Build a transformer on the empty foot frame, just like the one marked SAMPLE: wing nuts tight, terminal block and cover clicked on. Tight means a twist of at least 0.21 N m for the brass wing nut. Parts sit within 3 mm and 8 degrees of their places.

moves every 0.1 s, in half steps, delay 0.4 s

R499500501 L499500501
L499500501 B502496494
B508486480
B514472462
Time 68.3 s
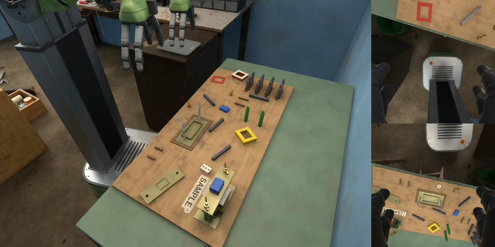C545 R468571392500600500528500596126t518426647i518574647m482574647r482426647e397536404 L492587457500600500472500404126t518574647i518426647m482426647r482574647e429541497

B519461447
L501500482 B522456440
B521457442
B518465452
B511478469
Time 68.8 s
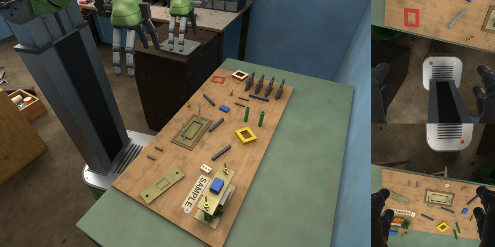C545 R464570381500600499535501594126t518426647i518574647m482574647r482426647e396536397 L493587443500600499465499406126t518574647i518426647m482426647r482574647e432541489

hold
hold
hold
hold
hold
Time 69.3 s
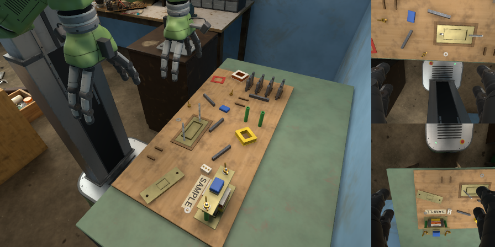C545 R454572346500600502550498586126t518426647i518574647m482574647r482426647e388536377 L492587403500600501450501413126t518574647i518426647m482426647r482574647e440541461

hold
hold
R497498500
hold
hold
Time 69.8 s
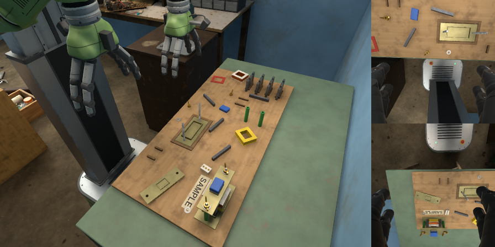C545 R454571350500600500550500587126t518426647i518574647m482574647r482426647e388536377 L493587407500600500450500413126t518574647i518426647m482426647r482574647e440541461

hold
R500506500e500506500 L500506500e500506500
R500522497e500520500 L500520497e500520500
R499538499e500538500 L499536499e500536500
R497548500e500548500 L497548500e500546500
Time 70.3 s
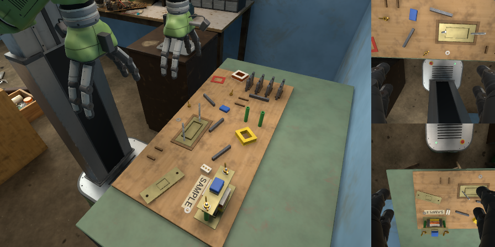C545 R454571349500600500550500587126t518426647i518574647m482574647r482426647e388536377 L492587407500600500450500413126t518574647i518426647m482426647r482574647e440541461

R499550501e500552500 L499552501e500550500
R500548503e500550500 L499548501e500550500
R500538503e500542500 L499538501e500544500
R499524501e500526500 L499524501e500530500
hold
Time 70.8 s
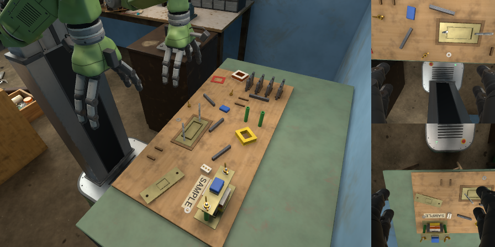C545 R454580349500600501550500587126t518426647i518574647m482574647r482426647e388543377 L492596406500600500450500413126t518574647i518426647m482426647r482574647e440548461

hold
hold
hold
R511502489 L516502504500492500500t500498500i500502500m500502500r500498500
R527504473 L534504508500484500500t500492500i500508500m500508500r500492500
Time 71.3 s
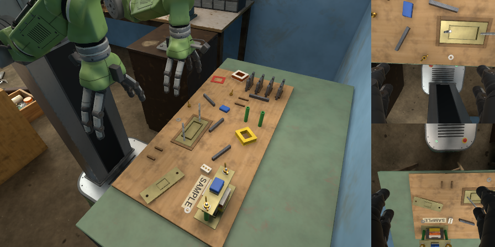C545 R454587349500600501550500587126t518426647i518574647m482574647r482426647e388552377 L492603406500600500450500413126t518574647i518426647m482426647r482574647e440557461

R548508454 L558508512500472500500t500488500i500512500m500512500r500488500
R563512439 L578510515500462500500t500489500i500511500m500511500r500489500
R574514427 L592512521500454500500t500492500i500511500m500511500r500489500
R577514422 L596514528501448499500t500494500i500511500m500511500r500489500
R569516416e575496447 L596514536500444497500t500495500i500511500m500511500r500489500
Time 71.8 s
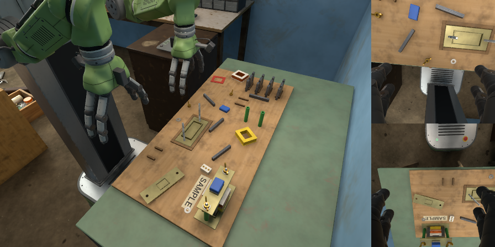C545 R458587345500600501550500587126t518426647i518574647m482574647r482426647e391552375 L497603408500600500457500410121t518569647i518431647m482431647r482569647e442557459

R555520411e560488450 L592514543500442497500t500495500i500511500m500511500r500489500
R537528405 L589514549500442497500t500493500i500511500m500511500r500489500
R519534401 L589514549500440497500t500492500i500511500m500511500r500489500
R487538408 L589514552500438497500t500491500i500512500m500512500r500488500
R453540423 L588516553501436499500t500491500i500512500m500512500r500488500
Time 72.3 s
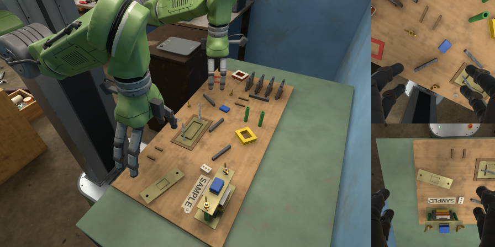C545 R477592325498600502550499587126t518426647i518574647m482574647r482426647e412552363 L522607415499600500502500400091t518556647i518449647m482449647r482551647e455559452

R423534455 L581514560501436499500t500491500i500512500m500512500r500488500
R409524487 L575514569500436497500t500492500i500512500m500512500r500488500
R422514502 L563518570500440497500t500489500i500513500m500513500r500487500
R445510505 L551524565500446497500t500488500i500512500m500512500r500488500
R473506502 L533532541500464497500t500488500i500506500m500506500r500494500
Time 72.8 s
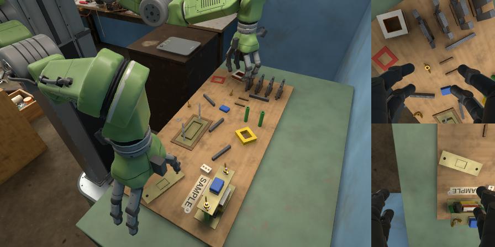C545 R475602302499600502550499587126t518426647i518574647m482574647r482426647e419553352 L546612429499600500555501416062t518543647i518466647m482466647r482535647e471561451

R492502500 L514534517501484499500t500487500i500504500m500504500r500496500
L501522504t500496499i500506498m500506498r500494498
L497506500t500489496i500518493m500518493r500482493
L496500499500500497500t500496500i500501500m500501500r500499500
L497498500t500493498i500506498m500506498r500494498
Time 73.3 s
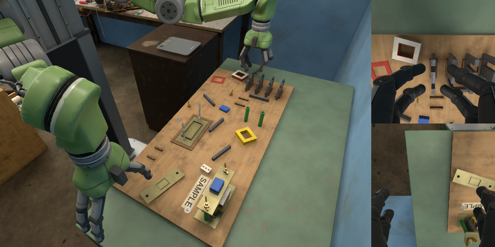C545 R461605302500600500550499587126t518426647i518574647m482574647r482426647e409558356 L559618444499600499585500448030t518527647i518481647m482481647r482519647e483561455

Lt500503502i500491503m500491503r500509503
Lt500501501
hold
Lr500503501
hold
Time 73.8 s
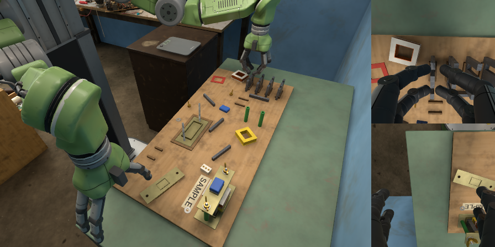C545 R461605302500600501550500587126t518426647i518574647m482574647r482426647e409558357 L560620443500600500586500449011t518516645i518489644m482489644r482511644e483562455

hold
hold
hold
hold
hold
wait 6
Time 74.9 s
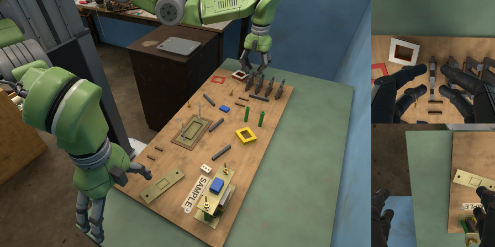C545 R461605302500600501550500587126t518426647i518574647m482574647r482426647e409558356 L560620443500600500586500449019t518518647i518483646m482483646r482517646e483562455

hold
R497498500 L497498500
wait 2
L496498501
R497500500
L499500501
L497510500
L497520500
L497524500500498500500
L499522499
L497514500
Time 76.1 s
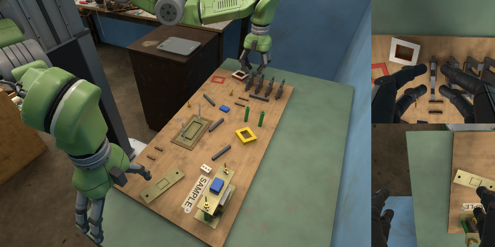C545 R461605302500600501550500587126t518426647i518574647m482574647r482426647e409558356 L559621443500600500586500449019t518518647i518483646m482483646r482517646e483563455

hold
hold
Lt500497500i500502500m500502500r500498500
Lt500495500i500504500m500504500r500495500
Lt500495500
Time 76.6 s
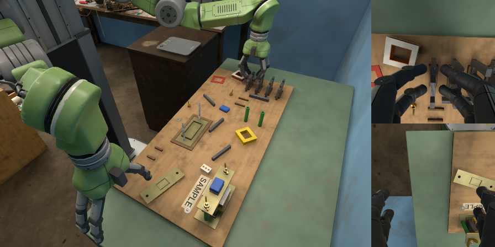C545 R461605302500600501550500587126t518426647i518574647m482574647r482426647e409558356 L559626443500600500586500449019t518518647i518483646m482483646r482517646e483564455

Lt500495500i500504500m500504500r500495500
Lt500495500i500504500m500504500r500495500
Lt500495500i500504500m500504500r500495500
Lt500497500i500504500m500504500r500495500
Lt500499500i500501500m500501500r500499500
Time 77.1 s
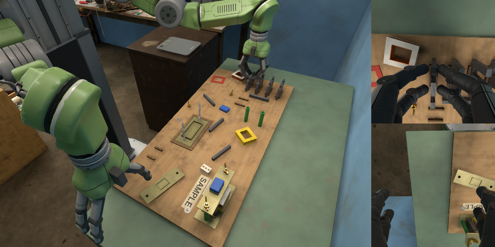C545 R461605302500600501550500587126t518426647i518574647m482574647r482426647e409558356 L559626443500600500586500449011t518513647i518486646m482486646r482513647e482564455

Lt500494497i500508496m500508496r500492496
Lt500489494i500515492m500516492r500485492
Lt500486493i500520490m500520490r500480490
Li500519491m500519491
Lr500482491
hold
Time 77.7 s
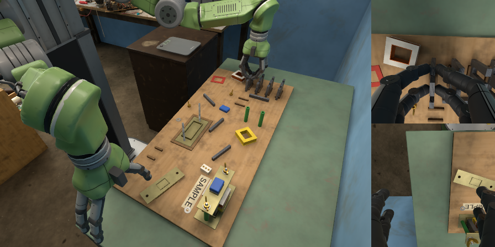C545 R461605302500600501550500587126t518426647i518574647m482574647r482426647e409558356 L559626443500600500586500449004t518509647i518489646m482489646r482509647e483564455

hold
L497480500
L493464496
L474454475
L450456454
L434460435503500500500
L426468427
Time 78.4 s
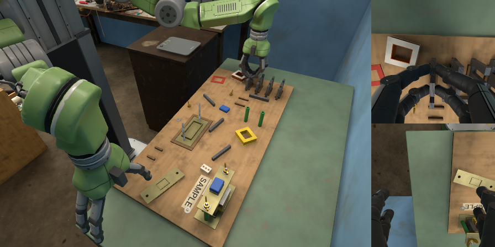C545 R461605302500600501550500587126t518426647i518574647m482574647r482426647e409558356 L559624443500600500586500450003t518508646i518490646m482490646r482508646e482564455

L422472423
L422474423500500500500
L423474424
L423474424501500501500
L422472423
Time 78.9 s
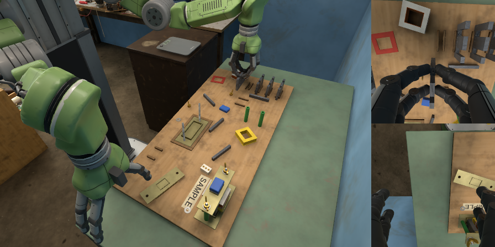C545 R461605301500600501550500587126t518426647i518574647m482574647r482426647e409558356 L545614429501600501586500449003t518508646i518490646m482490646r482508646e473564452

L420472424501502501500
L420472424
L423474424500500500500
L422478423e484484476
Re500498500 L423482424500500500500e486478477
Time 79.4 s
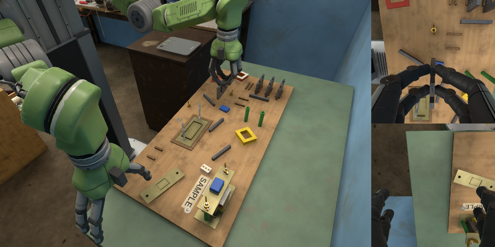C545 R461605301500600501550500587126t518426647i518574647m482574647r482426647e409558356 L525607408502600503586500449003t518508646i518490646m482490646r482508646e462565448

L432504435e489492477
L446528449e490510485
Re501502499 L467546471e494524492
L487550490499500501500
L499554501
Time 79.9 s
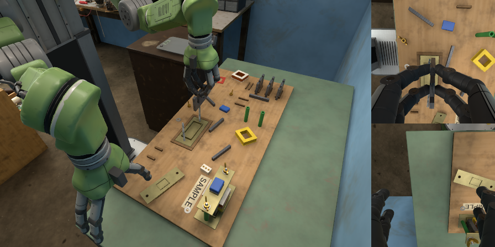C545 R461605301500600501550500587126t518426647i518574647m482574647r482426647e409557356 L505602388503600504586499449003t518508646i518490646m482490646r482508646e456561443

L500550503
L500546503
L499538501
L499520501
hold
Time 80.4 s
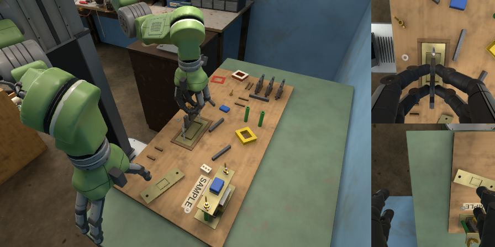C545 R461605301500600501550500587126t518426647i518574647m482574647r482426647e409558356 L500615382502600504586500449003t518508646i518490646m482490646r482508646e454566441

hold
L500498503
hold
L500498503
L501498504
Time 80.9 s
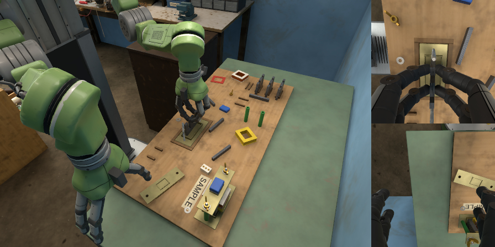C545 R461605301500600501550499587126t518426647i518574647m482574647r482426647e409558356 L500622382502600504586500449003t518508646i518490646m482490646r482508646e454570442

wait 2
L499498501
hold
L499500501
L496506501
L496508501
L497506500499502501500
L499506501496502501500
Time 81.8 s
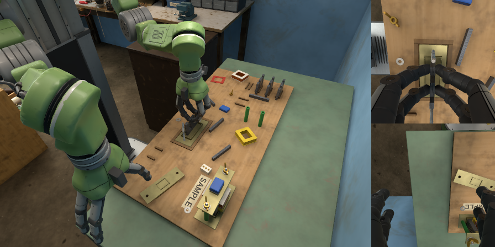C545 R461605301500600501550499587126t518426647i518574647m482574647r482426647e409558356 L500622382502600504586500449003t518508646i518490646m482490646r482508646e454570442

L500508506494500503500
L500508506494498503500
hold
hold
hold
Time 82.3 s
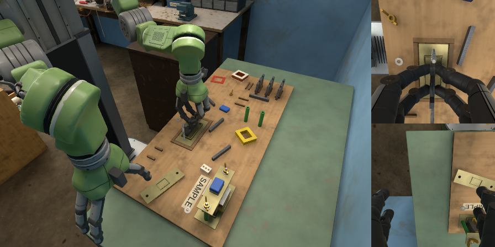C545 R461605301500600501550499587126t518426647i518574647m482574647r482426647e409558356 L500624382502600503586500448003t518508646i518490646m482490646r482508646e453571442

Lt500493497i500509496m500509496r500490496
Lt500501500i500501500m500501500r500499500
Li500499500m500499500r500501500
Lt500502500i500499500m500499500r500502500
Lt500502500i500498500m500498500
Lt500502500i500497500m500497500r500502500
Lt500506500i500494500m500494500r500507500
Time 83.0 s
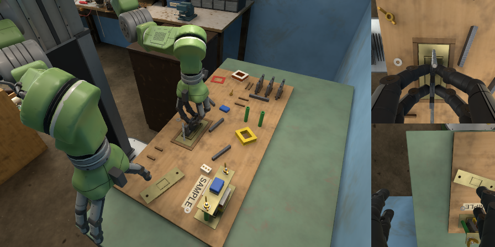C545 R461605301500600501550499587126t518426647i518574647m482574647r482426647e409558356 L500625382500600500586500449005t518510647i518489646m482489646r482509647e453571443

Lt500506500
Li500497500m500497500
hold
hold
hold
L499482501t500506500i500494500m500494500r500506500
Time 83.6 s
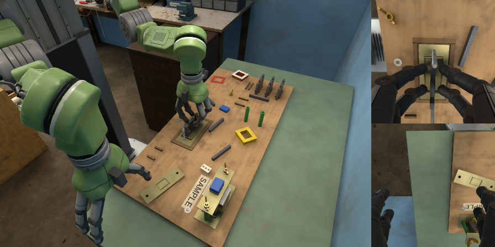C545 R461605301500600501550499587126t518426647i518574647m482574647r482426647e409558356 L500625382500600501586500449018t518517647i518483646m482483646r482516647e453571443

L501464504t500511500i500488500m500488500r500511500
L510442510499492501500t500516500i500484500m500484500r500516500
L523434522499482501500t500517500i500482500m500482500r500518500
L548450545497466500500t500518500i500481500m500481500r500519500
L570476563496450501500t500517500i500481500m500481500r500519500
L581494572496442501500i500487500m500487500r500513500
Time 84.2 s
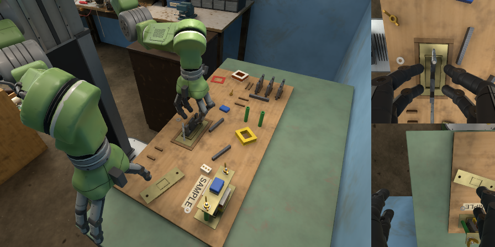C545 R461605301500600501550499587126t518426647i518574647m482574647r482426647e409558356 L501618383500600500587500451039t518528647i518473646m482473646r482527647e454569443

L583502573496442501500
L581504572494442500500
L580506573496440499500
L580506573496440499500
L580506573497442497500
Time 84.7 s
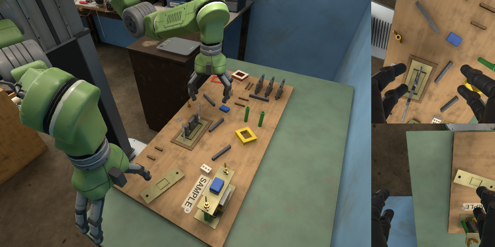C545 R461605301500600501550499587126t518426647i518574647m482574647r482426647e409558356 L516612397500600496599500486083t518550647i518451647m482450647r482549647e457568446

L581506572496442496500
L580506570496442496500
L580504570496440496500
L577504570497442494500
L573510566497446494500
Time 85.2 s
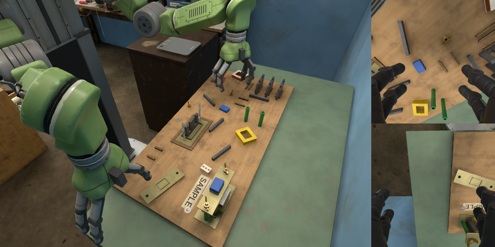C545 R461605301500600501550499587126t518426647i518574647m482574647r482426647e409558356 L537614416503600492592500540085t518551647i518449646m482449647r482551647e465570450

L564516558499452496500
L541524538499468496500
L517528517501486496500
L503520503
hold
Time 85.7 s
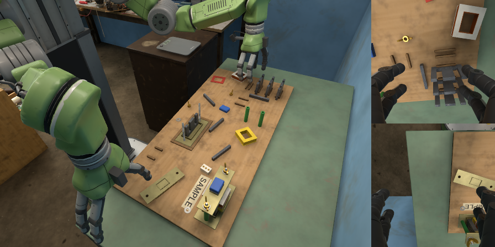C545 R461605302500600501550500587126t518426647i518574647m482574647r482426647e409558356 L558616434510599492560501580085t518551647i518449646m482449647r482551647e476569454

L496500499
hold
R499498501
hold
L499498499
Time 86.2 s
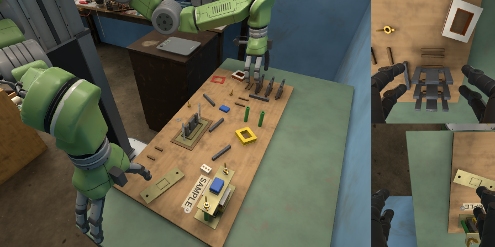C545 R461605302500600501550500587126t518426647i518574647m482574647r482426647e409558356 L562621438512599493551499586085t518551647i518449646m482449647r482551647e479570455

L497498497
hold
hold
hold
L500510503499498501500
L499520504
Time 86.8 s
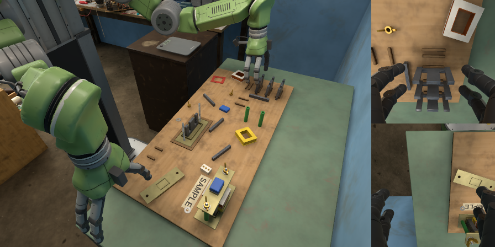C545 R461605302500600501550500587126t518426647i518574647m482574647r482426647e409558356 L562621437512599494552499586085t518551647i518449646m482449647r482551647e479570455

L500526503
L499524501
L499514501
hold
hold
Lt500496500i500503500m500503500r500498500
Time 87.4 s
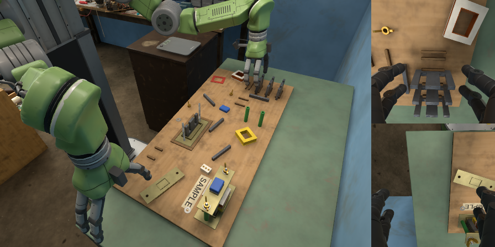C545 R461605302500600501550500587126t518426647i518574647m482574647r482426647e409558356 L562625437512599493551500586085t518551647i518449646m482449647r482551647e479571455

Lt500494500i500505500m500509500r500492500
Li500505500m500505500r500490500
Li500505500m500505500r500496500
Li500505500m500501500
Li500505500m500501500
Lt500498500m500501500
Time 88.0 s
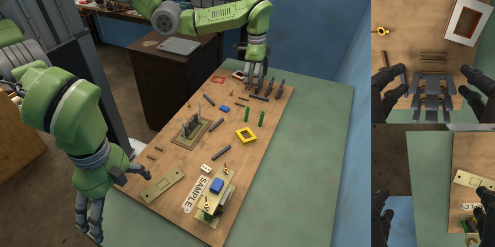C545 R461605302500600501550500587126t518426647i518574647m482574647r482426647e409558356 L562627438512599493551500586080t518547647i518451646m482452646r482549647e479571455

Lt500496500m500501500
Li500505500m500506500r500494500
Lt500492499i500514499m500515499r500485499
Lt500487498i500522496m500524497r500476496
hold
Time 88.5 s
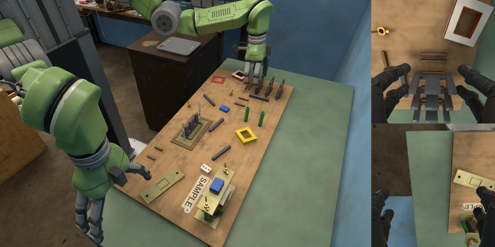C545 R461605302500600501550500587126t518426647i518574647m482574647r482426647e409558356 L562627437512599493551500586070t518544647i518458646m482454647r482545647e479571455

Lt500505501i500489501m500504500r500497500
Lm500505500r500497500
Lr500496500
Lt500503500m500507500r500494500
Lm500508500
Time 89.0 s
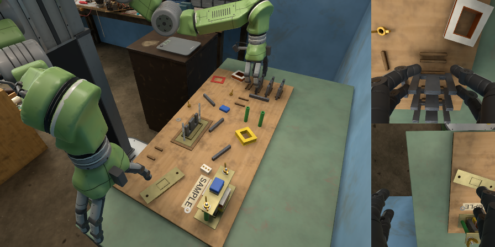C545 R461605302500600501550500587126t518426647i518574647m482574647r482426647e409558356 L562627438512599493551500586037t518531645i518477644m482456647r482543647e479571455

Lr500493500
Lm500509500r500492499
L497496500m500510499
L497482500r500491499
L496466496499506499500m500511499r500490499
L483458483499526499500m500511499r500489499
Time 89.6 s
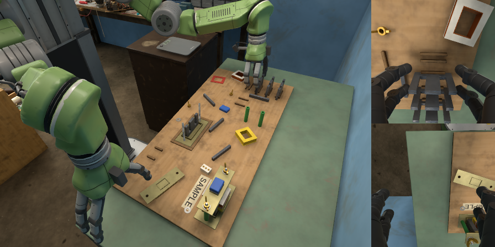C545 R461605302500600501550500587126t518426647i518574647m482574647r482426647e409558356 L562627437512599493551500586065t518540647i518460646m482456647r482544647e479571455

L467462468500548500500m500512499
L457468458500564500500r500488499
L454476452500570500500m500513499r500487499
L453482451500574500500m500514499
L453484451497574500500r500486499
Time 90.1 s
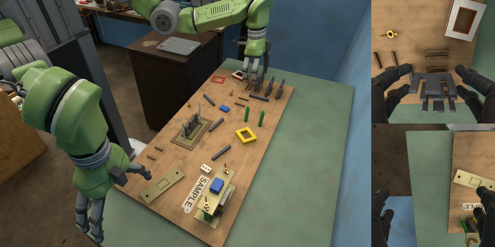C545 R461605302500600501550500587126t518426647i518574647m482574647r482426647e409558356 L560621435511599491561500579065t518540647i518460646m482456647r482544647e478570455

L454484452497572500500m500515499r500485499
L454482452499572501500
L453482451500574500500m500516499r500484499
L453482451499574501500r500483498
L454482452499572501500m500517498
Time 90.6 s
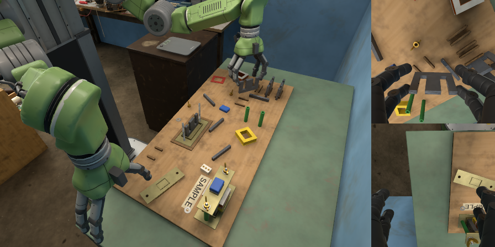C545 R461605302500600501550500587126t518426647i518574647m482574647r482426647e409558356 L548615422504599485597500526065t518540647i518460646m482457647r482544647e473570452

L454480452497572500500r500482498
L453482451499572501500m500518498
L453482451499574501500r500481498
L454482449499574501500m500519497r500480498
L453482451499572501500
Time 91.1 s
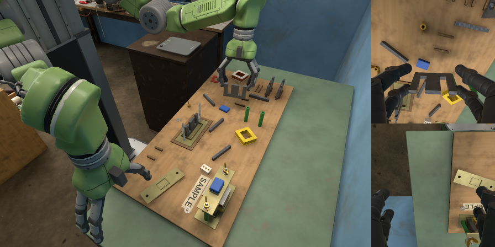C545 R461605301500600501550500587126t518426647i518574647m482574647r482426647e409558356 L536611408494599486592500460065t518540647i518460646m482457647r482544647e471566448

L453482451499572501500m500520497r500479497
L453482451499572501500m500520497
L453484451499572501500m500521497r500478497
L453486451499572501500
L453494451499574501500m500522496r500477497
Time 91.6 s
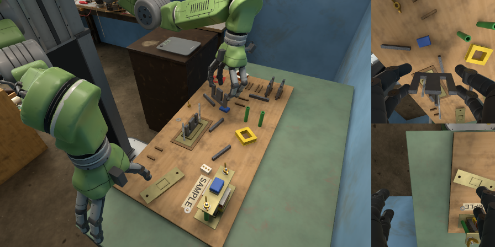C545 R461605301500600501550500587126t518426647i518574647m482574647r482426647e409558356 L524607395486599493547500412065t518540647i518460646m482457647r482544647e470560442

L454506452499572501500
L457532455499564501500m500523496r500476496
L466552463500554500500r500475496
L477562478500534500500m500523496
L489558492497516500500m500524496r500474496
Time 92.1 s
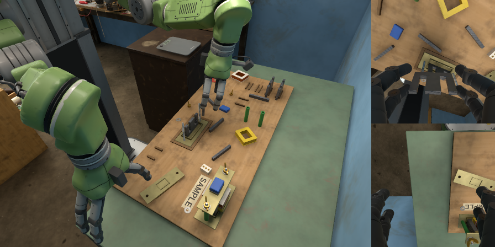C545 R461605301500600501550500587126t518426647i518574647m482574647r482426647e409558356 L512605382483599503481500402065t518540647i518460646m482457647r482544647e468553434

L496550501
L500538503r500473496
L500522503m500525495r500473495
Lr500472495
Lm500526495
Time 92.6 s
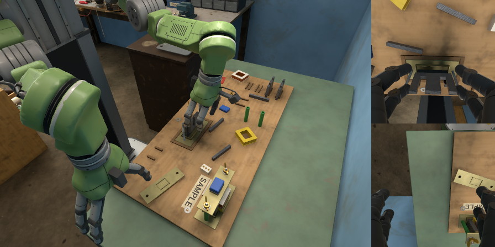C545 R461605301500600501550499587126t518426647i518574647m482574647r482426647e409558356 L505619374485598509449500414065t518540647i518460646m482457647r482544647e466556429

Lr500471495
Lm500527495
L496500507r500470494
L493502510500498500500
L494506509m500528495r500469494
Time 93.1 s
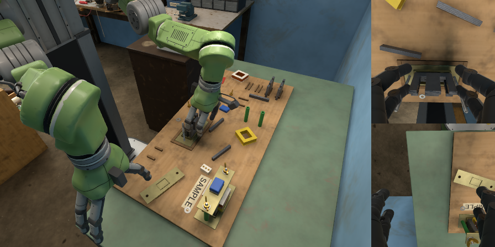C545 R461605301500600501550499587126t518426647i518574647m482574647r482426647e409558356 L506623374485599509449500414065t518540647i518460646m482457646r482543647e466559429

L497508506
L497512503m500529494
L499510501r500468493
Lm500530494
Lr500467493
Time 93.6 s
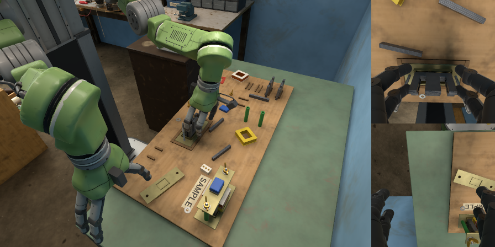C545 R461605301500600501550499587126t518426647i518574647m482574647r482426647e409558356 L505624376485599508450500413065t518540647i518460646m482457646r482543647e465560430

hold
Lm500531494r500466493
Lr500466492
hold
Lm500532493r500465492
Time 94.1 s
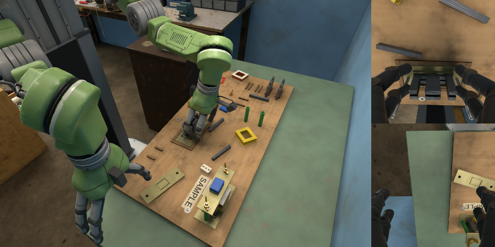C545 R461605301500600501550499587126t518426647i518574647m482574647r482426647e409558356 L505626376485599508450500413065t518540647i518460646m482457646r482543647e465560430

hold
Lm500533493r500464492
hold
Lm500534493r500464491
Lr500463491
Lt500506500i500493500m500528495r500469493
Lt500511500i500489500m500524497r500474496
Lm500522497r500475496
Lm500521498r500476497
Lm500520498r500478497
Lm500518499r500479498
Lm500517499r500481498
Lm500516499r500482498
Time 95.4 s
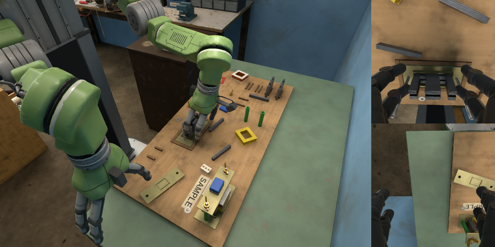C545 R461605301500600501550499587126t518426647i518574647m482574647r482426647e409558356 L505626376485599509450500413084t518550647i518450646m482457647r482543647e465560430

Lm500515499r500484499
Lm500513499r500486499
Lm500512499r500487499
Lm500511499r500489499
Lm500509500r500490500
Lm500508500r500491500
Lm500507500r500493500
Lm500505500r500494500
Lm500504500r500495500
Lm500503500r500497500
Lm500502500r500498500
L500500503m500501500r500499500
Lm500499500r500500499
Lm500498500r500501500
Lm500497500r500502500
Lm500496500r500503500
Lm500496500r500504500
hold
Lr500503500
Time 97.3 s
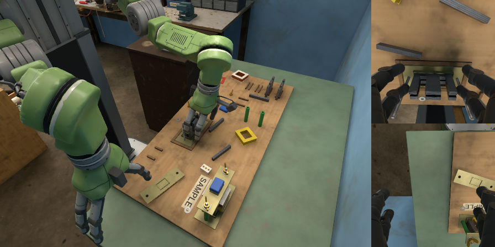C545 R461605301500600501550499587126t518426647i518574647m482574647r482426647e409558356 L505626376485599508450500413086t518551647i518449646m482454647r482546647e465560430

hold
hold
Lm500499500
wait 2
L499480501
L500460503
L504438507500494500500
L511428514500482500500
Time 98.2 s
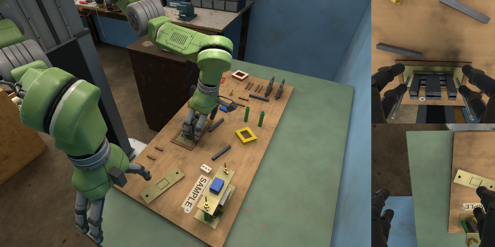C545 R461605301500600501550499587126t518426647i518574647m482574647r482426647e409558356 L505626376485599508450500413086t518551647i518449646m482449647r482551647e465560430

L528450528500458500500
L546482542501436501500
L556500549501426501500
L558502552501424499500
L556502552501426499500
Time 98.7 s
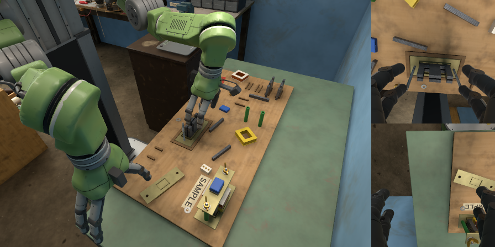C545 R460605301500600501550499587126t518426647i518574647m482574647r482426647e409558356 L507613377485599506458499409086t518551647i518449646m482449647r482551647e465556431

L554502551501426499500
L553502549500424497500
L553502549500426497500e511508523
Re501496499 L553502549501426499500e514506520
L554502548501424499500
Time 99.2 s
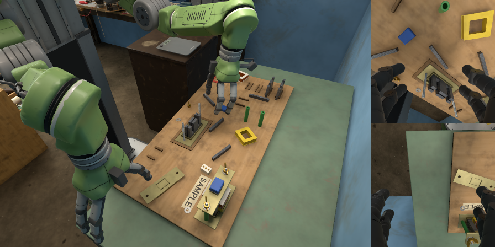C545 R461605301500600501550499587126t518426647i518574647m482574647r482426647e409558356 L521613390484599496524500403086t518551647i518449646m482449647r482551647e469559438

L554502548501424499500
L553502549501424499500
L553502549501424499500
L553502549501426499500
L554500548501426499500
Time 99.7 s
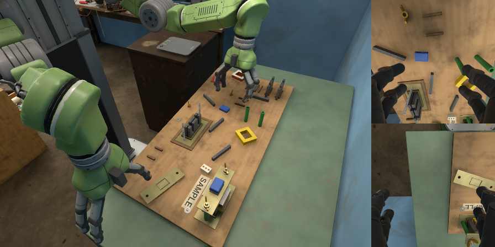C545 R461605302500600501550499587126t518426647i518574647m482574647r482426647e409557357 L536614402491599487581500441086t518551647i518449646m482449647r482551647e473563444

L553502546501426499500
L553500546501424499500
L553500546501424499500
L553500546501424499500
L551502548501424499500
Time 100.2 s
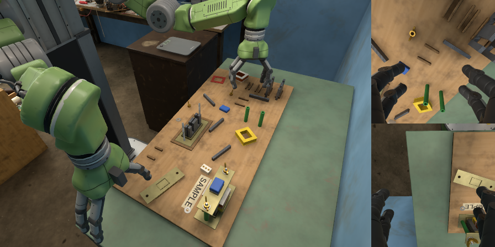C545 R461605302500600501550499587126t518426647i518574647m482574647r482426647e409557357 L550614415501599485600500506086t518551647i518449646m482449647r482551647e477565448

L551506545500428500500
L547510541500436500500
L530520527501456499500
L513530513501478499500
L501522504501492499500
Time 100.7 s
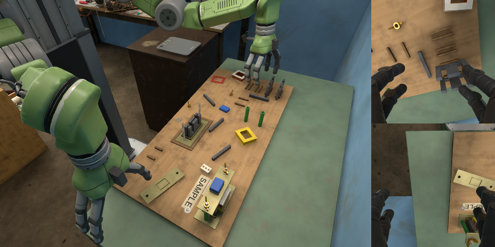C545 R461605302500600501550500587126t518426647i518574647m482574647r482426647e409557357 L565615428510599490573500569086t518551647i518449646m482449647r482551647e483565451

hold
L496498501499500499500
L497498500
hold
hold
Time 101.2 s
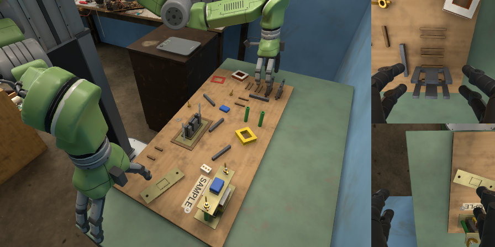C545 R461605302500600501550500587126t518426647i518574647m482574647r482426647e409557357 L571621433512599494551499586086t518551647i518449646m482449647r482551647e488565452

hold
hold
L497498500
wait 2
L497510500
L499522499
L499528499
L499526499
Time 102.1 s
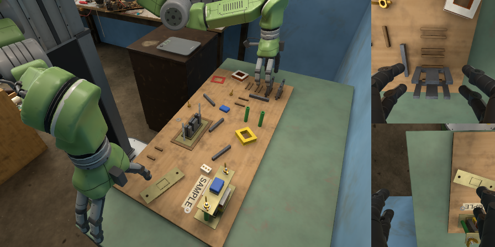C545 R461605302500600501550500587126t518426647i518574647m482574647r482426647e409557357 L571621433512599493551500586086t518551647i518449646m482449647r482551647e487565452

L497516500
L497502500501500499500
hold
Lt500497500i500503500m500502500r500498500
Lt500491500i500506500m500507500r500492500
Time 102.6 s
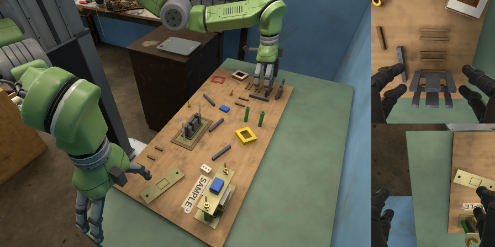C545 R461605302500600501550500587126t518426647i518574647m482574647r482426647e409557357 L571626432512599493551500586086t518551647i518449646m482449647r482551647e487566452

Lt500490500m500510500r500490500
Lt500497500i500506500m500504500r500496500
Li500505500m500505500r500501500
Lt500502500i500505500m500499500
Lt500498500
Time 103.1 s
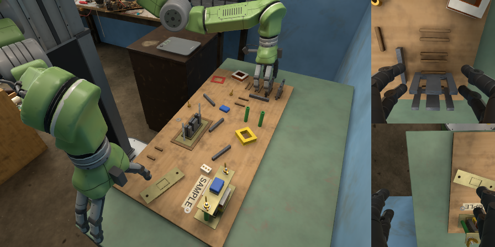C545 R461605302500600501550500587126t518426647i518574647m482574647r482426647e409557357 L571627432512599494551499586081t518548647i518451646m482451647r482549647e487566452

Lt500499500m500501500r500499500
Lt500495500i500507500m500509500r500491500
Lt500489499i500516498m500519498r500482498
Lt500483497i500524495m500527495r500473496
Lt500501500i500494501m500503500r500495500
L499498501m500503500r500495500
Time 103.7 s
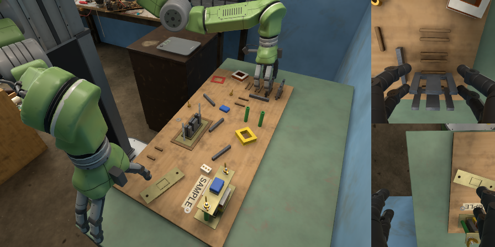C545 R461605302500600501550500587126t518426647i518574647m482574647r482426647e409557357 L571627432512599494551499586068t518543647i518459646m482455647r482547647e487566452

Lr500494500
Li500493500m500505499r500493499
Lr500492499
Lt500501500m500506499r500491499
Lm500507499
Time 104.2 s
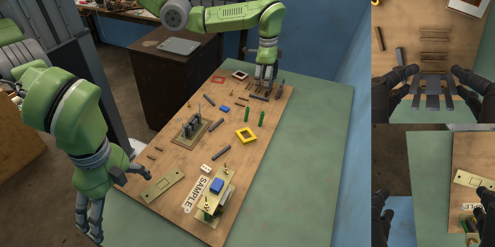C545 R461605302500600501550500587126t518426647i518574647m482574647r482426647e409557357 L571627432512599494551499586054t518537646i518466647m482456647r482545647e487566452

Lm500508500r500490500
Lm500509500
Lr500489500
Lm500510499
Lm500511499r500488499
L497496500r500487499
L497482500m500512499
L491466497m500513499r500486499
L472456483r500485499
L445458471m500514499
L423464458m500515499r500484498
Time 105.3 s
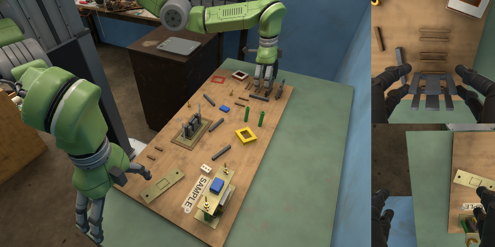C545 R461605302500600501550500587126t518426647i518574647m482574647r482426647e409557357 L571627432512599494551499586065t518540647i518459647m482456647r482544647e487566452

L413472451
L409476447500500500500m500516499r500483498
L409478447m500517498
L408478448497500500500r500483498
L409478450m500518498r500482498
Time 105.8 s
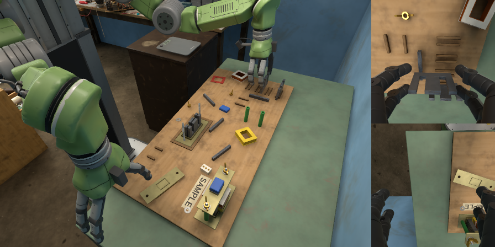C545 R461605302500600501550500587126t518426647i518574647m482574647r482426647e409557357 L561618426513599494551499586065t518541647i518459647m482456647r482543647e479569451

L408476448m500519498
L409476447r500481498
L408476448m500520498
L408478448r500480497
L408478448500500500500m500521497
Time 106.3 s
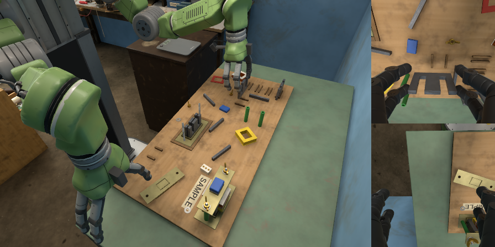C545 R461605301500600501550500587126t518426647i518574647m482574647r482426647e409557356 L537612412514599493550499586065t518541647i518459647m482456647r482543647e462573450

L409478447499500499500m500522497
L408480448r500479497
L409488450m500523497
L418508455r500478497
L433528462m500524496
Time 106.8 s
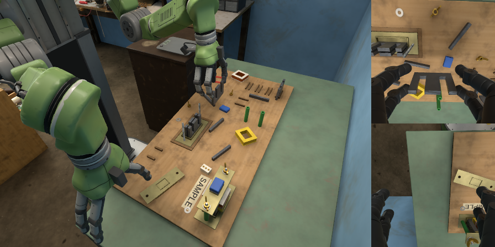C545 R461605301500600501550500587126t518426647i518574647m482574647r482426647e409557356 L514606398515599493550499586065t518541647i518459647m482456647r482543647e452573451

L459544476r500477496e487510510
L482550490m500525496
L494554500r500476496
L499552504m500526496
L500544503r500475496
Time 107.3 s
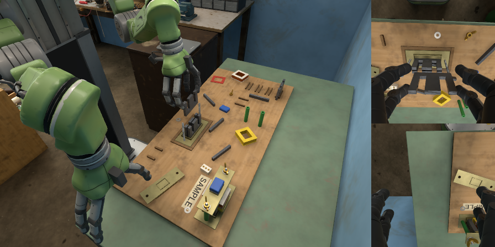C545 R460605301500600501550500587126t518426647i518574647m482574647r482426647e409557356 L492607385515599493550498586065t518541647i518459647m482456647r482543647e446575451

L500536503m500527496
L499520501m500527495
Lm500528495r500474495
hold
Lm500529495r500473495
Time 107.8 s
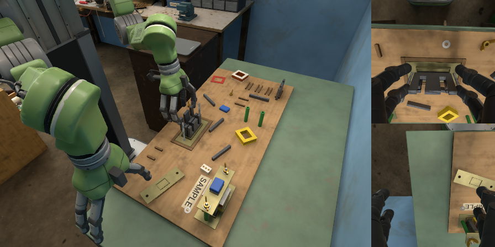C545 R461605301500600501550500587126t518426647i518574647m482574647r482426647e409557356 L490621384515599493550499586065t518541647i518459647m482457647r482543647e444578454

L500498503499500499500
Lm500530495r500472495
L504500501m500530494
L508502500r500471494
L506506500m500531494
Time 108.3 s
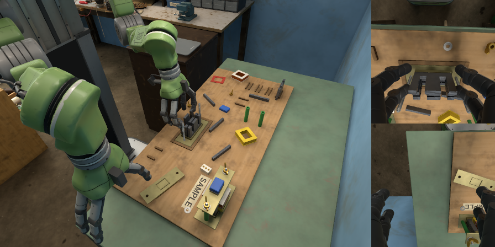C545 R461605301500600501550499587126t518426647i518574647m482574647r482426647e409557356 L490623384515599492551499586065t518541647i518459647m482457647r482543647e444579454

L501508501r500470494
L499510501m500532494
L499510501m500532493
Lr500469493
Lm500533493
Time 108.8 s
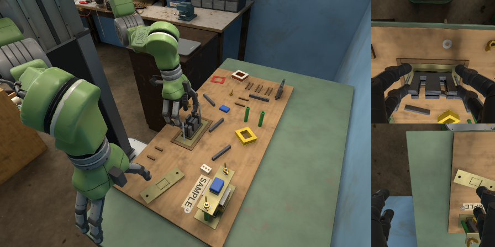C545 R461605301500600501550499587126t518426647i518574647m482574647r482426647e409557356 L491624383515599492551499586065t518541647i518459647m482457647r482543647e444579454

Lr500468493
Lm500534493
Lt500504500i500496500m500531494r500471494
Lt500509500i500491500m500525496r500477496
Lt500510500i500490500m500522497r500479497
Lm500521497r500480497
Lm500520498r500482498
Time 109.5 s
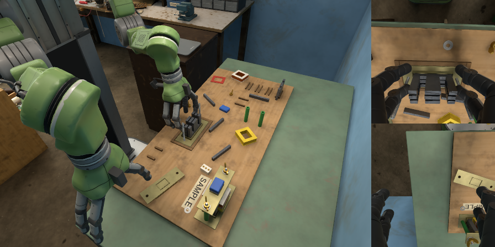C545 R461605301500600501550499587126t518426647i518574647m482574647r482426647e409557356 L491626383515599492551499586065t518541647i518459647m482457647r482543647e444579454

Lm500518498r500483498
Lm500517499r500484499
Lm500515499r500486499
Lm500514499r500487499
Lm500512499r500488499
Lm500511499r500490499
Lm500509500r500491500
Lm500508500r500492500
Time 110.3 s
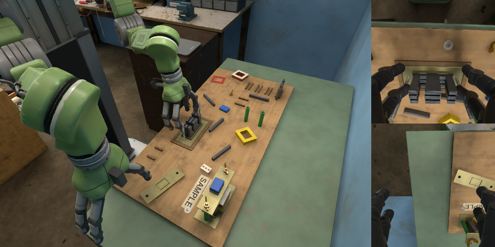C545 R461605301500600501550499587126t518426647i518574647m482574647r482426647e409557356 L491626383515598492551499586086t518551647i518449647m482456647r482545647e444579454

Lm500507500r500493500
Lm500505500r500495500
Lm500504500r500496500
Lm500503500r500497500
Lm500502500r500498500
Lm500501500r500499500
Lm500499500r500501500
Lm500498500r500501500
Lm500497500r500502500
Lm500496500r500503500
Lm500496500r500504500
Lr500504500
Lm500498500
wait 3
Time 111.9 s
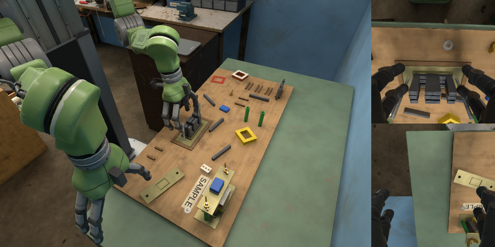C545 R461605301500600501550499587126t518426647i518574647m482574647r482426647e409557356 L491626383515599492551499586086t518551647i518449647m482451647r482549647e444579454

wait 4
L500484503
L499466501
L499444501
L499426501
L499416501
L500418503500502500500t500496500i500503500m500501500r500498500
L501436501501510501500t500490500i500508500m500507500r500492500
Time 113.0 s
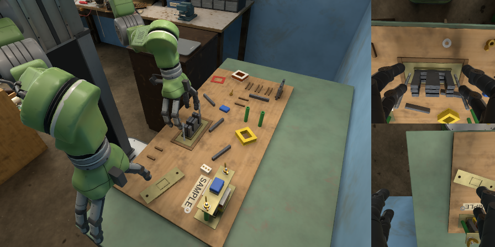C545 R461605301500600501550499587126t518426647i518574647m482574647r482426647e409557356 L491621383515598492550499586086t518551647i518449647m482450647r482551647e444579454

L504462501503520503500t500488500i500512500m500511500r500489500
L508510500504536504500t500491500i500512500m500511500r500489500
L510550501504550504500t500495500i500512500m500511500r500488500
L513550501504562504500t500494500i500510500m500511500r500489500
L513528501506568503500t500496500i500505500m500505500r500495500
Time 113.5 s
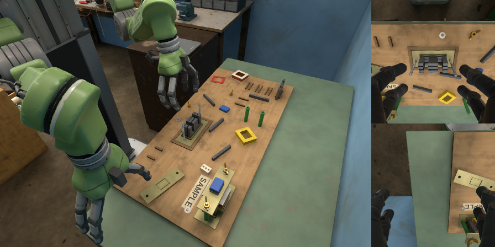C545 R460605301500600501550499587126t518426647i518574647m482574647r482426647e409557356 L491603383514599491555500584075t518545647i518454647m482453647r482547647e446573450

L514510500506570503500t500495500i500504500m500505500r500495500
L511502500506568503500t500495500
L511502500507568501500t500497500i500505499m500506499r500495499
L513504501507568499500t500492498i500513497m500513497r500487497
L514506500507570499500t500499500i500501500m500501500r500500499
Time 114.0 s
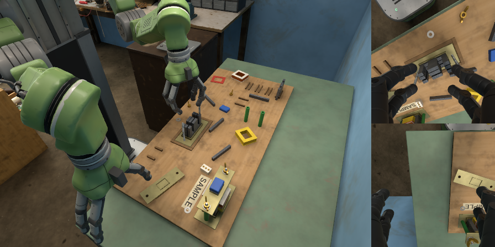C545 R461605301500600501550500587126t518426647i518574647m482574647r482426647e409557356 L495611383506599491589499545051t518535647i518468647m482467647r482533647e448573449

L511508500507568499500i500497501r500503501
L511514500507564499500m500494501
L510520501506558497500r500503501
L507528501503540497500
L501532501501520499500
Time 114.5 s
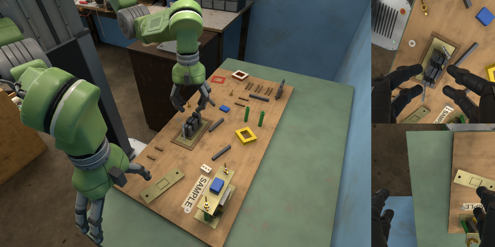C545 R461605301500600501550499587126t518426647i518574647m482574647r482426647e409557356 L498612383500600496599499484037t518528646i518475646m482475646r482525645e452569445

L499522501
L499506501
L499498501499500499500
hold
L499500501
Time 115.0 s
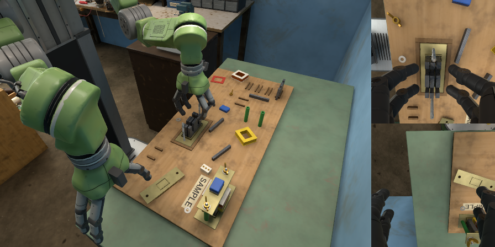C545 R461605301500600501550499587126t518426647i518574647m482574647r482426647e409557357 L500619383500600500586500449044t518530647i518471647m482470647r482530647e454568443

L499512501
L500526500
L499538501
L499542501
L499540501
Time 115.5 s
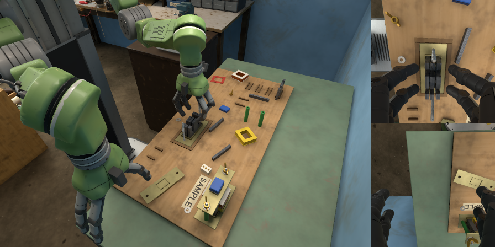C545 R460605301500600501550499587126t518426647i518574647m482574647r482426647e409557356 L500620383501600500586499449044t518530647i518471647m482470647r482530647e453569444

L499532501
L497518503
hold
hold
Lt500497500i500503500m500503500r500497500
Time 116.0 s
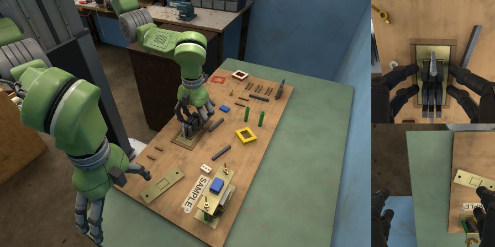C545 R461605301500600501550499587126t518426647i518574647m482574647r482426647e409557356 L500631382501600500586500449044t518530647i518471647m482470647r482530647e453572444

Lt500492500i500508500m500508500r500491500
Lt500488500i500512500m500512500r500488500
Lt500488500i500512500m500512500r500488500
Lt500494499i500508498m500508498r500491498
Lt500489495i500518492m500518492r500482492
Lt500482491i500528486m500527486r500473486
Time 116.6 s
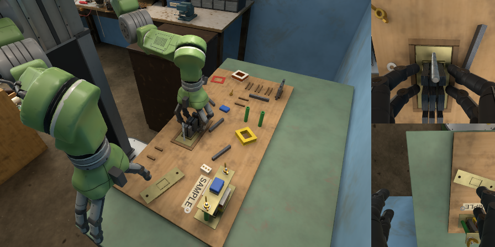C545 R461605301500600501550499587126t518426647i518574647m482574647r482426647e409557356 L500631383501600500586499449038t518527647i518473647m482473647r482527647e453573444

Li500526487
Lt500482491i500527487m500527487r500473486
L503496500i500527486r500473486
L504496499
L506496497
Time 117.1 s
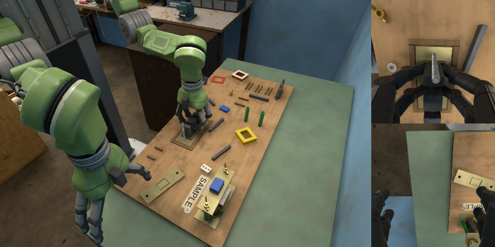C545 R461605301500600501550499587126t518426647i518574647m482574647r482426647e409557356 L500632383501600500586499449018t518517646i518483646m482483645r482517646e453573444

L506496497t500486494i500521491m500521491r500479491
Lt500495499i500507498m500508498r500493498
Lt500501500i500499500m500499500r500501500
Lt500501500i500499500m500499500r500501500
Lt500502500i500499500m500499500r500502500
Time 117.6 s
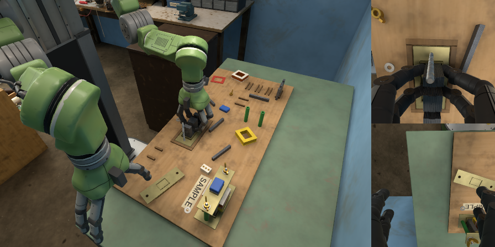C545 R461605301500600501550499587126t518426647i518574647m482574647r482426647e409557357 L501632382501600500586499449018t518517645i518483645m482483645r482517646e454572443

Lt500502500i500499500m500499500r500502500
Lt500506500i500495500m500495500r500506500
Lt500506500i500493500m500493500r500507500
Lt500505500
Li500497500m500497500
Lt500502500r500502500
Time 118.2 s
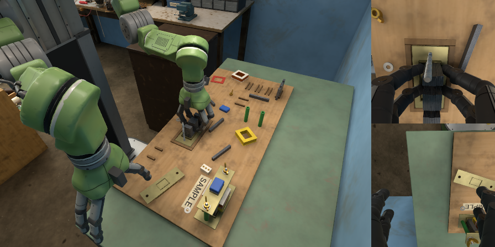C545 R461605301500600501550499587126t518426647i518574647m482574647r482426647e409557356 L501631382501600500586499449024t518519646i518480646m482480646r482519646e454572443

Lt500501500
Lt500501500
Lt500500501
hold
L499496501
L499482501
L500464503t500503500i500497500m500497500r500503500
L504438504501498501500t500509500i500491500m500491500r500509500
L511420508500494503500t500514500i500486500m500486500r500514500
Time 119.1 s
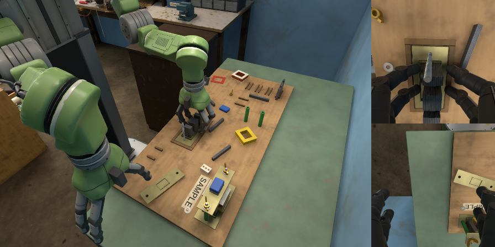C545 R461605301500600501550499587126t518426647i518574647m482574647r482426647e409557356 L501631382501600500586499449038t518527647i518473646m482473646r482527646e454572443

L536424521499480501500t500517500i500483500m500483500r500517500
L560440536499464501500t500516500i500483500m500483500r500517500
L581464546499454501500
L591486553496448501500
L595502557496446501500
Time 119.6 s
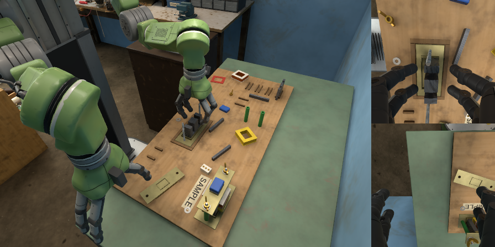C545 R460605301500600501550499587126t518426647i518574647m482574647r482426647e409557356 L502620382500600499587500450053t518535647i518466646m482466646r482534646e455569443

L594504556497446500500
L594504556499446499500
L592504554497446497500
L594504556497444497500
L592506554497444497500
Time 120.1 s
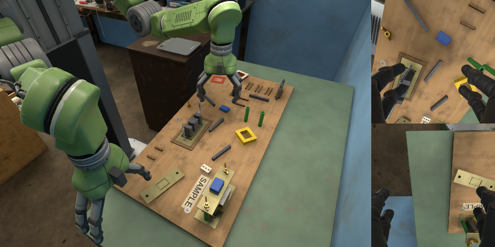C545 R461605301500600501550499587126t518426647i518574647m482574647r482426647e409557356 L523612394499600496599500490085t518550647i518450646m482450646r482550646e464566443

L594506556496446496500
L592506554496446496500
L592504554497446494500
L591504553497446494500
L585508550497448494500
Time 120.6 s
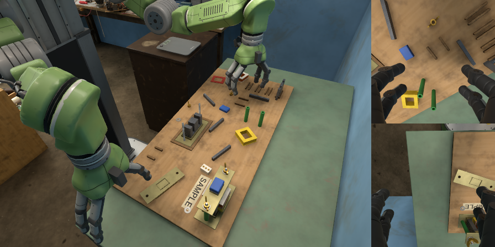C545 R461605301500600501550499587126t518426647i518574647m482574647r482426647e409557357 L548613409502600494592501539085t518550647i518449646m482449646r482551646e478565444

L575514543499454496500
L548524528499472496500
L520530511499488496500
L501522501500496497500
hold
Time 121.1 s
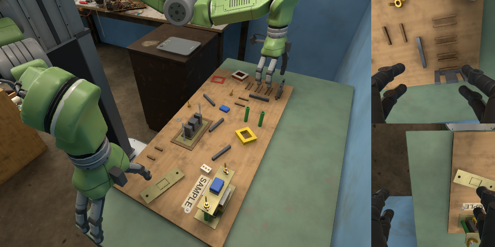C545 R461605302500600501550500587126t518426647i518574647m482574647r482426647e409557357 L573616424507600493562501578085t518550647i518449646m482449646r482551646e493559447

hold
hold
hold
hold
hold
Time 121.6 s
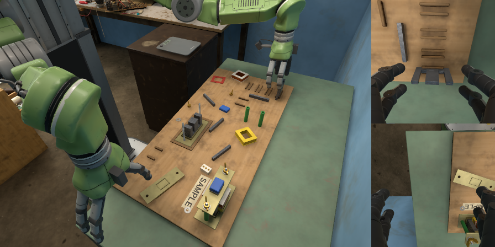C545 R461605302500600501550500587126t518426647i518574647m482574647r482426647e409557357 L579621427510599494551500586085t518551647i518449646m482449646r482551646e498557448

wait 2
L499508499
L499520499
L497526500
L497524500501500499500
L497514500
hold
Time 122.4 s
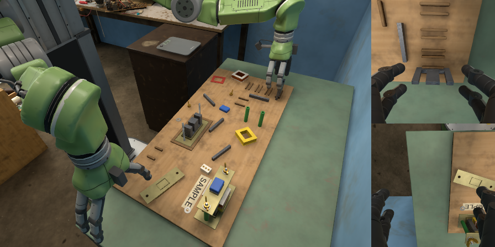C545 R461605302500600501550500587126t518426647i518574647m482574647r482426647e409557357 L579622427510599494551500586085t518551647i518449646m482449646r482551646e498558448

hold
Lt500496500i500503500m500503500r500497500
Lt500494500i500506500m500505500r500494500
Lm500505500
Li500505500m500505500r500494500
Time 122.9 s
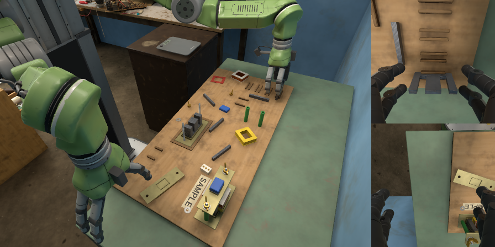C545 R461605302500600501550500587126t518426647i518574647m482574647r482426647e409557357 L579627427510599495551499586085t518551647i518449646m482449646r482551646e498558448

Li500505500m500505500r500495500
Li500505500m500505500r500499500
Lt500498500m500501500
Lt500496500
Lt500498500i500504500m500505500r500494500
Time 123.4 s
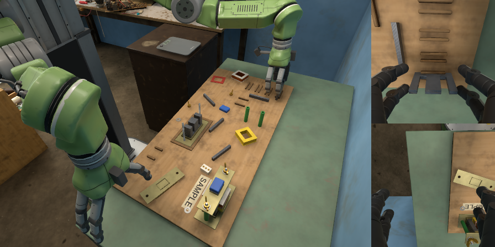C545 R461605302500600501550500587126t518426647i518574647m482574647r482426647e409557357 L579627427510599495551499586073t518545647i518456646m482455646r482545646e498558448

Lt500493499i500511499m500513499r500486499
Lt500488498i500520497m500522497r500477498
Lt500488498i500519497m500523497r500476497
Lt500504500i500490501m500503500r500496500
Lt500509501r500495500
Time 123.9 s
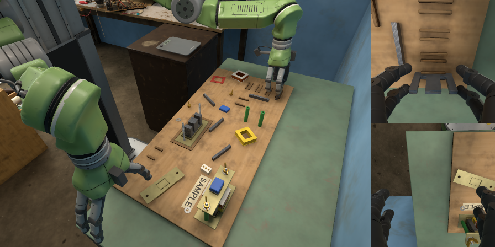C545 R461605302500600501550500587126t518426647i518574647m482574647r482426647e409557357 L579627427510599495551499586065t518542647i518461646m482456646r482545646e498558448

Lm500504500
Lm500506500r500493500
Li500498500r500492500
Lm500507500r500491500
Lm500508500
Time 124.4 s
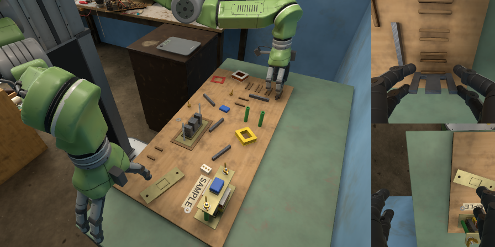C545 R461605302500600501550500587126t518426647i518574647m482574647r482426647e409557357 L579627427510599495551499586060t518539646i518463646m482456646r482545646e498558448

L497496500r500490500
L497482500m500509500r500489500
L490466499r500488500
L466456486m500511499
L436458471r500488499
L415466461499500499500m500512499
L405472457m500513499r500487498
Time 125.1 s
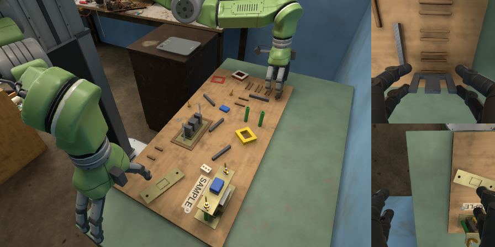C545 R461605302500600501550500587126t518426647i518574647m482574647r482426647e409557357 L579625427510599495551499586065t518541646i518460646m482456647r482544647e498558448

L399478457m500514499
L401478455500500500500r500486498
L401478455m500515498
L401478455497500500500m500516498r500485498
L399478454m500517498
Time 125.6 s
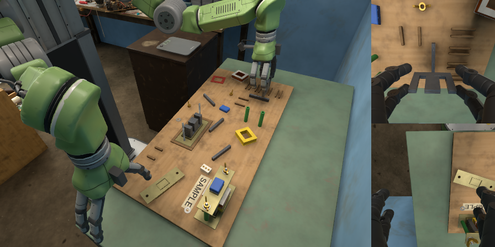C545 R460605302500600501550500587126t518426647i518574647m482574647r482426647e409557357 L560616418512599494551499586065t518541646i518460646m482456647r482543647e483566447

L399478454m500517498r500484498
L399478454500500500500m500518498
L399478454r500483498
L399478454499500499500m500519498
L401478455r500482497
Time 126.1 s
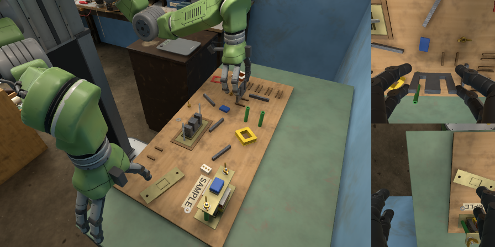C545 R461605301500600501550500587126t518426647i518574647m482574647r482426647e409557357 L535610406513599493551499586065t518541646i518460646m482456647r482543647e464572447

L399480457m500520497
L401484455499500501500r500481497
L408502460497500500500m500521497e475500509
L422522465m500522497r500480497
L450542479
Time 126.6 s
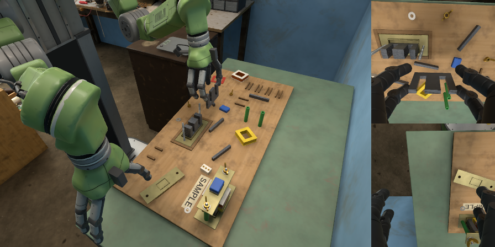C545 R461605301500600501550500587126t518426647i518574647m482574647r482426647e409557356 L509605393515599493551498586065t518541646i518460646m482456647r482543647e452573449

L479552490r500479497
L493556499m500523496
L499554501m500524496r500478497
L497546503
L499538504m500524496r500477497
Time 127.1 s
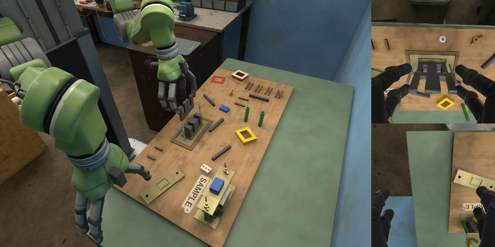C545 R460605301500600501550500587126t518426647i518574647m482574647r482426647e409557356 L490610384515598492551499586065t518541646i518460646m482457647r482543646e445575452

L499520501m500525496
L499506501r500476497
Lm500526496
Lr500475496
Lm500527495r500474496
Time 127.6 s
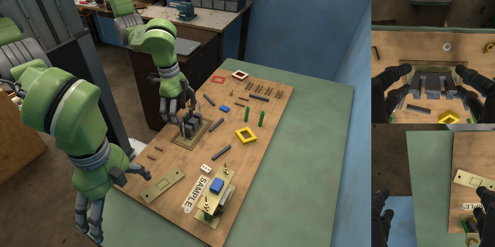C545 R461605301500600501550500587126t518426647i518574647m482574647r482426647e409557357 L490623384515599492551499586065t518541646i518460646m482457646r482543646e444579454

hold
Lm500527495r500473496
L506498500m500528495
L510500499500502500500r500472495
L508500500m500529495
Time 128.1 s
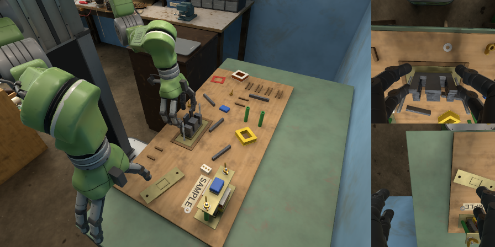C545 R461605301500600501550499587126t518426647i518574647m482574647r482426647e409557356 L490623384515599492551500586065t518541646i518460646m482457647r482544647e443579455

L503502500r500471495
L500504500
L500506500m500530494r500470495
L500508500
L499508501r500469494
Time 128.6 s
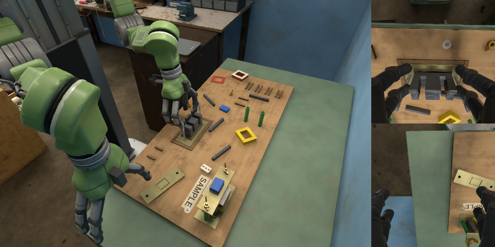C545 R461605301500600501550499587126t518426647i518574647m482574647r482426647e409557356 L491623384515599492551500586065t518541646i518460646m482457647r482543647e444579454

Lm500531494
L499500501r500468494
hold
Lm500532493r500467493
hold
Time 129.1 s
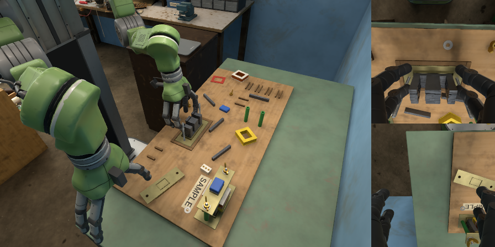C545 R461605301500600501550499587126t518426647i518574647m482574647r482426647e409557356 L491626383515599492551499586065t518541646i518460646m482457647r482543647e444579454

Lm500533493r500466493
Lt500506500i500493500m500527495r500472495
Lt500510500i500489500m500522497r500477497
Lm500520498r500478498
Lm500519498r500480498
Li500498500m500518498r500481498
Lm500516499r500482499
Lm500515499r500484499
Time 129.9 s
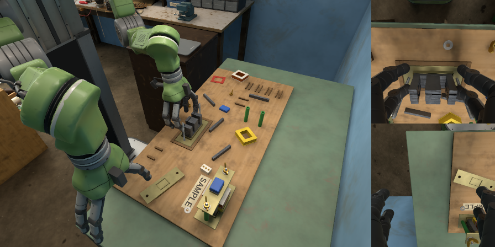C545 R461605301500600501550499587126t518426647i518574647m482574647r482426647e409557356 L491626383515599492551499586075t518546646i518455647m482457647r482543647e444579454

Lm500513499r500485499
Lm500512499r500487499
Lm500511500r500488500
Lm500509500r500489500
Lm500508500r500491500
Lm500506500r500492500
Lm500505500r500493499
Lm500504500r500494500
Lm500503500r500496500
Lm500501500r500497500
Lm500500499r500498500
Lm500499499r500499499
Lm500498500r500500499
Lm500497500r500501499
Lm500496500r500502500
Lm500496500r500503500
Lr500504500
Lr500504500
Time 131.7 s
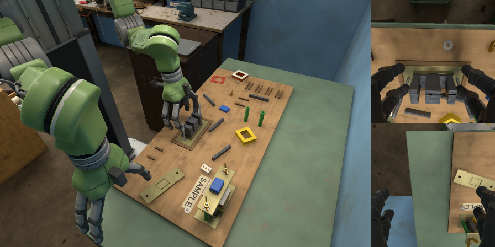C545 R461605301500600501550499587126t518426647i518574647m482574647r482426647e409557356 L491626383515599492551499586085t518550646i518449647m482454646r482545647e444579454

hold
hold
hold
hold
hold
hold
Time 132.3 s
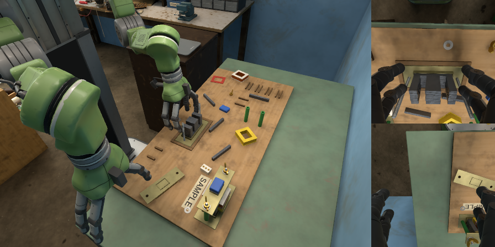C545 R461605301500600501550499587126t518426647i518574647m482574647r482426647e409557356 L491626383515599492551500586085t518550646i518449647m482450647r482550646e444579454

L500498503
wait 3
L499482501
L499462501t500496500i500503500m500502500r500497500
L503436500500506500500t500494500i500508500m500508500r500495500
L510424499500514500500i500511500m500510500r500495500
L531442494503538503500i500505500m500505500r500495500
L549472490504560504500i500505500m500504500r500495500
L558496487506572503500i500502500r500495500
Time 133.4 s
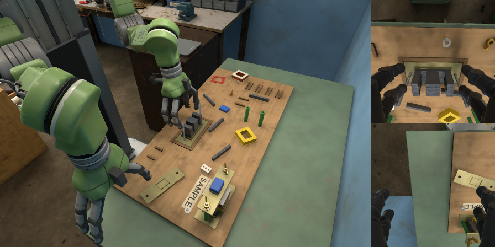C545 R461605301500600501550499587126t518426647i518574647m482574647r482426647e409557356 L491620383515599491552500586082t518549646i518450647m482450647r482549646e444579453

L559508485506574503500t500497500r500496500
L556512485504574501500i500504500m500504500r500496500
L556514485504574501500t500491500i500512499m500512499r500489499
L555516487506574500500t500499500i500501500m500501500r500499500
L556516485504574499500t500499500i500497500r500502500
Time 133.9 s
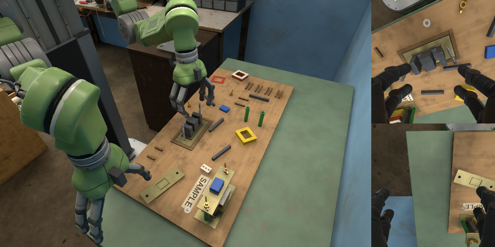C545 R461605301500600501550499587126t518426647i518574647m482574647r482426647e409557356 L502611381508599489585499553069t518545646i518459647m482459647r482542646e451574446

L556516485504574499500m500494500
L556516485506574497500
L556518485504574496500
L556516485503574494500
L554516485503574494500
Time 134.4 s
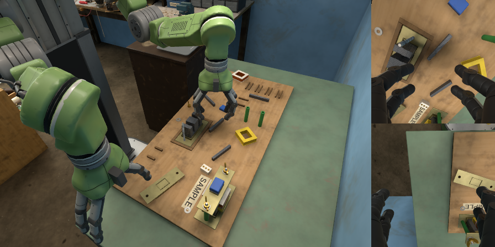C545 R460605301500600501550500587126t518426647i518574647m482574647r482426647e409557357 L517616376499600492599500488062t518540646i518462647m482462647r482538646e464568437

L554516485503574494500
L552520487503572494500
L547524487501562493500
L531532491500542494500
L514534497500522497500
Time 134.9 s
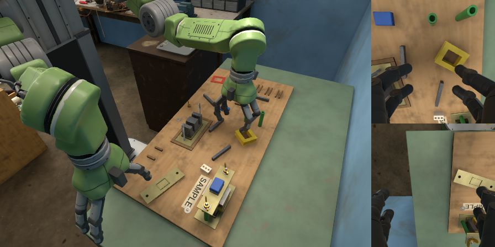C545 R461605301500600501550500587126t518426647i518574647m482574647r482426647e409557357 L532621372497600498569501428064t518540646i518460646m482460646r482540646e476560427

L503522500
L499508501
hold
L497500503499500499500
hold
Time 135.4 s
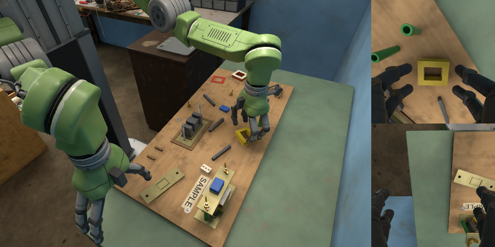C545 R461605301500600501550500587126t518426647i518574647m482574647r482426647e408557357 L541628370499600501536501407064t518540646i518460646m482460646r482540646e485554421

hold
L499510501
L497522503
L497528503
L499526501
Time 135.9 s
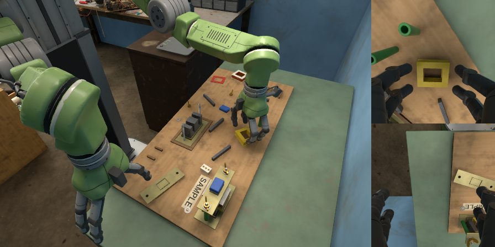C545 R461605301500600501550499587126t518426647i518574647m482574647r482426647e409557357 L541629370500600500535500407064t518540646i518460646m482460646r482540646e484555421

L499516501
hold
L497500503
Lt500497500i500503500m500503500r500497500
Lt500495500i500505500m500505500r500495500
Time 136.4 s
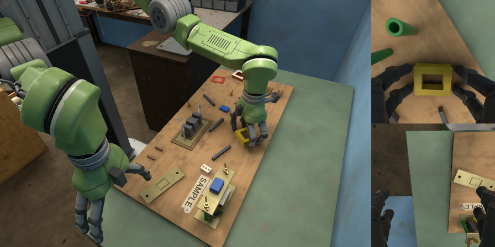C545 R461605301500600501550499587126t518426647i518574647m482574647r482426647e409557357 L541635370500600500536500407064t518540646i518460646m482460646r482540646e485555421

hold
Lt500495500i500505500m500505500r500495500
Lt500495500i500505500m500505500r500495500
Li500505500m500505500
Lt500501500i500505500m500505500r500495500
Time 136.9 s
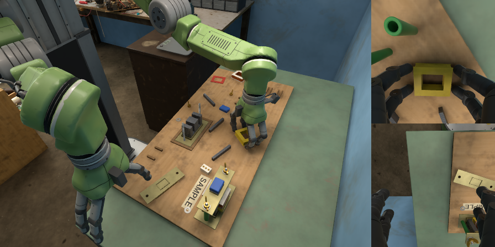C545 R461605301500600501550499587126t518426647i518574647m482574647r482426647e409557357 L541635370500600500536500407059t518536646i518462646m482461646r482538646e485555421

Lt500501500i500501500m500505500
Lt500496499i500505499r500496499
Lt500490499i500513498m500512498r500488498
Lt500485497i500521495m500520495r500480495
Lt500486497i500521495m500522495r500480495
Lm500521495r500482496
Lt500488497i500519496m500518496r500484496
Lt500489497i500517496m500517496r500485496
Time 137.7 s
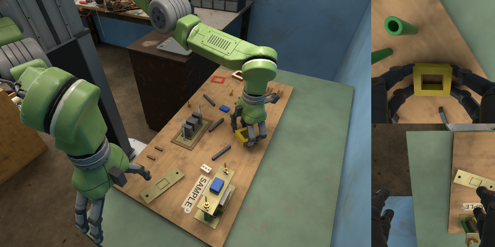C545 R461605301500600501550499587126t518426647i518574647m482574647r482426647e409557357 L541635370500600500536500407049t518531646i518467646m482466646r482531646e485555420

Lt500490498i500516497m500516497r500486497
Lm500515497
Li500515497r500487497
hold
L499496501t500491498m500514497
L496482501
L489464503500496500500
L460450512500484500500
L431448519500470500500
L408450525500460500500
L400450525500454500500
L396456526501452501500
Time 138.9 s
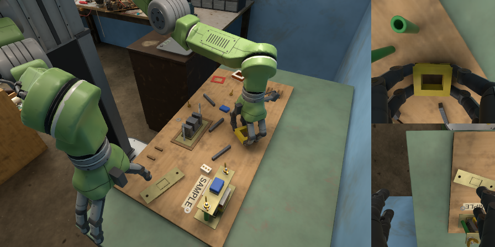C545 R461605301500600501550499587126t518426647i518574647m482574647r482426647e409557357 L540631370500600500537500407048t518531646i518467646m482467646r482531646e483556421

L397462525500452503500
L398478523500454503500
L405494522503458503500
L435514517503470503500
L469528509500484503500
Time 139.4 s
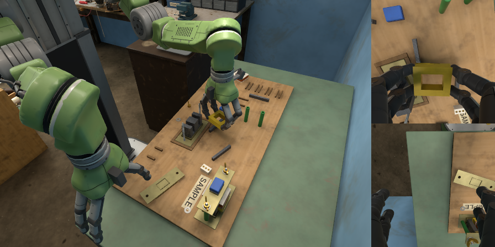C545 R460605301500600501550499587126t518426647i518574647m482574647r482426647e409557357 L517619375502600499566498425048t518531646i518467646m482467646r482531646e465565433

L490524504
hold
hold
L499498501
hold
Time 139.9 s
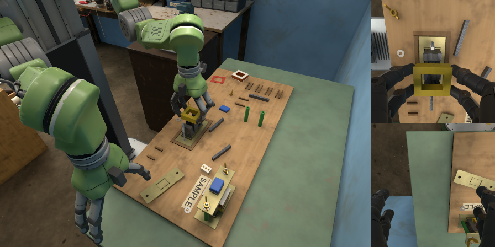C545 R460605301500600501550499587126t518426647i518574647m482574647r482426647e409557356 L498619379501600500586499449048t518531646i518467646m482467646r482531646e454570442

L500500503500502500500
L501502501
L500504500500502500500
L497506500
L499506501
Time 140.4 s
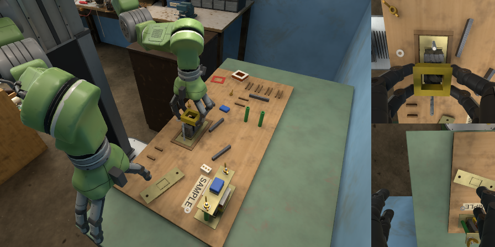C545 R461605301500600501550499587126t518426647i518574647m482574647r482426647e409557357 L498620379500600500586500449048t518531646i518467646m482467646r482531646e454570442

L499506501
L499504501
hold
hold
L500510503
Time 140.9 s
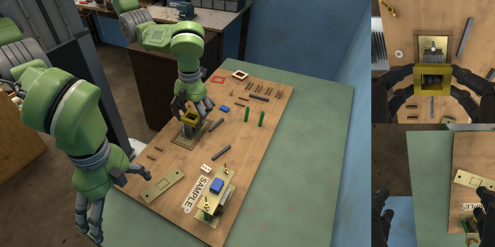C545 R461605301500600501550499587126t518426647i518574647m482574647r482426647e409557357 L498622379500600500585500448048t518531646i518467646m482467646r482531646e454571441

L500522503
L499528501
L499528501
L499526501
L499520501t500492498i500512498m500511498r500490498
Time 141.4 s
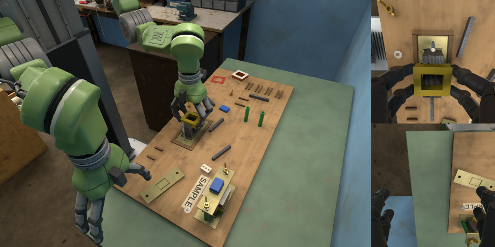C545 R461605301500600501550499587126t518426647i518574647m482574647r482426647e409557357 L498623379500600500585500448048t518531646i518467646m482467646r482531646e454571442

L499508501t500497500i500504500m500504500r500497500
Lt500501500i500499500m500499500r500501500
Lt500501500i500499500m500499500r500501500
Lt500502500i500498500m500498500r500501500
Lt500502500i500498500m500498500r500502500
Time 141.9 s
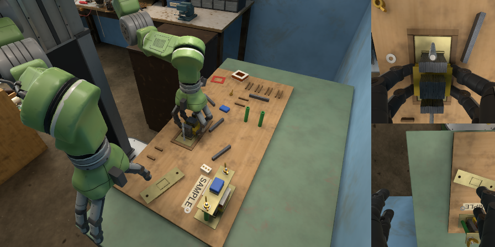C545 R461605301500600501550499587126t518426647i518574647m482574647r482426647e409557357 L498631379500600500585500448048t518531646i518467646m482467646r482531646e454573442

Lt500506500i500495500m500494500r500506500
Lt500506500m500495500r500506500
Li500497500m500497500
hold
hold
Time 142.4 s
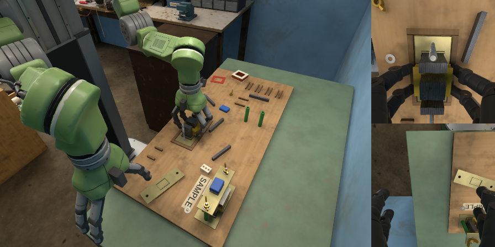C545 R461605301500600501550499587126t518426647i518574647m482574647r482426647e409557356 L498631379500600500585500448053t518534647i518464647m482464646r482533646e453573442

hold
L500486503
L500468503
L499446501
L499432501
L499424501
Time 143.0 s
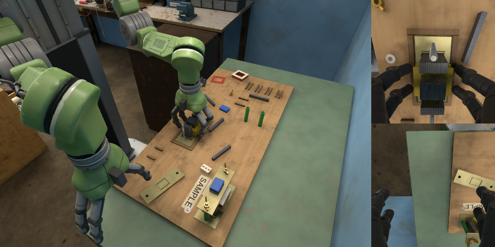C545 R461605301500600501550499587126t518426647i518574647m482574647r482426647e409557357 L498631379500600500585500448063t518540647i518461647m482460646r482539646e453573442

L499426501
L499440501
L500458500
L499478501
hold
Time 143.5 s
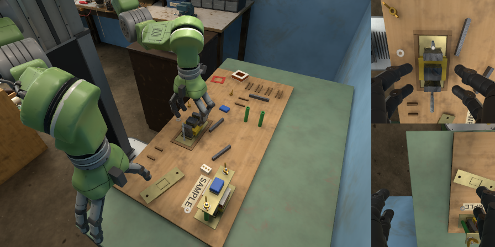C545 R460605301500600501550499587126t518426647i518574647m482574647r482426647e409557357 L498617379501600499585499448063t518540647i518461647m482460646r482539646e454570441

hold
hold
Lt500502501i500498501m500498501r500502501
Lt500510502i500490502m500490502r500510502
Lt500521502i500478502m500478502r500522502
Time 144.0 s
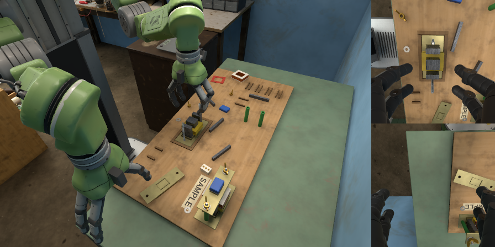C545 R461605301500600501550499587126t518426647i518574647m482574647r482426647e409557356 L498607379500600500585500448063t518540647i518461647m482460646r482539646e455565440

Lt500526500i500472500m500471500r500527500
Lt500521499i500475498m500475498r500525498
Lt500513498
Lt500509498
hold
Lt500502500
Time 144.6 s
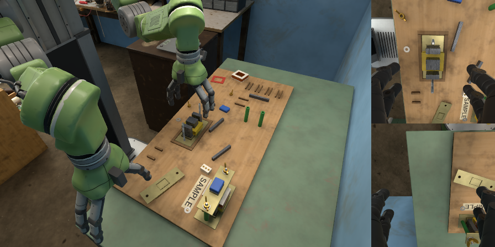C545 R461605301500600501550499587126t518426647i518574647m482574647r482426647e409557357 L498607379500600500585500448111t518564649i518436649m482435649r482563649e455565440

Lt500499500
L501494504500496500500t500492500i500505500m500506500r500495500
L504486510500490500500t500487500i500511500m500511500r500489500
L510488521500476500500t500489500i500511500m500511500r500488500
L519496535500454500500t500491499i500510499m500510499r500489499
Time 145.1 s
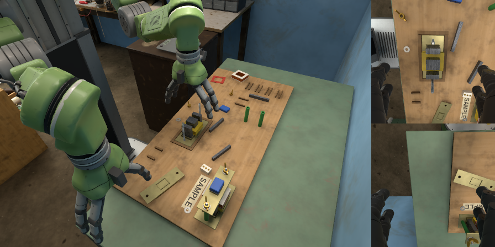C545 R461605301500600501550499587126t518426647i518574647m482574647r482426647e409557357 L498607379500600500585500448126t518575647i518426647m482426647r482574647e455565440

L526506548500438500500t500494499i500510499m500510499r500489499
L530510555500430500500t500495500i500511500m500511500r500489500
L529512556500426500500t500495500i500512500m500512500r500487500
L529510556501426499500t500493500i500512498m500512498r500487496
L527510558501426499500t500492500i500512494m500512494r500488492
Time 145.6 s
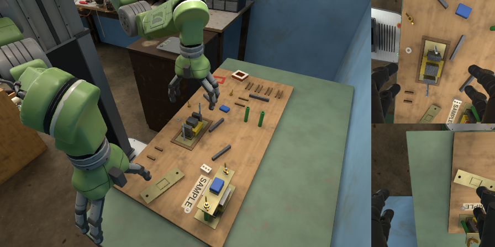C545 R460605301500600501550499587126t518426647i518574647m482574647r482426647e409557357 L501606384500600500596500471104t518560647i518440647m482440647r482559647e455565442

L526510559500426500500t500492500i500512489m500512489r500493493e496510521
L523512559500426500500t500492498i500505493m500506493r500495493e494504520
L523512559500426500500t500491494i500503494m500503494r500497495e493504521
L522514561501426499500t500491491
L520516559501426499500
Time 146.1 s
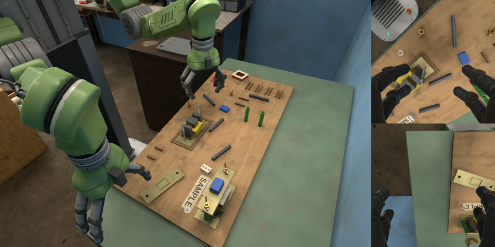C545 R461605301500600501550499587126t518426647i518574647m482574647r482426647e409557357 L510609401500600500590500543071t518549647i518461641m482461641r482538640e454571449

L522518558500426500500t500496496i500501500m500501500r500499500
L523520559500426500500t500498502i500505499m500505499r500495499
L523522559500426500500t500501501i500501500m500501500r500501500
L520522559501426499500t500499499r500499500
L520520559501426499500t500499496i500498500m500497500r500503500
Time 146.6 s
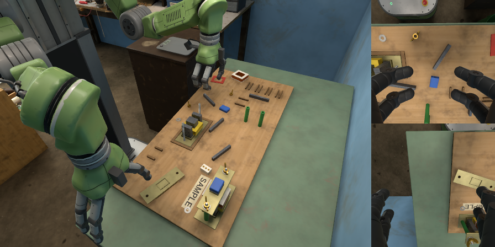C545 R461605301500600501550499587126t518426647i518574647m482574647r482426647e409557357 L515613415501600500548500588057t518537638i518464635m482464635r482535635e452573453

L519520561500426500500i500498500m500498500
L519520561500426500500
L517522562500424500500
L516520561501426499500
L515520562501426499500
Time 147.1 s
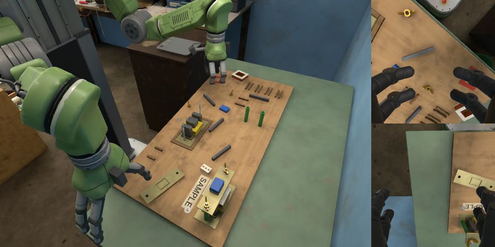C545 R461605302500600501550499587126t518426647i518574647m482574647r482426647e409557357 L521619430500600500482500598054t518535636i518466635m482465635r482535635e451577457

L513522561501428499500
L510526558500432500500
L509530545500446500500
L504536527501468499500
L500530511501488499500
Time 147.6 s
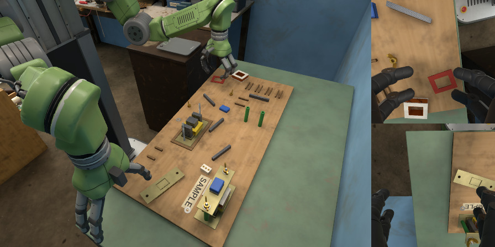C545 R461605302500600501550499587126t518426647i518574647m482574647r482426647e409557357 L525625448500600500419500559055t518535635i518465635m482465635r482536635e451581460

hold
hold
L500498500
hold
L499506501
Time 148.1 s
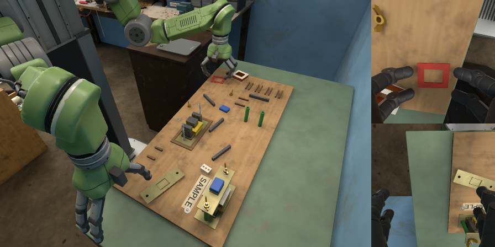C545 R461605302500600501550500587126t518426647i518574647m482574647r482426647e409557356 L527633455500600500406500535055t518535635i518465635m482465635r482536635e451582461

L497516500
L497524500
L497526500
L499522501t500495496i500506496m500506496r500494496
L500512500t500489496i500511496m500511496r500488496
L499510501t500488496i500511496m500511496r500488496
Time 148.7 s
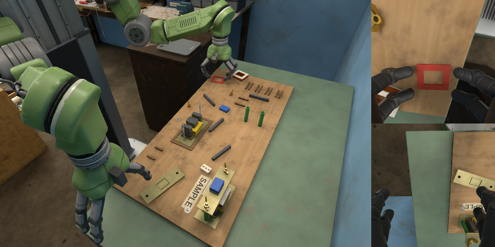C545 R461605302500600501550500587126t518426647i518574647m482574647r482426647e409557356 L527634455500600500407500536055t518535635i518465635m482465635r482536635e450582461

Lt500494500i500501500m500501500r500501500
Lt500501502i500502499m500502499r500498499
Lt500499501i500505498m500505498r500495498
hold
Li500504499m500504499r500495499
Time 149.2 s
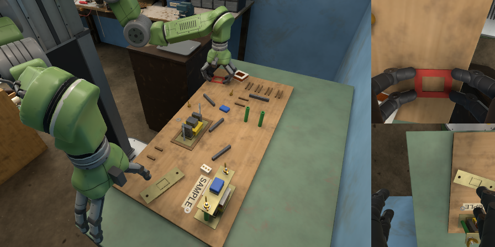C545 R460605302500600501550499587126t518426647i518574647m482574647r482426647e409557356 L527638455500600500407500536047t518531632i518469632m482469632r482532632e450583461

L497502500
L497496500
L499492501
L497486503t500497500
L497486503
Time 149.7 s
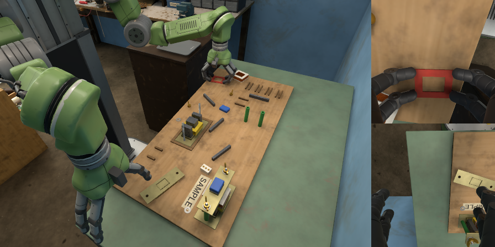C545 R460605301500600501550499587126t518426647i518574647m482574647r482426647e409557356 L527638454500600500407500536048t518533633i518469632m482469632r482532632e450583461

L497492500
hold
hold
hold
L497482497500506500500
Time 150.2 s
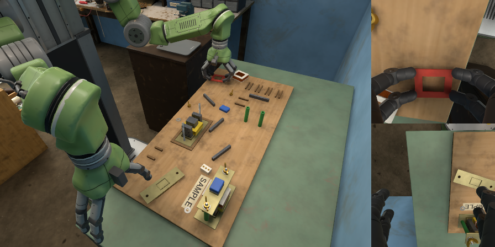C545 R461605302500600501550500587126t518426647i518574647m482574647r482426647e409557356 L527636455500600500407500536048t518533634i518469632m482469632r482532632e450583461

L494468489500516500500
L487466473500536500500
L481474459501556501500
L478478448501568501500
L477480444499572501500
L476480442499574501500
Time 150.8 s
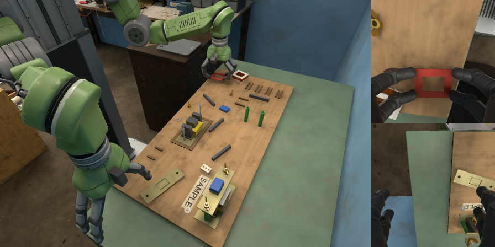C545 R461605302500600501550500587126t518426647i518574647m482574647r482426647e409557356 L526633453501600500409501541048t518533634i518469632m482469632r482532632e450582460

L476480442500574500500
L474482444500574500500
L474482444499574501500
L477480444499574501500
L477480444499574501500
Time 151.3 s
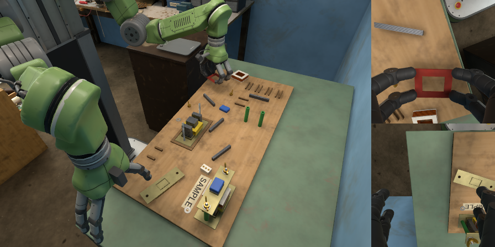C545 R461605301500600501550500587126t518426647i518574647m482574647r482426647e409557356 L521627440500600501448500585048t518533634i518469632m482469632r482532632e448581459

L477482444499574501500
L477480444499574501500
L476480442499576501500
L476480445500576500500
L476482445500574500500
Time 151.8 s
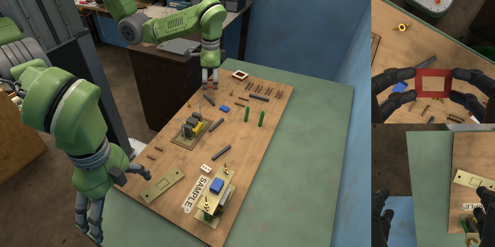C545 R461605302500600501550500587126t518426647i518574647m482574647r482426647e409557357 L515622424501600501514499599048t518533634i518469632m482469632r482532632e448579457

L474482444499574501500
L477484444499574501500
L477486444499574501500
L477490444499574501500
L476494445499574501500
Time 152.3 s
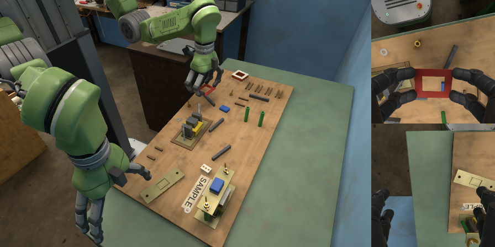C545 R461605301500600501550500587126t518426647i518574647m482574647r482426647e409557357 L509617409501600501574499567048t518533634i518469632m482469632r482532632e450576453

L476498445500574500500
L476506445499572499500
L478520448497570500500
L481532453499562501500
L487540470499540501500
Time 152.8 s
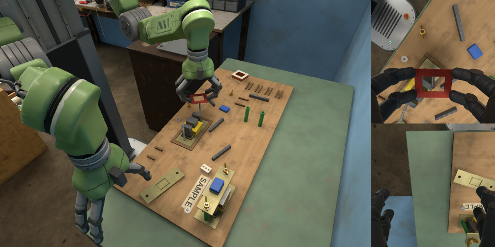C545 R461605301500600501550500587126t518426647i518574647m482574647r482426647e409557357 L504614393500600501600500505048t518533634i518469632m482469632r482532632e453572447

L494538489497518500500
L497524500
hold
hold
hold
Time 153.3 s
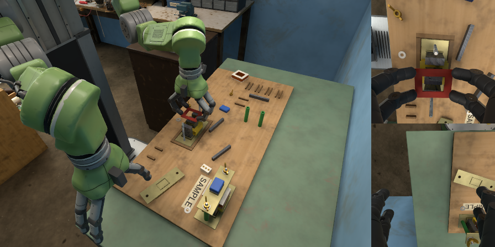C545 R461605301500600501550500587126t518426647i518574647m482574647r482426647e409557357 L499621380500600501587501450048t518532634i518469632m482469632r482532632e454571441

L501500504
L503502506
L501504504
L499506501
L499508501
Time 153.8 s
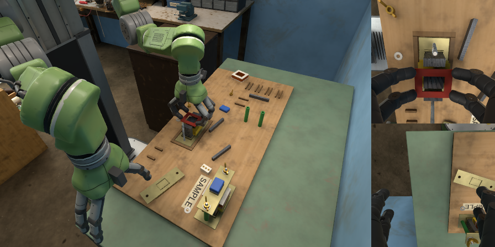C545 R460605301500600501550499587126t518426647i518574647m482574647r482426647e409557357 L498624380500600500586500449048t518532634i518469632m482469632r482532632e454573442

L499508501
L500506503
hold
hold
L499498501
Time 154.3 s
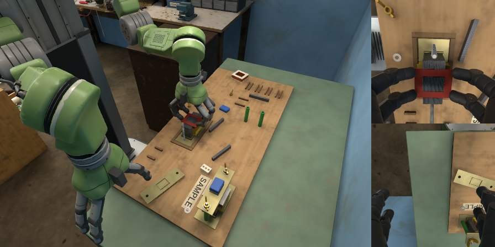C545 R461605301500600501550499587126t518426647i518574647m482574647r482426647e409557357 L499625380500600500586500449048t518532634i518469632m482469632r482532632e454573442

L499500501
L499508501
L500516503
L500516503
L499514501i500503499m500503499r500497499
L499510501t500499500i500501500m500501500r500499500
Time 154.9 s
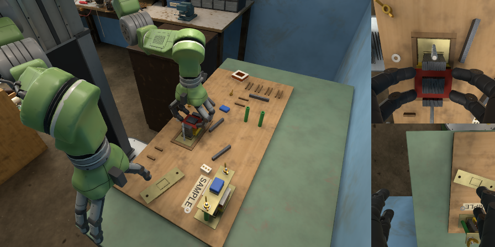C545 R461605301500600501550499587126t518426647i518574647m482574647r482426647e409557357 L499627380500600500586500449048t518532634i518469632m482469632r482532632e454573442

Lt500501501i500499501m500500501r500501501
Lt500502502i500499502m500499502r500502502
Lt500502503i500498504m500498504r500503504
Lt500503505i500497505m500497505r500503505
Lt500506507i500494509m500493509r500506509
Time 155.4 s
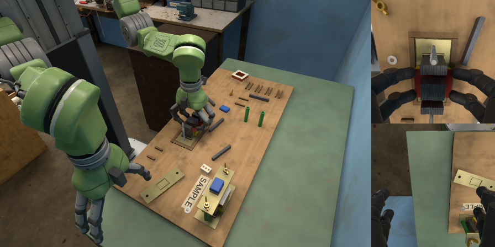C545 R460605301500600501550499587126t518426647i518574647m482574647r482426647e409557357 L499630380500600500586500449048t518532634i518468632m482468632r482532632e454574442

Lt500508507i500492510m500491510r500508510
Lt500504504i500494507m500494507r500505506
Lt500502502i500498502m500498502r500501501
Lt500499500i500500499m500501499
hold
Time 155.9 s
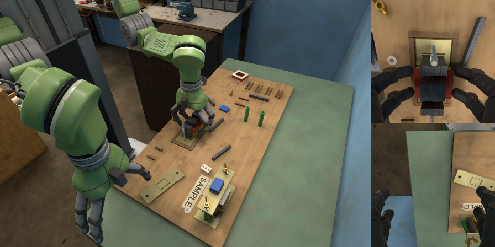C545 R461605301500600501550499587126t518426647i518574647m482574647r482426647e409557356 L499630380500600500586500449060t518538641i518462640m482462640r482538641e454574442

Li500500499
Lt500501500
hold
hold
L500484503
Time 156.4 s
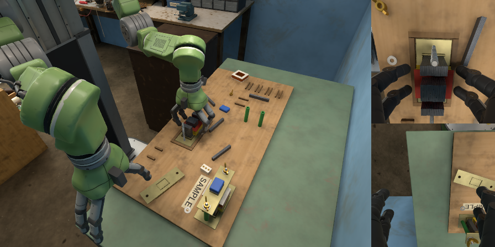C545 R460605301500600501550499587126t518426647i518574647m482574647r482426647e409557357 L499630380500600500586500449066t518541644i518459644m482459644r482541644e454574442

L500468503
L499448501
L499434501
L499426501
L499428501
L499442501
L499458501
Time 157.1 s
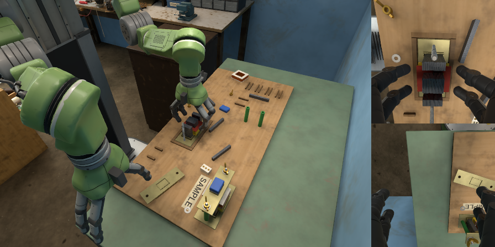C545 R461605301500600501550499587126t518426647i518574647m482574647r482426647e409557357 L499624380500600500586500449067t518541644i518459644m482459644r482541644e454573442

L500478500
hold
hold
Lt500502501i500498501m500498501r500502501
Lt500510503i500490503m500490503r500510503
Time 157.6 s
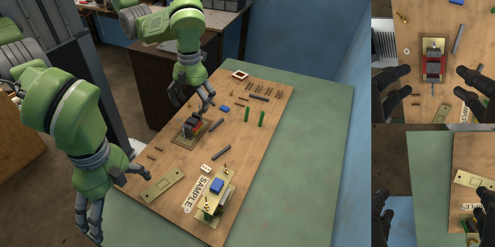C545 R461605301500600501550499587126t518426647i518574647m482574647r482426647e409557357 L499607380500600500586500449067t518541644i518459644m482459644r482541644e455566440

Lt500517504i500480504m500480504r500520504
Lt500524503i500477503m500477503r500527502
Lt500520501i500477500m500477500r500521501
Lr500514499
Lt500508498
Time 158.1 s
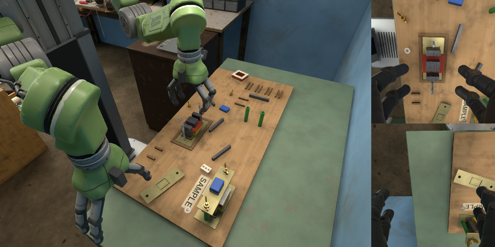C545 R461605301500600501550499587126t518426647i518574647m482574647r482426647e409557357 L499607380500600500586500449079t518548646i518453646m482453646r482547646e455566440

Lt500505499
Lt500503499
hold
L501494507t500491500i500506500m500506500r500494500
L506486514t500487500i500511500m500511500r500489500
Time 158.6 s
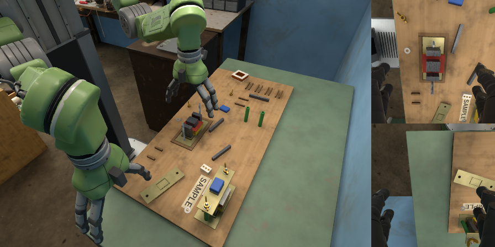C545 R461605301500600501550499587126t518426647i518574647m482574647r482426647e409557357 L499607380500600500586500449126t518573647i518426647m482426647r482574647e455566440

L520490534500502500500t500488500i500512500m500511500r500489500
L537504559500506500500t500491500i500511500m500511500r500490500
L551516579500508500500t500494500i500511500m500511500r500489500
L559522589501508499500t500495500i500511500m500511500r500489500
L560522590501508499500t500495500i500511500m500511500r500489500
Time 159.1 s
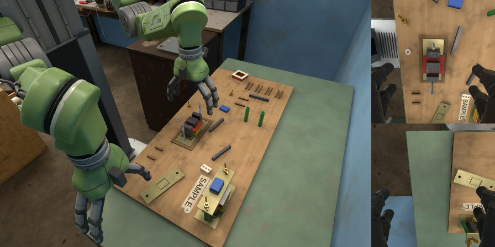C545 R461605301500600501550499587126t518426647i518574647m482574647r482426647e409557357 L500606382500600500586500449114t518564647i518434647m482434647r482566647e455566441

L561520591501508499500t500494500i500511500m500511500r500489500
L561520591501508499500t500493500i500511500m500511500r500489500
L561522591501508499500t500492500i500504500m500504500r500496500
L560522590501510499500t500492500i500504500m500505500r500496500
L560522590501510499500t500491500r500497500
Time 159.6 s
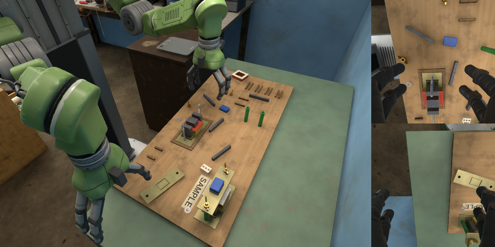C545 R461605302500600501550499587126t518426647i518574647m482574647r482426647e409557357 L514610403500600500582500443088t518554647i518451647m482450647r482550647e455567449

L561520591501508499500t500501499i500506499m500506499r500494499
L561520591501508499500t500501500i500502500m500501500r500499500
L561520591501508499500t500498500r500500499
L561520591501508499500t500494500i500504500m500504500r500496500
L560522587501508499500t500498500i500499500m500499500r500501500
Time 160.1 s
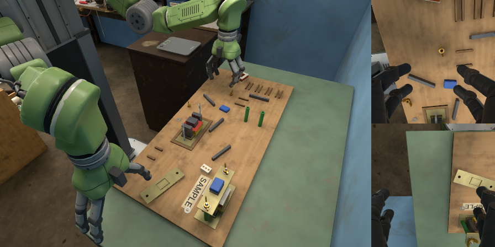C545 R461605301500600501550499587126t518426647i518574647m482574647r482426647e409557357 L530616427500600500577500436067t518542647i518459647m482459647r482541647e459568454

L556524583500508497500t500499500r500501500
L541528563500506497500
L523534534501504499500
L507530510
hold
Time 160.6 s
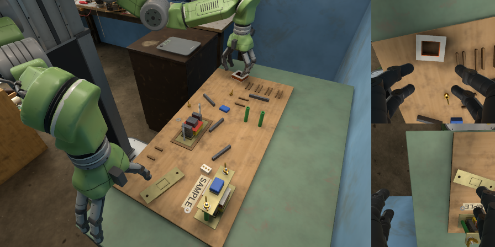C545 R461605302500600501550499587126t518426647i518574647m482574647r482426647e409557357 L546622451499600500572501431063t518541647i518462647m482462647r482538647e469567458

L497502500
hold
hold
L499510499
L499522499500500497500
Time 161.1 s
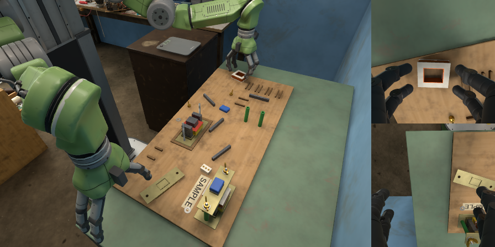C545 R461605302500600501550500587126t518426647i518574647m482574647r482426647e409557357 L551629458500600500570500429064t518540647i518460647m482460647r482540646e474567460

L499528499
L499524499
L497514500500502500500
hold
hold
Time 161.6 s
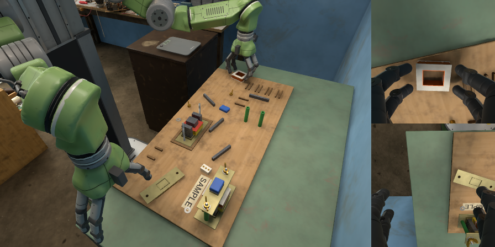C545 R461605302500600501550500587126t518426647i518574647m482574647r482426647e409557357 L551632458501600500570500429064t518540647i518460647m482460647r482540646e473568460

Lt500497500i500503500m500503500r500497500
Lt500495500i500505500m500505500r500495500
Lt500495500
Lt500495500i500505500m500505500r500495500
Lt500495500i500505500m500505500r500495500
Lt500495500i500505500r500495500
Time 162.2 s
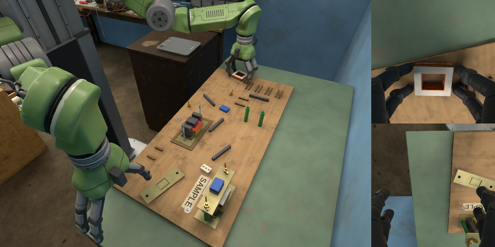C545 R461605302500600501550500587126t518426647i518574647m482574647r482426647e409557357 L550635457500600500570500429062t518539647i518461647m482461646r482539646e473569460

Lt500500499m500505500r500496500
Lt500501500i500501500m500505500r500499500
Lm500505500r500501500
Lm500505500
Lm500505500
Lt500494499i500508499m500507499r500492499
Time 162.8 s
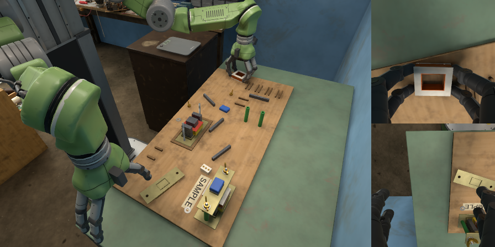C545 R461605302500600501550500587126t518426647i518574647m482574647r482426647e409557357 L551635458500600500570500428051t518534647i518466647m482463647r482534647e473569460

Lt500489498i500516497m500515497r500484497
Lt500485496i500522494m500522494r500478494
Lm500519496
Lm500518496r500481496
Lt500488497i500520495m500517496r500482496
Lt500489497i500519495m500516496r500483496
hold
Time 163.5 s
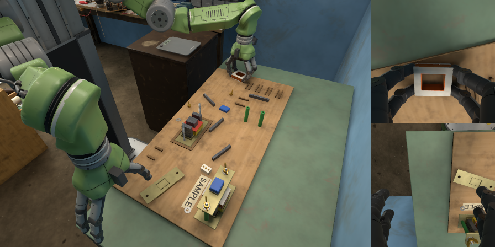C545 R461605302500600501550500587126t518426647i518574647m482574647r482426647e409557357 L550635458500600501570500429048t518532646i518468646m482468646r482531646e473569460

Lt500489498i500518496m500516497
hold
L499498499i500519495
L497484497
L493468493
L480458472499496499500
L461460448500494500500t500489498i500517496m500515497r500484497
L447464428500492500500
L443470418500492500500
L440472416500492500500t500490497m500514497r500485496
Re501502499 L440472416499492501500i500516496e467492485
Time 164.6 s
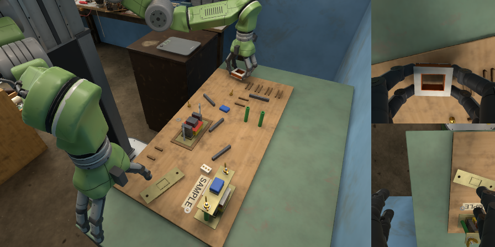C545 R461605302500600501550500587126t518426647i518574647m482574647r482426647e409557357 L549630455501600500571499429048t518532646i518468646m482468646r482532646e471569460

L441472417499492501500m500513497
L441474417499492501500t500490498i500518496m500514497
L439474414499492501500t500489497i500520495m500516496r500483496
L440472416499492501500t500488498m500517496r500482496
L441472417499492501500
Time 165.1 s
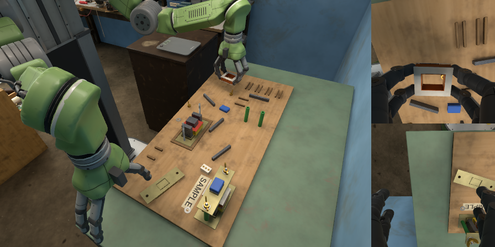C545 R461605301500600501550500587126t518426647i518574647m482574647r482426647e409557356 L535622434502600501575499434048t518532646i518468646m482468646r482532646e460569455

L440472416499492501500
L440474416499492501500
L440478416499492501500t500489497i500518495m500515496r500483496
L440488416499492501500
L440500416499492501500t500490497i500517496m500514497r500484496
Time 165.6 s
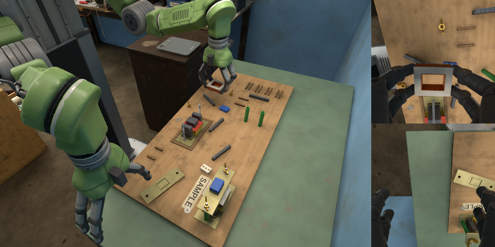C545 R461605301500600501550500587126t518426647i518574647m482574647r482426647e409557356 L519615411502600501580499440048t518532646i518468646m482468646r482532646e455568452

L446518424499492501500
L456532437499492501500t500489498i500519496m500515497r500483496
L473540462t500488498i500520495m500517497r500482496
L489536486
L497522500
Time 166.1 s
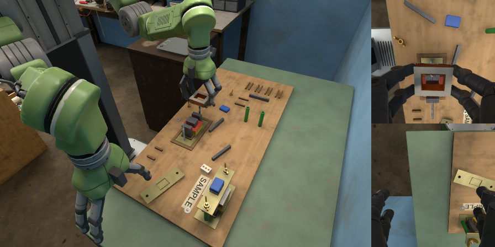C545 R461605301500600501550500587126t518426647i518574647m482574647r482426647e409557356 L504611389501600501584499446048t518532646i518468646m482468646r482532646e454567445

hold
Li500518496m500515497r500483496
hold
Lt500490498i500516496m500514497r500485497
L501500501m500513497
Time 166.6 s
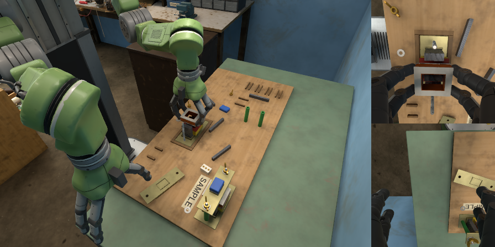C545 R461605301500600501550499587126t518426647i518574647m482574647r482426647e409557357 L498620379501600501586500449048t518532646i518468646m482468646r482532646e454571441

L503502503
L500504503
L497504500
L497506500
L499508501
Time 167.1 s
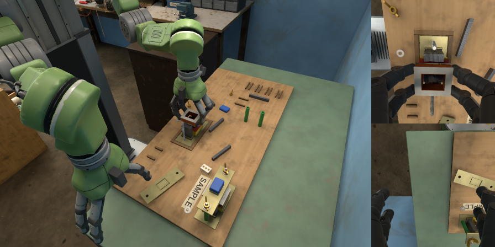C545 R461605301500600501550499587126t518426647i518574647m482574647r482426647e409557357 L498620379501600500586500449048t518532647i518468646m482468647r482532646e454571441

hold
hold
hold
L499506501
L499512501
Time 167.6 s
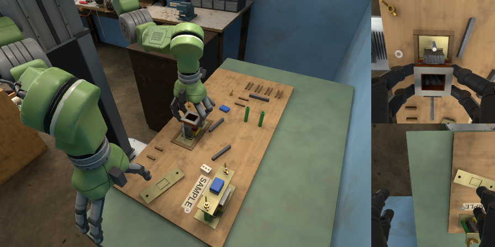C545 R461605301500600501550499587126t518426647i518574647m482574647r482426647e409557357 L498623379500600501586500449048t518532647i518468646m482468647r482532646e454571441

L499514501
L499512501t500493499i500513498m500510498r500489498
L499508501t500498499i500504499m500503499r500496499
Lt500501500i500499500m500499500r500501500
Lt500501500i500499500m500499500r500501500
Lt500502500i500498500m500498500r500502500
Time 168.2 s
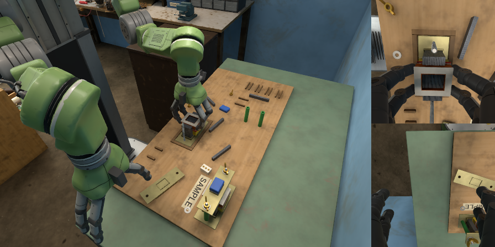C545 R461605301500600501550499587126t518426647i518574647m482574647r482426647e409557357 L498625379501600501586500449048t518532647i518468646m482468647r482532646e454572442

Lt500502500i500498500m500498500r500502500
Lt500505500i500494500m500495500r500506500
Li500495500r500505500
hold
Lm500498500
hold
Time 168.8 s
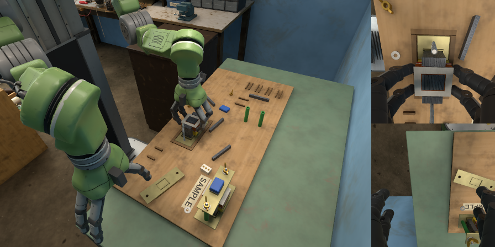C545 R461605301500600501550499587126t518426647i518574647m482574647r482426647e409557356 L498626379500600500586500449054t518535647i518465647m482465646r482535646e454572442

hold
L500480503
L500460503
L499436501
L499418501t500497500i500503500m500503500r500497500
L499408501t500492500i500508500m500508500r500492500
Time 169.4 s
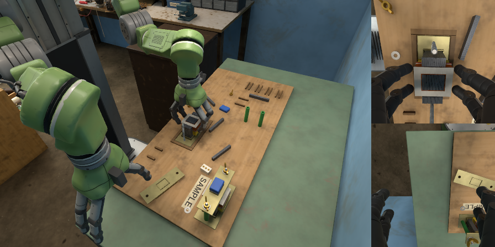C545 R461605301500600501550499587126t518426647i518574647m482574647r482426647e409557356 L498626379501600500586500449062t518539647i518461646m482461646r482539646e454572442

L501414499t500488500i500512500m500512500r500488500
L514450483501506501500t500488500i500512500m500512500r500488500
L528492466501514501500t500488500i500512500m500512500r500488500
L538540456500518500500e531494460
L543570450500520500500t500496499i500506499m500506499r500494499e529500462
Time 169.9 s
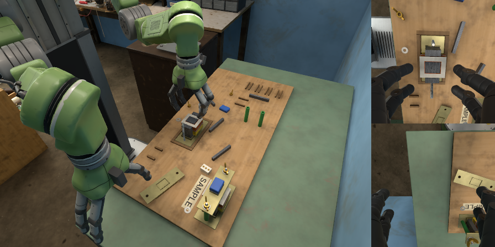C545 R461605301500600501550499587126t518426647i518574647m482574647r482426647e409557356 L498609379501600500586499449057t518536647i518463647m482463646r482537646e455567440

L549580444499522499500t500498500i500502500m500501500r500499500
L555572439497524497500t500499500i500501500m500501500r500499500
L556556435496526499500t500494499i500508498m500508498r500492498
L553546437496526499500t500498500i500501500m500501500r500499500
L538540459497518497500t500498500i500503500m500503500r500498500
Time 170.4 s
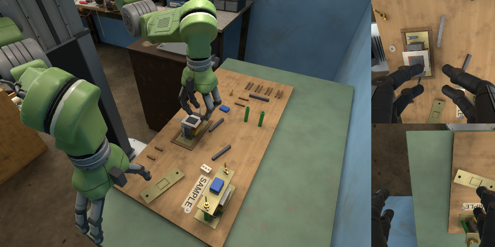C545 R461605301500600501550500587126t518426647i518574647m482574647r482426647e409557356 L506610370500600501579501439026t518520647i518478646m482478646r482522646e462562431

L517538483t500494498i500508498m500508498r500492498
L503524497t500499500i500501500m500501500r500499500
L499506501496500499500t500502501i500498501m500498501r500501501
L500498503
hold
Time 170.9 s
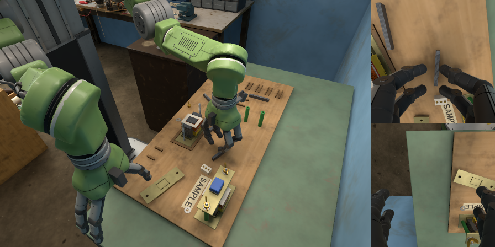C545 R461605301500600501550500587126t518426647i518574647m482574647r482426647e409557357 L519626355500600502565502424019t518517646i518482646m482482646r482518646e473557416

hold
hold
L499510501
L497522503
L499528504500502500500
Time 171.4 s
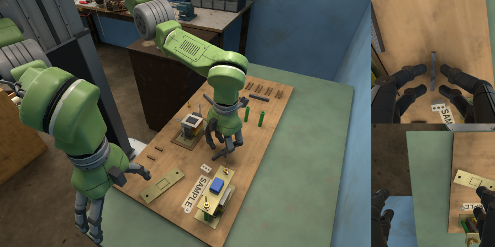C545 R460605301500600501550499587126t518426647i518574647m482574647r482426647e409557357 L520629354501600500564500423019t518517647i518483646m482482646r482517646e474558416

L500524503
L500516503
hold
hold
Lt500497500i500503500m500503500r500498500
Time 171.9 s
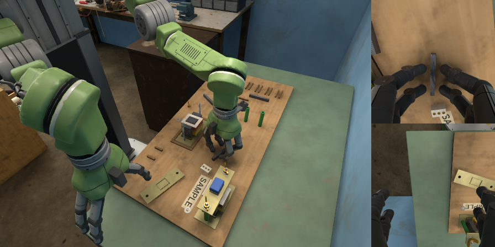C545 R460605301500600501550499587126t518426647i518574647m482574647r482426647e409557357 L520633354500600500564500423019t518517647i518482647m482482647r482518646e474558415

Lt500495500i500505500m500505500r500495500
Lt500494500
Lt500494500i500506500m500505500r500495500
L500502503500500500500t500495500i500506500m500506500r500495500
Lt500494500i500506500r500495500
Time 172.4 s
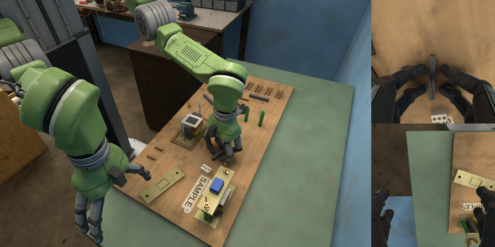C545 R460605301500600501550499587126t518426647i518574647m482574647r482426647e409557356 L520635354500600500564500423018t518516647i518482647m482482647r482517646e474558415

Lt500499499i500506499m500507499r500495500
Lt500500499i500501499m500508499r500495500
Lr500499500
Lm500508499
hold
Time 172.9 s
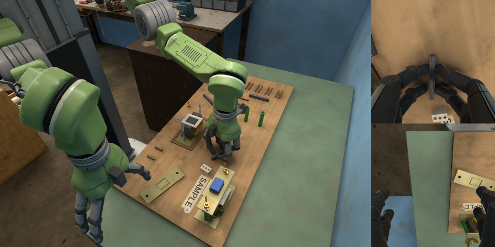C545 R460605301500600501550499587126t518426647i518574647m482574647r482426647e409557356 L520634354500600500564500423005t518509647i518488648m482483648r482510647e474558415

Lm500508499
Lt500498499i500504498m500507497r500496498
Lt500493497i500511495m500514494r500488495
Lt500488495i500518492m500521490r500481491
Lt500486494i500520491m500522490r500480490
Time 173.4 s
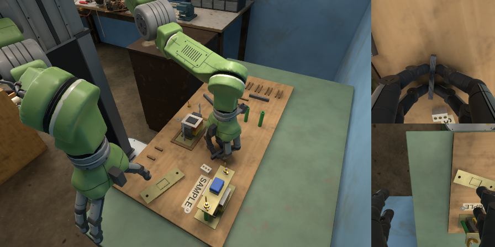C545 R460605302500600501550499587126t518426647i518574647m482574647r482426647e409557356 L520634355500600500564500423007t518510647i518488647m482486648r482509647e475558415

Lt500487494m500522490
hold
hold
hold
L499484504
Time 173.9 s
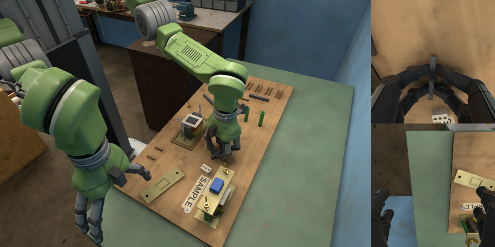C545 R460605301500600501550499587126t518426647i518574647m482574647r482426647e409557356 L520635354500600500564501423003t518508646i518489646m482488647r482506646e475558415

L493466510500496500500
L475452531500488500500
L454448555500478500500
L438448574500472500500
L433450580500470500500
L434458578503470500500
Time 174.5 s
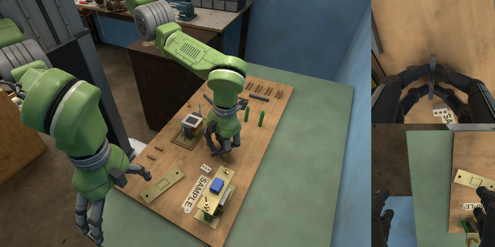C545 R461605301500600501550499587126t518426647i518574647m482574647r482426647e409557356 L519630356500600500565500424003t518508646i518490646m482488647r482506646e473559416

L441468571503472503500
L461496548503480503500
L479520524
L492522509501496501500
L496508504501498501500
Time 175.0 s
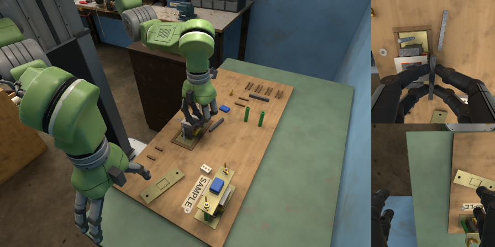C545 R460605302500600501550499587126t518426647i518574647m482574647r482426647e409557356 L503618374501600499582498443003t518508646i518490646m482488647r482506646e459567435

hold
hold
L500502500503498503500
L503506497504494507500t500491495i500515493m500516493r500486493
Lt500497499i500505498m500506498r500495498
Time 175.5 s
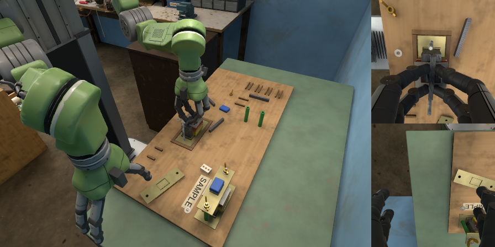C545 R461605301500600501550499587126t518426647i518574647m482574647r482426647e409557356 L499620379500600500586500449003t518508646i518490646m482488647r482506646e454569441

Lt500501500i500499500m500499500r500501500
Lt500501500m500499500r500501500
Lt500502500i500498500m500498500r500502500
Lt500502500i500498500m500498500r500502500
Lt500506500i500494500m500495500r500507500
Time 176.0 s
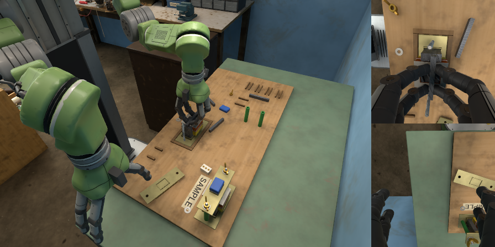C545 R461605301500600501550499587126t518426647i518574647m482574647r482426647e409557356 L499621378497600502587504451004t518509646i518489646m482487647r482507646e456569439

Lt500507500r500509500
Li500496500m500498499
Li500499500
hold
hold
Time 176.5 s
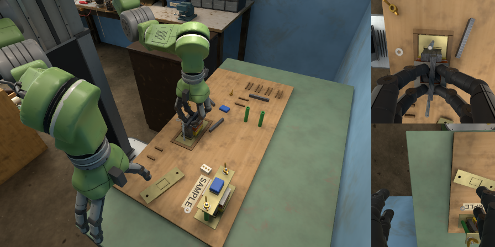C545 R461605301500600501550499587126t518426647i518574647m482574647r482426647e409557356 L499621378497600502587504451013t518514646i518484646m482483647r482512646e456569439

L500482503500502500500t500503500i500497500m500497500r500503500
L503466503500508500500t500509500i500491500m500491500r500509500
L511460503500528500500t500514500i500486500m500486500r500514500
L521466504500550500500t500517500i500483500m500483500r500517500
L528472505500564500500t500518500i500482500m500481500r500518500
L528480505499570499500t500518500i500481500m500481500r500519500
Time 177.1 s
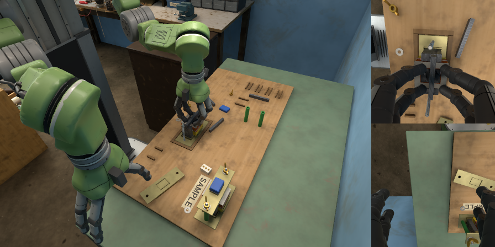C545 R461605301500600501550499587126t518426647i518574647m482574647r482426647e409557356 L499620378497600502587504451021t518518646i518482646m482482646r482518646e456568439

L530488504499570499500t500514500i500485500m500485500r500515500
L531494505497570500500i500490500r500510500
L531502505497572500500
L530510507499572499500m500498500
L528520505499570499500
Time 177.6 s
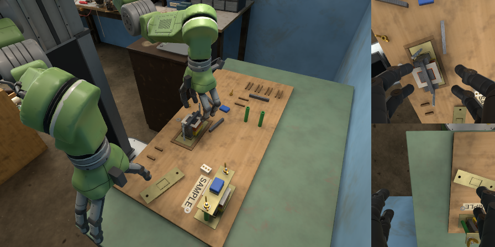C545 R461605301500600501550499587126t518426647i518574647m482574647r482426647e409557356 L505612379498600503557503418068t518543647i518459647m482459647r482541647e459563437

L530526504497570500500
L531530505497570500500
L531532505497572500500
L528540505497568500500
L525542505497560500500
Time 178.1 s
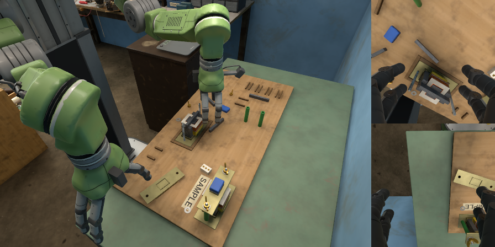C545 R461605301500600501550499587126t518426647i518574647m482574647r482426647e409557356 L513614380500600502495502400086t518551647i518449647m482450647r482551647e462560436

L516542504499538499500
L507536504499518499500
L501520504499506499500
L500506503
hold
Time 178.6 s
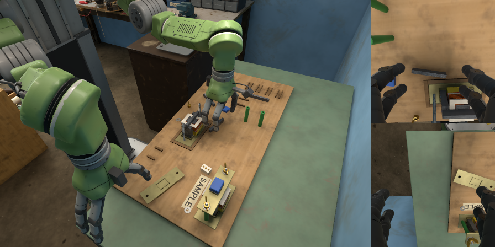C545 R461605301500600501550499587126t518426647i518574647m482574647r482426647e409557356 L521624381499600501438500422086t518551647i518449647m482449647r482551647e467560435

hold
hold
L499510501
L499520501
L499526501
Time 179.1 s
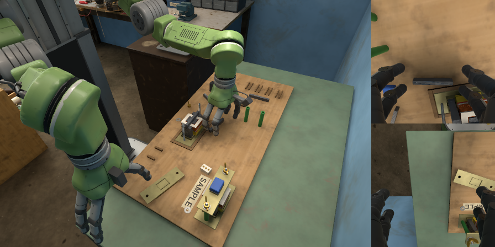C545 R460605301500600501550499587126t518426647i518574647m482574647r482426647e409557356 L522629381500600500432500427086t518551647i518449647m482449647r482551647e467561435

L499524501
L499516501
L499504501
hold
Lt500496500i500502500m500503500r500498500
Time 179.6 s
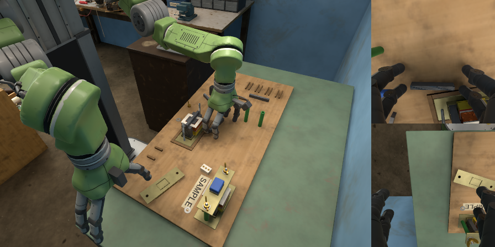C545 R461605301500600501550499587126t518426647i518574647m482574647r482426647e409557356 L522633381500600501432500427086t518551647i518449647m482449647r482551647e467563435

Lt500494500i500508500m500505500r500492500
Li500510500r500490500
Li500505500m500505500r500495500
Li500504500m500505500r500495500
Lm500501500
Lt500498500m500499500r500499500
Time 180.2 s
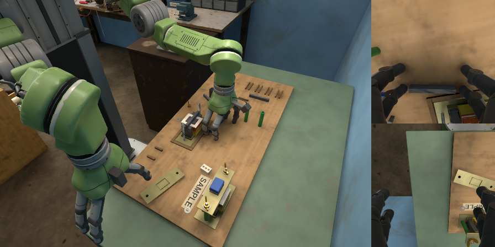C545 R461605301500600501550499587126t518426647i518574647m482574647r482426647e409557356 L522635381500600500432500427081t518548647i518451647m482451647r482550647e467563435

Lt500496500i500502500m500499500r500500499
Li500506500m500507500r500494500
Lt500492500i500513499m500515499r500486499
Lt500488499i500521497m500522498r500479498
Li500517497
Lt500505500i500491501m500504500r500497500
hold
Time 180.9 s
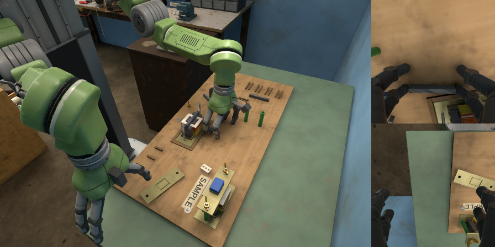C545 R461605301500600501550499587126t518426647i518574647m482574647r482426647e409557356 L522635381500600500432500427068t518542647i518458647m482454647r482544646e467563435

Lm500505500
Lr500495500
Li500496500m500507499
Li500496500r500494500
Li500496500m500508499r500493500
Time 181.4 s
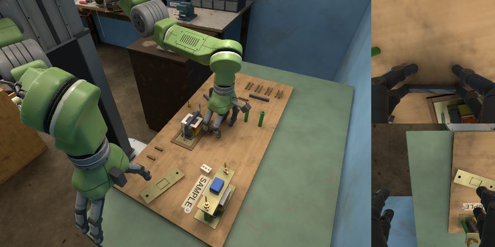C545 R461605301500600501550499587126t518426647i518574647m482574647r482426647e409557356 L522635381500600500432500427057t518538646i518465646m482455647r482544647e467563435

L499496501m500509500
L499486501r500492500
L497472500i500501500m500510500r500491500
L490454499500496500500
L477440495501492501500m500510499r500490499
L459436485504484504500m500511499r500489499
L442442479504478507500r500488499
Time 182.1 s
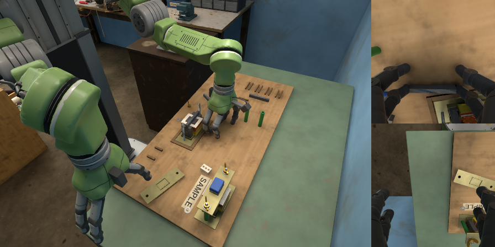C545 R461605301500600501550499587126t518426647i518574647m482574647r482426647e409557356 L522634381500600500432500427067t518541646i518457647m482456647r482545647e467563435

L436460476504476507500
L440480478504478507500m500512499r500487499
L460504486504486504500
L483518494503494503500m500513499r500486499
L496516501
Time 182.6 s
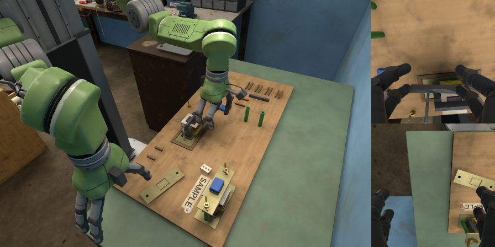C545 R461605301500600501550499587126t518426647i518574647m482574647r482426647e409557356 L514620378498600502440500420066t518541646i518459647m482457647r482544647e464559434

Lm500514499r500485499
Lr500484499
hold
L499498501m500515498r500484498
L496500504m500516498r500483498
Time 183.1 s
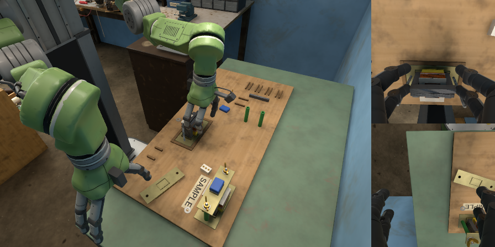C545 R461605301500600501550499587126t518426647i518574647m482574647r482426647e409557356 L506620374494600504449501414066t518541646i518459647m482457647r482544647e462560433

L494502506
L494504506m500517498
L496504504t500504500i500497500m500514499r500486499
Lt500509500i500491500m500507500r500492500
Lt500509500i500491500m500505500r500494500
L499500501500502500500m500504500r500495500
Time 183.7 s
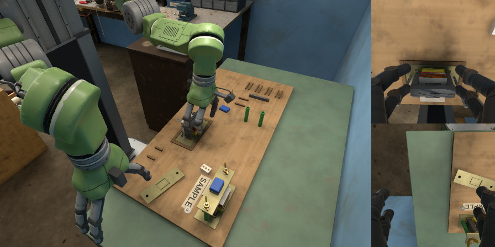C545 R461605301500600501550499587126t518426647i518574647m482574647r482426647e409557356 L505621375494600504449500414066t518541646i518459647m482456647r482543647e461560434

Lt500503500m500503500r500497500
Lm500502500r500498500
Lm500501500r500499500
Lm500501500r500501500
Lm500499500r500502500
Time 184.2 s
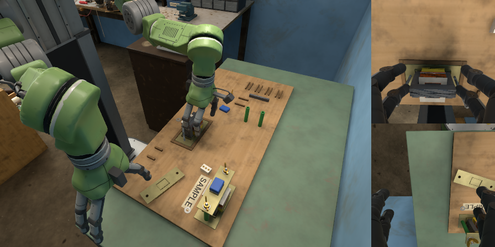C545 R460605301500600501550499587126t518426647i518574647m482574647r482426647e409557356 L505621375494600504448500414083t518550646i518450647m482455647r482544647e461561434

Lm500498500r500503500
Lm500497500r500504500
Lm500496500r500504500
Lm500496500r500504500
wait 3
L499482504
L499464507499496499500
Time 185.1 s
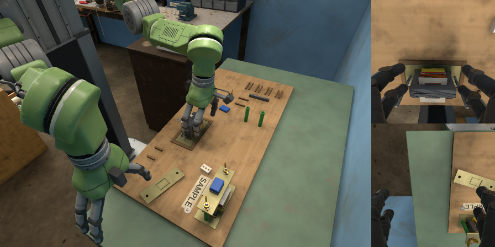C545 R461605301500600501550499587126t518426647i518574647m482574647r482426647e409557356 L505621375494600504448500415085t518551646i518450647m482450647r482550647e461561434

L504454524496486496500
L513456547496472490500
L519472575494454483500
L525492595493440476500
L526508604494434475500
L526516604497434475500
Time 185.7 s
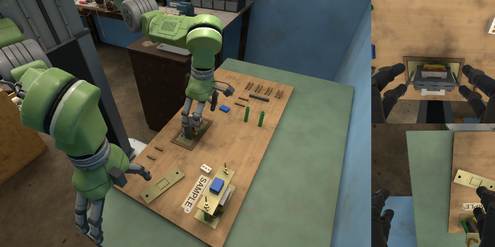C545 R461605301500600501550499587126t518426647i518574647m482574647r482426647e409557356 L505616377496600502452500412085t518551646i518450647m482449647r482551647e460559436

L528526600503436475500
L528536595505436475500
L526544587507442476500
L522548575508452480500
L512546548507470487500
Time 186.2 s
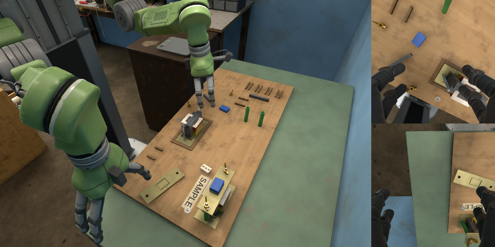C545 R460605302500600501550499587126t518426647i518574647m482574647r482426647e409557356 L512613400515599499501499400086t518551646i518450647m482449647r482551647e448566453

L504538521504486493500
L500522506
L499508501
hold
hold
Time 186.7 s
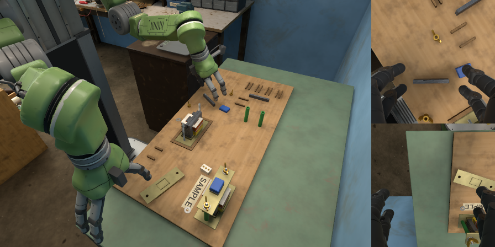C545 R461605301500600501550499587126t518426647i518574647m482574647r482426647e409557356 L518624421529594515545500411086t518551646i518450647m482449647r482551647e440571461

L499510501
L499522501
L500528500
L500528500
L500516500
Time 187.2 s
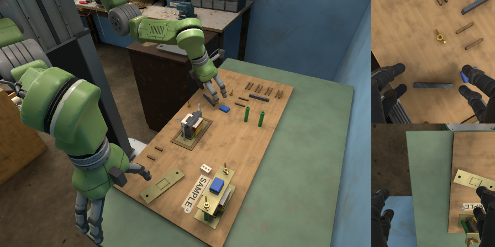C545 R461605301500600501550499587126t518426647i518574647m482574647r482426647e409557356 L518627421530594516547500412086t518551646i518450647m482449647r482551647e440572461

hold
hold
Lt500495500i500503500m500502500r500498500
Lt500493500i500505500m500508500r500492500
Lt500494500m500505500r500490500
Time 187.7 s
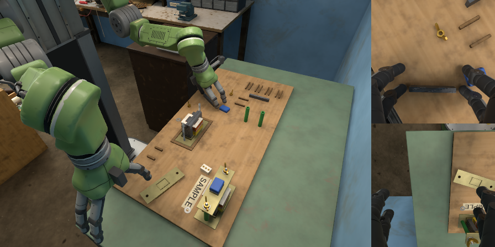C545 R461605301500600501550500587126t518426647i518574647m482574647r482426647e409557356 L518633421530594516547500412086t518551646i518450647m482449647r482551647e440573461

Lt500498500i500505500m500505500r500495500
Li500505500m500505500r500495500
Lt500499500i500505500m500505500r500500499
Li500503500m500505500r500500499
Lt500496500m500505500r500501500
L499500501i500505500m500506500r500494500
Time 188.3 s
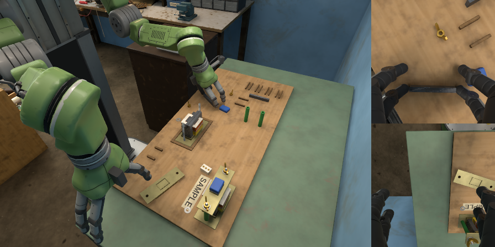C545 R461605301500600501550499587126t518426647i518574647m482574647r482426647e409557356 L518633421530594516547500412074t518545646i518454647m482453647r482545647e440573461

Lt500492500i500512499m500513500r500486500
Lt500488499i500519497m500521498r500478498
Lt500501500i500496500m500504500r500497500
Lm500504500r500497500
Lm500505500
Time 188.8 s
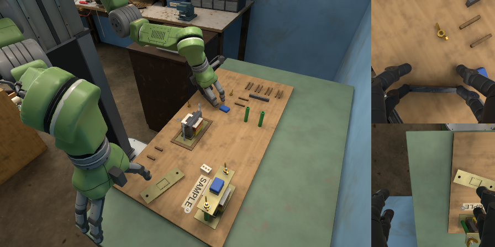C545 R461605302500600501550500587126t518426647i518574647m482574647r482426647e409557356 L518633421530594516547500412065t518541647i518461647m482455646r482545646e440573461

Lm500506500r500495500
Lm500507500
Lr500494500
Lm500508500r500493500
Lm500509500
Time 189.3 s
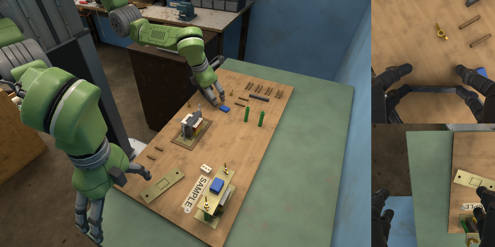C545 R461605301500600501550499587126t518426647i518574647m482574647r482426647e409557356 L518633421530594516547500412065t518541647i518460646m482455647r482544646e440573461

L499498501r500492500
L499484499m500510500
L497464494500504500500r500491500
L487444479500516500500m500510499r500490500
L477430461500530500500m500511499r500489500
L470424448500540500500r500488499
L464426437500546500500m500511499
L461440425500554500500m500512499r500487499
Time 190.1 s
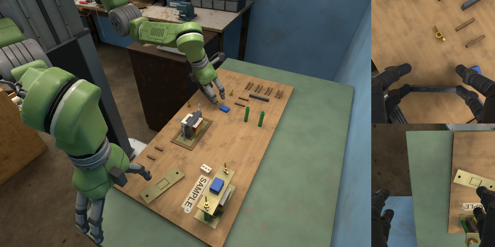C545 R461605301500600501550500587126t518426647i518574647m482574647r482426647e409557356 L518628420531594515544500410066t518541647i518459646m482457647r482545647e440573461

L457458415500562500500r500487499
L453484411499566501500m500513499r500486499
L451504410499568501500
L454520415499562501500r500485498
L461530428499554501500m500514498r500484498
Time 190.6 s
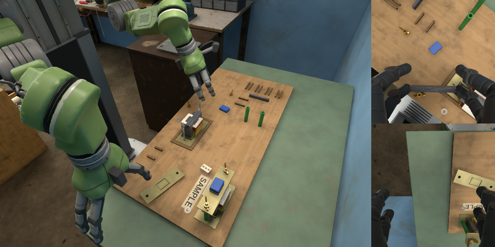C545 R460605301500600501550500587126t518426647i518574647m482574647r482426647e409557356 L509611403535594502504500400066t518541647i518459646m482457647r482544647e440568461

L477536455499534501500
L490538482499516501500m500515498r500484498
L497524497m500516498r500483498
L499508501
Lm500517498
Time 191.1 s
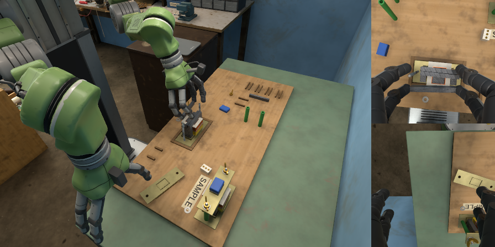C545 R461605301500600501550500587126t518426647i518574647m482574647r482426647e409557356 L498614381530594484452501412066t518541647i518459646m482456647r482544647e442569457

Lr500482498
Lm500518498
L503500500r500481498
L504502499499498499500m500519498
L504504499
L503504500t500504500i500496500m500516498r500484498
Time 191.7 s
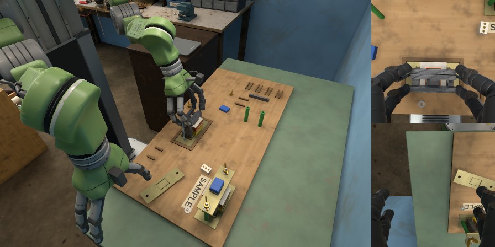C545 R461605301500600501550499587126t518426647i518574647m482574647r482426647e409557356 L498618379529594483449500414066t518541647i518459646m482456646r482543647e442570457

L503502500t500509500i500491500m500510500r500490500
Lt500509500i500491500m500508500r500492500
Lm500506500r500494500
Li500497500m500505500r500495500
Lm500504500r500496500
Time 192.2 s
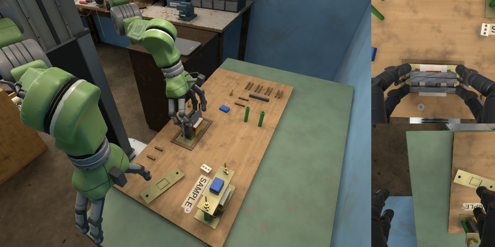C545 R461605301500600501550499587126t518426647i518574647m482574647r482426647e409557356 L499619379530594483450500414067t518542647i518458646m482456646r482543647e442570457

Lm500503500r500497500
Lm500502501r500499501
Lm500501501r500500501
Lm500500501r500501501
Lm500499500r500501500
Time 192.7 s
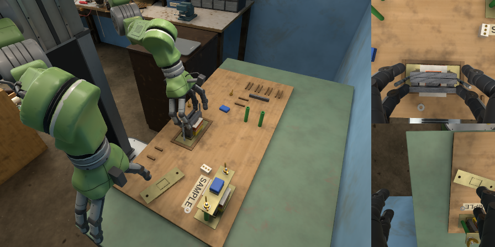C545 R460605301500600501550499587126t518426647i518574647m482574647r482426647e409557356 L499619379530594483450500414085t518551647i518450647m482456647r482544647e443570456

Lm500498500r500502500
Lm500497499r500504499
Lm500496499r500504499
Lm500496499r500504499
hold
hold
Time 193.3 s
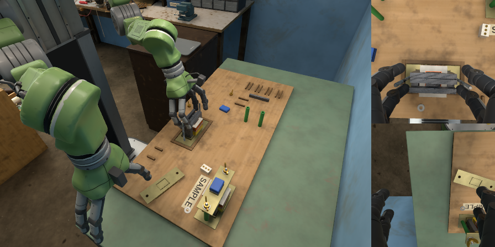C545 R461605301500600501550499587126t518426647i518574647m482574647r482426647e409557356 L499620379530594483450500414085t518551647i518450647m482454647r482547647e443570456

hold
L499480501
L503462506500498500500
L524452518500482500500
L548458534500466500500
L574476545500450500500
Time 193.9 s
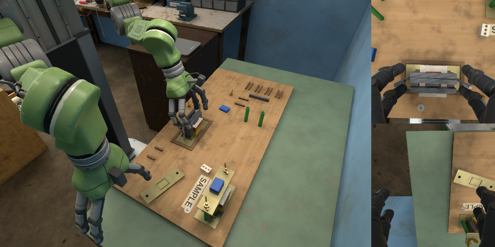C545 R461605301500600501550499587126t518426647i518574647m482574647r482426647e409557356 L499620379530594483450500414085t518551647i518450647m482450646r482551646e443570456

L588502556500438500500
L595514560501434499500
L595516563501434499500
L594514562501434499500
L594514562501434499500
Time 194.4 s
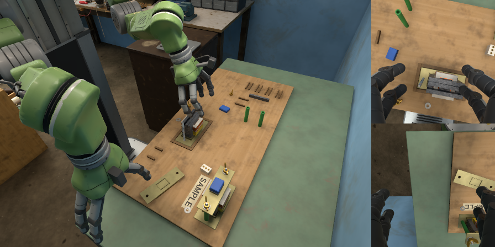C545 R460605301500600501550499587126t518426647i518574647m482574647r482426647e409557356 L508610385533594489469499405085t518551647i518450647m482449646r482551646e445568454

L595516563501434499500
L595518563501434499500
L594520562500434497500
L595522560500434497500
L590524557499440499500
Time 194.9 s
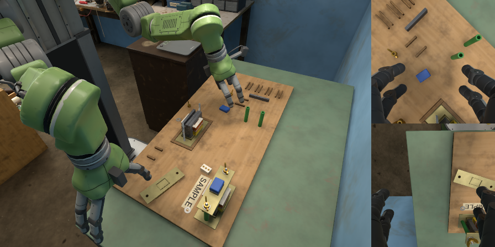C545 R461605301500600501550499587126t518426647i518574647m482574647r482426647e409557356 L533615402533594510529500404085t518551647i518450647m482449646r482551646e456568447

L578526552500446500500
L550532535501464499500
L523534517500484497500
L504524504
L499506501
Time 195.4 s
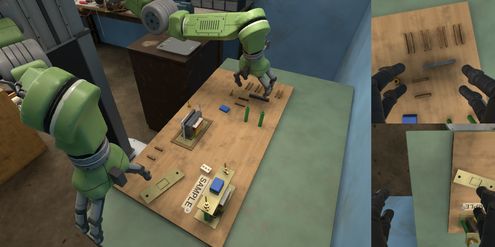C545 R461605301500600501550500587126t518426647i518574647m482574647r482426647e409557357 L558621418521594526577500436085t518551647i518450647m482449646r482551646e477563440

hold
hold
L500512500
L500524500500498500500
L499528501
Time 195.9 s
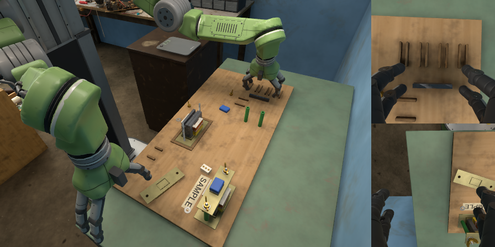C545 R461605302500600501550500587126t518426647i518574647m482574647r482426647e409557357 L565627423517594530587500450085t518551647i518450647m482449646r482551646e485561439

L497524500
L497514500
hold
hold
Lt500496500i500503500m500503500r500496500
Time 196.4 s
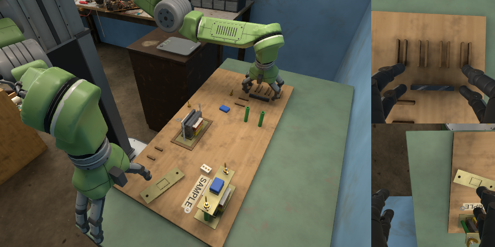C545 R461605301500600501550500587126t518426647i518574647m482574647r482426647e409557357 L565631423517594530587500451085t518551647i518450647m482449646r482551646e486562438

L499500501t500494500i500505500m500506500r500494500
hold
Li500505500m500506500r500494500
Li500505500m500506500r500494500
Li500505500m500506500
Lt500499500
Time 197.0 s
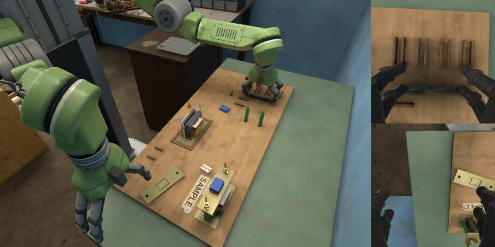C545 R461605301500600501550500587126t518426647i518574647m482574647r482426647e409557357 L565633422517594530587500451080t518548647i518452647m482451646r482549646e486562438

Lt500497500m500501500r500499500
Li500504500m500505500r500495500
Lt500493500i500510499m500512500r500488500
Lt500489499i500518497m500520498r500480498
Lt500489499i500517497m500521498r500479498
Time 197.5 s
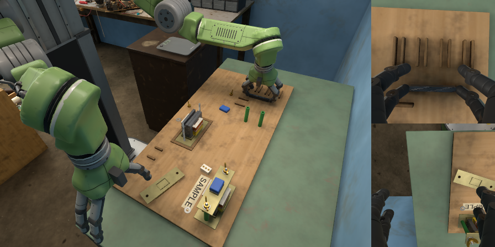C545 R461605301500600501550500587126t518426647i518574647m482574647r482426647e409557357 L565633422517594530587500451069t518544647i518459647m482454646r482545646e486562438

Lt500504500i500491501m500504500r500497500
Li500485502m500504500
Lm500505501
Lm500506500r500495500
Lm500507500
Lm500507500r500493500
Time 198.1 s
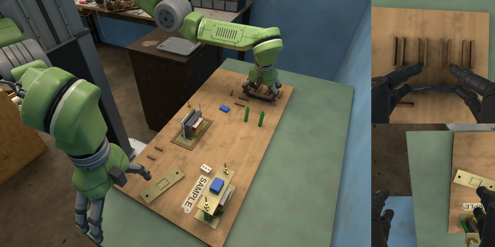C545 R461605301500600501550500587126t518426647i518574647m482574647r482426647e409557356 L565633422517594530587500451043t518533646i518474645m482456646r482543646e486562438

Lm500508500
L499498501r500492500
L497486503m500509500
L493470499500506500500m500509500r500491500
L470460485500520500500m500510500r500490500
L443458469500534500500r500489500
L423462458500546500500m500511499
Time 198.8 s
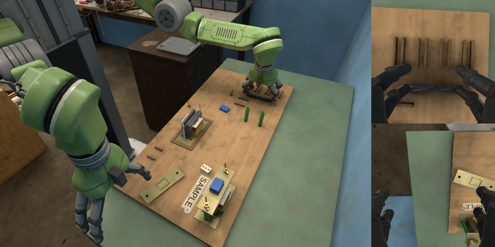C545 R461605301500600501550500587126t518426647i518574647m482574647r482426647e409557357 L565633422517594530587500451066t518541646i518459646m482456647r482545646e486562438

L416466454500554500500r500488499
L412470453500556500500m500512499
L412472450501556501500r500487499
L413472448501558501500m500513499
L413472451501558501500r500486499
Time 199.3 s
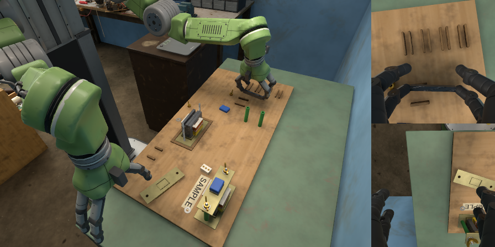C545 R461605302500600501550500587126t518426647i518574647m482574647r482426647e409557357 L555624417523594525574499432066t518541646i518459646m482456647r482544647e474565441

L412470453500558500500
L412470450499556501500m500514498r500485498
L412472450500556503500
L413474451501558501500m500515498r500484498
L412482450500558500500
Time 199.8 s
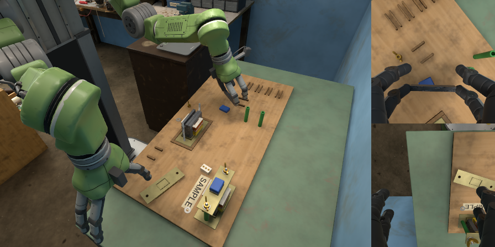C545 R461605301500600501550499587126t518426647i518574647m482574647r482426647e409557356 L532617403533594511530500405066t518541646i518459646m482456647r482544647e455569448

L415494450499558501500m500516498r500484498
L423516455500552503500m500517498r500483498
L435534464500542503500
L459542479499526501500r500482498
L482538490499512501500m500518498
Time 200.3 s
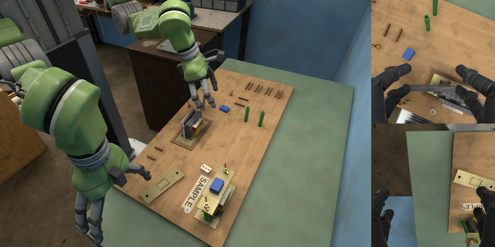C545 R461605301500600501550499587126t518426647i518574647m482574647r482426647e409557356 L510610389535594493479501402066t518541646i518459646m482456647r482543647e445568454

L494522500499504501500
L499508501m500519498r500481498
hold
Lm500520497r500480497
hold
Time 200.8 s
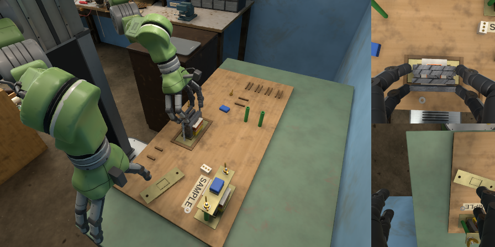C545 R461605301500600501550499587126t518426647i518574647m482574647r482426647e409557356 L496617380530594484450501413066t518541646i518459646m482456647r482543647e442570458

L500498500497500497500m500521497
L503498500496500496500r500479497
L506500500m500522497
L508500497r500478497
L507502496
L504504499t500503500i500496500m500519498r500481498
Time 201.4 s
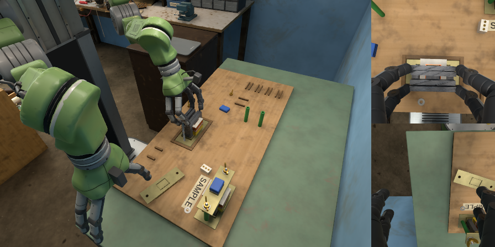C545 R461605301500600501550499587126t518426647i518574647m482574647r482426647e409557356 L497619380530594482449500414066t518541646i518459646m482457646r482543647e441571458

L501502501t500509500i500491500m500513499r500487499
Lt500509500i500490500m500511500r500489499
Li500493500m500510500r500491500
Lm500508500r500492500
Lm500507500r500493500
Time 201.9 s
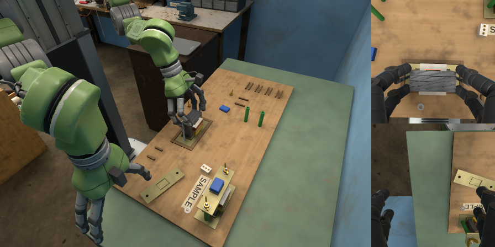C545 R461605301500600501550499587126t518426647i518574647m482574647r482426647e409557356 L498619379531593481449500414067t518542646i518459646m482457646r482543647e442571458

Lm500506500r500495500
Lm500505500r500496500
Lm500503500r500497500
Lm500502500r500498500
Lm500501500r500499500
Lm500500501r500501500
Lm500499500r500501500
Lm500498500r500502500
Lm500497500r500503500
Lm500495500r500504500
Lr500504500
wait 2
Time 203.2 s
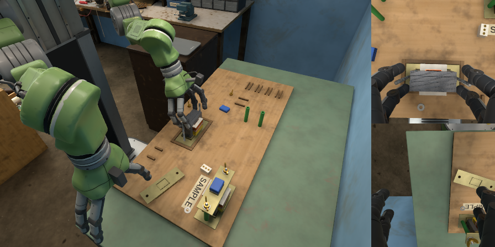C545 R461605301500600501550499587126t518426647i518574647m482574647r482426647e409557356 L498619379531593481449500414085t518551646i518449647m482454647r482546647e442571458

hold
L500482500t500493500i500506500m500504500r500495500
L501462501500498500500t500487500i500511500m500510500r500489500
L511452506501484501500t500488500i500512500m500511500r500489500
L526454508501464504500i500512500m500511500r500488500
L543470511503446508500t500494500i500512500m500512500r500488500
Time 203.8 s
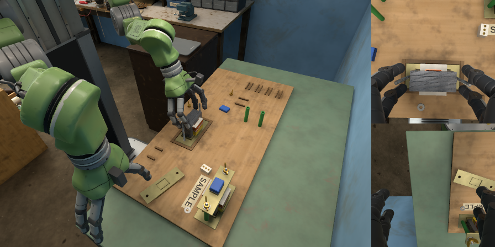C545 R461605301500600501550499587126t518426647i518574647m482574647r482426647e409557356 L499618379531593481449500414083t518549646i518450647m482450647r482550647e442571458

L554490514504432513500t500490500i500512500m500512500r500488500
L558500515503426514500t500489500i500512500m500512500r500488500
L557502517502426513500t500488500i500511500m500512500r500489500
L558502518499426513500t500495500i500505500m500506500r500494500
L557502519496426513500t500495500i500504500m500505500r500496500
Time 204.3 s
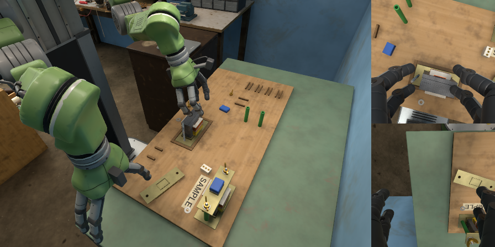C545 R460605302500600501550500587126t518426647i518574647m482574647r482426647e409557356 L505610381531595492477499403053t518536647i518466647m482465647r482534647e445568452

L557500519494426511500i500505499m500505499r500495499
L557502519493428510500t500493498i500511497m500512496r500489496
L560502519492428509500t500498500i500502500m500503499r500497499
L560502519490426507500t500500501i500497501m500498501r500503501
L558500521489426506500t500502501
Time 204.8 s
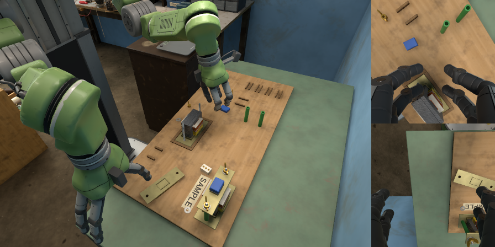C545 R461605301500600501550499587126t518426647i518574647m482574647r482426647e409557356 L520611386518598508544500410029t518523647i518478647m482477647r482522647e458564439

L555502521487428504500m500496501
L554506519487430504500i500499500
L550510518489436503500
L533520512492456500500
L516530507493478499500
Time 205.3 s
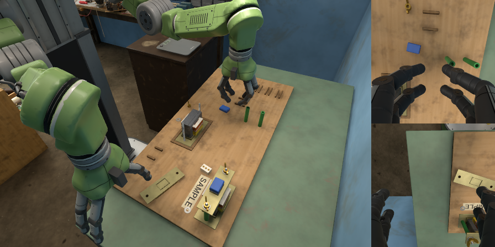C545 R461605301500600501550499587126t518426647i518574647m482574647r482426647e409557357 L536612391504600507591499458025t518520647i518480646m482480647r482520647e472561434

L504522504497492497500
hold
L496498501500500500500
hold
hold
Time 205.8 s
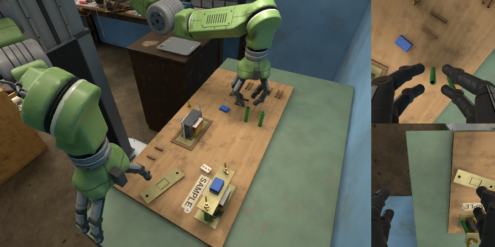C545 R461605301500600501550500587126t518426647i518574647m482574647r482426647e409557357 L545617394500600500600500498026t518521647i518479646m482479647r482521647e480562435

L499512501
L499524501
L499532501
L499538501
L499540501
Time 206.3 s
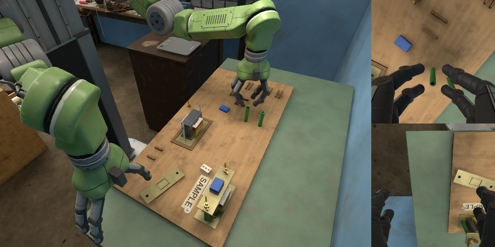C545 R461605301500600501550499587126t518426647i518574647m482574647r482426647e409557357 L545617394501600500600499498026t518521647i518479646m482479647r482521647e480563436

L499540501
L500534503
L499528501
L499514501
L499504501
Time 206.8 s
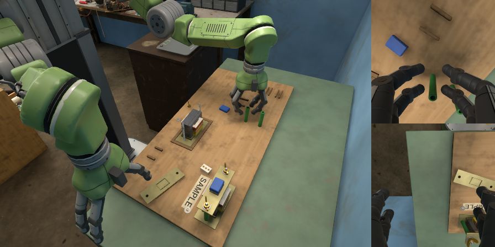C545 R461605301500600501550500587126t518426647i518574647m482574647r482426647e409557357 L545627394500600500600500498026t518521647i518479646m482479647r482521647e480565436

hold
Lt500497500i500502500m500503500r500497500
Lt500495500i500505500m500505500r500495500
Lt500495500m500505500r500495500
Lt500495500i500505500m500505500r500495500
Lt500495500i500505500m500505500r500495500
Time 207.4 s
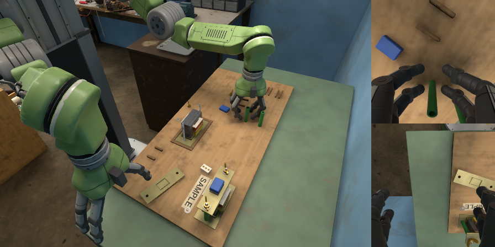C545 R461605301500600501550500587126t518426647i518574647m482574647r482426647e409557357 L545632394500600500600500498025t518521647i518479646m482479647r482521647e480566436

Lt500495500i500505500m500505500r500495500
Lt500495500i500505500m500506500r500495500
Lt500495500i500505500m500506500r500494500
Lt500495500i500505500m500501499r500499499
Lt500495500i500505500m500500499r500500499
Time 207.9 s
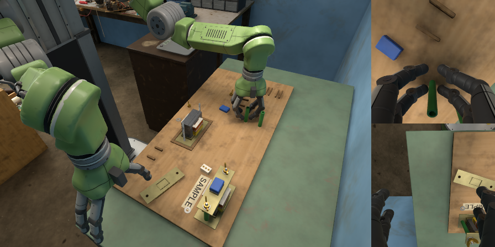C545 R461605301500600501550500587126t518426647i518574647m482574647r482426647e409557357 L545632394500600500600500498011t518513647i518486647m482486647r482514647e480566436

Li500505500
Lt500498499i500504498m500508498r500492498
Lt500498498i500504497m500509497
Li500504497r500492498
hold
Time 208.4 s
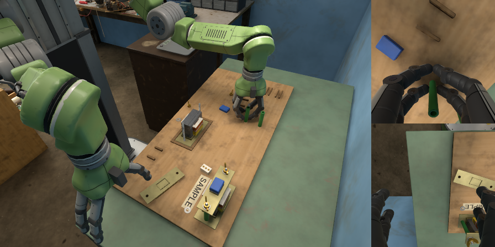C545 R461605301500600501550499587126t518426647i518574647m482574647r482426647e409557357 L545632394500600500600500498000t518506647i518492647m482487647r482513647e480566436

hold
hold
L499480501
L494460503
L475442503500508500500
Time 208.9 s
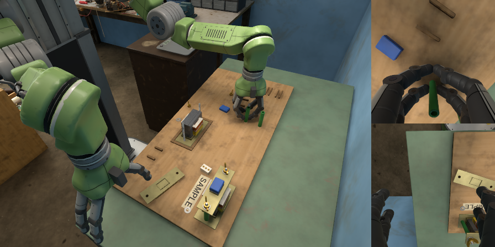C545 R461605301500600501550500587126t518426647i518574647m482574647r482426647e409557357 L545632394500600500600500498000t518506646i518493646m482488647r482512647e480566436

L448434505500518500500
L422438505500530500500
L402448508501536501500
L394454508503540503500
L394454508503540503500
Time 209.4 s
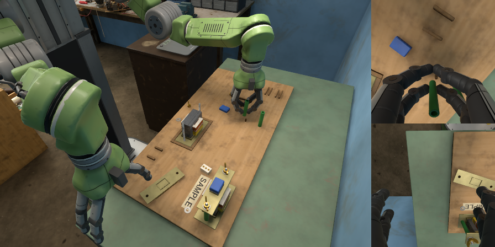C545 R461605301500600501550500587126t518426647i518574647m482574647r482426647e409557357 L542624394501600500600499495000t518506646i518493646m482488647r482512647e478566437

L398458506501538501500
L407466506500534503500
L436492505501524504500
L466518503503514503500
L487520502
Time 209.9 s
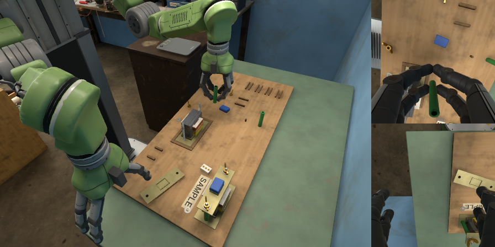C545 R460605301500600501550499587126t518426647i518574647m482574647r482426647e409557356 L516610395502600500593498462000t518506646i518493646m482488647r482512647e461567444

hold
L499500501
hold
hold
hold
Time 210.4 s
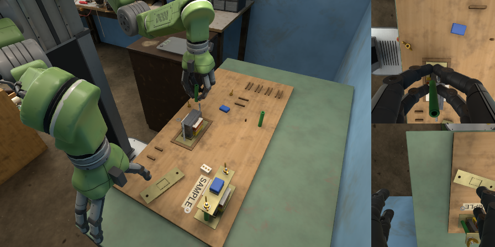C545 R461605301500600501550499587126t518426647i518574647m482574647r482426647e409557356 L505610396501600501586500449000t518506646i518493646m482488647r482512647e452568449

hold
hold
L507500499497500497500
L514500494
L513502496497500497500
L504504499
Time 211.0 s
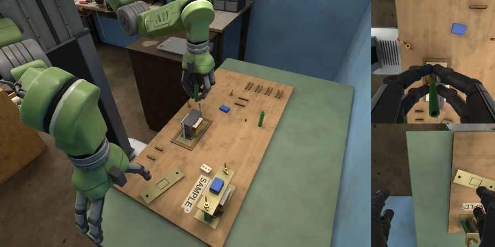C545 R460605301500600501550499587126t518426647i518574647m482574647r482426647e409557356 L505610396501600501586500449000t518506646i518493646m482488647r482512647e452568449

L500504500
L497506500
L497510500
L499512501
hold
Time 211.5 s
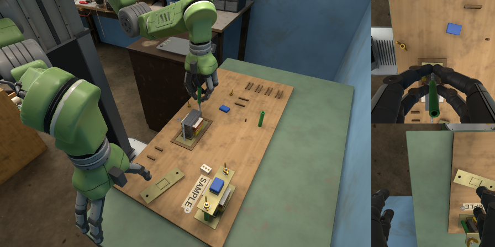C545 R461605301500600501550499587126t518426647i518574647m482574647r482426647e409557356 L507610395502600499586498449000t518506646i518493646m482488647r482512647e453568448

L499502501
hold
hold
L499512501
L499530501
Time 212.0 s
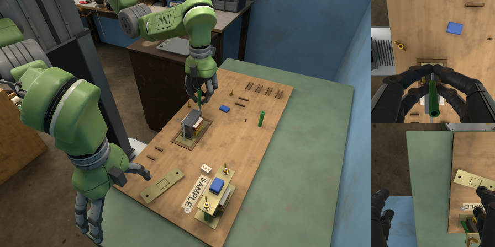C545 R461605301500600501550499587126t518426647i518574647m482574647r482426647e409557356 L507613394502600499586497449000t518506646i518493646m482488647r482512647e453570448

L500548503
L500558503
L499558501
L499550501
L499538501
L497526503
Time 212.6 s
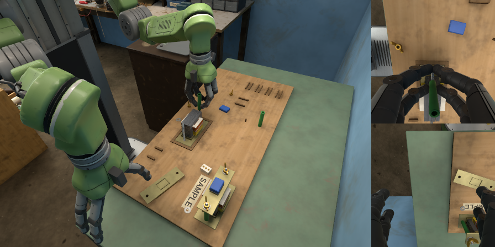C545 R461605301500600501550499587126t518426647i518574647m482574647r482426647e409557356 L507619394502600499586498449000t518506646i518493646m482488647r482512647e452572449

L499512501t500502500i500499499m500504498r500497498
Lt500510500i500492500m500496499r500504499
Lt500514501i500487501m500491500r500509500
Lt500512500i500488501m500491500r500509500
Lt500507500
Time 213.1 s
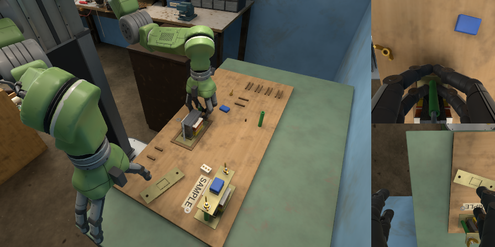C545 R461605301500600501550500587126t518426647i518574647m482574647r482426647e409557356 L507631394502600499586498449000t518506646i518493646m482488647r482512647e451575450

Lr500503500
Lm500499500
hold
hold
L499484501
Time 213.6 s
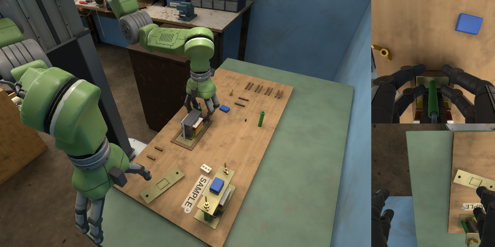C545 R461605301500600501550499587126t518426647i518574647m482574647r482426647e409557356 L507632394502600499586497449024t518520646i518480646m482480647r482520647e451576450

L499466501
L499446501
L499430501
L499422501
L499424501
L500438503
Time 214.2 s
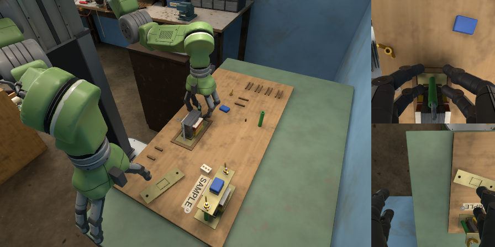C545 R461605301500600501550499587126t518426647i518574647m482574647r482426647e409557356 L507627394503600499586497449026t518521646i518479646m482479647r482521647e451575450

L500456503
L499478501
hold
hold
hold
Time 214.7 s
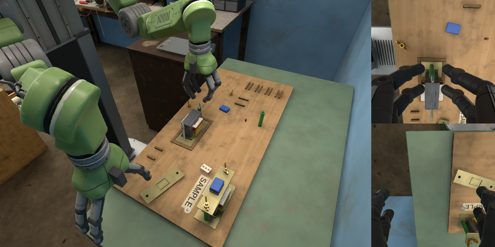C545 R461605301500600501550499587126t518426647i518574647m482574647r482426647e409557356 L507609394503600498586497449026t518521646i518479646m482479647r482521647e453569448

B503508500
B509522500
B514537500
B517547500
B519551500
B517547500
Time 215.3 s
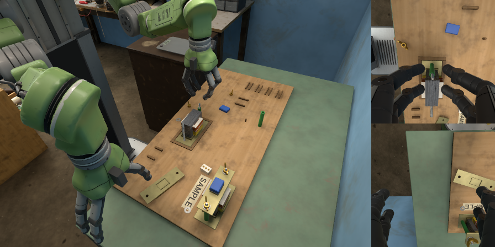C545 R461605302500600501550499587126t518426647i518574647m482574647r482426647e410557357 L507607395503600499586497449026t518521646i518479646m482479647r482521647e454567448

B513536500
B508521500
hold
hold
hold
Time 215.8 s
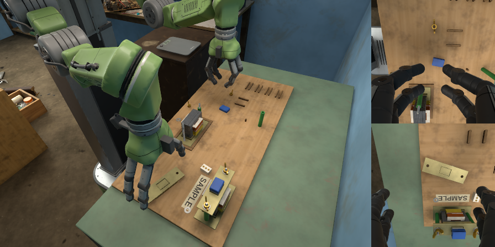C545 R482605319499600500550500587126t518426647i518574647m482574647r482426647e429557373 L528608412502600498586498449026t518521646i518479646m482479647r482521647e473567464

hold
hold
hold
hold
hold
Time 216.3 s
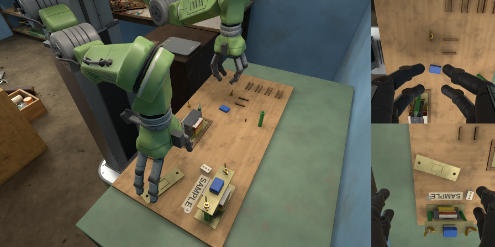C545 R483605320500600501550499586126t518426647i518574647m482574647r482426647e433557376 L530607413503600499586497449026t518521646i518479646m482479647r482521647e477567467

hold
hold
R511500511500494500500t500502500i500498500m500498500r500502500 L504488507
R526500525500488500500t500508500i500492500m500492500r500508500 L513480518
R546502542500482500500t500512500i500488500m500488500r500512500 L531486542
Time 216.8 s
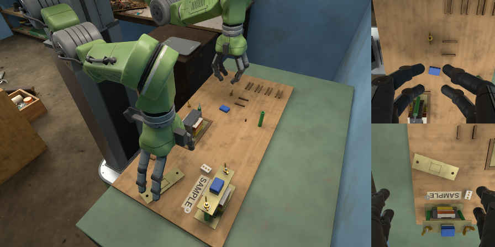C545 R485605322500600500550500587126t518426647i518574647m482574647r482426647e433557376 L531608414502600499586497449026t518521646i518479646m482479647r482521647e477567467

R558504555500474500500t500511500i500489500m500489500r500511500 L549494565
R570506563500468500500t500508500i500489500m500489500r500511500 L560498579501500501500
R575506569499466499500t500506500i500489500m500489500r500511500 L563498584
R578506569500466497500t500505500i500489500m500489500r500511500 L564500586501500501500
R577508570501466499500t500505500i500489500m500489500r500511500 L566500584
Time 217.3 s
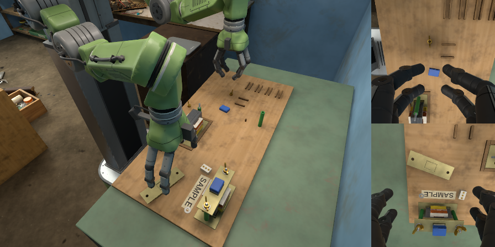C545 R490605326500600501543499590116t518434647i518566647m482566647r482434647e434558377 L534605418502600499586497449026t518521646i518479646m482479647r482521647e478566468

R577506570501466499500t500507500i500489500m500489500r500511500 L563498582
R577506567500466497500t500508500i500489500m500489500r500511500 L556498575
R577506567500466497500t500509500i500489500m500489500r500511500 L541498558503500500500
R577506570501464499500t500509500i500488500m500488500r500512500 L529498539
R577506570501464499500t500509500i500488500m500488500r500512500 L514498520
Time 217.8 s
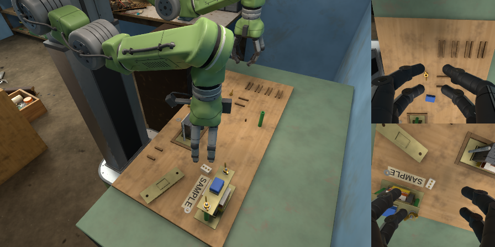C545 R509608343499600500514500599089t518445647i518549647m482549647r482451647e443558380 L551605440500600499586499449026t518521646i518479646m482479647r482521647e483564472

R577506567500466497500t500508500i500487500m500487500r500512500
R575506566500466497500t500511500i500488500m500488500r500512500
R575506566503466497500t500512499i500494499m500494499r500506499
R570510563503468497500t500513499i500496499m500496499r500505499 L497498500
R561516555500472497500t500503499i500497499m500497499r500503499
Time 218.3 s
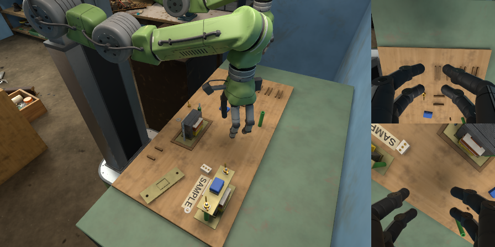C545 R530610362499600500482499598059t518458647i518533647m482533647r482467647e457555383 L561605453500600500586500449026t518521646i518479646m482479647r482521647e489562474

R538524535500482497500t500506498i500487496m500487496r500513496
R516528513t500501500i500499500m500499500r500501500
R500520500t500503501i500502501m500502501r500498501
Rt500502501
Ri500502501m500502501r500499501
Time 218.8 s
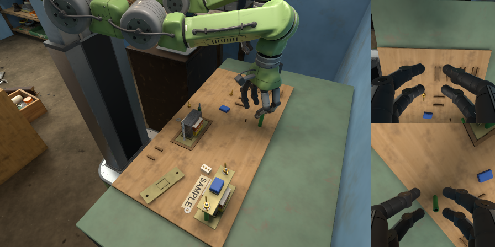C545 R549613379499600500454499589032t518474646i518522646m482522646r482478646e473549388 L561605453500600500586500449026t518521646i518479646m482479647r482521647e489562474

Rt500508498i500487496m500487496r500513496
Rt500501500i500501500m500501500r500499500
Rt500500501
Ri500507502m500507502
hold
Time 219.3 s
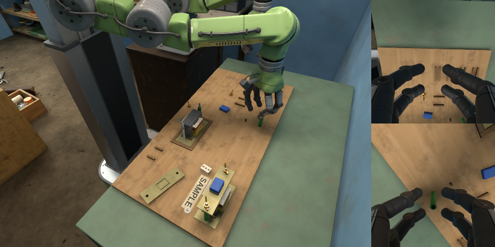C545 R551617381500600501451499587027t518477646i518520646m482520646r482480646e475550389 L561605453500600500586500449026t518521646i518479646m482479647r482521647e489562474

hold
hold
hold
hold
hold
hold
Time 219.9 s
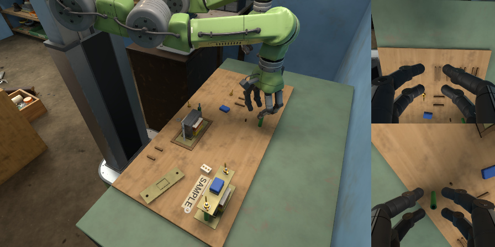C545 R551617381500600501452499587026t518479647i518520647m482520647r482479646e475550389 L561605453500600500586500449026t518521646i518479646m482479647r482521647e489562474

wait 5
R497510500
R497524500
R497534500
R497538500499498499500
R497540500
R497540500
R499534501
R497528500 L496498499
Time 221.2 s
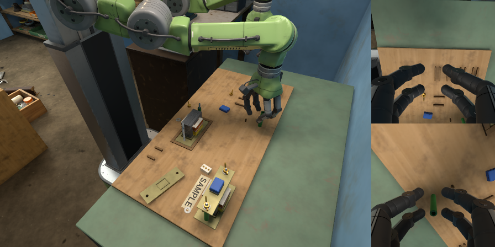C545 R551623381499600501451499587026t518479647i518521647m482521647r482479646e475551389 L561605453500600500586500449026t518521646i518479646m482479647r482521647e489562474

R497514500
hold
hold
Rt500504500i500497500m500497500r500502500
Rt500506500i500495500m500495500r500504500
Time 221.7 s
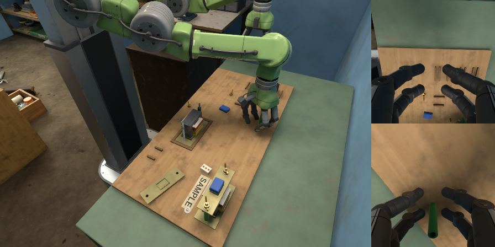C545 R552632381500600500451500587026t518479647i518521647m482521647r482479646e476552389 L561605453500600500586500449026t518521646i518479646m482479647r482521647e489562474

Rt500506500r500504500
Rt500506500i500495500m500495500r500504500
Rt500506500i500495500m500495500r500504500
Rt500506500i500495500m500495500r500504500
Rt500506500i500495500m500495500r500504500
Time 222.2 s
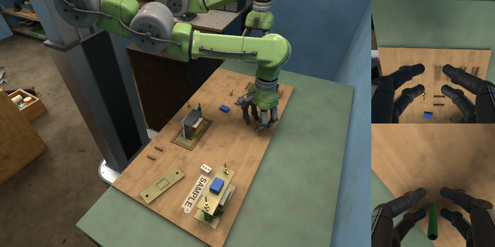C545 R552632381500600500451500587018t518483647i518518647m482518647r482481646e476553389 L561605453500600500586500449026t518521646i518479646m482479647r482521647e488562474

Rt500506500i500495500m500495500r500505500
Ri500495500m500499500r500501500
Ri500495500r500499500
Rt500502499i500497499m500495498r500504499
Rt500506497i500493496m500490496r500509497
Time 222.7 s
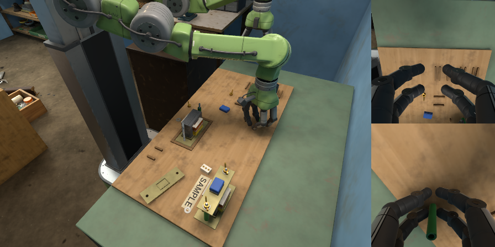C545 R552632381500600500451500587003t518492647i518511647m482512647r482486647e476553389 L561605453500600500586500449026t518521646i518479646m482479647r482521647e488562474

Rt500505497i500494497m500492497r500508497
Rt500504498i500496498m500493498r500506498
Rr500506498
hold
hold
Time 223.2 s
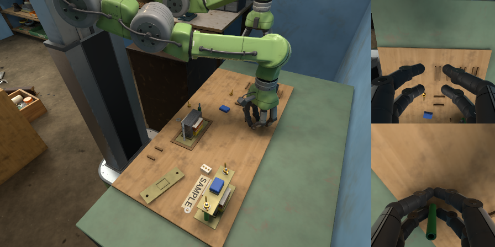C545 R552632381500600500451500587000t518495647i518508646m482510647r482487647e476553389 L561605453500600500586500449026t518521646i518479646m482479647r482521647e488562474

R497482500t500503499i500496498
R494462497
R474446492500494500500
R449440486500488500500
R422448479500482500500t500502498
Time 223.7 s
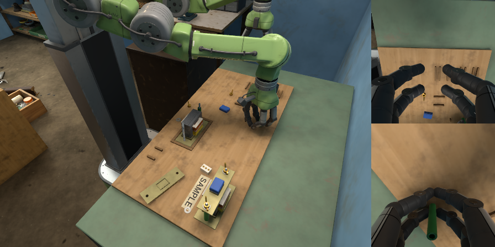C545 R551632381500600500451500587000t518495646i518508646m482510647r482487647e476553389 L561605453500600500586500449026t518521646i518479646m482479647r482521647e488562474

R402460474500476500500i500496498
R394470471500474503500
R394470471500474503500
R397470471500474503500i500497499
R397472471500474503500
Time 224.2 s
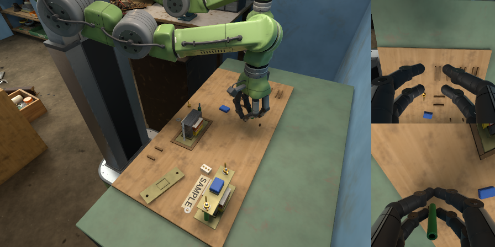C545 R540619378502600500442501582000t518495646i518508646m482510647r482487647e465556389 L561605453500600500586500449026t518521646i518479646m482479647r482521647e488562474

R395472470499474504500
R394472471499474504500
R398474472500474503500
R409482475500478503500
R440504483500486503500e460482512 Le501502499
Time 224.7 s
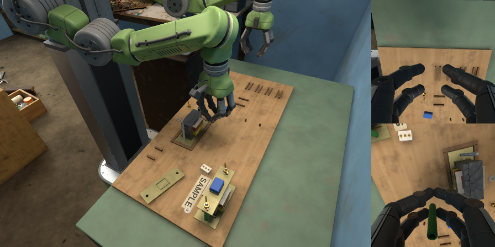C545 R513611369502600500425501566000t518495646i518508646m482510647r482487647e440560389 L561605453500600500586500449026t518521646i518479646m482479647r482521647e489562474

R472522492500492503500e482494507
R489522497
hold
hold
hold
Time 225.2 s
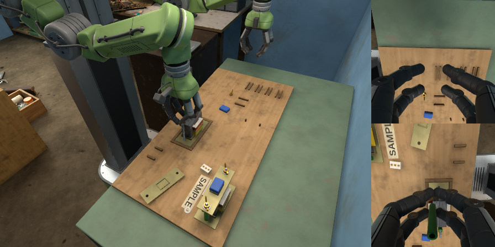C545 R492608363502600500414501552000t518495646i518508646m482510647r482487647e421557393 L560605453500600500586500449026t518521646i518479646m482479647r482521647e489562474

hold
L499498501
hold
hold
R499498501
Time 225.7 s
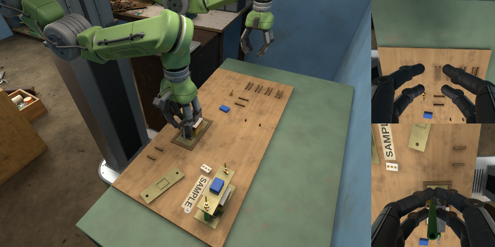C545 R491610363501600500414501551000t518495646i518508646m482510647r482487647e420558393 L560605453500600500586500449026t518521646i518479646m482479647r482521647e489563474

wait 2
R499500501
R494500503499500501500
R484500507499500504500
R483502509
R487502507499502501500
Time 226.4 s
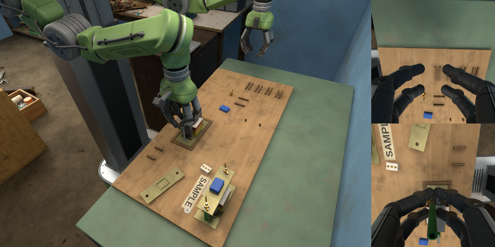C545 R491610363501600500414501551000t518495646i518508646m482510647r482487647e420558393 L561605453500600500586500449026t518521646i518479646m482479647r482521647e489563474

R494504506
R499506504
R500508503
R499512501
R497510500
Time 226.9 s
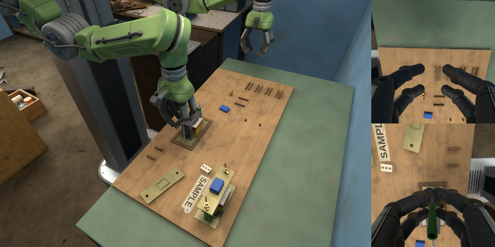C545 R489610365499600499414499551000t518495646i518508646m482510647r482487647e419558394 L561605453500600500586500449026t518521646i518479646m482479647r482521647e489563474

R497504500
hold
hold
R499514501
R499530501
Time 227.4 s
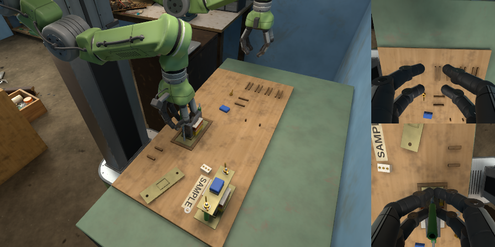C545 R489613365498600499414499551000t518495646i518508646m482510647r482487647e418559394 L561605453500600500586500449026t518521646i518479646m482479647r482521647e489563474

R499548499
R497558500
R497558500
R499550501
R499538501
R497526500m500494497
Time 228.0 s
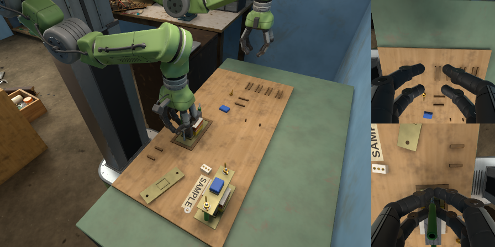C545 R489619365498600499414499552000t518495646i518508646m482510647r482487647e418561394 L561605453500600500586500449026t518521646i518479646m482479647r482521647e489563474

R497512500t500498500i500501499m500498498r500503498
Rt500489500i500508500m500505499r500497499
Rt500484501i500513501m500510500r500493500
Ri500512501m500510500r500492500
hold
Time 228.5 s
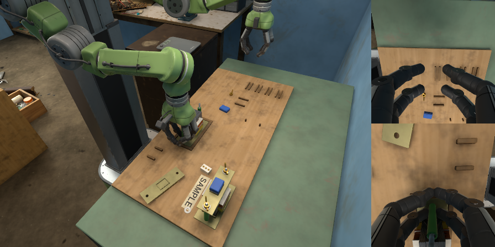C545 R489631365498600499414499552000t518495646i518508646m482510647r482487647e418566394 L561605453500600500586500449026t518521646i518479646m482479647r482521647e489563474

Rt500498500i500503500m500503500r500498500
hold
hold
hold
R500484500
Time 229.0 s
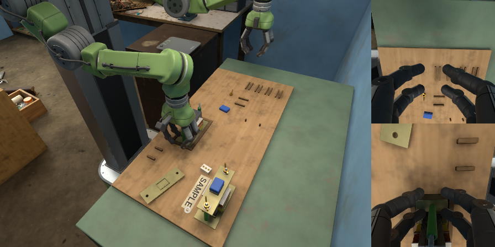C545 R489631365499600499414499552025t518479647i518520646m482520647r482479646e418566394 L561605453500600500586500449026t518521646i518479646m482479647r482521647e489563474

R500466500
R499444501
R496432501
R497424500
R499424501
R499438501
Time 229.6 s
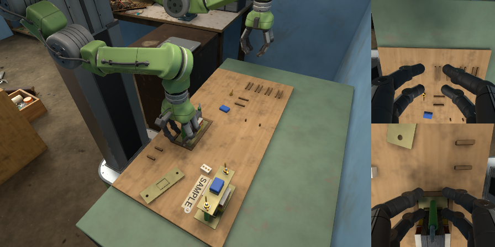C545 R489627365499600499414500552027t518479647i518521647m482521647r482479646e418565394 L561605453500600500586500449026t518521646i518479646m482479647r482521647e489563474

R500456500
R497478500
hold
hold
hold
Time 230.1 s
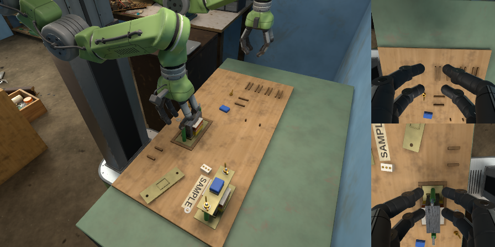C545 R489609365499600499414500552027t518479647i518521647m482521647r482479646e418559394 L561605453500600500586500449026t518521646i518479646m482479647r482521647e489563474

Rt500498501i500503501m500503501r500497501
Rt500485504i500515504m500515504r500485504
Rt500466504i500534504m500534504r500466504
Rt500458500i500544500m500545500r500456500
Rt500464496i500539496m500539496r500461496
hold
Rt500489497
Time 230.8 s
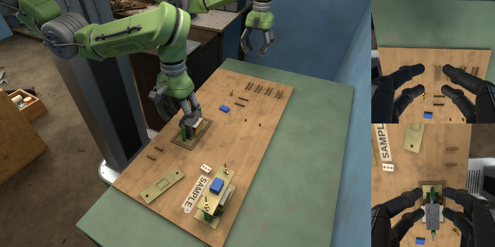C545 R489607365499600499414499552034t518475648i518525648m482525648r482475648e419557394 L561605453500600500586500449026t518521646i518479646m482479647r482521647e489563474

hold
hold
Rt500500501
R501494496t500512500i500495500m500495500r500506500
R506486489t500513500i500489500m500489500r500511500
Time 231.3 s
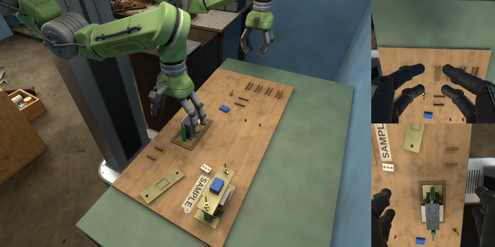C545 R489607365499600499414499552126t518427647i518573647m482573647r482427647e419557394 L561605453500600500586500449026t518521646i518479646m482479647r482521647e489563474

R517486472500504500500i500489500m500489500r500512500
R531500446500508500500t500507499i500489499m500489499r500511499
R536510421500514500500t500506500i500489500m500489500r500511500
R525518404501518499500t500506500i500489500m500489500r500512500
R499524401500520497500t500506500i500488500m500488500r500512500
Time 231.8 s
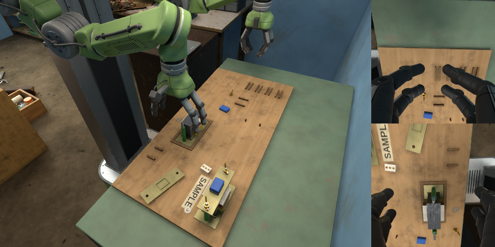C545 R489606364499600499414500551118t518435647i518568647m482568647r482432647e420557393 L561605453500600500586500449026t518521646i518479646m482479647r482521647e489563474

R471530404497522497500t500506500i500489499m500489498r500512497
R449540421497520497500t500507500i500488494m500488494r500512492
R432554444499518499500t500508500i500488488m500487487r500513486
R426566464499514499500t500509498i500489485m500489486r500506491
R431570479499512499500t500509494i500496493m500496493r500503493
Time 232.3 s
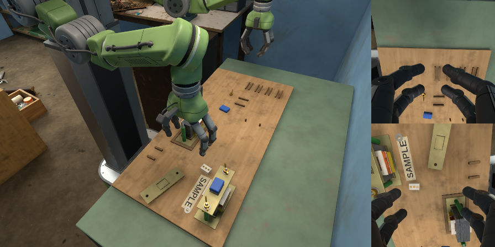C545 R496609343498600501422498562090t518445647i518551647m482551647r482450647e432557384 L561605453500600500586500449026t518521646i518479646m482479647r482521647e489563474

R449564489t500509491i500497495m500498496r500502496
R470552496t500509489i500499498
R489532500t500504494m500499498
R497514500500502500500t500502495
Rt500502496
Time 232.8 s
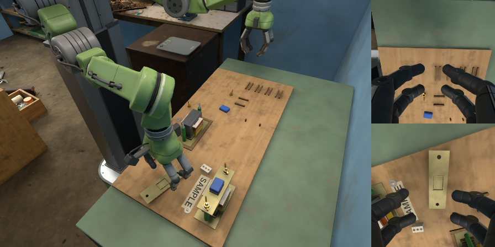C545 R480624329500600501432499573059t518458644i518533633m482533633r482466634e426564384 L560605453500600500586500449026t518521646i518479646m482479647r482521647e489563474

Rt500502501i500497499m500497499r500503499
R497498503t500500501i500500499m500500499r500499500
Rt500501500i500499500m500499500r500501500
Rt500501496i500501500m500502500r500499500
Rt500501497r500499500
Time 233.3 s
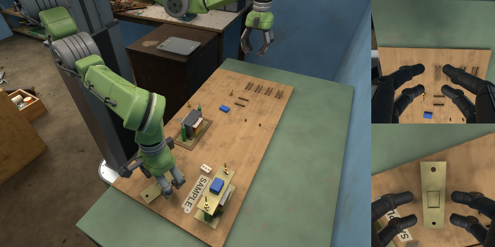C545 R477632328500600501433499574050t518466633i518532631m482532631r482468631e425566385 L561605453500600500586500449026t518521646i518479646m482479647r482521647e489563474

Rm500501500
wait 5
R499510501499500499500
R499522501
R499528501
R500524500
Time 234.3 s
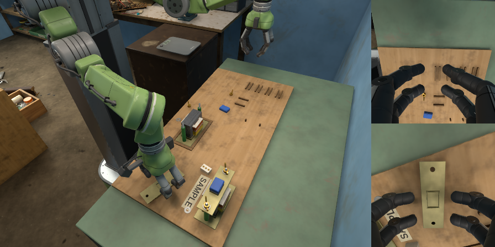C545 R477632328500600501433499574048t518468631i518532630m482532630r482468631e424566385 L561605453500600500586500449026t518521646i518479646m482479647r482521647e489563474

R500514500
R499504501
hold
Rt500502500i500498500m500497500r500503500
Rt500504500i500495500m500495500r500505500
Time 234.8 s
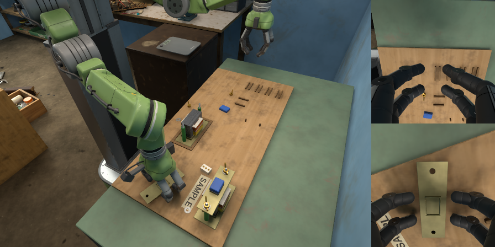C545 R477637328500600500433500574048t518468631i518532630m482532630r482468631e424568385 L561605453500600500586500449026t518521646i518479646m482479647r482521647e489563474

Rt500504500r500505500
Rt500505500i500495500m500495500r500505500
Rt500505500i500495500m500495500r500505500
Ri500495500m500495500r500505500
Rt500503500i500495500m500495500r500505500
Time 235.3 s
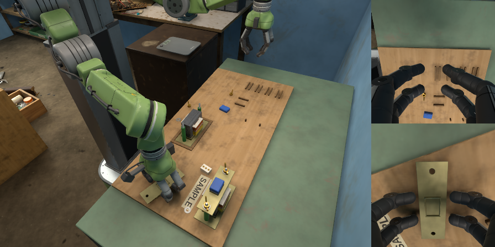C545 R477638329500600500433500574042t518471631i518529630m482529630r482471631e424568385 L561605453500600500586500449026t518521646i518479646m482479647r482521647e489563474

Rt500498500i500499500m500499500r500501500
Rt500501498i500495498m500495498r500505497
Rt500504497i500491496m500491496r500509495
Rt500506497i500489495m500489495r500512495
hold
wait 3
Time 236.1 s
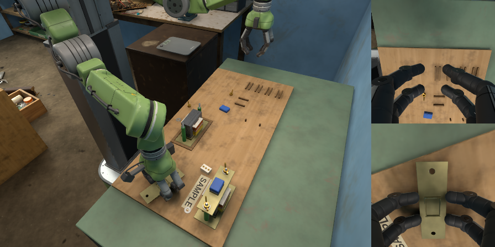C545 R477637329500600500433500575034t518475630i518524631m482524631r482475631e424568385 L561605453500600500586500449026t518521646i518479646m482479647r482521647e489563474

R500494500
R500490500
R500488500
R497488500
hold
R499494501
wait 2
R500484503
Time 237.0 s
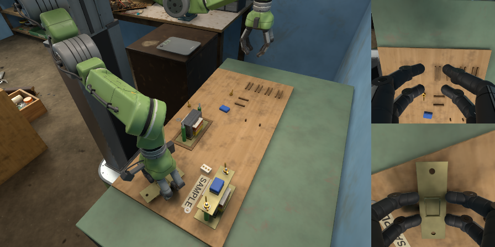C545 R477636328500600500433500574034t518475630i518524631m482524631r482475631e424568385 L561605453500600500586500449026t518521646i518479646m482479647r482521647e489563474

R506468508
R521456527500494500500
R536452546499490501500
R543450565500488500500
R543452576500486500500
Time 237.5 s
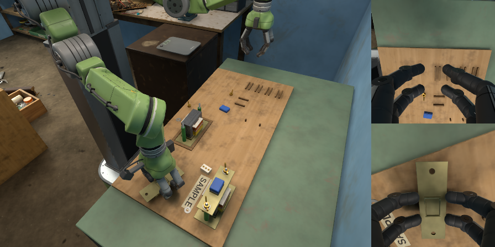C545 R477634329500600500433500574034t518475630i518524631m482524631r482475631e424567385 L561605453500600500586500449026t518521646i518479646m482479647r482521647e489563474

R537452582500486500500
R532452587503486500500
R526456590503486500500
R525464595503484500500
R516476597500484500500
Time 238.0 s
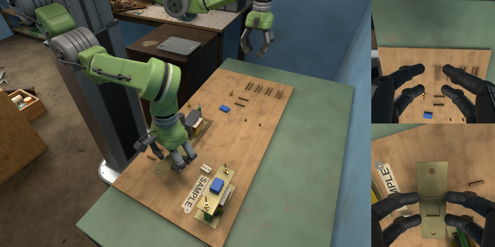C545 R486622341500600499427501569034t518475630i518524631m482524631r482475631e424564389 L561605453500600500586500449026t518521646i518479646m482479647r482521647e489563474

R509486599501486499500
R499496595503488500500
R494504583503488500500
R492518554
R496528524503496500500
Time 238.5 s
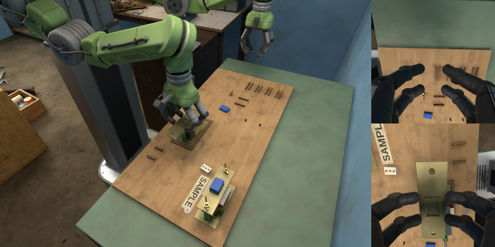C545 R493612366500600499418501558034t518475630i518524631m482524631r482475631e421561393 L561605453500600500586500449026t518521646i518479646m482479647r482521647e489563474

R499520507
hold
hold
hold
R507498493
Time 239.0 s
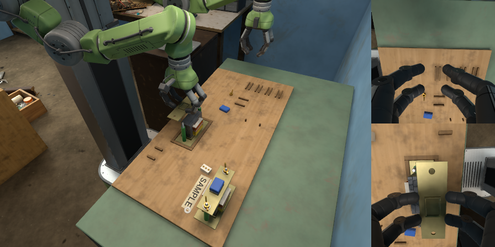C545 R492616383500600500414500551034t518475630i518524631m482524631r482475631e416564395 L561605453500600500586500449026t518521646i518479646m482479647r482521647e489563474

R520500486
R527500481
R524502481
R514506489
R503510497499502499500
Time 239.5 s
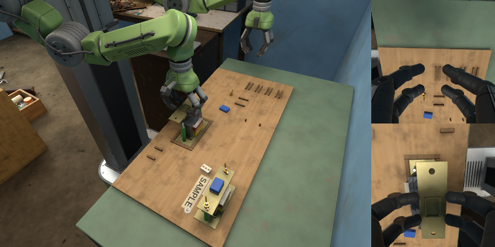C545 R494616382500600500414500551034t518475630i518524631m482524631r482475631e417564395 L561605453500600500586500449026t518521646i518479646m482479647r482521647e489563474

R499508501
hold
hold
hold
R497504500
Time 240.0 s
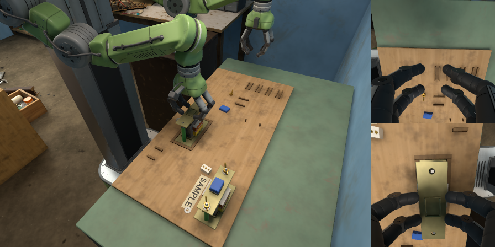C545 R498618379500600500414500551034t518475630i518524631m482524631r482475631e422564394 L561605453500600500586500449026t518521646i518479646m482479647r482521647e489563474

R497512500
R497516500
R497516500t500504498i500492497m500492497r500509496
R499508501500500500500t500501499i500497499m500497499r500503499
R499502501t500499500i500501500m500501500r500499500
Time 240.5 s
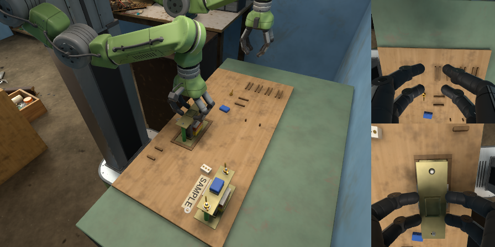C545 R498619379501600500414501551034t518475630i518524631m482524631r482475631e422565394 L561605453500600500586500449026t518521646i518479646m482479647r482521647e489563474

Rt500498500
Rt500497500i500503500m500503500r500498500
Rt500497500i500503500m500503500r500497500
Rt500496500i500506500m500506500r500494500
hold
Rr500497500
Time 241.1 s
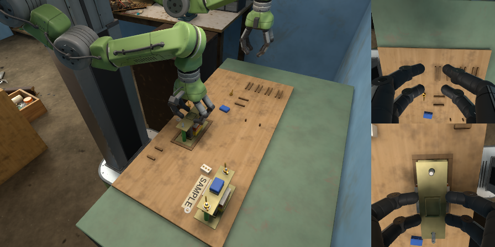C545 R498622379500600500414500551036t518473630i518525631m482524631r482474631e422566394 L561605453500600500586500449026t518521646i518479646m482479647r482521647e489563474

hold
hold
hold
R497482497t500504501i500494500m500494500r500506500
R497466489500506500500t500510501i500489500m500489500r500512500
R494466458500524500500t500507500i500489500m500489500
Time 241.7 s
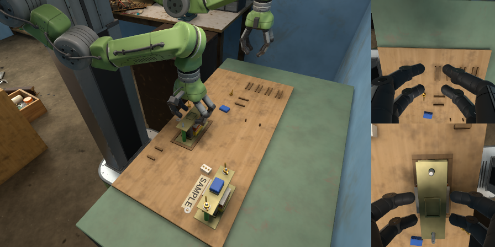C545 R498622379500600500414500551046t518469630i518531631m482531631r482469631e422566394 L561605453500600500586500449026t518521646i518479646m482479647r482521647e489563474

R488476424500542500500i500495500m500495500r500506500
R485488401500554500500t500501500i500497500m500497500r500503500
R484498391500560500500t500501500i500498500
R482512390500562500500t500503500
R482520390499562501500t500500499m500499499r500502499
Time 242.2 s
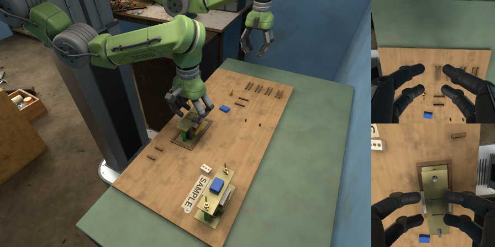C545 R497616373500600500421501561029t518477631i518521631m482521631r482479631e423564394 L561605453500600500586500449026t518521646i518479646m482479647r482521647e489563474

R484526391499560501500t500502499i500495498m500495498r500505498
R484528391497560500500t500502500i500500499m500499500r500500499
R484530391497560500500t500502500i500498499m500498500r500502499e528502452
R484530394499560499500i500502501m500502501r500498501e528494446
R485532401499556499500t500501500e526498445 Le501498499
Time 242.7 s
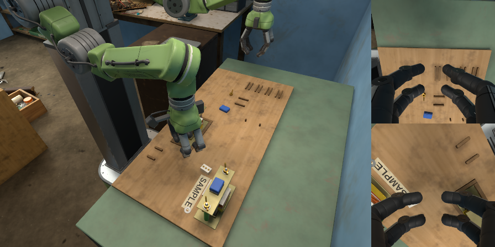C545 R494618345500600501464499593025t518478630i518519631m482519630r482481631e428565387 L561605453500600500586500449026t518521646i518479646m482479647r482521647e489563474

R488534412497550500500
R491536443497532500500
R496536476497514500500
R499524496
R500508500499502499500
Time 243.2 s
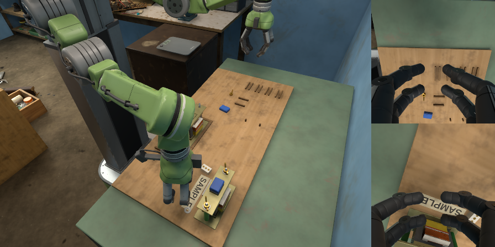C545 R490627317500600501516499599022t518481630i518518630m482518630r482482630e436565374 L561605453500600500586500449026t518521646i518479646m482479647r482521647e489563474

hold
R499498501
R499500501
R500510503
R500520506499498499500
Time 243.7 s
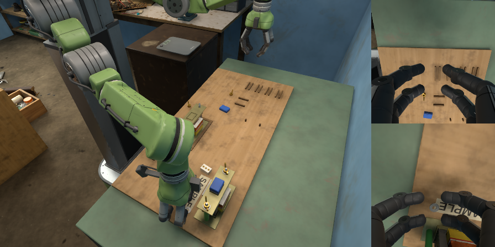C545 R490633311500600501527499596022t518481630i518518630m482519630r482482631e438567369 L561605453500600500586500449026t518521646i518479646m482479647r482521647e489562474

R500526506
R499524501
R499516501
hold
hold
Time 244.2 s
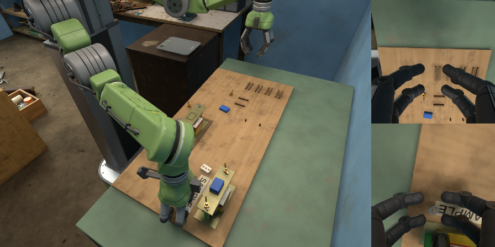C545 R490636312500600500527500596022t518481630i518518630m482519630r482482631e438567369 L561605453500600500586500449026t518521646i518479646m482479647r482521647e489562474

Rt500503500i500498500m500497500r500503500
Rt500505500i500495500m500495500r500505500
Rt500505500r500505500
Rt500504500i500495500m500495500r500505500
Rt500503500i500495500m500495500r500505500
Rt500503500i500495500m500499500r500501500
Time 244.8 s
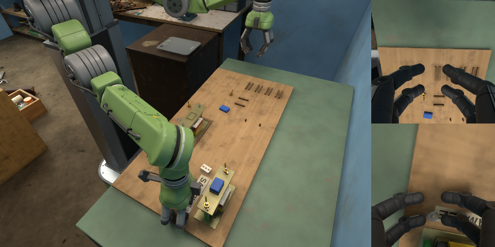C545 R490639312501600500526500596021t518482630i518518630m482518631r482482631e438568369 L561605453500600500586500449026t518521646i518479646m482479647r482521647e489562474

Rt500503500i500495500m500500499r500500499
Rt500503500i500495500m500500499
Rt500504500i500495500
Rt500504500i500496500
Rt500504500
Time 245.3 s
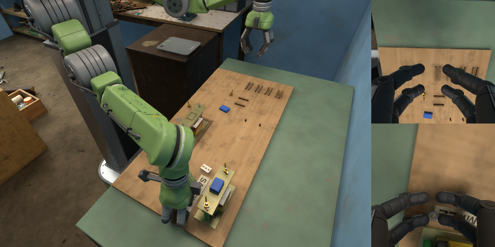C545 R490639312501600500526500596007t518488630i518511630m482514632r482486632e438568369 L561605453500600500586500449026t518521646i518479646m482479647r482521647e489562474

Rt500504500
Rt500500499i500497498m500497499r500503499
Rt500501497i500494496m500494497r500506497
hold
Rt500503498i500494497m500493497
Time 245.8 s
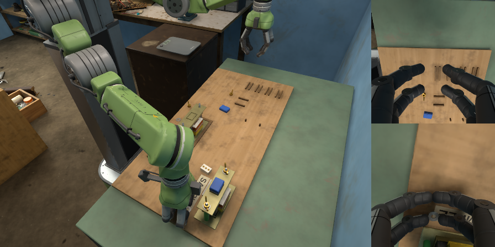C545 R490639312501600500526500596000t518494631i518506631m482514631r482486631e438568369 L561605453500600500586500449026t518521646i518479646m482479647r482521647e489562474

hold
R499494499r500507497
R499490499
R499488501
R499488501
R499492501t500502499i500497499m500496498r500504498
hold
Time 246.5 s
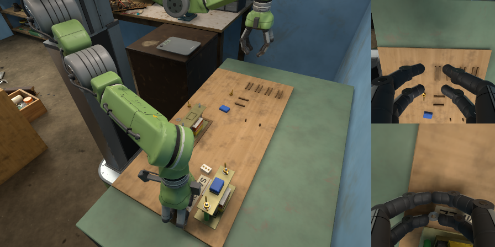C545 R490639312501600500526500596000t518493630i518504630m482514631r482486631e438568369 L561605453500600500586500449026t518521646i518479646m482479647r482521647e489562474

Rt500501499i500498498
Ri500498498
R499496501
R500484503
R501468507500496500500
R509450523500482500500
R514438539500466500500
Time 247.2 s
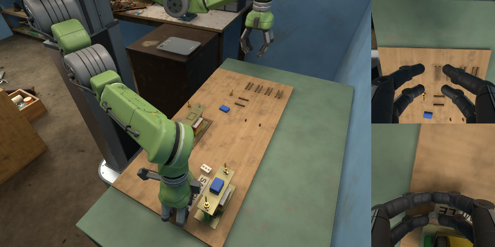C545 R490637312501600500526500596000t518492630i518505630m482514631r482486631e438568369 L561605453500600500586500449026t518521646i518479646m482479647r482521647e489562474

R515440562499450501500
R513448581500438503500
R509456590501434501500
R506462593501432501500i500498499
R505466595501430501500
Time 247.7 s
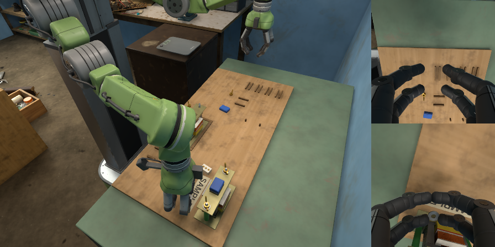C545 R492628316501600500514500599000t518492630i518505630m482514631r482487631e437566372 L561605453500600500586500449026t518521646i518479646m482479647r482521647e489562474

R501466593501432501500
R492468596501434501500
R485470595501438501500
R478478588501444501500
R475488577501454501500
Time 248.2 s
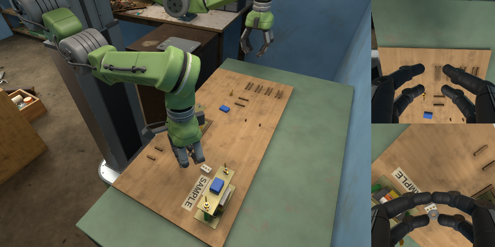C545 R494616339501600499456501590000t518492630i518505630m482514631r482487631e431564384 L561605453500600500586500449026t518521646i518479646m482479647r482521647e489562474

R482508550503470500500
R492524523503486500500
R496522507t500501500
hold
Rt500501499
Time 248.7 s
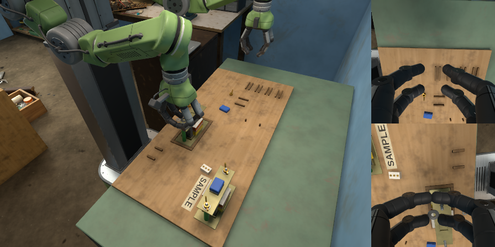C545 R490609362501600498417501556000t518492630i518505630m482514631r482487631e420561393 L561605453500600500586500449026t518521646i518479646m482479647r482521647e489562474

Rt500501499
R497500500
R499510499
R499520499500502500500
R499518499
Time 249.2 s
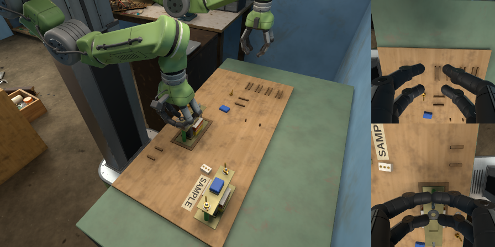C545 R489613365500600500414501551000t518492630i518505630m482514631r482487631e418562394 L561605453500600500586500449026t518521646i518479646m482479647r482521647e489562474

R499512501
R500508503
R500506503
R499508501
R499514501
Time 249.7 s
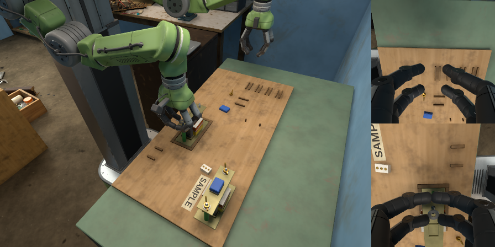C545 R489616364500600500414500551000t518492630i518505630m482514631r482487631e418563394 L561605453500600500586500449026t518521646i518479646m482479647r482521647e489562474

R499516501
R497516500
R497510500t500498500i500502500m500498499r500502499
Rt500493501i500509501m500502500r500498500
Rt500490501i500513501m500504500r500496500
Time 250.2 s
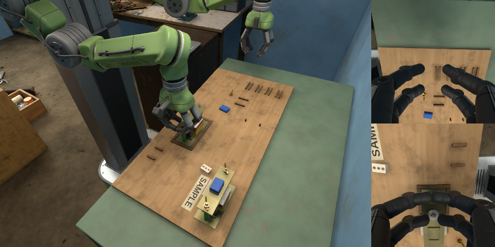C545 R489619365500600500414500551000t518492630i518505630m482514631r482487631e418564394 L561605453500600500586500449026t518521646i518479646m482479647r482521647e489562474

Rr500495500
Rt500496500i500506500m500503500r500497500
hold
hold
hold
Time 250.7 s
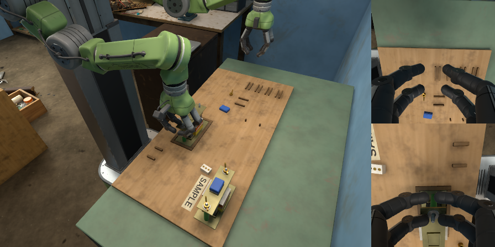C545 R489621365500600500414500551010t518486631i518512631m482515631r482485631e418565394 L561605453500600500586500449026t518521646i518479646m482479647r482521647e489562474

hold
R499482501500502500500t500499500i500501500m500501500r500499500
R497468506500508500500
R496468516500530500500i500501500
R493480530500550500500r500499500
R492490537500564500500
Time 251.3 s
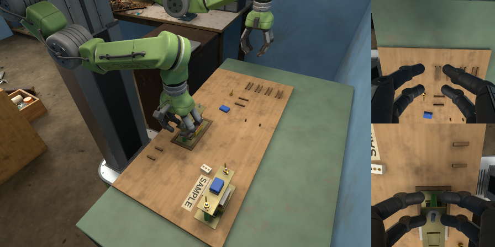C545 R489621365500600500414500552020t518482631i518518631m482518631r482482631e418565394 L561605453500600500586500449026t518521646i518479646m482479647r482521647e489562474

R492498540501568501500e487502504
R492504540501572501500
R492504540501572499500
R492508540501572499500
R492510540501570499500
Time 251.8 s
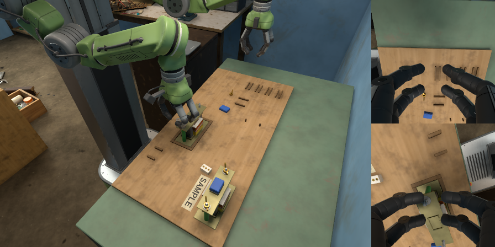C545 R488615371500600499440501580022t518481631i518519631m482519631r482481631e416565395 L561605453500600500586500449026t518521646i518479646m482479647r482521647e489562474

R492514540501572501500
R492518540503572500500
R492522542501572499500
R490524541501570499500
R492524540501572499500
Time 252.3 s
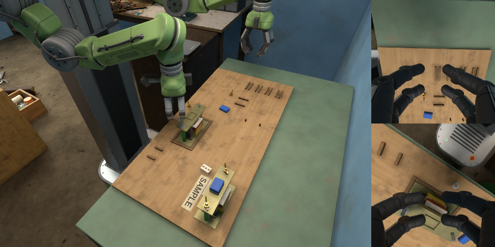C545 R486617382500600499501501600022t518481631i518519631m482519631r482481631e412568396 L561605453500600500586500449026t518521646i518479646m482479647r482521647e489562474

R492526540501572499500
R493530538501568499500
R493534533503560500500
R495536523503540500500
R497534511500520500500
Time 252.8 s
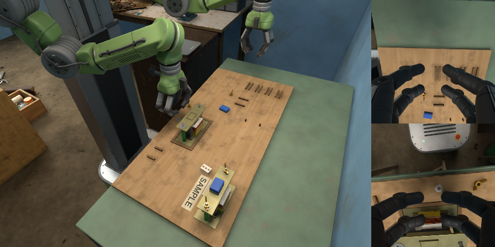C545 R484624392500600500563500578022t518481631i518519631m482519631r482481631e408573396 L561605453500600500586500449026t518521646i518479646m482479647r482521647e489562474

R497522503500508500500
hold
R497500500
hold
R497502500
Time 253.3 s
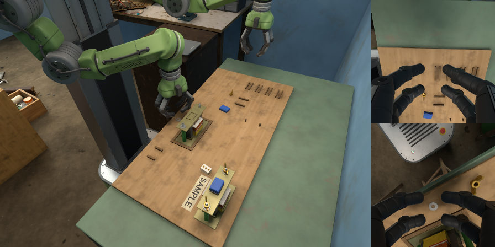C545 R483633398499600500587501549022t518481631i518519631m482519631r482481631e407577395 L561605453500600500586500449026t518521646i518479646m482479647r482521647e489562474

R497512500
R497522500
R499526501500498497500
R499526501
R497516500
hold
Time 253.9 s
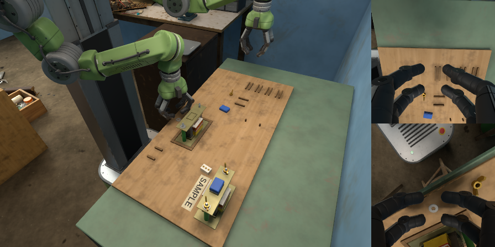C545 R483634398500600500587500549022t518481631i518519631m482519631r482481631e406578395 L561605453500600500586500449026t518521646i518479646m482479647r482521647e489562474

hold
Rt500503500i500497500m500497500r500503500
Rt500506500i500495500m500495500r500505500
Ri500495500m500495500
Rt500504500i500495500m500495500r500505500
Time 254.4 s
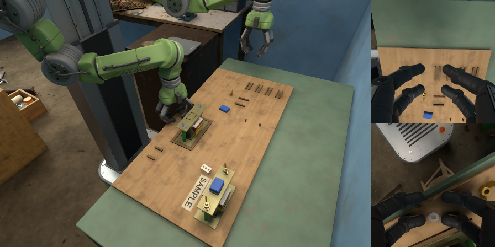C545 R483639398501600500587499549022t518481631i518519631m482519631r482481631e405579395 L561605453500600500586500449026t518521646i518479646m482479647r482521647e489562474

R500500500t500503500i500495500m500495500r500505500
Rt500503500i500495500m500495500r500505500
Rt500503500i500495500m500500499r500501500
Rt500504500i500495500m500500499r500500499
Rt500504500i500495500
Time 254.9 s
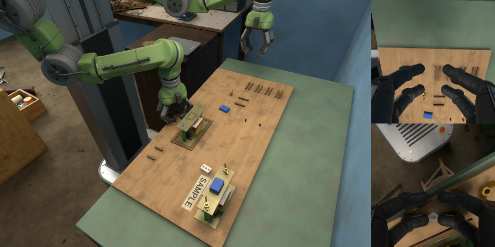C545 R483639398501600500587499549011t518487631i518514631m482513631r482486631e405579395 L561605453500600500586500449026t518521646i518479646m482479647r482521647e489562474

Rt500504500i500495500
Rt500504500i500497500
Rt500500499i500498499m500497499r500503499
Rt500500498i500497498 L497498500
R497500500t500501498i500496498m500495499r500505499
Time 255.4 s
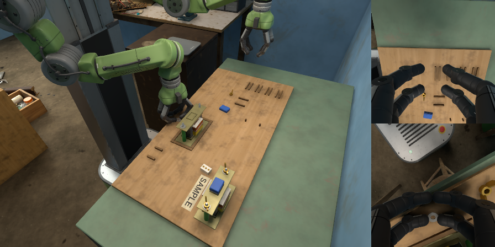C545 R483639398501600500587499549000t518492631i518507631m482513631r482486630e406579395 L561605453500600500586500449026t518521646i518479646m482479647r482521647e489562474

Rm500495498
R497496500
R497492500
R500488500
R500488500
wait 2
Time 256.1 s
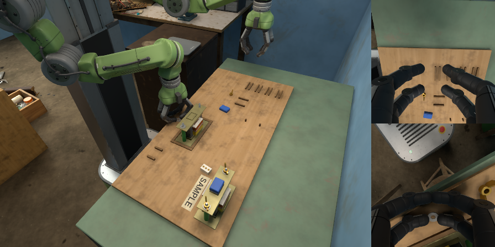C545 R483639398501600500587499549000t518492630i518505630m482513631r482486631e405579395 L561605453500600500586500449026t518521646i518479646m482479647r482521647e489562474

R499498501
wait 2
R500482500
R503464500500504500500
R516442496500514500500
R531426494500524500500
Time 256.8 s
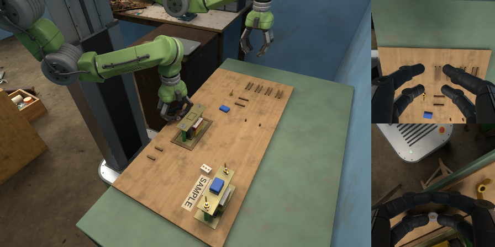C545 R483637398501600500587499549000t518492630i518505630m482513631r482486632e406578395 L561605453500600500586500449026t518521646i518479646m482479647r482521647e489562474

R552420493500536500500
R568422491501548501500
R572430490501552501500
R566444490500548500500
R545478494500532500500
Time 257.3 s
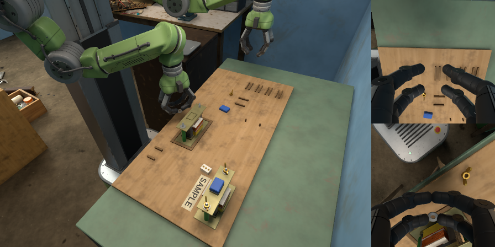C545 R487626398501600500591499541000t518492630i518505630m482513631r482486632e410577395 L560605453500600500586500449026t518521646i518479646m482479647r482521647e489562474

R523510497500516500500i500498499
R504518499500506500500
hold
Rt500501499i500498498
hold
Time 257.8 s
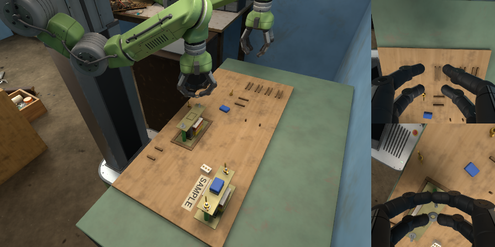C545 R504611396500600500600500502000t518492630i518505630m482513631r482486632e430572396 L561605453500600500586500449026t518521646i518479646m482479647r482521647e489562474

hold
R499510501i500498499
R500518503499502499500
R500518503
R499512501
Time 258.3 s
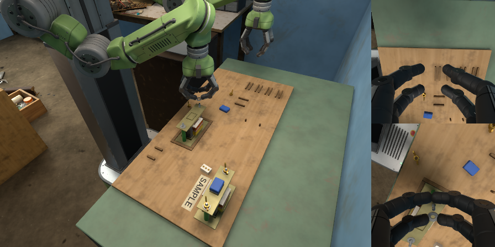C545 R505613395500600500600500499000t518492630i518505630m482513631r482486632e431573396 L561605453500600500586500449026t518521646i518479646m482479647r482521647e489562474

R497508497
R499506496
R497508497e499498499
R499512499e497498500
R497516500
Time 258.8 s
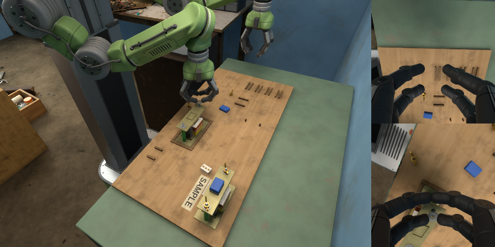C545 R505617396501600500600499499000t518492630i518505630m482513631r482486632e430575396 L561605453500600500586500449026t518521646i518479646m482479647r482521647e489562474

R499516501
R499510501t500499500i500502500m500498499r500502498
Rt500493500i500508500m500502499r500499498
Rt500490501i500512500m500505499r500496499
hold
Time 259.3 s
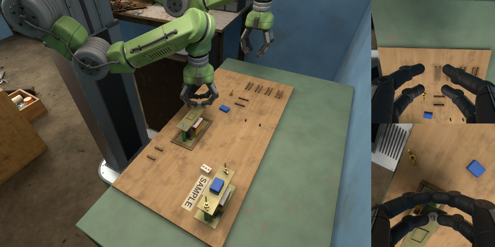C545 R505620395501600500600499499000t518492630i518505630m482513631r482486632e429575396 L561605453500600500586500449026t518521646i518479646m482479647r482521647e489562474

Rt500496500m500504500
hold
hold
hold
hold
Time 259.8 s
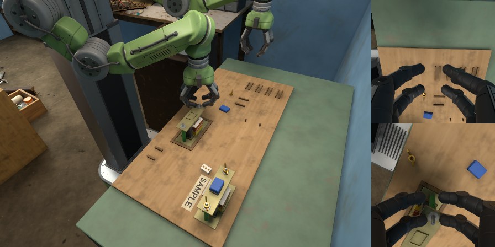C545 R505621395501600500600499499017t518483631i518516630m482517630r482483630e429576396 L561605453500600500586500449026t518521646i518479646m482479647r482521647e489562474

R497482497 L486506489t500498500i500502500m500503500r500497500
R496466490 L473518476500498500500t500496500i500505500m500505500r500494500
R486464463 L457532458500496500500t500496500m500505500
R473470434 L443540444500496500500t500496500i500505500m500505500r500495500
R464478411501500501500 L432548433500496500500t500499500i500502499m500502499r500497499
R463484401 L430552431499496499500t500496499i500507498m500507498r500492498
R461490397 L433554434499496499500t500500501i500501500m500501500r500499500
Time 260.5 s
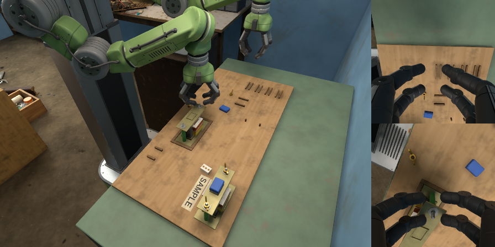C545 R505618395501600500600499499019t518482631i518517630m482518630r482482631e429575395 L558607451500600500586500449023t518519646i518481646m482481647r482519647e487563474

R461490397 L443552444499496501500t500497499i500504499m500505499r500495498
R461490397 L462550465499496501500t500499500i500498501m500498501r500503501
R461488397 L483542486t500499500
R462488398 L494524497
R462488398
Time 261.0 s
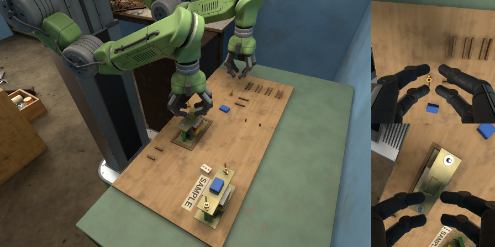C545 R497612372501600501600499499019t518482631i518517630m482518630r482482631e425572392 L542619434501600501588499453011t518515646i518488645m482488645r482511646e477571473

R462488398e515480467 Le500502500
R461488397e517478463 Le500504500
R461488397497500503500
R462488398
R462488396
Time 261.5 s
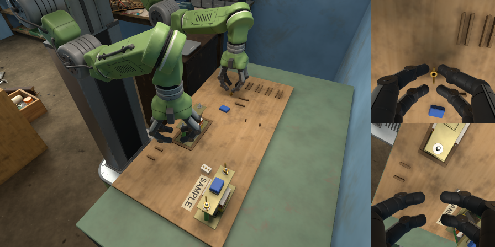C545 R488610345501600501600499499019t518482631i518517630m482518630r482482631e427569387 L537628429500600500589500454012t518514646i518486646m482486646r482514647e475574473

R462488398
R465488404
R467488411
R474490432
R483494455
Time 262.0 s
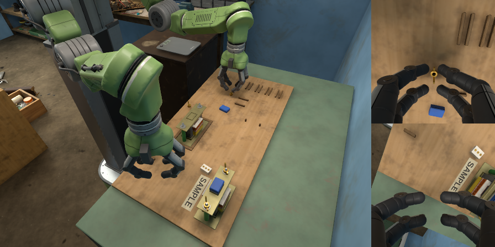C545 R478607317500600501600500499019t518482631i518517630m482518630r482482631e431564375 L537628429500600500589500454012t518514646i518486646m482486646r482514647e475575473

R491496477
hold
hold
hold
hold
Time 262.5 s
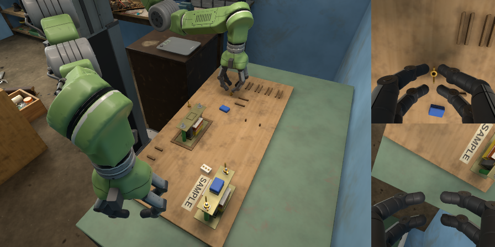C545 R471605297500600501600500499019t518482631i518517630m482518630r482482631e434560362 L537628429500600500589500454012t518514646i518486646m482486646r482514647e475575474

hold
R500498503 L501500501
hold
L500500503
R500498503
hold
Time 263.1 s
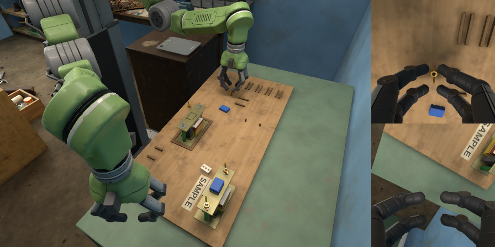C545 R471605296500600500600500499019t518482631i518517630m482518630r482482631e434560361 L537628429500600500589500454012t518514646i518486646m482486646r482514647e475575473

hold
L500510503
L500522503
L500528500
L500526500
L499516501
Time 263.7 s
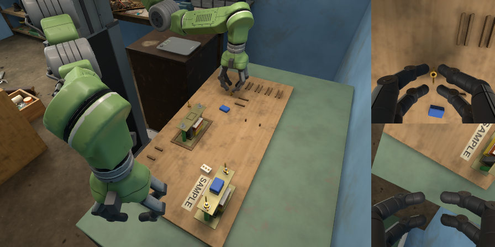C545 R471605296500600500600500499019t518482631i518517630m482518630r482482631e434560361 L538629429500600500589500454012t518514646i518486646m482486646r482514647e475575473

L500504503
hold
Lt500498500i500502500m500502500r500497500
Lt500495500i500504500m500504500r500495500
Lm500505500r500495500
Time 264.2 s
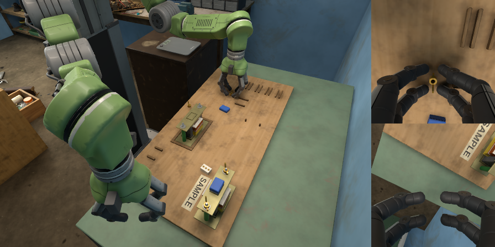C545 R471605296500600500600500499019t518482631i518517630m482518630r482482631e434560361 L538634429500600500589500454012t518514646i518486646m482486646r482514647e475576473

Lt500495500i500504500m500505500r500495500
Lt500495500i500504500m500505500r500495500
Lt500495500i500504500m500505500r500495500
Li500504500m500500499r500499499
L499500501t500499499i500502499m500503498r500496498
Lt500496498i500507497m500509497r500491496
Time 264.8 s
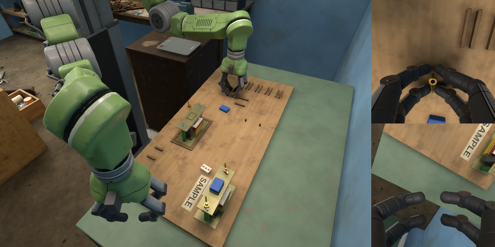C545 R471605296500600500600500499019t518482631i518517630m482518630r482482631e434560361 L538634429500600500589500454003t518509646i518490646m482490647r482509647e475576474

Lt500497498i500504498m500507498r500493498
Li500504498r500494498
hold
hold
L497482500
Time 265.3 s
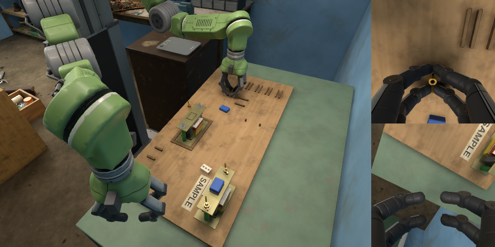C545 R471605296500600500600500499019t518482631i518517630m482518630r482482631e434560361 L538634429500600500589500454000t518506646i518493646m482492647r482507647e475576474

L493464496500498500500
L474454478500490500500
L452454455500482500500
L437454438500478500500
L430456431500476500500
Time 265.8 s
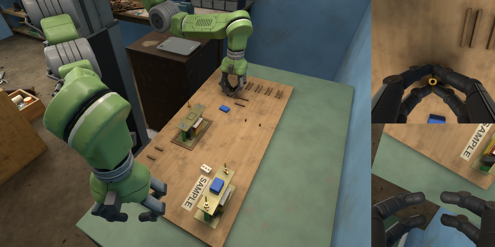C545 R471605296500600500600500499019t518482631i518517630m482518630r482482631e434560361 L538633429500600500589500454000t518505646i518493646m482492647r482507647e475576473

L427456428500474503500
L427458428500474503500
L429458430499474501500
L429458430499474501500
L429460433499476501500
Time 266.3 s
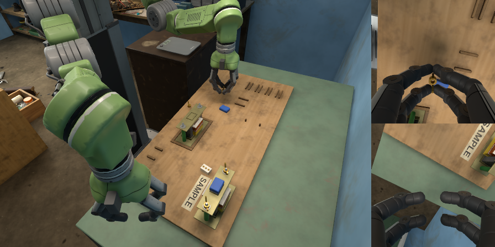C545 R471605296500600500600500499019t518482631i518517630m482518630r482482631e434560361 L526621416501600500595499469000t518505646i518493646m482492647r482507647e473574471

L436470440499478501500
L457496461499486501500t500498499i500503498
L481520482499494501500
L494520497499498501500i500503499
hold
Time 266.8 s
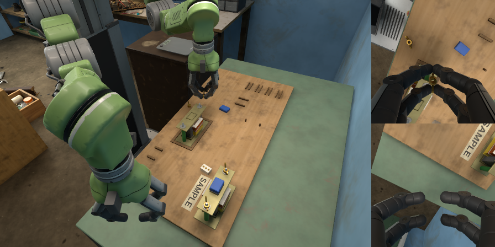C545 R471605296500600500600500499019t518482631i518517630m482518630r482482631e434560361 L507610397501600500600499491000t518505646i518493646m482492647r482507647e473571463

hold
Le500484500
hold
Lt500497499i500504498
hold
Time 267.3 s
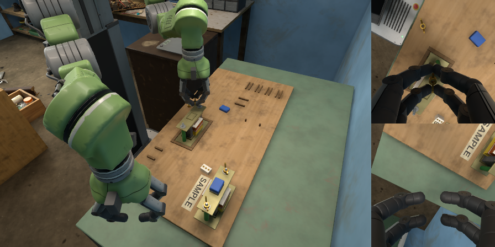C545 R471605296500600500600500499019t518482631i518517630m482518630r482482631e434560361 L501612391501600500600499499000t518505646i518492646m482492647r482507647e473572459

hold
L509500506
L516500507500498500500t500498499
L517502506501498499500
L513502504
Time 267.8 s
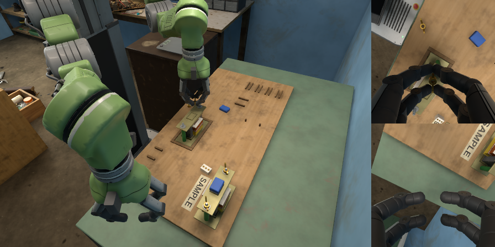C545 R471605296500600500600500499019t518482631i518517630m482518630r482482631e434560361 L501612391501600500600499498000t518505646i518492646m482492647r482507647e473571460

L506502503i500503499
L500504500
L500508500
L499508501500500500500
L500504503
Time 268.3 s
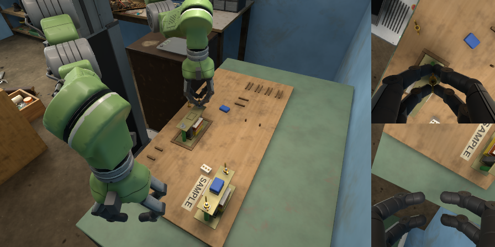C545 R471605296500600500600500499019t518482631i518517630m482518630r482482631e434560361 L505613392501600501600499499000t518505646i518493646m482492647r482507647e473571459

hold
hold
hold
L499504501
L499508501i500504498
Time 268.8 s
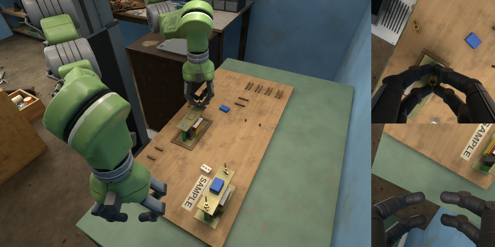C545 R471605296500600500600500499019t518482631i518517630m482518630r482482631e434560361 L505614392501600501600499499000t518505646i518492646m482492647r482507647e474571459

L500506503t500500499i500501499m500503498r500497498
L500502503t500506500i500496500m500497499r500503499
Lt500509501i500493501m500493500r500507500
Lt500508501m500493500r500508500
hold
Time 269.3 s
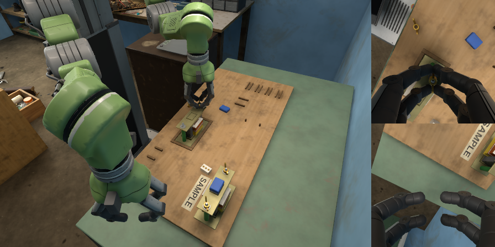C545 R471605296500600500600500499019t518482631i518517630m482518630r482482631e434560361 L505615392501600501600499499000t518505646i518492646m482492647r482507647e474572459

Lm500498500r500503500
Li500499500
hold
hold
L499484501t500494500i500505500m500504500r500495500
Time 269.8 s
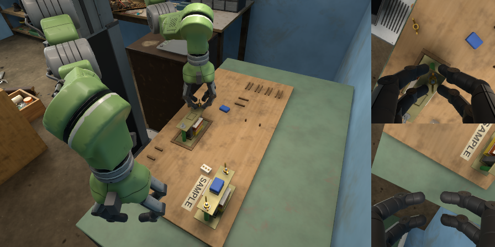C545 R471605296500600500600500499019t518482631i518517630m482518630r482482631e434560361 L505616392501600501600499499013t518515647i518486647m482485646r482515647e473572459

L499470501500496500500
L499474501500476500500t500494500i500505500m500505500r500495500
L499486501499456501500t500494500i500505500m500505500r500495500
L500496500499440501500t500495500i500505500m500505500r500495500
L500498500500430500500i500505500m500505500r500495500
L499500499500426500500i500502500m500502500r500498500
L499498499500428500500t500494498i500507497m500505498r500494498
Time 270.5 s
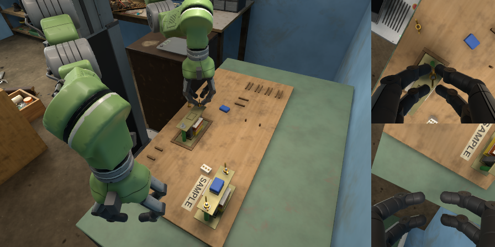C545 R471605296500600500600500499019t518482631i518517630m482518630r482482631e434560361 L505612392501600501600499506004t518509647i518490647m482489646r482511647e474570459

L499498499499432501500
L500498500497438500500t500495498m500505498
L500500500499450499500t500496498
L499500501500466500500
L500500503500484500500
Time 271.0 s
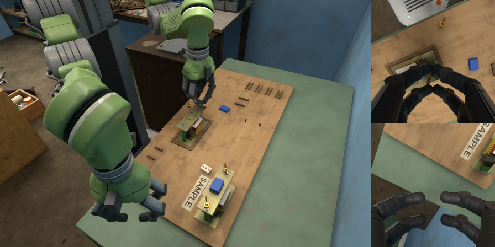C545 R471605296500600500600500499019t518482631i518517630m482518630r482482631e434560361 L505611391500600501578499563000t518505647i518493647m482493647r482507647e474572457

L500498503500496500500
hold
hold
Lt500497498
hold
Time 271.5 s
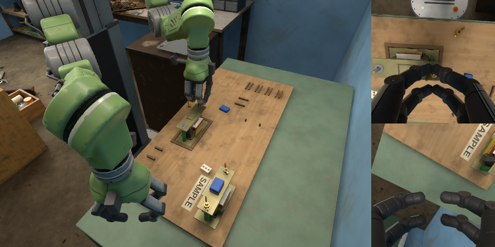C545 R471605296500600500600500499019t518482631i518517630m482518630r482482631e434560361 L505611390500600500548500588000t518505647i518493647m482493646r482506647e475574457

Li500506498
L500502503
L500514503i500505498
L501526504500506500500
L501520504500542500500t500497498
L500508503499584499500
L500500503497604500500m500504498
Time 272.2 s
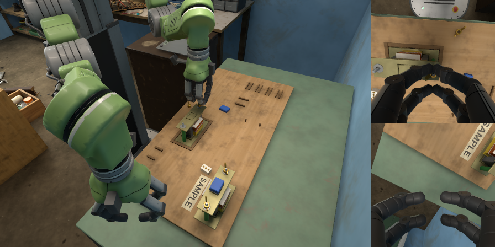C545 R471605296500600500600500499019t518482631i518517630m482518630r482482631e434560361 L505612390500600500548500588000t518506647i518493647m482493646r482506647e475574457

L500498503500608500500
L500498503500606500500t500488494i500518490m500518491r500482490
L500498500500608500500t500478487i500531479m500530480r500469479
L500500503500608500500t500473483i500537473m500536474r500464473
L500498503500608500500r500465474
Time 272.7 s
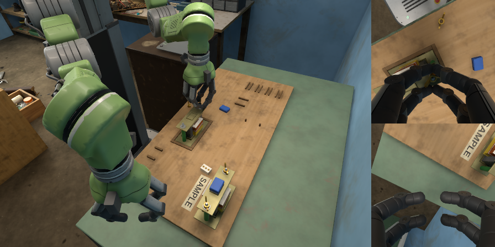C545 R471605296500600500600500499019t518482631i518517630m482518630r482482631e434560361 L505615391500600500593500536000t519506646i518493647m482493646r482506647e474574458

L500498503500608500500
L499498501500606500500
L500498503499608501500t500474483i500537474r500465475
L500498503499608501500
L500498503499606499500
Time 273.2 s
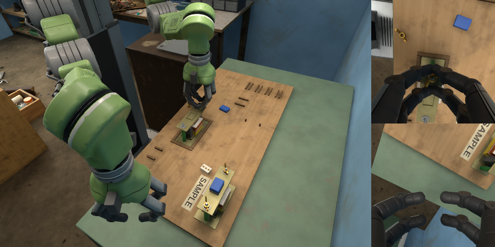C545 R471605296500600500600500499019t518482631i518517630m482518630r482482631e434560361 L505615390500600501587500451000t519504646i518494646m482495645r482504645e474571459

L500498503499608499500
L500500503500608500500
L500496503500598500500
L500482503500548500500
L500472503499490501500
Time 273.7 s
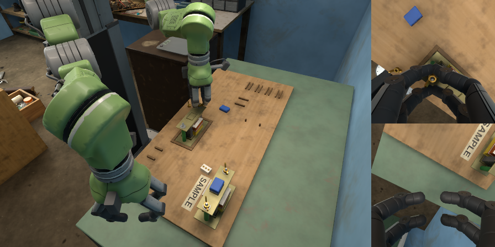C545 R471605296500600500600500499019t518482631i518517630m482518630r482482631e434560361 L505615390500600500507500400000t519504646i518494646m482495645r482504645e474568459

L500478503499438501500
L500490503500406500500
L499498501500394500500
L499500501500392500500
L500500503500392500500
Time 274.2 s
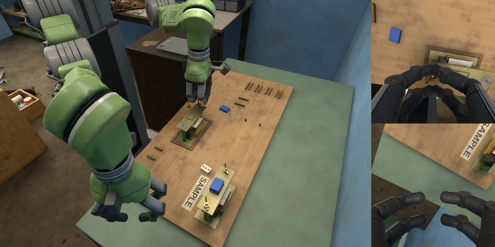C545 R471605296500600500600500499019t518482631i518517630m482518630r482482631e434560361 L505612390500600500467500406000t519504646i518494646m482495645r482504645e474565459

L500498503500390500500
L499498501500390500500t499480488i500530481m500528482r500472482
L499498501500392500500t499486492i500521488m500519489r500481489
L500498503500392500500t500494496i500511495m500509495r500491495
L500500503500390500500t500499499i500503499m500501499r500499499
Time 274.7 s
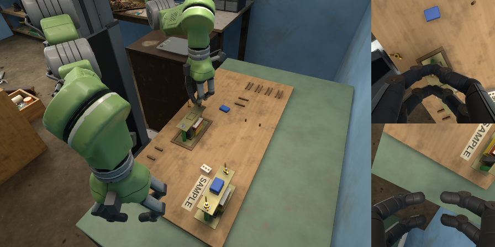C545 R471605296500600500600500499019t518482631i518517630m482518630r482482631e434560361 L505612390500600500559500419000t519504646i518494646m482495645r482504645e474568459

L500500503500392500500t500499499i500502499m500501499r500499499
L497500503501392501500r500499499
L499498501500392500500t500498499m500502499
Re501502499 L500498503500390500500e501498499
L500498503500390500500
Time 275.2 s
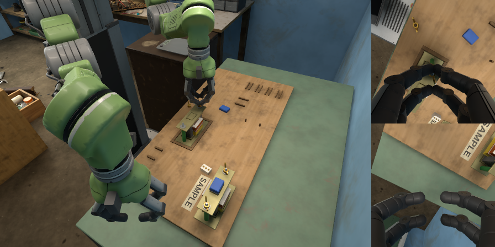C545 R471605296500600500600500499019t518482631i518517630m482518630r482482631e434560361 L505612390500600500600500507000t518506646i518494646m482493646r482506646e474572458

Re501502499 L500502503500398500500e500498500
L499516501500434500500
L499526501500482500500r500497499
L500520503499542501500
L500506503497590500500m500503499
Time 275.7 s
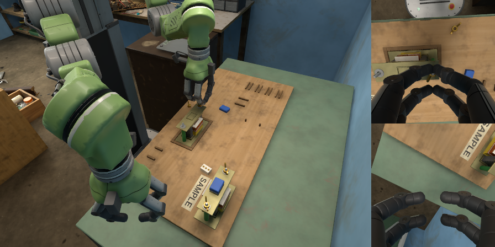C545 R471605296500600500600500499019t518482631i518517630m482518630r482482631e434560361 L505611390500600500549500587000t518506646i518493646m482493645r482506646e475573457

L501500504499610499500t500493497i500510495m500509496r500491496
L500500503500614500500t500483491i500525486m500523487r500477487
L500500503500614500500t500475484i500536474m500535476r500465475
L501500501500614500500t500475484i500537474m500535476r500465475
L500500503500614500500
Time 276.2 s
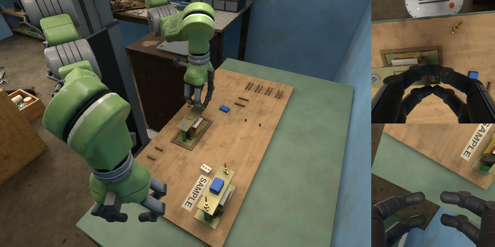C545 R471605296500600500600500499019t518482631i518517630m482518630r482482631e434560361 L505615390500600500568500573000t519505646i518493646m482493645r482506646e474574458

L500498503500614500500
L500498503500614500500
L500500503499614499500t499475484i500537474
L499500504499614501500i500538474m500535476
L500498503500614500500
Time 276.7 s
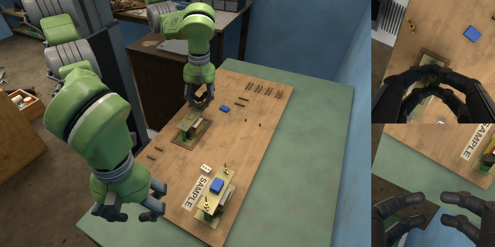C545 R471605296500600500600500499019t518482631i518517630m482518630r482482631e434560361 L505616390500600501598500479000t519503645i518494646m482495645r482504645e474571459

L500500503500614500500r500465476
L500500503500614500500
L500498503500614500500
L500498503499606501500
L500500503499568501500r500465475
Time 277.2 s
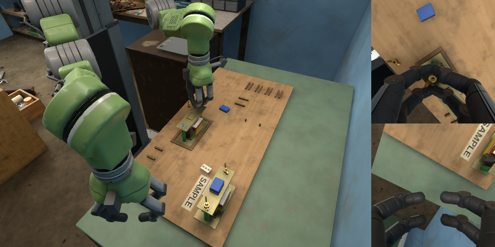C545 R471605296500600500600500499019t518482631i518517630m482518630r482482631e434560361 L505616390500600501530500405000t518503645i518494646m482495645r482504645e474568459

hold
L501498501499504499500
Lt500477486i500535477m500532479r500467478
Lt500480490i500530482m500527484r500472483
Lt500478488i500533479m500530481r500469480
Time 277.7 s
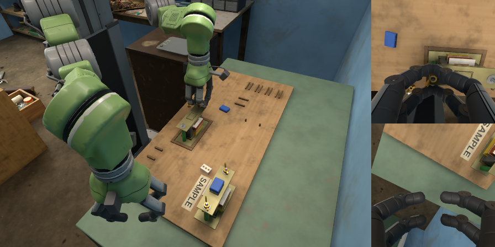C545 R471605296500600500600500499019t518482631i518517630m482518630r482482631e434560361 L505616390500600500451500413000t518503645i518494646m482495645r482505645e473565460

L500496503500496500500t500474484i500538473m500535476r500465475
L500484503500484500500
L500472503500466500500
L499478501500434500500
L499490501500406500500t500480488i500531481m500527483r500472482
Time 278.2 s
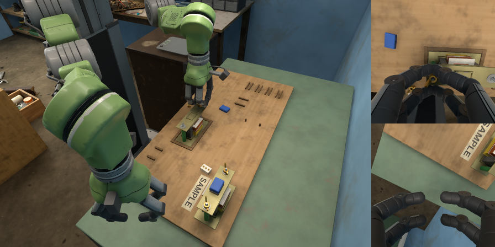C545 R471605296500600500600500499019t518482631i518517630m482518630r482482631e434560361 L505615390500600500452500412000t519503646i518494646m482495645r482505645e473565460

Re501502499 L499498501500394500500t500487492i500522488m500518490r500481489e501506496
L500500503500392500500t500494496i500512494m500509495r500491495
L499500504500392500500t500500499i500504498m500500499r500499499
L500498503500392500500t500500499i500503498
L499498501500392500500
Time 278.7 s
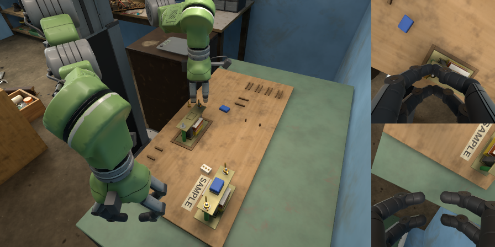C545 R471605296500600500600500499019t518482631i518517630m482518630r482482631e434560361 L505611390500600500504500400000t519503646i518493646m482495645r482505645e474565459

L500500503500392500500r500498499
L499500501500390500500
L499500501500390500500
L499498501500392500500
L500498503500392500500
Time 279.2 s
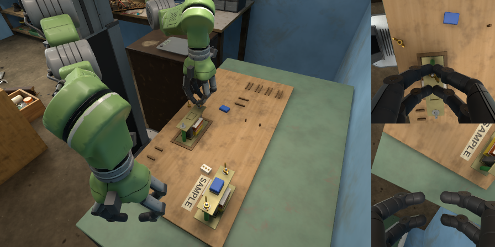C545 R471605296500600500600500499019t518482631i518517630m482518630r482482631e434561361 L505611390500600500586500449000t519506646i518493646m482493645r482506645e474568459

L499498504500392500500
L500498503500392500500
L500500503500392500500m500503499r500497499
L500502503500398500500
L499516501500436500500
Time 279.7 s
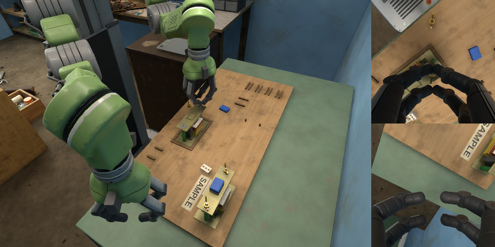C545 R471605296500600500600500499019t518482631i518517630m482518630r482482631e434561361 L505612390500600500589500545000t519506646i518493646m482493645r482506645e474571458

L499526501500484500500
L500520503499542499500
L499508504497588500500
L499500504499610501500
L500500503500614500500t500496498i500507497m500507497r500493497
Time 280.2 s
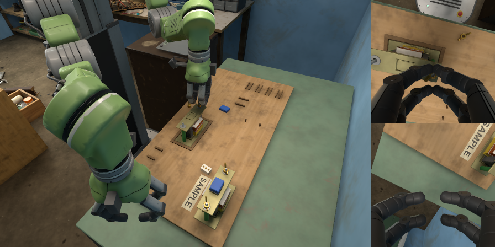C545 R471605296500600500600500499019t518482631i518517630m482518630r482482631e434561361 L505614390500600501532499595000t519506646i518493646m482493645r482506646e475575457

L501500501500614500500t500487493i500520489m500519490r500481490
L501498501500614500500t500478486i500532478m500531480r500469479
L500498503500614500500t499475484i500536474m500535476r500465475
L499498501499614499500i500536475
L500498503499614499500t499476485r500466476
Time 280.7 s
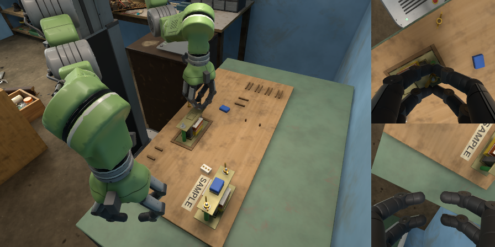C545 R471605296500600500600500499019t518482631i518517630m482518630r482482631e434561361 L505616390500600500592500539000t519505645i518493646m482493645r482506645e474574458

L500498503500614500500t500476485
L500498503500614500500i500537475
L500498503500614500500t500475485
L500500503500614500500m500535476r500465476
L500500503500614500500i500538474
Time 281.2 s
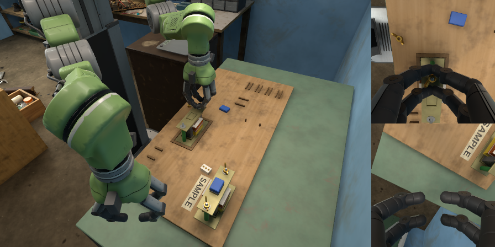C545 R471605296500600500600500499019t518482631i518517630m482518630r482482631e434561361 L505616390500600500580500441000t519503644i518494645m482495644r482504645e474571459

L500498503499614501500
L501496504499604501500
L501484504499552499500
L501472501499490499500r500465475
L499476501500438500500m500535476
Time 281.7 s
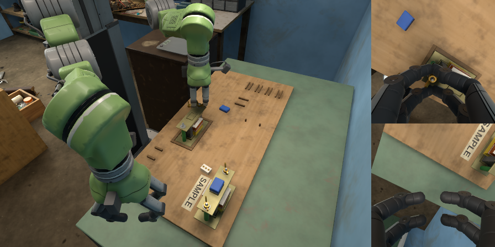C545 R471605296500600500600500499019t518482631i518517630m482518630r482482631e434561361 L505616390500600501489501401000t519503645i518493646m482495645r482504645e474568459

L499490501500406500500
L499498501500394500500
L499498501500392500500
L499500504500392500500
L500500503500390500500t499481489i500531481m500528483r500472482
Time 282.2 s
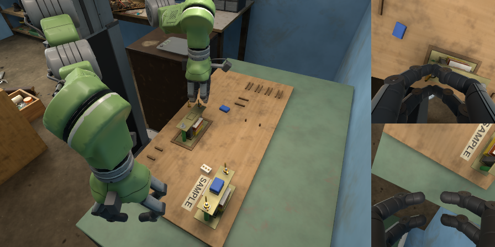C545 R471605296500600500600500499019t518482631i518517630m482518630r482482631e434561361 L505612391500600500484500401000t519503645i518494646m482495645r482504645e474566459

L500500503500390500500t499487493i500522488m500519490r500481489
L499498501500392500500t500494497i500512495m500509496r500491496
L499498501500392500500t500500499i500504498m500501499r500499499
L499498501500392500500t500500499i500503498r500499499
L500500503500392500500i500503498m500501499
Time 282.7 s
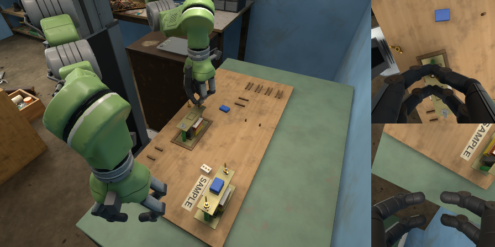C545 R471605296500600500600500499019t518482631i518517630m482518630r482482631e434561361 L505612390500600500574500433000t519503645i518493646m482495645r482504645e474569458

L500500503500390500500
L500498503500390500500
L500498503500392500500
L500498503500392500500
L499502501500398500500
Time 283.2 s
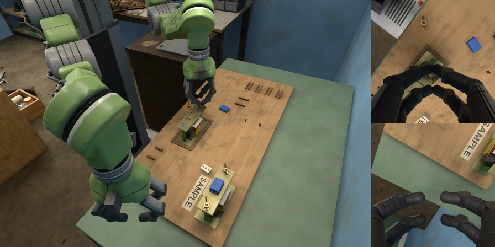C545 R471605296500600500600500499019t518482631i518517630m482518630r482482631e434561361 L505612390500600500597500526000t519506646i518493646m482493645r482506646e474572457

L497516503500436500500
L500526503499484499500m500503499
L500520503499542499500
L500506503499588501500r500497499
L500500503500610500500t500495497i500510496m500509496r500491496
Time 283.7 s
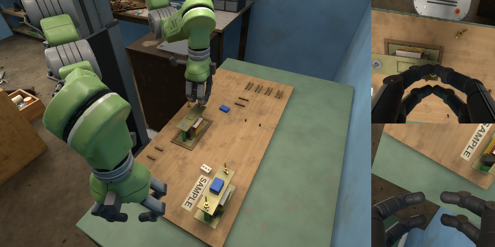C545 R471605296500600500600500499019t518482631i518517630m482518630r482482631e434561361 L505612390500600500535500594000t519506645i518493646m482493645r482506646e475575456

L500500503500614500500t500485492i500524486m500523487r500477487
L500500503500614500500t500476484i500536474m500534475r500465475
L500500503500614500500t500475485i500536474m500534476
L500500503500614500500
L500498503500614500500i500536475m500534477r500466476
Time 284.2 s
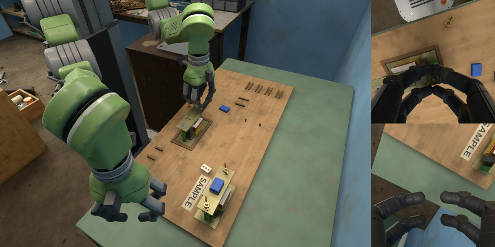C545 R471605296500600500600500499019t518482631i518517630m482518630r482482631e434561361 L505616390500600500582500558000t519505645i518493646m482494645r482506645e474576457

L500498503500614500500t499476485i500537475
L500498503499614501500
L500498503499614501500i500538474
L500500503499614499500t500476485m500535476r500465476
L500500503499614499500
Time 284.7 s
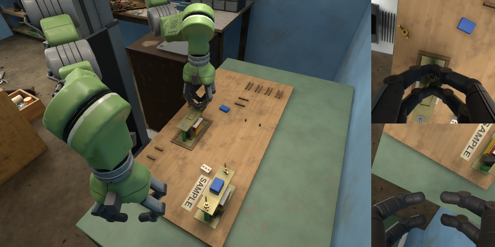C545 R471605296500600500600500499019t518482631i518517630m482518630r482482631e434561361 L505616390500600501591500459000t519502644i518493646m482495644r482504645e474574458

L500498503500614500500
L501498501500614500500
L501500501500606500500
L500498503500568500500
L500498503
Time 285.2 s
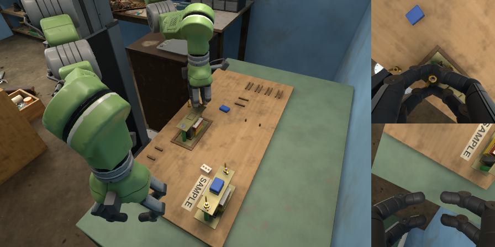C545 R471605296500600500600500499019t518482631i518517630m482518630r482482631e434561361 L505616390500600500510500401000t519502645i518493646m482495645r482504645e474571459

Lr500465475
L501498501497500500500
hold
hold
L501484501500484500500
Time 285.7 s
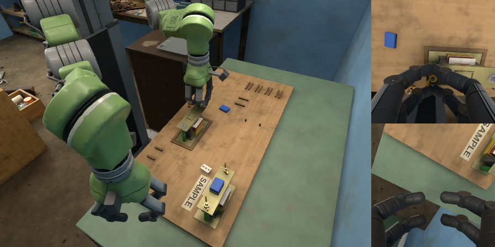C545 R471605296500600500600500499019t518482631i518517630m482518630r482482631e434561361 L505616391500600501451501413000t519502645i518493646m482495645r482504645e474568459

L501472501500464500500
L501476501500432500500
L499490501500406500500
L497498503500394500500t499481489i500531481m500528483r500472482
L497500503500392500500t499488493i500522488m500519490r500481489
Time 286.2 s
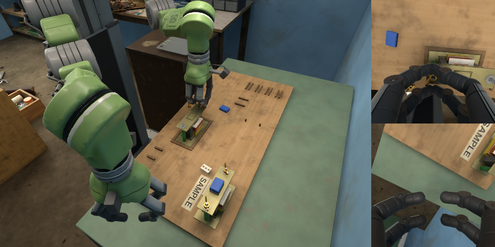C545 R471605296500600500600500499019t518482631i518517630m482518630r482482631e434561361 L505614390500600500457500410000t519502645i518493646m482495645r482504645e474568459

L500498503500390500500t500495497i500512494m500509495r500491495
L500498503500390500500t500501499i500504498m500501499r500499499
L500498503500392500500t500500499m500501499r500499499
L499500501501392501500i500503499m500501499r500499499
L499500501500392500500
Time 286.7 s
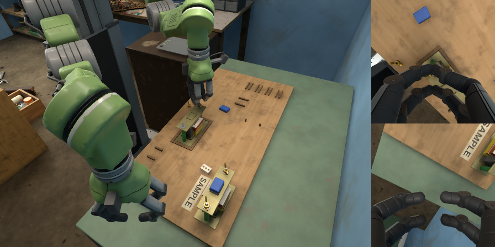C545 R471605296500600500600500499019t518482631i518517630m482518630r482482631e434561361 L505612390500600500542500409000t518503645i518493646m482494645r482504645e474570458

L500500503500392500500t500498499m500502499
L500498503500390500500
L500498503500390500500
L499500501500392500500t500505501i500499500m500496501r500503501e501500499
L499498501500392500500t500502501i500500501m500499501r500501501
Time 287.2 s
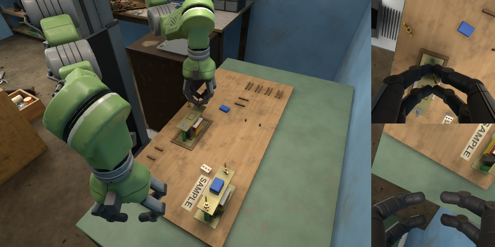C545 R471605296500600500600500499019t518482631i518517630m482518630r482482631e434561361 L505612390500600500599500486000t519506645i518493646m482493645r482506645e475573457

L499498504500390500500r500500501
L499502504500398500500i500501501m500501501
L500514503500436500500t500499500m500502500r500498500
L500526503500484500500t500498500i500502499m500503500
L500522503497542500500t500498498i500508496m500505497r500495497
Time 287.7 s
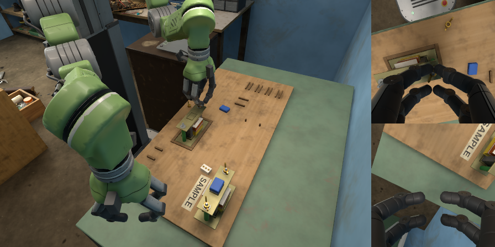C545 R471605296500600500600500499019t518482631i518517630m482518630r482482631e434560361 L505612390500600501565500576000t519508646i518492647m482491646r482508646e475574457

L499508501497588500500t500488493i500523487m500519489r500480489
L500498503500610500500t500485491i500526484m500523486r500476485
L500498503500614500500t500478487i500534476m500532479r500467478
L501498501500614500500t499476485i500536473m500534476r500466475
L500498503500614500500i500536474r500466476
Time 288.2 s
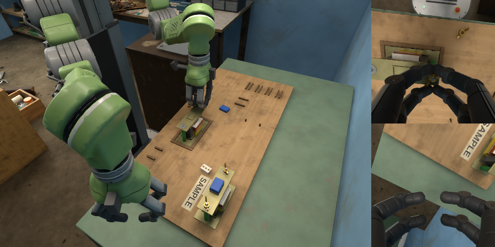C545 R471605296500600500600500499019t518482631i518517630m482518630r482482631e434560361 L505616390500600500552500586000t519507645i518494647m482493646r482506646e475577457

L500498503499614499500t499476486
L499498501499614499500m500534477
L499498501500614500500
L499500501500614500500
L500500503500614500500
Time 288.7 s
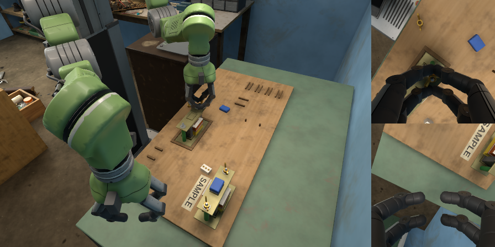C545 R471605296500600500600500499019t518482631i518517630m482518630r482482631e434560361 L505616391500600500600500499000t518505644i518496646m482494645r482504645e474575458

L499498504500614500500
L500498503500614500500
L500500503500614500500
L500500503500614500500
L500496503499604501500
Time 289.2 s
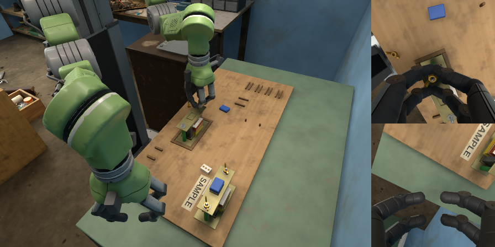C545 R471605296500600500600500499019t518482631i518517630m482518630r482482631e434560361 L505616390500600500550500413000t518505645i518496646m482494645r482504645e474572458

L500482503499552501500
L500470503499490499500
L500478503499438499500
L499492501500406500500
L499498501501394501500
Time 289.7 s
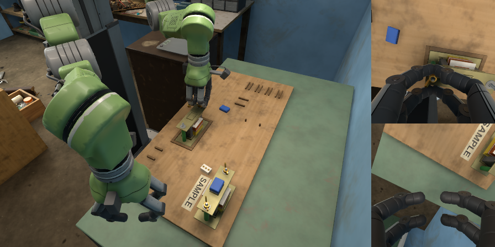C545 R471605296500600500600500499019t518482631i518517630m482518630r482482631e434560361 L505616391500600500457500410000t518505645i518496646m482495645r482504645e474569459

L499498501500392500500
L500500503500390500500
L500500503500390500500
L500500503500392500500t500483490i500530481m500527484r500473483
L500498503500392500500t500489494i500521488m500518490r500482490
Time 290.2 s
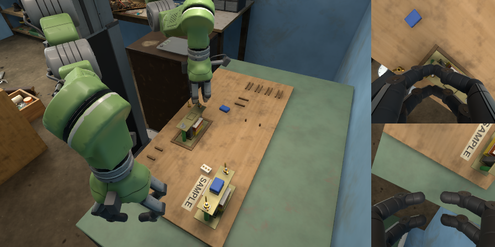C545 R471605296500600500600500499019t518482631i518517630m482518630r482482631e434560361 L505612390500600500523500403000t518505645i518496646m482495645r482504645e474569458

L499498501500392500500t500497498i500511495m500508496r500492496
L499498501500392500500t500502500i500503499m500500499r500500499
L499498501500392500500t500502500i500502499
L500500503500390500500m500500499
L500500503500390500500
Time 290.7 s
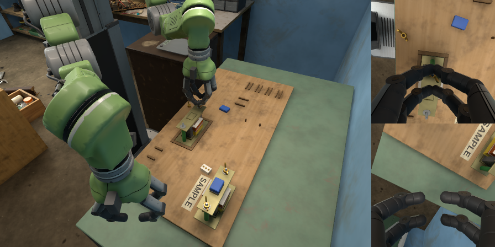C545 R471605296500600500600500499019t518482631i518517630m482518630r482482631e434560361 L505612390500600500594500467000t518506645i518496646m482494645r482504645e474572458

L500498503500392500500
L500498503500392500500m500502500
L499502501500398500500r500498500
L499516501500436500500t500498500
L500526503500484500500i500503499
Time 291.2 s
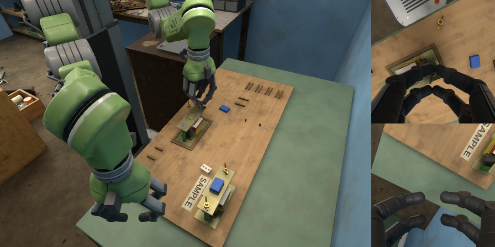C545 R471605296500600500600500499019t518482631i518517630m482518630r482482631e434560361 L505612390500600500579500562000t518509645i518495646m482492645r482506645e475575457

L500520503500542500500t500498499m500503499
L499508504499588501500
L500500503497610500500t500490495i500517491m500516492r500484492
L501500504499614499500t500480489i500530480m500529482r500471481
L500498503500616500500t500475485i500535473m500534476r500466475
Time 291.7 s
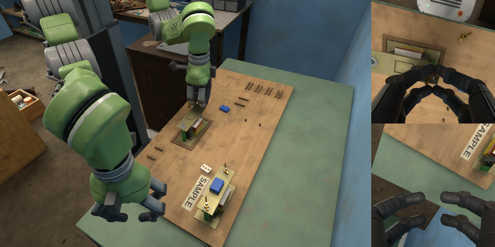C545 R471605296500600500600500499019t518482631i518517630m482518630r482482631e434560361 L505616390500600501537499593000t519508646i518495646m482492645r482506645e475577457

L499498501500614500500m500534477r500467476
L500498503500614500500i500535474
L500498503500614500500r500467477
L500498503500614500500
L500498503499614499500
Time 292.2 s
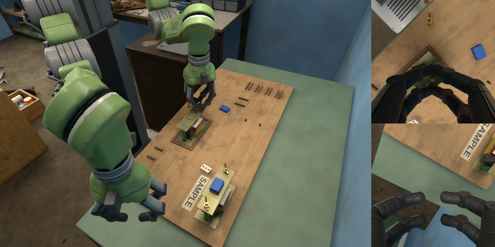C545 R471605296500600500600500499019t518482631i518517630m482518630r482482631e434560361 L505616390500600500598500519000t519506644i518497645m482494644r482504644e474576458

L500498503499614499500t499476486i500536474m500534477r500466477
L500498503500614500500
L500500503500614500500
L500500503499612501500r500466476
L500498503500614500500
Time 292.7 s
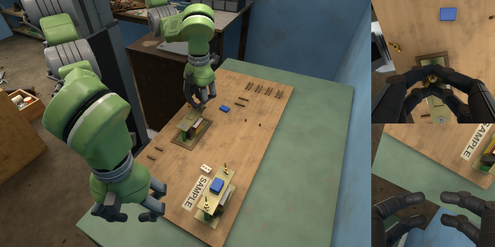C545 R471605296500600500600500499019t518482631i518517630m482518630r482482631e434560361 L505616390500600500566500425000t519506644i518497645m482494644r482504644e474574458

L500498503500606500500
L500498503500568500500
hold
hold
Lt500482490i500530481m500528484r500473483
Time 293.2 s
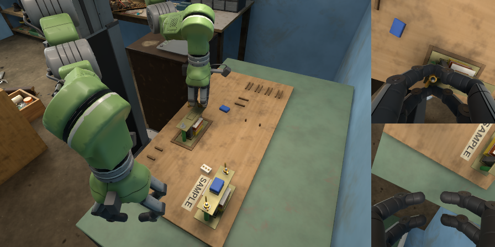C545 R471605296500600500600500499019t518482631i518517630m482518630r482482631e434560361 L505616390500600501469501405000t518505644i518496646m482494645r482503645e474571459

L501496501499498501500t500488494i500522488m500520490r500481490
L501484501499486501500t500490496i500518491m500516493r500485492
L499472501499466499500t500488495i500520489m500518491r500482491
L499476501501434499500t500485493i500524486m500522488r500478488
L499492501500406500500t500482491i500528483m500526485r500475485
L500498503500394500500t500480489i500531480m500529482r500472482
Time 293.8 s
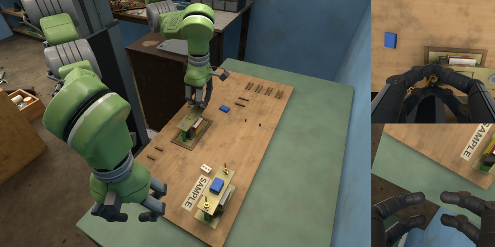C545 R471605296500600500600500499019t518482631i518517630m482518630r482482631e434560361 L505616391500600500451500413000t518506645i518496646m482494645r482504645e474571459

L500500503500392500500t500478487i500534476m500532479r500469478
L499498501500390500500t500476485i500537473m500535476r500466475
L499500504500392500500t500479487i500534476m500531479r500469478
L499498504500392500500t500486491i500525484m500523486r500478486
L500500503500392500500t500493495i500516491m500513492r500487492
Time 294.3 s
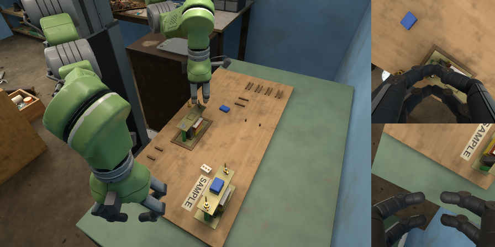C545 R471605296500600500600500499019t518482631i518517630m482518630r482482631e434560361 L505612390500600500514500401000t518505645i518496646m482494645r482504645e474571458

L500498500500392500500t500500499i500505497m500503498r500497498
L499500501500390500500t500502500i500502499m500500499r500500499
L500500503500392500500i500501499
L500498503500392500500m500501499
L500498503500392500500r500499499e503500497
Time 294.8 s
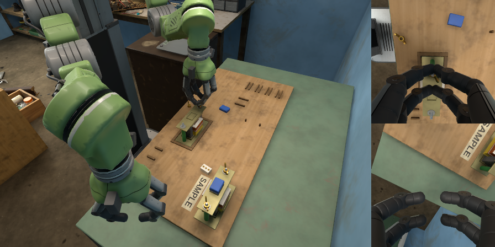C545 R471605296500600500600500499019t518482631i518517630m482518630r482482631e434560361 L505612391500600500591500458000t518506645i518496646m482494645r482504645e475574457

L499498501500392500500i500502499
Re501500499 L497500503500392500500t500489494i500516491m500515492r500485492e500496500
L500502503500398500500t500480488i500528480m500527482r500472482
L500514503499436501500t500479487i500530478m500529480r500470480
L500526503499482501500t500486492i500521486m500520488r500480487
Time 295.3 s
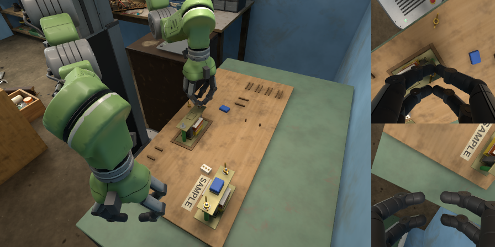C545 R471605296500600500600500499019t518482631i518517630m482518630r482482631e434560361 L505612390500600500585500553000t518509645i518495646m482492645r482506645e475575456

L500522503499542499500t500494497i500511494m500510495r500489494
L499508501499588499500t500501500i500501500m500501500r500499500
L499500504500610500500t500503501i500499501m500498501r500502501
L500498503500614500500m500498501r500502501
L500498503500614500500r500501500
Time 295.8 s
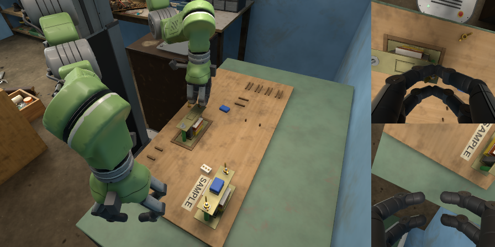C545 R471605296500600500600500499019t518482631i518517630m482518630r482482631e434560361 L505616390500600500536500593000t518507644i518497644m482494643r482504644e475576457

L500498503500614500500t500491496i500514492m500514493r500486493
L500498503500614500500t500480489i500528481m500527483r500473482
L500498503500614500500t500476486i500533475m500533477r500467477
L499498501499614501500t500476486m500533478
L500498503497614500500i500533477r500469479
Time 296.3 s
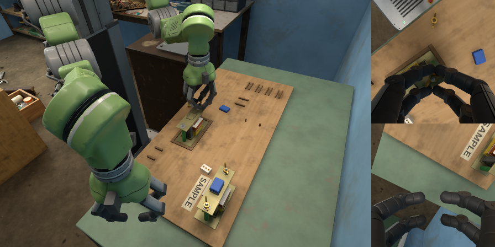C545 R471605296500600500600500499019t518482631i518517630m482518630r482482631e434560361 L505616390500600500595500530000t519510644i518495646m482492645r482507645e474575458

L500498503499614499500
L500498503500614500500t499476487m500533479r500468479
L500498503500614500500i500534476
L500500503500614500500m500534478r500468478
L500500503500614500500i500535475
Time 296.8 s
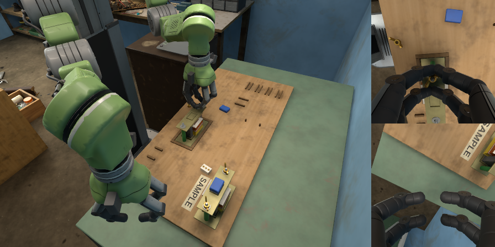C545 R471605296500600500600500499019t518482631i518517630m482518630r482482631e434560361 L505616390500600500574500433000t519507644i518497644m482494643r482503643e474573458

L500496503500604500500t500476486i500536474m500535477r500467477
L500482503497552500500
L501472501497492500500
L501478501500438500500i500536474
L499490501500406500500
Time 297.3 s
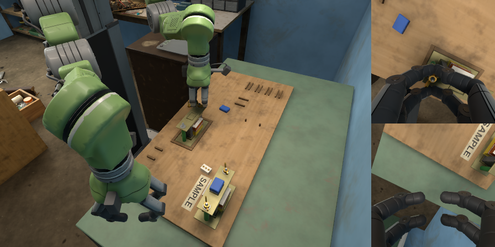C545 R471605296500600500600500499019t518482631i518517630m482518630r482482631e434560361 L505616390500600501479501402000t519506644i518496645m482494644r482503644e474571459

L497498503500394500500
L499500504500392500500
L500498503500392500500
L500498503500390500500
L499500501500390500500t500482490i500529482m500527484r500474484
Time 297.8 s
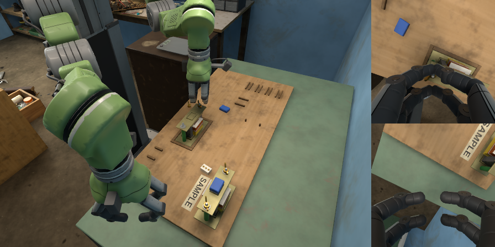C545 R471605296500600500600500499019t518482631i518517630m482518630r482482631e434560361 L505612390500600500494500400000t519505645i518496645m482494644r482503644e474570458

L499500501500390500500t500489494i500520489m500518490r500483490
L499498501500390500500t500496497i500510495m500508496r500492496
L500498503500392500500t500502500i500502499m500501500r500501500
L500500503500392500500m500500499
L500500503499392501500m500501499
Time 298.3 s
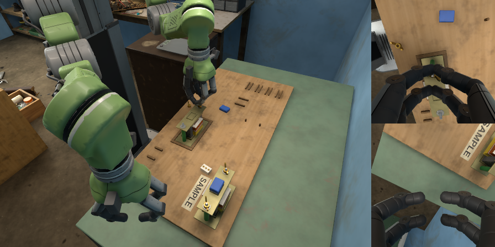C545 R471605296500600500600500499019t518482631i518517630m482518630r482482631e434560361 L505612391500600500580500441000t519506645i518496645m482494645r482504644e474573458

L500498503499392501500i500502499m500501499
L500498503500392500500
L499500501500390500500r500498499
L499502501500398500500
L499514501500436500500m500502500
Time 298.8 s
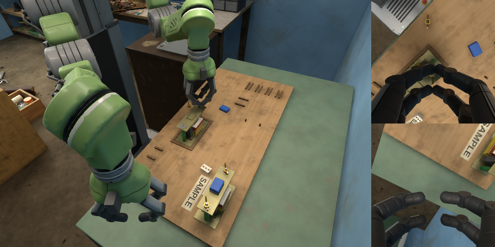C545 R471605296500600500600500499019t518482631i518517630m482518630r482482631e434560361 L505612390500600500593500536000t519509645i518496646m482492645r482506645e475575457

L500526503500484500500i500503499
L499520504500542500500m500503500
L500506503500588500500m500503499r500498499
L500500503500610500500t499494498i500509496m500509496r500491497
L500500503499614501500t499484492i500524486m500523487r500477487
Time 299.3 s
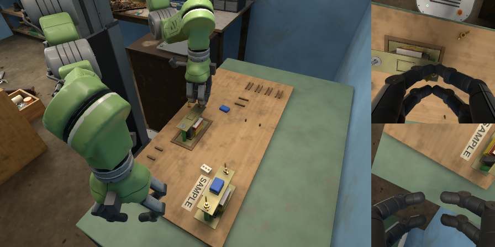C545 R471605296500600500600500499019t518482631i518517630m482518630r482482631e434560361 L505614390500600500533500594000t519509645i518495646m482492645r482506645e475576457

L500500503499614501500t499475485i500535474m500534476r500466476
L500498503500614500500t500475485i500535474m500535476r500466476
L500498503500614500500
L499498501499614499500
L499500501499614499500
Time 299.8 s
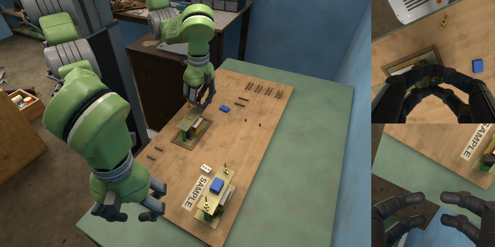C545 R471605296500600500600500499019t518482631i518517630m482518630r482482631e434560361 L505616390500600500587500549000t519508645i518497646m482493645r482504645e474576458

L500498503500614500500t499475486i500535474
L500498503500614500500
L500498503500614500500
L500498503500614500500
L500498503500614500500
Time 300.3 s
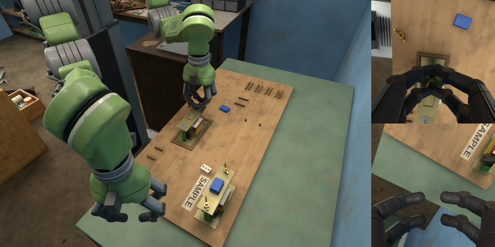C545 R471605296500600500600500499019t518482631i518517630m482518630r482482631e434560361 L505616390500600500586500449000t519506645i518497645m482494645r482503644e474575458

L500498503499614501500
L500500503499606501500
L500500503500568500500
L500498503499526499500
Lt500478487i500533477m500532480r500470480
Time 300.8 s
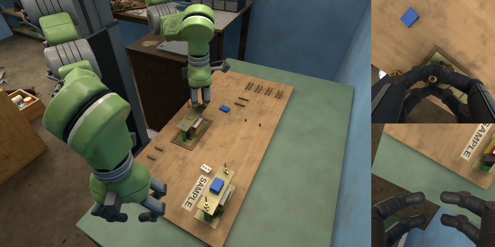C545 R471605296500600500600500499019t518482631i518517630m482518630r482482631e434560361 L505616390500600501500501400000t519506645i518497645m482494645r482503644e474572458

Lt500481490i500528482m500527484r500475485
L501496501500496500500t500478487i500533477m500532480r500470480
L501484501500484500500t500475485i500536474m500535476r500467476
L501472501500466500500
L500476503500434500500
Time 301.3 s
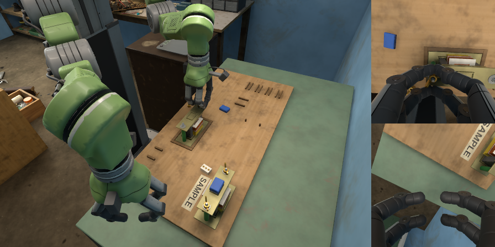C545 R471605296500600500600500499019t518482631i518517630m482518630r482482631e434560361 L505616390500600500451500413000t519506645i518497645m482494645r482503644e474571459

L499490501500408500500
L499498501500394500500
L499500504500392500500
L499498504500392500500
L500500503500390500500
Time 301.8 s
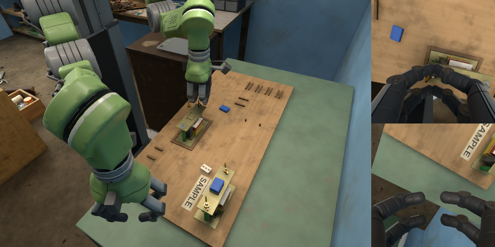C545 R471605296500600500600500499019t518482631i518517630m482518630r482482631e434560361 L505612390500600500484500401000t519506645i518496646m482494645r482503644e474571458

L499498501500392500500t500482489i500529481m500527483r500474483
L499500501500392500500t500488493i500520488m500518490r500483490
L499498501500392500500t500496497i500510495m500509496r500492496
L500498503500390500500t500501500i500502499m500501500r500501500
L500498503500390500500i500501499m500500499
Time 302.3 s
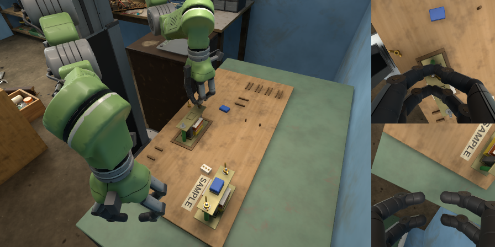C545 R471605296500600500600500499019t518482631i518517630m482518630r482482631e434560361 L505612390500600500567500426000t519506645i518496646m482494645r482503644e474573458

L500500503500392500500t500500499
L499500501500392500500m500501499
L499498501500392500500
L500500503500392500500r500498499
L500502503500398500500m500502499
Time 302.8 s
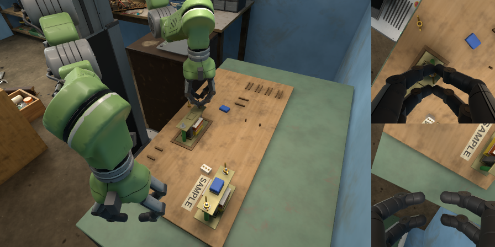C545 R471605296500600500600500499019t518482631i518517630m482518630r482482631e434560361 L505612390500600500599500517000t519509646i518496646m482493646r482506645e475575457

L500516503500434500500t500498500i500503499m500503499
L499526501497482500500
L499520501497540500500
L499506504500584500500
L499498504500606500500r500497500
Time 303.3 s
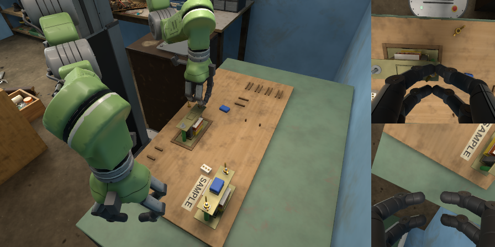C545 R471605296500600500600500499019t518482631i518517630m482518630r482482631e434560361 L505613390500600501542499591000t519509645i518496646m482492645r482506645e475576456

L500498503500610500500t499489495i500517491m500516492r500484492
L500500503500608500500t499479488i500530480m500529482r500471481
L501498501500608500500t499475485i500535474m500535476r500466475
L501498501500608500500t499480489i500528481m500528483r500474483
L500498503499608499500t499487494i500520489m500520490r500482491
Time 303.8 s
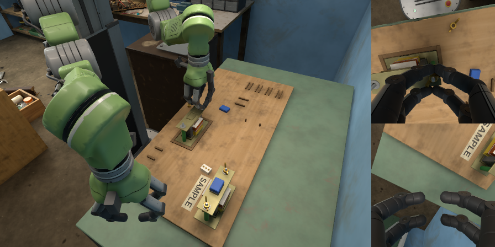C545 R471605296500600500600500499019t518482631i518517630m482518630r482482631e434560361 L505616390500600500574500568000t519508645i518495646m482492645r482506645e474577457

L500498503499608499500t499490496i500517492m500516493r500486494
L500498503500610500500i500517491r500485493
L500498503500610500500t499488495i500518491m500517492
L500500503500610500500t499486493i500522487m500521489r500480489
L500500503500608500500t499483491i500526484m500524486r500476486e500498500
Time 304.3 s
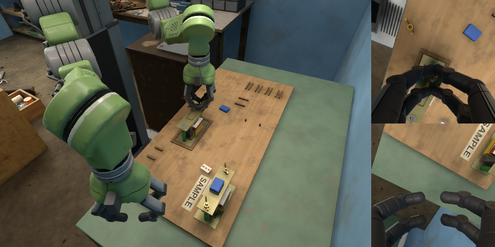C545 R471605296500600500600500499019t518482631i518517630m482518630r482482631e434560361 L505617390500600500597500476000t519507645i518497645m482493645r482503644e474576458

L500498503500602500500t499481489i500529481m500528483r500473483
L503498503500564500500t498479488i500532478m500530481r500470480
L503498503500526500500t498477486i500535475m500533478r500467477
Lt498476485i500537473m500534476r500465475
hold
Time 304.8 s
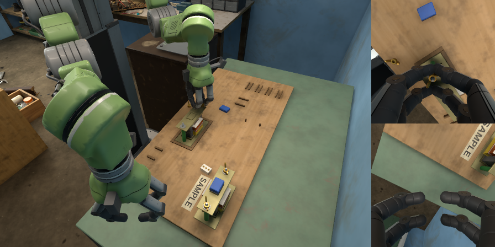C545 R471605296500600500600500499019t518482631i518517630m482518630r482482631e434560361 L505617390500600500533500406000t520506645i518496646m482494645r482504645e474575458

L503498503499500499500
L503498503499490499500
L503498503500478500500
L503498503500466500500
L503500503500458500500
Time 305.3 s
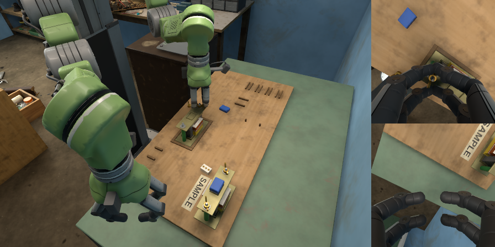C545 R471605296500600500600500499019t518482631i518517630m482518630r482482631e434560361 L505616390500600501505501400000t521505645i518496646m482495645r482504645e474574458

L501498501499456499500t498476485
L500496503500454500500
L500486503500454500500
L500474503500454500500t499477485i500536474m500534477r500466476
L497462511500458500500t499484490i500527482m500525484r500475484
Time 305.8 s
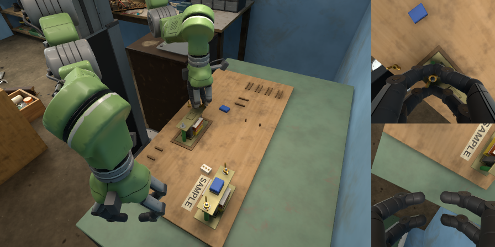C545 R471605296500600500600500499019t518482631i518517630m482518630r482482631e434560361 L505617390500600500531500405000t520505645i518496646m482494645r482504645e474575458

L492460523500460500500t499497498i500507495m500507496r500494496
L485480535500448500500t500507501i500492500m500493501r500508501
L479508547500436500500t500508501i500490500m500492501r500510501e482504541
L478526554500430500500i500491501e476506552
L479534552500428500500i500495501m500496501r500505501e478510554
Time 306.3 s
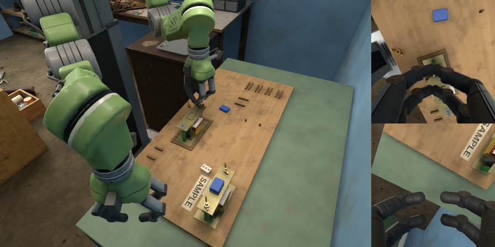C545 R471605296500600500600500499019t518482631i518517630m482518630r482482631e434560361 L505610392500600500565500424000t519506645i518496646m482494645r482504645e474574458

L478540551501428501500e478518551
L478542551501428501500e475516554
Re501500499 L479544550500432500500e476518552
L482546544500440500500
L487546530500460500500
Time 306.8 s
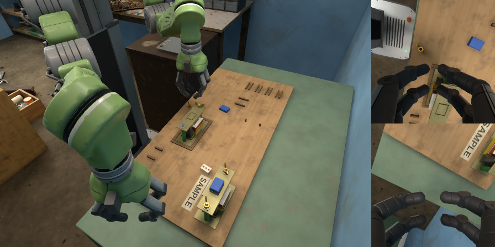C545 R471605296500600500600500499019t518482631i518517630m482518630r482482631e434560361 L499614404500600500597500474012t519514646i518487646m482487646r482514646e469575469

L494538514500482500500
L499522504500494500500
hold
hold
hold
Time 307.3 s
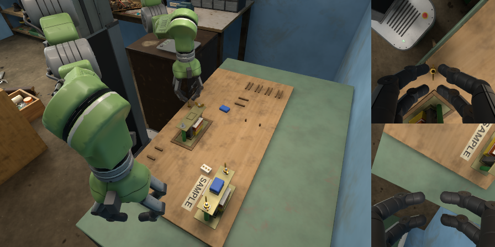C545 R471605296500600500600500499019t518482631i518517630m482518630r482482631e434560361 L495626414500600500597500524012t519514646i518486646m482486646r482514646e464580482

L499512504
L499524504
L500528503
L500526500497502500500
L500516500
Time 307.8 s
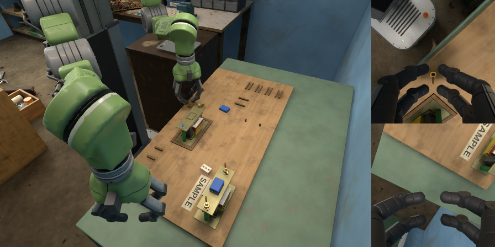C545 R471605296500600500600500499019t518482631i518517630m482518630r482482631e434560361 L495628414500600500597500525012t519514646i518486646m482486646r482514646e463580482

hold
L500498503500500500500
Lt500498500i500502500m500502500r500498500
Lt500496500i500504500m500505500r500496500
Lt500496500i500505500r500496500
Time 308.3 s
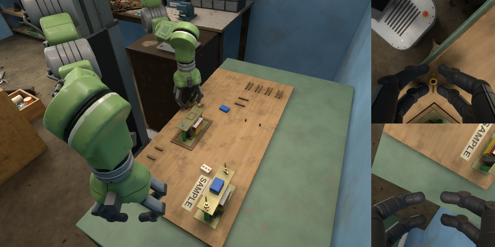C545 R471605296500600500600500499019t518482631i518517630m482518630r482482631e434560361 L495635414500600500597500524012t519514646i518486646m482486646r482514646e463581483

Lt500496500i500505500m500505500r500495500
Lt500496500i500505500m500505500r500495500
Lt500496500i500505500m500505500r500495500
Lt500496500i500504500m500501500r500500499
Lt500499499i500503498m500504498r500496498
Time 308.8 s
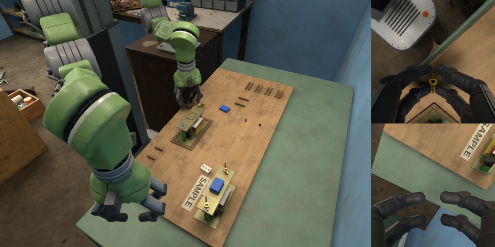C545 R471605296500600500600500499019t518482631i518517630m482518630r482482631e434560361 L495634414500600500597500524005t519510646i518490646m482490646r482511646e463581483

Lt500496497i500508495m500509495r500491495
Lt500498498i500504497m500506497r500494498
Lm500505498
Li500503499
hold
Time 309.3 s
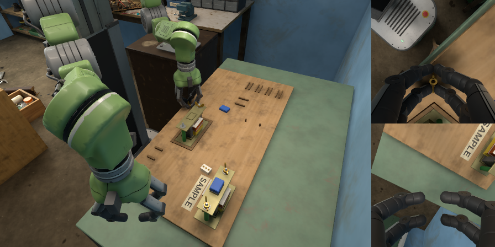C545 R471605296500600500600500499019t518482631i518517630m482518630r482482631e434560361 L495634414500600500597500524000t519507646i518494647m482493647r482509647e463581483

hold
L499484501
L497466497
L496450479500504500500
L493440456500508500500
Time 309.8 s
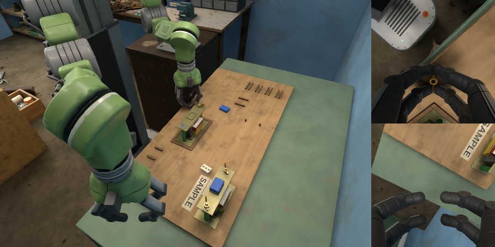C545 R471605296500600500600500499019t518482631i518517630m482518630r482482631e434560361 L495634414500600500597500524000t519507646i518494646m482493647r482508647e463581483

L490434436500510500500
L485436424500512500500
L485444415500514500500
L484454411500516500500
L484462408500516500500
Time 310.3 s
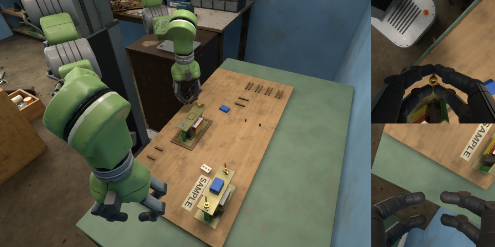C545 R471605296500600500600500499019t518482631i518517630m482518630r482482631e434560361 L494623407500600500598500520000t519507646i518494646m482493647r482508647e465580478

L482468407500516500500
L484476411499516501500
L487488422499514501500
L491508449497508500500
L496522479
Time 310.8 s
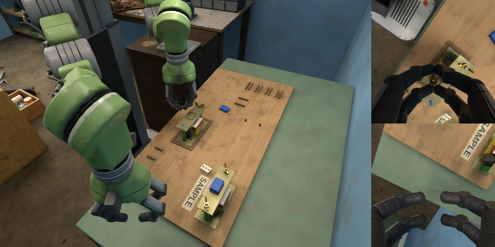C545 R471605296500600500600500499019t518482631i518517630m482518630r482482631e434560361 L490611383500600501600499507000t519507646i518494646m482493647r482508647e471573456

L499518499
hold
hold
hold
hold
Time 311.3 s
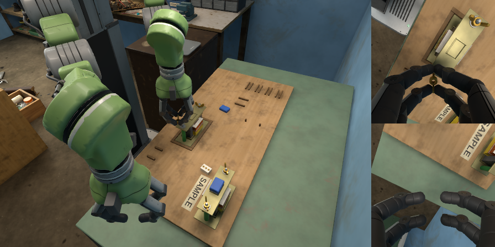C545 R471605295500600500600500499019t518482631i518517630m482518630r482482631e434560361 L488612369500600501600500499000t519507646i518494646m482493647r482508647e472569441

L511502506503502500500
L520504508506502500500
L516504507
L509504503
L501508501
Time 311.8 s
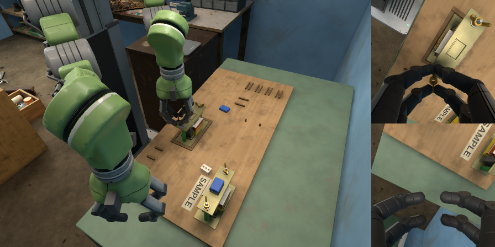C545 R471605296500600500600500499019t518482631i518517630m482518630r482482631e434560361 L488612369500600500600500499000t519507646i518494646m482493647r482508647e472569442

L499510501
hold
hold
hold
hold
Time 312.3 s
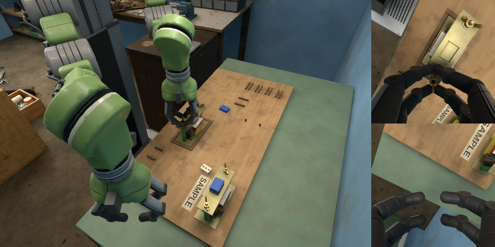C545 R471605296500600500600500499019t518482631i518517630m482518630r482482631e434560361 L491614369500600503600500498000t519507646i518494646m482493647r482508647e473569441

L500504503
L500510503
Lt500501500i500500499m500502499r500497499
Lt500505501i500495501m500496500r500503500
Lt500507501i500491501m500492500r500506500
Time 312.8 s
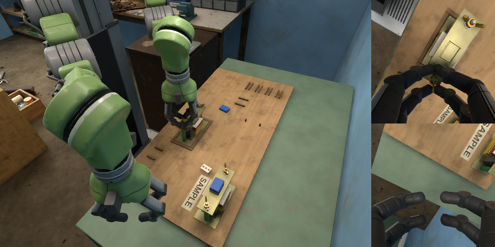C545 R471605296500600500600500499019t518482631i518517630m482518630r482482631e434560361 L491615369500600502600500498000t519507646i518494646m482493647r482508647e473569441

Lm500492500r500507500
Lr500505500
Lm500498500r500502500
hold
hold
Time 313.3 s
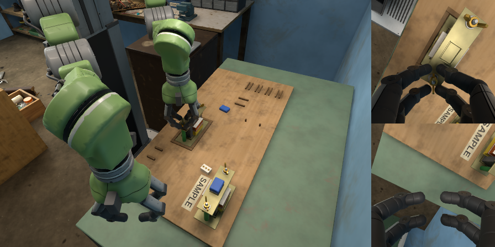C545 R471605296500600500600500499019t518482631i518517630m482518630r482482631e434560361 L491616369500600502600500498008t519513647i518489646m482489646r482512646e473569441

hold
L499484501t500495500i500505500m500504500r500495500
L499470501500496500500
L499474501500478500500t500495500i500506500m500504500r500495500
L499488501500456500500t500495500i500506500m500505500r500495500
L500496500500438500500t500495500i500506500m500505500r500495500
L500498500497430500500t500496500m500505500r500495500
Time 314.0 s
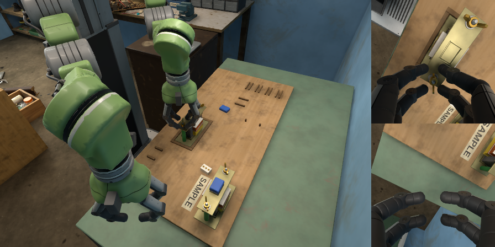C545 R471605296500600500600500499019t518482631i518517630m482518630r482482631e434560361 L491615369500600502600500498012t519514647i518486647m482486646r482514647e473569441

L500498500497428500500m500505500r500496500
L500500500499428499500t500496498i500507497m500505498r500495498
L501500501499430499500t500494497i500508496m500507497r500495497
L500500500499436499500r500495497
L500498500499450499500t500495498i500508497r500495498
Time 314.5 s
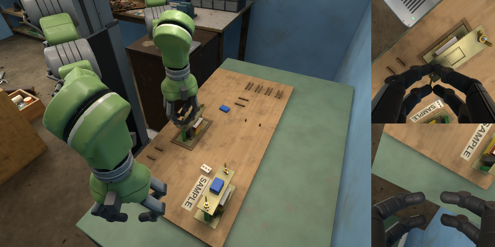C545 R471605296500600500600500499019t518482631i518517630m482518630r482482631e434560361 L491612369499600502592500539000t519506647i518493648m482492647r482507647e474569440

L499498501500466500500m500505498
L500498503500484500500i500507497
Lt500496498
hold
L499498501500500500500
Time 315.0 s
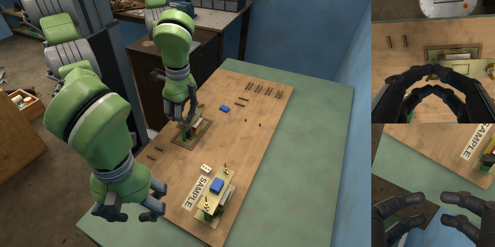C545 R471605296500600500600500499019t518482631i518517630m482518630r482482631e434560361 L491612368500600500555500584000t519506647i518494647m482493646r482506646e474570440

L499502501i500506497
L500514503m500504498r500495498
L500526503499508499500t500496498
L499520504500544500500
L499506504500582500500t500497498i500506498
L500498503499602501500i500505498r500496498
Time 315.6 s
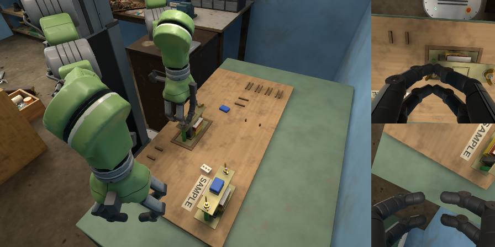C545 R471605296500600500600500499019t518482631i518517630m482518630r482482631e434560361 L491612368500600501549500587000t519506647i518494647m482493646r482506647e474570440

L500498503499608501500t500487493i500519489m500518490r500482490
L500498503500608500500t500480488i500529481m500528483r500472482
L500498503499608499500t499479488i500530481m500528482r500472482
L500498503500608500500t499479488i500531481m500529482r500472482
L500498503500608500500t499478487i500532479m500530481r500471481
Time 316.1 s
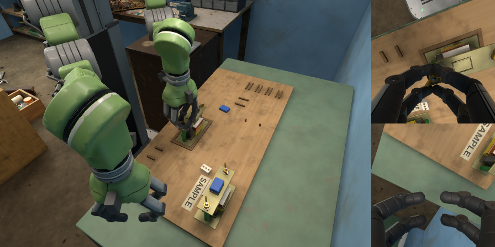C545 R471605296500600500600500499019t518482631i518517630m482518630r482482631e434560361 L491616368500600500584500554000t519506646i518494647m482493646r482506646e473570441

L499498501500608500500m500531480r500470480
L499498501500608500500t500476486i500535477m500532479r500469479
L500498503500606500500i500535476m500533478r500468478
L500498503500608500500t500475485i500536475m500534477r500467477
L500498503500608500500t499475484i500538474m500534476r500466476
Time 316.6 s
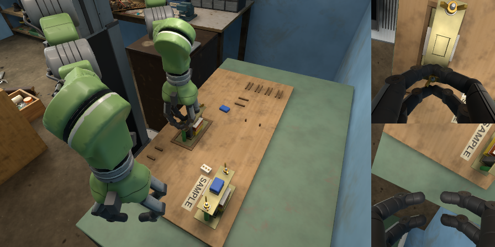C545 R471605296500600500600500499019t518482631i518517630m482518630r482482631e434560361 L492616368500600500591500459000t519504645i518495646m482494645r482504645e473569441

L500498503499608501500t499474483i500539472m500535475r500465475
L500498503499606501500
L500496503500598500500
L499484501499550499500
L499472501499490499500
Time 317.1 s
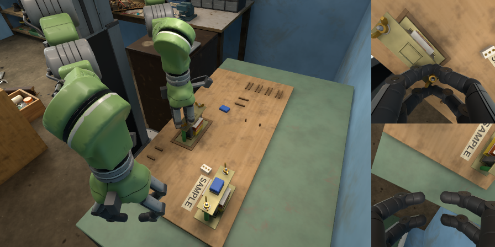C545 R471605296500600500600500499019t518482631i518517630m482518630r482482631e434560361 L492616368500600501516501401000t519504646i518494646m482495645r482504645e473567442

L501476501500438500500
L500490503500406500500
L500498503500394500500
L499498501500392500500
L499498501500392500500
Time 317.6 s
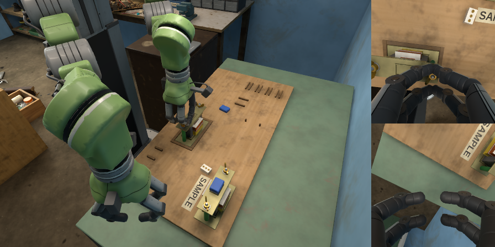C545 R471605296500600500600500499019t518482631i518517630m482518630r482482631e434560361 L492613368501600500461500408000t518504646i518495646m482495645r482504645e473566442

L499500504500392500500
L499500504500390500500t500477485i500535476m500532478r500469478
L500498503500390500500t500483490i500527484m500523486r500477486
L500498503500392500500t500490494i500517491m500514492r500486492
L499498501500392500500t500498498i500507497m500504498r500497498
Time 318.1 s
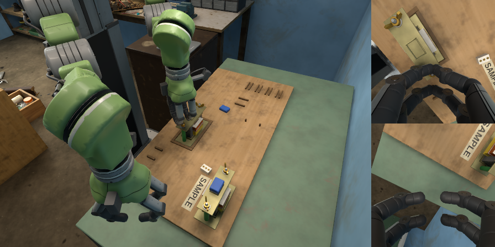C545 R471605296500600500600500499019t518482631i518517630m482518630r482482631e434560361 L492612368500600500550500414000t518504646i518495646m482495645r482504645e474567441

L499500501500392500500t500500499i500504498m500501499r500500499
L500498503499392499500i500503498m500501499
L500498503499390499500
L499498504500390500500
L500498503500392500500
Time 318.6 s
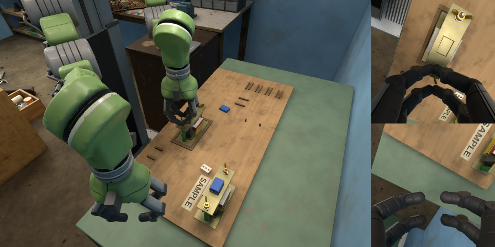C545 R471605296500600500600500499019t518482631i518517630m482518630r482482631e434560361 L492612368500600501600500496000t518505646i518494647m482494645r482505645e474569441

L500502503500398500500
L499514501499434501500
L499526501499484501500
L500522503500542500500
L500508503500588500500r500497499
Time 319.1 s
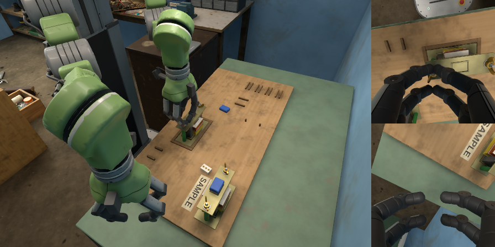C545 R471605296500600500600500499019t518482631i518517630m482518630r482482631e434560361 L492612368500600500558499582000t518507646i518494646m482493645r482506645e474570440

L499500504499610499500t500493497i500510495m500509496r500491496
L500500503499614499500t500483491i500525486m500523487r500477487
L500500503500616500500t500474484i500537474m500535476r500466476
L500498503500614500500i500537474m500535476r500466476
L500498503500614500500t499475484
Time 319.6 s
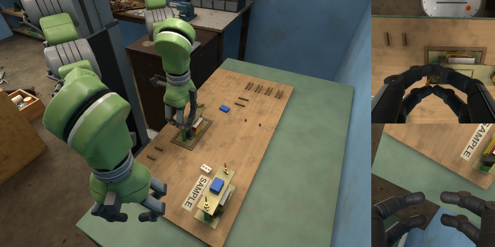C545 R471605296500600500600500499019t518482631i518517630m482518630r482482631e434560361 L491616368500600501560500580000t519506645i518494646m482493645r482506645e474571441

L500498503500614500500t499475484i500537474
L500498503500614500500r500466476
L499498501500614500500t500474484m500535476
L499498501500614500500
L500498503500614500500i500538473
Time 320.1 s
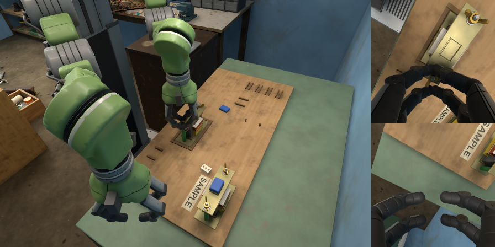C545 R471605296500600500600500499019t518482631i518517630m482518630r482482631e434560361 L492616368500600500599500488000t519504645i518495646m482494645r482504644e473570442

L500498503500614500500
L500500503500614500500
L500498503499614501500
L500498503499606501500i500539473
L500498503500568500500
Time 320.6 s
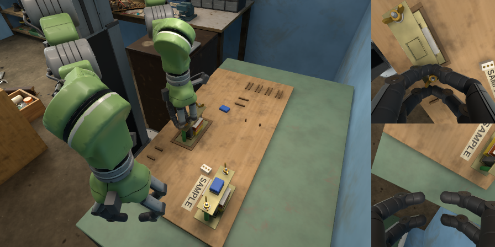C545 R471605296500600500600500499019t518482631i518517630m482518630r482482631e434560361 L492616368500600500540500408000t519503645i518494646m482494645r482504644e473568442

hold
Lt499476486i500536476m500533479r500468479
Lt499482491i500528484m500525487r500476487
L500496500500498500500t500488495i500521490m500517493r500484493
L499484501500484500500m500517492
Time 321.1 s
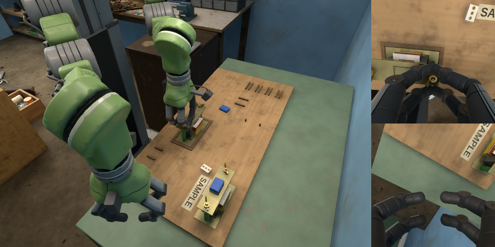C545 R471605296500600500600500499019t518482631i518517630m482518630r482482631e434560361 L492616368500600500452500412000t519503645i518494646m482494645r482504644e473567442

L499472501499466499500t500486493i500523488m500520490r500481490
L500478503499434499500t500483491i500527485m500524487r500477487
L500492503500408500500t500480489i500530482m500527484r500474484
L500498503500394500500t500478487i500533478m500530481r500470481
L499498501500392500500t499475485i500536475m500533478r500467478
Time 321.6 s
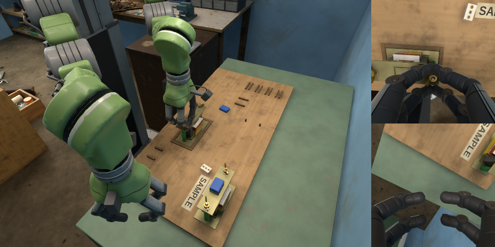C545 R471605296500600500600500499019t518482631i518517630m482518630r482482631e434560361 L491614368500600501455500411000t519504646i518494647m482494646r482505646e473566442

L499498501500390500500t499473482i500539471m500536474r500464474
L500498503500392500500r500465474
L500498503500392500500t500480487i500532479m500528481r500472481
L500500503500392500500t500487492i500523487m500519489r500481489
L500498503500390500500t500494496i500513493m500509495r500491495
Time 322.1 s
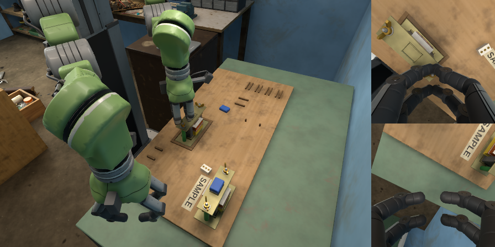C545 R471605296500600500600500499019t518482631i518517630m482518630r482482631e434560361 L492612368500600500533500406000t519504646i518494647m482495646r482504646e473567441

L499498504500390500500t500499499i500504498m500501499r500499499
L499498501499392499500t500499499r500499499
L499500501499392499500r500499499
L500500503500390500500t500498498
L500498503499392501500
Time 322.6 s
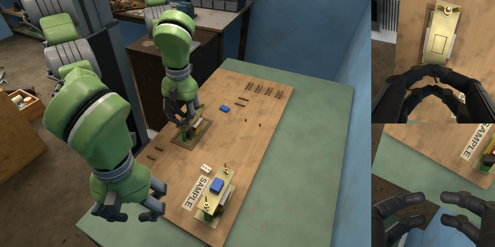C545 R471605296500600500600500499019t518482631i518517630m482518630r482482631e434560361 L492612368500600501597500476000t518505646i518494647m482494646r482504646e474569441

L500498503499390501500i500504498
L499502504500398500500
L500514503500436500500
L499526501500484500500
L499520501500542500500
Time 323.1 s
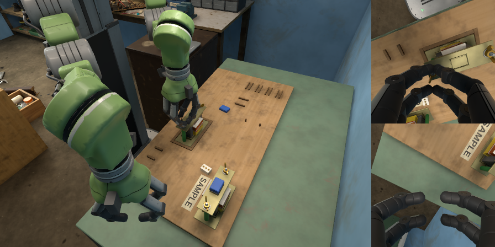C545 R471605296500600500600500499019t518482631i518517630m482518630r482482631e434560361 L492612368500600500573500569000t518507646i518494647m482493646r482506646e474570440

L500506503500588500500t500498499r500497499
L500498503500610500500
L500500503500614500500t500488494i500517490m500517491r500483491
L500498503500614500500t500478488i500531479m500530481r500471481
L500498503499614501500t500474484i500537473m500535475r500465475
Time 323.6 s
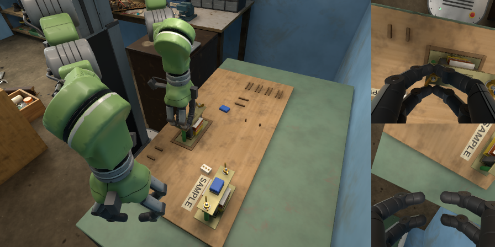C545 R471605296500600500600500499019t518482631i518517630m482518630r482482631e434560361 L492616368500600501544500590000t518507645i518494647m482493646r482506646e474571441

L500498503499614501500
L500498503500614500500t499475484m500535476
L500498503499614499500
L499498501499614499500t499475485
L499498501500614500500i500537474
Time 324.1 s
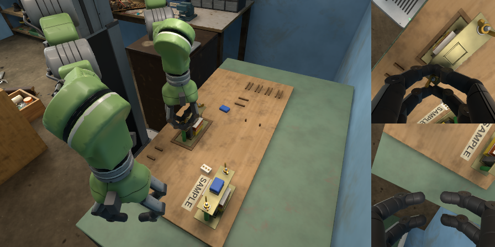C545 R471605296500600500600500499019t518482631i518517630m482518630r482482631e434560361 L492616368500600500600500509000t519504645i518495646m482494645r482504644e474570441

L500500503500614500500
L500500503500614500500t500474484i500538473r500466476
L500498503500614500500m500536476
L500498503500614500500
L500496503500604500500e500498500
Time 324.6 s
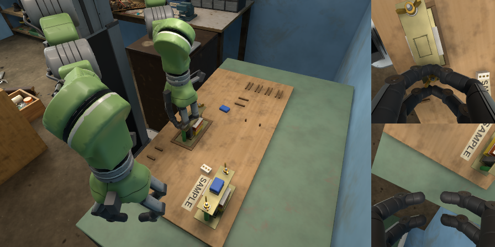C545 R471605296500600500600500499019t518482631i518517630m482518630r482482631e434560361 L492616368500600500558500419000t519504645i518495646m482494645r482504644e473569442

L500484503500552500500
L499472501500492500500
L500476500500440500500m500535475
L500490503500406500500
L500498503500392500500
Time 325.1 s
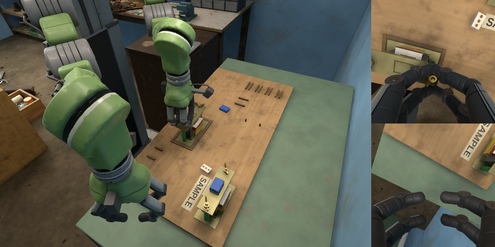C545 R471605296500600500600500499019t518482631i518517630m482518630r482482631e434560361 L491616368500600500461500408000t519503645i518494646m482495645r482504645e473567442

L500498503500390500500
L499498501500392500500
L497498503499392499500
L497498503499390499500t500480489i500532480m500528482r500472483
L500498503500390500500t500487493i500523488m500519489r500481490
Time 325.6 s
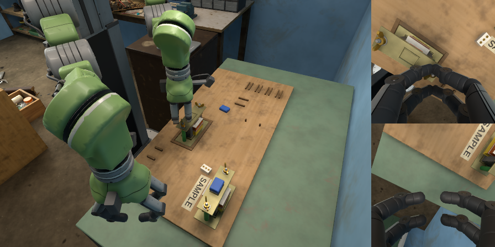C545 R471605296500600500600500499019t518482631i518517630m482518630r482482631e434560361 L492612368500600500514500401000t519503645i518494646m482495645r482504645e474568441

L500500503500392500500t500494497i500513494m500509495r500491496
L500500503500392500500t500500499i500505498m500501499r500499499
L500498503500392500500i500504498m500501499
L500498503500390500500r500499499
L499498501500392500500t500498499
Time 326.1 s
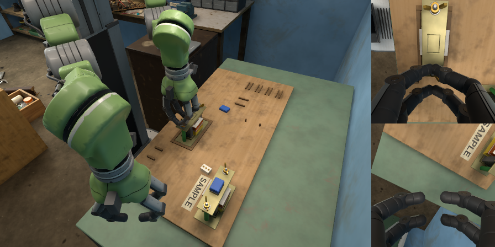C545 R471605296500600500600500499019t518482631i518517630m482518630r482482631e434560361 L491612368500600500591500458000t519504645i518494647m482495645r482505645e474569441

L497500503500392500500
L500498503497390500500
L500500503499398501500
L500514503500434500500
L500526503500482500500
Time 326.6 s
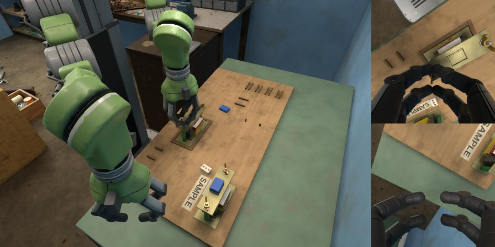C545 R471605296500600500600500499019t518482631i518517630m482518630r482482631e434560361 L492612368500600501585499553000t519506646i518493647m482493646r482506645e474570440

L500520503500542500500
L500508503500590500500m500503499r500497499
L499500501500612500500t499494497i500511495m500509496r500491496
L500500503500614500500t499483491i500525485m500523487r500477487
L500500503500612500500t499474483i500537473m500535475r500465475
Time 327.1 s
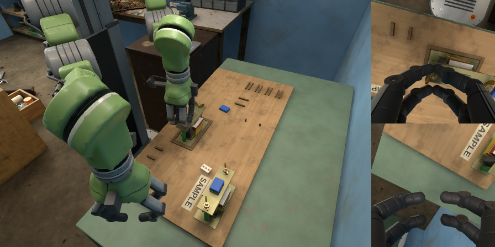C545 R471605296500600500600500499019t518482631i518517630m482518630r482482631e434560361 L492615368500600500533500594000t519506646i518494647m482493646r482506645e474572441

L500500503499614501500t500474484i500537473m500535475
L499498501499614501500
L500498503500614500500m500535476
L500498503499614499500t499475485r500466476
L500498503499614499500i500538473
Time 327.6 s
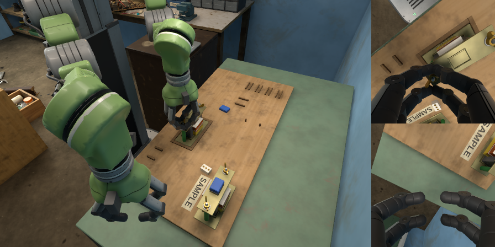C545 R471605296500600500600500499019t518482631i518517630m482518630r482482631e434560361 L492616368500600501595500530000t519504645i518495646m482494645r482504644e474571441

L500498503500614500500
L499498501500614500500t500474484m500536476
L500500503500614500500i500539473
L500500503500614500500
L500498503500614500500
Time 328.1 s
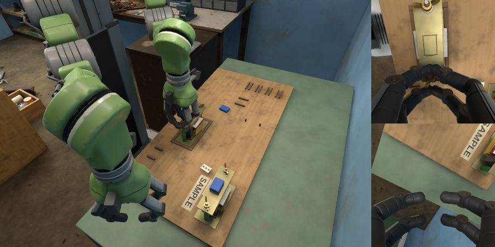C545 R471605296500600500600500499019t518482631i518517630m482518630r482482631e434560361 L492616368500600500574500432000t519504645i518494646m482494645r482503644e473570442

L500498503500608500500
L500498503500568500500i500539472
hold
Lt499477486i500537475m500533478r500468479
Lt499483491i500529483m500525486r500476486
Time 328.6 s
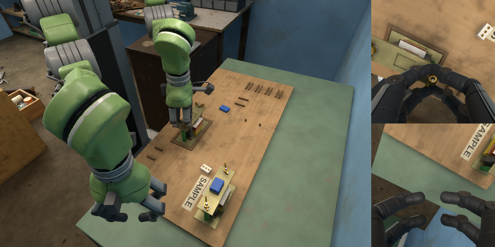C545 R471605296500600500600500499019t518482631i518517630m482518630r482482631e434560361 L491616368500600500479500402000t519503645i518494647m482494645r482504645e473568442

L500496500t499488495i500521490m500517492r500484493
L499484501499486501500r500483492
L499472501499466501500i500521489m500518491
L500478503500434500500t500485492i500525486m500522488r500479488
L500490503501406499500t500482489i500529482m500526485r500476485
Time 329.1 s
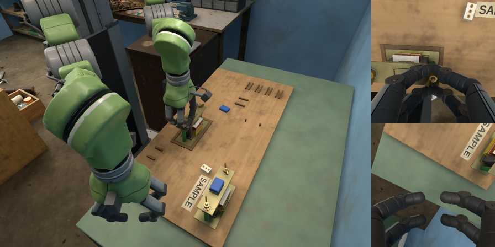C545 R471605296500600500600500499019t518482631i518517630m482518630r482482631e434560361 L492616368500600500451501413000t519503645i518494647m482494645r482504645e473568442

L499498501500394500500t500479487i500532479m500529482r500472482
L499498501500392500500t500477486i500535476m500532479r500469479
L500498503500392500500t500475484i500538473m500535476r500466476
L499500504500392500500t500474483i500540471m500536474r500465474
L500498503500390500500t500477485i500536475m500532478r500469478
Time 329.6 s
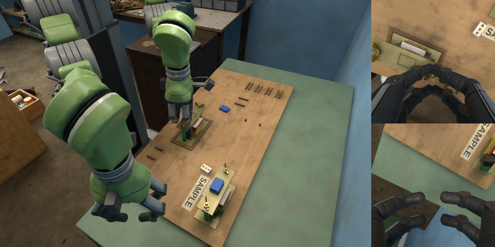C545 R471605296500600500600500499019t518482631i518517630m482518630r482482631e434560361 L492612368500600500494500400000t518504646i518494647m482494646r482504646e474567441

L500498503500392500500t500484490i500528483m500524486r500477486
L500498503500392500500t500491494i500518490m500514492r500487492
L499500501500390500500t500498498i500508496m500504497r500497498
L499500501500390500500t500500499i500504498m500501499r500500499
L499498501500392500500m500501499
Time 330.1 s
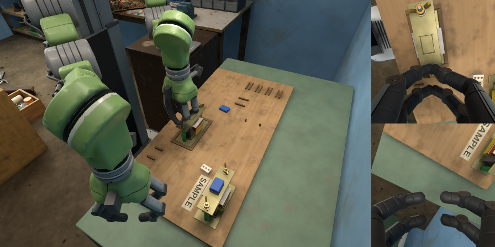C545 R471605296500600500600500499019t518482631i518517630m482518630r482482631e434560361 L492612368500600500580500440000t519503646i518494647m482494646r482504645e474569441

L500498503500392500500t500499499
L499498504500392500500i500504498
L500498503500392500500
L499502501500398500500
L500516503500436500500
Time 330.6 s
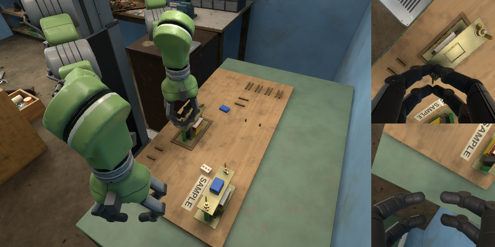C545 R471605296500600500600500499019t518482631i518517630m482518630r482482631e434560361 L492612368500600500594500535000t519506646i518494647m482493646r482506645e474570440

L500526503500484500500
L500520503499542499500m500503499
L499506504499588499500r500497499
L499498504500610500500t500498499
L500500503500614500500t500488494i500518490m500517492r500484492
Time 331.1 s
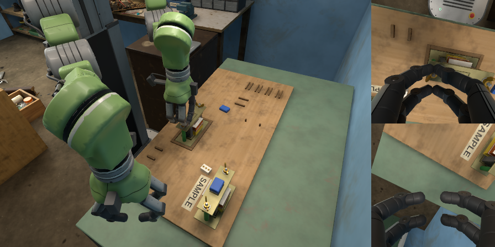C545 R471605296500600500600500499019t518482631i518517630m482518630r482482631e434560361 L492613368500600500534500594000t519507646i518494647m482493646r482506645e474571440

L500500503500612500500t500479487i500531479m500530481r500471481
L500498503500612500500t500474484i500537473m500535475r500465475
L500498503500614500500m500535475r500466476
L500498503500614500500t499475485
L500498503500614500500i500537474
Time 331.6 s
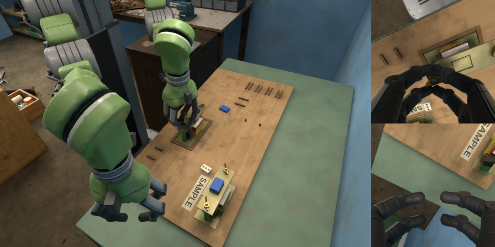C545 R471605296500600500600500499019t518482631i518517630m482518630r482482631e434560361 L491616368500600500588500548000t519506645i518494646m482493645r482505645e473571441

L500498503500614500500t499475485
L500498503500614500500
L499498501500614500500i500538473m500536476
L499498501500614500500t500475485i500539473r500466477
L500498503500614500500e500500500
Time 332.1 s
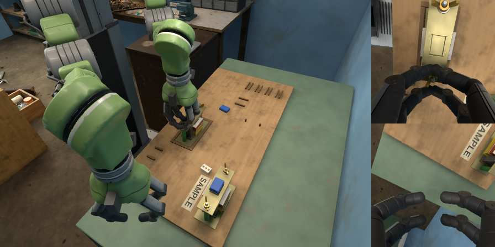C545 R471605296500600500600500499019t518482631i518517630m482518630r482482631e434560361 L492616368500600500586500449000t519504645i518494646m482494645r482503644e473570441

L500498503500614500500m500536475
L500496503500604500500i500539472r500466476
L500484503500552500500
L500472500499492501500t499475484
L500476500499440501500
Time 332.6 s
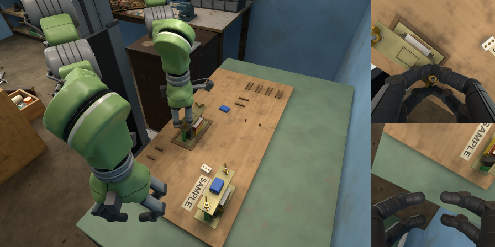C545 R471605296500600500600500499019t518482631i518517630m482518630r482482631e434560361 L491616368500600500500500400000t519503645i518494647m482494645r482503645e473569442

L500490503500406500500
L499498504501392499500
L497498503500392500500
L500500503500392500500
L500498503500390500500
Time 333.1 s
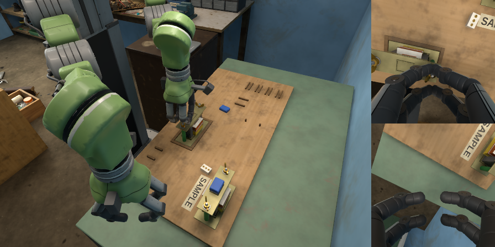C545 R471605296500600500600500499019t518482631i518517630m482518630r482482631e434561361 L492612368500600500474500403000t519503645i518494647m482494645r482503645e474568441

L500498503500392500500t500481488i500532479m500529482r500473482
L499498501500392500500t500487493i500523487m500520489r500482490
L499500501500390500500t500494497i500513494m500510495r500492496
L500500503500390500500t500500499i500505498m500502499r500500499
L500498503500392500500t500500499i500504498m500501499
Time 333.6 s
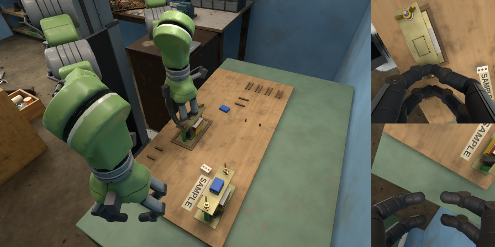C545 R471605296500600500600500499019t518482631i518517630m482518630r482482631e434561361 L492612368500600500567500426000t518503645i518494647m482494645r482503645e474570441

L497498503500392500500r500499499
L499498501500392500500
L500498503500390500500
L500500503500390500500
L500500503499398499500t500498499
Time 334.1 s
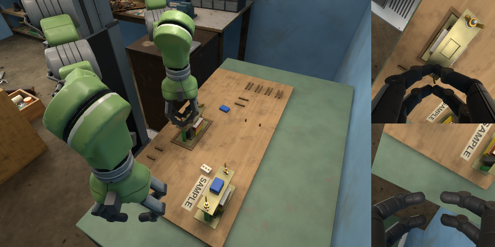C545 R471605296500600500600500499019t518482631i518517630m482518630r482482631e434561361 L492612368500600500599500516000t519506646i518494647m482493646r482506645e474571440

L500514503499436499500m500503499
L500526503500484500500
L499520504500542500500
L500506503500588500500r500497499
L500502503500610500500t500490495i500516492m500515493r500485493
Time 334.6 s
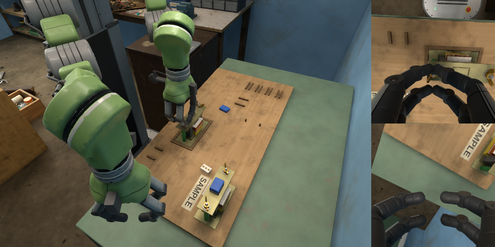C545 R471605296500600500600500499019t518482631i518517630m482518630r482482631e434561361 L492612368500600500542500591000t519506646i518494647m482492646r482506645e474572440

L500502503500614500500t500480489i500530481m500528483r500473483
L500500503499614501500t500474484i500537472m500536475r500465475
L500498503500614500500i500537473r500466476
L500498503500614500500
L499498501500614500500t499475485
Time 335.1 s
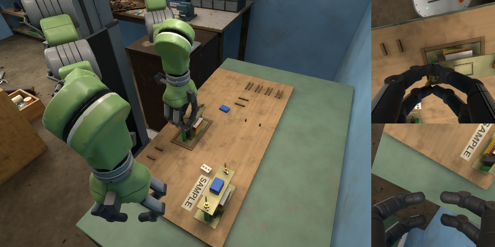C545 R471605296500600500600500499019t518482631i518517630m482518630r482482631e434561361 L492616368500600500576499566000t519505645i518494647m482493646r482505645e474572441

L499498501500614500500i500538473
L500498503500614500500
L500500503500614500500
L500500503500614500500t500475484i500539472m500536475
L499498501500614500500
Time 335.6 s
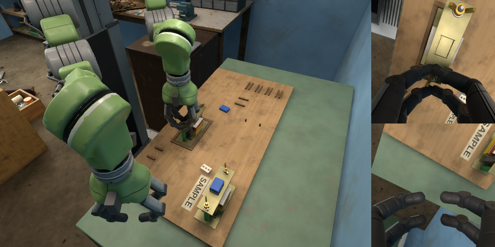C545 R471605296500600500600500499019t518482631i518517630m482518630r482482631e434561361 L492616368500600500595500468000t519503645i518494646m482494645r482503644e474571441

L500498503499614501500
L500498503499614501500
L500498503500606500500r500466476
L500498503499568499500
Le501510496
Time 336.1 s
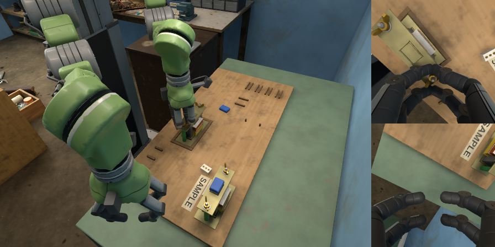C545 R471605296500600500600500499019t518482631i518517630m482518630r482482631e434561361 L491616368500600501520501402000t519503645i518494647m482494645r482503644e473570441

L500498500500504500500t499477487i500537476m500533479r500469480
Lt499483491i500529483m500525486r500476487
L500500503t499487494i500523488m500519490r500482491
L500496503500496500500t500483491i500529483m500525486r500477487
L500484503500484500500t500480489i500532480m500529483r500473483
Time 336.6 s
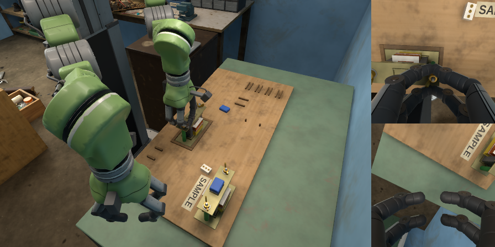C545 R471605296500600500600500499019t518482631i518517630m482518630r482482631e434561361 L491616368500600500451500413000t519503645i518494647m482494645r482504644e473569442

L499472501500466500500t500486493i500525487m500521489r500480490
L500478503500434500500t500485492i500525486m500522488r500480489
L500490503500406500500t500483490i500529483m500525485r500476486
L500498503500394500500t500480489i500533480m500529483r500473483
L499498501500392500500t500478486i500536476m500532479r500469479
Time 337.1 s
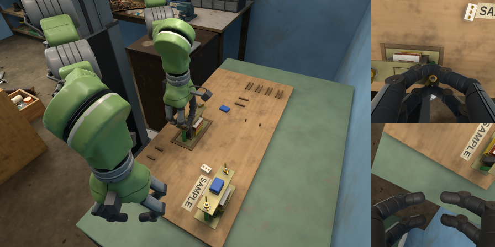C545 R471605296500600500600500499019t518482631i518517630m482518630r482482631e434561361 L492615368500600500455501411000t519503646i518493647m482494646r482504645e473569441

L497500503500392500500t499475484i500538473m500535476r500467476
L499498501499390499500t499475483i500539471m500535474r500466475
L500498503500390500500t500481488i500532479m500528482r500473482
L500498503500392500500t500488493i500523487m500519489r500482490
L500498503500392500500t500495496i500513493m500509495r500492495
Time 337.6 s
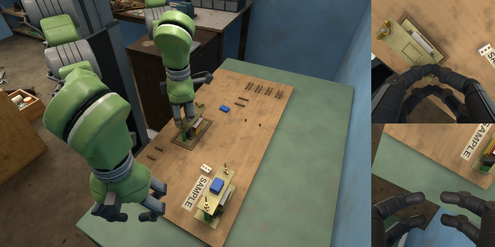C545 R471605296500600500600500499019t518482631i518517630m482518630r482482631e434561361 L492612368500600500532500405000t519503646i518494647m482494646r482504645e474570441

L500498503500392500500t500501499i500504498m500501499r500500499
L500500503500392500500r500500499
L499500501500392500500m500501499r500500499
L497498503500392500500t500499499
L499498504500390500500
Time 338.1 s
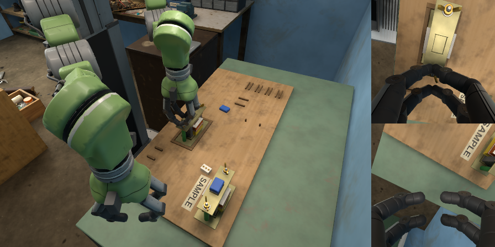C545 R471605296500600500600500499019t518482631i518517630m482518630r482482631e434561361 L492612368500600500597500476000t519504646i518494647m482493646r482504645e474571440

L500498503500390500500m500502499
L500500503499398499500r500498500
L500514503500436500500
L499528501500482500500t500505501i500498501m500496502r500505502
L500522503500542500500t500502500i500498500m500499501r500501501
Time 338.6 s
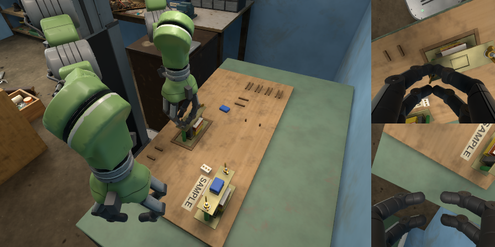C545 R471605296500600500600500499019t518482631i518517630m482518630r482482631e434561361 L491612368500600500573500568000t519507645i518494647m482492645r482506645e474572440

L499506504499588501500t500501500m500500501
L500498503499610501500t499500500i500500499m500503500
L500498503500614500500t500500501i500501500m500503500r500498500
L500498503499616499500t500499501i500502500m500503500r500498500
L499498501500614500500t500499499i500505498m500506497r500496498
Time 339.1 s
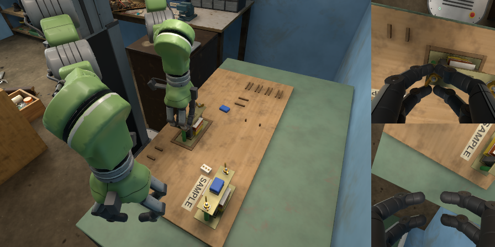C545 R471605296500600500600500499019t518482631i518517630m482518630r482482631e434561361 L492616368500600501544499590001t519510646i518493647m482491647r482508646e474572441

L500498503500614500500t499488493i500520488m500522488r500480489
L500500503500614500500t499478487i500533478m500534477r500468479
L500498503500614500500t499476485i500534475m500537473r500465475
L499498501500614500500m500537474
L499498501500614500500r500467476
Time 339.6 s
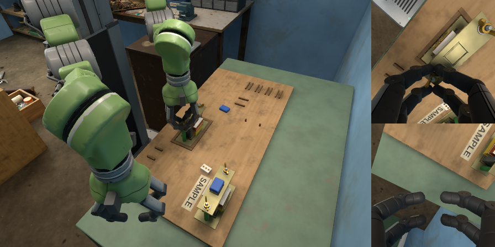C545 R471605296500600500600500499019t518482631i518517630m482518630r482482631e434561361 L492616368500600500600500509000t519508646i518494647m482492647r482507646e474572441

L500496503500614500500t500476486
L500496503499614501500i500533476
L500498503499614501500
L500498503499614499500
L500496503499604499500
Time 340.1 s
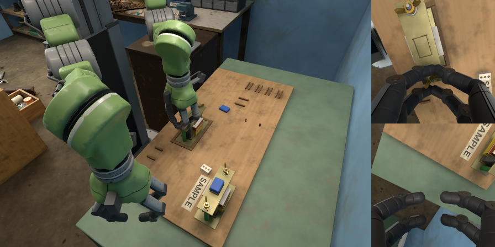C545 R471605296500600500600500499019t518482631i518517630m482518630r482482631e434561361 L492617368500600501558500419000t519507645i518498644m482494646r482503644e474571441

L500482503500552500500
L500470503500490500500
L499476501500438500500
L499492501500408500500
L499498501500394500500
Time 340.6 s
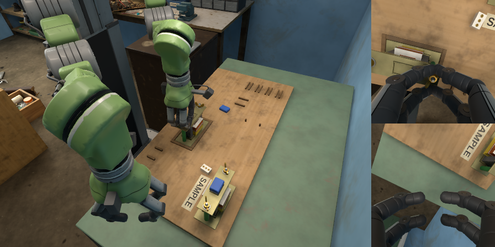C545 R471605296500600500600500499019t518482631i518517630m482518630r482482631e434561361 L492616368500600500461500408000t519507645i518497644m482494646r482504644e473569442

L500498503500390500500
L500498503500392500500
L499500504500392500500
L499498501500392500500i500533476m500536474
L499498501500390500500t500483490i500525483m500529481r500474483
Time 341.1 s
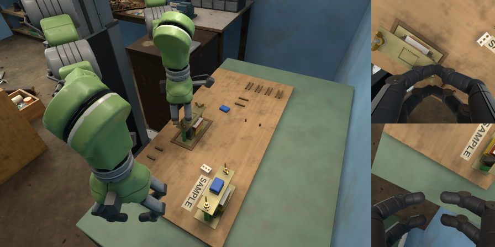C545 R471605296500600500600500499019t518482631i518517630m482518630r482482631e434561361 L492612368500600500513500401000t519507645i518497644m482494646r482504645e474569441

L500500503500390500500t500490494i500517490m500520488r500483490
L500498503500390500500t500497498i500507497m500510495r500493496
L500498503500392500500t500502500i500499500m500502499r500501500
L500498503500392500500t500502500m500501499
L499500504500392500500i500499500r500500499
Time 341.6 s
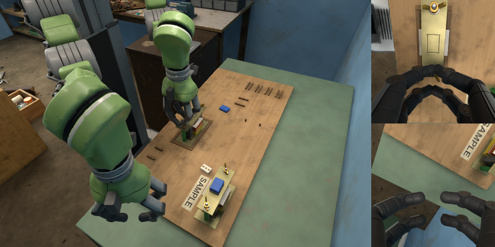C545 R471605296500600500600500499019t518482631i518517630m482518630r482482631e434561361 L492612368500600500590500457000t519507645i518497644m482494646r482504645e474570440

L499500504500392500500
L499498501499392499500t500490495i500513493m500516491r500486492
L499500501500398500500t500480489i500527482m500528481r500473482
L500514503500434500500t500476486i500531477m500533475r500468477
L500526503500482500500t500483491i500523485m500525484r500476485
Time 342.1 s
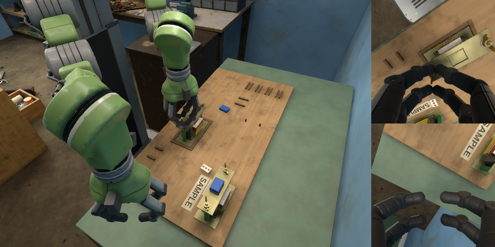C545 R471605296500600500600500499019t518482631i518517630m482518630r482482631e434561361 L492612368500600500585500553000t519510645i518496645m482493646r482507645e474571440

L500520503500542500500t500491495i500514492m500515491r500485492
L499506501499588501500t500498499i500504498m500505497r500495498
L500500503499610501500t499497499i500506498m500507497r500494498
L500500503500614500500t499486493i500520488m500522487r500480488
L500500503499614499500t499477487i500532477m500534477r500468478
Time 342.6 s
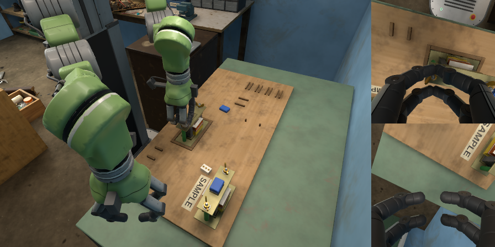C545 R471605296500600500600500499019t518482631i518517630m482518630r482482631e434561361 L492616368500600501534499594000t519507644i518498643m482495644r482505643e474572441

L500498503499616499500r500467478
L500498503500616500500t500477486
L500498503500614500500i500532478m500534477
L500498503500612500500
L499498501500614500500i500532477r500467478
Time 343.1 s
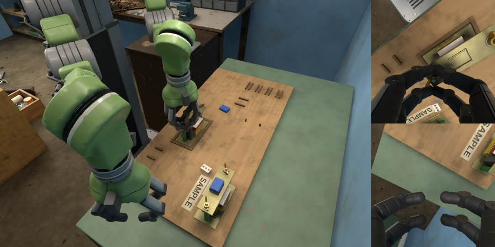C545 R471605296500600500600500499019t518482631i518517630m482518630r482482631e434561361 L491617368500600500595500530000t519507644i518497644m482495644r482505643e474572441

L499498501500614500500t500477487m500535476
L500498503500614500500i500533477
L500500503500614500500
L500500503500614500500t499476487m500536476r500466478
L500500503500614500500t499476486
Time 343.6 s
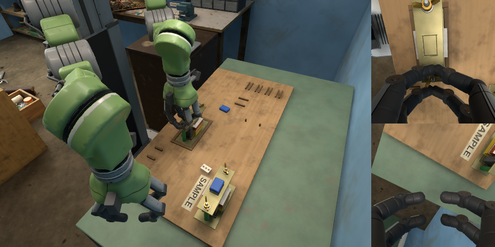C545 R471605296500600500600500499019t518482631i518517630m482518630r482482631e434561361 L492616368500600500574500432000t519507644i518497644m482495644r482504643e474571441

L500498503499606501500r500466477
L500498503499568501500i500534476m500536475
L500500503t500479488i500531479m500534478r500469479
Lt500485492i500523486m500526485r500477486
Li500523487r500477487
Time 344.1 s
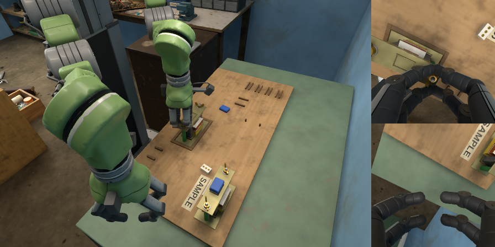C545 R471605296500600500600500499019t518482631i518517630m482518630r482482631e434561361 L492616368500600501479501402000t519506645i518497645m482495645r482504645e473569441

L500496503t500481489i500528482m500531480r500472482
L500484503500486500500t500478488i500531479m500534477r500469479
L499472501500466500500t499476486i500534476m500537474r500466476
L499476501499434499500
L499490501500408500500
L500498503500394500500m500536474
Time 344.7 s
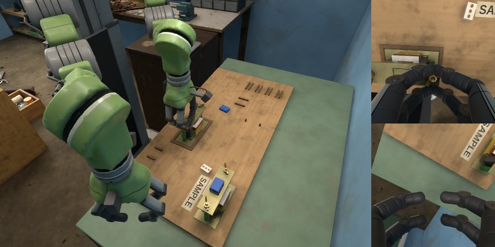C545 R471605296500600500600500499019t518482631i518517630m482518630r482482631e434561361 L492616368500600500451500413000t519507645i518497645m482495646r482504645e473569442

L500500503500390500500
L499498501500390500500
L499498501500392500500
L500498503500392500500t500479487i500531479m500533477r500469479
L500498503500392500500t500486492i500522486m500524485r500478486
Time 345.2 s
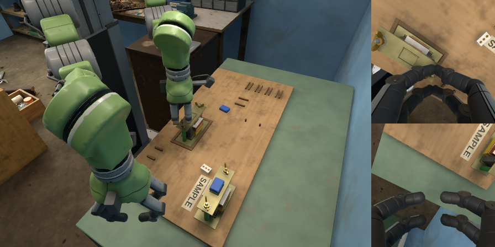C545 R471605296500600500600500499019t518482631i518517630m482518630r482482631e434561361 L492612368500600500513500401000t518506645i518497645m482495646r482504645e474569441

L499500504500392500500t500493496i500513493m500515492r500487493
L497500503500392500500t500500499i500503498m500505497r500497498
L499498501500392500500t500502500i500499500m500501499r500500499
L500498503500390500500r500500499
L500498503500390500500
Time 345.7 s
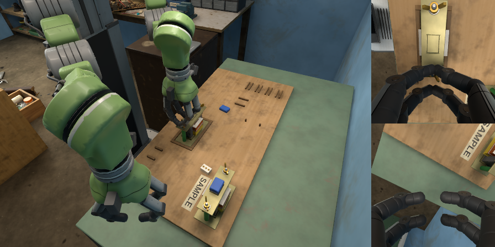C545 R471605296500600500600500499019t518482631i518517630m482518630r482482631e434561361 L492612368500600500590500457000t518506645i518497645m482495646r482504645e474570441

L500498503500392500500t500496497i500507496m500508495r500493496
L500498503500392500500t500485492i500521487m500522486r500479487
L500502503500398500500t500477485i500532476m500533475r500468476
L499514501500434500500t500483490i500524484m500525483r500475484
L500526503500482500500t500491495i500514492m500516491r500485492
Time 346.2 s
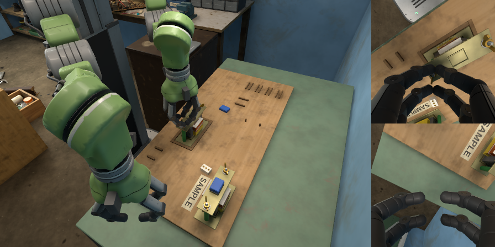C545 R471605296500600500600500499019t518482631i518517630m482518630r482482631e434561361 L492612368500600500585500553000t518510645i518495645m482493646r482507645e474571440

L500520503499540499500t500498499i500504498m500506497r500495498
L500506503497584500500t500504501i500497502m500498501r500503502
L500500503499606501500t500499500i500503499m500505498r500496499
L500500503500610500500t500488494i500518490m500519489r500481490
L500500503500608500500t500480489i500528481m500529481r500470481
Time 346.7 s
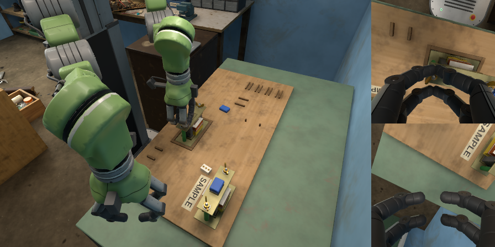C545 R471605296500600500600500499019t518482631i518517630m482518630r482482631e434561361 L492616368500600501533499594000t518508644i518498643m482495644r482505643e474572440

L500500503500608500500t500482490i500526483m500527483r500472483
L500500503500608500500t499488496i500518491m500519491r500481491
L500498503500610500500t499491498i500514494m500516494r500485494
L500498503500610500500t499491497m500516493
L500500503500608500500t499488494i500519490m500520490r500480490
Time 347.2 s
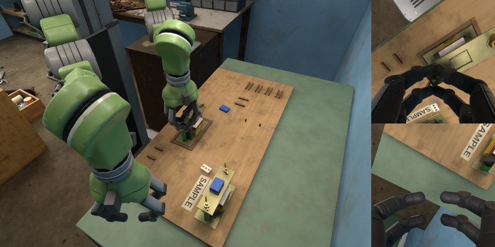C545 R471605296500600500600500499019t518482631i518517630m482518630r482482631e434561361 L491617368500600500594500534000t519507643i518497644m482495644r482505644e474572441

L500500503499608499500t499485492i500523486m500524486r500476486
L500500503500610500500t499483490i500527483m500527483r500472483
L500500503500610500500t498481489i500530480m500530480r500469480
L500500503500602500500t498478487i500534477m500533477r500465477e500502500
L500500503500566500500t498477486i500535475m500535475r500464475
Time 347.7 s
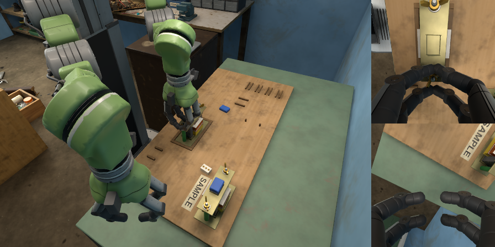C545 R471605296500600500600500499019t518482631i518517630m482518630r482482631e434561361 L492616368500600501580500440000t520506645i518496645m482495645r482506645e474571441

L500500503500526500500
Lm500534476
hold
L503500503499500501500
L503500503499490501500
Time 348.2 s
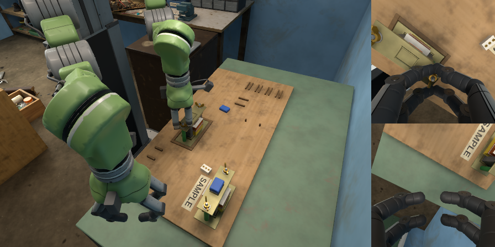C545 R471605296500600500600500499019t518482631i518517630m482518630r482482631e434561361 L491616368500600501507501400000t521505644i518496645m482497645r482506645e473571441

L503500503500478500500
L501500501500466500500
R501498504t500498500i500503500m500502500r500498500 L500500503499458499500
R510504515500494500500t500495500i500506500m500505500r500495500 L500498503499454499500
R520512531500484500500 L500496503500454500500
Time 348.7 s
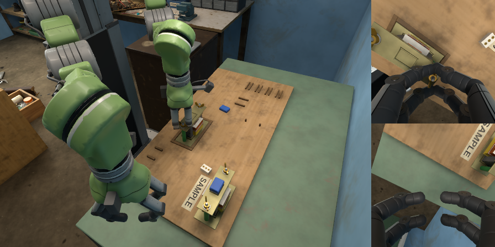C545 R471605296500600500600500499019t518482631i518517630m482518630r482482631e434561361 L491616368500600500508500400000t521505644i518496645m482497645r482506645e474571441

R536522552500472500500 L500484503500454500500m500535475
R549530568500462500500 L503470506500458500500
R556536580500458500500 L514456520500476500500
R560538584500456500500 L530450538500498500500
R561538586501454499500 L549464562500512500500
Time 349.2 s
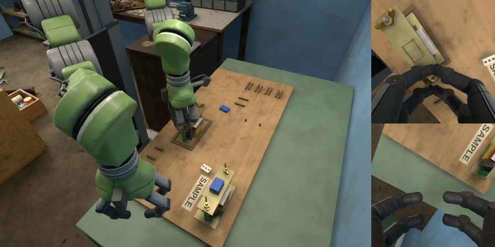C545 R473606299500600501600500504028t518478630i518522630m482522630r482479631e434562363 L492616368500600500543500410000t519505644i518496645m482496645r482506645e473571441

R561538586501452499500 L564486577501518501500
R561540586500452497500 L571496587501518501500
R560540584500454497500 L571498587501520499500
R557540579501458499500 L571498587501520499500t499481488i500531479m500531478r500468479
R550542569501464499500 L571498587503520500500t499487492i500523486m500523485r500476486
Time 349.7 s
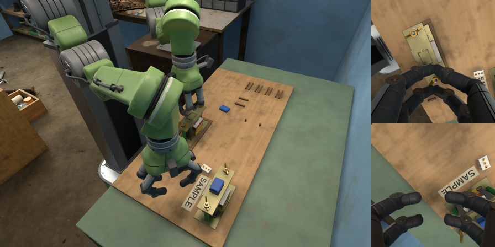C545 R487616318499600501591500541030t518477630i518523630m482523630r482477631e436567373 L498607375501600499556499417000t519505644i518496645m482496645r482506645e475570445

R531542545500476497500 L571498587503520500500t500494496i500514493m500513492r500486493
R513538521500488497500 L571500587501520499500t500501500i500503499m500503498r500496498
R503522506 L571498587501520499500t500503500i500500499m500500499r500499499
L571498587501520499500i500499500r500499499
L571498587501518499500i500500499
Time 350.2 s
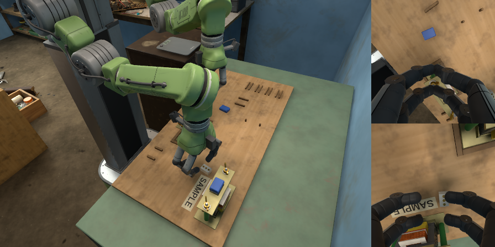C545 R503627340499600501568500574030t518477630i518523630m482523630r482477631e438571381 L516606398500600499541500409000t519506645i518496645m482496645r482506645e478570459

L571498587501518499500t500495498i500507497m500508496r500492496
Re501502499 L570496586501520499500t500485493i500521488m500522487r500478487e511458520
L571496584501520499500t500477486i500532477m500533476r500467476
L567498580501518499500t500483490i500524484m500525483r500475483
L561500575501516499500t500491495i500515492m500516491r500484491
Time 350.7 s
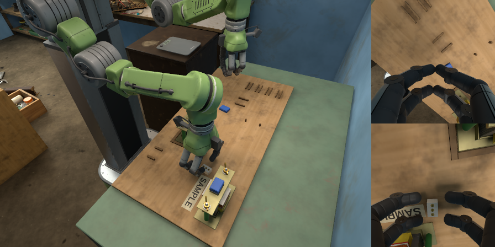C545 R505632342500600501564499577030t518477630i518523630m482523630r482477631e438572381 L535606421500600499525500403000t519510645i518495645m482494645r482507645e479568468

L547498558500512497500t500498498i500505497m500506497r500494497
L531496539500510497500t500503501i500497502m500498501r500502501
L516496521t500503500i500496501
Li500497501m500499500r500501500
Lt500496498i500506497m500506497r500494497
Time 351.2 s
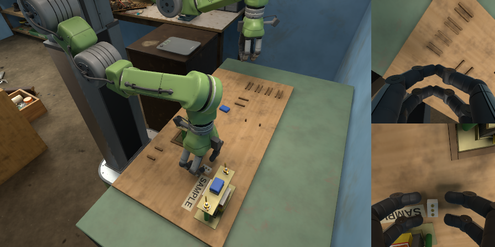C545 R505632342500600501564499577030t518477630i518523630m482523630r482477631e438573381 L553605442499600500508500400000t519508644i518498644m482495644r482505644e484561472

Lt500484493i500521488m500520488r500480488
L499500501t500476487i500532477m500531477r500469477
Lt500480489i500528481m500527481r500473481
R497498500 Lt500488494i500519488m500518489r500483489
Lt500495498i500510495m500508496r500492496
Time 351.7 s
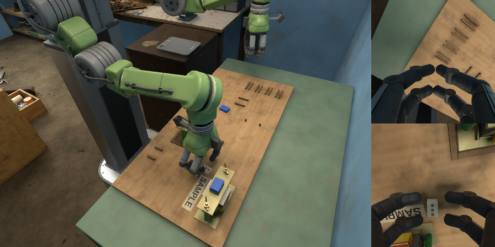C545 R505632342500600501564499577030t518477630i518523630m482523630r482477631e438573381 L557605448500600500504500400000t519511644i518495645m482493644r482507644e487561473

Lt500502500i500500501m500498501r500502501
R499500499 Lt500504501i500497502m500496502r500504502
Li500497501
Lr500502501
Lt500489495i500515491m500515492r500485492
Lt500479489i500528481m500529482r500471482
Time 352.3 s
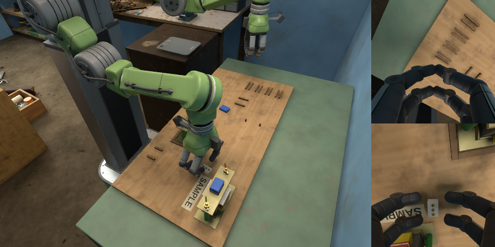C545 R504632342500600501564499577030t518477630i518523630m482523630r482477631e438573381 L557605448500600500504500400000t519509644i518497644m482495643r482507643e487561473

Lt500477486i500531477m500532477r500468478
Lt499485492i500522486m500522486r500478487
Lt499492496i500513493m500513493r500487493
Lt500499500i500503499m500503499r500497499
Lt500504501i500496502m500496502r500503502
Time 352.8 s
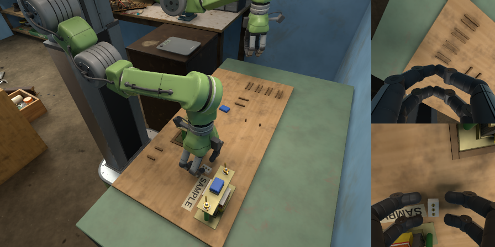C545 R504633342500600501564499577030t518477630i518523630m482523630r482477631e438573381 L557605448500600500504500400000t519507643i518498643m482496642r482505642e487561473

Lt500504501r500503502
hold
Lt500491496i500513493m500514493r500487493
Lt500480490i500527483m500528483r500472483
Lt500476486i500531477m500532477r500468477
Lt500484491i500522485m500523485r500477485
Lt500491495i500513492m500514492r500486492
Lt500499499i500503498m500504498r500496498
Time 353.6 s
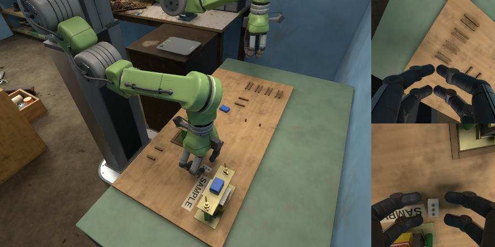C545 R504633342500600501564499577030t518477630i518523630m482523630r482477631e438573381 L557605448500600500504500400000t518510644i518496644m482494644r482507644e487561473

Lt500504501i500496502m500497502r500503502
Lt500504501i500496502m500497501
Lr500502501
Lt500494498i500508496m500509496r500491496
Lt500482492i500523486m500524486r500476486
Lt500475486i500533476m500532477r500467477
Lt500482490i500525483m500526483r500474483
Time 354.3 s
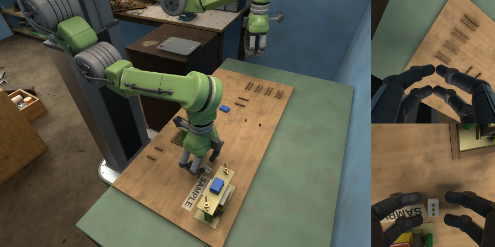C545 R504633342500600501564499577030t518477630i518523630m482523630r482477631e438573381 L557605448500600500504500400001t518512644i518494645m482493644r482508644e487561473

Lt500489494i500517490m500517490r500483490
R497506503499500501500 Lt500497499i500507497m500507497r500493497
R496518504 Lt500504502i500497502m500497502r500503502
R496526504 Lt500504501i500496502m500497502r500503501
R496526501499500499500 Lm500497501
R496518501 Lt500494497i500508496m500508496r500492496
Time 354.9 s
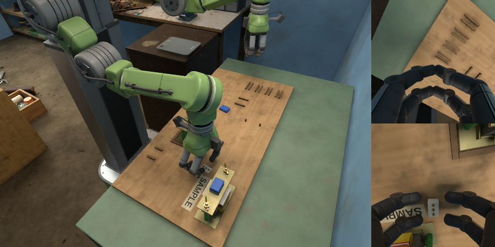C545 R504633342500600501564499577030t518477630i518523630m482523630r482477631e438573381 L557605448500600500504500400000t518508643i518497643m482495643r482506643e487561473

R499508501 Lt500482492i500523486m500523486r500477487
Lt500475487i500533477m500532477r500468478
R499498501t500503500i500499500m500499500r500501500 Lt500482490i500526483m500525483r500475483
Rt500507500i500494500m500493500r500507500 Lt500490494i500517490m500516490r500484490
Rt500506500i500489500m500489500r500511500 Lt500497498i500508497m500507497r500494497
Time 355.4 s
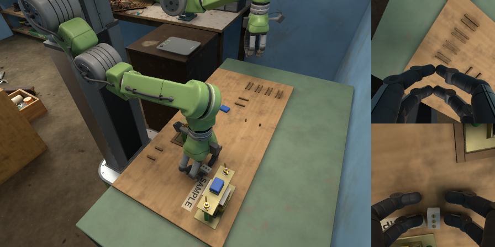C545 R504638342500600500564500577030t518477630i518523630m482523630r482477631e437574382 L557605448500600500504500400000t518509643i518497644m482494643r482507643e487561473

Rm500495500r500505500 Lt500504501i500498502m500497502r500504502
Ri500495500m500495500r500505500 Lt500504501i500497502m500496502r500504502
Rt500501500i500497500m500500499r500500499 Li500497501
Rt500502500 Lt500494498i500508496m500509496r500491496
Rt500504500 Lt500482492i500523485m500524486r500476486
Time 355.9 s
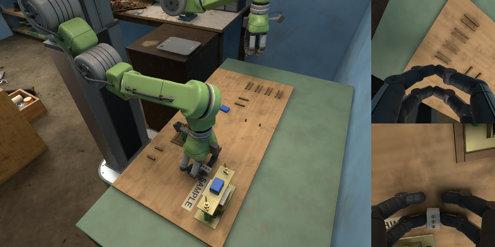C545 R504638342500600500564500577017t518483630i518517630m482516631r482484631e437574382 L557605448500600500504500400000t518508643i518497644m482495643r482506643e487561473

Rt500500499i500498499m500497499r500503499 Lt500475486i500532476m500533477r500467477
Rt500501498i500495497m500493497r500507497 Lt500481490i500526483m500526483r500474484
Rt500503497i500492495m500490495r500511495 Lt500489494i500517490m500517490r500483491
Rt500505498i500492496m500489495r500511495 Lt500496498i500507497m500507497r500493497
Lt500503501i500497502m500497502r500503502
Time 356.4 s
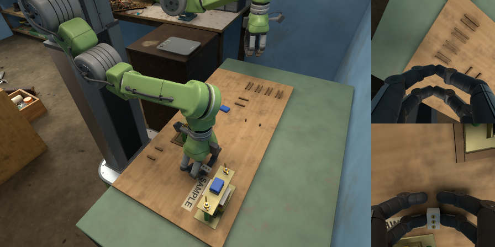C545 R504638342500600500564500577010t518486631i518512630m482516630r482484631e437574382 L557605448500600500504500400000t518508643i518497643m482495643r482506643e487561473

Rt500501499i500498499r500510495 Lt500504501i500496502m500496502r500504502
Li500497501m500497501r500503501
Rt500499500i500501501m500491496r500509496 Lt500494497i500509495m500509495r500491495
Rm500492496r500508496 Lt500482491i500524485m500524485r500476486
R499496501i500502501 Lt500475486i500532476m500533477r500467477
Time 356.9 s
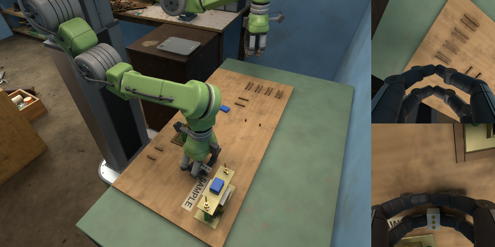C545 R504638342500600500564500577000t518490628i518504626m482515630r482486630e437574382 L557605448500600500504500400000t518510644i518496645m482493644r482507644e487561473

R499492501t500499501m500493497r500507497 Lt500481490i500525483m500526483r500474484
R497488500 Lt500489494i500517490m500517491r500484491
R499488499 Lt500496498i500507497m500507497r500493497
R500490500 Lt500503501i500497502m500497502r500503502
Lt500504501i500496502m500497502r500504502
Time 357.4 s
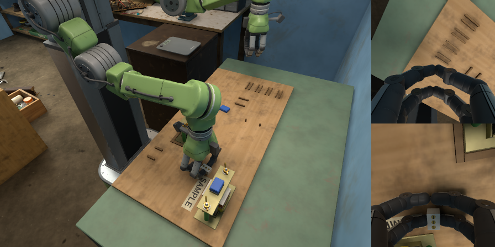C545 R504638342500600500564500577000t518489628i518505627m482515630r482486630e437574382 L557605448500600500504500400000t518507643i518498643m482495642r482505642e487561473

hold
R497500500 Lt500494498i500509496m500509496r500491496
Lt500482491i500524485m500524485r500476486
Lt500475486i500533476m500532476r500467477
Lt500482490i500525483m500525483r500475484
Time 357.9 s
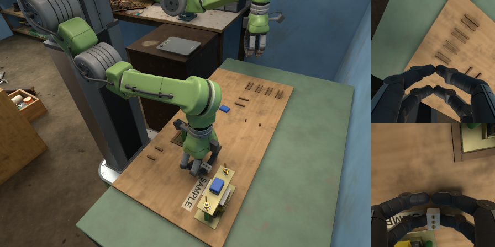C545 R504636342500600500564500577002t518488628i518506627m482515630r482486630e437573382 L557605448500600500504500400000t518511645i518495645m482493644r482508644e487561473

Lt500489494i500516491m500516491r500484491
Lt500497498i500506497m500506497r500494497
Lt500504501i500497502m500497502r500503502
Li500496502m500497502r500503502
hold
Lt500493497i500510495m500510495r500489495
Lt500482491i500525484m500525485r500475485
Lt500476486i500532476m500532477r500468477
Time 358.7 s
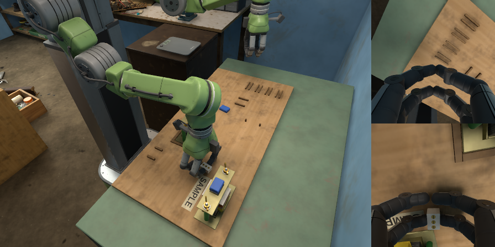C545 R504636342500600500564500577002t518488628i518506627m482515630r482486630e437573382 L557605448500600500504500400000t518509644i518497644m482494643r482507643e487561473

Lt500482490i500524483m500525483r500475483
Lt500490495i500515491m500516491r500484491
Lt500497498i500506497m500506497r500494497
Lt500504501i500496502m500497502r500503502
R499490501 Lt500504501i500496502m500497502r500503502
R499476504500496500500
R496462513500482500500 Lt500496498i500505497m500506497r500494497
R492450526500464500500 Lt500484493i500521488m500522488r500478488
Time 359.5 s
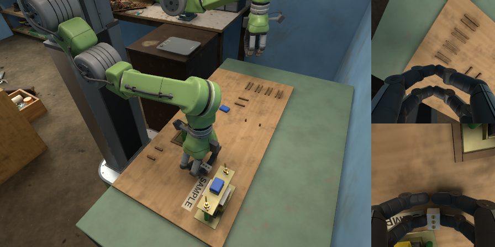C545 R504636342500600500564500577002t518488628i518506627m482515630r482486630e437573382 L557605448500600500504500400000t518508643i518497643m482495643r482506643e487561473

R489446537500448500500 Lt500476487i500533477m500532477r500468477
R490444544501438501500 Lt500480490i500527482m500528481r500472481
R489448545500432503500 Lt500488494i500518489m500519489r500481489
R488454547500432503500 Lt500495497i500509495m500509495r500491495
R488462547501432501500 Lt500502501i500499501m500499501r500501501
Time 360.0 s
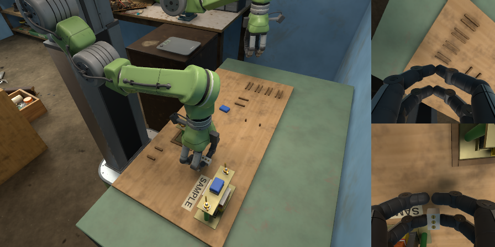C545 R503629345500600500553500585002t518488628i518506627m482515630r482486630e436573383 L557605448500600500504500400000t518509643i518497643m482495643r482506643e487561473

R488472547501430501500 Lt500504501i500497502m500496501r500503501
R488484547501430501500 Li500497502m500497501r500503501
R488492547501432501500
R488494547501432501500 Lt500490496i500513493m500514493r500486493
R488496547500432500500 Lt500480490i500527482m500528483r500472483
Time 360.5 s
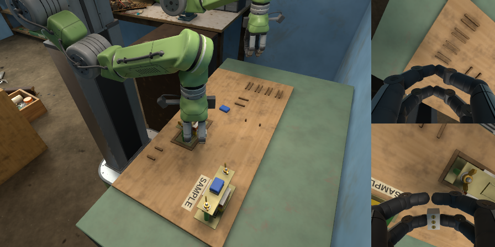C545 R500616357500600499496501600002t518488628i518506627m482515630r482486630e431569388 L557605448500600500504500400000t518509643i518497644m482495643r482506643e487561473

R489500545500436500500 Lt500477487i500531477m500532478r500468478
R489506543501440501500 Lt500484492i500523485m500523486r500477486
R490514533501452501500 Lt500492495i500514492m500514492r500486492
R493524518500472500500 Lt500499499i500504498m500504498r500495498
R496524507501488499500 Lt500505501i500496502m500497502r500503502
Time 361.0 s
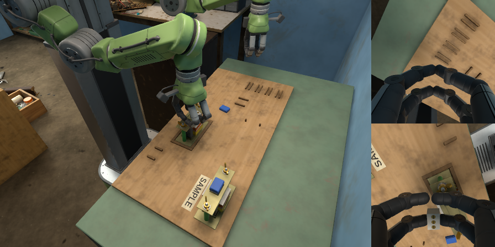C545 R497614369500600499438500578002t518488628i518506627m482515630r482486630e425567392 L557605448500600500504500400000t518508643i518497644m482495643r482506643e487561473

L497498500m500497502
hold
Lt500491496i500513493m500513493r500487493
R499500501 Lt500480490i500527482m500528482r500473483
Lt500476487i500531477m500532477r500468477
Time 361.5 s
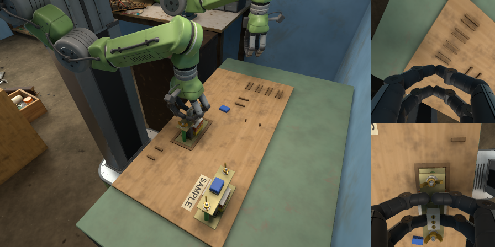C545 R496618376500600500414500551002t518488628i518506627m482515630r482486630e422568394 L557605448500600500504500400000t518509644i518496644m482494643r482507643e487561473

Lt500485492i500521486m500523486r500477486
Lt500492496i500512493m500513493r500487493
Lt500500499i500503499m500503499r500496499
Lt500504502i500496503m500497502r500503502
Lt500504501i500496502m500497501
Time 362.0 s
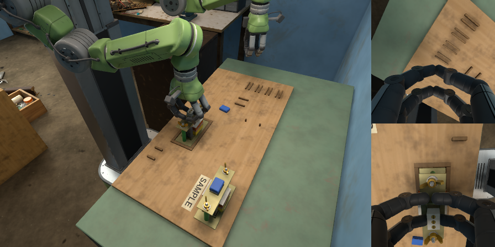C545 R496619376500600500414500551002t518488628i518506627m482515630r482486630e422568394 L557605448500600500504500400000t518508643i518497643m482495643r482506643e486561473

Lr500502501
Lt500492497i500511494m500512494r500488494
Lt500481490i500526483m500526484r500474484
Lt500476487i500532477m500532478r500468477
Lt500484491i500523485m500523485r500476485
Lt500491496i500514493m500514492r500486492
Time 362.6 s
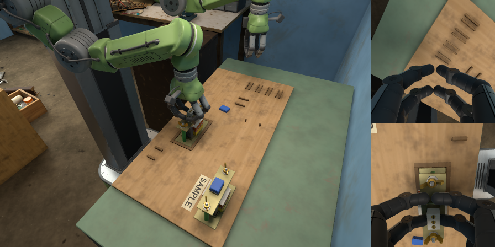C545 R496619376500600500414500551002t518488628i518506627m482515630r482486630e422568394 L557605448500600500504500400000t518511644i518495644m482494644r482507644e486561473

Lt500498499i500504498m500504498r500495498
Lt500504502i500496502m500497502r500503502
Lt500504501m500497502
Lr500502501
Lt500495498i500507497m500508496r500492496
Lt500483492i500522487m500523487r500477487
Lt500475486i500533476m500533476r500467476
Lt500481490i500526483m500526483r500474483
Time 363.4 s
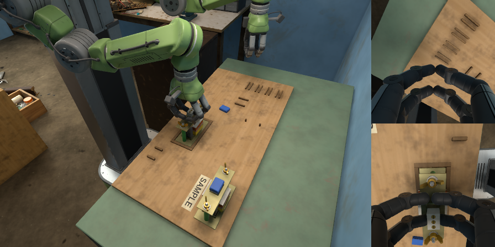C545 R496619376500600500414500551002t518488628i518506627m482515630r482486630e422568394 L557605448500600500504500400000t518511645i518495644m482493644r482508645e486561473

Lt500489494i500517490m500517490r500483490
Lt500496498i500507497m500507497r500492497
Lt500503501i500497502m500497501r500502501
R496502499 Lt500504501i500496502m500497502r500503502
R494506494500502500500 Li500497501r500503501
R496508496 Lt500495498i500507497m500506497r500494497
R500506500 Lt500483492i500522487m500522487r500478487
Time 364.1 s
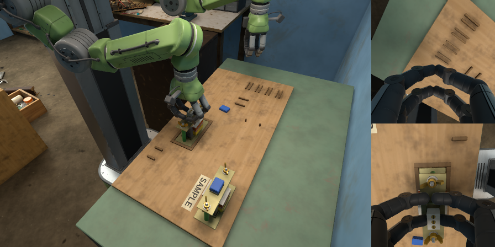C545 R496619376500600500414500551002t518488628i518506627m482515630r482486630e422568394 L557605448500600500504500400000t518508644i518497643m482495643r482506643e486561473

R500506503 Lt500475486i500533476m500532476r500468477
R500506503 Lt500481489i500527481m500526482r500474482
R499504501 Lt500488494i500518489m500517490r500483490
Lt500496498i500509496m500507497r500493497
Lt500503501i500499501m500498502r500503502
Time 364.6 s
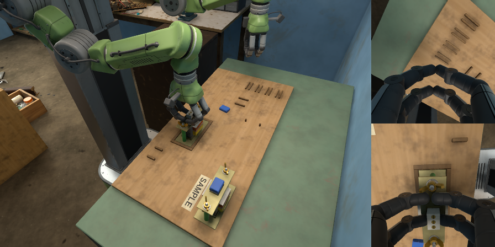C545 R495620375500600500415500552002t518488628i518506627m482515630r482486630e421568394 L557605448500600500504500400000t518508644i518497644m482495643r482506643e486561473

Lt500504501i500497502m500496502r500504502
Li500497501
Lt500500499i500499500m500500499r500500499
Lt500488494i500516491m500517491r500483491
Lt500478488i500529480m500530480r500470481
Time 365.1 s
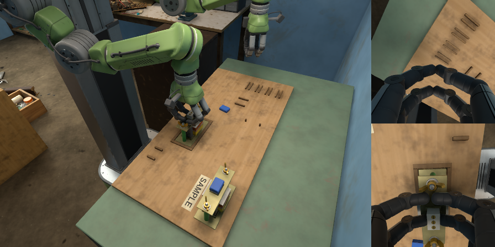C545 R496621375500600500415500552002t518488628i518506627m482515630r482486630e421569394 L557605448500600500504500400000t518510644i518496644m482494644r482507644e486561473

Lt500477487i500531477m500531478r500469479
Lt500485492i500522485m500523486r500477486
Lt500492496i500514492m500514493r500487493
Lt500499499i500504498m500504498r500496498
Lt500505501i500496502m500496502r500504502
hold
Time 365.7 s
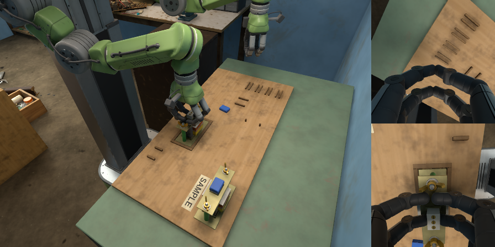C545 R496621375500600500415500552002t518488628i518506627m482515630r482486630e421569394 L557605448500600500504500400000t518507643i518497643m482495643r482505642e487561473

Lt500503501
Lt500495499i500507497m500508497r500492497
Lt500483492i500522486m500523487r500477487
Lt500475486i500533476m500534477r500467477
Lt500482490i500525483m500526483r500474484
Lt500490495i500516491m500517491r500483491
Lt500497499i500506497m500507497r500493497
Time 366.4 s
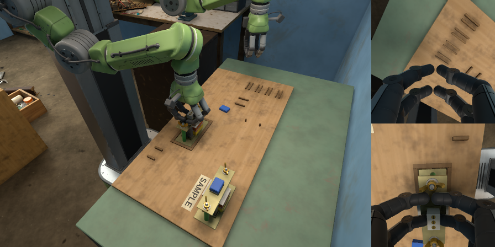C545 R496621375500600500415500552002t518488628i518506627m482515630r482486630e421569394 L557605448500600500504500400000t518511644i518495645m482493644r482508644e487561473

Lt500504502i500496502m500497502r500503502
Lt500504501
hold
Lt500496498i500506497m500506497r500494497
Lt500484493i500521488m500521488r500479488
Lt500475487i500532477m500532477r500468477
Lt500480489i500527481m500527480r500473481
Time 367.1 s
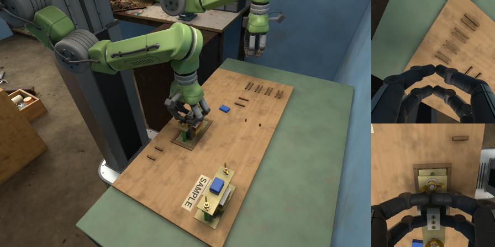C545 R496621375500600500415500552002t518488628i518506627m482515630r482486630e421569394 L557605448500600500504500400000t518511644i518495645m482493645r482508644e487561473

Lt500488493i500519489m500518488r500482489
Lt500495497i500509495m500509495r500491496
Lt500502501i500499501m500499501r500501501
Lt500504501i500496502m500496502r500504502
hold
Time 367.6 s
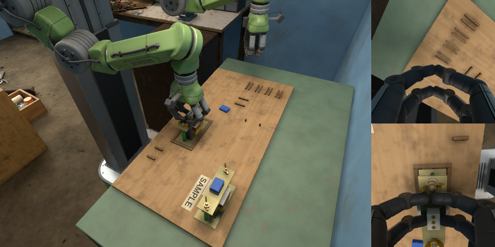C545 R496621375500600500415500552002t518488628i518506627m482515630r482486630e421569394 L557605448500600500504500400000t518508643i518497643m482495643r482505643e487561473

Lt500498499i500504498m500504498r500496498
Lt500485493i500520488m500521488r500480488
Lt500476486i500532477m500533477r500468478
Lt500480489i500527481m500528481r500473482
Lt500488494i500518490m500518490r500482490
Lt500495498i500508496m500509496r500491496
Lt500502501i500499501m500499501r500501501
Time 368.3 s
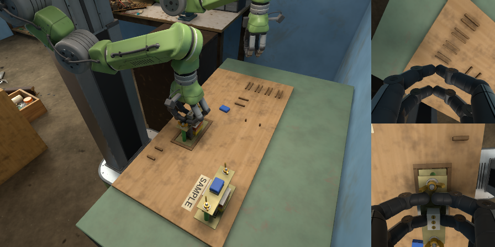C545 R496621375500600500415500552002t518488628i518506627m482515630r482486630e421569394 L557605448500600500504500400000t518509644i518497643m482494643r482506643e487561473

Lt500504501i500496502m500496502r500504502
hold
Lt500498498i500504498m500504498r500496498
Rt500497500i500504501m500496498r500504498 Lt500486493i500520488m500520488r500480489
Rt500493502i500511503m500503500r500497500 Lt500476487i500532477m500533477r500467478
Rt500490502i500516503m500507500r500492500 Lt500480489i500527481m500528481r500472481
Rt500492502m500508501r500492501 Lt500488494i500518489m500519489r500481489
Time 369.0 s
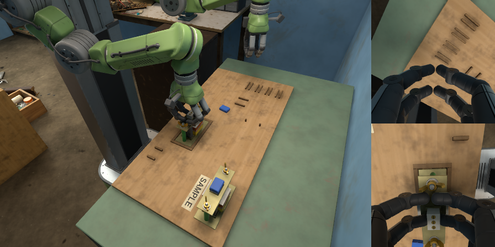C545 R496621375500600500415500552002t518488628i518506627m482515630r482486630e421569394 L557605448500600500504500400001t518512644i518494645m482492644r482509644e487561473

Rr500493501 Lt500495497i500509495m500510495r500490495
Rt500498500r500497500 Lt500502501i500499501m500500501r500500501
Rm500501500 Lt500505501i500495502m500497502r500504502
Lt500504501m500497501
Lt500499499i500502499m500503498r500498498
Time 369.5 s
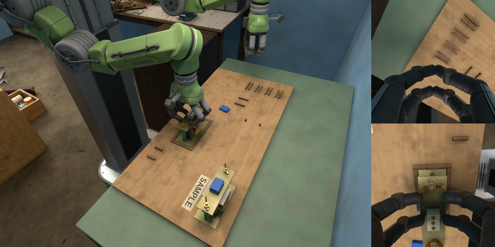C545 R496621375500600500415500552027t518478631i518521630m482521630r482479631e421569394 L557605448500600500504500400000t518508643i518498643m482495643r482505642e487561473

Lt500486493i500518489m500519489r500481489
Lt500476487i500531478m500531479r500469479
Lt500480489i500527481m500528481r500472481
Lt500488494i500518489m500519489r500481489
Lt500495498i500509496m500510496r500490496
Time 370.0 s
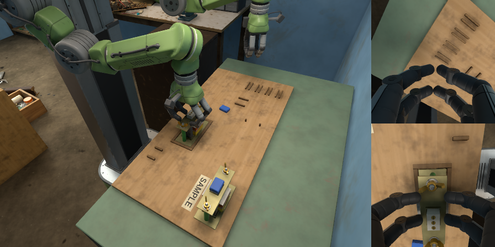C545 R496621375500600500415500552030t518477630i518522630m482523631r482477630e421569394 L557605448500600500504500400000t518511644i518495644m482494643r482507643e486561473

Lt500502501i500499501m500500501r500500501
Lt500505502i500495503m500496502r500504502
Lt500504501
Lt500498499i500503499m500504498r500496498
R497496500 Lt500486493i500520488m500520488r500480489
R499488501 Lt500476486i500532476m500533477r500467477
R499484501 Lt500480489i500527481m500528481r500472481
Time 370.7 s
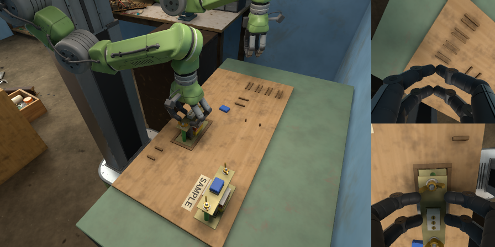C545 R496621375500600500415500552030t518477630i518522630m482523631r482477630e421569394 L557605448500600500504500400001t518511644i518495644m482493644r482508644e486561473

R499482501 Lt500488494i500518489m500519489r500481489
R499484501 Lt500495498i500509496m500510496r500490496
Lt500502501i500499501m500500501r500500501
Lt500505502i500495503m500496502r500504502
Rt500503500i500498500m500498500r500502500 Lt500504501
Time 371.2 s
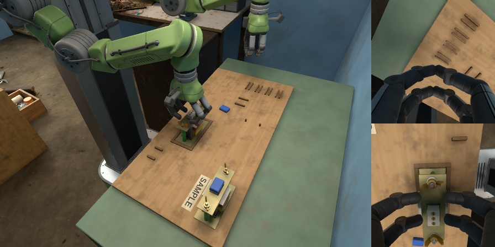C545 R496619376500600500415500552030t518477630i518522630m482523631r482477630e422568394 L557605448500600500504500400000t518508643i518498642m482496642r482505642e486561473

Rt500506500i500496500m500495500r500505500 Lt500499499i500501499m500503498r500497498
Ri500496500 Lt500486493i500518489m500519489r500481489
Ri500496500m500495500r500505500 Lt500477487i500531477m500532478r500468479
Rt500502500i500496500m500495500r500505500 Lt500480489i500527481m500529481r500472481
Rt500502500i500496500m500495500r500505500 Lt500488494i500518489m500519489r500481489
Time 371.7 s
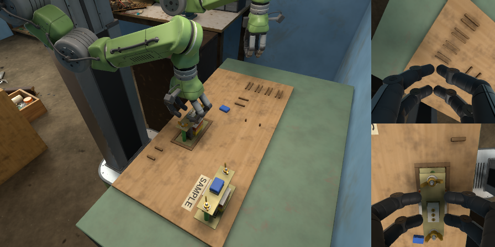C545 R496617376500600500415500552027t518478631i518522630m482522631r482478630e422568394 L557605448500600500504500400003t518512644i518493645m482492644r482509644e486561473

Rt500503500i500496500m500495500r500505500 Lt500495498i500509496m500510495r500490495
Rt500503500i500496500m500495500r500505500 Lt500502501i500499501m500500501r500500501
Rt500503500i500496500m500495500r500505500 Lt500505502i500495503m500496502r500504502
Rt500504500i500496500m500495500r500505500 Li500496502
Rt500504500i500496500m500495500r500505500 Lt500500499i500502499m500503498r500497498
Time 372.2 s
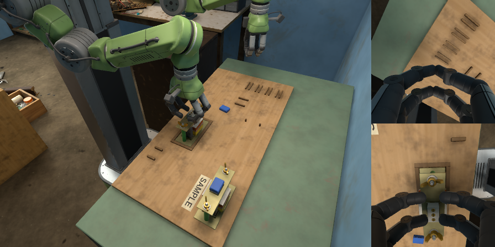C545 R496617376500600500415500552016t518484631i518516630m482515631r482485630e422567394 L557605448500600500504500400000t518508643i518497643m482495643r482505642e486561473

Rt500504500i500496500m500495500r500505500 Lt500487493i500519489m500519489r500481489
Rt500504500i500496500m500496500r500505500 Lt500477487i500531478m500532479r500468479
Rt500504500i500496501r500503500 Lt500480489i500527481m500529481r500472481
R497500500t500504500i500496500 Lt500488494i500518489m500519489r500481489
R497506500t500501498i500497498m500495497r500504497 Lt500495498i500508496m500510495r500490496
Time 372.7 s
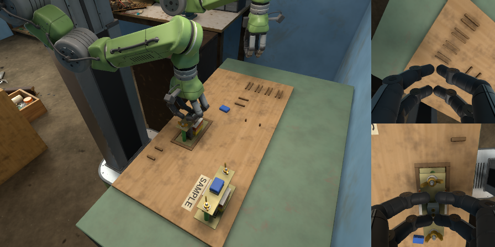C545 R496617376500600500415500552005t518489631i518510630m482508631r482492631e422568394 L557605448500600500504500400000t518511644i518495644m482493643r482507643e486561473

R497514500t500506495i500490493m500487492r500513492 Lt500502501i500499501m500500501r500500501
R497520500t500504497i500493496m500491495r500509495 Lt500505502i500495503m500497502r500504502
R497526500t500502500i500498500m500495499r500505499 Lm500497501
R497532500t500501500i500499500r500504499 Lt500499499i500501499m500503498r500498498
R496536501t500501499m500495500 Lt500486493i500518489m500519489r500481489
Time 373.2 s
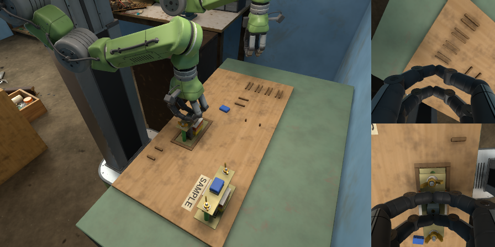C545 R496618376500600500415500552000t518493630i518506630m482506631r482494631e422568394 L557605448500600500504500400000t518508643i518497643m482495643r482506643e486561473

R496528501 Lt500476487i500531478m500531479r500468479
R494514500t500501499m500496501 Lt500480489i500527481m500528481r500471481
R494500500m500496502r500503502 Lt500488494i500518489m500519489r500481489
R496492501m500497501r500503501 Lt500495498i500509496m500510495r500490496
R496490501t500497500i500502499m500502501r500498501 Lt500502501i500499501m500500501r500500501
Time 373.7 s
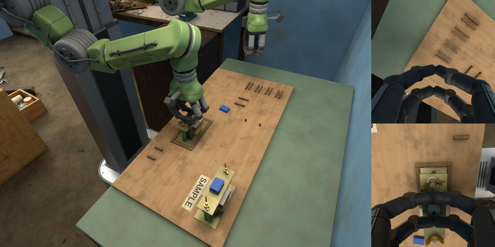C545 R496619376502600501415501552000t518493630i518506630m482506627r482495627e422569394 L557605448500600500504500400000t518508642i518497643m482495642r482506642e487561473

Rt500490501i500511500m500511501r500489501 Lt500505502i500495503m500497502r500504502
Rt500485500i500516500m500517500r500482500 Li500496502m500497501
Rt500487501i500515501m500516500 Lt500500499i500502499m500503498r500498498
Rm500510500 Lt500487493i500519488m500519489r500481489
Rm500504500 Lt500477487i500531478m500531479r500468479
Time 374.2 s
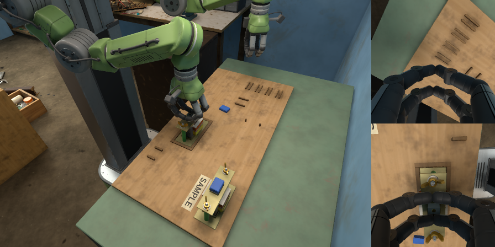C545 R496618376500600501415500552000t518491630i518507630m482507630r482493630e422568394 L558605448500600500504500400000t518509644i518496644m482494644r482507643e487561473

Rt500499500r500499500 Lt500480489i500527481m500528481r500471481
Rt500500499 Lt500488494i500518490m500519489r500481490
Lt500495498i500509496m500510495r500490496
Rm500499500r500501500 Lt500502501i500499501m500500501r500500501
Lt500505502i500495503m500496502r500504502
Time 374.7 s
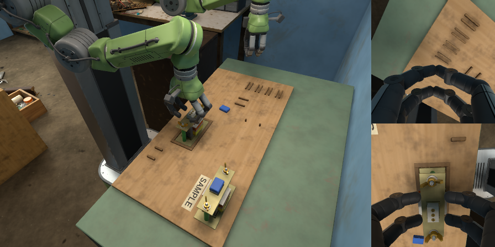C545 R496618376500600500415500552031t518477631i518523631m482524630r482476631e422568394 L557605448500600500504500400000t518508642i518498642m482495642r482505642e487561473

hold
Lt500499499i500501499m500503498r500498498
Lt500486493i500519488m500519489r500481489
Lt500476487i500531478m500532479r500468479
Lt500479488i500529479m500530479r500469479
Lt500486492i500521486m500522486r500478486
Lt500493496i500512493m500513493r500487493
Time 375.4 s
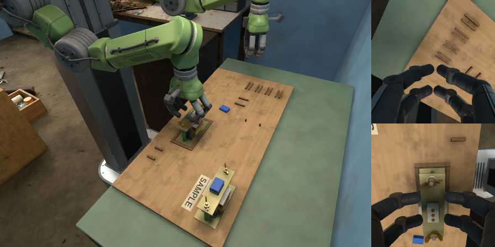C545 R496618376500600500415500552031t518477630i518523631m482523630r482477631e422568394 L557605448500600500504500400002t518512644i518494645m482492644r482508644e486561473

R499504499 Lt500500499i500503499m500504499r500496499
R499510499 Lt500505502i500495503m500496502r500504502
R499514501 Lr500504502
R499514501
R497510500 Lt500490496i500514493m500515493r500485493
R497504500 Lt500479489i500528481m500529482r500471482
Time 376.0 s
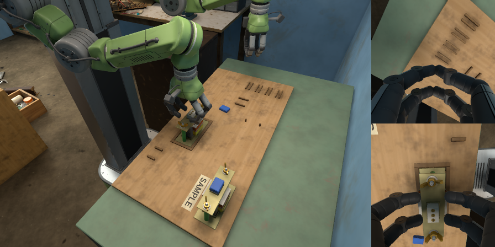C545 R496618376500600500415500552031t518477630i518523631m482523630r482477631e422568394 L557605448500600500504500400000t518509643i518497643m482495643r482506642e486561473

Lt500476487i500532477m500532478r500468478
Ri500499500 Lt500485492i500521486m500522486r500478486
Rt500506500i500494500m500494500r500506500 Lt500492496i500512493m500513493r500487493
Rt500511500i500489500m500489500r500511500 Lt500499500i500503500m500503499r500496499
Rt500501499i500497499m500497499r500503499 Lt500504502i500496503m500496502r500503502
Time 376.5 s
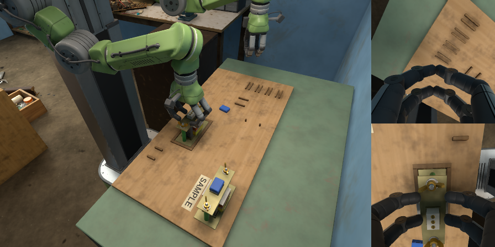C545 R496621376500600500415500552031t518477630i518523631m482523630r482477631e421569394 L557605448500600500504500400000t518508643i518498643m482495643r482506643e486561473

Rt500502498i500495497m500495497r500505497 Lt500504501i500496502r500503501
Rt500501500i500496500m500499500r500500499
Rt500502501i500496501m500501501r500499501 Lt500490495i500514492m500515492r500485492
Rt500503501 Lt500479489i500529481m500529481r500471482
Rt500499500i500501500m500500501r500500501 Lt500477487i500531477m500532477r500468478
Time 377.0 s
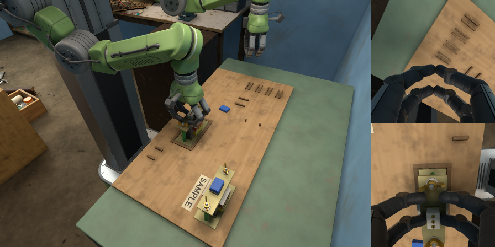C545 R496621376500600500415500552018t518483630i518516630m482517630r482483630e421569394 L557605448500600500504500400000t518510644i518495645m482493644r482508644e486561473

Rt500502499i500497498m500496498r500504498 Lt500485492i500521486m500522486r500478487
Rt500503498i500494497m500492497r500507497 Lt500492496i500512493m500513493r500487493
Rt500503500i500499500m500496500r500502500 Lt500499500i500503499m500504499r500497499
Rt500500501i500499500m500498499r500502499 Lt500504501i500496502m500497501r500504502
Rt500501500i500498499m500495498r500505498 Lt500504501i500496502m500497501
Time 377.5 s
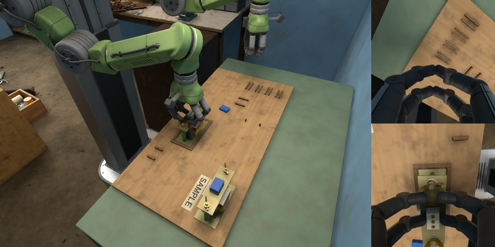C545 R496621376500600500415500552013t518485630i518513630m482517631r482483631e421569394 L557605448500600500504500400000t518507643i518498643m482495643r482505642e486561473

Rt500501499m500495497r500506497
Lt500495499i500507497m500508497r500492497
Lt500484492i500523486m500523487r500477487
R499496501 Lt500475486i500533476m500533477r500467477
R499492501 Lt500481489i500526482m500527482r500473482
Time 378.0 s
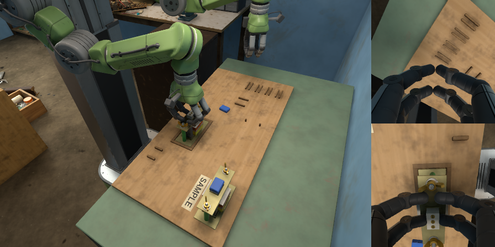C545 R496621376500600500415500552006t518487630i518509629m482514630r482484630e421569394 L557605448500600500504500400001t518511644i518494645m482492644r482508644e486561473

Lt500488494i500517490m500518490r500482490
Lt500496498i500508496m500508496r500492496
R499494501 Lt500503501i500498501m500498501r500502501
Lt500504501i500496502m500497501r500504501
Lm500497501r500503501
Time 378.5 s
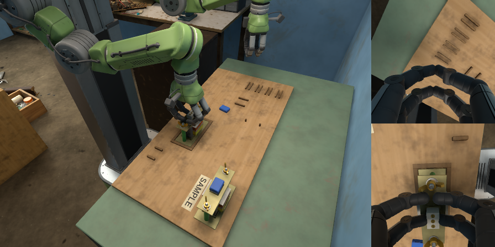C545 R496621376500600500415500552004t518488629i518508628m482515630r482484630e421569394 L557605448500600500504500400000t518507643i518498643m482495643r482505643e486561473

Lt500501500i500499500m500501500r500499500
Lt500488495i500516491m500516492r500483492
Lt500478488i500530480m500530481r500470481
Lt500477487i500530478m500531478r500469478
Lt500485491i500522486m500523485r500477485
Lt500492496i500513493m500514492r500486492
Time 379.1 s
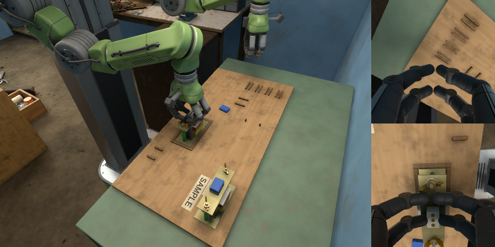C545 R496620376500600500415500552004t518488629i518508628m482515630r482484630e421569394 L557605448500600500504500400001t518511644i518494644m482493644r482508644e486561473

Lt500499499i500504499m500504498r500496498
Lt500504502i500496503m500496502r500503502
Lt500504501i500496502r500503501
hold
Lt500495498i500507497m500508497r500492497
Lt500483492i500522486m500523486r500477487
Lt500475486i500533476m500533476r500467477
Lt500481490i500525482m500526482r500474483
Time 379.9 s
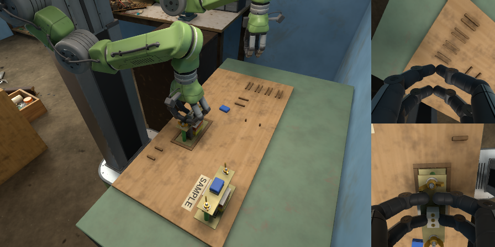C545 R496620376500600500415500552004t518488629i518508628m482515630r482484630e421569394 L557605448500600500504500400000t518511644i518495645m482493644r482508644e486561473

Lt500489494i500516490m500517490r500483490
Lt500496498i500507497m500508497r500493497
Lt500503502i500497502m500498502r500503502
Lt500504502i500496502m500497502r500504502
Lt500503501
Lt500498499i500503499m500502499r500498499
Lt500486493i500518489m500518489r500482490
Lt500477487i500531478m500531478r500469479
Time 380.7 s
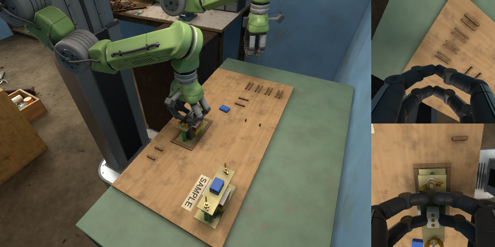C545 R496620376500600500415500552004t518488629i518508628m482515630r482484630e421569394 L557605448500600500504500400000t518509644i518497644m482494644r482506643e486561473

Lt500478487i500529479r500470479
Rt500498500i500502501m500497498r500503498 Lt500486493i500520488m500520488r500479488
Rt500494501i500509502m500503499r500498499 Lt500493497i500511495m500511495r500489495
Rt500490502i500514503m500507500r500494500 Lt500501500i500501500m500501500r500499500
Ri500513502m500508500r500493500 Lt500504501i500496502m500497502r500503502
R497500500t500495501 Lm500497501r500503501
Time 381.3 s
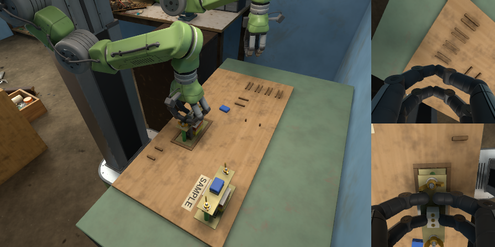C545 R496620376500600500415500552004t518488629i518508628m482515630r482484630e421569394 L557605448500600500504500400000t518507643i518498643m482496642r482505642e486561473

Rt500498500 Lr500502501
Lt500492497i500510495m500511495r500489495
Lt500482491i500525484m500525485r500475485
Lt500476486i500532476m500532477r500467477
Lt500483490i500525483m500525483r500475483
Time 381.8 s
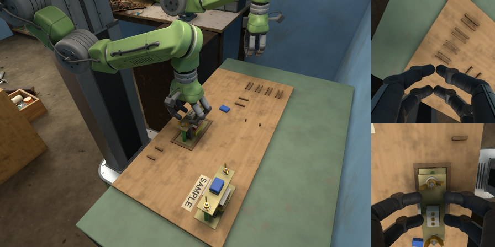C545 R496620376500600500415500552028t518478631i518522631m482523630r482478630e422569394 L557605448500600500504500400001t518511644i518494645m482492644r482508644e486561473

Lt500490495i500515491m500516491r500484491
Lt500497498i500506497m500506497r500494497
Lt500504501i500496502m500497502r500503502
Lt500504501m500497502r500503502
Lt500503501m500497501
Lt500492497i500511494m500512494r500488494
Lt500481491i500526484m500526484r500473484
Lt500477486i500531477m500532477r500468477
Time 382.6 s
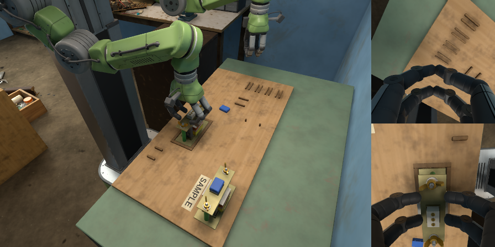C545 R496620376500600500415500552030t518477631i518523631m482523630r482477630e422569394 L557605448500600500504500400000t518509643i518496644m482494643r482507643e486561473

Lt500483490i500525484m500526483r500474483
Lt500490494i500516491m500517490r500483490
Lt500497498i500506497m500507497r500493496
Lt500504501i500496502m500497501r500503501
Lt500504502m500496502r500503502
Lt500503501i500496502r500502501
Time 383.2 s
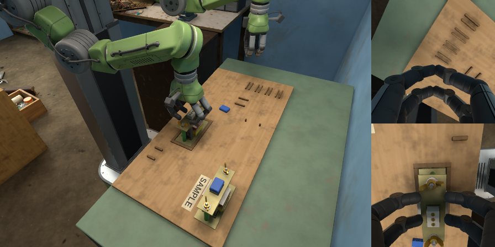C545 R496620376500600500415500552030t518477631i518523631m482523630r482477630e422569394 L557605448500600500504500400000t518508643i518498643m482495643r482506643e486561473

Lt500494498i500508496m500509496r500491496
Lt500482492i500523486m500524486r500476486
Lt500475486i500532477m500533477r500467477
Lt500482490i500525483m500526483r500474483
Lt500490494i500517490m500517490r500483490
Lt500497498i500507497m500507497r500493497
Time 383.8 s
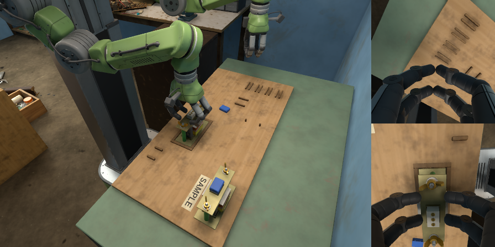C545 R496620376500600500415500552030t518477631i518523631m482523630r482477630e422569394 L557605448500600500504500400000t518509643i518497643m482494643r482506643e486561473

Lt500504501i500497502m500497501r500503501
Lt500504501i500496502m500496501r500503501
Lm500497501
Lt500494498i500508496m500508496r500492496
Lt500483492i500523486m500523487r500477487
Lt500475487i500532477m500532478r500469478
Lt500481490i500525483m500525484r500475484
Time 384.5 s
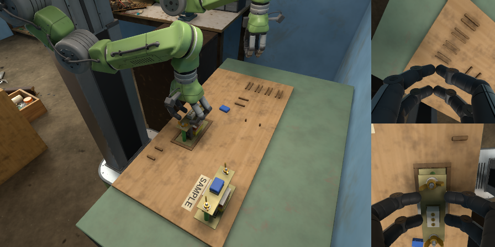C545 R496620376500600500415500552030t518477631i518523631m482523630r482477630e422569394 L557605448500600500504500400001t518511644i518495645m482492644r482508644e486561473

Lt500489495i500517491m500516491r500484491
Lt500496498i500507497m500506497r500494497
Lt500504501i500497502m500496502r500504502
Lt500504501i500497502r500504502
Li500497501
Lt500494497i500508495m500509496r500491496
Lt500483491i500523485m500524486r500476486
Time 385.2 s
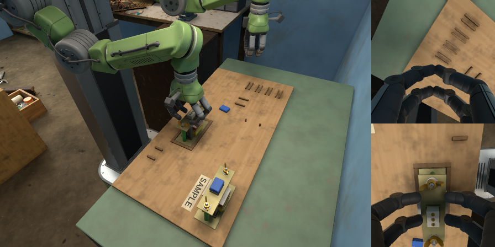C545 R496620376500600500415500552030t518477631i518523631m482523630r482477630e422569394 L557605448500600500504500400000t518508644i518497644m482495643r482506643e486561473

Lt500476486i500532477m500532477r500467477
Lt500482490i500525483m500526483r500474483
Lt500489495i500516491m500516491r500483491
R497498500t500498500i500502500m500501500r500499500 L500498503t500497498i500506497m500507497r500493497
R499484501499502499500t500497500i500503500m500502500r500498500 L506498514t500504501i500496502m500497502r500503502
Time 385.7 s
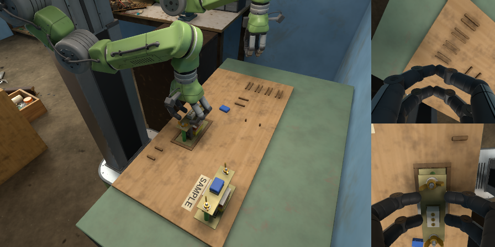C545 R496620376500600500415500552030t518477631i518523631m482523630r482477630e422569394 L557605448500600500504500400000t518508643i518498643m482496642r482505642e486561473

R501470504499506499500 L514498528t500504501i500496502m500496502r500504502
R514468517500524500500t500499500r500498500 L526500548m500497501
R527476530501546501500 L534500559t500492497i500511495m500512494r500488494
R536486541500560500500 L532500556t500481491i500525484m500527484r500473484
R540494545500568500500 L524498544t500476486i500531477m500532477r500468477
R539498546501570499500 L511498525t500483491i500523485m500524485r500476485
R539500546501570499500 Lt500491495i500514492m500515492r500485492
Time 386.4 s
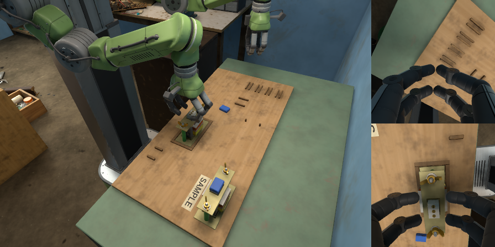C545 R497615377500600500419500558035t518474630i518525631m482525630r482475630e423567394 L560605454500600500504500400002t518512644i518494645m482492644r482509644e488560474

R539498546501570499500 Lt500498499i500504498m500505498r500495498
R539498544501570499500 Lt500504501i500496502m500496502r500503502
R539502544501570499500 Lt500504501i500496502r500503501
R540506548501570499500
R540526548500570497500 Lt500492497i500511495m500512494r500488494
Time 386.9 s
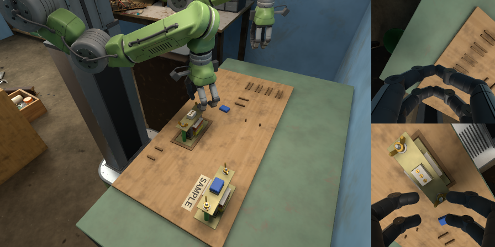C545 R507614389500600500467500594035t518475630i518525631m482525630r482474631e432569394 L566605463500600500504500400000t518508643i518498643m482496643r482506643e492559476

R540546545500570497500 Lt500481491i500526484m500526484r500474485
R534562539503562497500 Lt500476487i500532477m500532477r500468478
R529566534503552497500 Lt500483491i500523484m500524484r500476485
R516558521500534497500 Lt500490495i500514492m500515492r500485492
R506544508500516497500 Lt500498499i500505498m500506498r500495498
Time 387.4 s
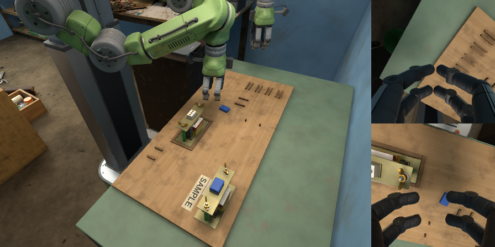C545 R518616401500600499530501595035t518475630i518525631m482525630r482474631e443571397 L566605463500600500504500400000t518511644i518496644m482494644r482507643e491559476

R499524501 Lt500504501i500496502m500497502r500504502
hold
hold
R499500499501500499500 Lt500492497i500511494m500512494r500488494
R499500499 Lt500481491i500526484m500526484r500473484
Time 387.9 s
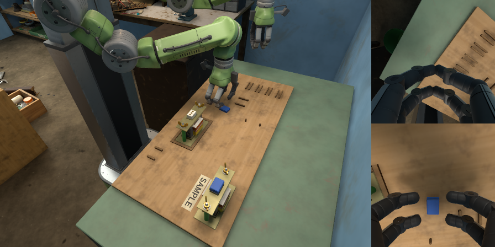C545 R525632409499600499564501577035t518475630i518526631m482525630r482474631e448573400 L566605463500600500504500400000t518508644i518497644m482495643r482506643e491559476

Lt500476486i500531477m500532477r500468477
Lt500483490i500523484m500524484r500476484
Lt500491495i500514492m500515492r500485492
R496498499 L497498497t500498499i500505498m500506498r500495498
L496496496t500504501i500496502m500497501r500504502
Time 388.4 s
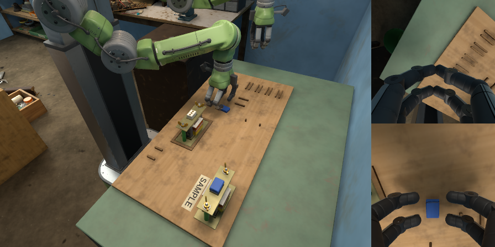C545 R525633409500600500564500576035t518475630i518526631m482525630r482474631e448573400 L566605463500600500504500400000t518508643i518497643m482495643r482506643e491559476

Lt500504501i500496502m500497501
L497498500
Lt500492497i500511494m500512494r500488494
Lt500481490i500526483m500526484r500473484
Lt500476486i500531477m500532477r500468477
Lt500484491i500522485m500523485r500476485
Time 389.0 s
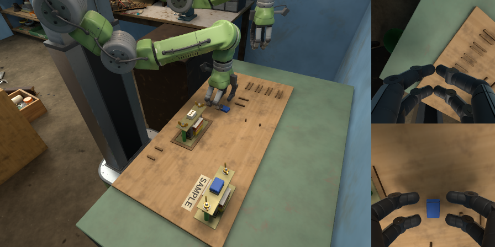C545 R525633409500600500564500576035t518475630i518526631m482525630r482474631e448573400 L566605462500600500504500400001t518511644i518494645m482493644r482509644e491559476

Lt500492496i500513493m500514492r500486492
Lt500499499i500503498m500504498r500495498
Lt500504502i500496503m500497502r500503502
Lm500497502r500503502
Lt500503501i500497502
Lt500494497i500508495m500509495r500491495
Lt500483491i500523485m500524486r500476486
Lt500475486i500532476m500532477r500467477
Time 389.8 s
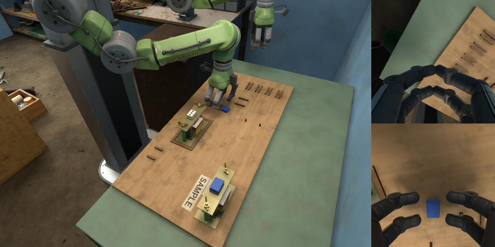C545 R525633409500600500564500576035t518475630i518526631m482525630r482474631e448573400 L566605463500600500504500400000t518510643i518496643m482494643r482507644e491559476

Lt500483491i500524485m500524484r500475484
Lt500490496i500515493m500515492r500485492
Lt500498499i500505498m500506498r500494498
Lt500504502i500497502m500497502r500503502
Lt500504501i500497502
Lm500498501r500502501
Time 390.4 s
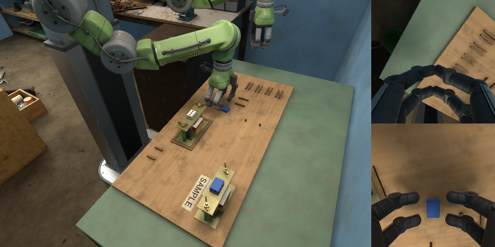C545 R525633409500600500564500576035t518475630i518526631m482525630r482474631e448573400 L566605463500600500504500400000t518508643i518497643m482495643r482506643e491559476

Lt500496498i500505497m500505497r500495497
Lt500484493i500521488m500520488r500480488
Lt500475486i500532476m500531477r500468477
Lt500480489i500526482m500526482r500474482
Lt500488493i500518489m500517490r500483490
Lt500495498i500508496m500507497r500493497
Lt500503501i500498501m500497502r500502502
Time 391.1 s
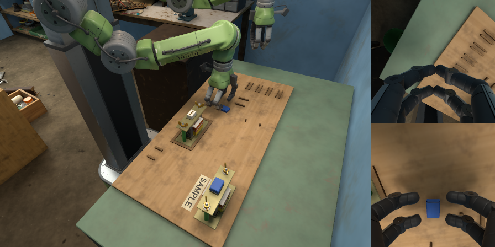C545 R525633409500600500564500576035t518475630i518526631m482525630r482474631e448573400 L566605463500600500504500400000t518509644i518497644m482495643r482506643e491559476

R497506497 Lt500504501i500496502m500496502r500504502
R497518497
R499526499 Lt500497499i500504498m500505498r500496498
R499528499500502500500 Lt500485493i500520488m500520489r500479489
R499520499 Lt500476486i500532476m500532477r500467477
R497508500 Lt500480488i500527481m500527481r500472481
Lt500488493i500518489m500518489r500482489
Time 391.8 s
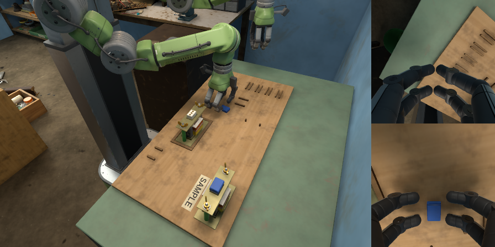C545 R525635408500600500564500576035t518475630i518526631m482525630r482474631e448574399 L566605463500600500504500400001t518512644i518494645m482492644r482509644e491559476

R497500500 Lt500495498i500508496m500509496r500491496
Rt500506500i500494500m500495500r500505500 Lt500502501i500499501m500499501r500501501
Ri500489500m500489500r500511500 Lt500504501i500496502m500496502r500504502
Li500496502
Rt500502500i500495500m500495500r500505500 Lt500498498i500503498m500504498r500496497
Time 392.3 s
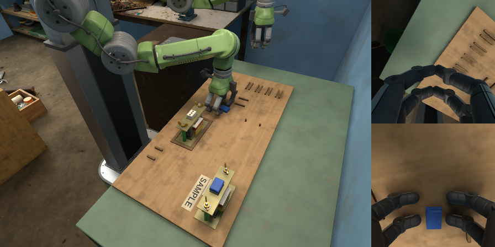C545 R525639408500600500565500576035t518475630i518525631m482525630r482474631e448574400 L566605463500600500504500400000t518508643i518498643m482495642r482506643e491559476

Rt500501500i500497500m500501500r500499500 Lt500486493i500519488m500520488r500480488
Rt500502500r500499499 Lt500476487i500532477m500532478r500467478
Rt500503500 Lt500481490i500526482m500527482r500473482
Rt500500499m500498499r500502499 Lt500488494i500517490m500518490r500482490
Rt500501499i500496498m500495498r500506498 Lt500496498i500508496m500509496r500491496
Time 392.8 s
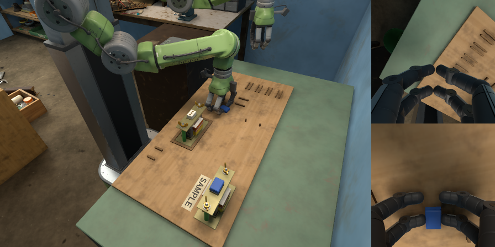C545 R525639408500600500565500576019t518481631i518516631m482518631r482482631e448574400 L566605463500600500504500400000t518510643i518496644m482494643r482507643e491559476

Rt500503498i500492496m500491496r500509496 Lt500503501i500498502m500499502r500501502
Rt500506497i500490495m500489495r500511495 Lt500505501i500496502m500497502r500504502
Ri500493496 Lt500504501i500496502
Rt500502499i500497498 Lt500497499i500504498m500504497r500496497
Lt500484493i500520488m500520488r500480488
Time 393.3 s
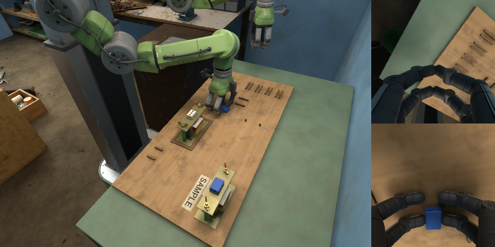C545 R525639408500600500565500576014t518483630i518513630m482518630r482482630e448574400 L566605463500600500504500400000t518508643i518497643m482495643r482506643e491559476

Rt500499501i500501501m500491496r500508496 Lt500475487i500532477m500532478r500468478
Rt500498503i500510505m500497501r500503501 Lt500480489i500527482m500527482r500472482
R497496500 Lt500488494i500518490m500518490r500482490
R497492500r500504501 Lt500495497i500509496m500509496r500491496
R497490500m500496499r500505499 Lt500502500i500499501m500499501r500501501
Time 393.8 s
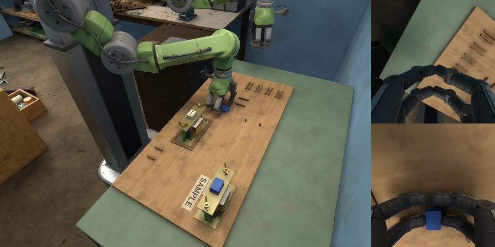C545 R525639408500600500565500576001t518488627i518505625m482517630r482483630e448574400 L566605463500600500504500400000t518508643i518497643m482495642r482506642e491559476

R499488499m500495499r500506499 Lt500504501i500496502m500496502r500504502
R499490499m500494498r500506498
Lt500502501i500498501
Rm500493497r500507497 Lt500491496i500513493m500514493r500486493
Rm500492496 Lt500480490i500527482m500528483r500472483
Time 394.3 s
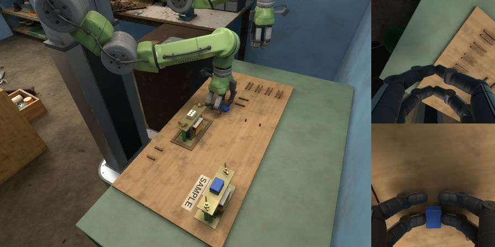C545 R525638408500600500565500576013t518486630i518515630m482518632r482483632e448574400 L566605463500600500504500400000t518509643i518496644m482494643r482507643e491559476

Rr500508496 Lt500477486i500531477m500532477r500468478
Lt500485492i500521487m500522486r500477487
Rm500491495r500508495 Lt500492496i500512494m500513493r500487494
Rr500509495 Lt500499500i500503499m500503499r500496499
Lt500504502i500496503m500497502r500503502
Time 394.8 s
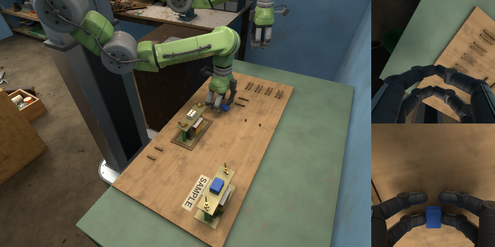C545 R525637408500600500565500576013t518486630i518515630m482517632r482483633e448574400 L566605463500600500504500400000t518508643i518498643m482496643r482506642e491559476

Rm500491495 Lt500504501i500496502m500497501
Rm500490495r500510495 Lm500498501
Lt500495498i500507497m500508497r500492497
Rr500511494 Lt500483492i500523486m500523487r500477487
Rm500489494 Lt500475486i500533476m500533477r500467477
Lt500481489i500526481m500527481r500473481
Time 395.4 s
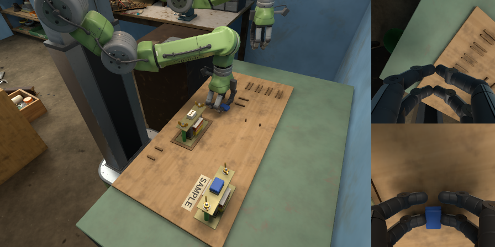C545 R525637408500600500565500576013t518486630i518515630m482517631r482483632e448574400 L566605463500600500504500400000t518511644i518495645m482493644r482508644e491559476

Rr500512494 Lt500488494i500517490m500518489r500482489
Rm500488494 Lt500496498i500508496m500508496r500492496
Lt500503501i500498501m500498501r500502501
Rr500513493 Lt500504501i500496502m500497501r500503501
R497494500m500487494 Lm500497501
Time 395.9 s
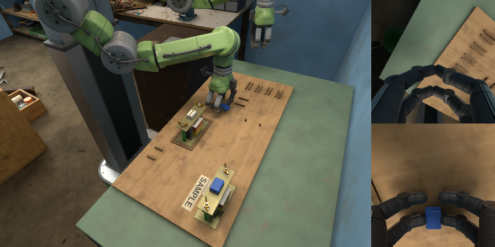C545 R525637408500600500565500576013t518486630i518515630m482517631r482483631e448574400 L566605463500600500504500400000t518507643i518498643m482496643r482505643e491559476

R496480499500498500500 Lt500501500i500499500m500501500r500499500
R493462493500490500500 Lt500488495i500516491m500516491r500483491
R481442482500472500500m500486493r500514493 Lt500478489i500530480m500530481r500470481
R470430471500454500500 Lt500478487i500530478m500531478r500469478
R463424461500440500500 Lt500486492i500521487m500522487r500479487
R457430455499434501500m500485493r500515492 Lt500493496i500511494m500512494r500488494
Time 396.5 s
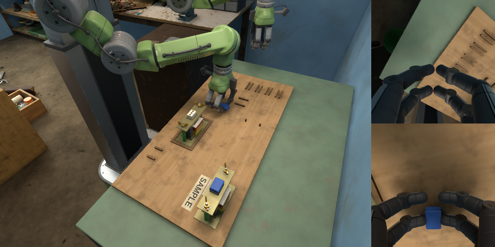C545 R525635408500600500565500576013t518486630i518515630m482517631r482483631e448574399 L566605463500600500504500400002t518512644i518494645m482492644r482508644e491559476

R456448454499430501500 Lt500501500i500502500m500502499r500497499
R456468454500428503500 Lt500504502i500496503m500497502r500503502
R457482455499428504500 Lt500503501i500496502m500497501r500503501
R457488455497430503500m500484492r500516491 Lt500501500i500498500m500499500r500501500
R456492454499430501500 Lt500488494i500515491m500516491r500484491
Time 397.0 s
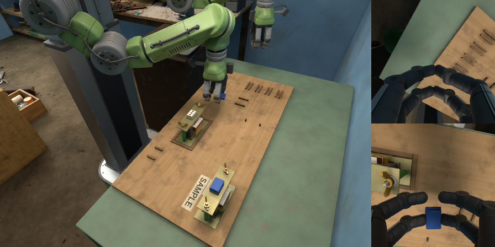C545 R518618400501600500528499596013t518486630i518515630m482517631r482483631e441572397 L566605463500600500504500400000t518508643i518498643m482495643r482506643e491559476

R456492454499430501500 Lt500478488i500529480m500529481r500470481
R457494455499430501500r500517491 Lt500478487i500530479m500530479r500469479
R459496456499432501500m500483492 Lt500486492i500520487m500521487r500479487
R460500458499434501500 Lt500493497i500511494m500512494r500488494
R466508463499444501500e470484502 Lt500501500i500502500m500503500r500498500e501502499
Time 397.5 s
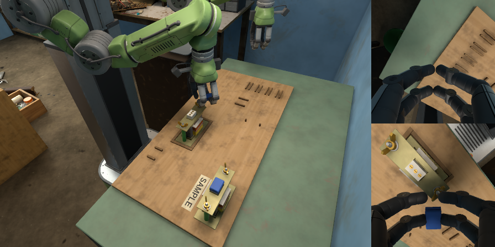C545 R507613388500600501464500593013t518486630i518515630m482517631r482483631e432570394 L566605463500600500504500400000t518509643i518496643m482494643r482507643e491559476

R477522478500466500500m500482491r500518491 Lt500505502i500496502m500497502r500504502
R490528490500484500500 Lt500504501i500496502
R496518496r500518490 Lt500501500i500498501m500499500r500501500
R497504500r500519490 Lt500488494i500515491m500516491r500484491
Rm500482490 Lt500478488i500529480m500529480r500470480
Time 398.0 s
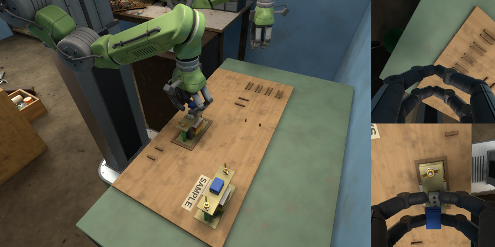C545 R497612377500600500418500557013t518486630i518515630m482516631r482483631e423567394 L566605463500600500504500400000t518508643i518497643m482495643r482506643e492559476

Rm500481490 Lt500478488i500530479m500530479r500469479
Rr500519489 Lt500486493i500520487m500521487r500478487
Rr500520489 Lt500494497i500511494m500512494r500488494
Rm500481489 Lt500501500i500502500m500502500r500498500
Lt500505502i500496503m500496502r500503502
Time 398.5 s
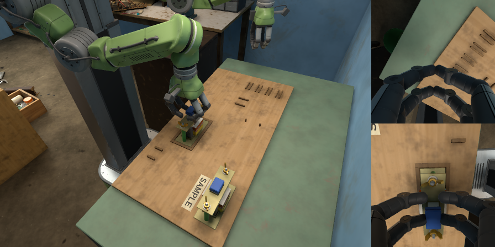C545 R496616375500600501414500551013t518486630i518515630m482516631r482483631e422567394 L566605462500600500504500400000t518508642i518497643m482496642r482506643e492559476

Rm500480489r500520488 Lr500503502
Rr500521488 Li500497501r500502501
Rm500480488 L497498500t500489495i500514492m500515492r500485492
Lt500478489i500528481m500529482r500471482
Rm500479488 Lt500477486i500531477m500532478r500468477
Rr500522487 Lt500485492i500521487m500522487r500477486
Lt500493496i500512493m500513493r500487493
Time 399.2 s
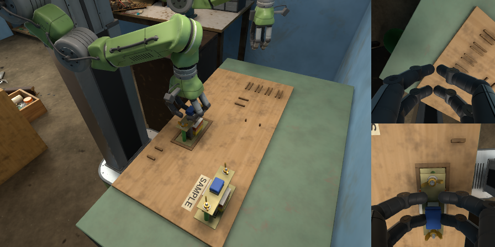C545 R496616375500600500414500551013t518486630i518515630m482516631r482483631e422567394 L566605463500600500504500400002t518512645i518494645m482492644r482509645e492559476

Rm500479487 Lt500500499i500503499m500503499r500496498
Lt500505501i500496502m500496502r500503501
Lr500503501
Rm500478486r500523486 Lr500502501
Lt500492497i500509495m500511495r500489495
Lt500481491i500524485m500525485r500475485
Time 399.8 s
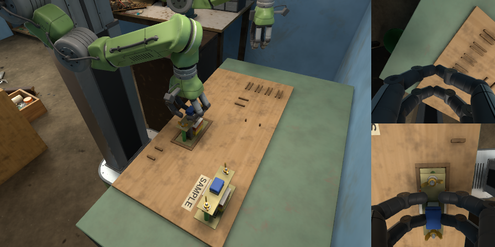C545 R496616375500600500414500551013t518486630i518515630m482516631r482483631e422567394 L566605462500600500504500400000t518509643i518497643m482495643r482507643e491559476

Lt500475487i500532477m500532477r500468477
Lt500483491i500524484m500525483r500475484
Rm500477485r500524485 Lt500490495i500516491m500516491r500484491
Lt500498499i500506498m500506498r500494498
Lt500504501i500497502m500497502r500503502
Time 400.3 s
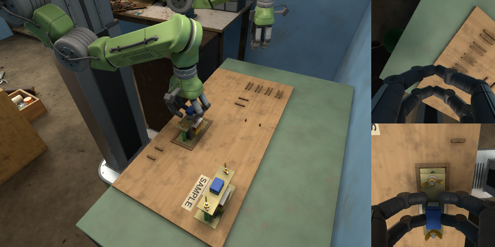C545 R496616375500600500414500551013t518486630i518515630m482516631r482483631e422567394 L566605462500600500504500400000t518508643i518497643m482495643r482506643e492559476

Lt500504501i500496502m500497502r500503502
Rr500525484 Lm500497501
Rm500476484 Lt500497499i500504498m500503498r500496498
R499502499497502500500 Lt500485494i500520489m500519489r500481489
R499506499 Lt500476487i500532478m500532478r500468478
R499508501497502500500 Lt500479489i500528481m500529481r500472481
R500508503r500525483 Lt500487493i500520488m500520488r500481489
R500508503m500475483r500526483 Lt500494497i500510495m500510495r500490495
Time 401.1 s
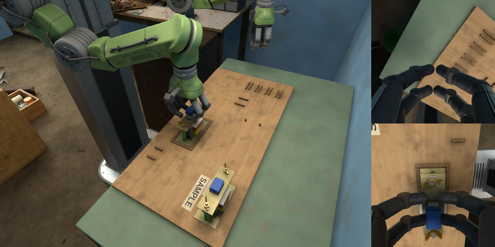C545 R496616375500600500414500551013t518486630i518515630m482517631r482484631e422567394 L566605462500600500504500400001t518511644i518494645m482493644r482508644e492559476

R499508501 Lt500502500i500501500m500500501r500500501
Lt500504501i500497502m500496502r500503502
R497502500 Li500497502
Rr500526482
Rm500474482 Lt500491496i500511494m500513494r500488494
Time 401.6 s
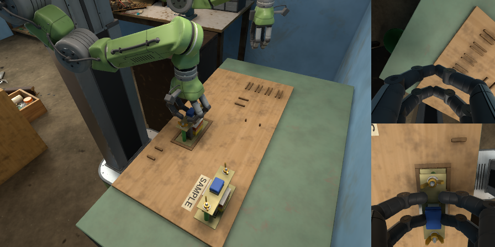C545 R496618376500600498415500552013t518486630i518515630m482517631r482484631e422568394 L566605462500600500504500400000t518508644i518497643m482495643r482506643e491559476

Rr500527482 Lt500481490i500526483m500527484r500474484
Lt500476486i500532476m500533477r500468477
Lt500484491i500524484m500524484r500476484
Rr500527481 Lt500491495i500515491m500515491r500485491
R499502501m500474481 Lt500498499i500505498m500505498r500494498
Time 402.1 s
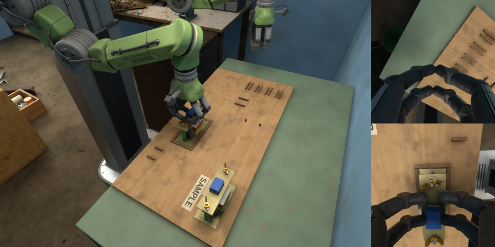C545 R496619376500600499415501552013t518486630i518515630m482516631r482483631e422568394 L566605462500600500504500400000t518509643i518497644m482495643r482506643e492559476

Rm500473481 Lt500504502i500496502m500497502r500503502
Lt500504502m500497502r500503502
Lt500503501m500498501
Rm500473481 Lt500496498i500506497m500506497r500494497
Lt500484492i500521487m500522487r500478487
Lt500475486i500533477m500532477r500467477
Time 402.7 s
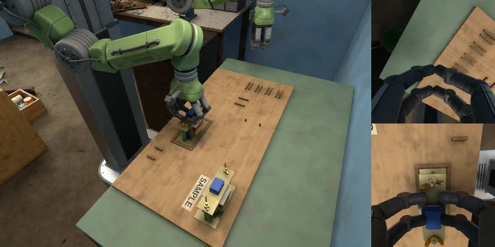C545 R496619376500600499415501552013t518486630i518515630m482516631r482483631e422568394 L566605462500600500504500400000t518510644i518495645m482493644r482507644e492559476

Lt500479487i500529479r500470479
Lt500486492i500521487m500521486r500479487
Lt500493497i500512494m500512494r500488494
Rr500527480 Lt500501500i500502499m500502499r500498499
Lt500504501i500496502m500497502r500504502
Lt500504501
Rm500473480 Lm500498501
Lt500493497i500510495m500511495r500489495
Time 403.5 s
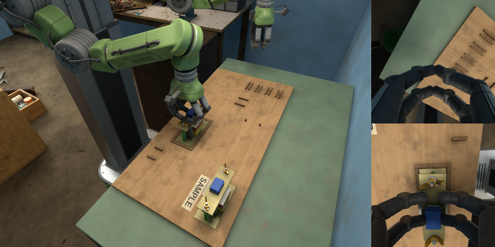C545 R496619376500600499415501552013t518486630i518515630m482516631r482483631e422568394 L566605462500600500504500400000t518508643i518497643m482495643r482506643e492559476

Lt500481491i500525485m500525485r500474485
Lt500475486i500532477m500532477r500467477
Lt500480489i500527481m500528480r500472481
Lt500487493i500519488m500519488r500481488
Lt500494497i500510495m500510495r500490495
Lt500501500i500500501m500501500r500500499
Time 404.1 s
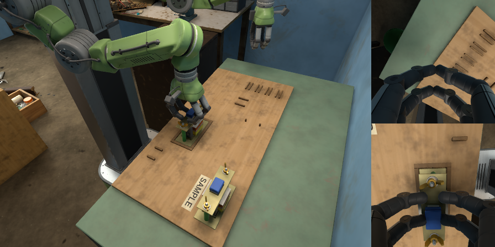C545 R496619376500600499415501552013t518486630i518515630m482516631r482483631e422568394 L566605462500600500504500400000t518509643i518498643m482495643r482506643e492559476

Lt500504501i500496502m500496501r500504501
Lr500503501
hold
Lt500490495i500514492m500515492r500485493
Lt500479489i500528481m500529482r500471482
Lt500477487i500531477m500532478r500468478
Lt500485492i500521486m500522486r500478486
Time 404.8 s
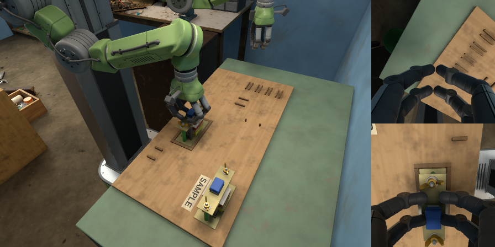C545 R496619376500600499415501552013t518486630i518515630m482516631r482483631e422568394 L566605462500600500504500400001t518511644i518494645m482492644r482509644e492559476

Lt500492496i500512493m500513493r500487493
Lt500500499i500503499m500503499r500497499
Lt500504501i500496502m500496502r500503502
Lt500504501r500503502
Rr500527479
Lt500495499i500507497m500508497r500492497
Lt500483493i500522487m500523487r500477487
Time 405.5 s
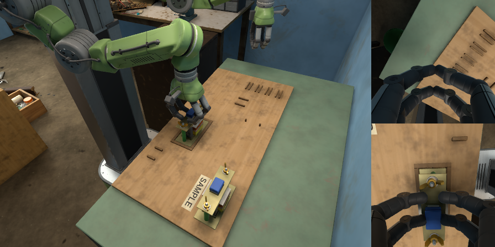C545 R496619376500600499415501552013t518486630i518515630m482516631r482483631e422568394 L566605462500600500504500400000t518509643i518497643m482495643r482507643e492559476

Lt500475487i500533477m500533477r500467477
Lt500481489i500526482m500527482r500473481
Lt500489494i500518490m500518490r500482489
Lt500496498i500508496m500508496r500491496
Lt500503501i500498501m500498501r500502501
Lt500504501i500496502m500496502r500503501
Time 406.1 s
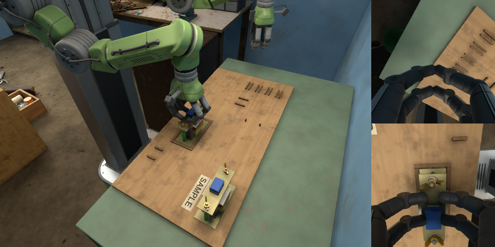C545 R496619376500600499415500552013t518486630i518515630m482517631r482483631e422568394 L566605462500600500504500400000t518507643i518497643m482496643r482505643e492559476

hold
Rt500493500i500506500m500478482r500522482 Lt500497499i500504498m500504498r500495498
Rt500489500i500511500m500484484r500517484 Lt500485493i500520488m500520488r500480488
Rm500485485r500515485 Lt500476486i500532477m500533477r500468478
Rm500487487r500514487 Lt500481488i500527481m500528481r500472481
Rm500488490r500512490 Lt500488493i500518489m500519489r500482489
Rm500489492r500511492 Lt500496498i500509496m500509496r500491496
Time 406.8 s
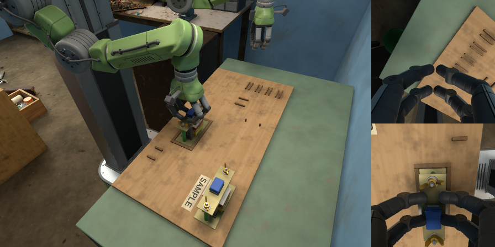C545 R496619376500600499415500552016t518484630i518516630m482516630r482483630e422568394 L566605462500600500504500400000t518511644i518494645m482493644r482508644e492559476

Rm500490494r500510494 Lt500503501i500499501m500499501r500501501
Rm500491495r500508495 Lt500504501i500496502m500496502r500503502
R499498499m500492497r500507497 Lt500503501i500496502
Rm500494498r500506498 Lt500498499i500503498m500504498r500496498
Rm500495499r500504499 Lt500486493i500519488m500520488r500480488
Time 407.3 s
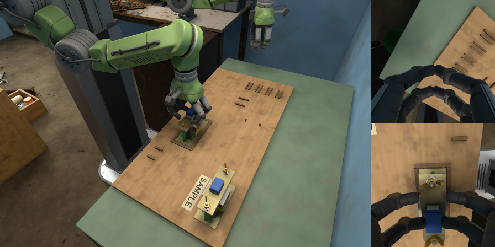C545 R496620376500600499415500552035t518475630i518526630m482518625r482483625e422568394 L566605462500600500504500400000t518508643i518497643m482495643r482506643e491559476

Rm500497500r500503500 Lt500476486i500532477m500533477r500468477
Rm500498501r500501501 Lt500481489i500526482m500528482r500472482
Rm500500502r500500502 Lt500488494i500517490m500519490r500482490
Rm500501502r500499502 Lt500495498i500508497m500509496r500491496
Rm500503503r500498503 Lt500502501i500498502m500499501r500501501
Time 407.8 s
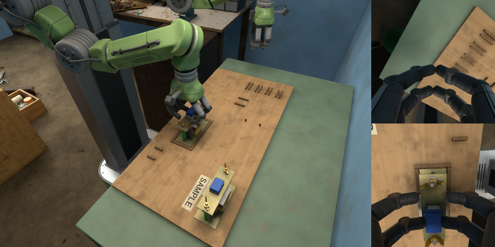C545 R496619376500600499415500552035t518475630i518526630m482517626r482483626e422568394 L566605462500600500504500400000t518509643i518497643m482495643r482506643e492559476

Rm500504502r500497502 Lt500504502i500495503m500497502r500503502
Rm500505502r500495502 Li500496502
Rm500505501r500495501 Lt500498499i500503498m500504498r500496498
Lt500486493i500520488m500520488r500480489
Lt500476486i500532477m500531477r500469478
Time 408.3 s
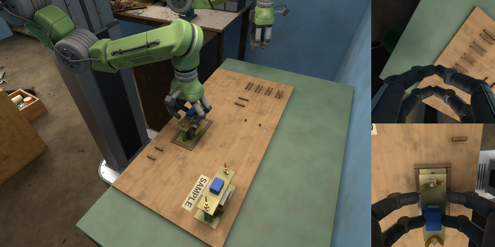C545 R496619376500600499415500552035t518475630i518526630m482519629r482481629e422568394 L566605462500600500504500400000t518509643i518497643m482495643r482507643e492559476

Lt500481489i500526482m500527481r500473482
Rm500501500r500499500 Lt500488494i500517490m500517490r500482490
Lt500495497i500508496m500508496r500492496
Lt500502500i500498501m500498501r500502501
Lt500504501i500495502m500496502r500504502
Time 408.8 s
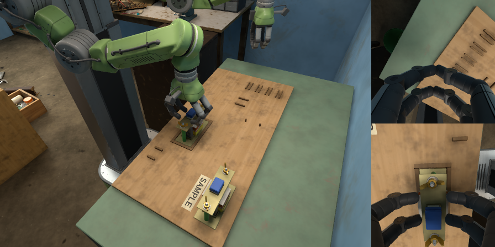C545 R496619376500600499415500552035t518475630i518526630m482525630r482475631e422568394 L566605462500600500504500400000t518508643i518498643m482495642r482505642e492559476

Li500495502
Lt500502501i500497502
Lt500490496i500514493m500515493r500485493
Lt500479489i500529481m500529482r500471482
R497498500 Lt500476487i500532477m500532478r500468478
R497492500 Lt500482490i500525483m500525483r500475483
R497486500501500499500 Lt500490495i500516491m500516491r500484491
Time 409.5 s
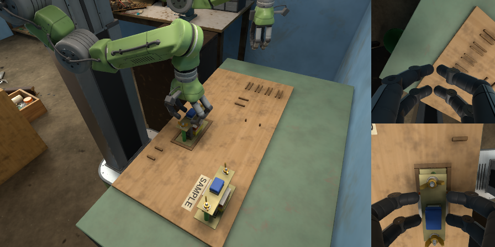C545 R496619376500600499415500552035t518475630i518526630m482526630r482475631e422568394 L566605462500600500504500400003t518512644i518493645m482492644r482509644e492559476

R497484500 Lt500497499i500507497m500507497r500493497
R500484500503500500500 Lt500504502i500497502m500497502r500503502
Lt500504501i500496502m500496502r500504502
Lr500503501
Lt500494497i500508496m500509496r500491496
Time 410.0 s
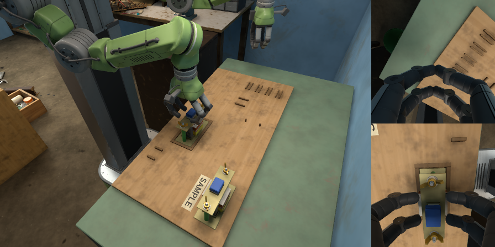C545 R496617376500600499415501552035t518475630i518526630m482526630r482475631e421568394 L566605462500600500504500400000t518508643i518497643m482495643r482506643e492559476

Rt500504500i500496500m500496500r500504500 Lt500483492i500523486m500524486r500476486
Rt500505500i500495500m500495500r500505500 Lt500476487i500532477m500533477r500467477
R497498500m500495500r500505500 Lt500482490i500525483m500526482r500474483
Rt500503500i500495500m500495500r500505500 Lt500489494i500517490m500517490r500483490
Ri500495500m500495500r500505500 Lt500497498i500507496m500507496r500493496
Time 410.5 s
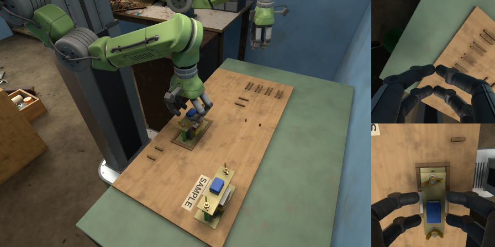C545 R496616376500600500415500552035t518475630i518526630m482525630r482475631e422567394 L566605462500600500504500400000t518509643i518497644m482494644r482507643e492559476

Rt500502500i500495500m500495500r500505500 Lt500504501i500497501m500497501r500503501
Rt500503500i500495500m500495500r500505500 Li500496502m500497502r500504502
Rt500503500i500495500m500495500r500505500 Lt500503501m500497501
Rt500504500i500495500m500495500r500505500 Lt500494498i500508496m500509496r500491496
Rt500504500i500495500m500495500r500505500 Lt500483492i500524486m500524486r500476486
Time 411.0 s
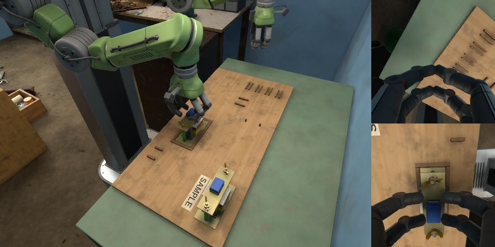C545 R496616376500600500415500552022t518480630i518518630m482518630r482482631e422567394 L566605462500600500504500400000t518508643i518497643m482495643r482506643e491559476

Rt500504500i500495500m500495500r500505500 Lt500476487i500533477m500532477r500467477
Rt500504500i500495500m500495500r500505500 Lt500482490i500526483m500526483r500474483
Rt500504500i500495500m500495500r500505500 Lt500489494i500516490m500516490r500483490
Rt500504500i500495500m500495500r500505500 Lt500496498i500507497m500507497r500492497
Rt500505500 Lt500503501i500497502m500497502r500502502
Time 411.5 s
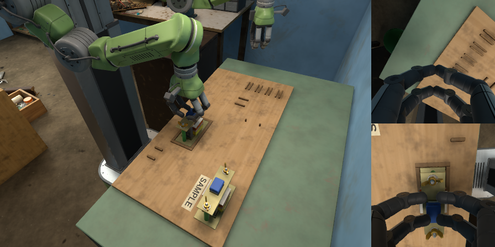C545 R496616376500600500415500552010t518486631i518511630m482511631r482489631e422567394 L566605462500600500504500400000t518508643i518497643m482496643r482506643e492559476

Rt500505500 Lt500504501i500496502m500497502r500503502
R497502500t500505500 Lm500497501r500503501
R497510500t500501498i500496498m500495497r500505497 Lt500494498i500508496m500508496r500493496
R499516501t500502498i500495497m500494497r500506497 Lt500482492i500523486m500523486r500477486
R497524500 Lt500475486i500533476m500532477r500468477
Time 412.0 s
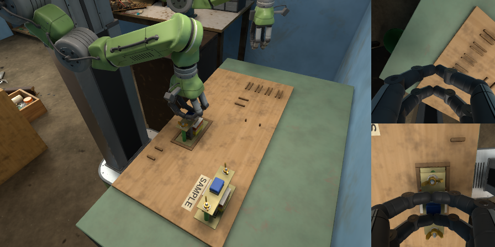C545 R496616376500600500415500552000t518492631i518505631m482506632r482494632e422567394 L566605462500600500504500400000t518510644i518496644m482494644r482507644e491559476

R496530501 Lt500482490i500526483m500525483r500475483
R496534501 Lt500489494i500517490m500515491r500484491
R496536501i500496498m500495500r500504500 Lt500496498i500507496m500506497r500494497
R496524501 Lt500503501i500497502m500496502r500503502
R496512501t500502498r500503501 Lt500504501i500497502m500496502r500504502
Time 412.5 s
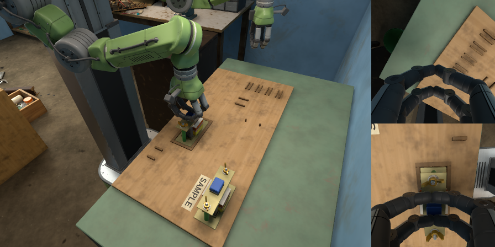C545 R496617376501600500415501552000t518493631i518505631m482507629r482495629e422568394 L565605463500600500504500400000t518507643i518497643m482496642r482506642e492559476

R496500501
R496492501497500503500t500501499i500497498m500497501r500502501 Lt500494497i500509495m500509496r500491496
R496492501t500495500i500505499m500505501r500494501 Lt500483491i500523485m500524486r500476486
Rt500487501i500516501m500515501r500484501 Lt500476486i500532476m500533477r500467477
Rt500483500i500521500m500520500r500480500 Lt500482490i500525483m500526483r500474483
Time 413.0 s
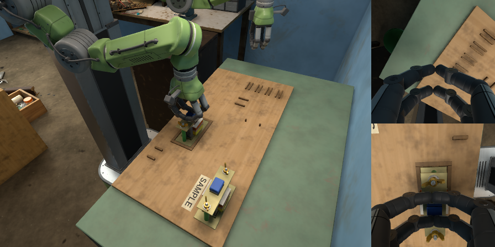C545 R496617376501600501415501552000t518493631i518505631m482506628r482495629e422568394 L566605463500600500504500400000t518511645i518495645m482492644r482509644e492559476

Rt500486500 Lt500489495i500516491m500516491r500483491
Rt500493500i500509500 Lt500497498i500507497m500507497r500493497
Lt500504501i500497502m500497502r500503502
Rm500501500r500499500 Lt500504501i500496502m500496502r500503502
Lr500503501
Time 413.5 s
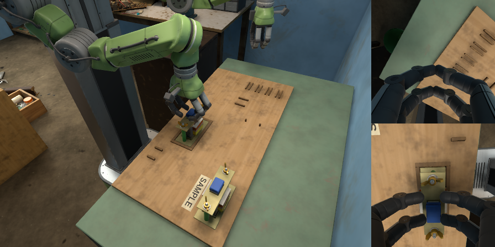C545 R496616376500600500415500552026t518478631i518520631m482521631r482479631e422568394 L566605463500600500504500400000t518508643i518498643m482496642r482506643e491559476

Lt500494498i500508496m500509496r500491496
Rm500499500r500501500 Lt500482492i500523486m500524486r500476486
Lt500475486i500532476m500533476r500467477
Lt500481490i500525483m500526483r500474483
Lt500489494i500517490m500517490r500483490
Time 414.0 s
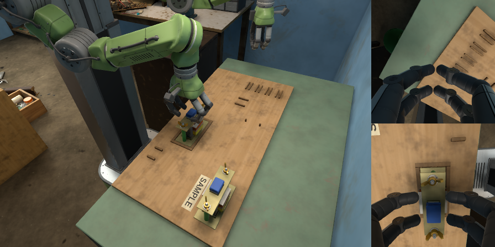C545 R496616376500600500415500552036t518474631i518525631m482527630r482474631e422568394 L566605462500600500504500400002t518512644i518494645m482492644r482509645e492559476

Lt500496498i500507497m500507497r500493497
Lt500503501i500497502m500497502r500503502
Lt500504501i500496502m500496502r500503502
Lm500497501r500503501
Lt500497499i500504498m500505498r500495498
R497506500 Lt500485494i500520489m500521489r500480489
R497512500 Lt500476487i500532478m500533478r500468478
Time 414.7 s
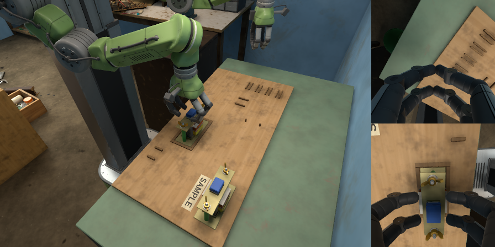C545 R496616376500600500415500552036t518474631i518525631m482526630r482474631e422568394 L566605462500600500504500400000t518510644i518496644m482494644r482507644e492559476

R499514499 Lt500479488i500528480m500529480r500470480
R500514500 Lt500487493i500519488m500520488r500479488
R499510501 Lt500494496i500510494m500511494r500489494
Lt500501500i500501500m500501500r500499500
Lt500504501i500496502m500497501r500503501
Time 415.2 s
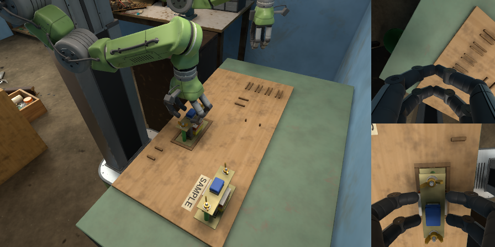C545 R496618376500600500415500552036t518474631i518526631m482526630r482474631e422568394 L566605462500600500504500400000t518507644i518498643m482496643r482506643e491559476

Rt500502499i500498500m500498500r500502500
Rt500508499i500492500m500492500r500508500
Rt500506500i500494500m500494500r500506500 Lt500491496i500512494m500512494r500487494
Rt500502499i500496498m500497498r500503498 Lt500480490i500526483m500526484r500473484
Rt500498500i500498500m500499500r500501500 Lt500476486i500532476m500532477r500467477
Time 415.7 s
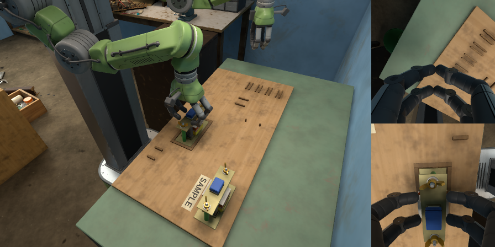C545 R496620376500600500415500552036t518474631i518525631m482526630r482474631e421569394 L566605462500600500504500400000t518511644i518495645m482493644r482508644e491559476

Rt500501500i500495500m500496500r500505500 Lt500483491i500524484m500525484r500475484
Rt500503501i500496501r500504501 Lt500491495i500515491m500516491r500485491
Rt500505500i500496500r500504500 Lt500498499i500505498m500506498r500494498
Rt500505500m500501500r500499500 Lt500504501i500496502m500497502r500503502
R497500500t500500499m500499499r500502499 Lt500504501r500503501
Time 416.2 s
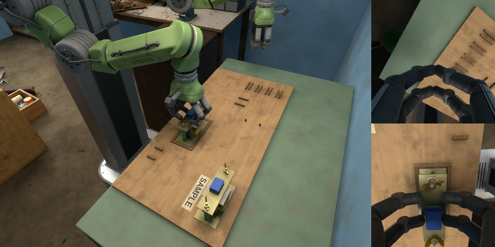C545 R496620376500600500415500552025t518478630i518519630m482520630r482480630e421569394 L566605462500600500504500400000t518507643i518498643m482495643r482505643e492559476

Rt500500499i500496498m500495498r500505498
Rt500501498i500494497m500492497r500508497 Lt500492497i500511494m500511494r500489494
Lt500481490i500526483m500525483r500474484
Lt500476486i500531476m500531476r500469477
Ri500499500m500494498 Lt500484491i500523485m500524485r500477485
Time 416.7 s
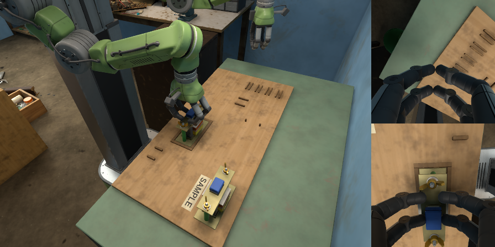C545 R496620376500600500415500552015t518483630i518515630m482519630r482482631e421569394 L566605462500600500504500400001t518511644i518494645m482493645r482508645e492559476

Lt500491495i500514492m500514492r500486492
Lt500498499i500504498m500505498r500496498
R497496500 Lt500504501i500496502m500496502r500504502
R497492500 Lt500504501i500495502r500504502
Lt500503501
Rm500494497 Lt500492497i500511495m500512495r500488495
Lt500481490i500526484m500526484r500473484
Lt500476486i500532477m500532477r500468477
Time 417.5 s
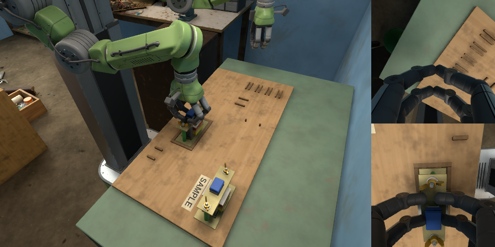C545 R496620376500600500415500552008t518485628i518509628m482517630r482483631e421569394 L566605462500600500504500400000t518510643i518496643m482494643r482507643e491559476

Lt500483491i500523485m500524484r500476485
Lt500490496i500514492m500515492r500485492
Lt500498499i500505498m500505498r500495498
Lt500504501i500496502m500496502r500504502
Li500496502
hold
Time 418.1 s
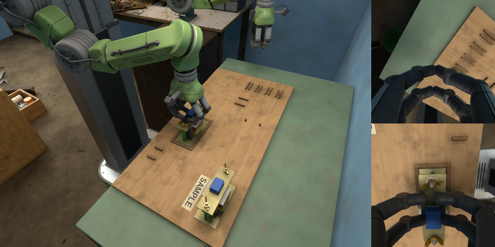C545 R496619376500600500415500552008t518485628i518509628m482517631r482483631e421569394 L566605462500600500504500400000t518508643i518498643m482495643r482506643e491559476

Lt500493497i500510495m500511495r500489495
Lt500482492i500525485m500525485r500475486
Lt500476487i500532477m500532477r500468478
Lt500483491i500523484m500524484r500476484
Lt500491496i500514492m500515492r500485492
Lt500498499i500505498m500506498r500495498
Lt500504501i500496502m500497502r500504502
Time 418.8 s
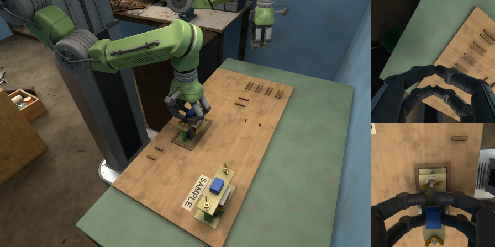C545 R496619376500600500415500552008t518485628i518509628m482517631r482483631e421569394 L566605462500600500504500400000t518508643i518497643m482495643r482506643e491559476

Lt500504501
hold
Lt500496499i500506497m500506497r500493497
Lt500485493i500521488m500521488r500478488
Lt500476487i500532477m500532477r500467478
Lt500478487r500469478
Lt500485492i500521486m500522486r500478486
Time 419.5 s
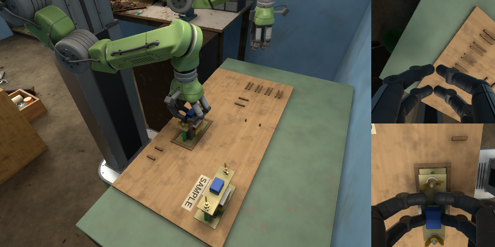C545 R496619376500600500415500552008t518485628i518509628m482517631r482483631e421569394 L566605462500600500504500400002t518512644i518494645m482493645r482509644e491559476

Lt500492496i500512493m500513493r500488493
Lt500499499i500503499m500503499r500497499
Lt500504501i500496502m500497502r500504502
Ri500501500 Lt500504501i500496502m500497502
Rt500497501i500505501m500498498r500503497 Lm500498501
Rt500493502i500512502m500504499r500496499 Lt500495498i500507496m500508496r500492496
Rt500490502i500515502m500508499r500492499 Lt500483492i500523486m500523486r500477486
Rt500492502m500508500r500492500 Lt500475486i500533476m500533476r500467477
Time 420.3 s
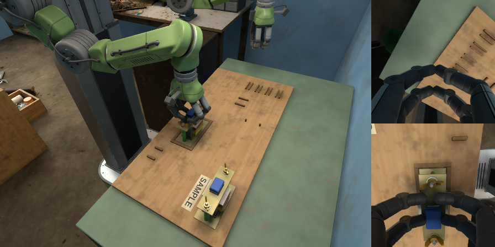C545 R496619376500600500415500552008t518485628i518509628m482517631r482483631e421569394 L566605462500600500504500400000t518510644i518496644m482494644r482507644e491559476

Rt500496501i500507501m500505501 Lt500481490i500526483m500527482r500473483
Rt500499500 Lt500488494i500517490m500518490r500482490
Lt500496497i500508496m500508496r500492496
Lt500503500i500498501m500498501r500502501
Lt500504501i500496502m500496502r500504502
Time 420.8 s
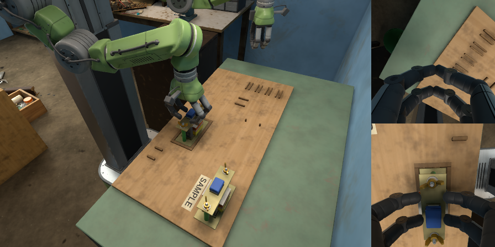C545 R496619376500600500415500552031t518476631i518523630m482524630r482477630e421568394 L566605462500600500504500400000t518508643i518498643m482496643r482505642e491559476

Lm500497501
Lt500496499i500505498m500506497r500494497
Lt500484492i500521487m500522487r500478487
Lt500476486i500532477m500533477r500467477
Lt500481489i500526482m500527482r500473482
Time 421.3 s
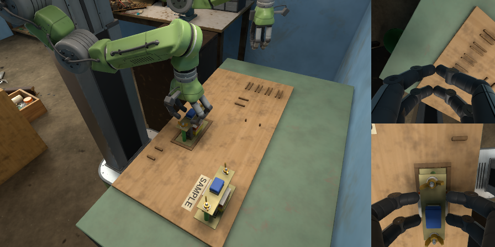C545 R496619376500600500415500552035t518475631i518525631m482526631r482474631e421569394 L566605462500600500504500400001t518512644i518495645m482492644r482509644e492559476

Lt500489494i500517490m500517490r500482490
Lt500496498i500507496m500508496r500492496
Lt500503501i500497501m500498501r500502501
Lt500504501i500495502m500497502r500504502
Li500496502m500497502
Lt500496499i500505498m500504498r500495498
Lt500485493i500521488m500520488r500479488
Lt500476487i500533477m500532477r500467478
Lt500480489i500527482m500528482r500473482
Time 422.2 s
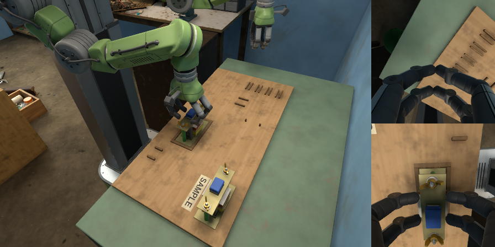C545 R496619376500600500415500552035t518475631i518525631m482526631r482474631e421569394 L566605462500600500504500400000t518511644i518495644m482493644r482508644e491559476

Lt500488494i500518490m500519490r500482490
Lt500495498i500509496m500509496r500491496
Lt500502501i500499501m500500501r500501501
Lt500504501i500496502m500497502r500504502
R499494499t500497500i500503500m500503500r500497500
R499478499t500492502i500509503m500509503r500492503 Lt500501500i500499500m500500499r500501500
R497466489t500489508i500513510m500513510r500487510 Lt500488495i500516491m500516491r500484491
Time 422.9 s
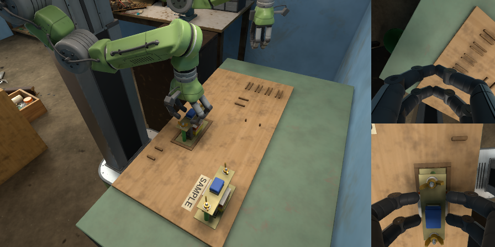C545 R496619376500600500415500552035t518475631i518525631m482526631r482474631e421569394 L566605462500600500504500400000t518508644i518497643m482495643r482506643e491559476

R493462459t500485514i500511512m500511512r500489512 Lt500478488i500529480m500530480r500470481
R490466431i500508510m500508510r500492510 Lt500478487i500530479m500530479r500469479
R487472411i500505506m500505506r500495506 Lt500486492i500520487m500521487r500478487
R485476401t500497503 Lt500493496i500511494m500512494r500488494
R485478395500500500500t500501500 Lt500500499i500501500m500502500r500498500
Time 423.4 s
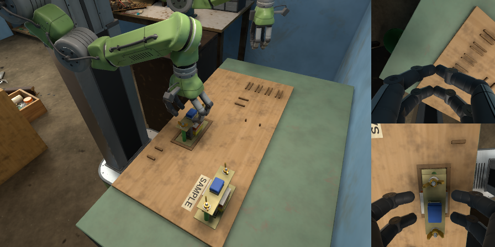C545 R496614374501600500415501552055t518465636i518536637m482536637r482464637e422567394 L566605463500600500504500400000t518508643i518497643m482495643r482506643e492559476

R485480398t500502499 Lt500504501i500496502m500496502r500503502
R485480404t500501499 Li500496502r500503501
R487482414 Lt500502501r500502501
R490486436 Lt500494498i500508496m500509496r500491496
R493490459 Lt500483492i500523486m500524486r500476486
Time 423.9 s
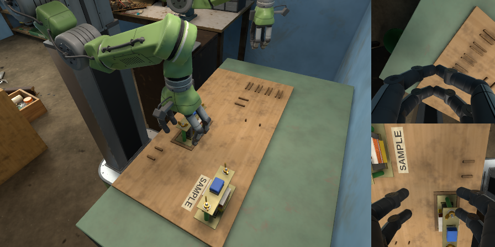C545 R493608349501600501415500552070t518457646i518543645m482543646r482457645e427563388 L566605462500600500504500400000t518509643i518497643m482494643r482507643e492559476

R496494482 Lt500475486i500532477m500533477r500467477
Lt500481490i500525483m500526483r500474483
Lt500489495i500516491m500517491r500483491
Lt500496498i500507497m500507497r500493497
Lt500503501i500497502m500497501r500503501
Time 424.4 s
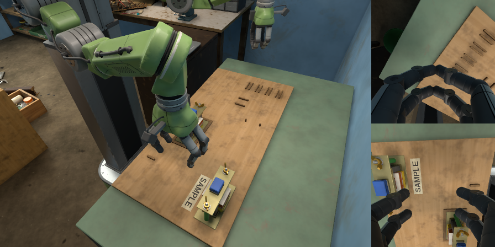C545 R491604331501600501415500552070t518458645i518543645m482543646r482457645e433559380 L566605462500600500504500400000t518508643i518498643m482495643r482506643e491559476

Lt500504501i500496502m500497501r500503501
hold
R499498501 Lt500494497i500508496m500508496r500492496
Lt500483492i500523486m500523487r500477487
Lt500476486i500533476m500531477r500468477
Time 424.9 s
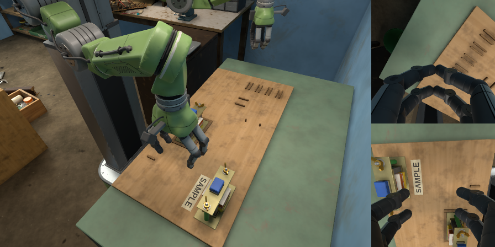C545 R491604331501600500415500552070t518458645i518543645m482543646r482457645e433559380 L566605462500600500504500400000t518510644i518496644m482494644r482507644e491559476

Lt500482490i500526483m500525483r500475483
Lt500489495i500517491m500516491r500484491
Lt500496498i500507496m500506497r500494497
Lt500503501i500497502m500496502r500504502
Lt500504501i500496502m500496502r500504502
hold
Lt500495498i500507496m500507497r500492497
Lt500483492i500522486m500523487r500477487
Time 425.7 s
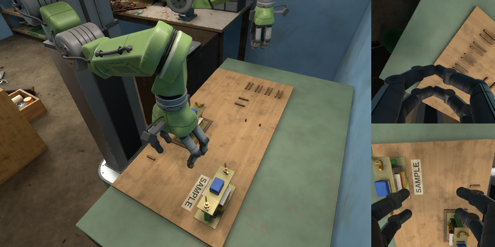C545 R491604331501600500415500552070t518458645i518543645m482543646r482457645e433559380 L566605462500600500504500400000t518508643i518497643m482495642r482506642e491559476

Lt500475486i500533476m500534477r500466477
Lt500481489i500526482m500528482r500473482
Lt500489494i500518490m500518490r500482490
Lt500496498i500508496m500509496r500491496
Lt500503501i500498501m500499501r500501501
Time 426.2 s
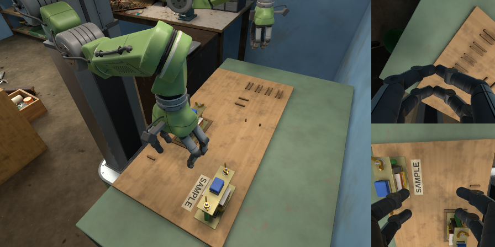C545 R491604331501600500415500552070t518458645i518543645m482543646r482457645e433559380 L566605462500600500504500400000t518508643i518497643m482495643r482506643e491559476

Lt500504501i500497502m500497502r500503502
Li500497502r500502501
Lt500499500i500501500m500502499r500498499
Lt500487494i500517490m500518490r500482490
Lt500477488i500530479m500531479r500469480
Lt500479487i500529479m500530479r500470479
Lt500487492i500520487m500521487r500479487
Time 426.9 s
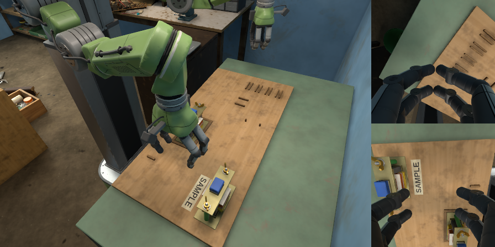C545 R491604331501600500415500552070t518458645i518543645m482543646r482457645e433559380 L566605462500600500504500400001t518511644i518494645m482493645r482508645e491559476

Lt500494497i500511494m500512494r500489494
Lt500501501i500501500m500502500r500498500
Lt500504501i500496502m500497501r500503501
Lt500504501m500497501r500503501
hold
Lt500493497i500510495m500511495r500489495
Lt500481491i500525485m500525485r500474485
Lt500475486i500532477m500532477r500467477
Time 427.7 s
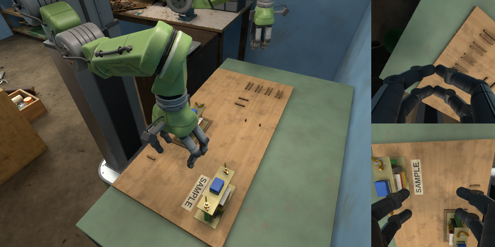C545 R491604331501600500415500552070t518458645i518543645m482543646r482457645e433559380 L566605462500600500504500400000t518510644i518495644m482493644r482508644e491559476

Lt500482491i500524484m500525483r500475484
Lt500490495i500516491m500516491r500484491
Lt500497498i500506497m500507497r500494497
Lt500504501i500496502m500497502r500503502
Lr500503502
hold
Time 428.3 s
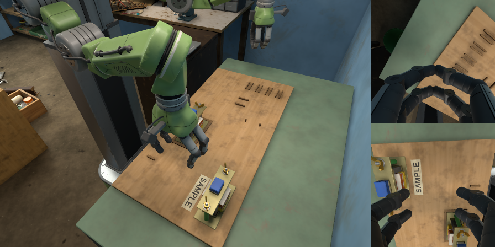C545 R491604331501600500415500552070t518458645i518543645m482543646r482457645e433559380 L566605462500600500504500400000t518508643i518497643m482495643r482505643e491559476

Lt500496499i500505498m500505497r500495497
Lt500506504i500495503m500494503r500506503
Lt500536509i500462509m500461509r500538509
Lt500560503i500434504m500438505r500561505
Lt500552498i500438498m500438498r500561498
Lt500531494m500461493
Lt500514496m500484495r500516495
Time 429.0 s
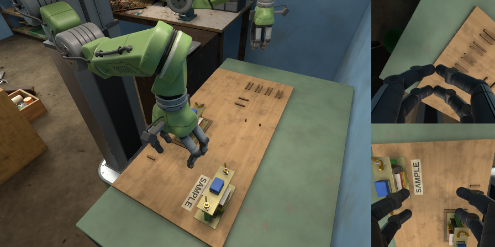C545 R491604331501600500415500552070t518458645i518543645m482543646r482457645e433559380 L566605462500600500504500400005t518514647i518493646m482491646r482510646e491559476

Lt500506498r500503498
Li500499499m500500499
Lt500499500m500500499r500500499
Lt500498500m500500499r500500499
Lm500498498
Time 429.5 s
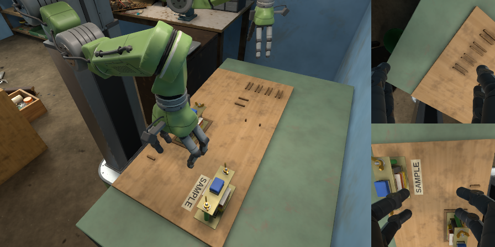C545 R491604331501600500415500552070t518458645i518543645m482543646r482457645e433559380 L566605462500600500504500400126t518575647i518426647m482424648r482576647e491559476

Lm500497497r500499500
hold
hold
Lm500498498
hold
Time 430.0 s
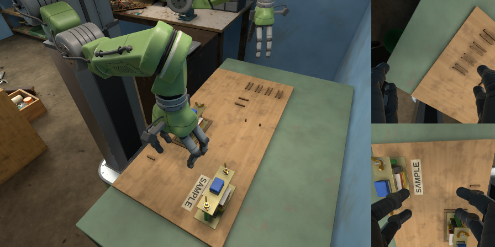C545 R491604331501600500415500552070t518458645i518543645m482543646r482457645e433559380 L566605462500600500504500400126t518574646i518426647m482429650r482575647e491559476

L499500501
hold
hold
L499498501
hold
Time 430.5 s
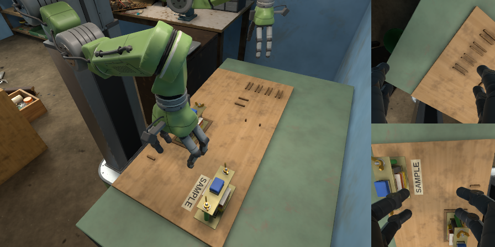C545 R491604331501600500415500552070t518458645i518543645m482543646r482457645e433559380 L566605462500600500504500400126t518574646i518425647m482426647r482575647e491559476

hold
hold
hold
hold
hold
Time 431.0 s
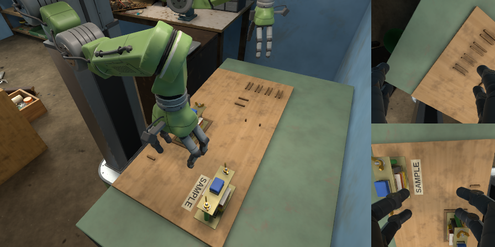C545 R491604331501600500415500552070t518458645i518543645m482543646r482457645e433559380 L566605463500600500504500400126t518574646i518425647m482426647r482575647e492559476

done
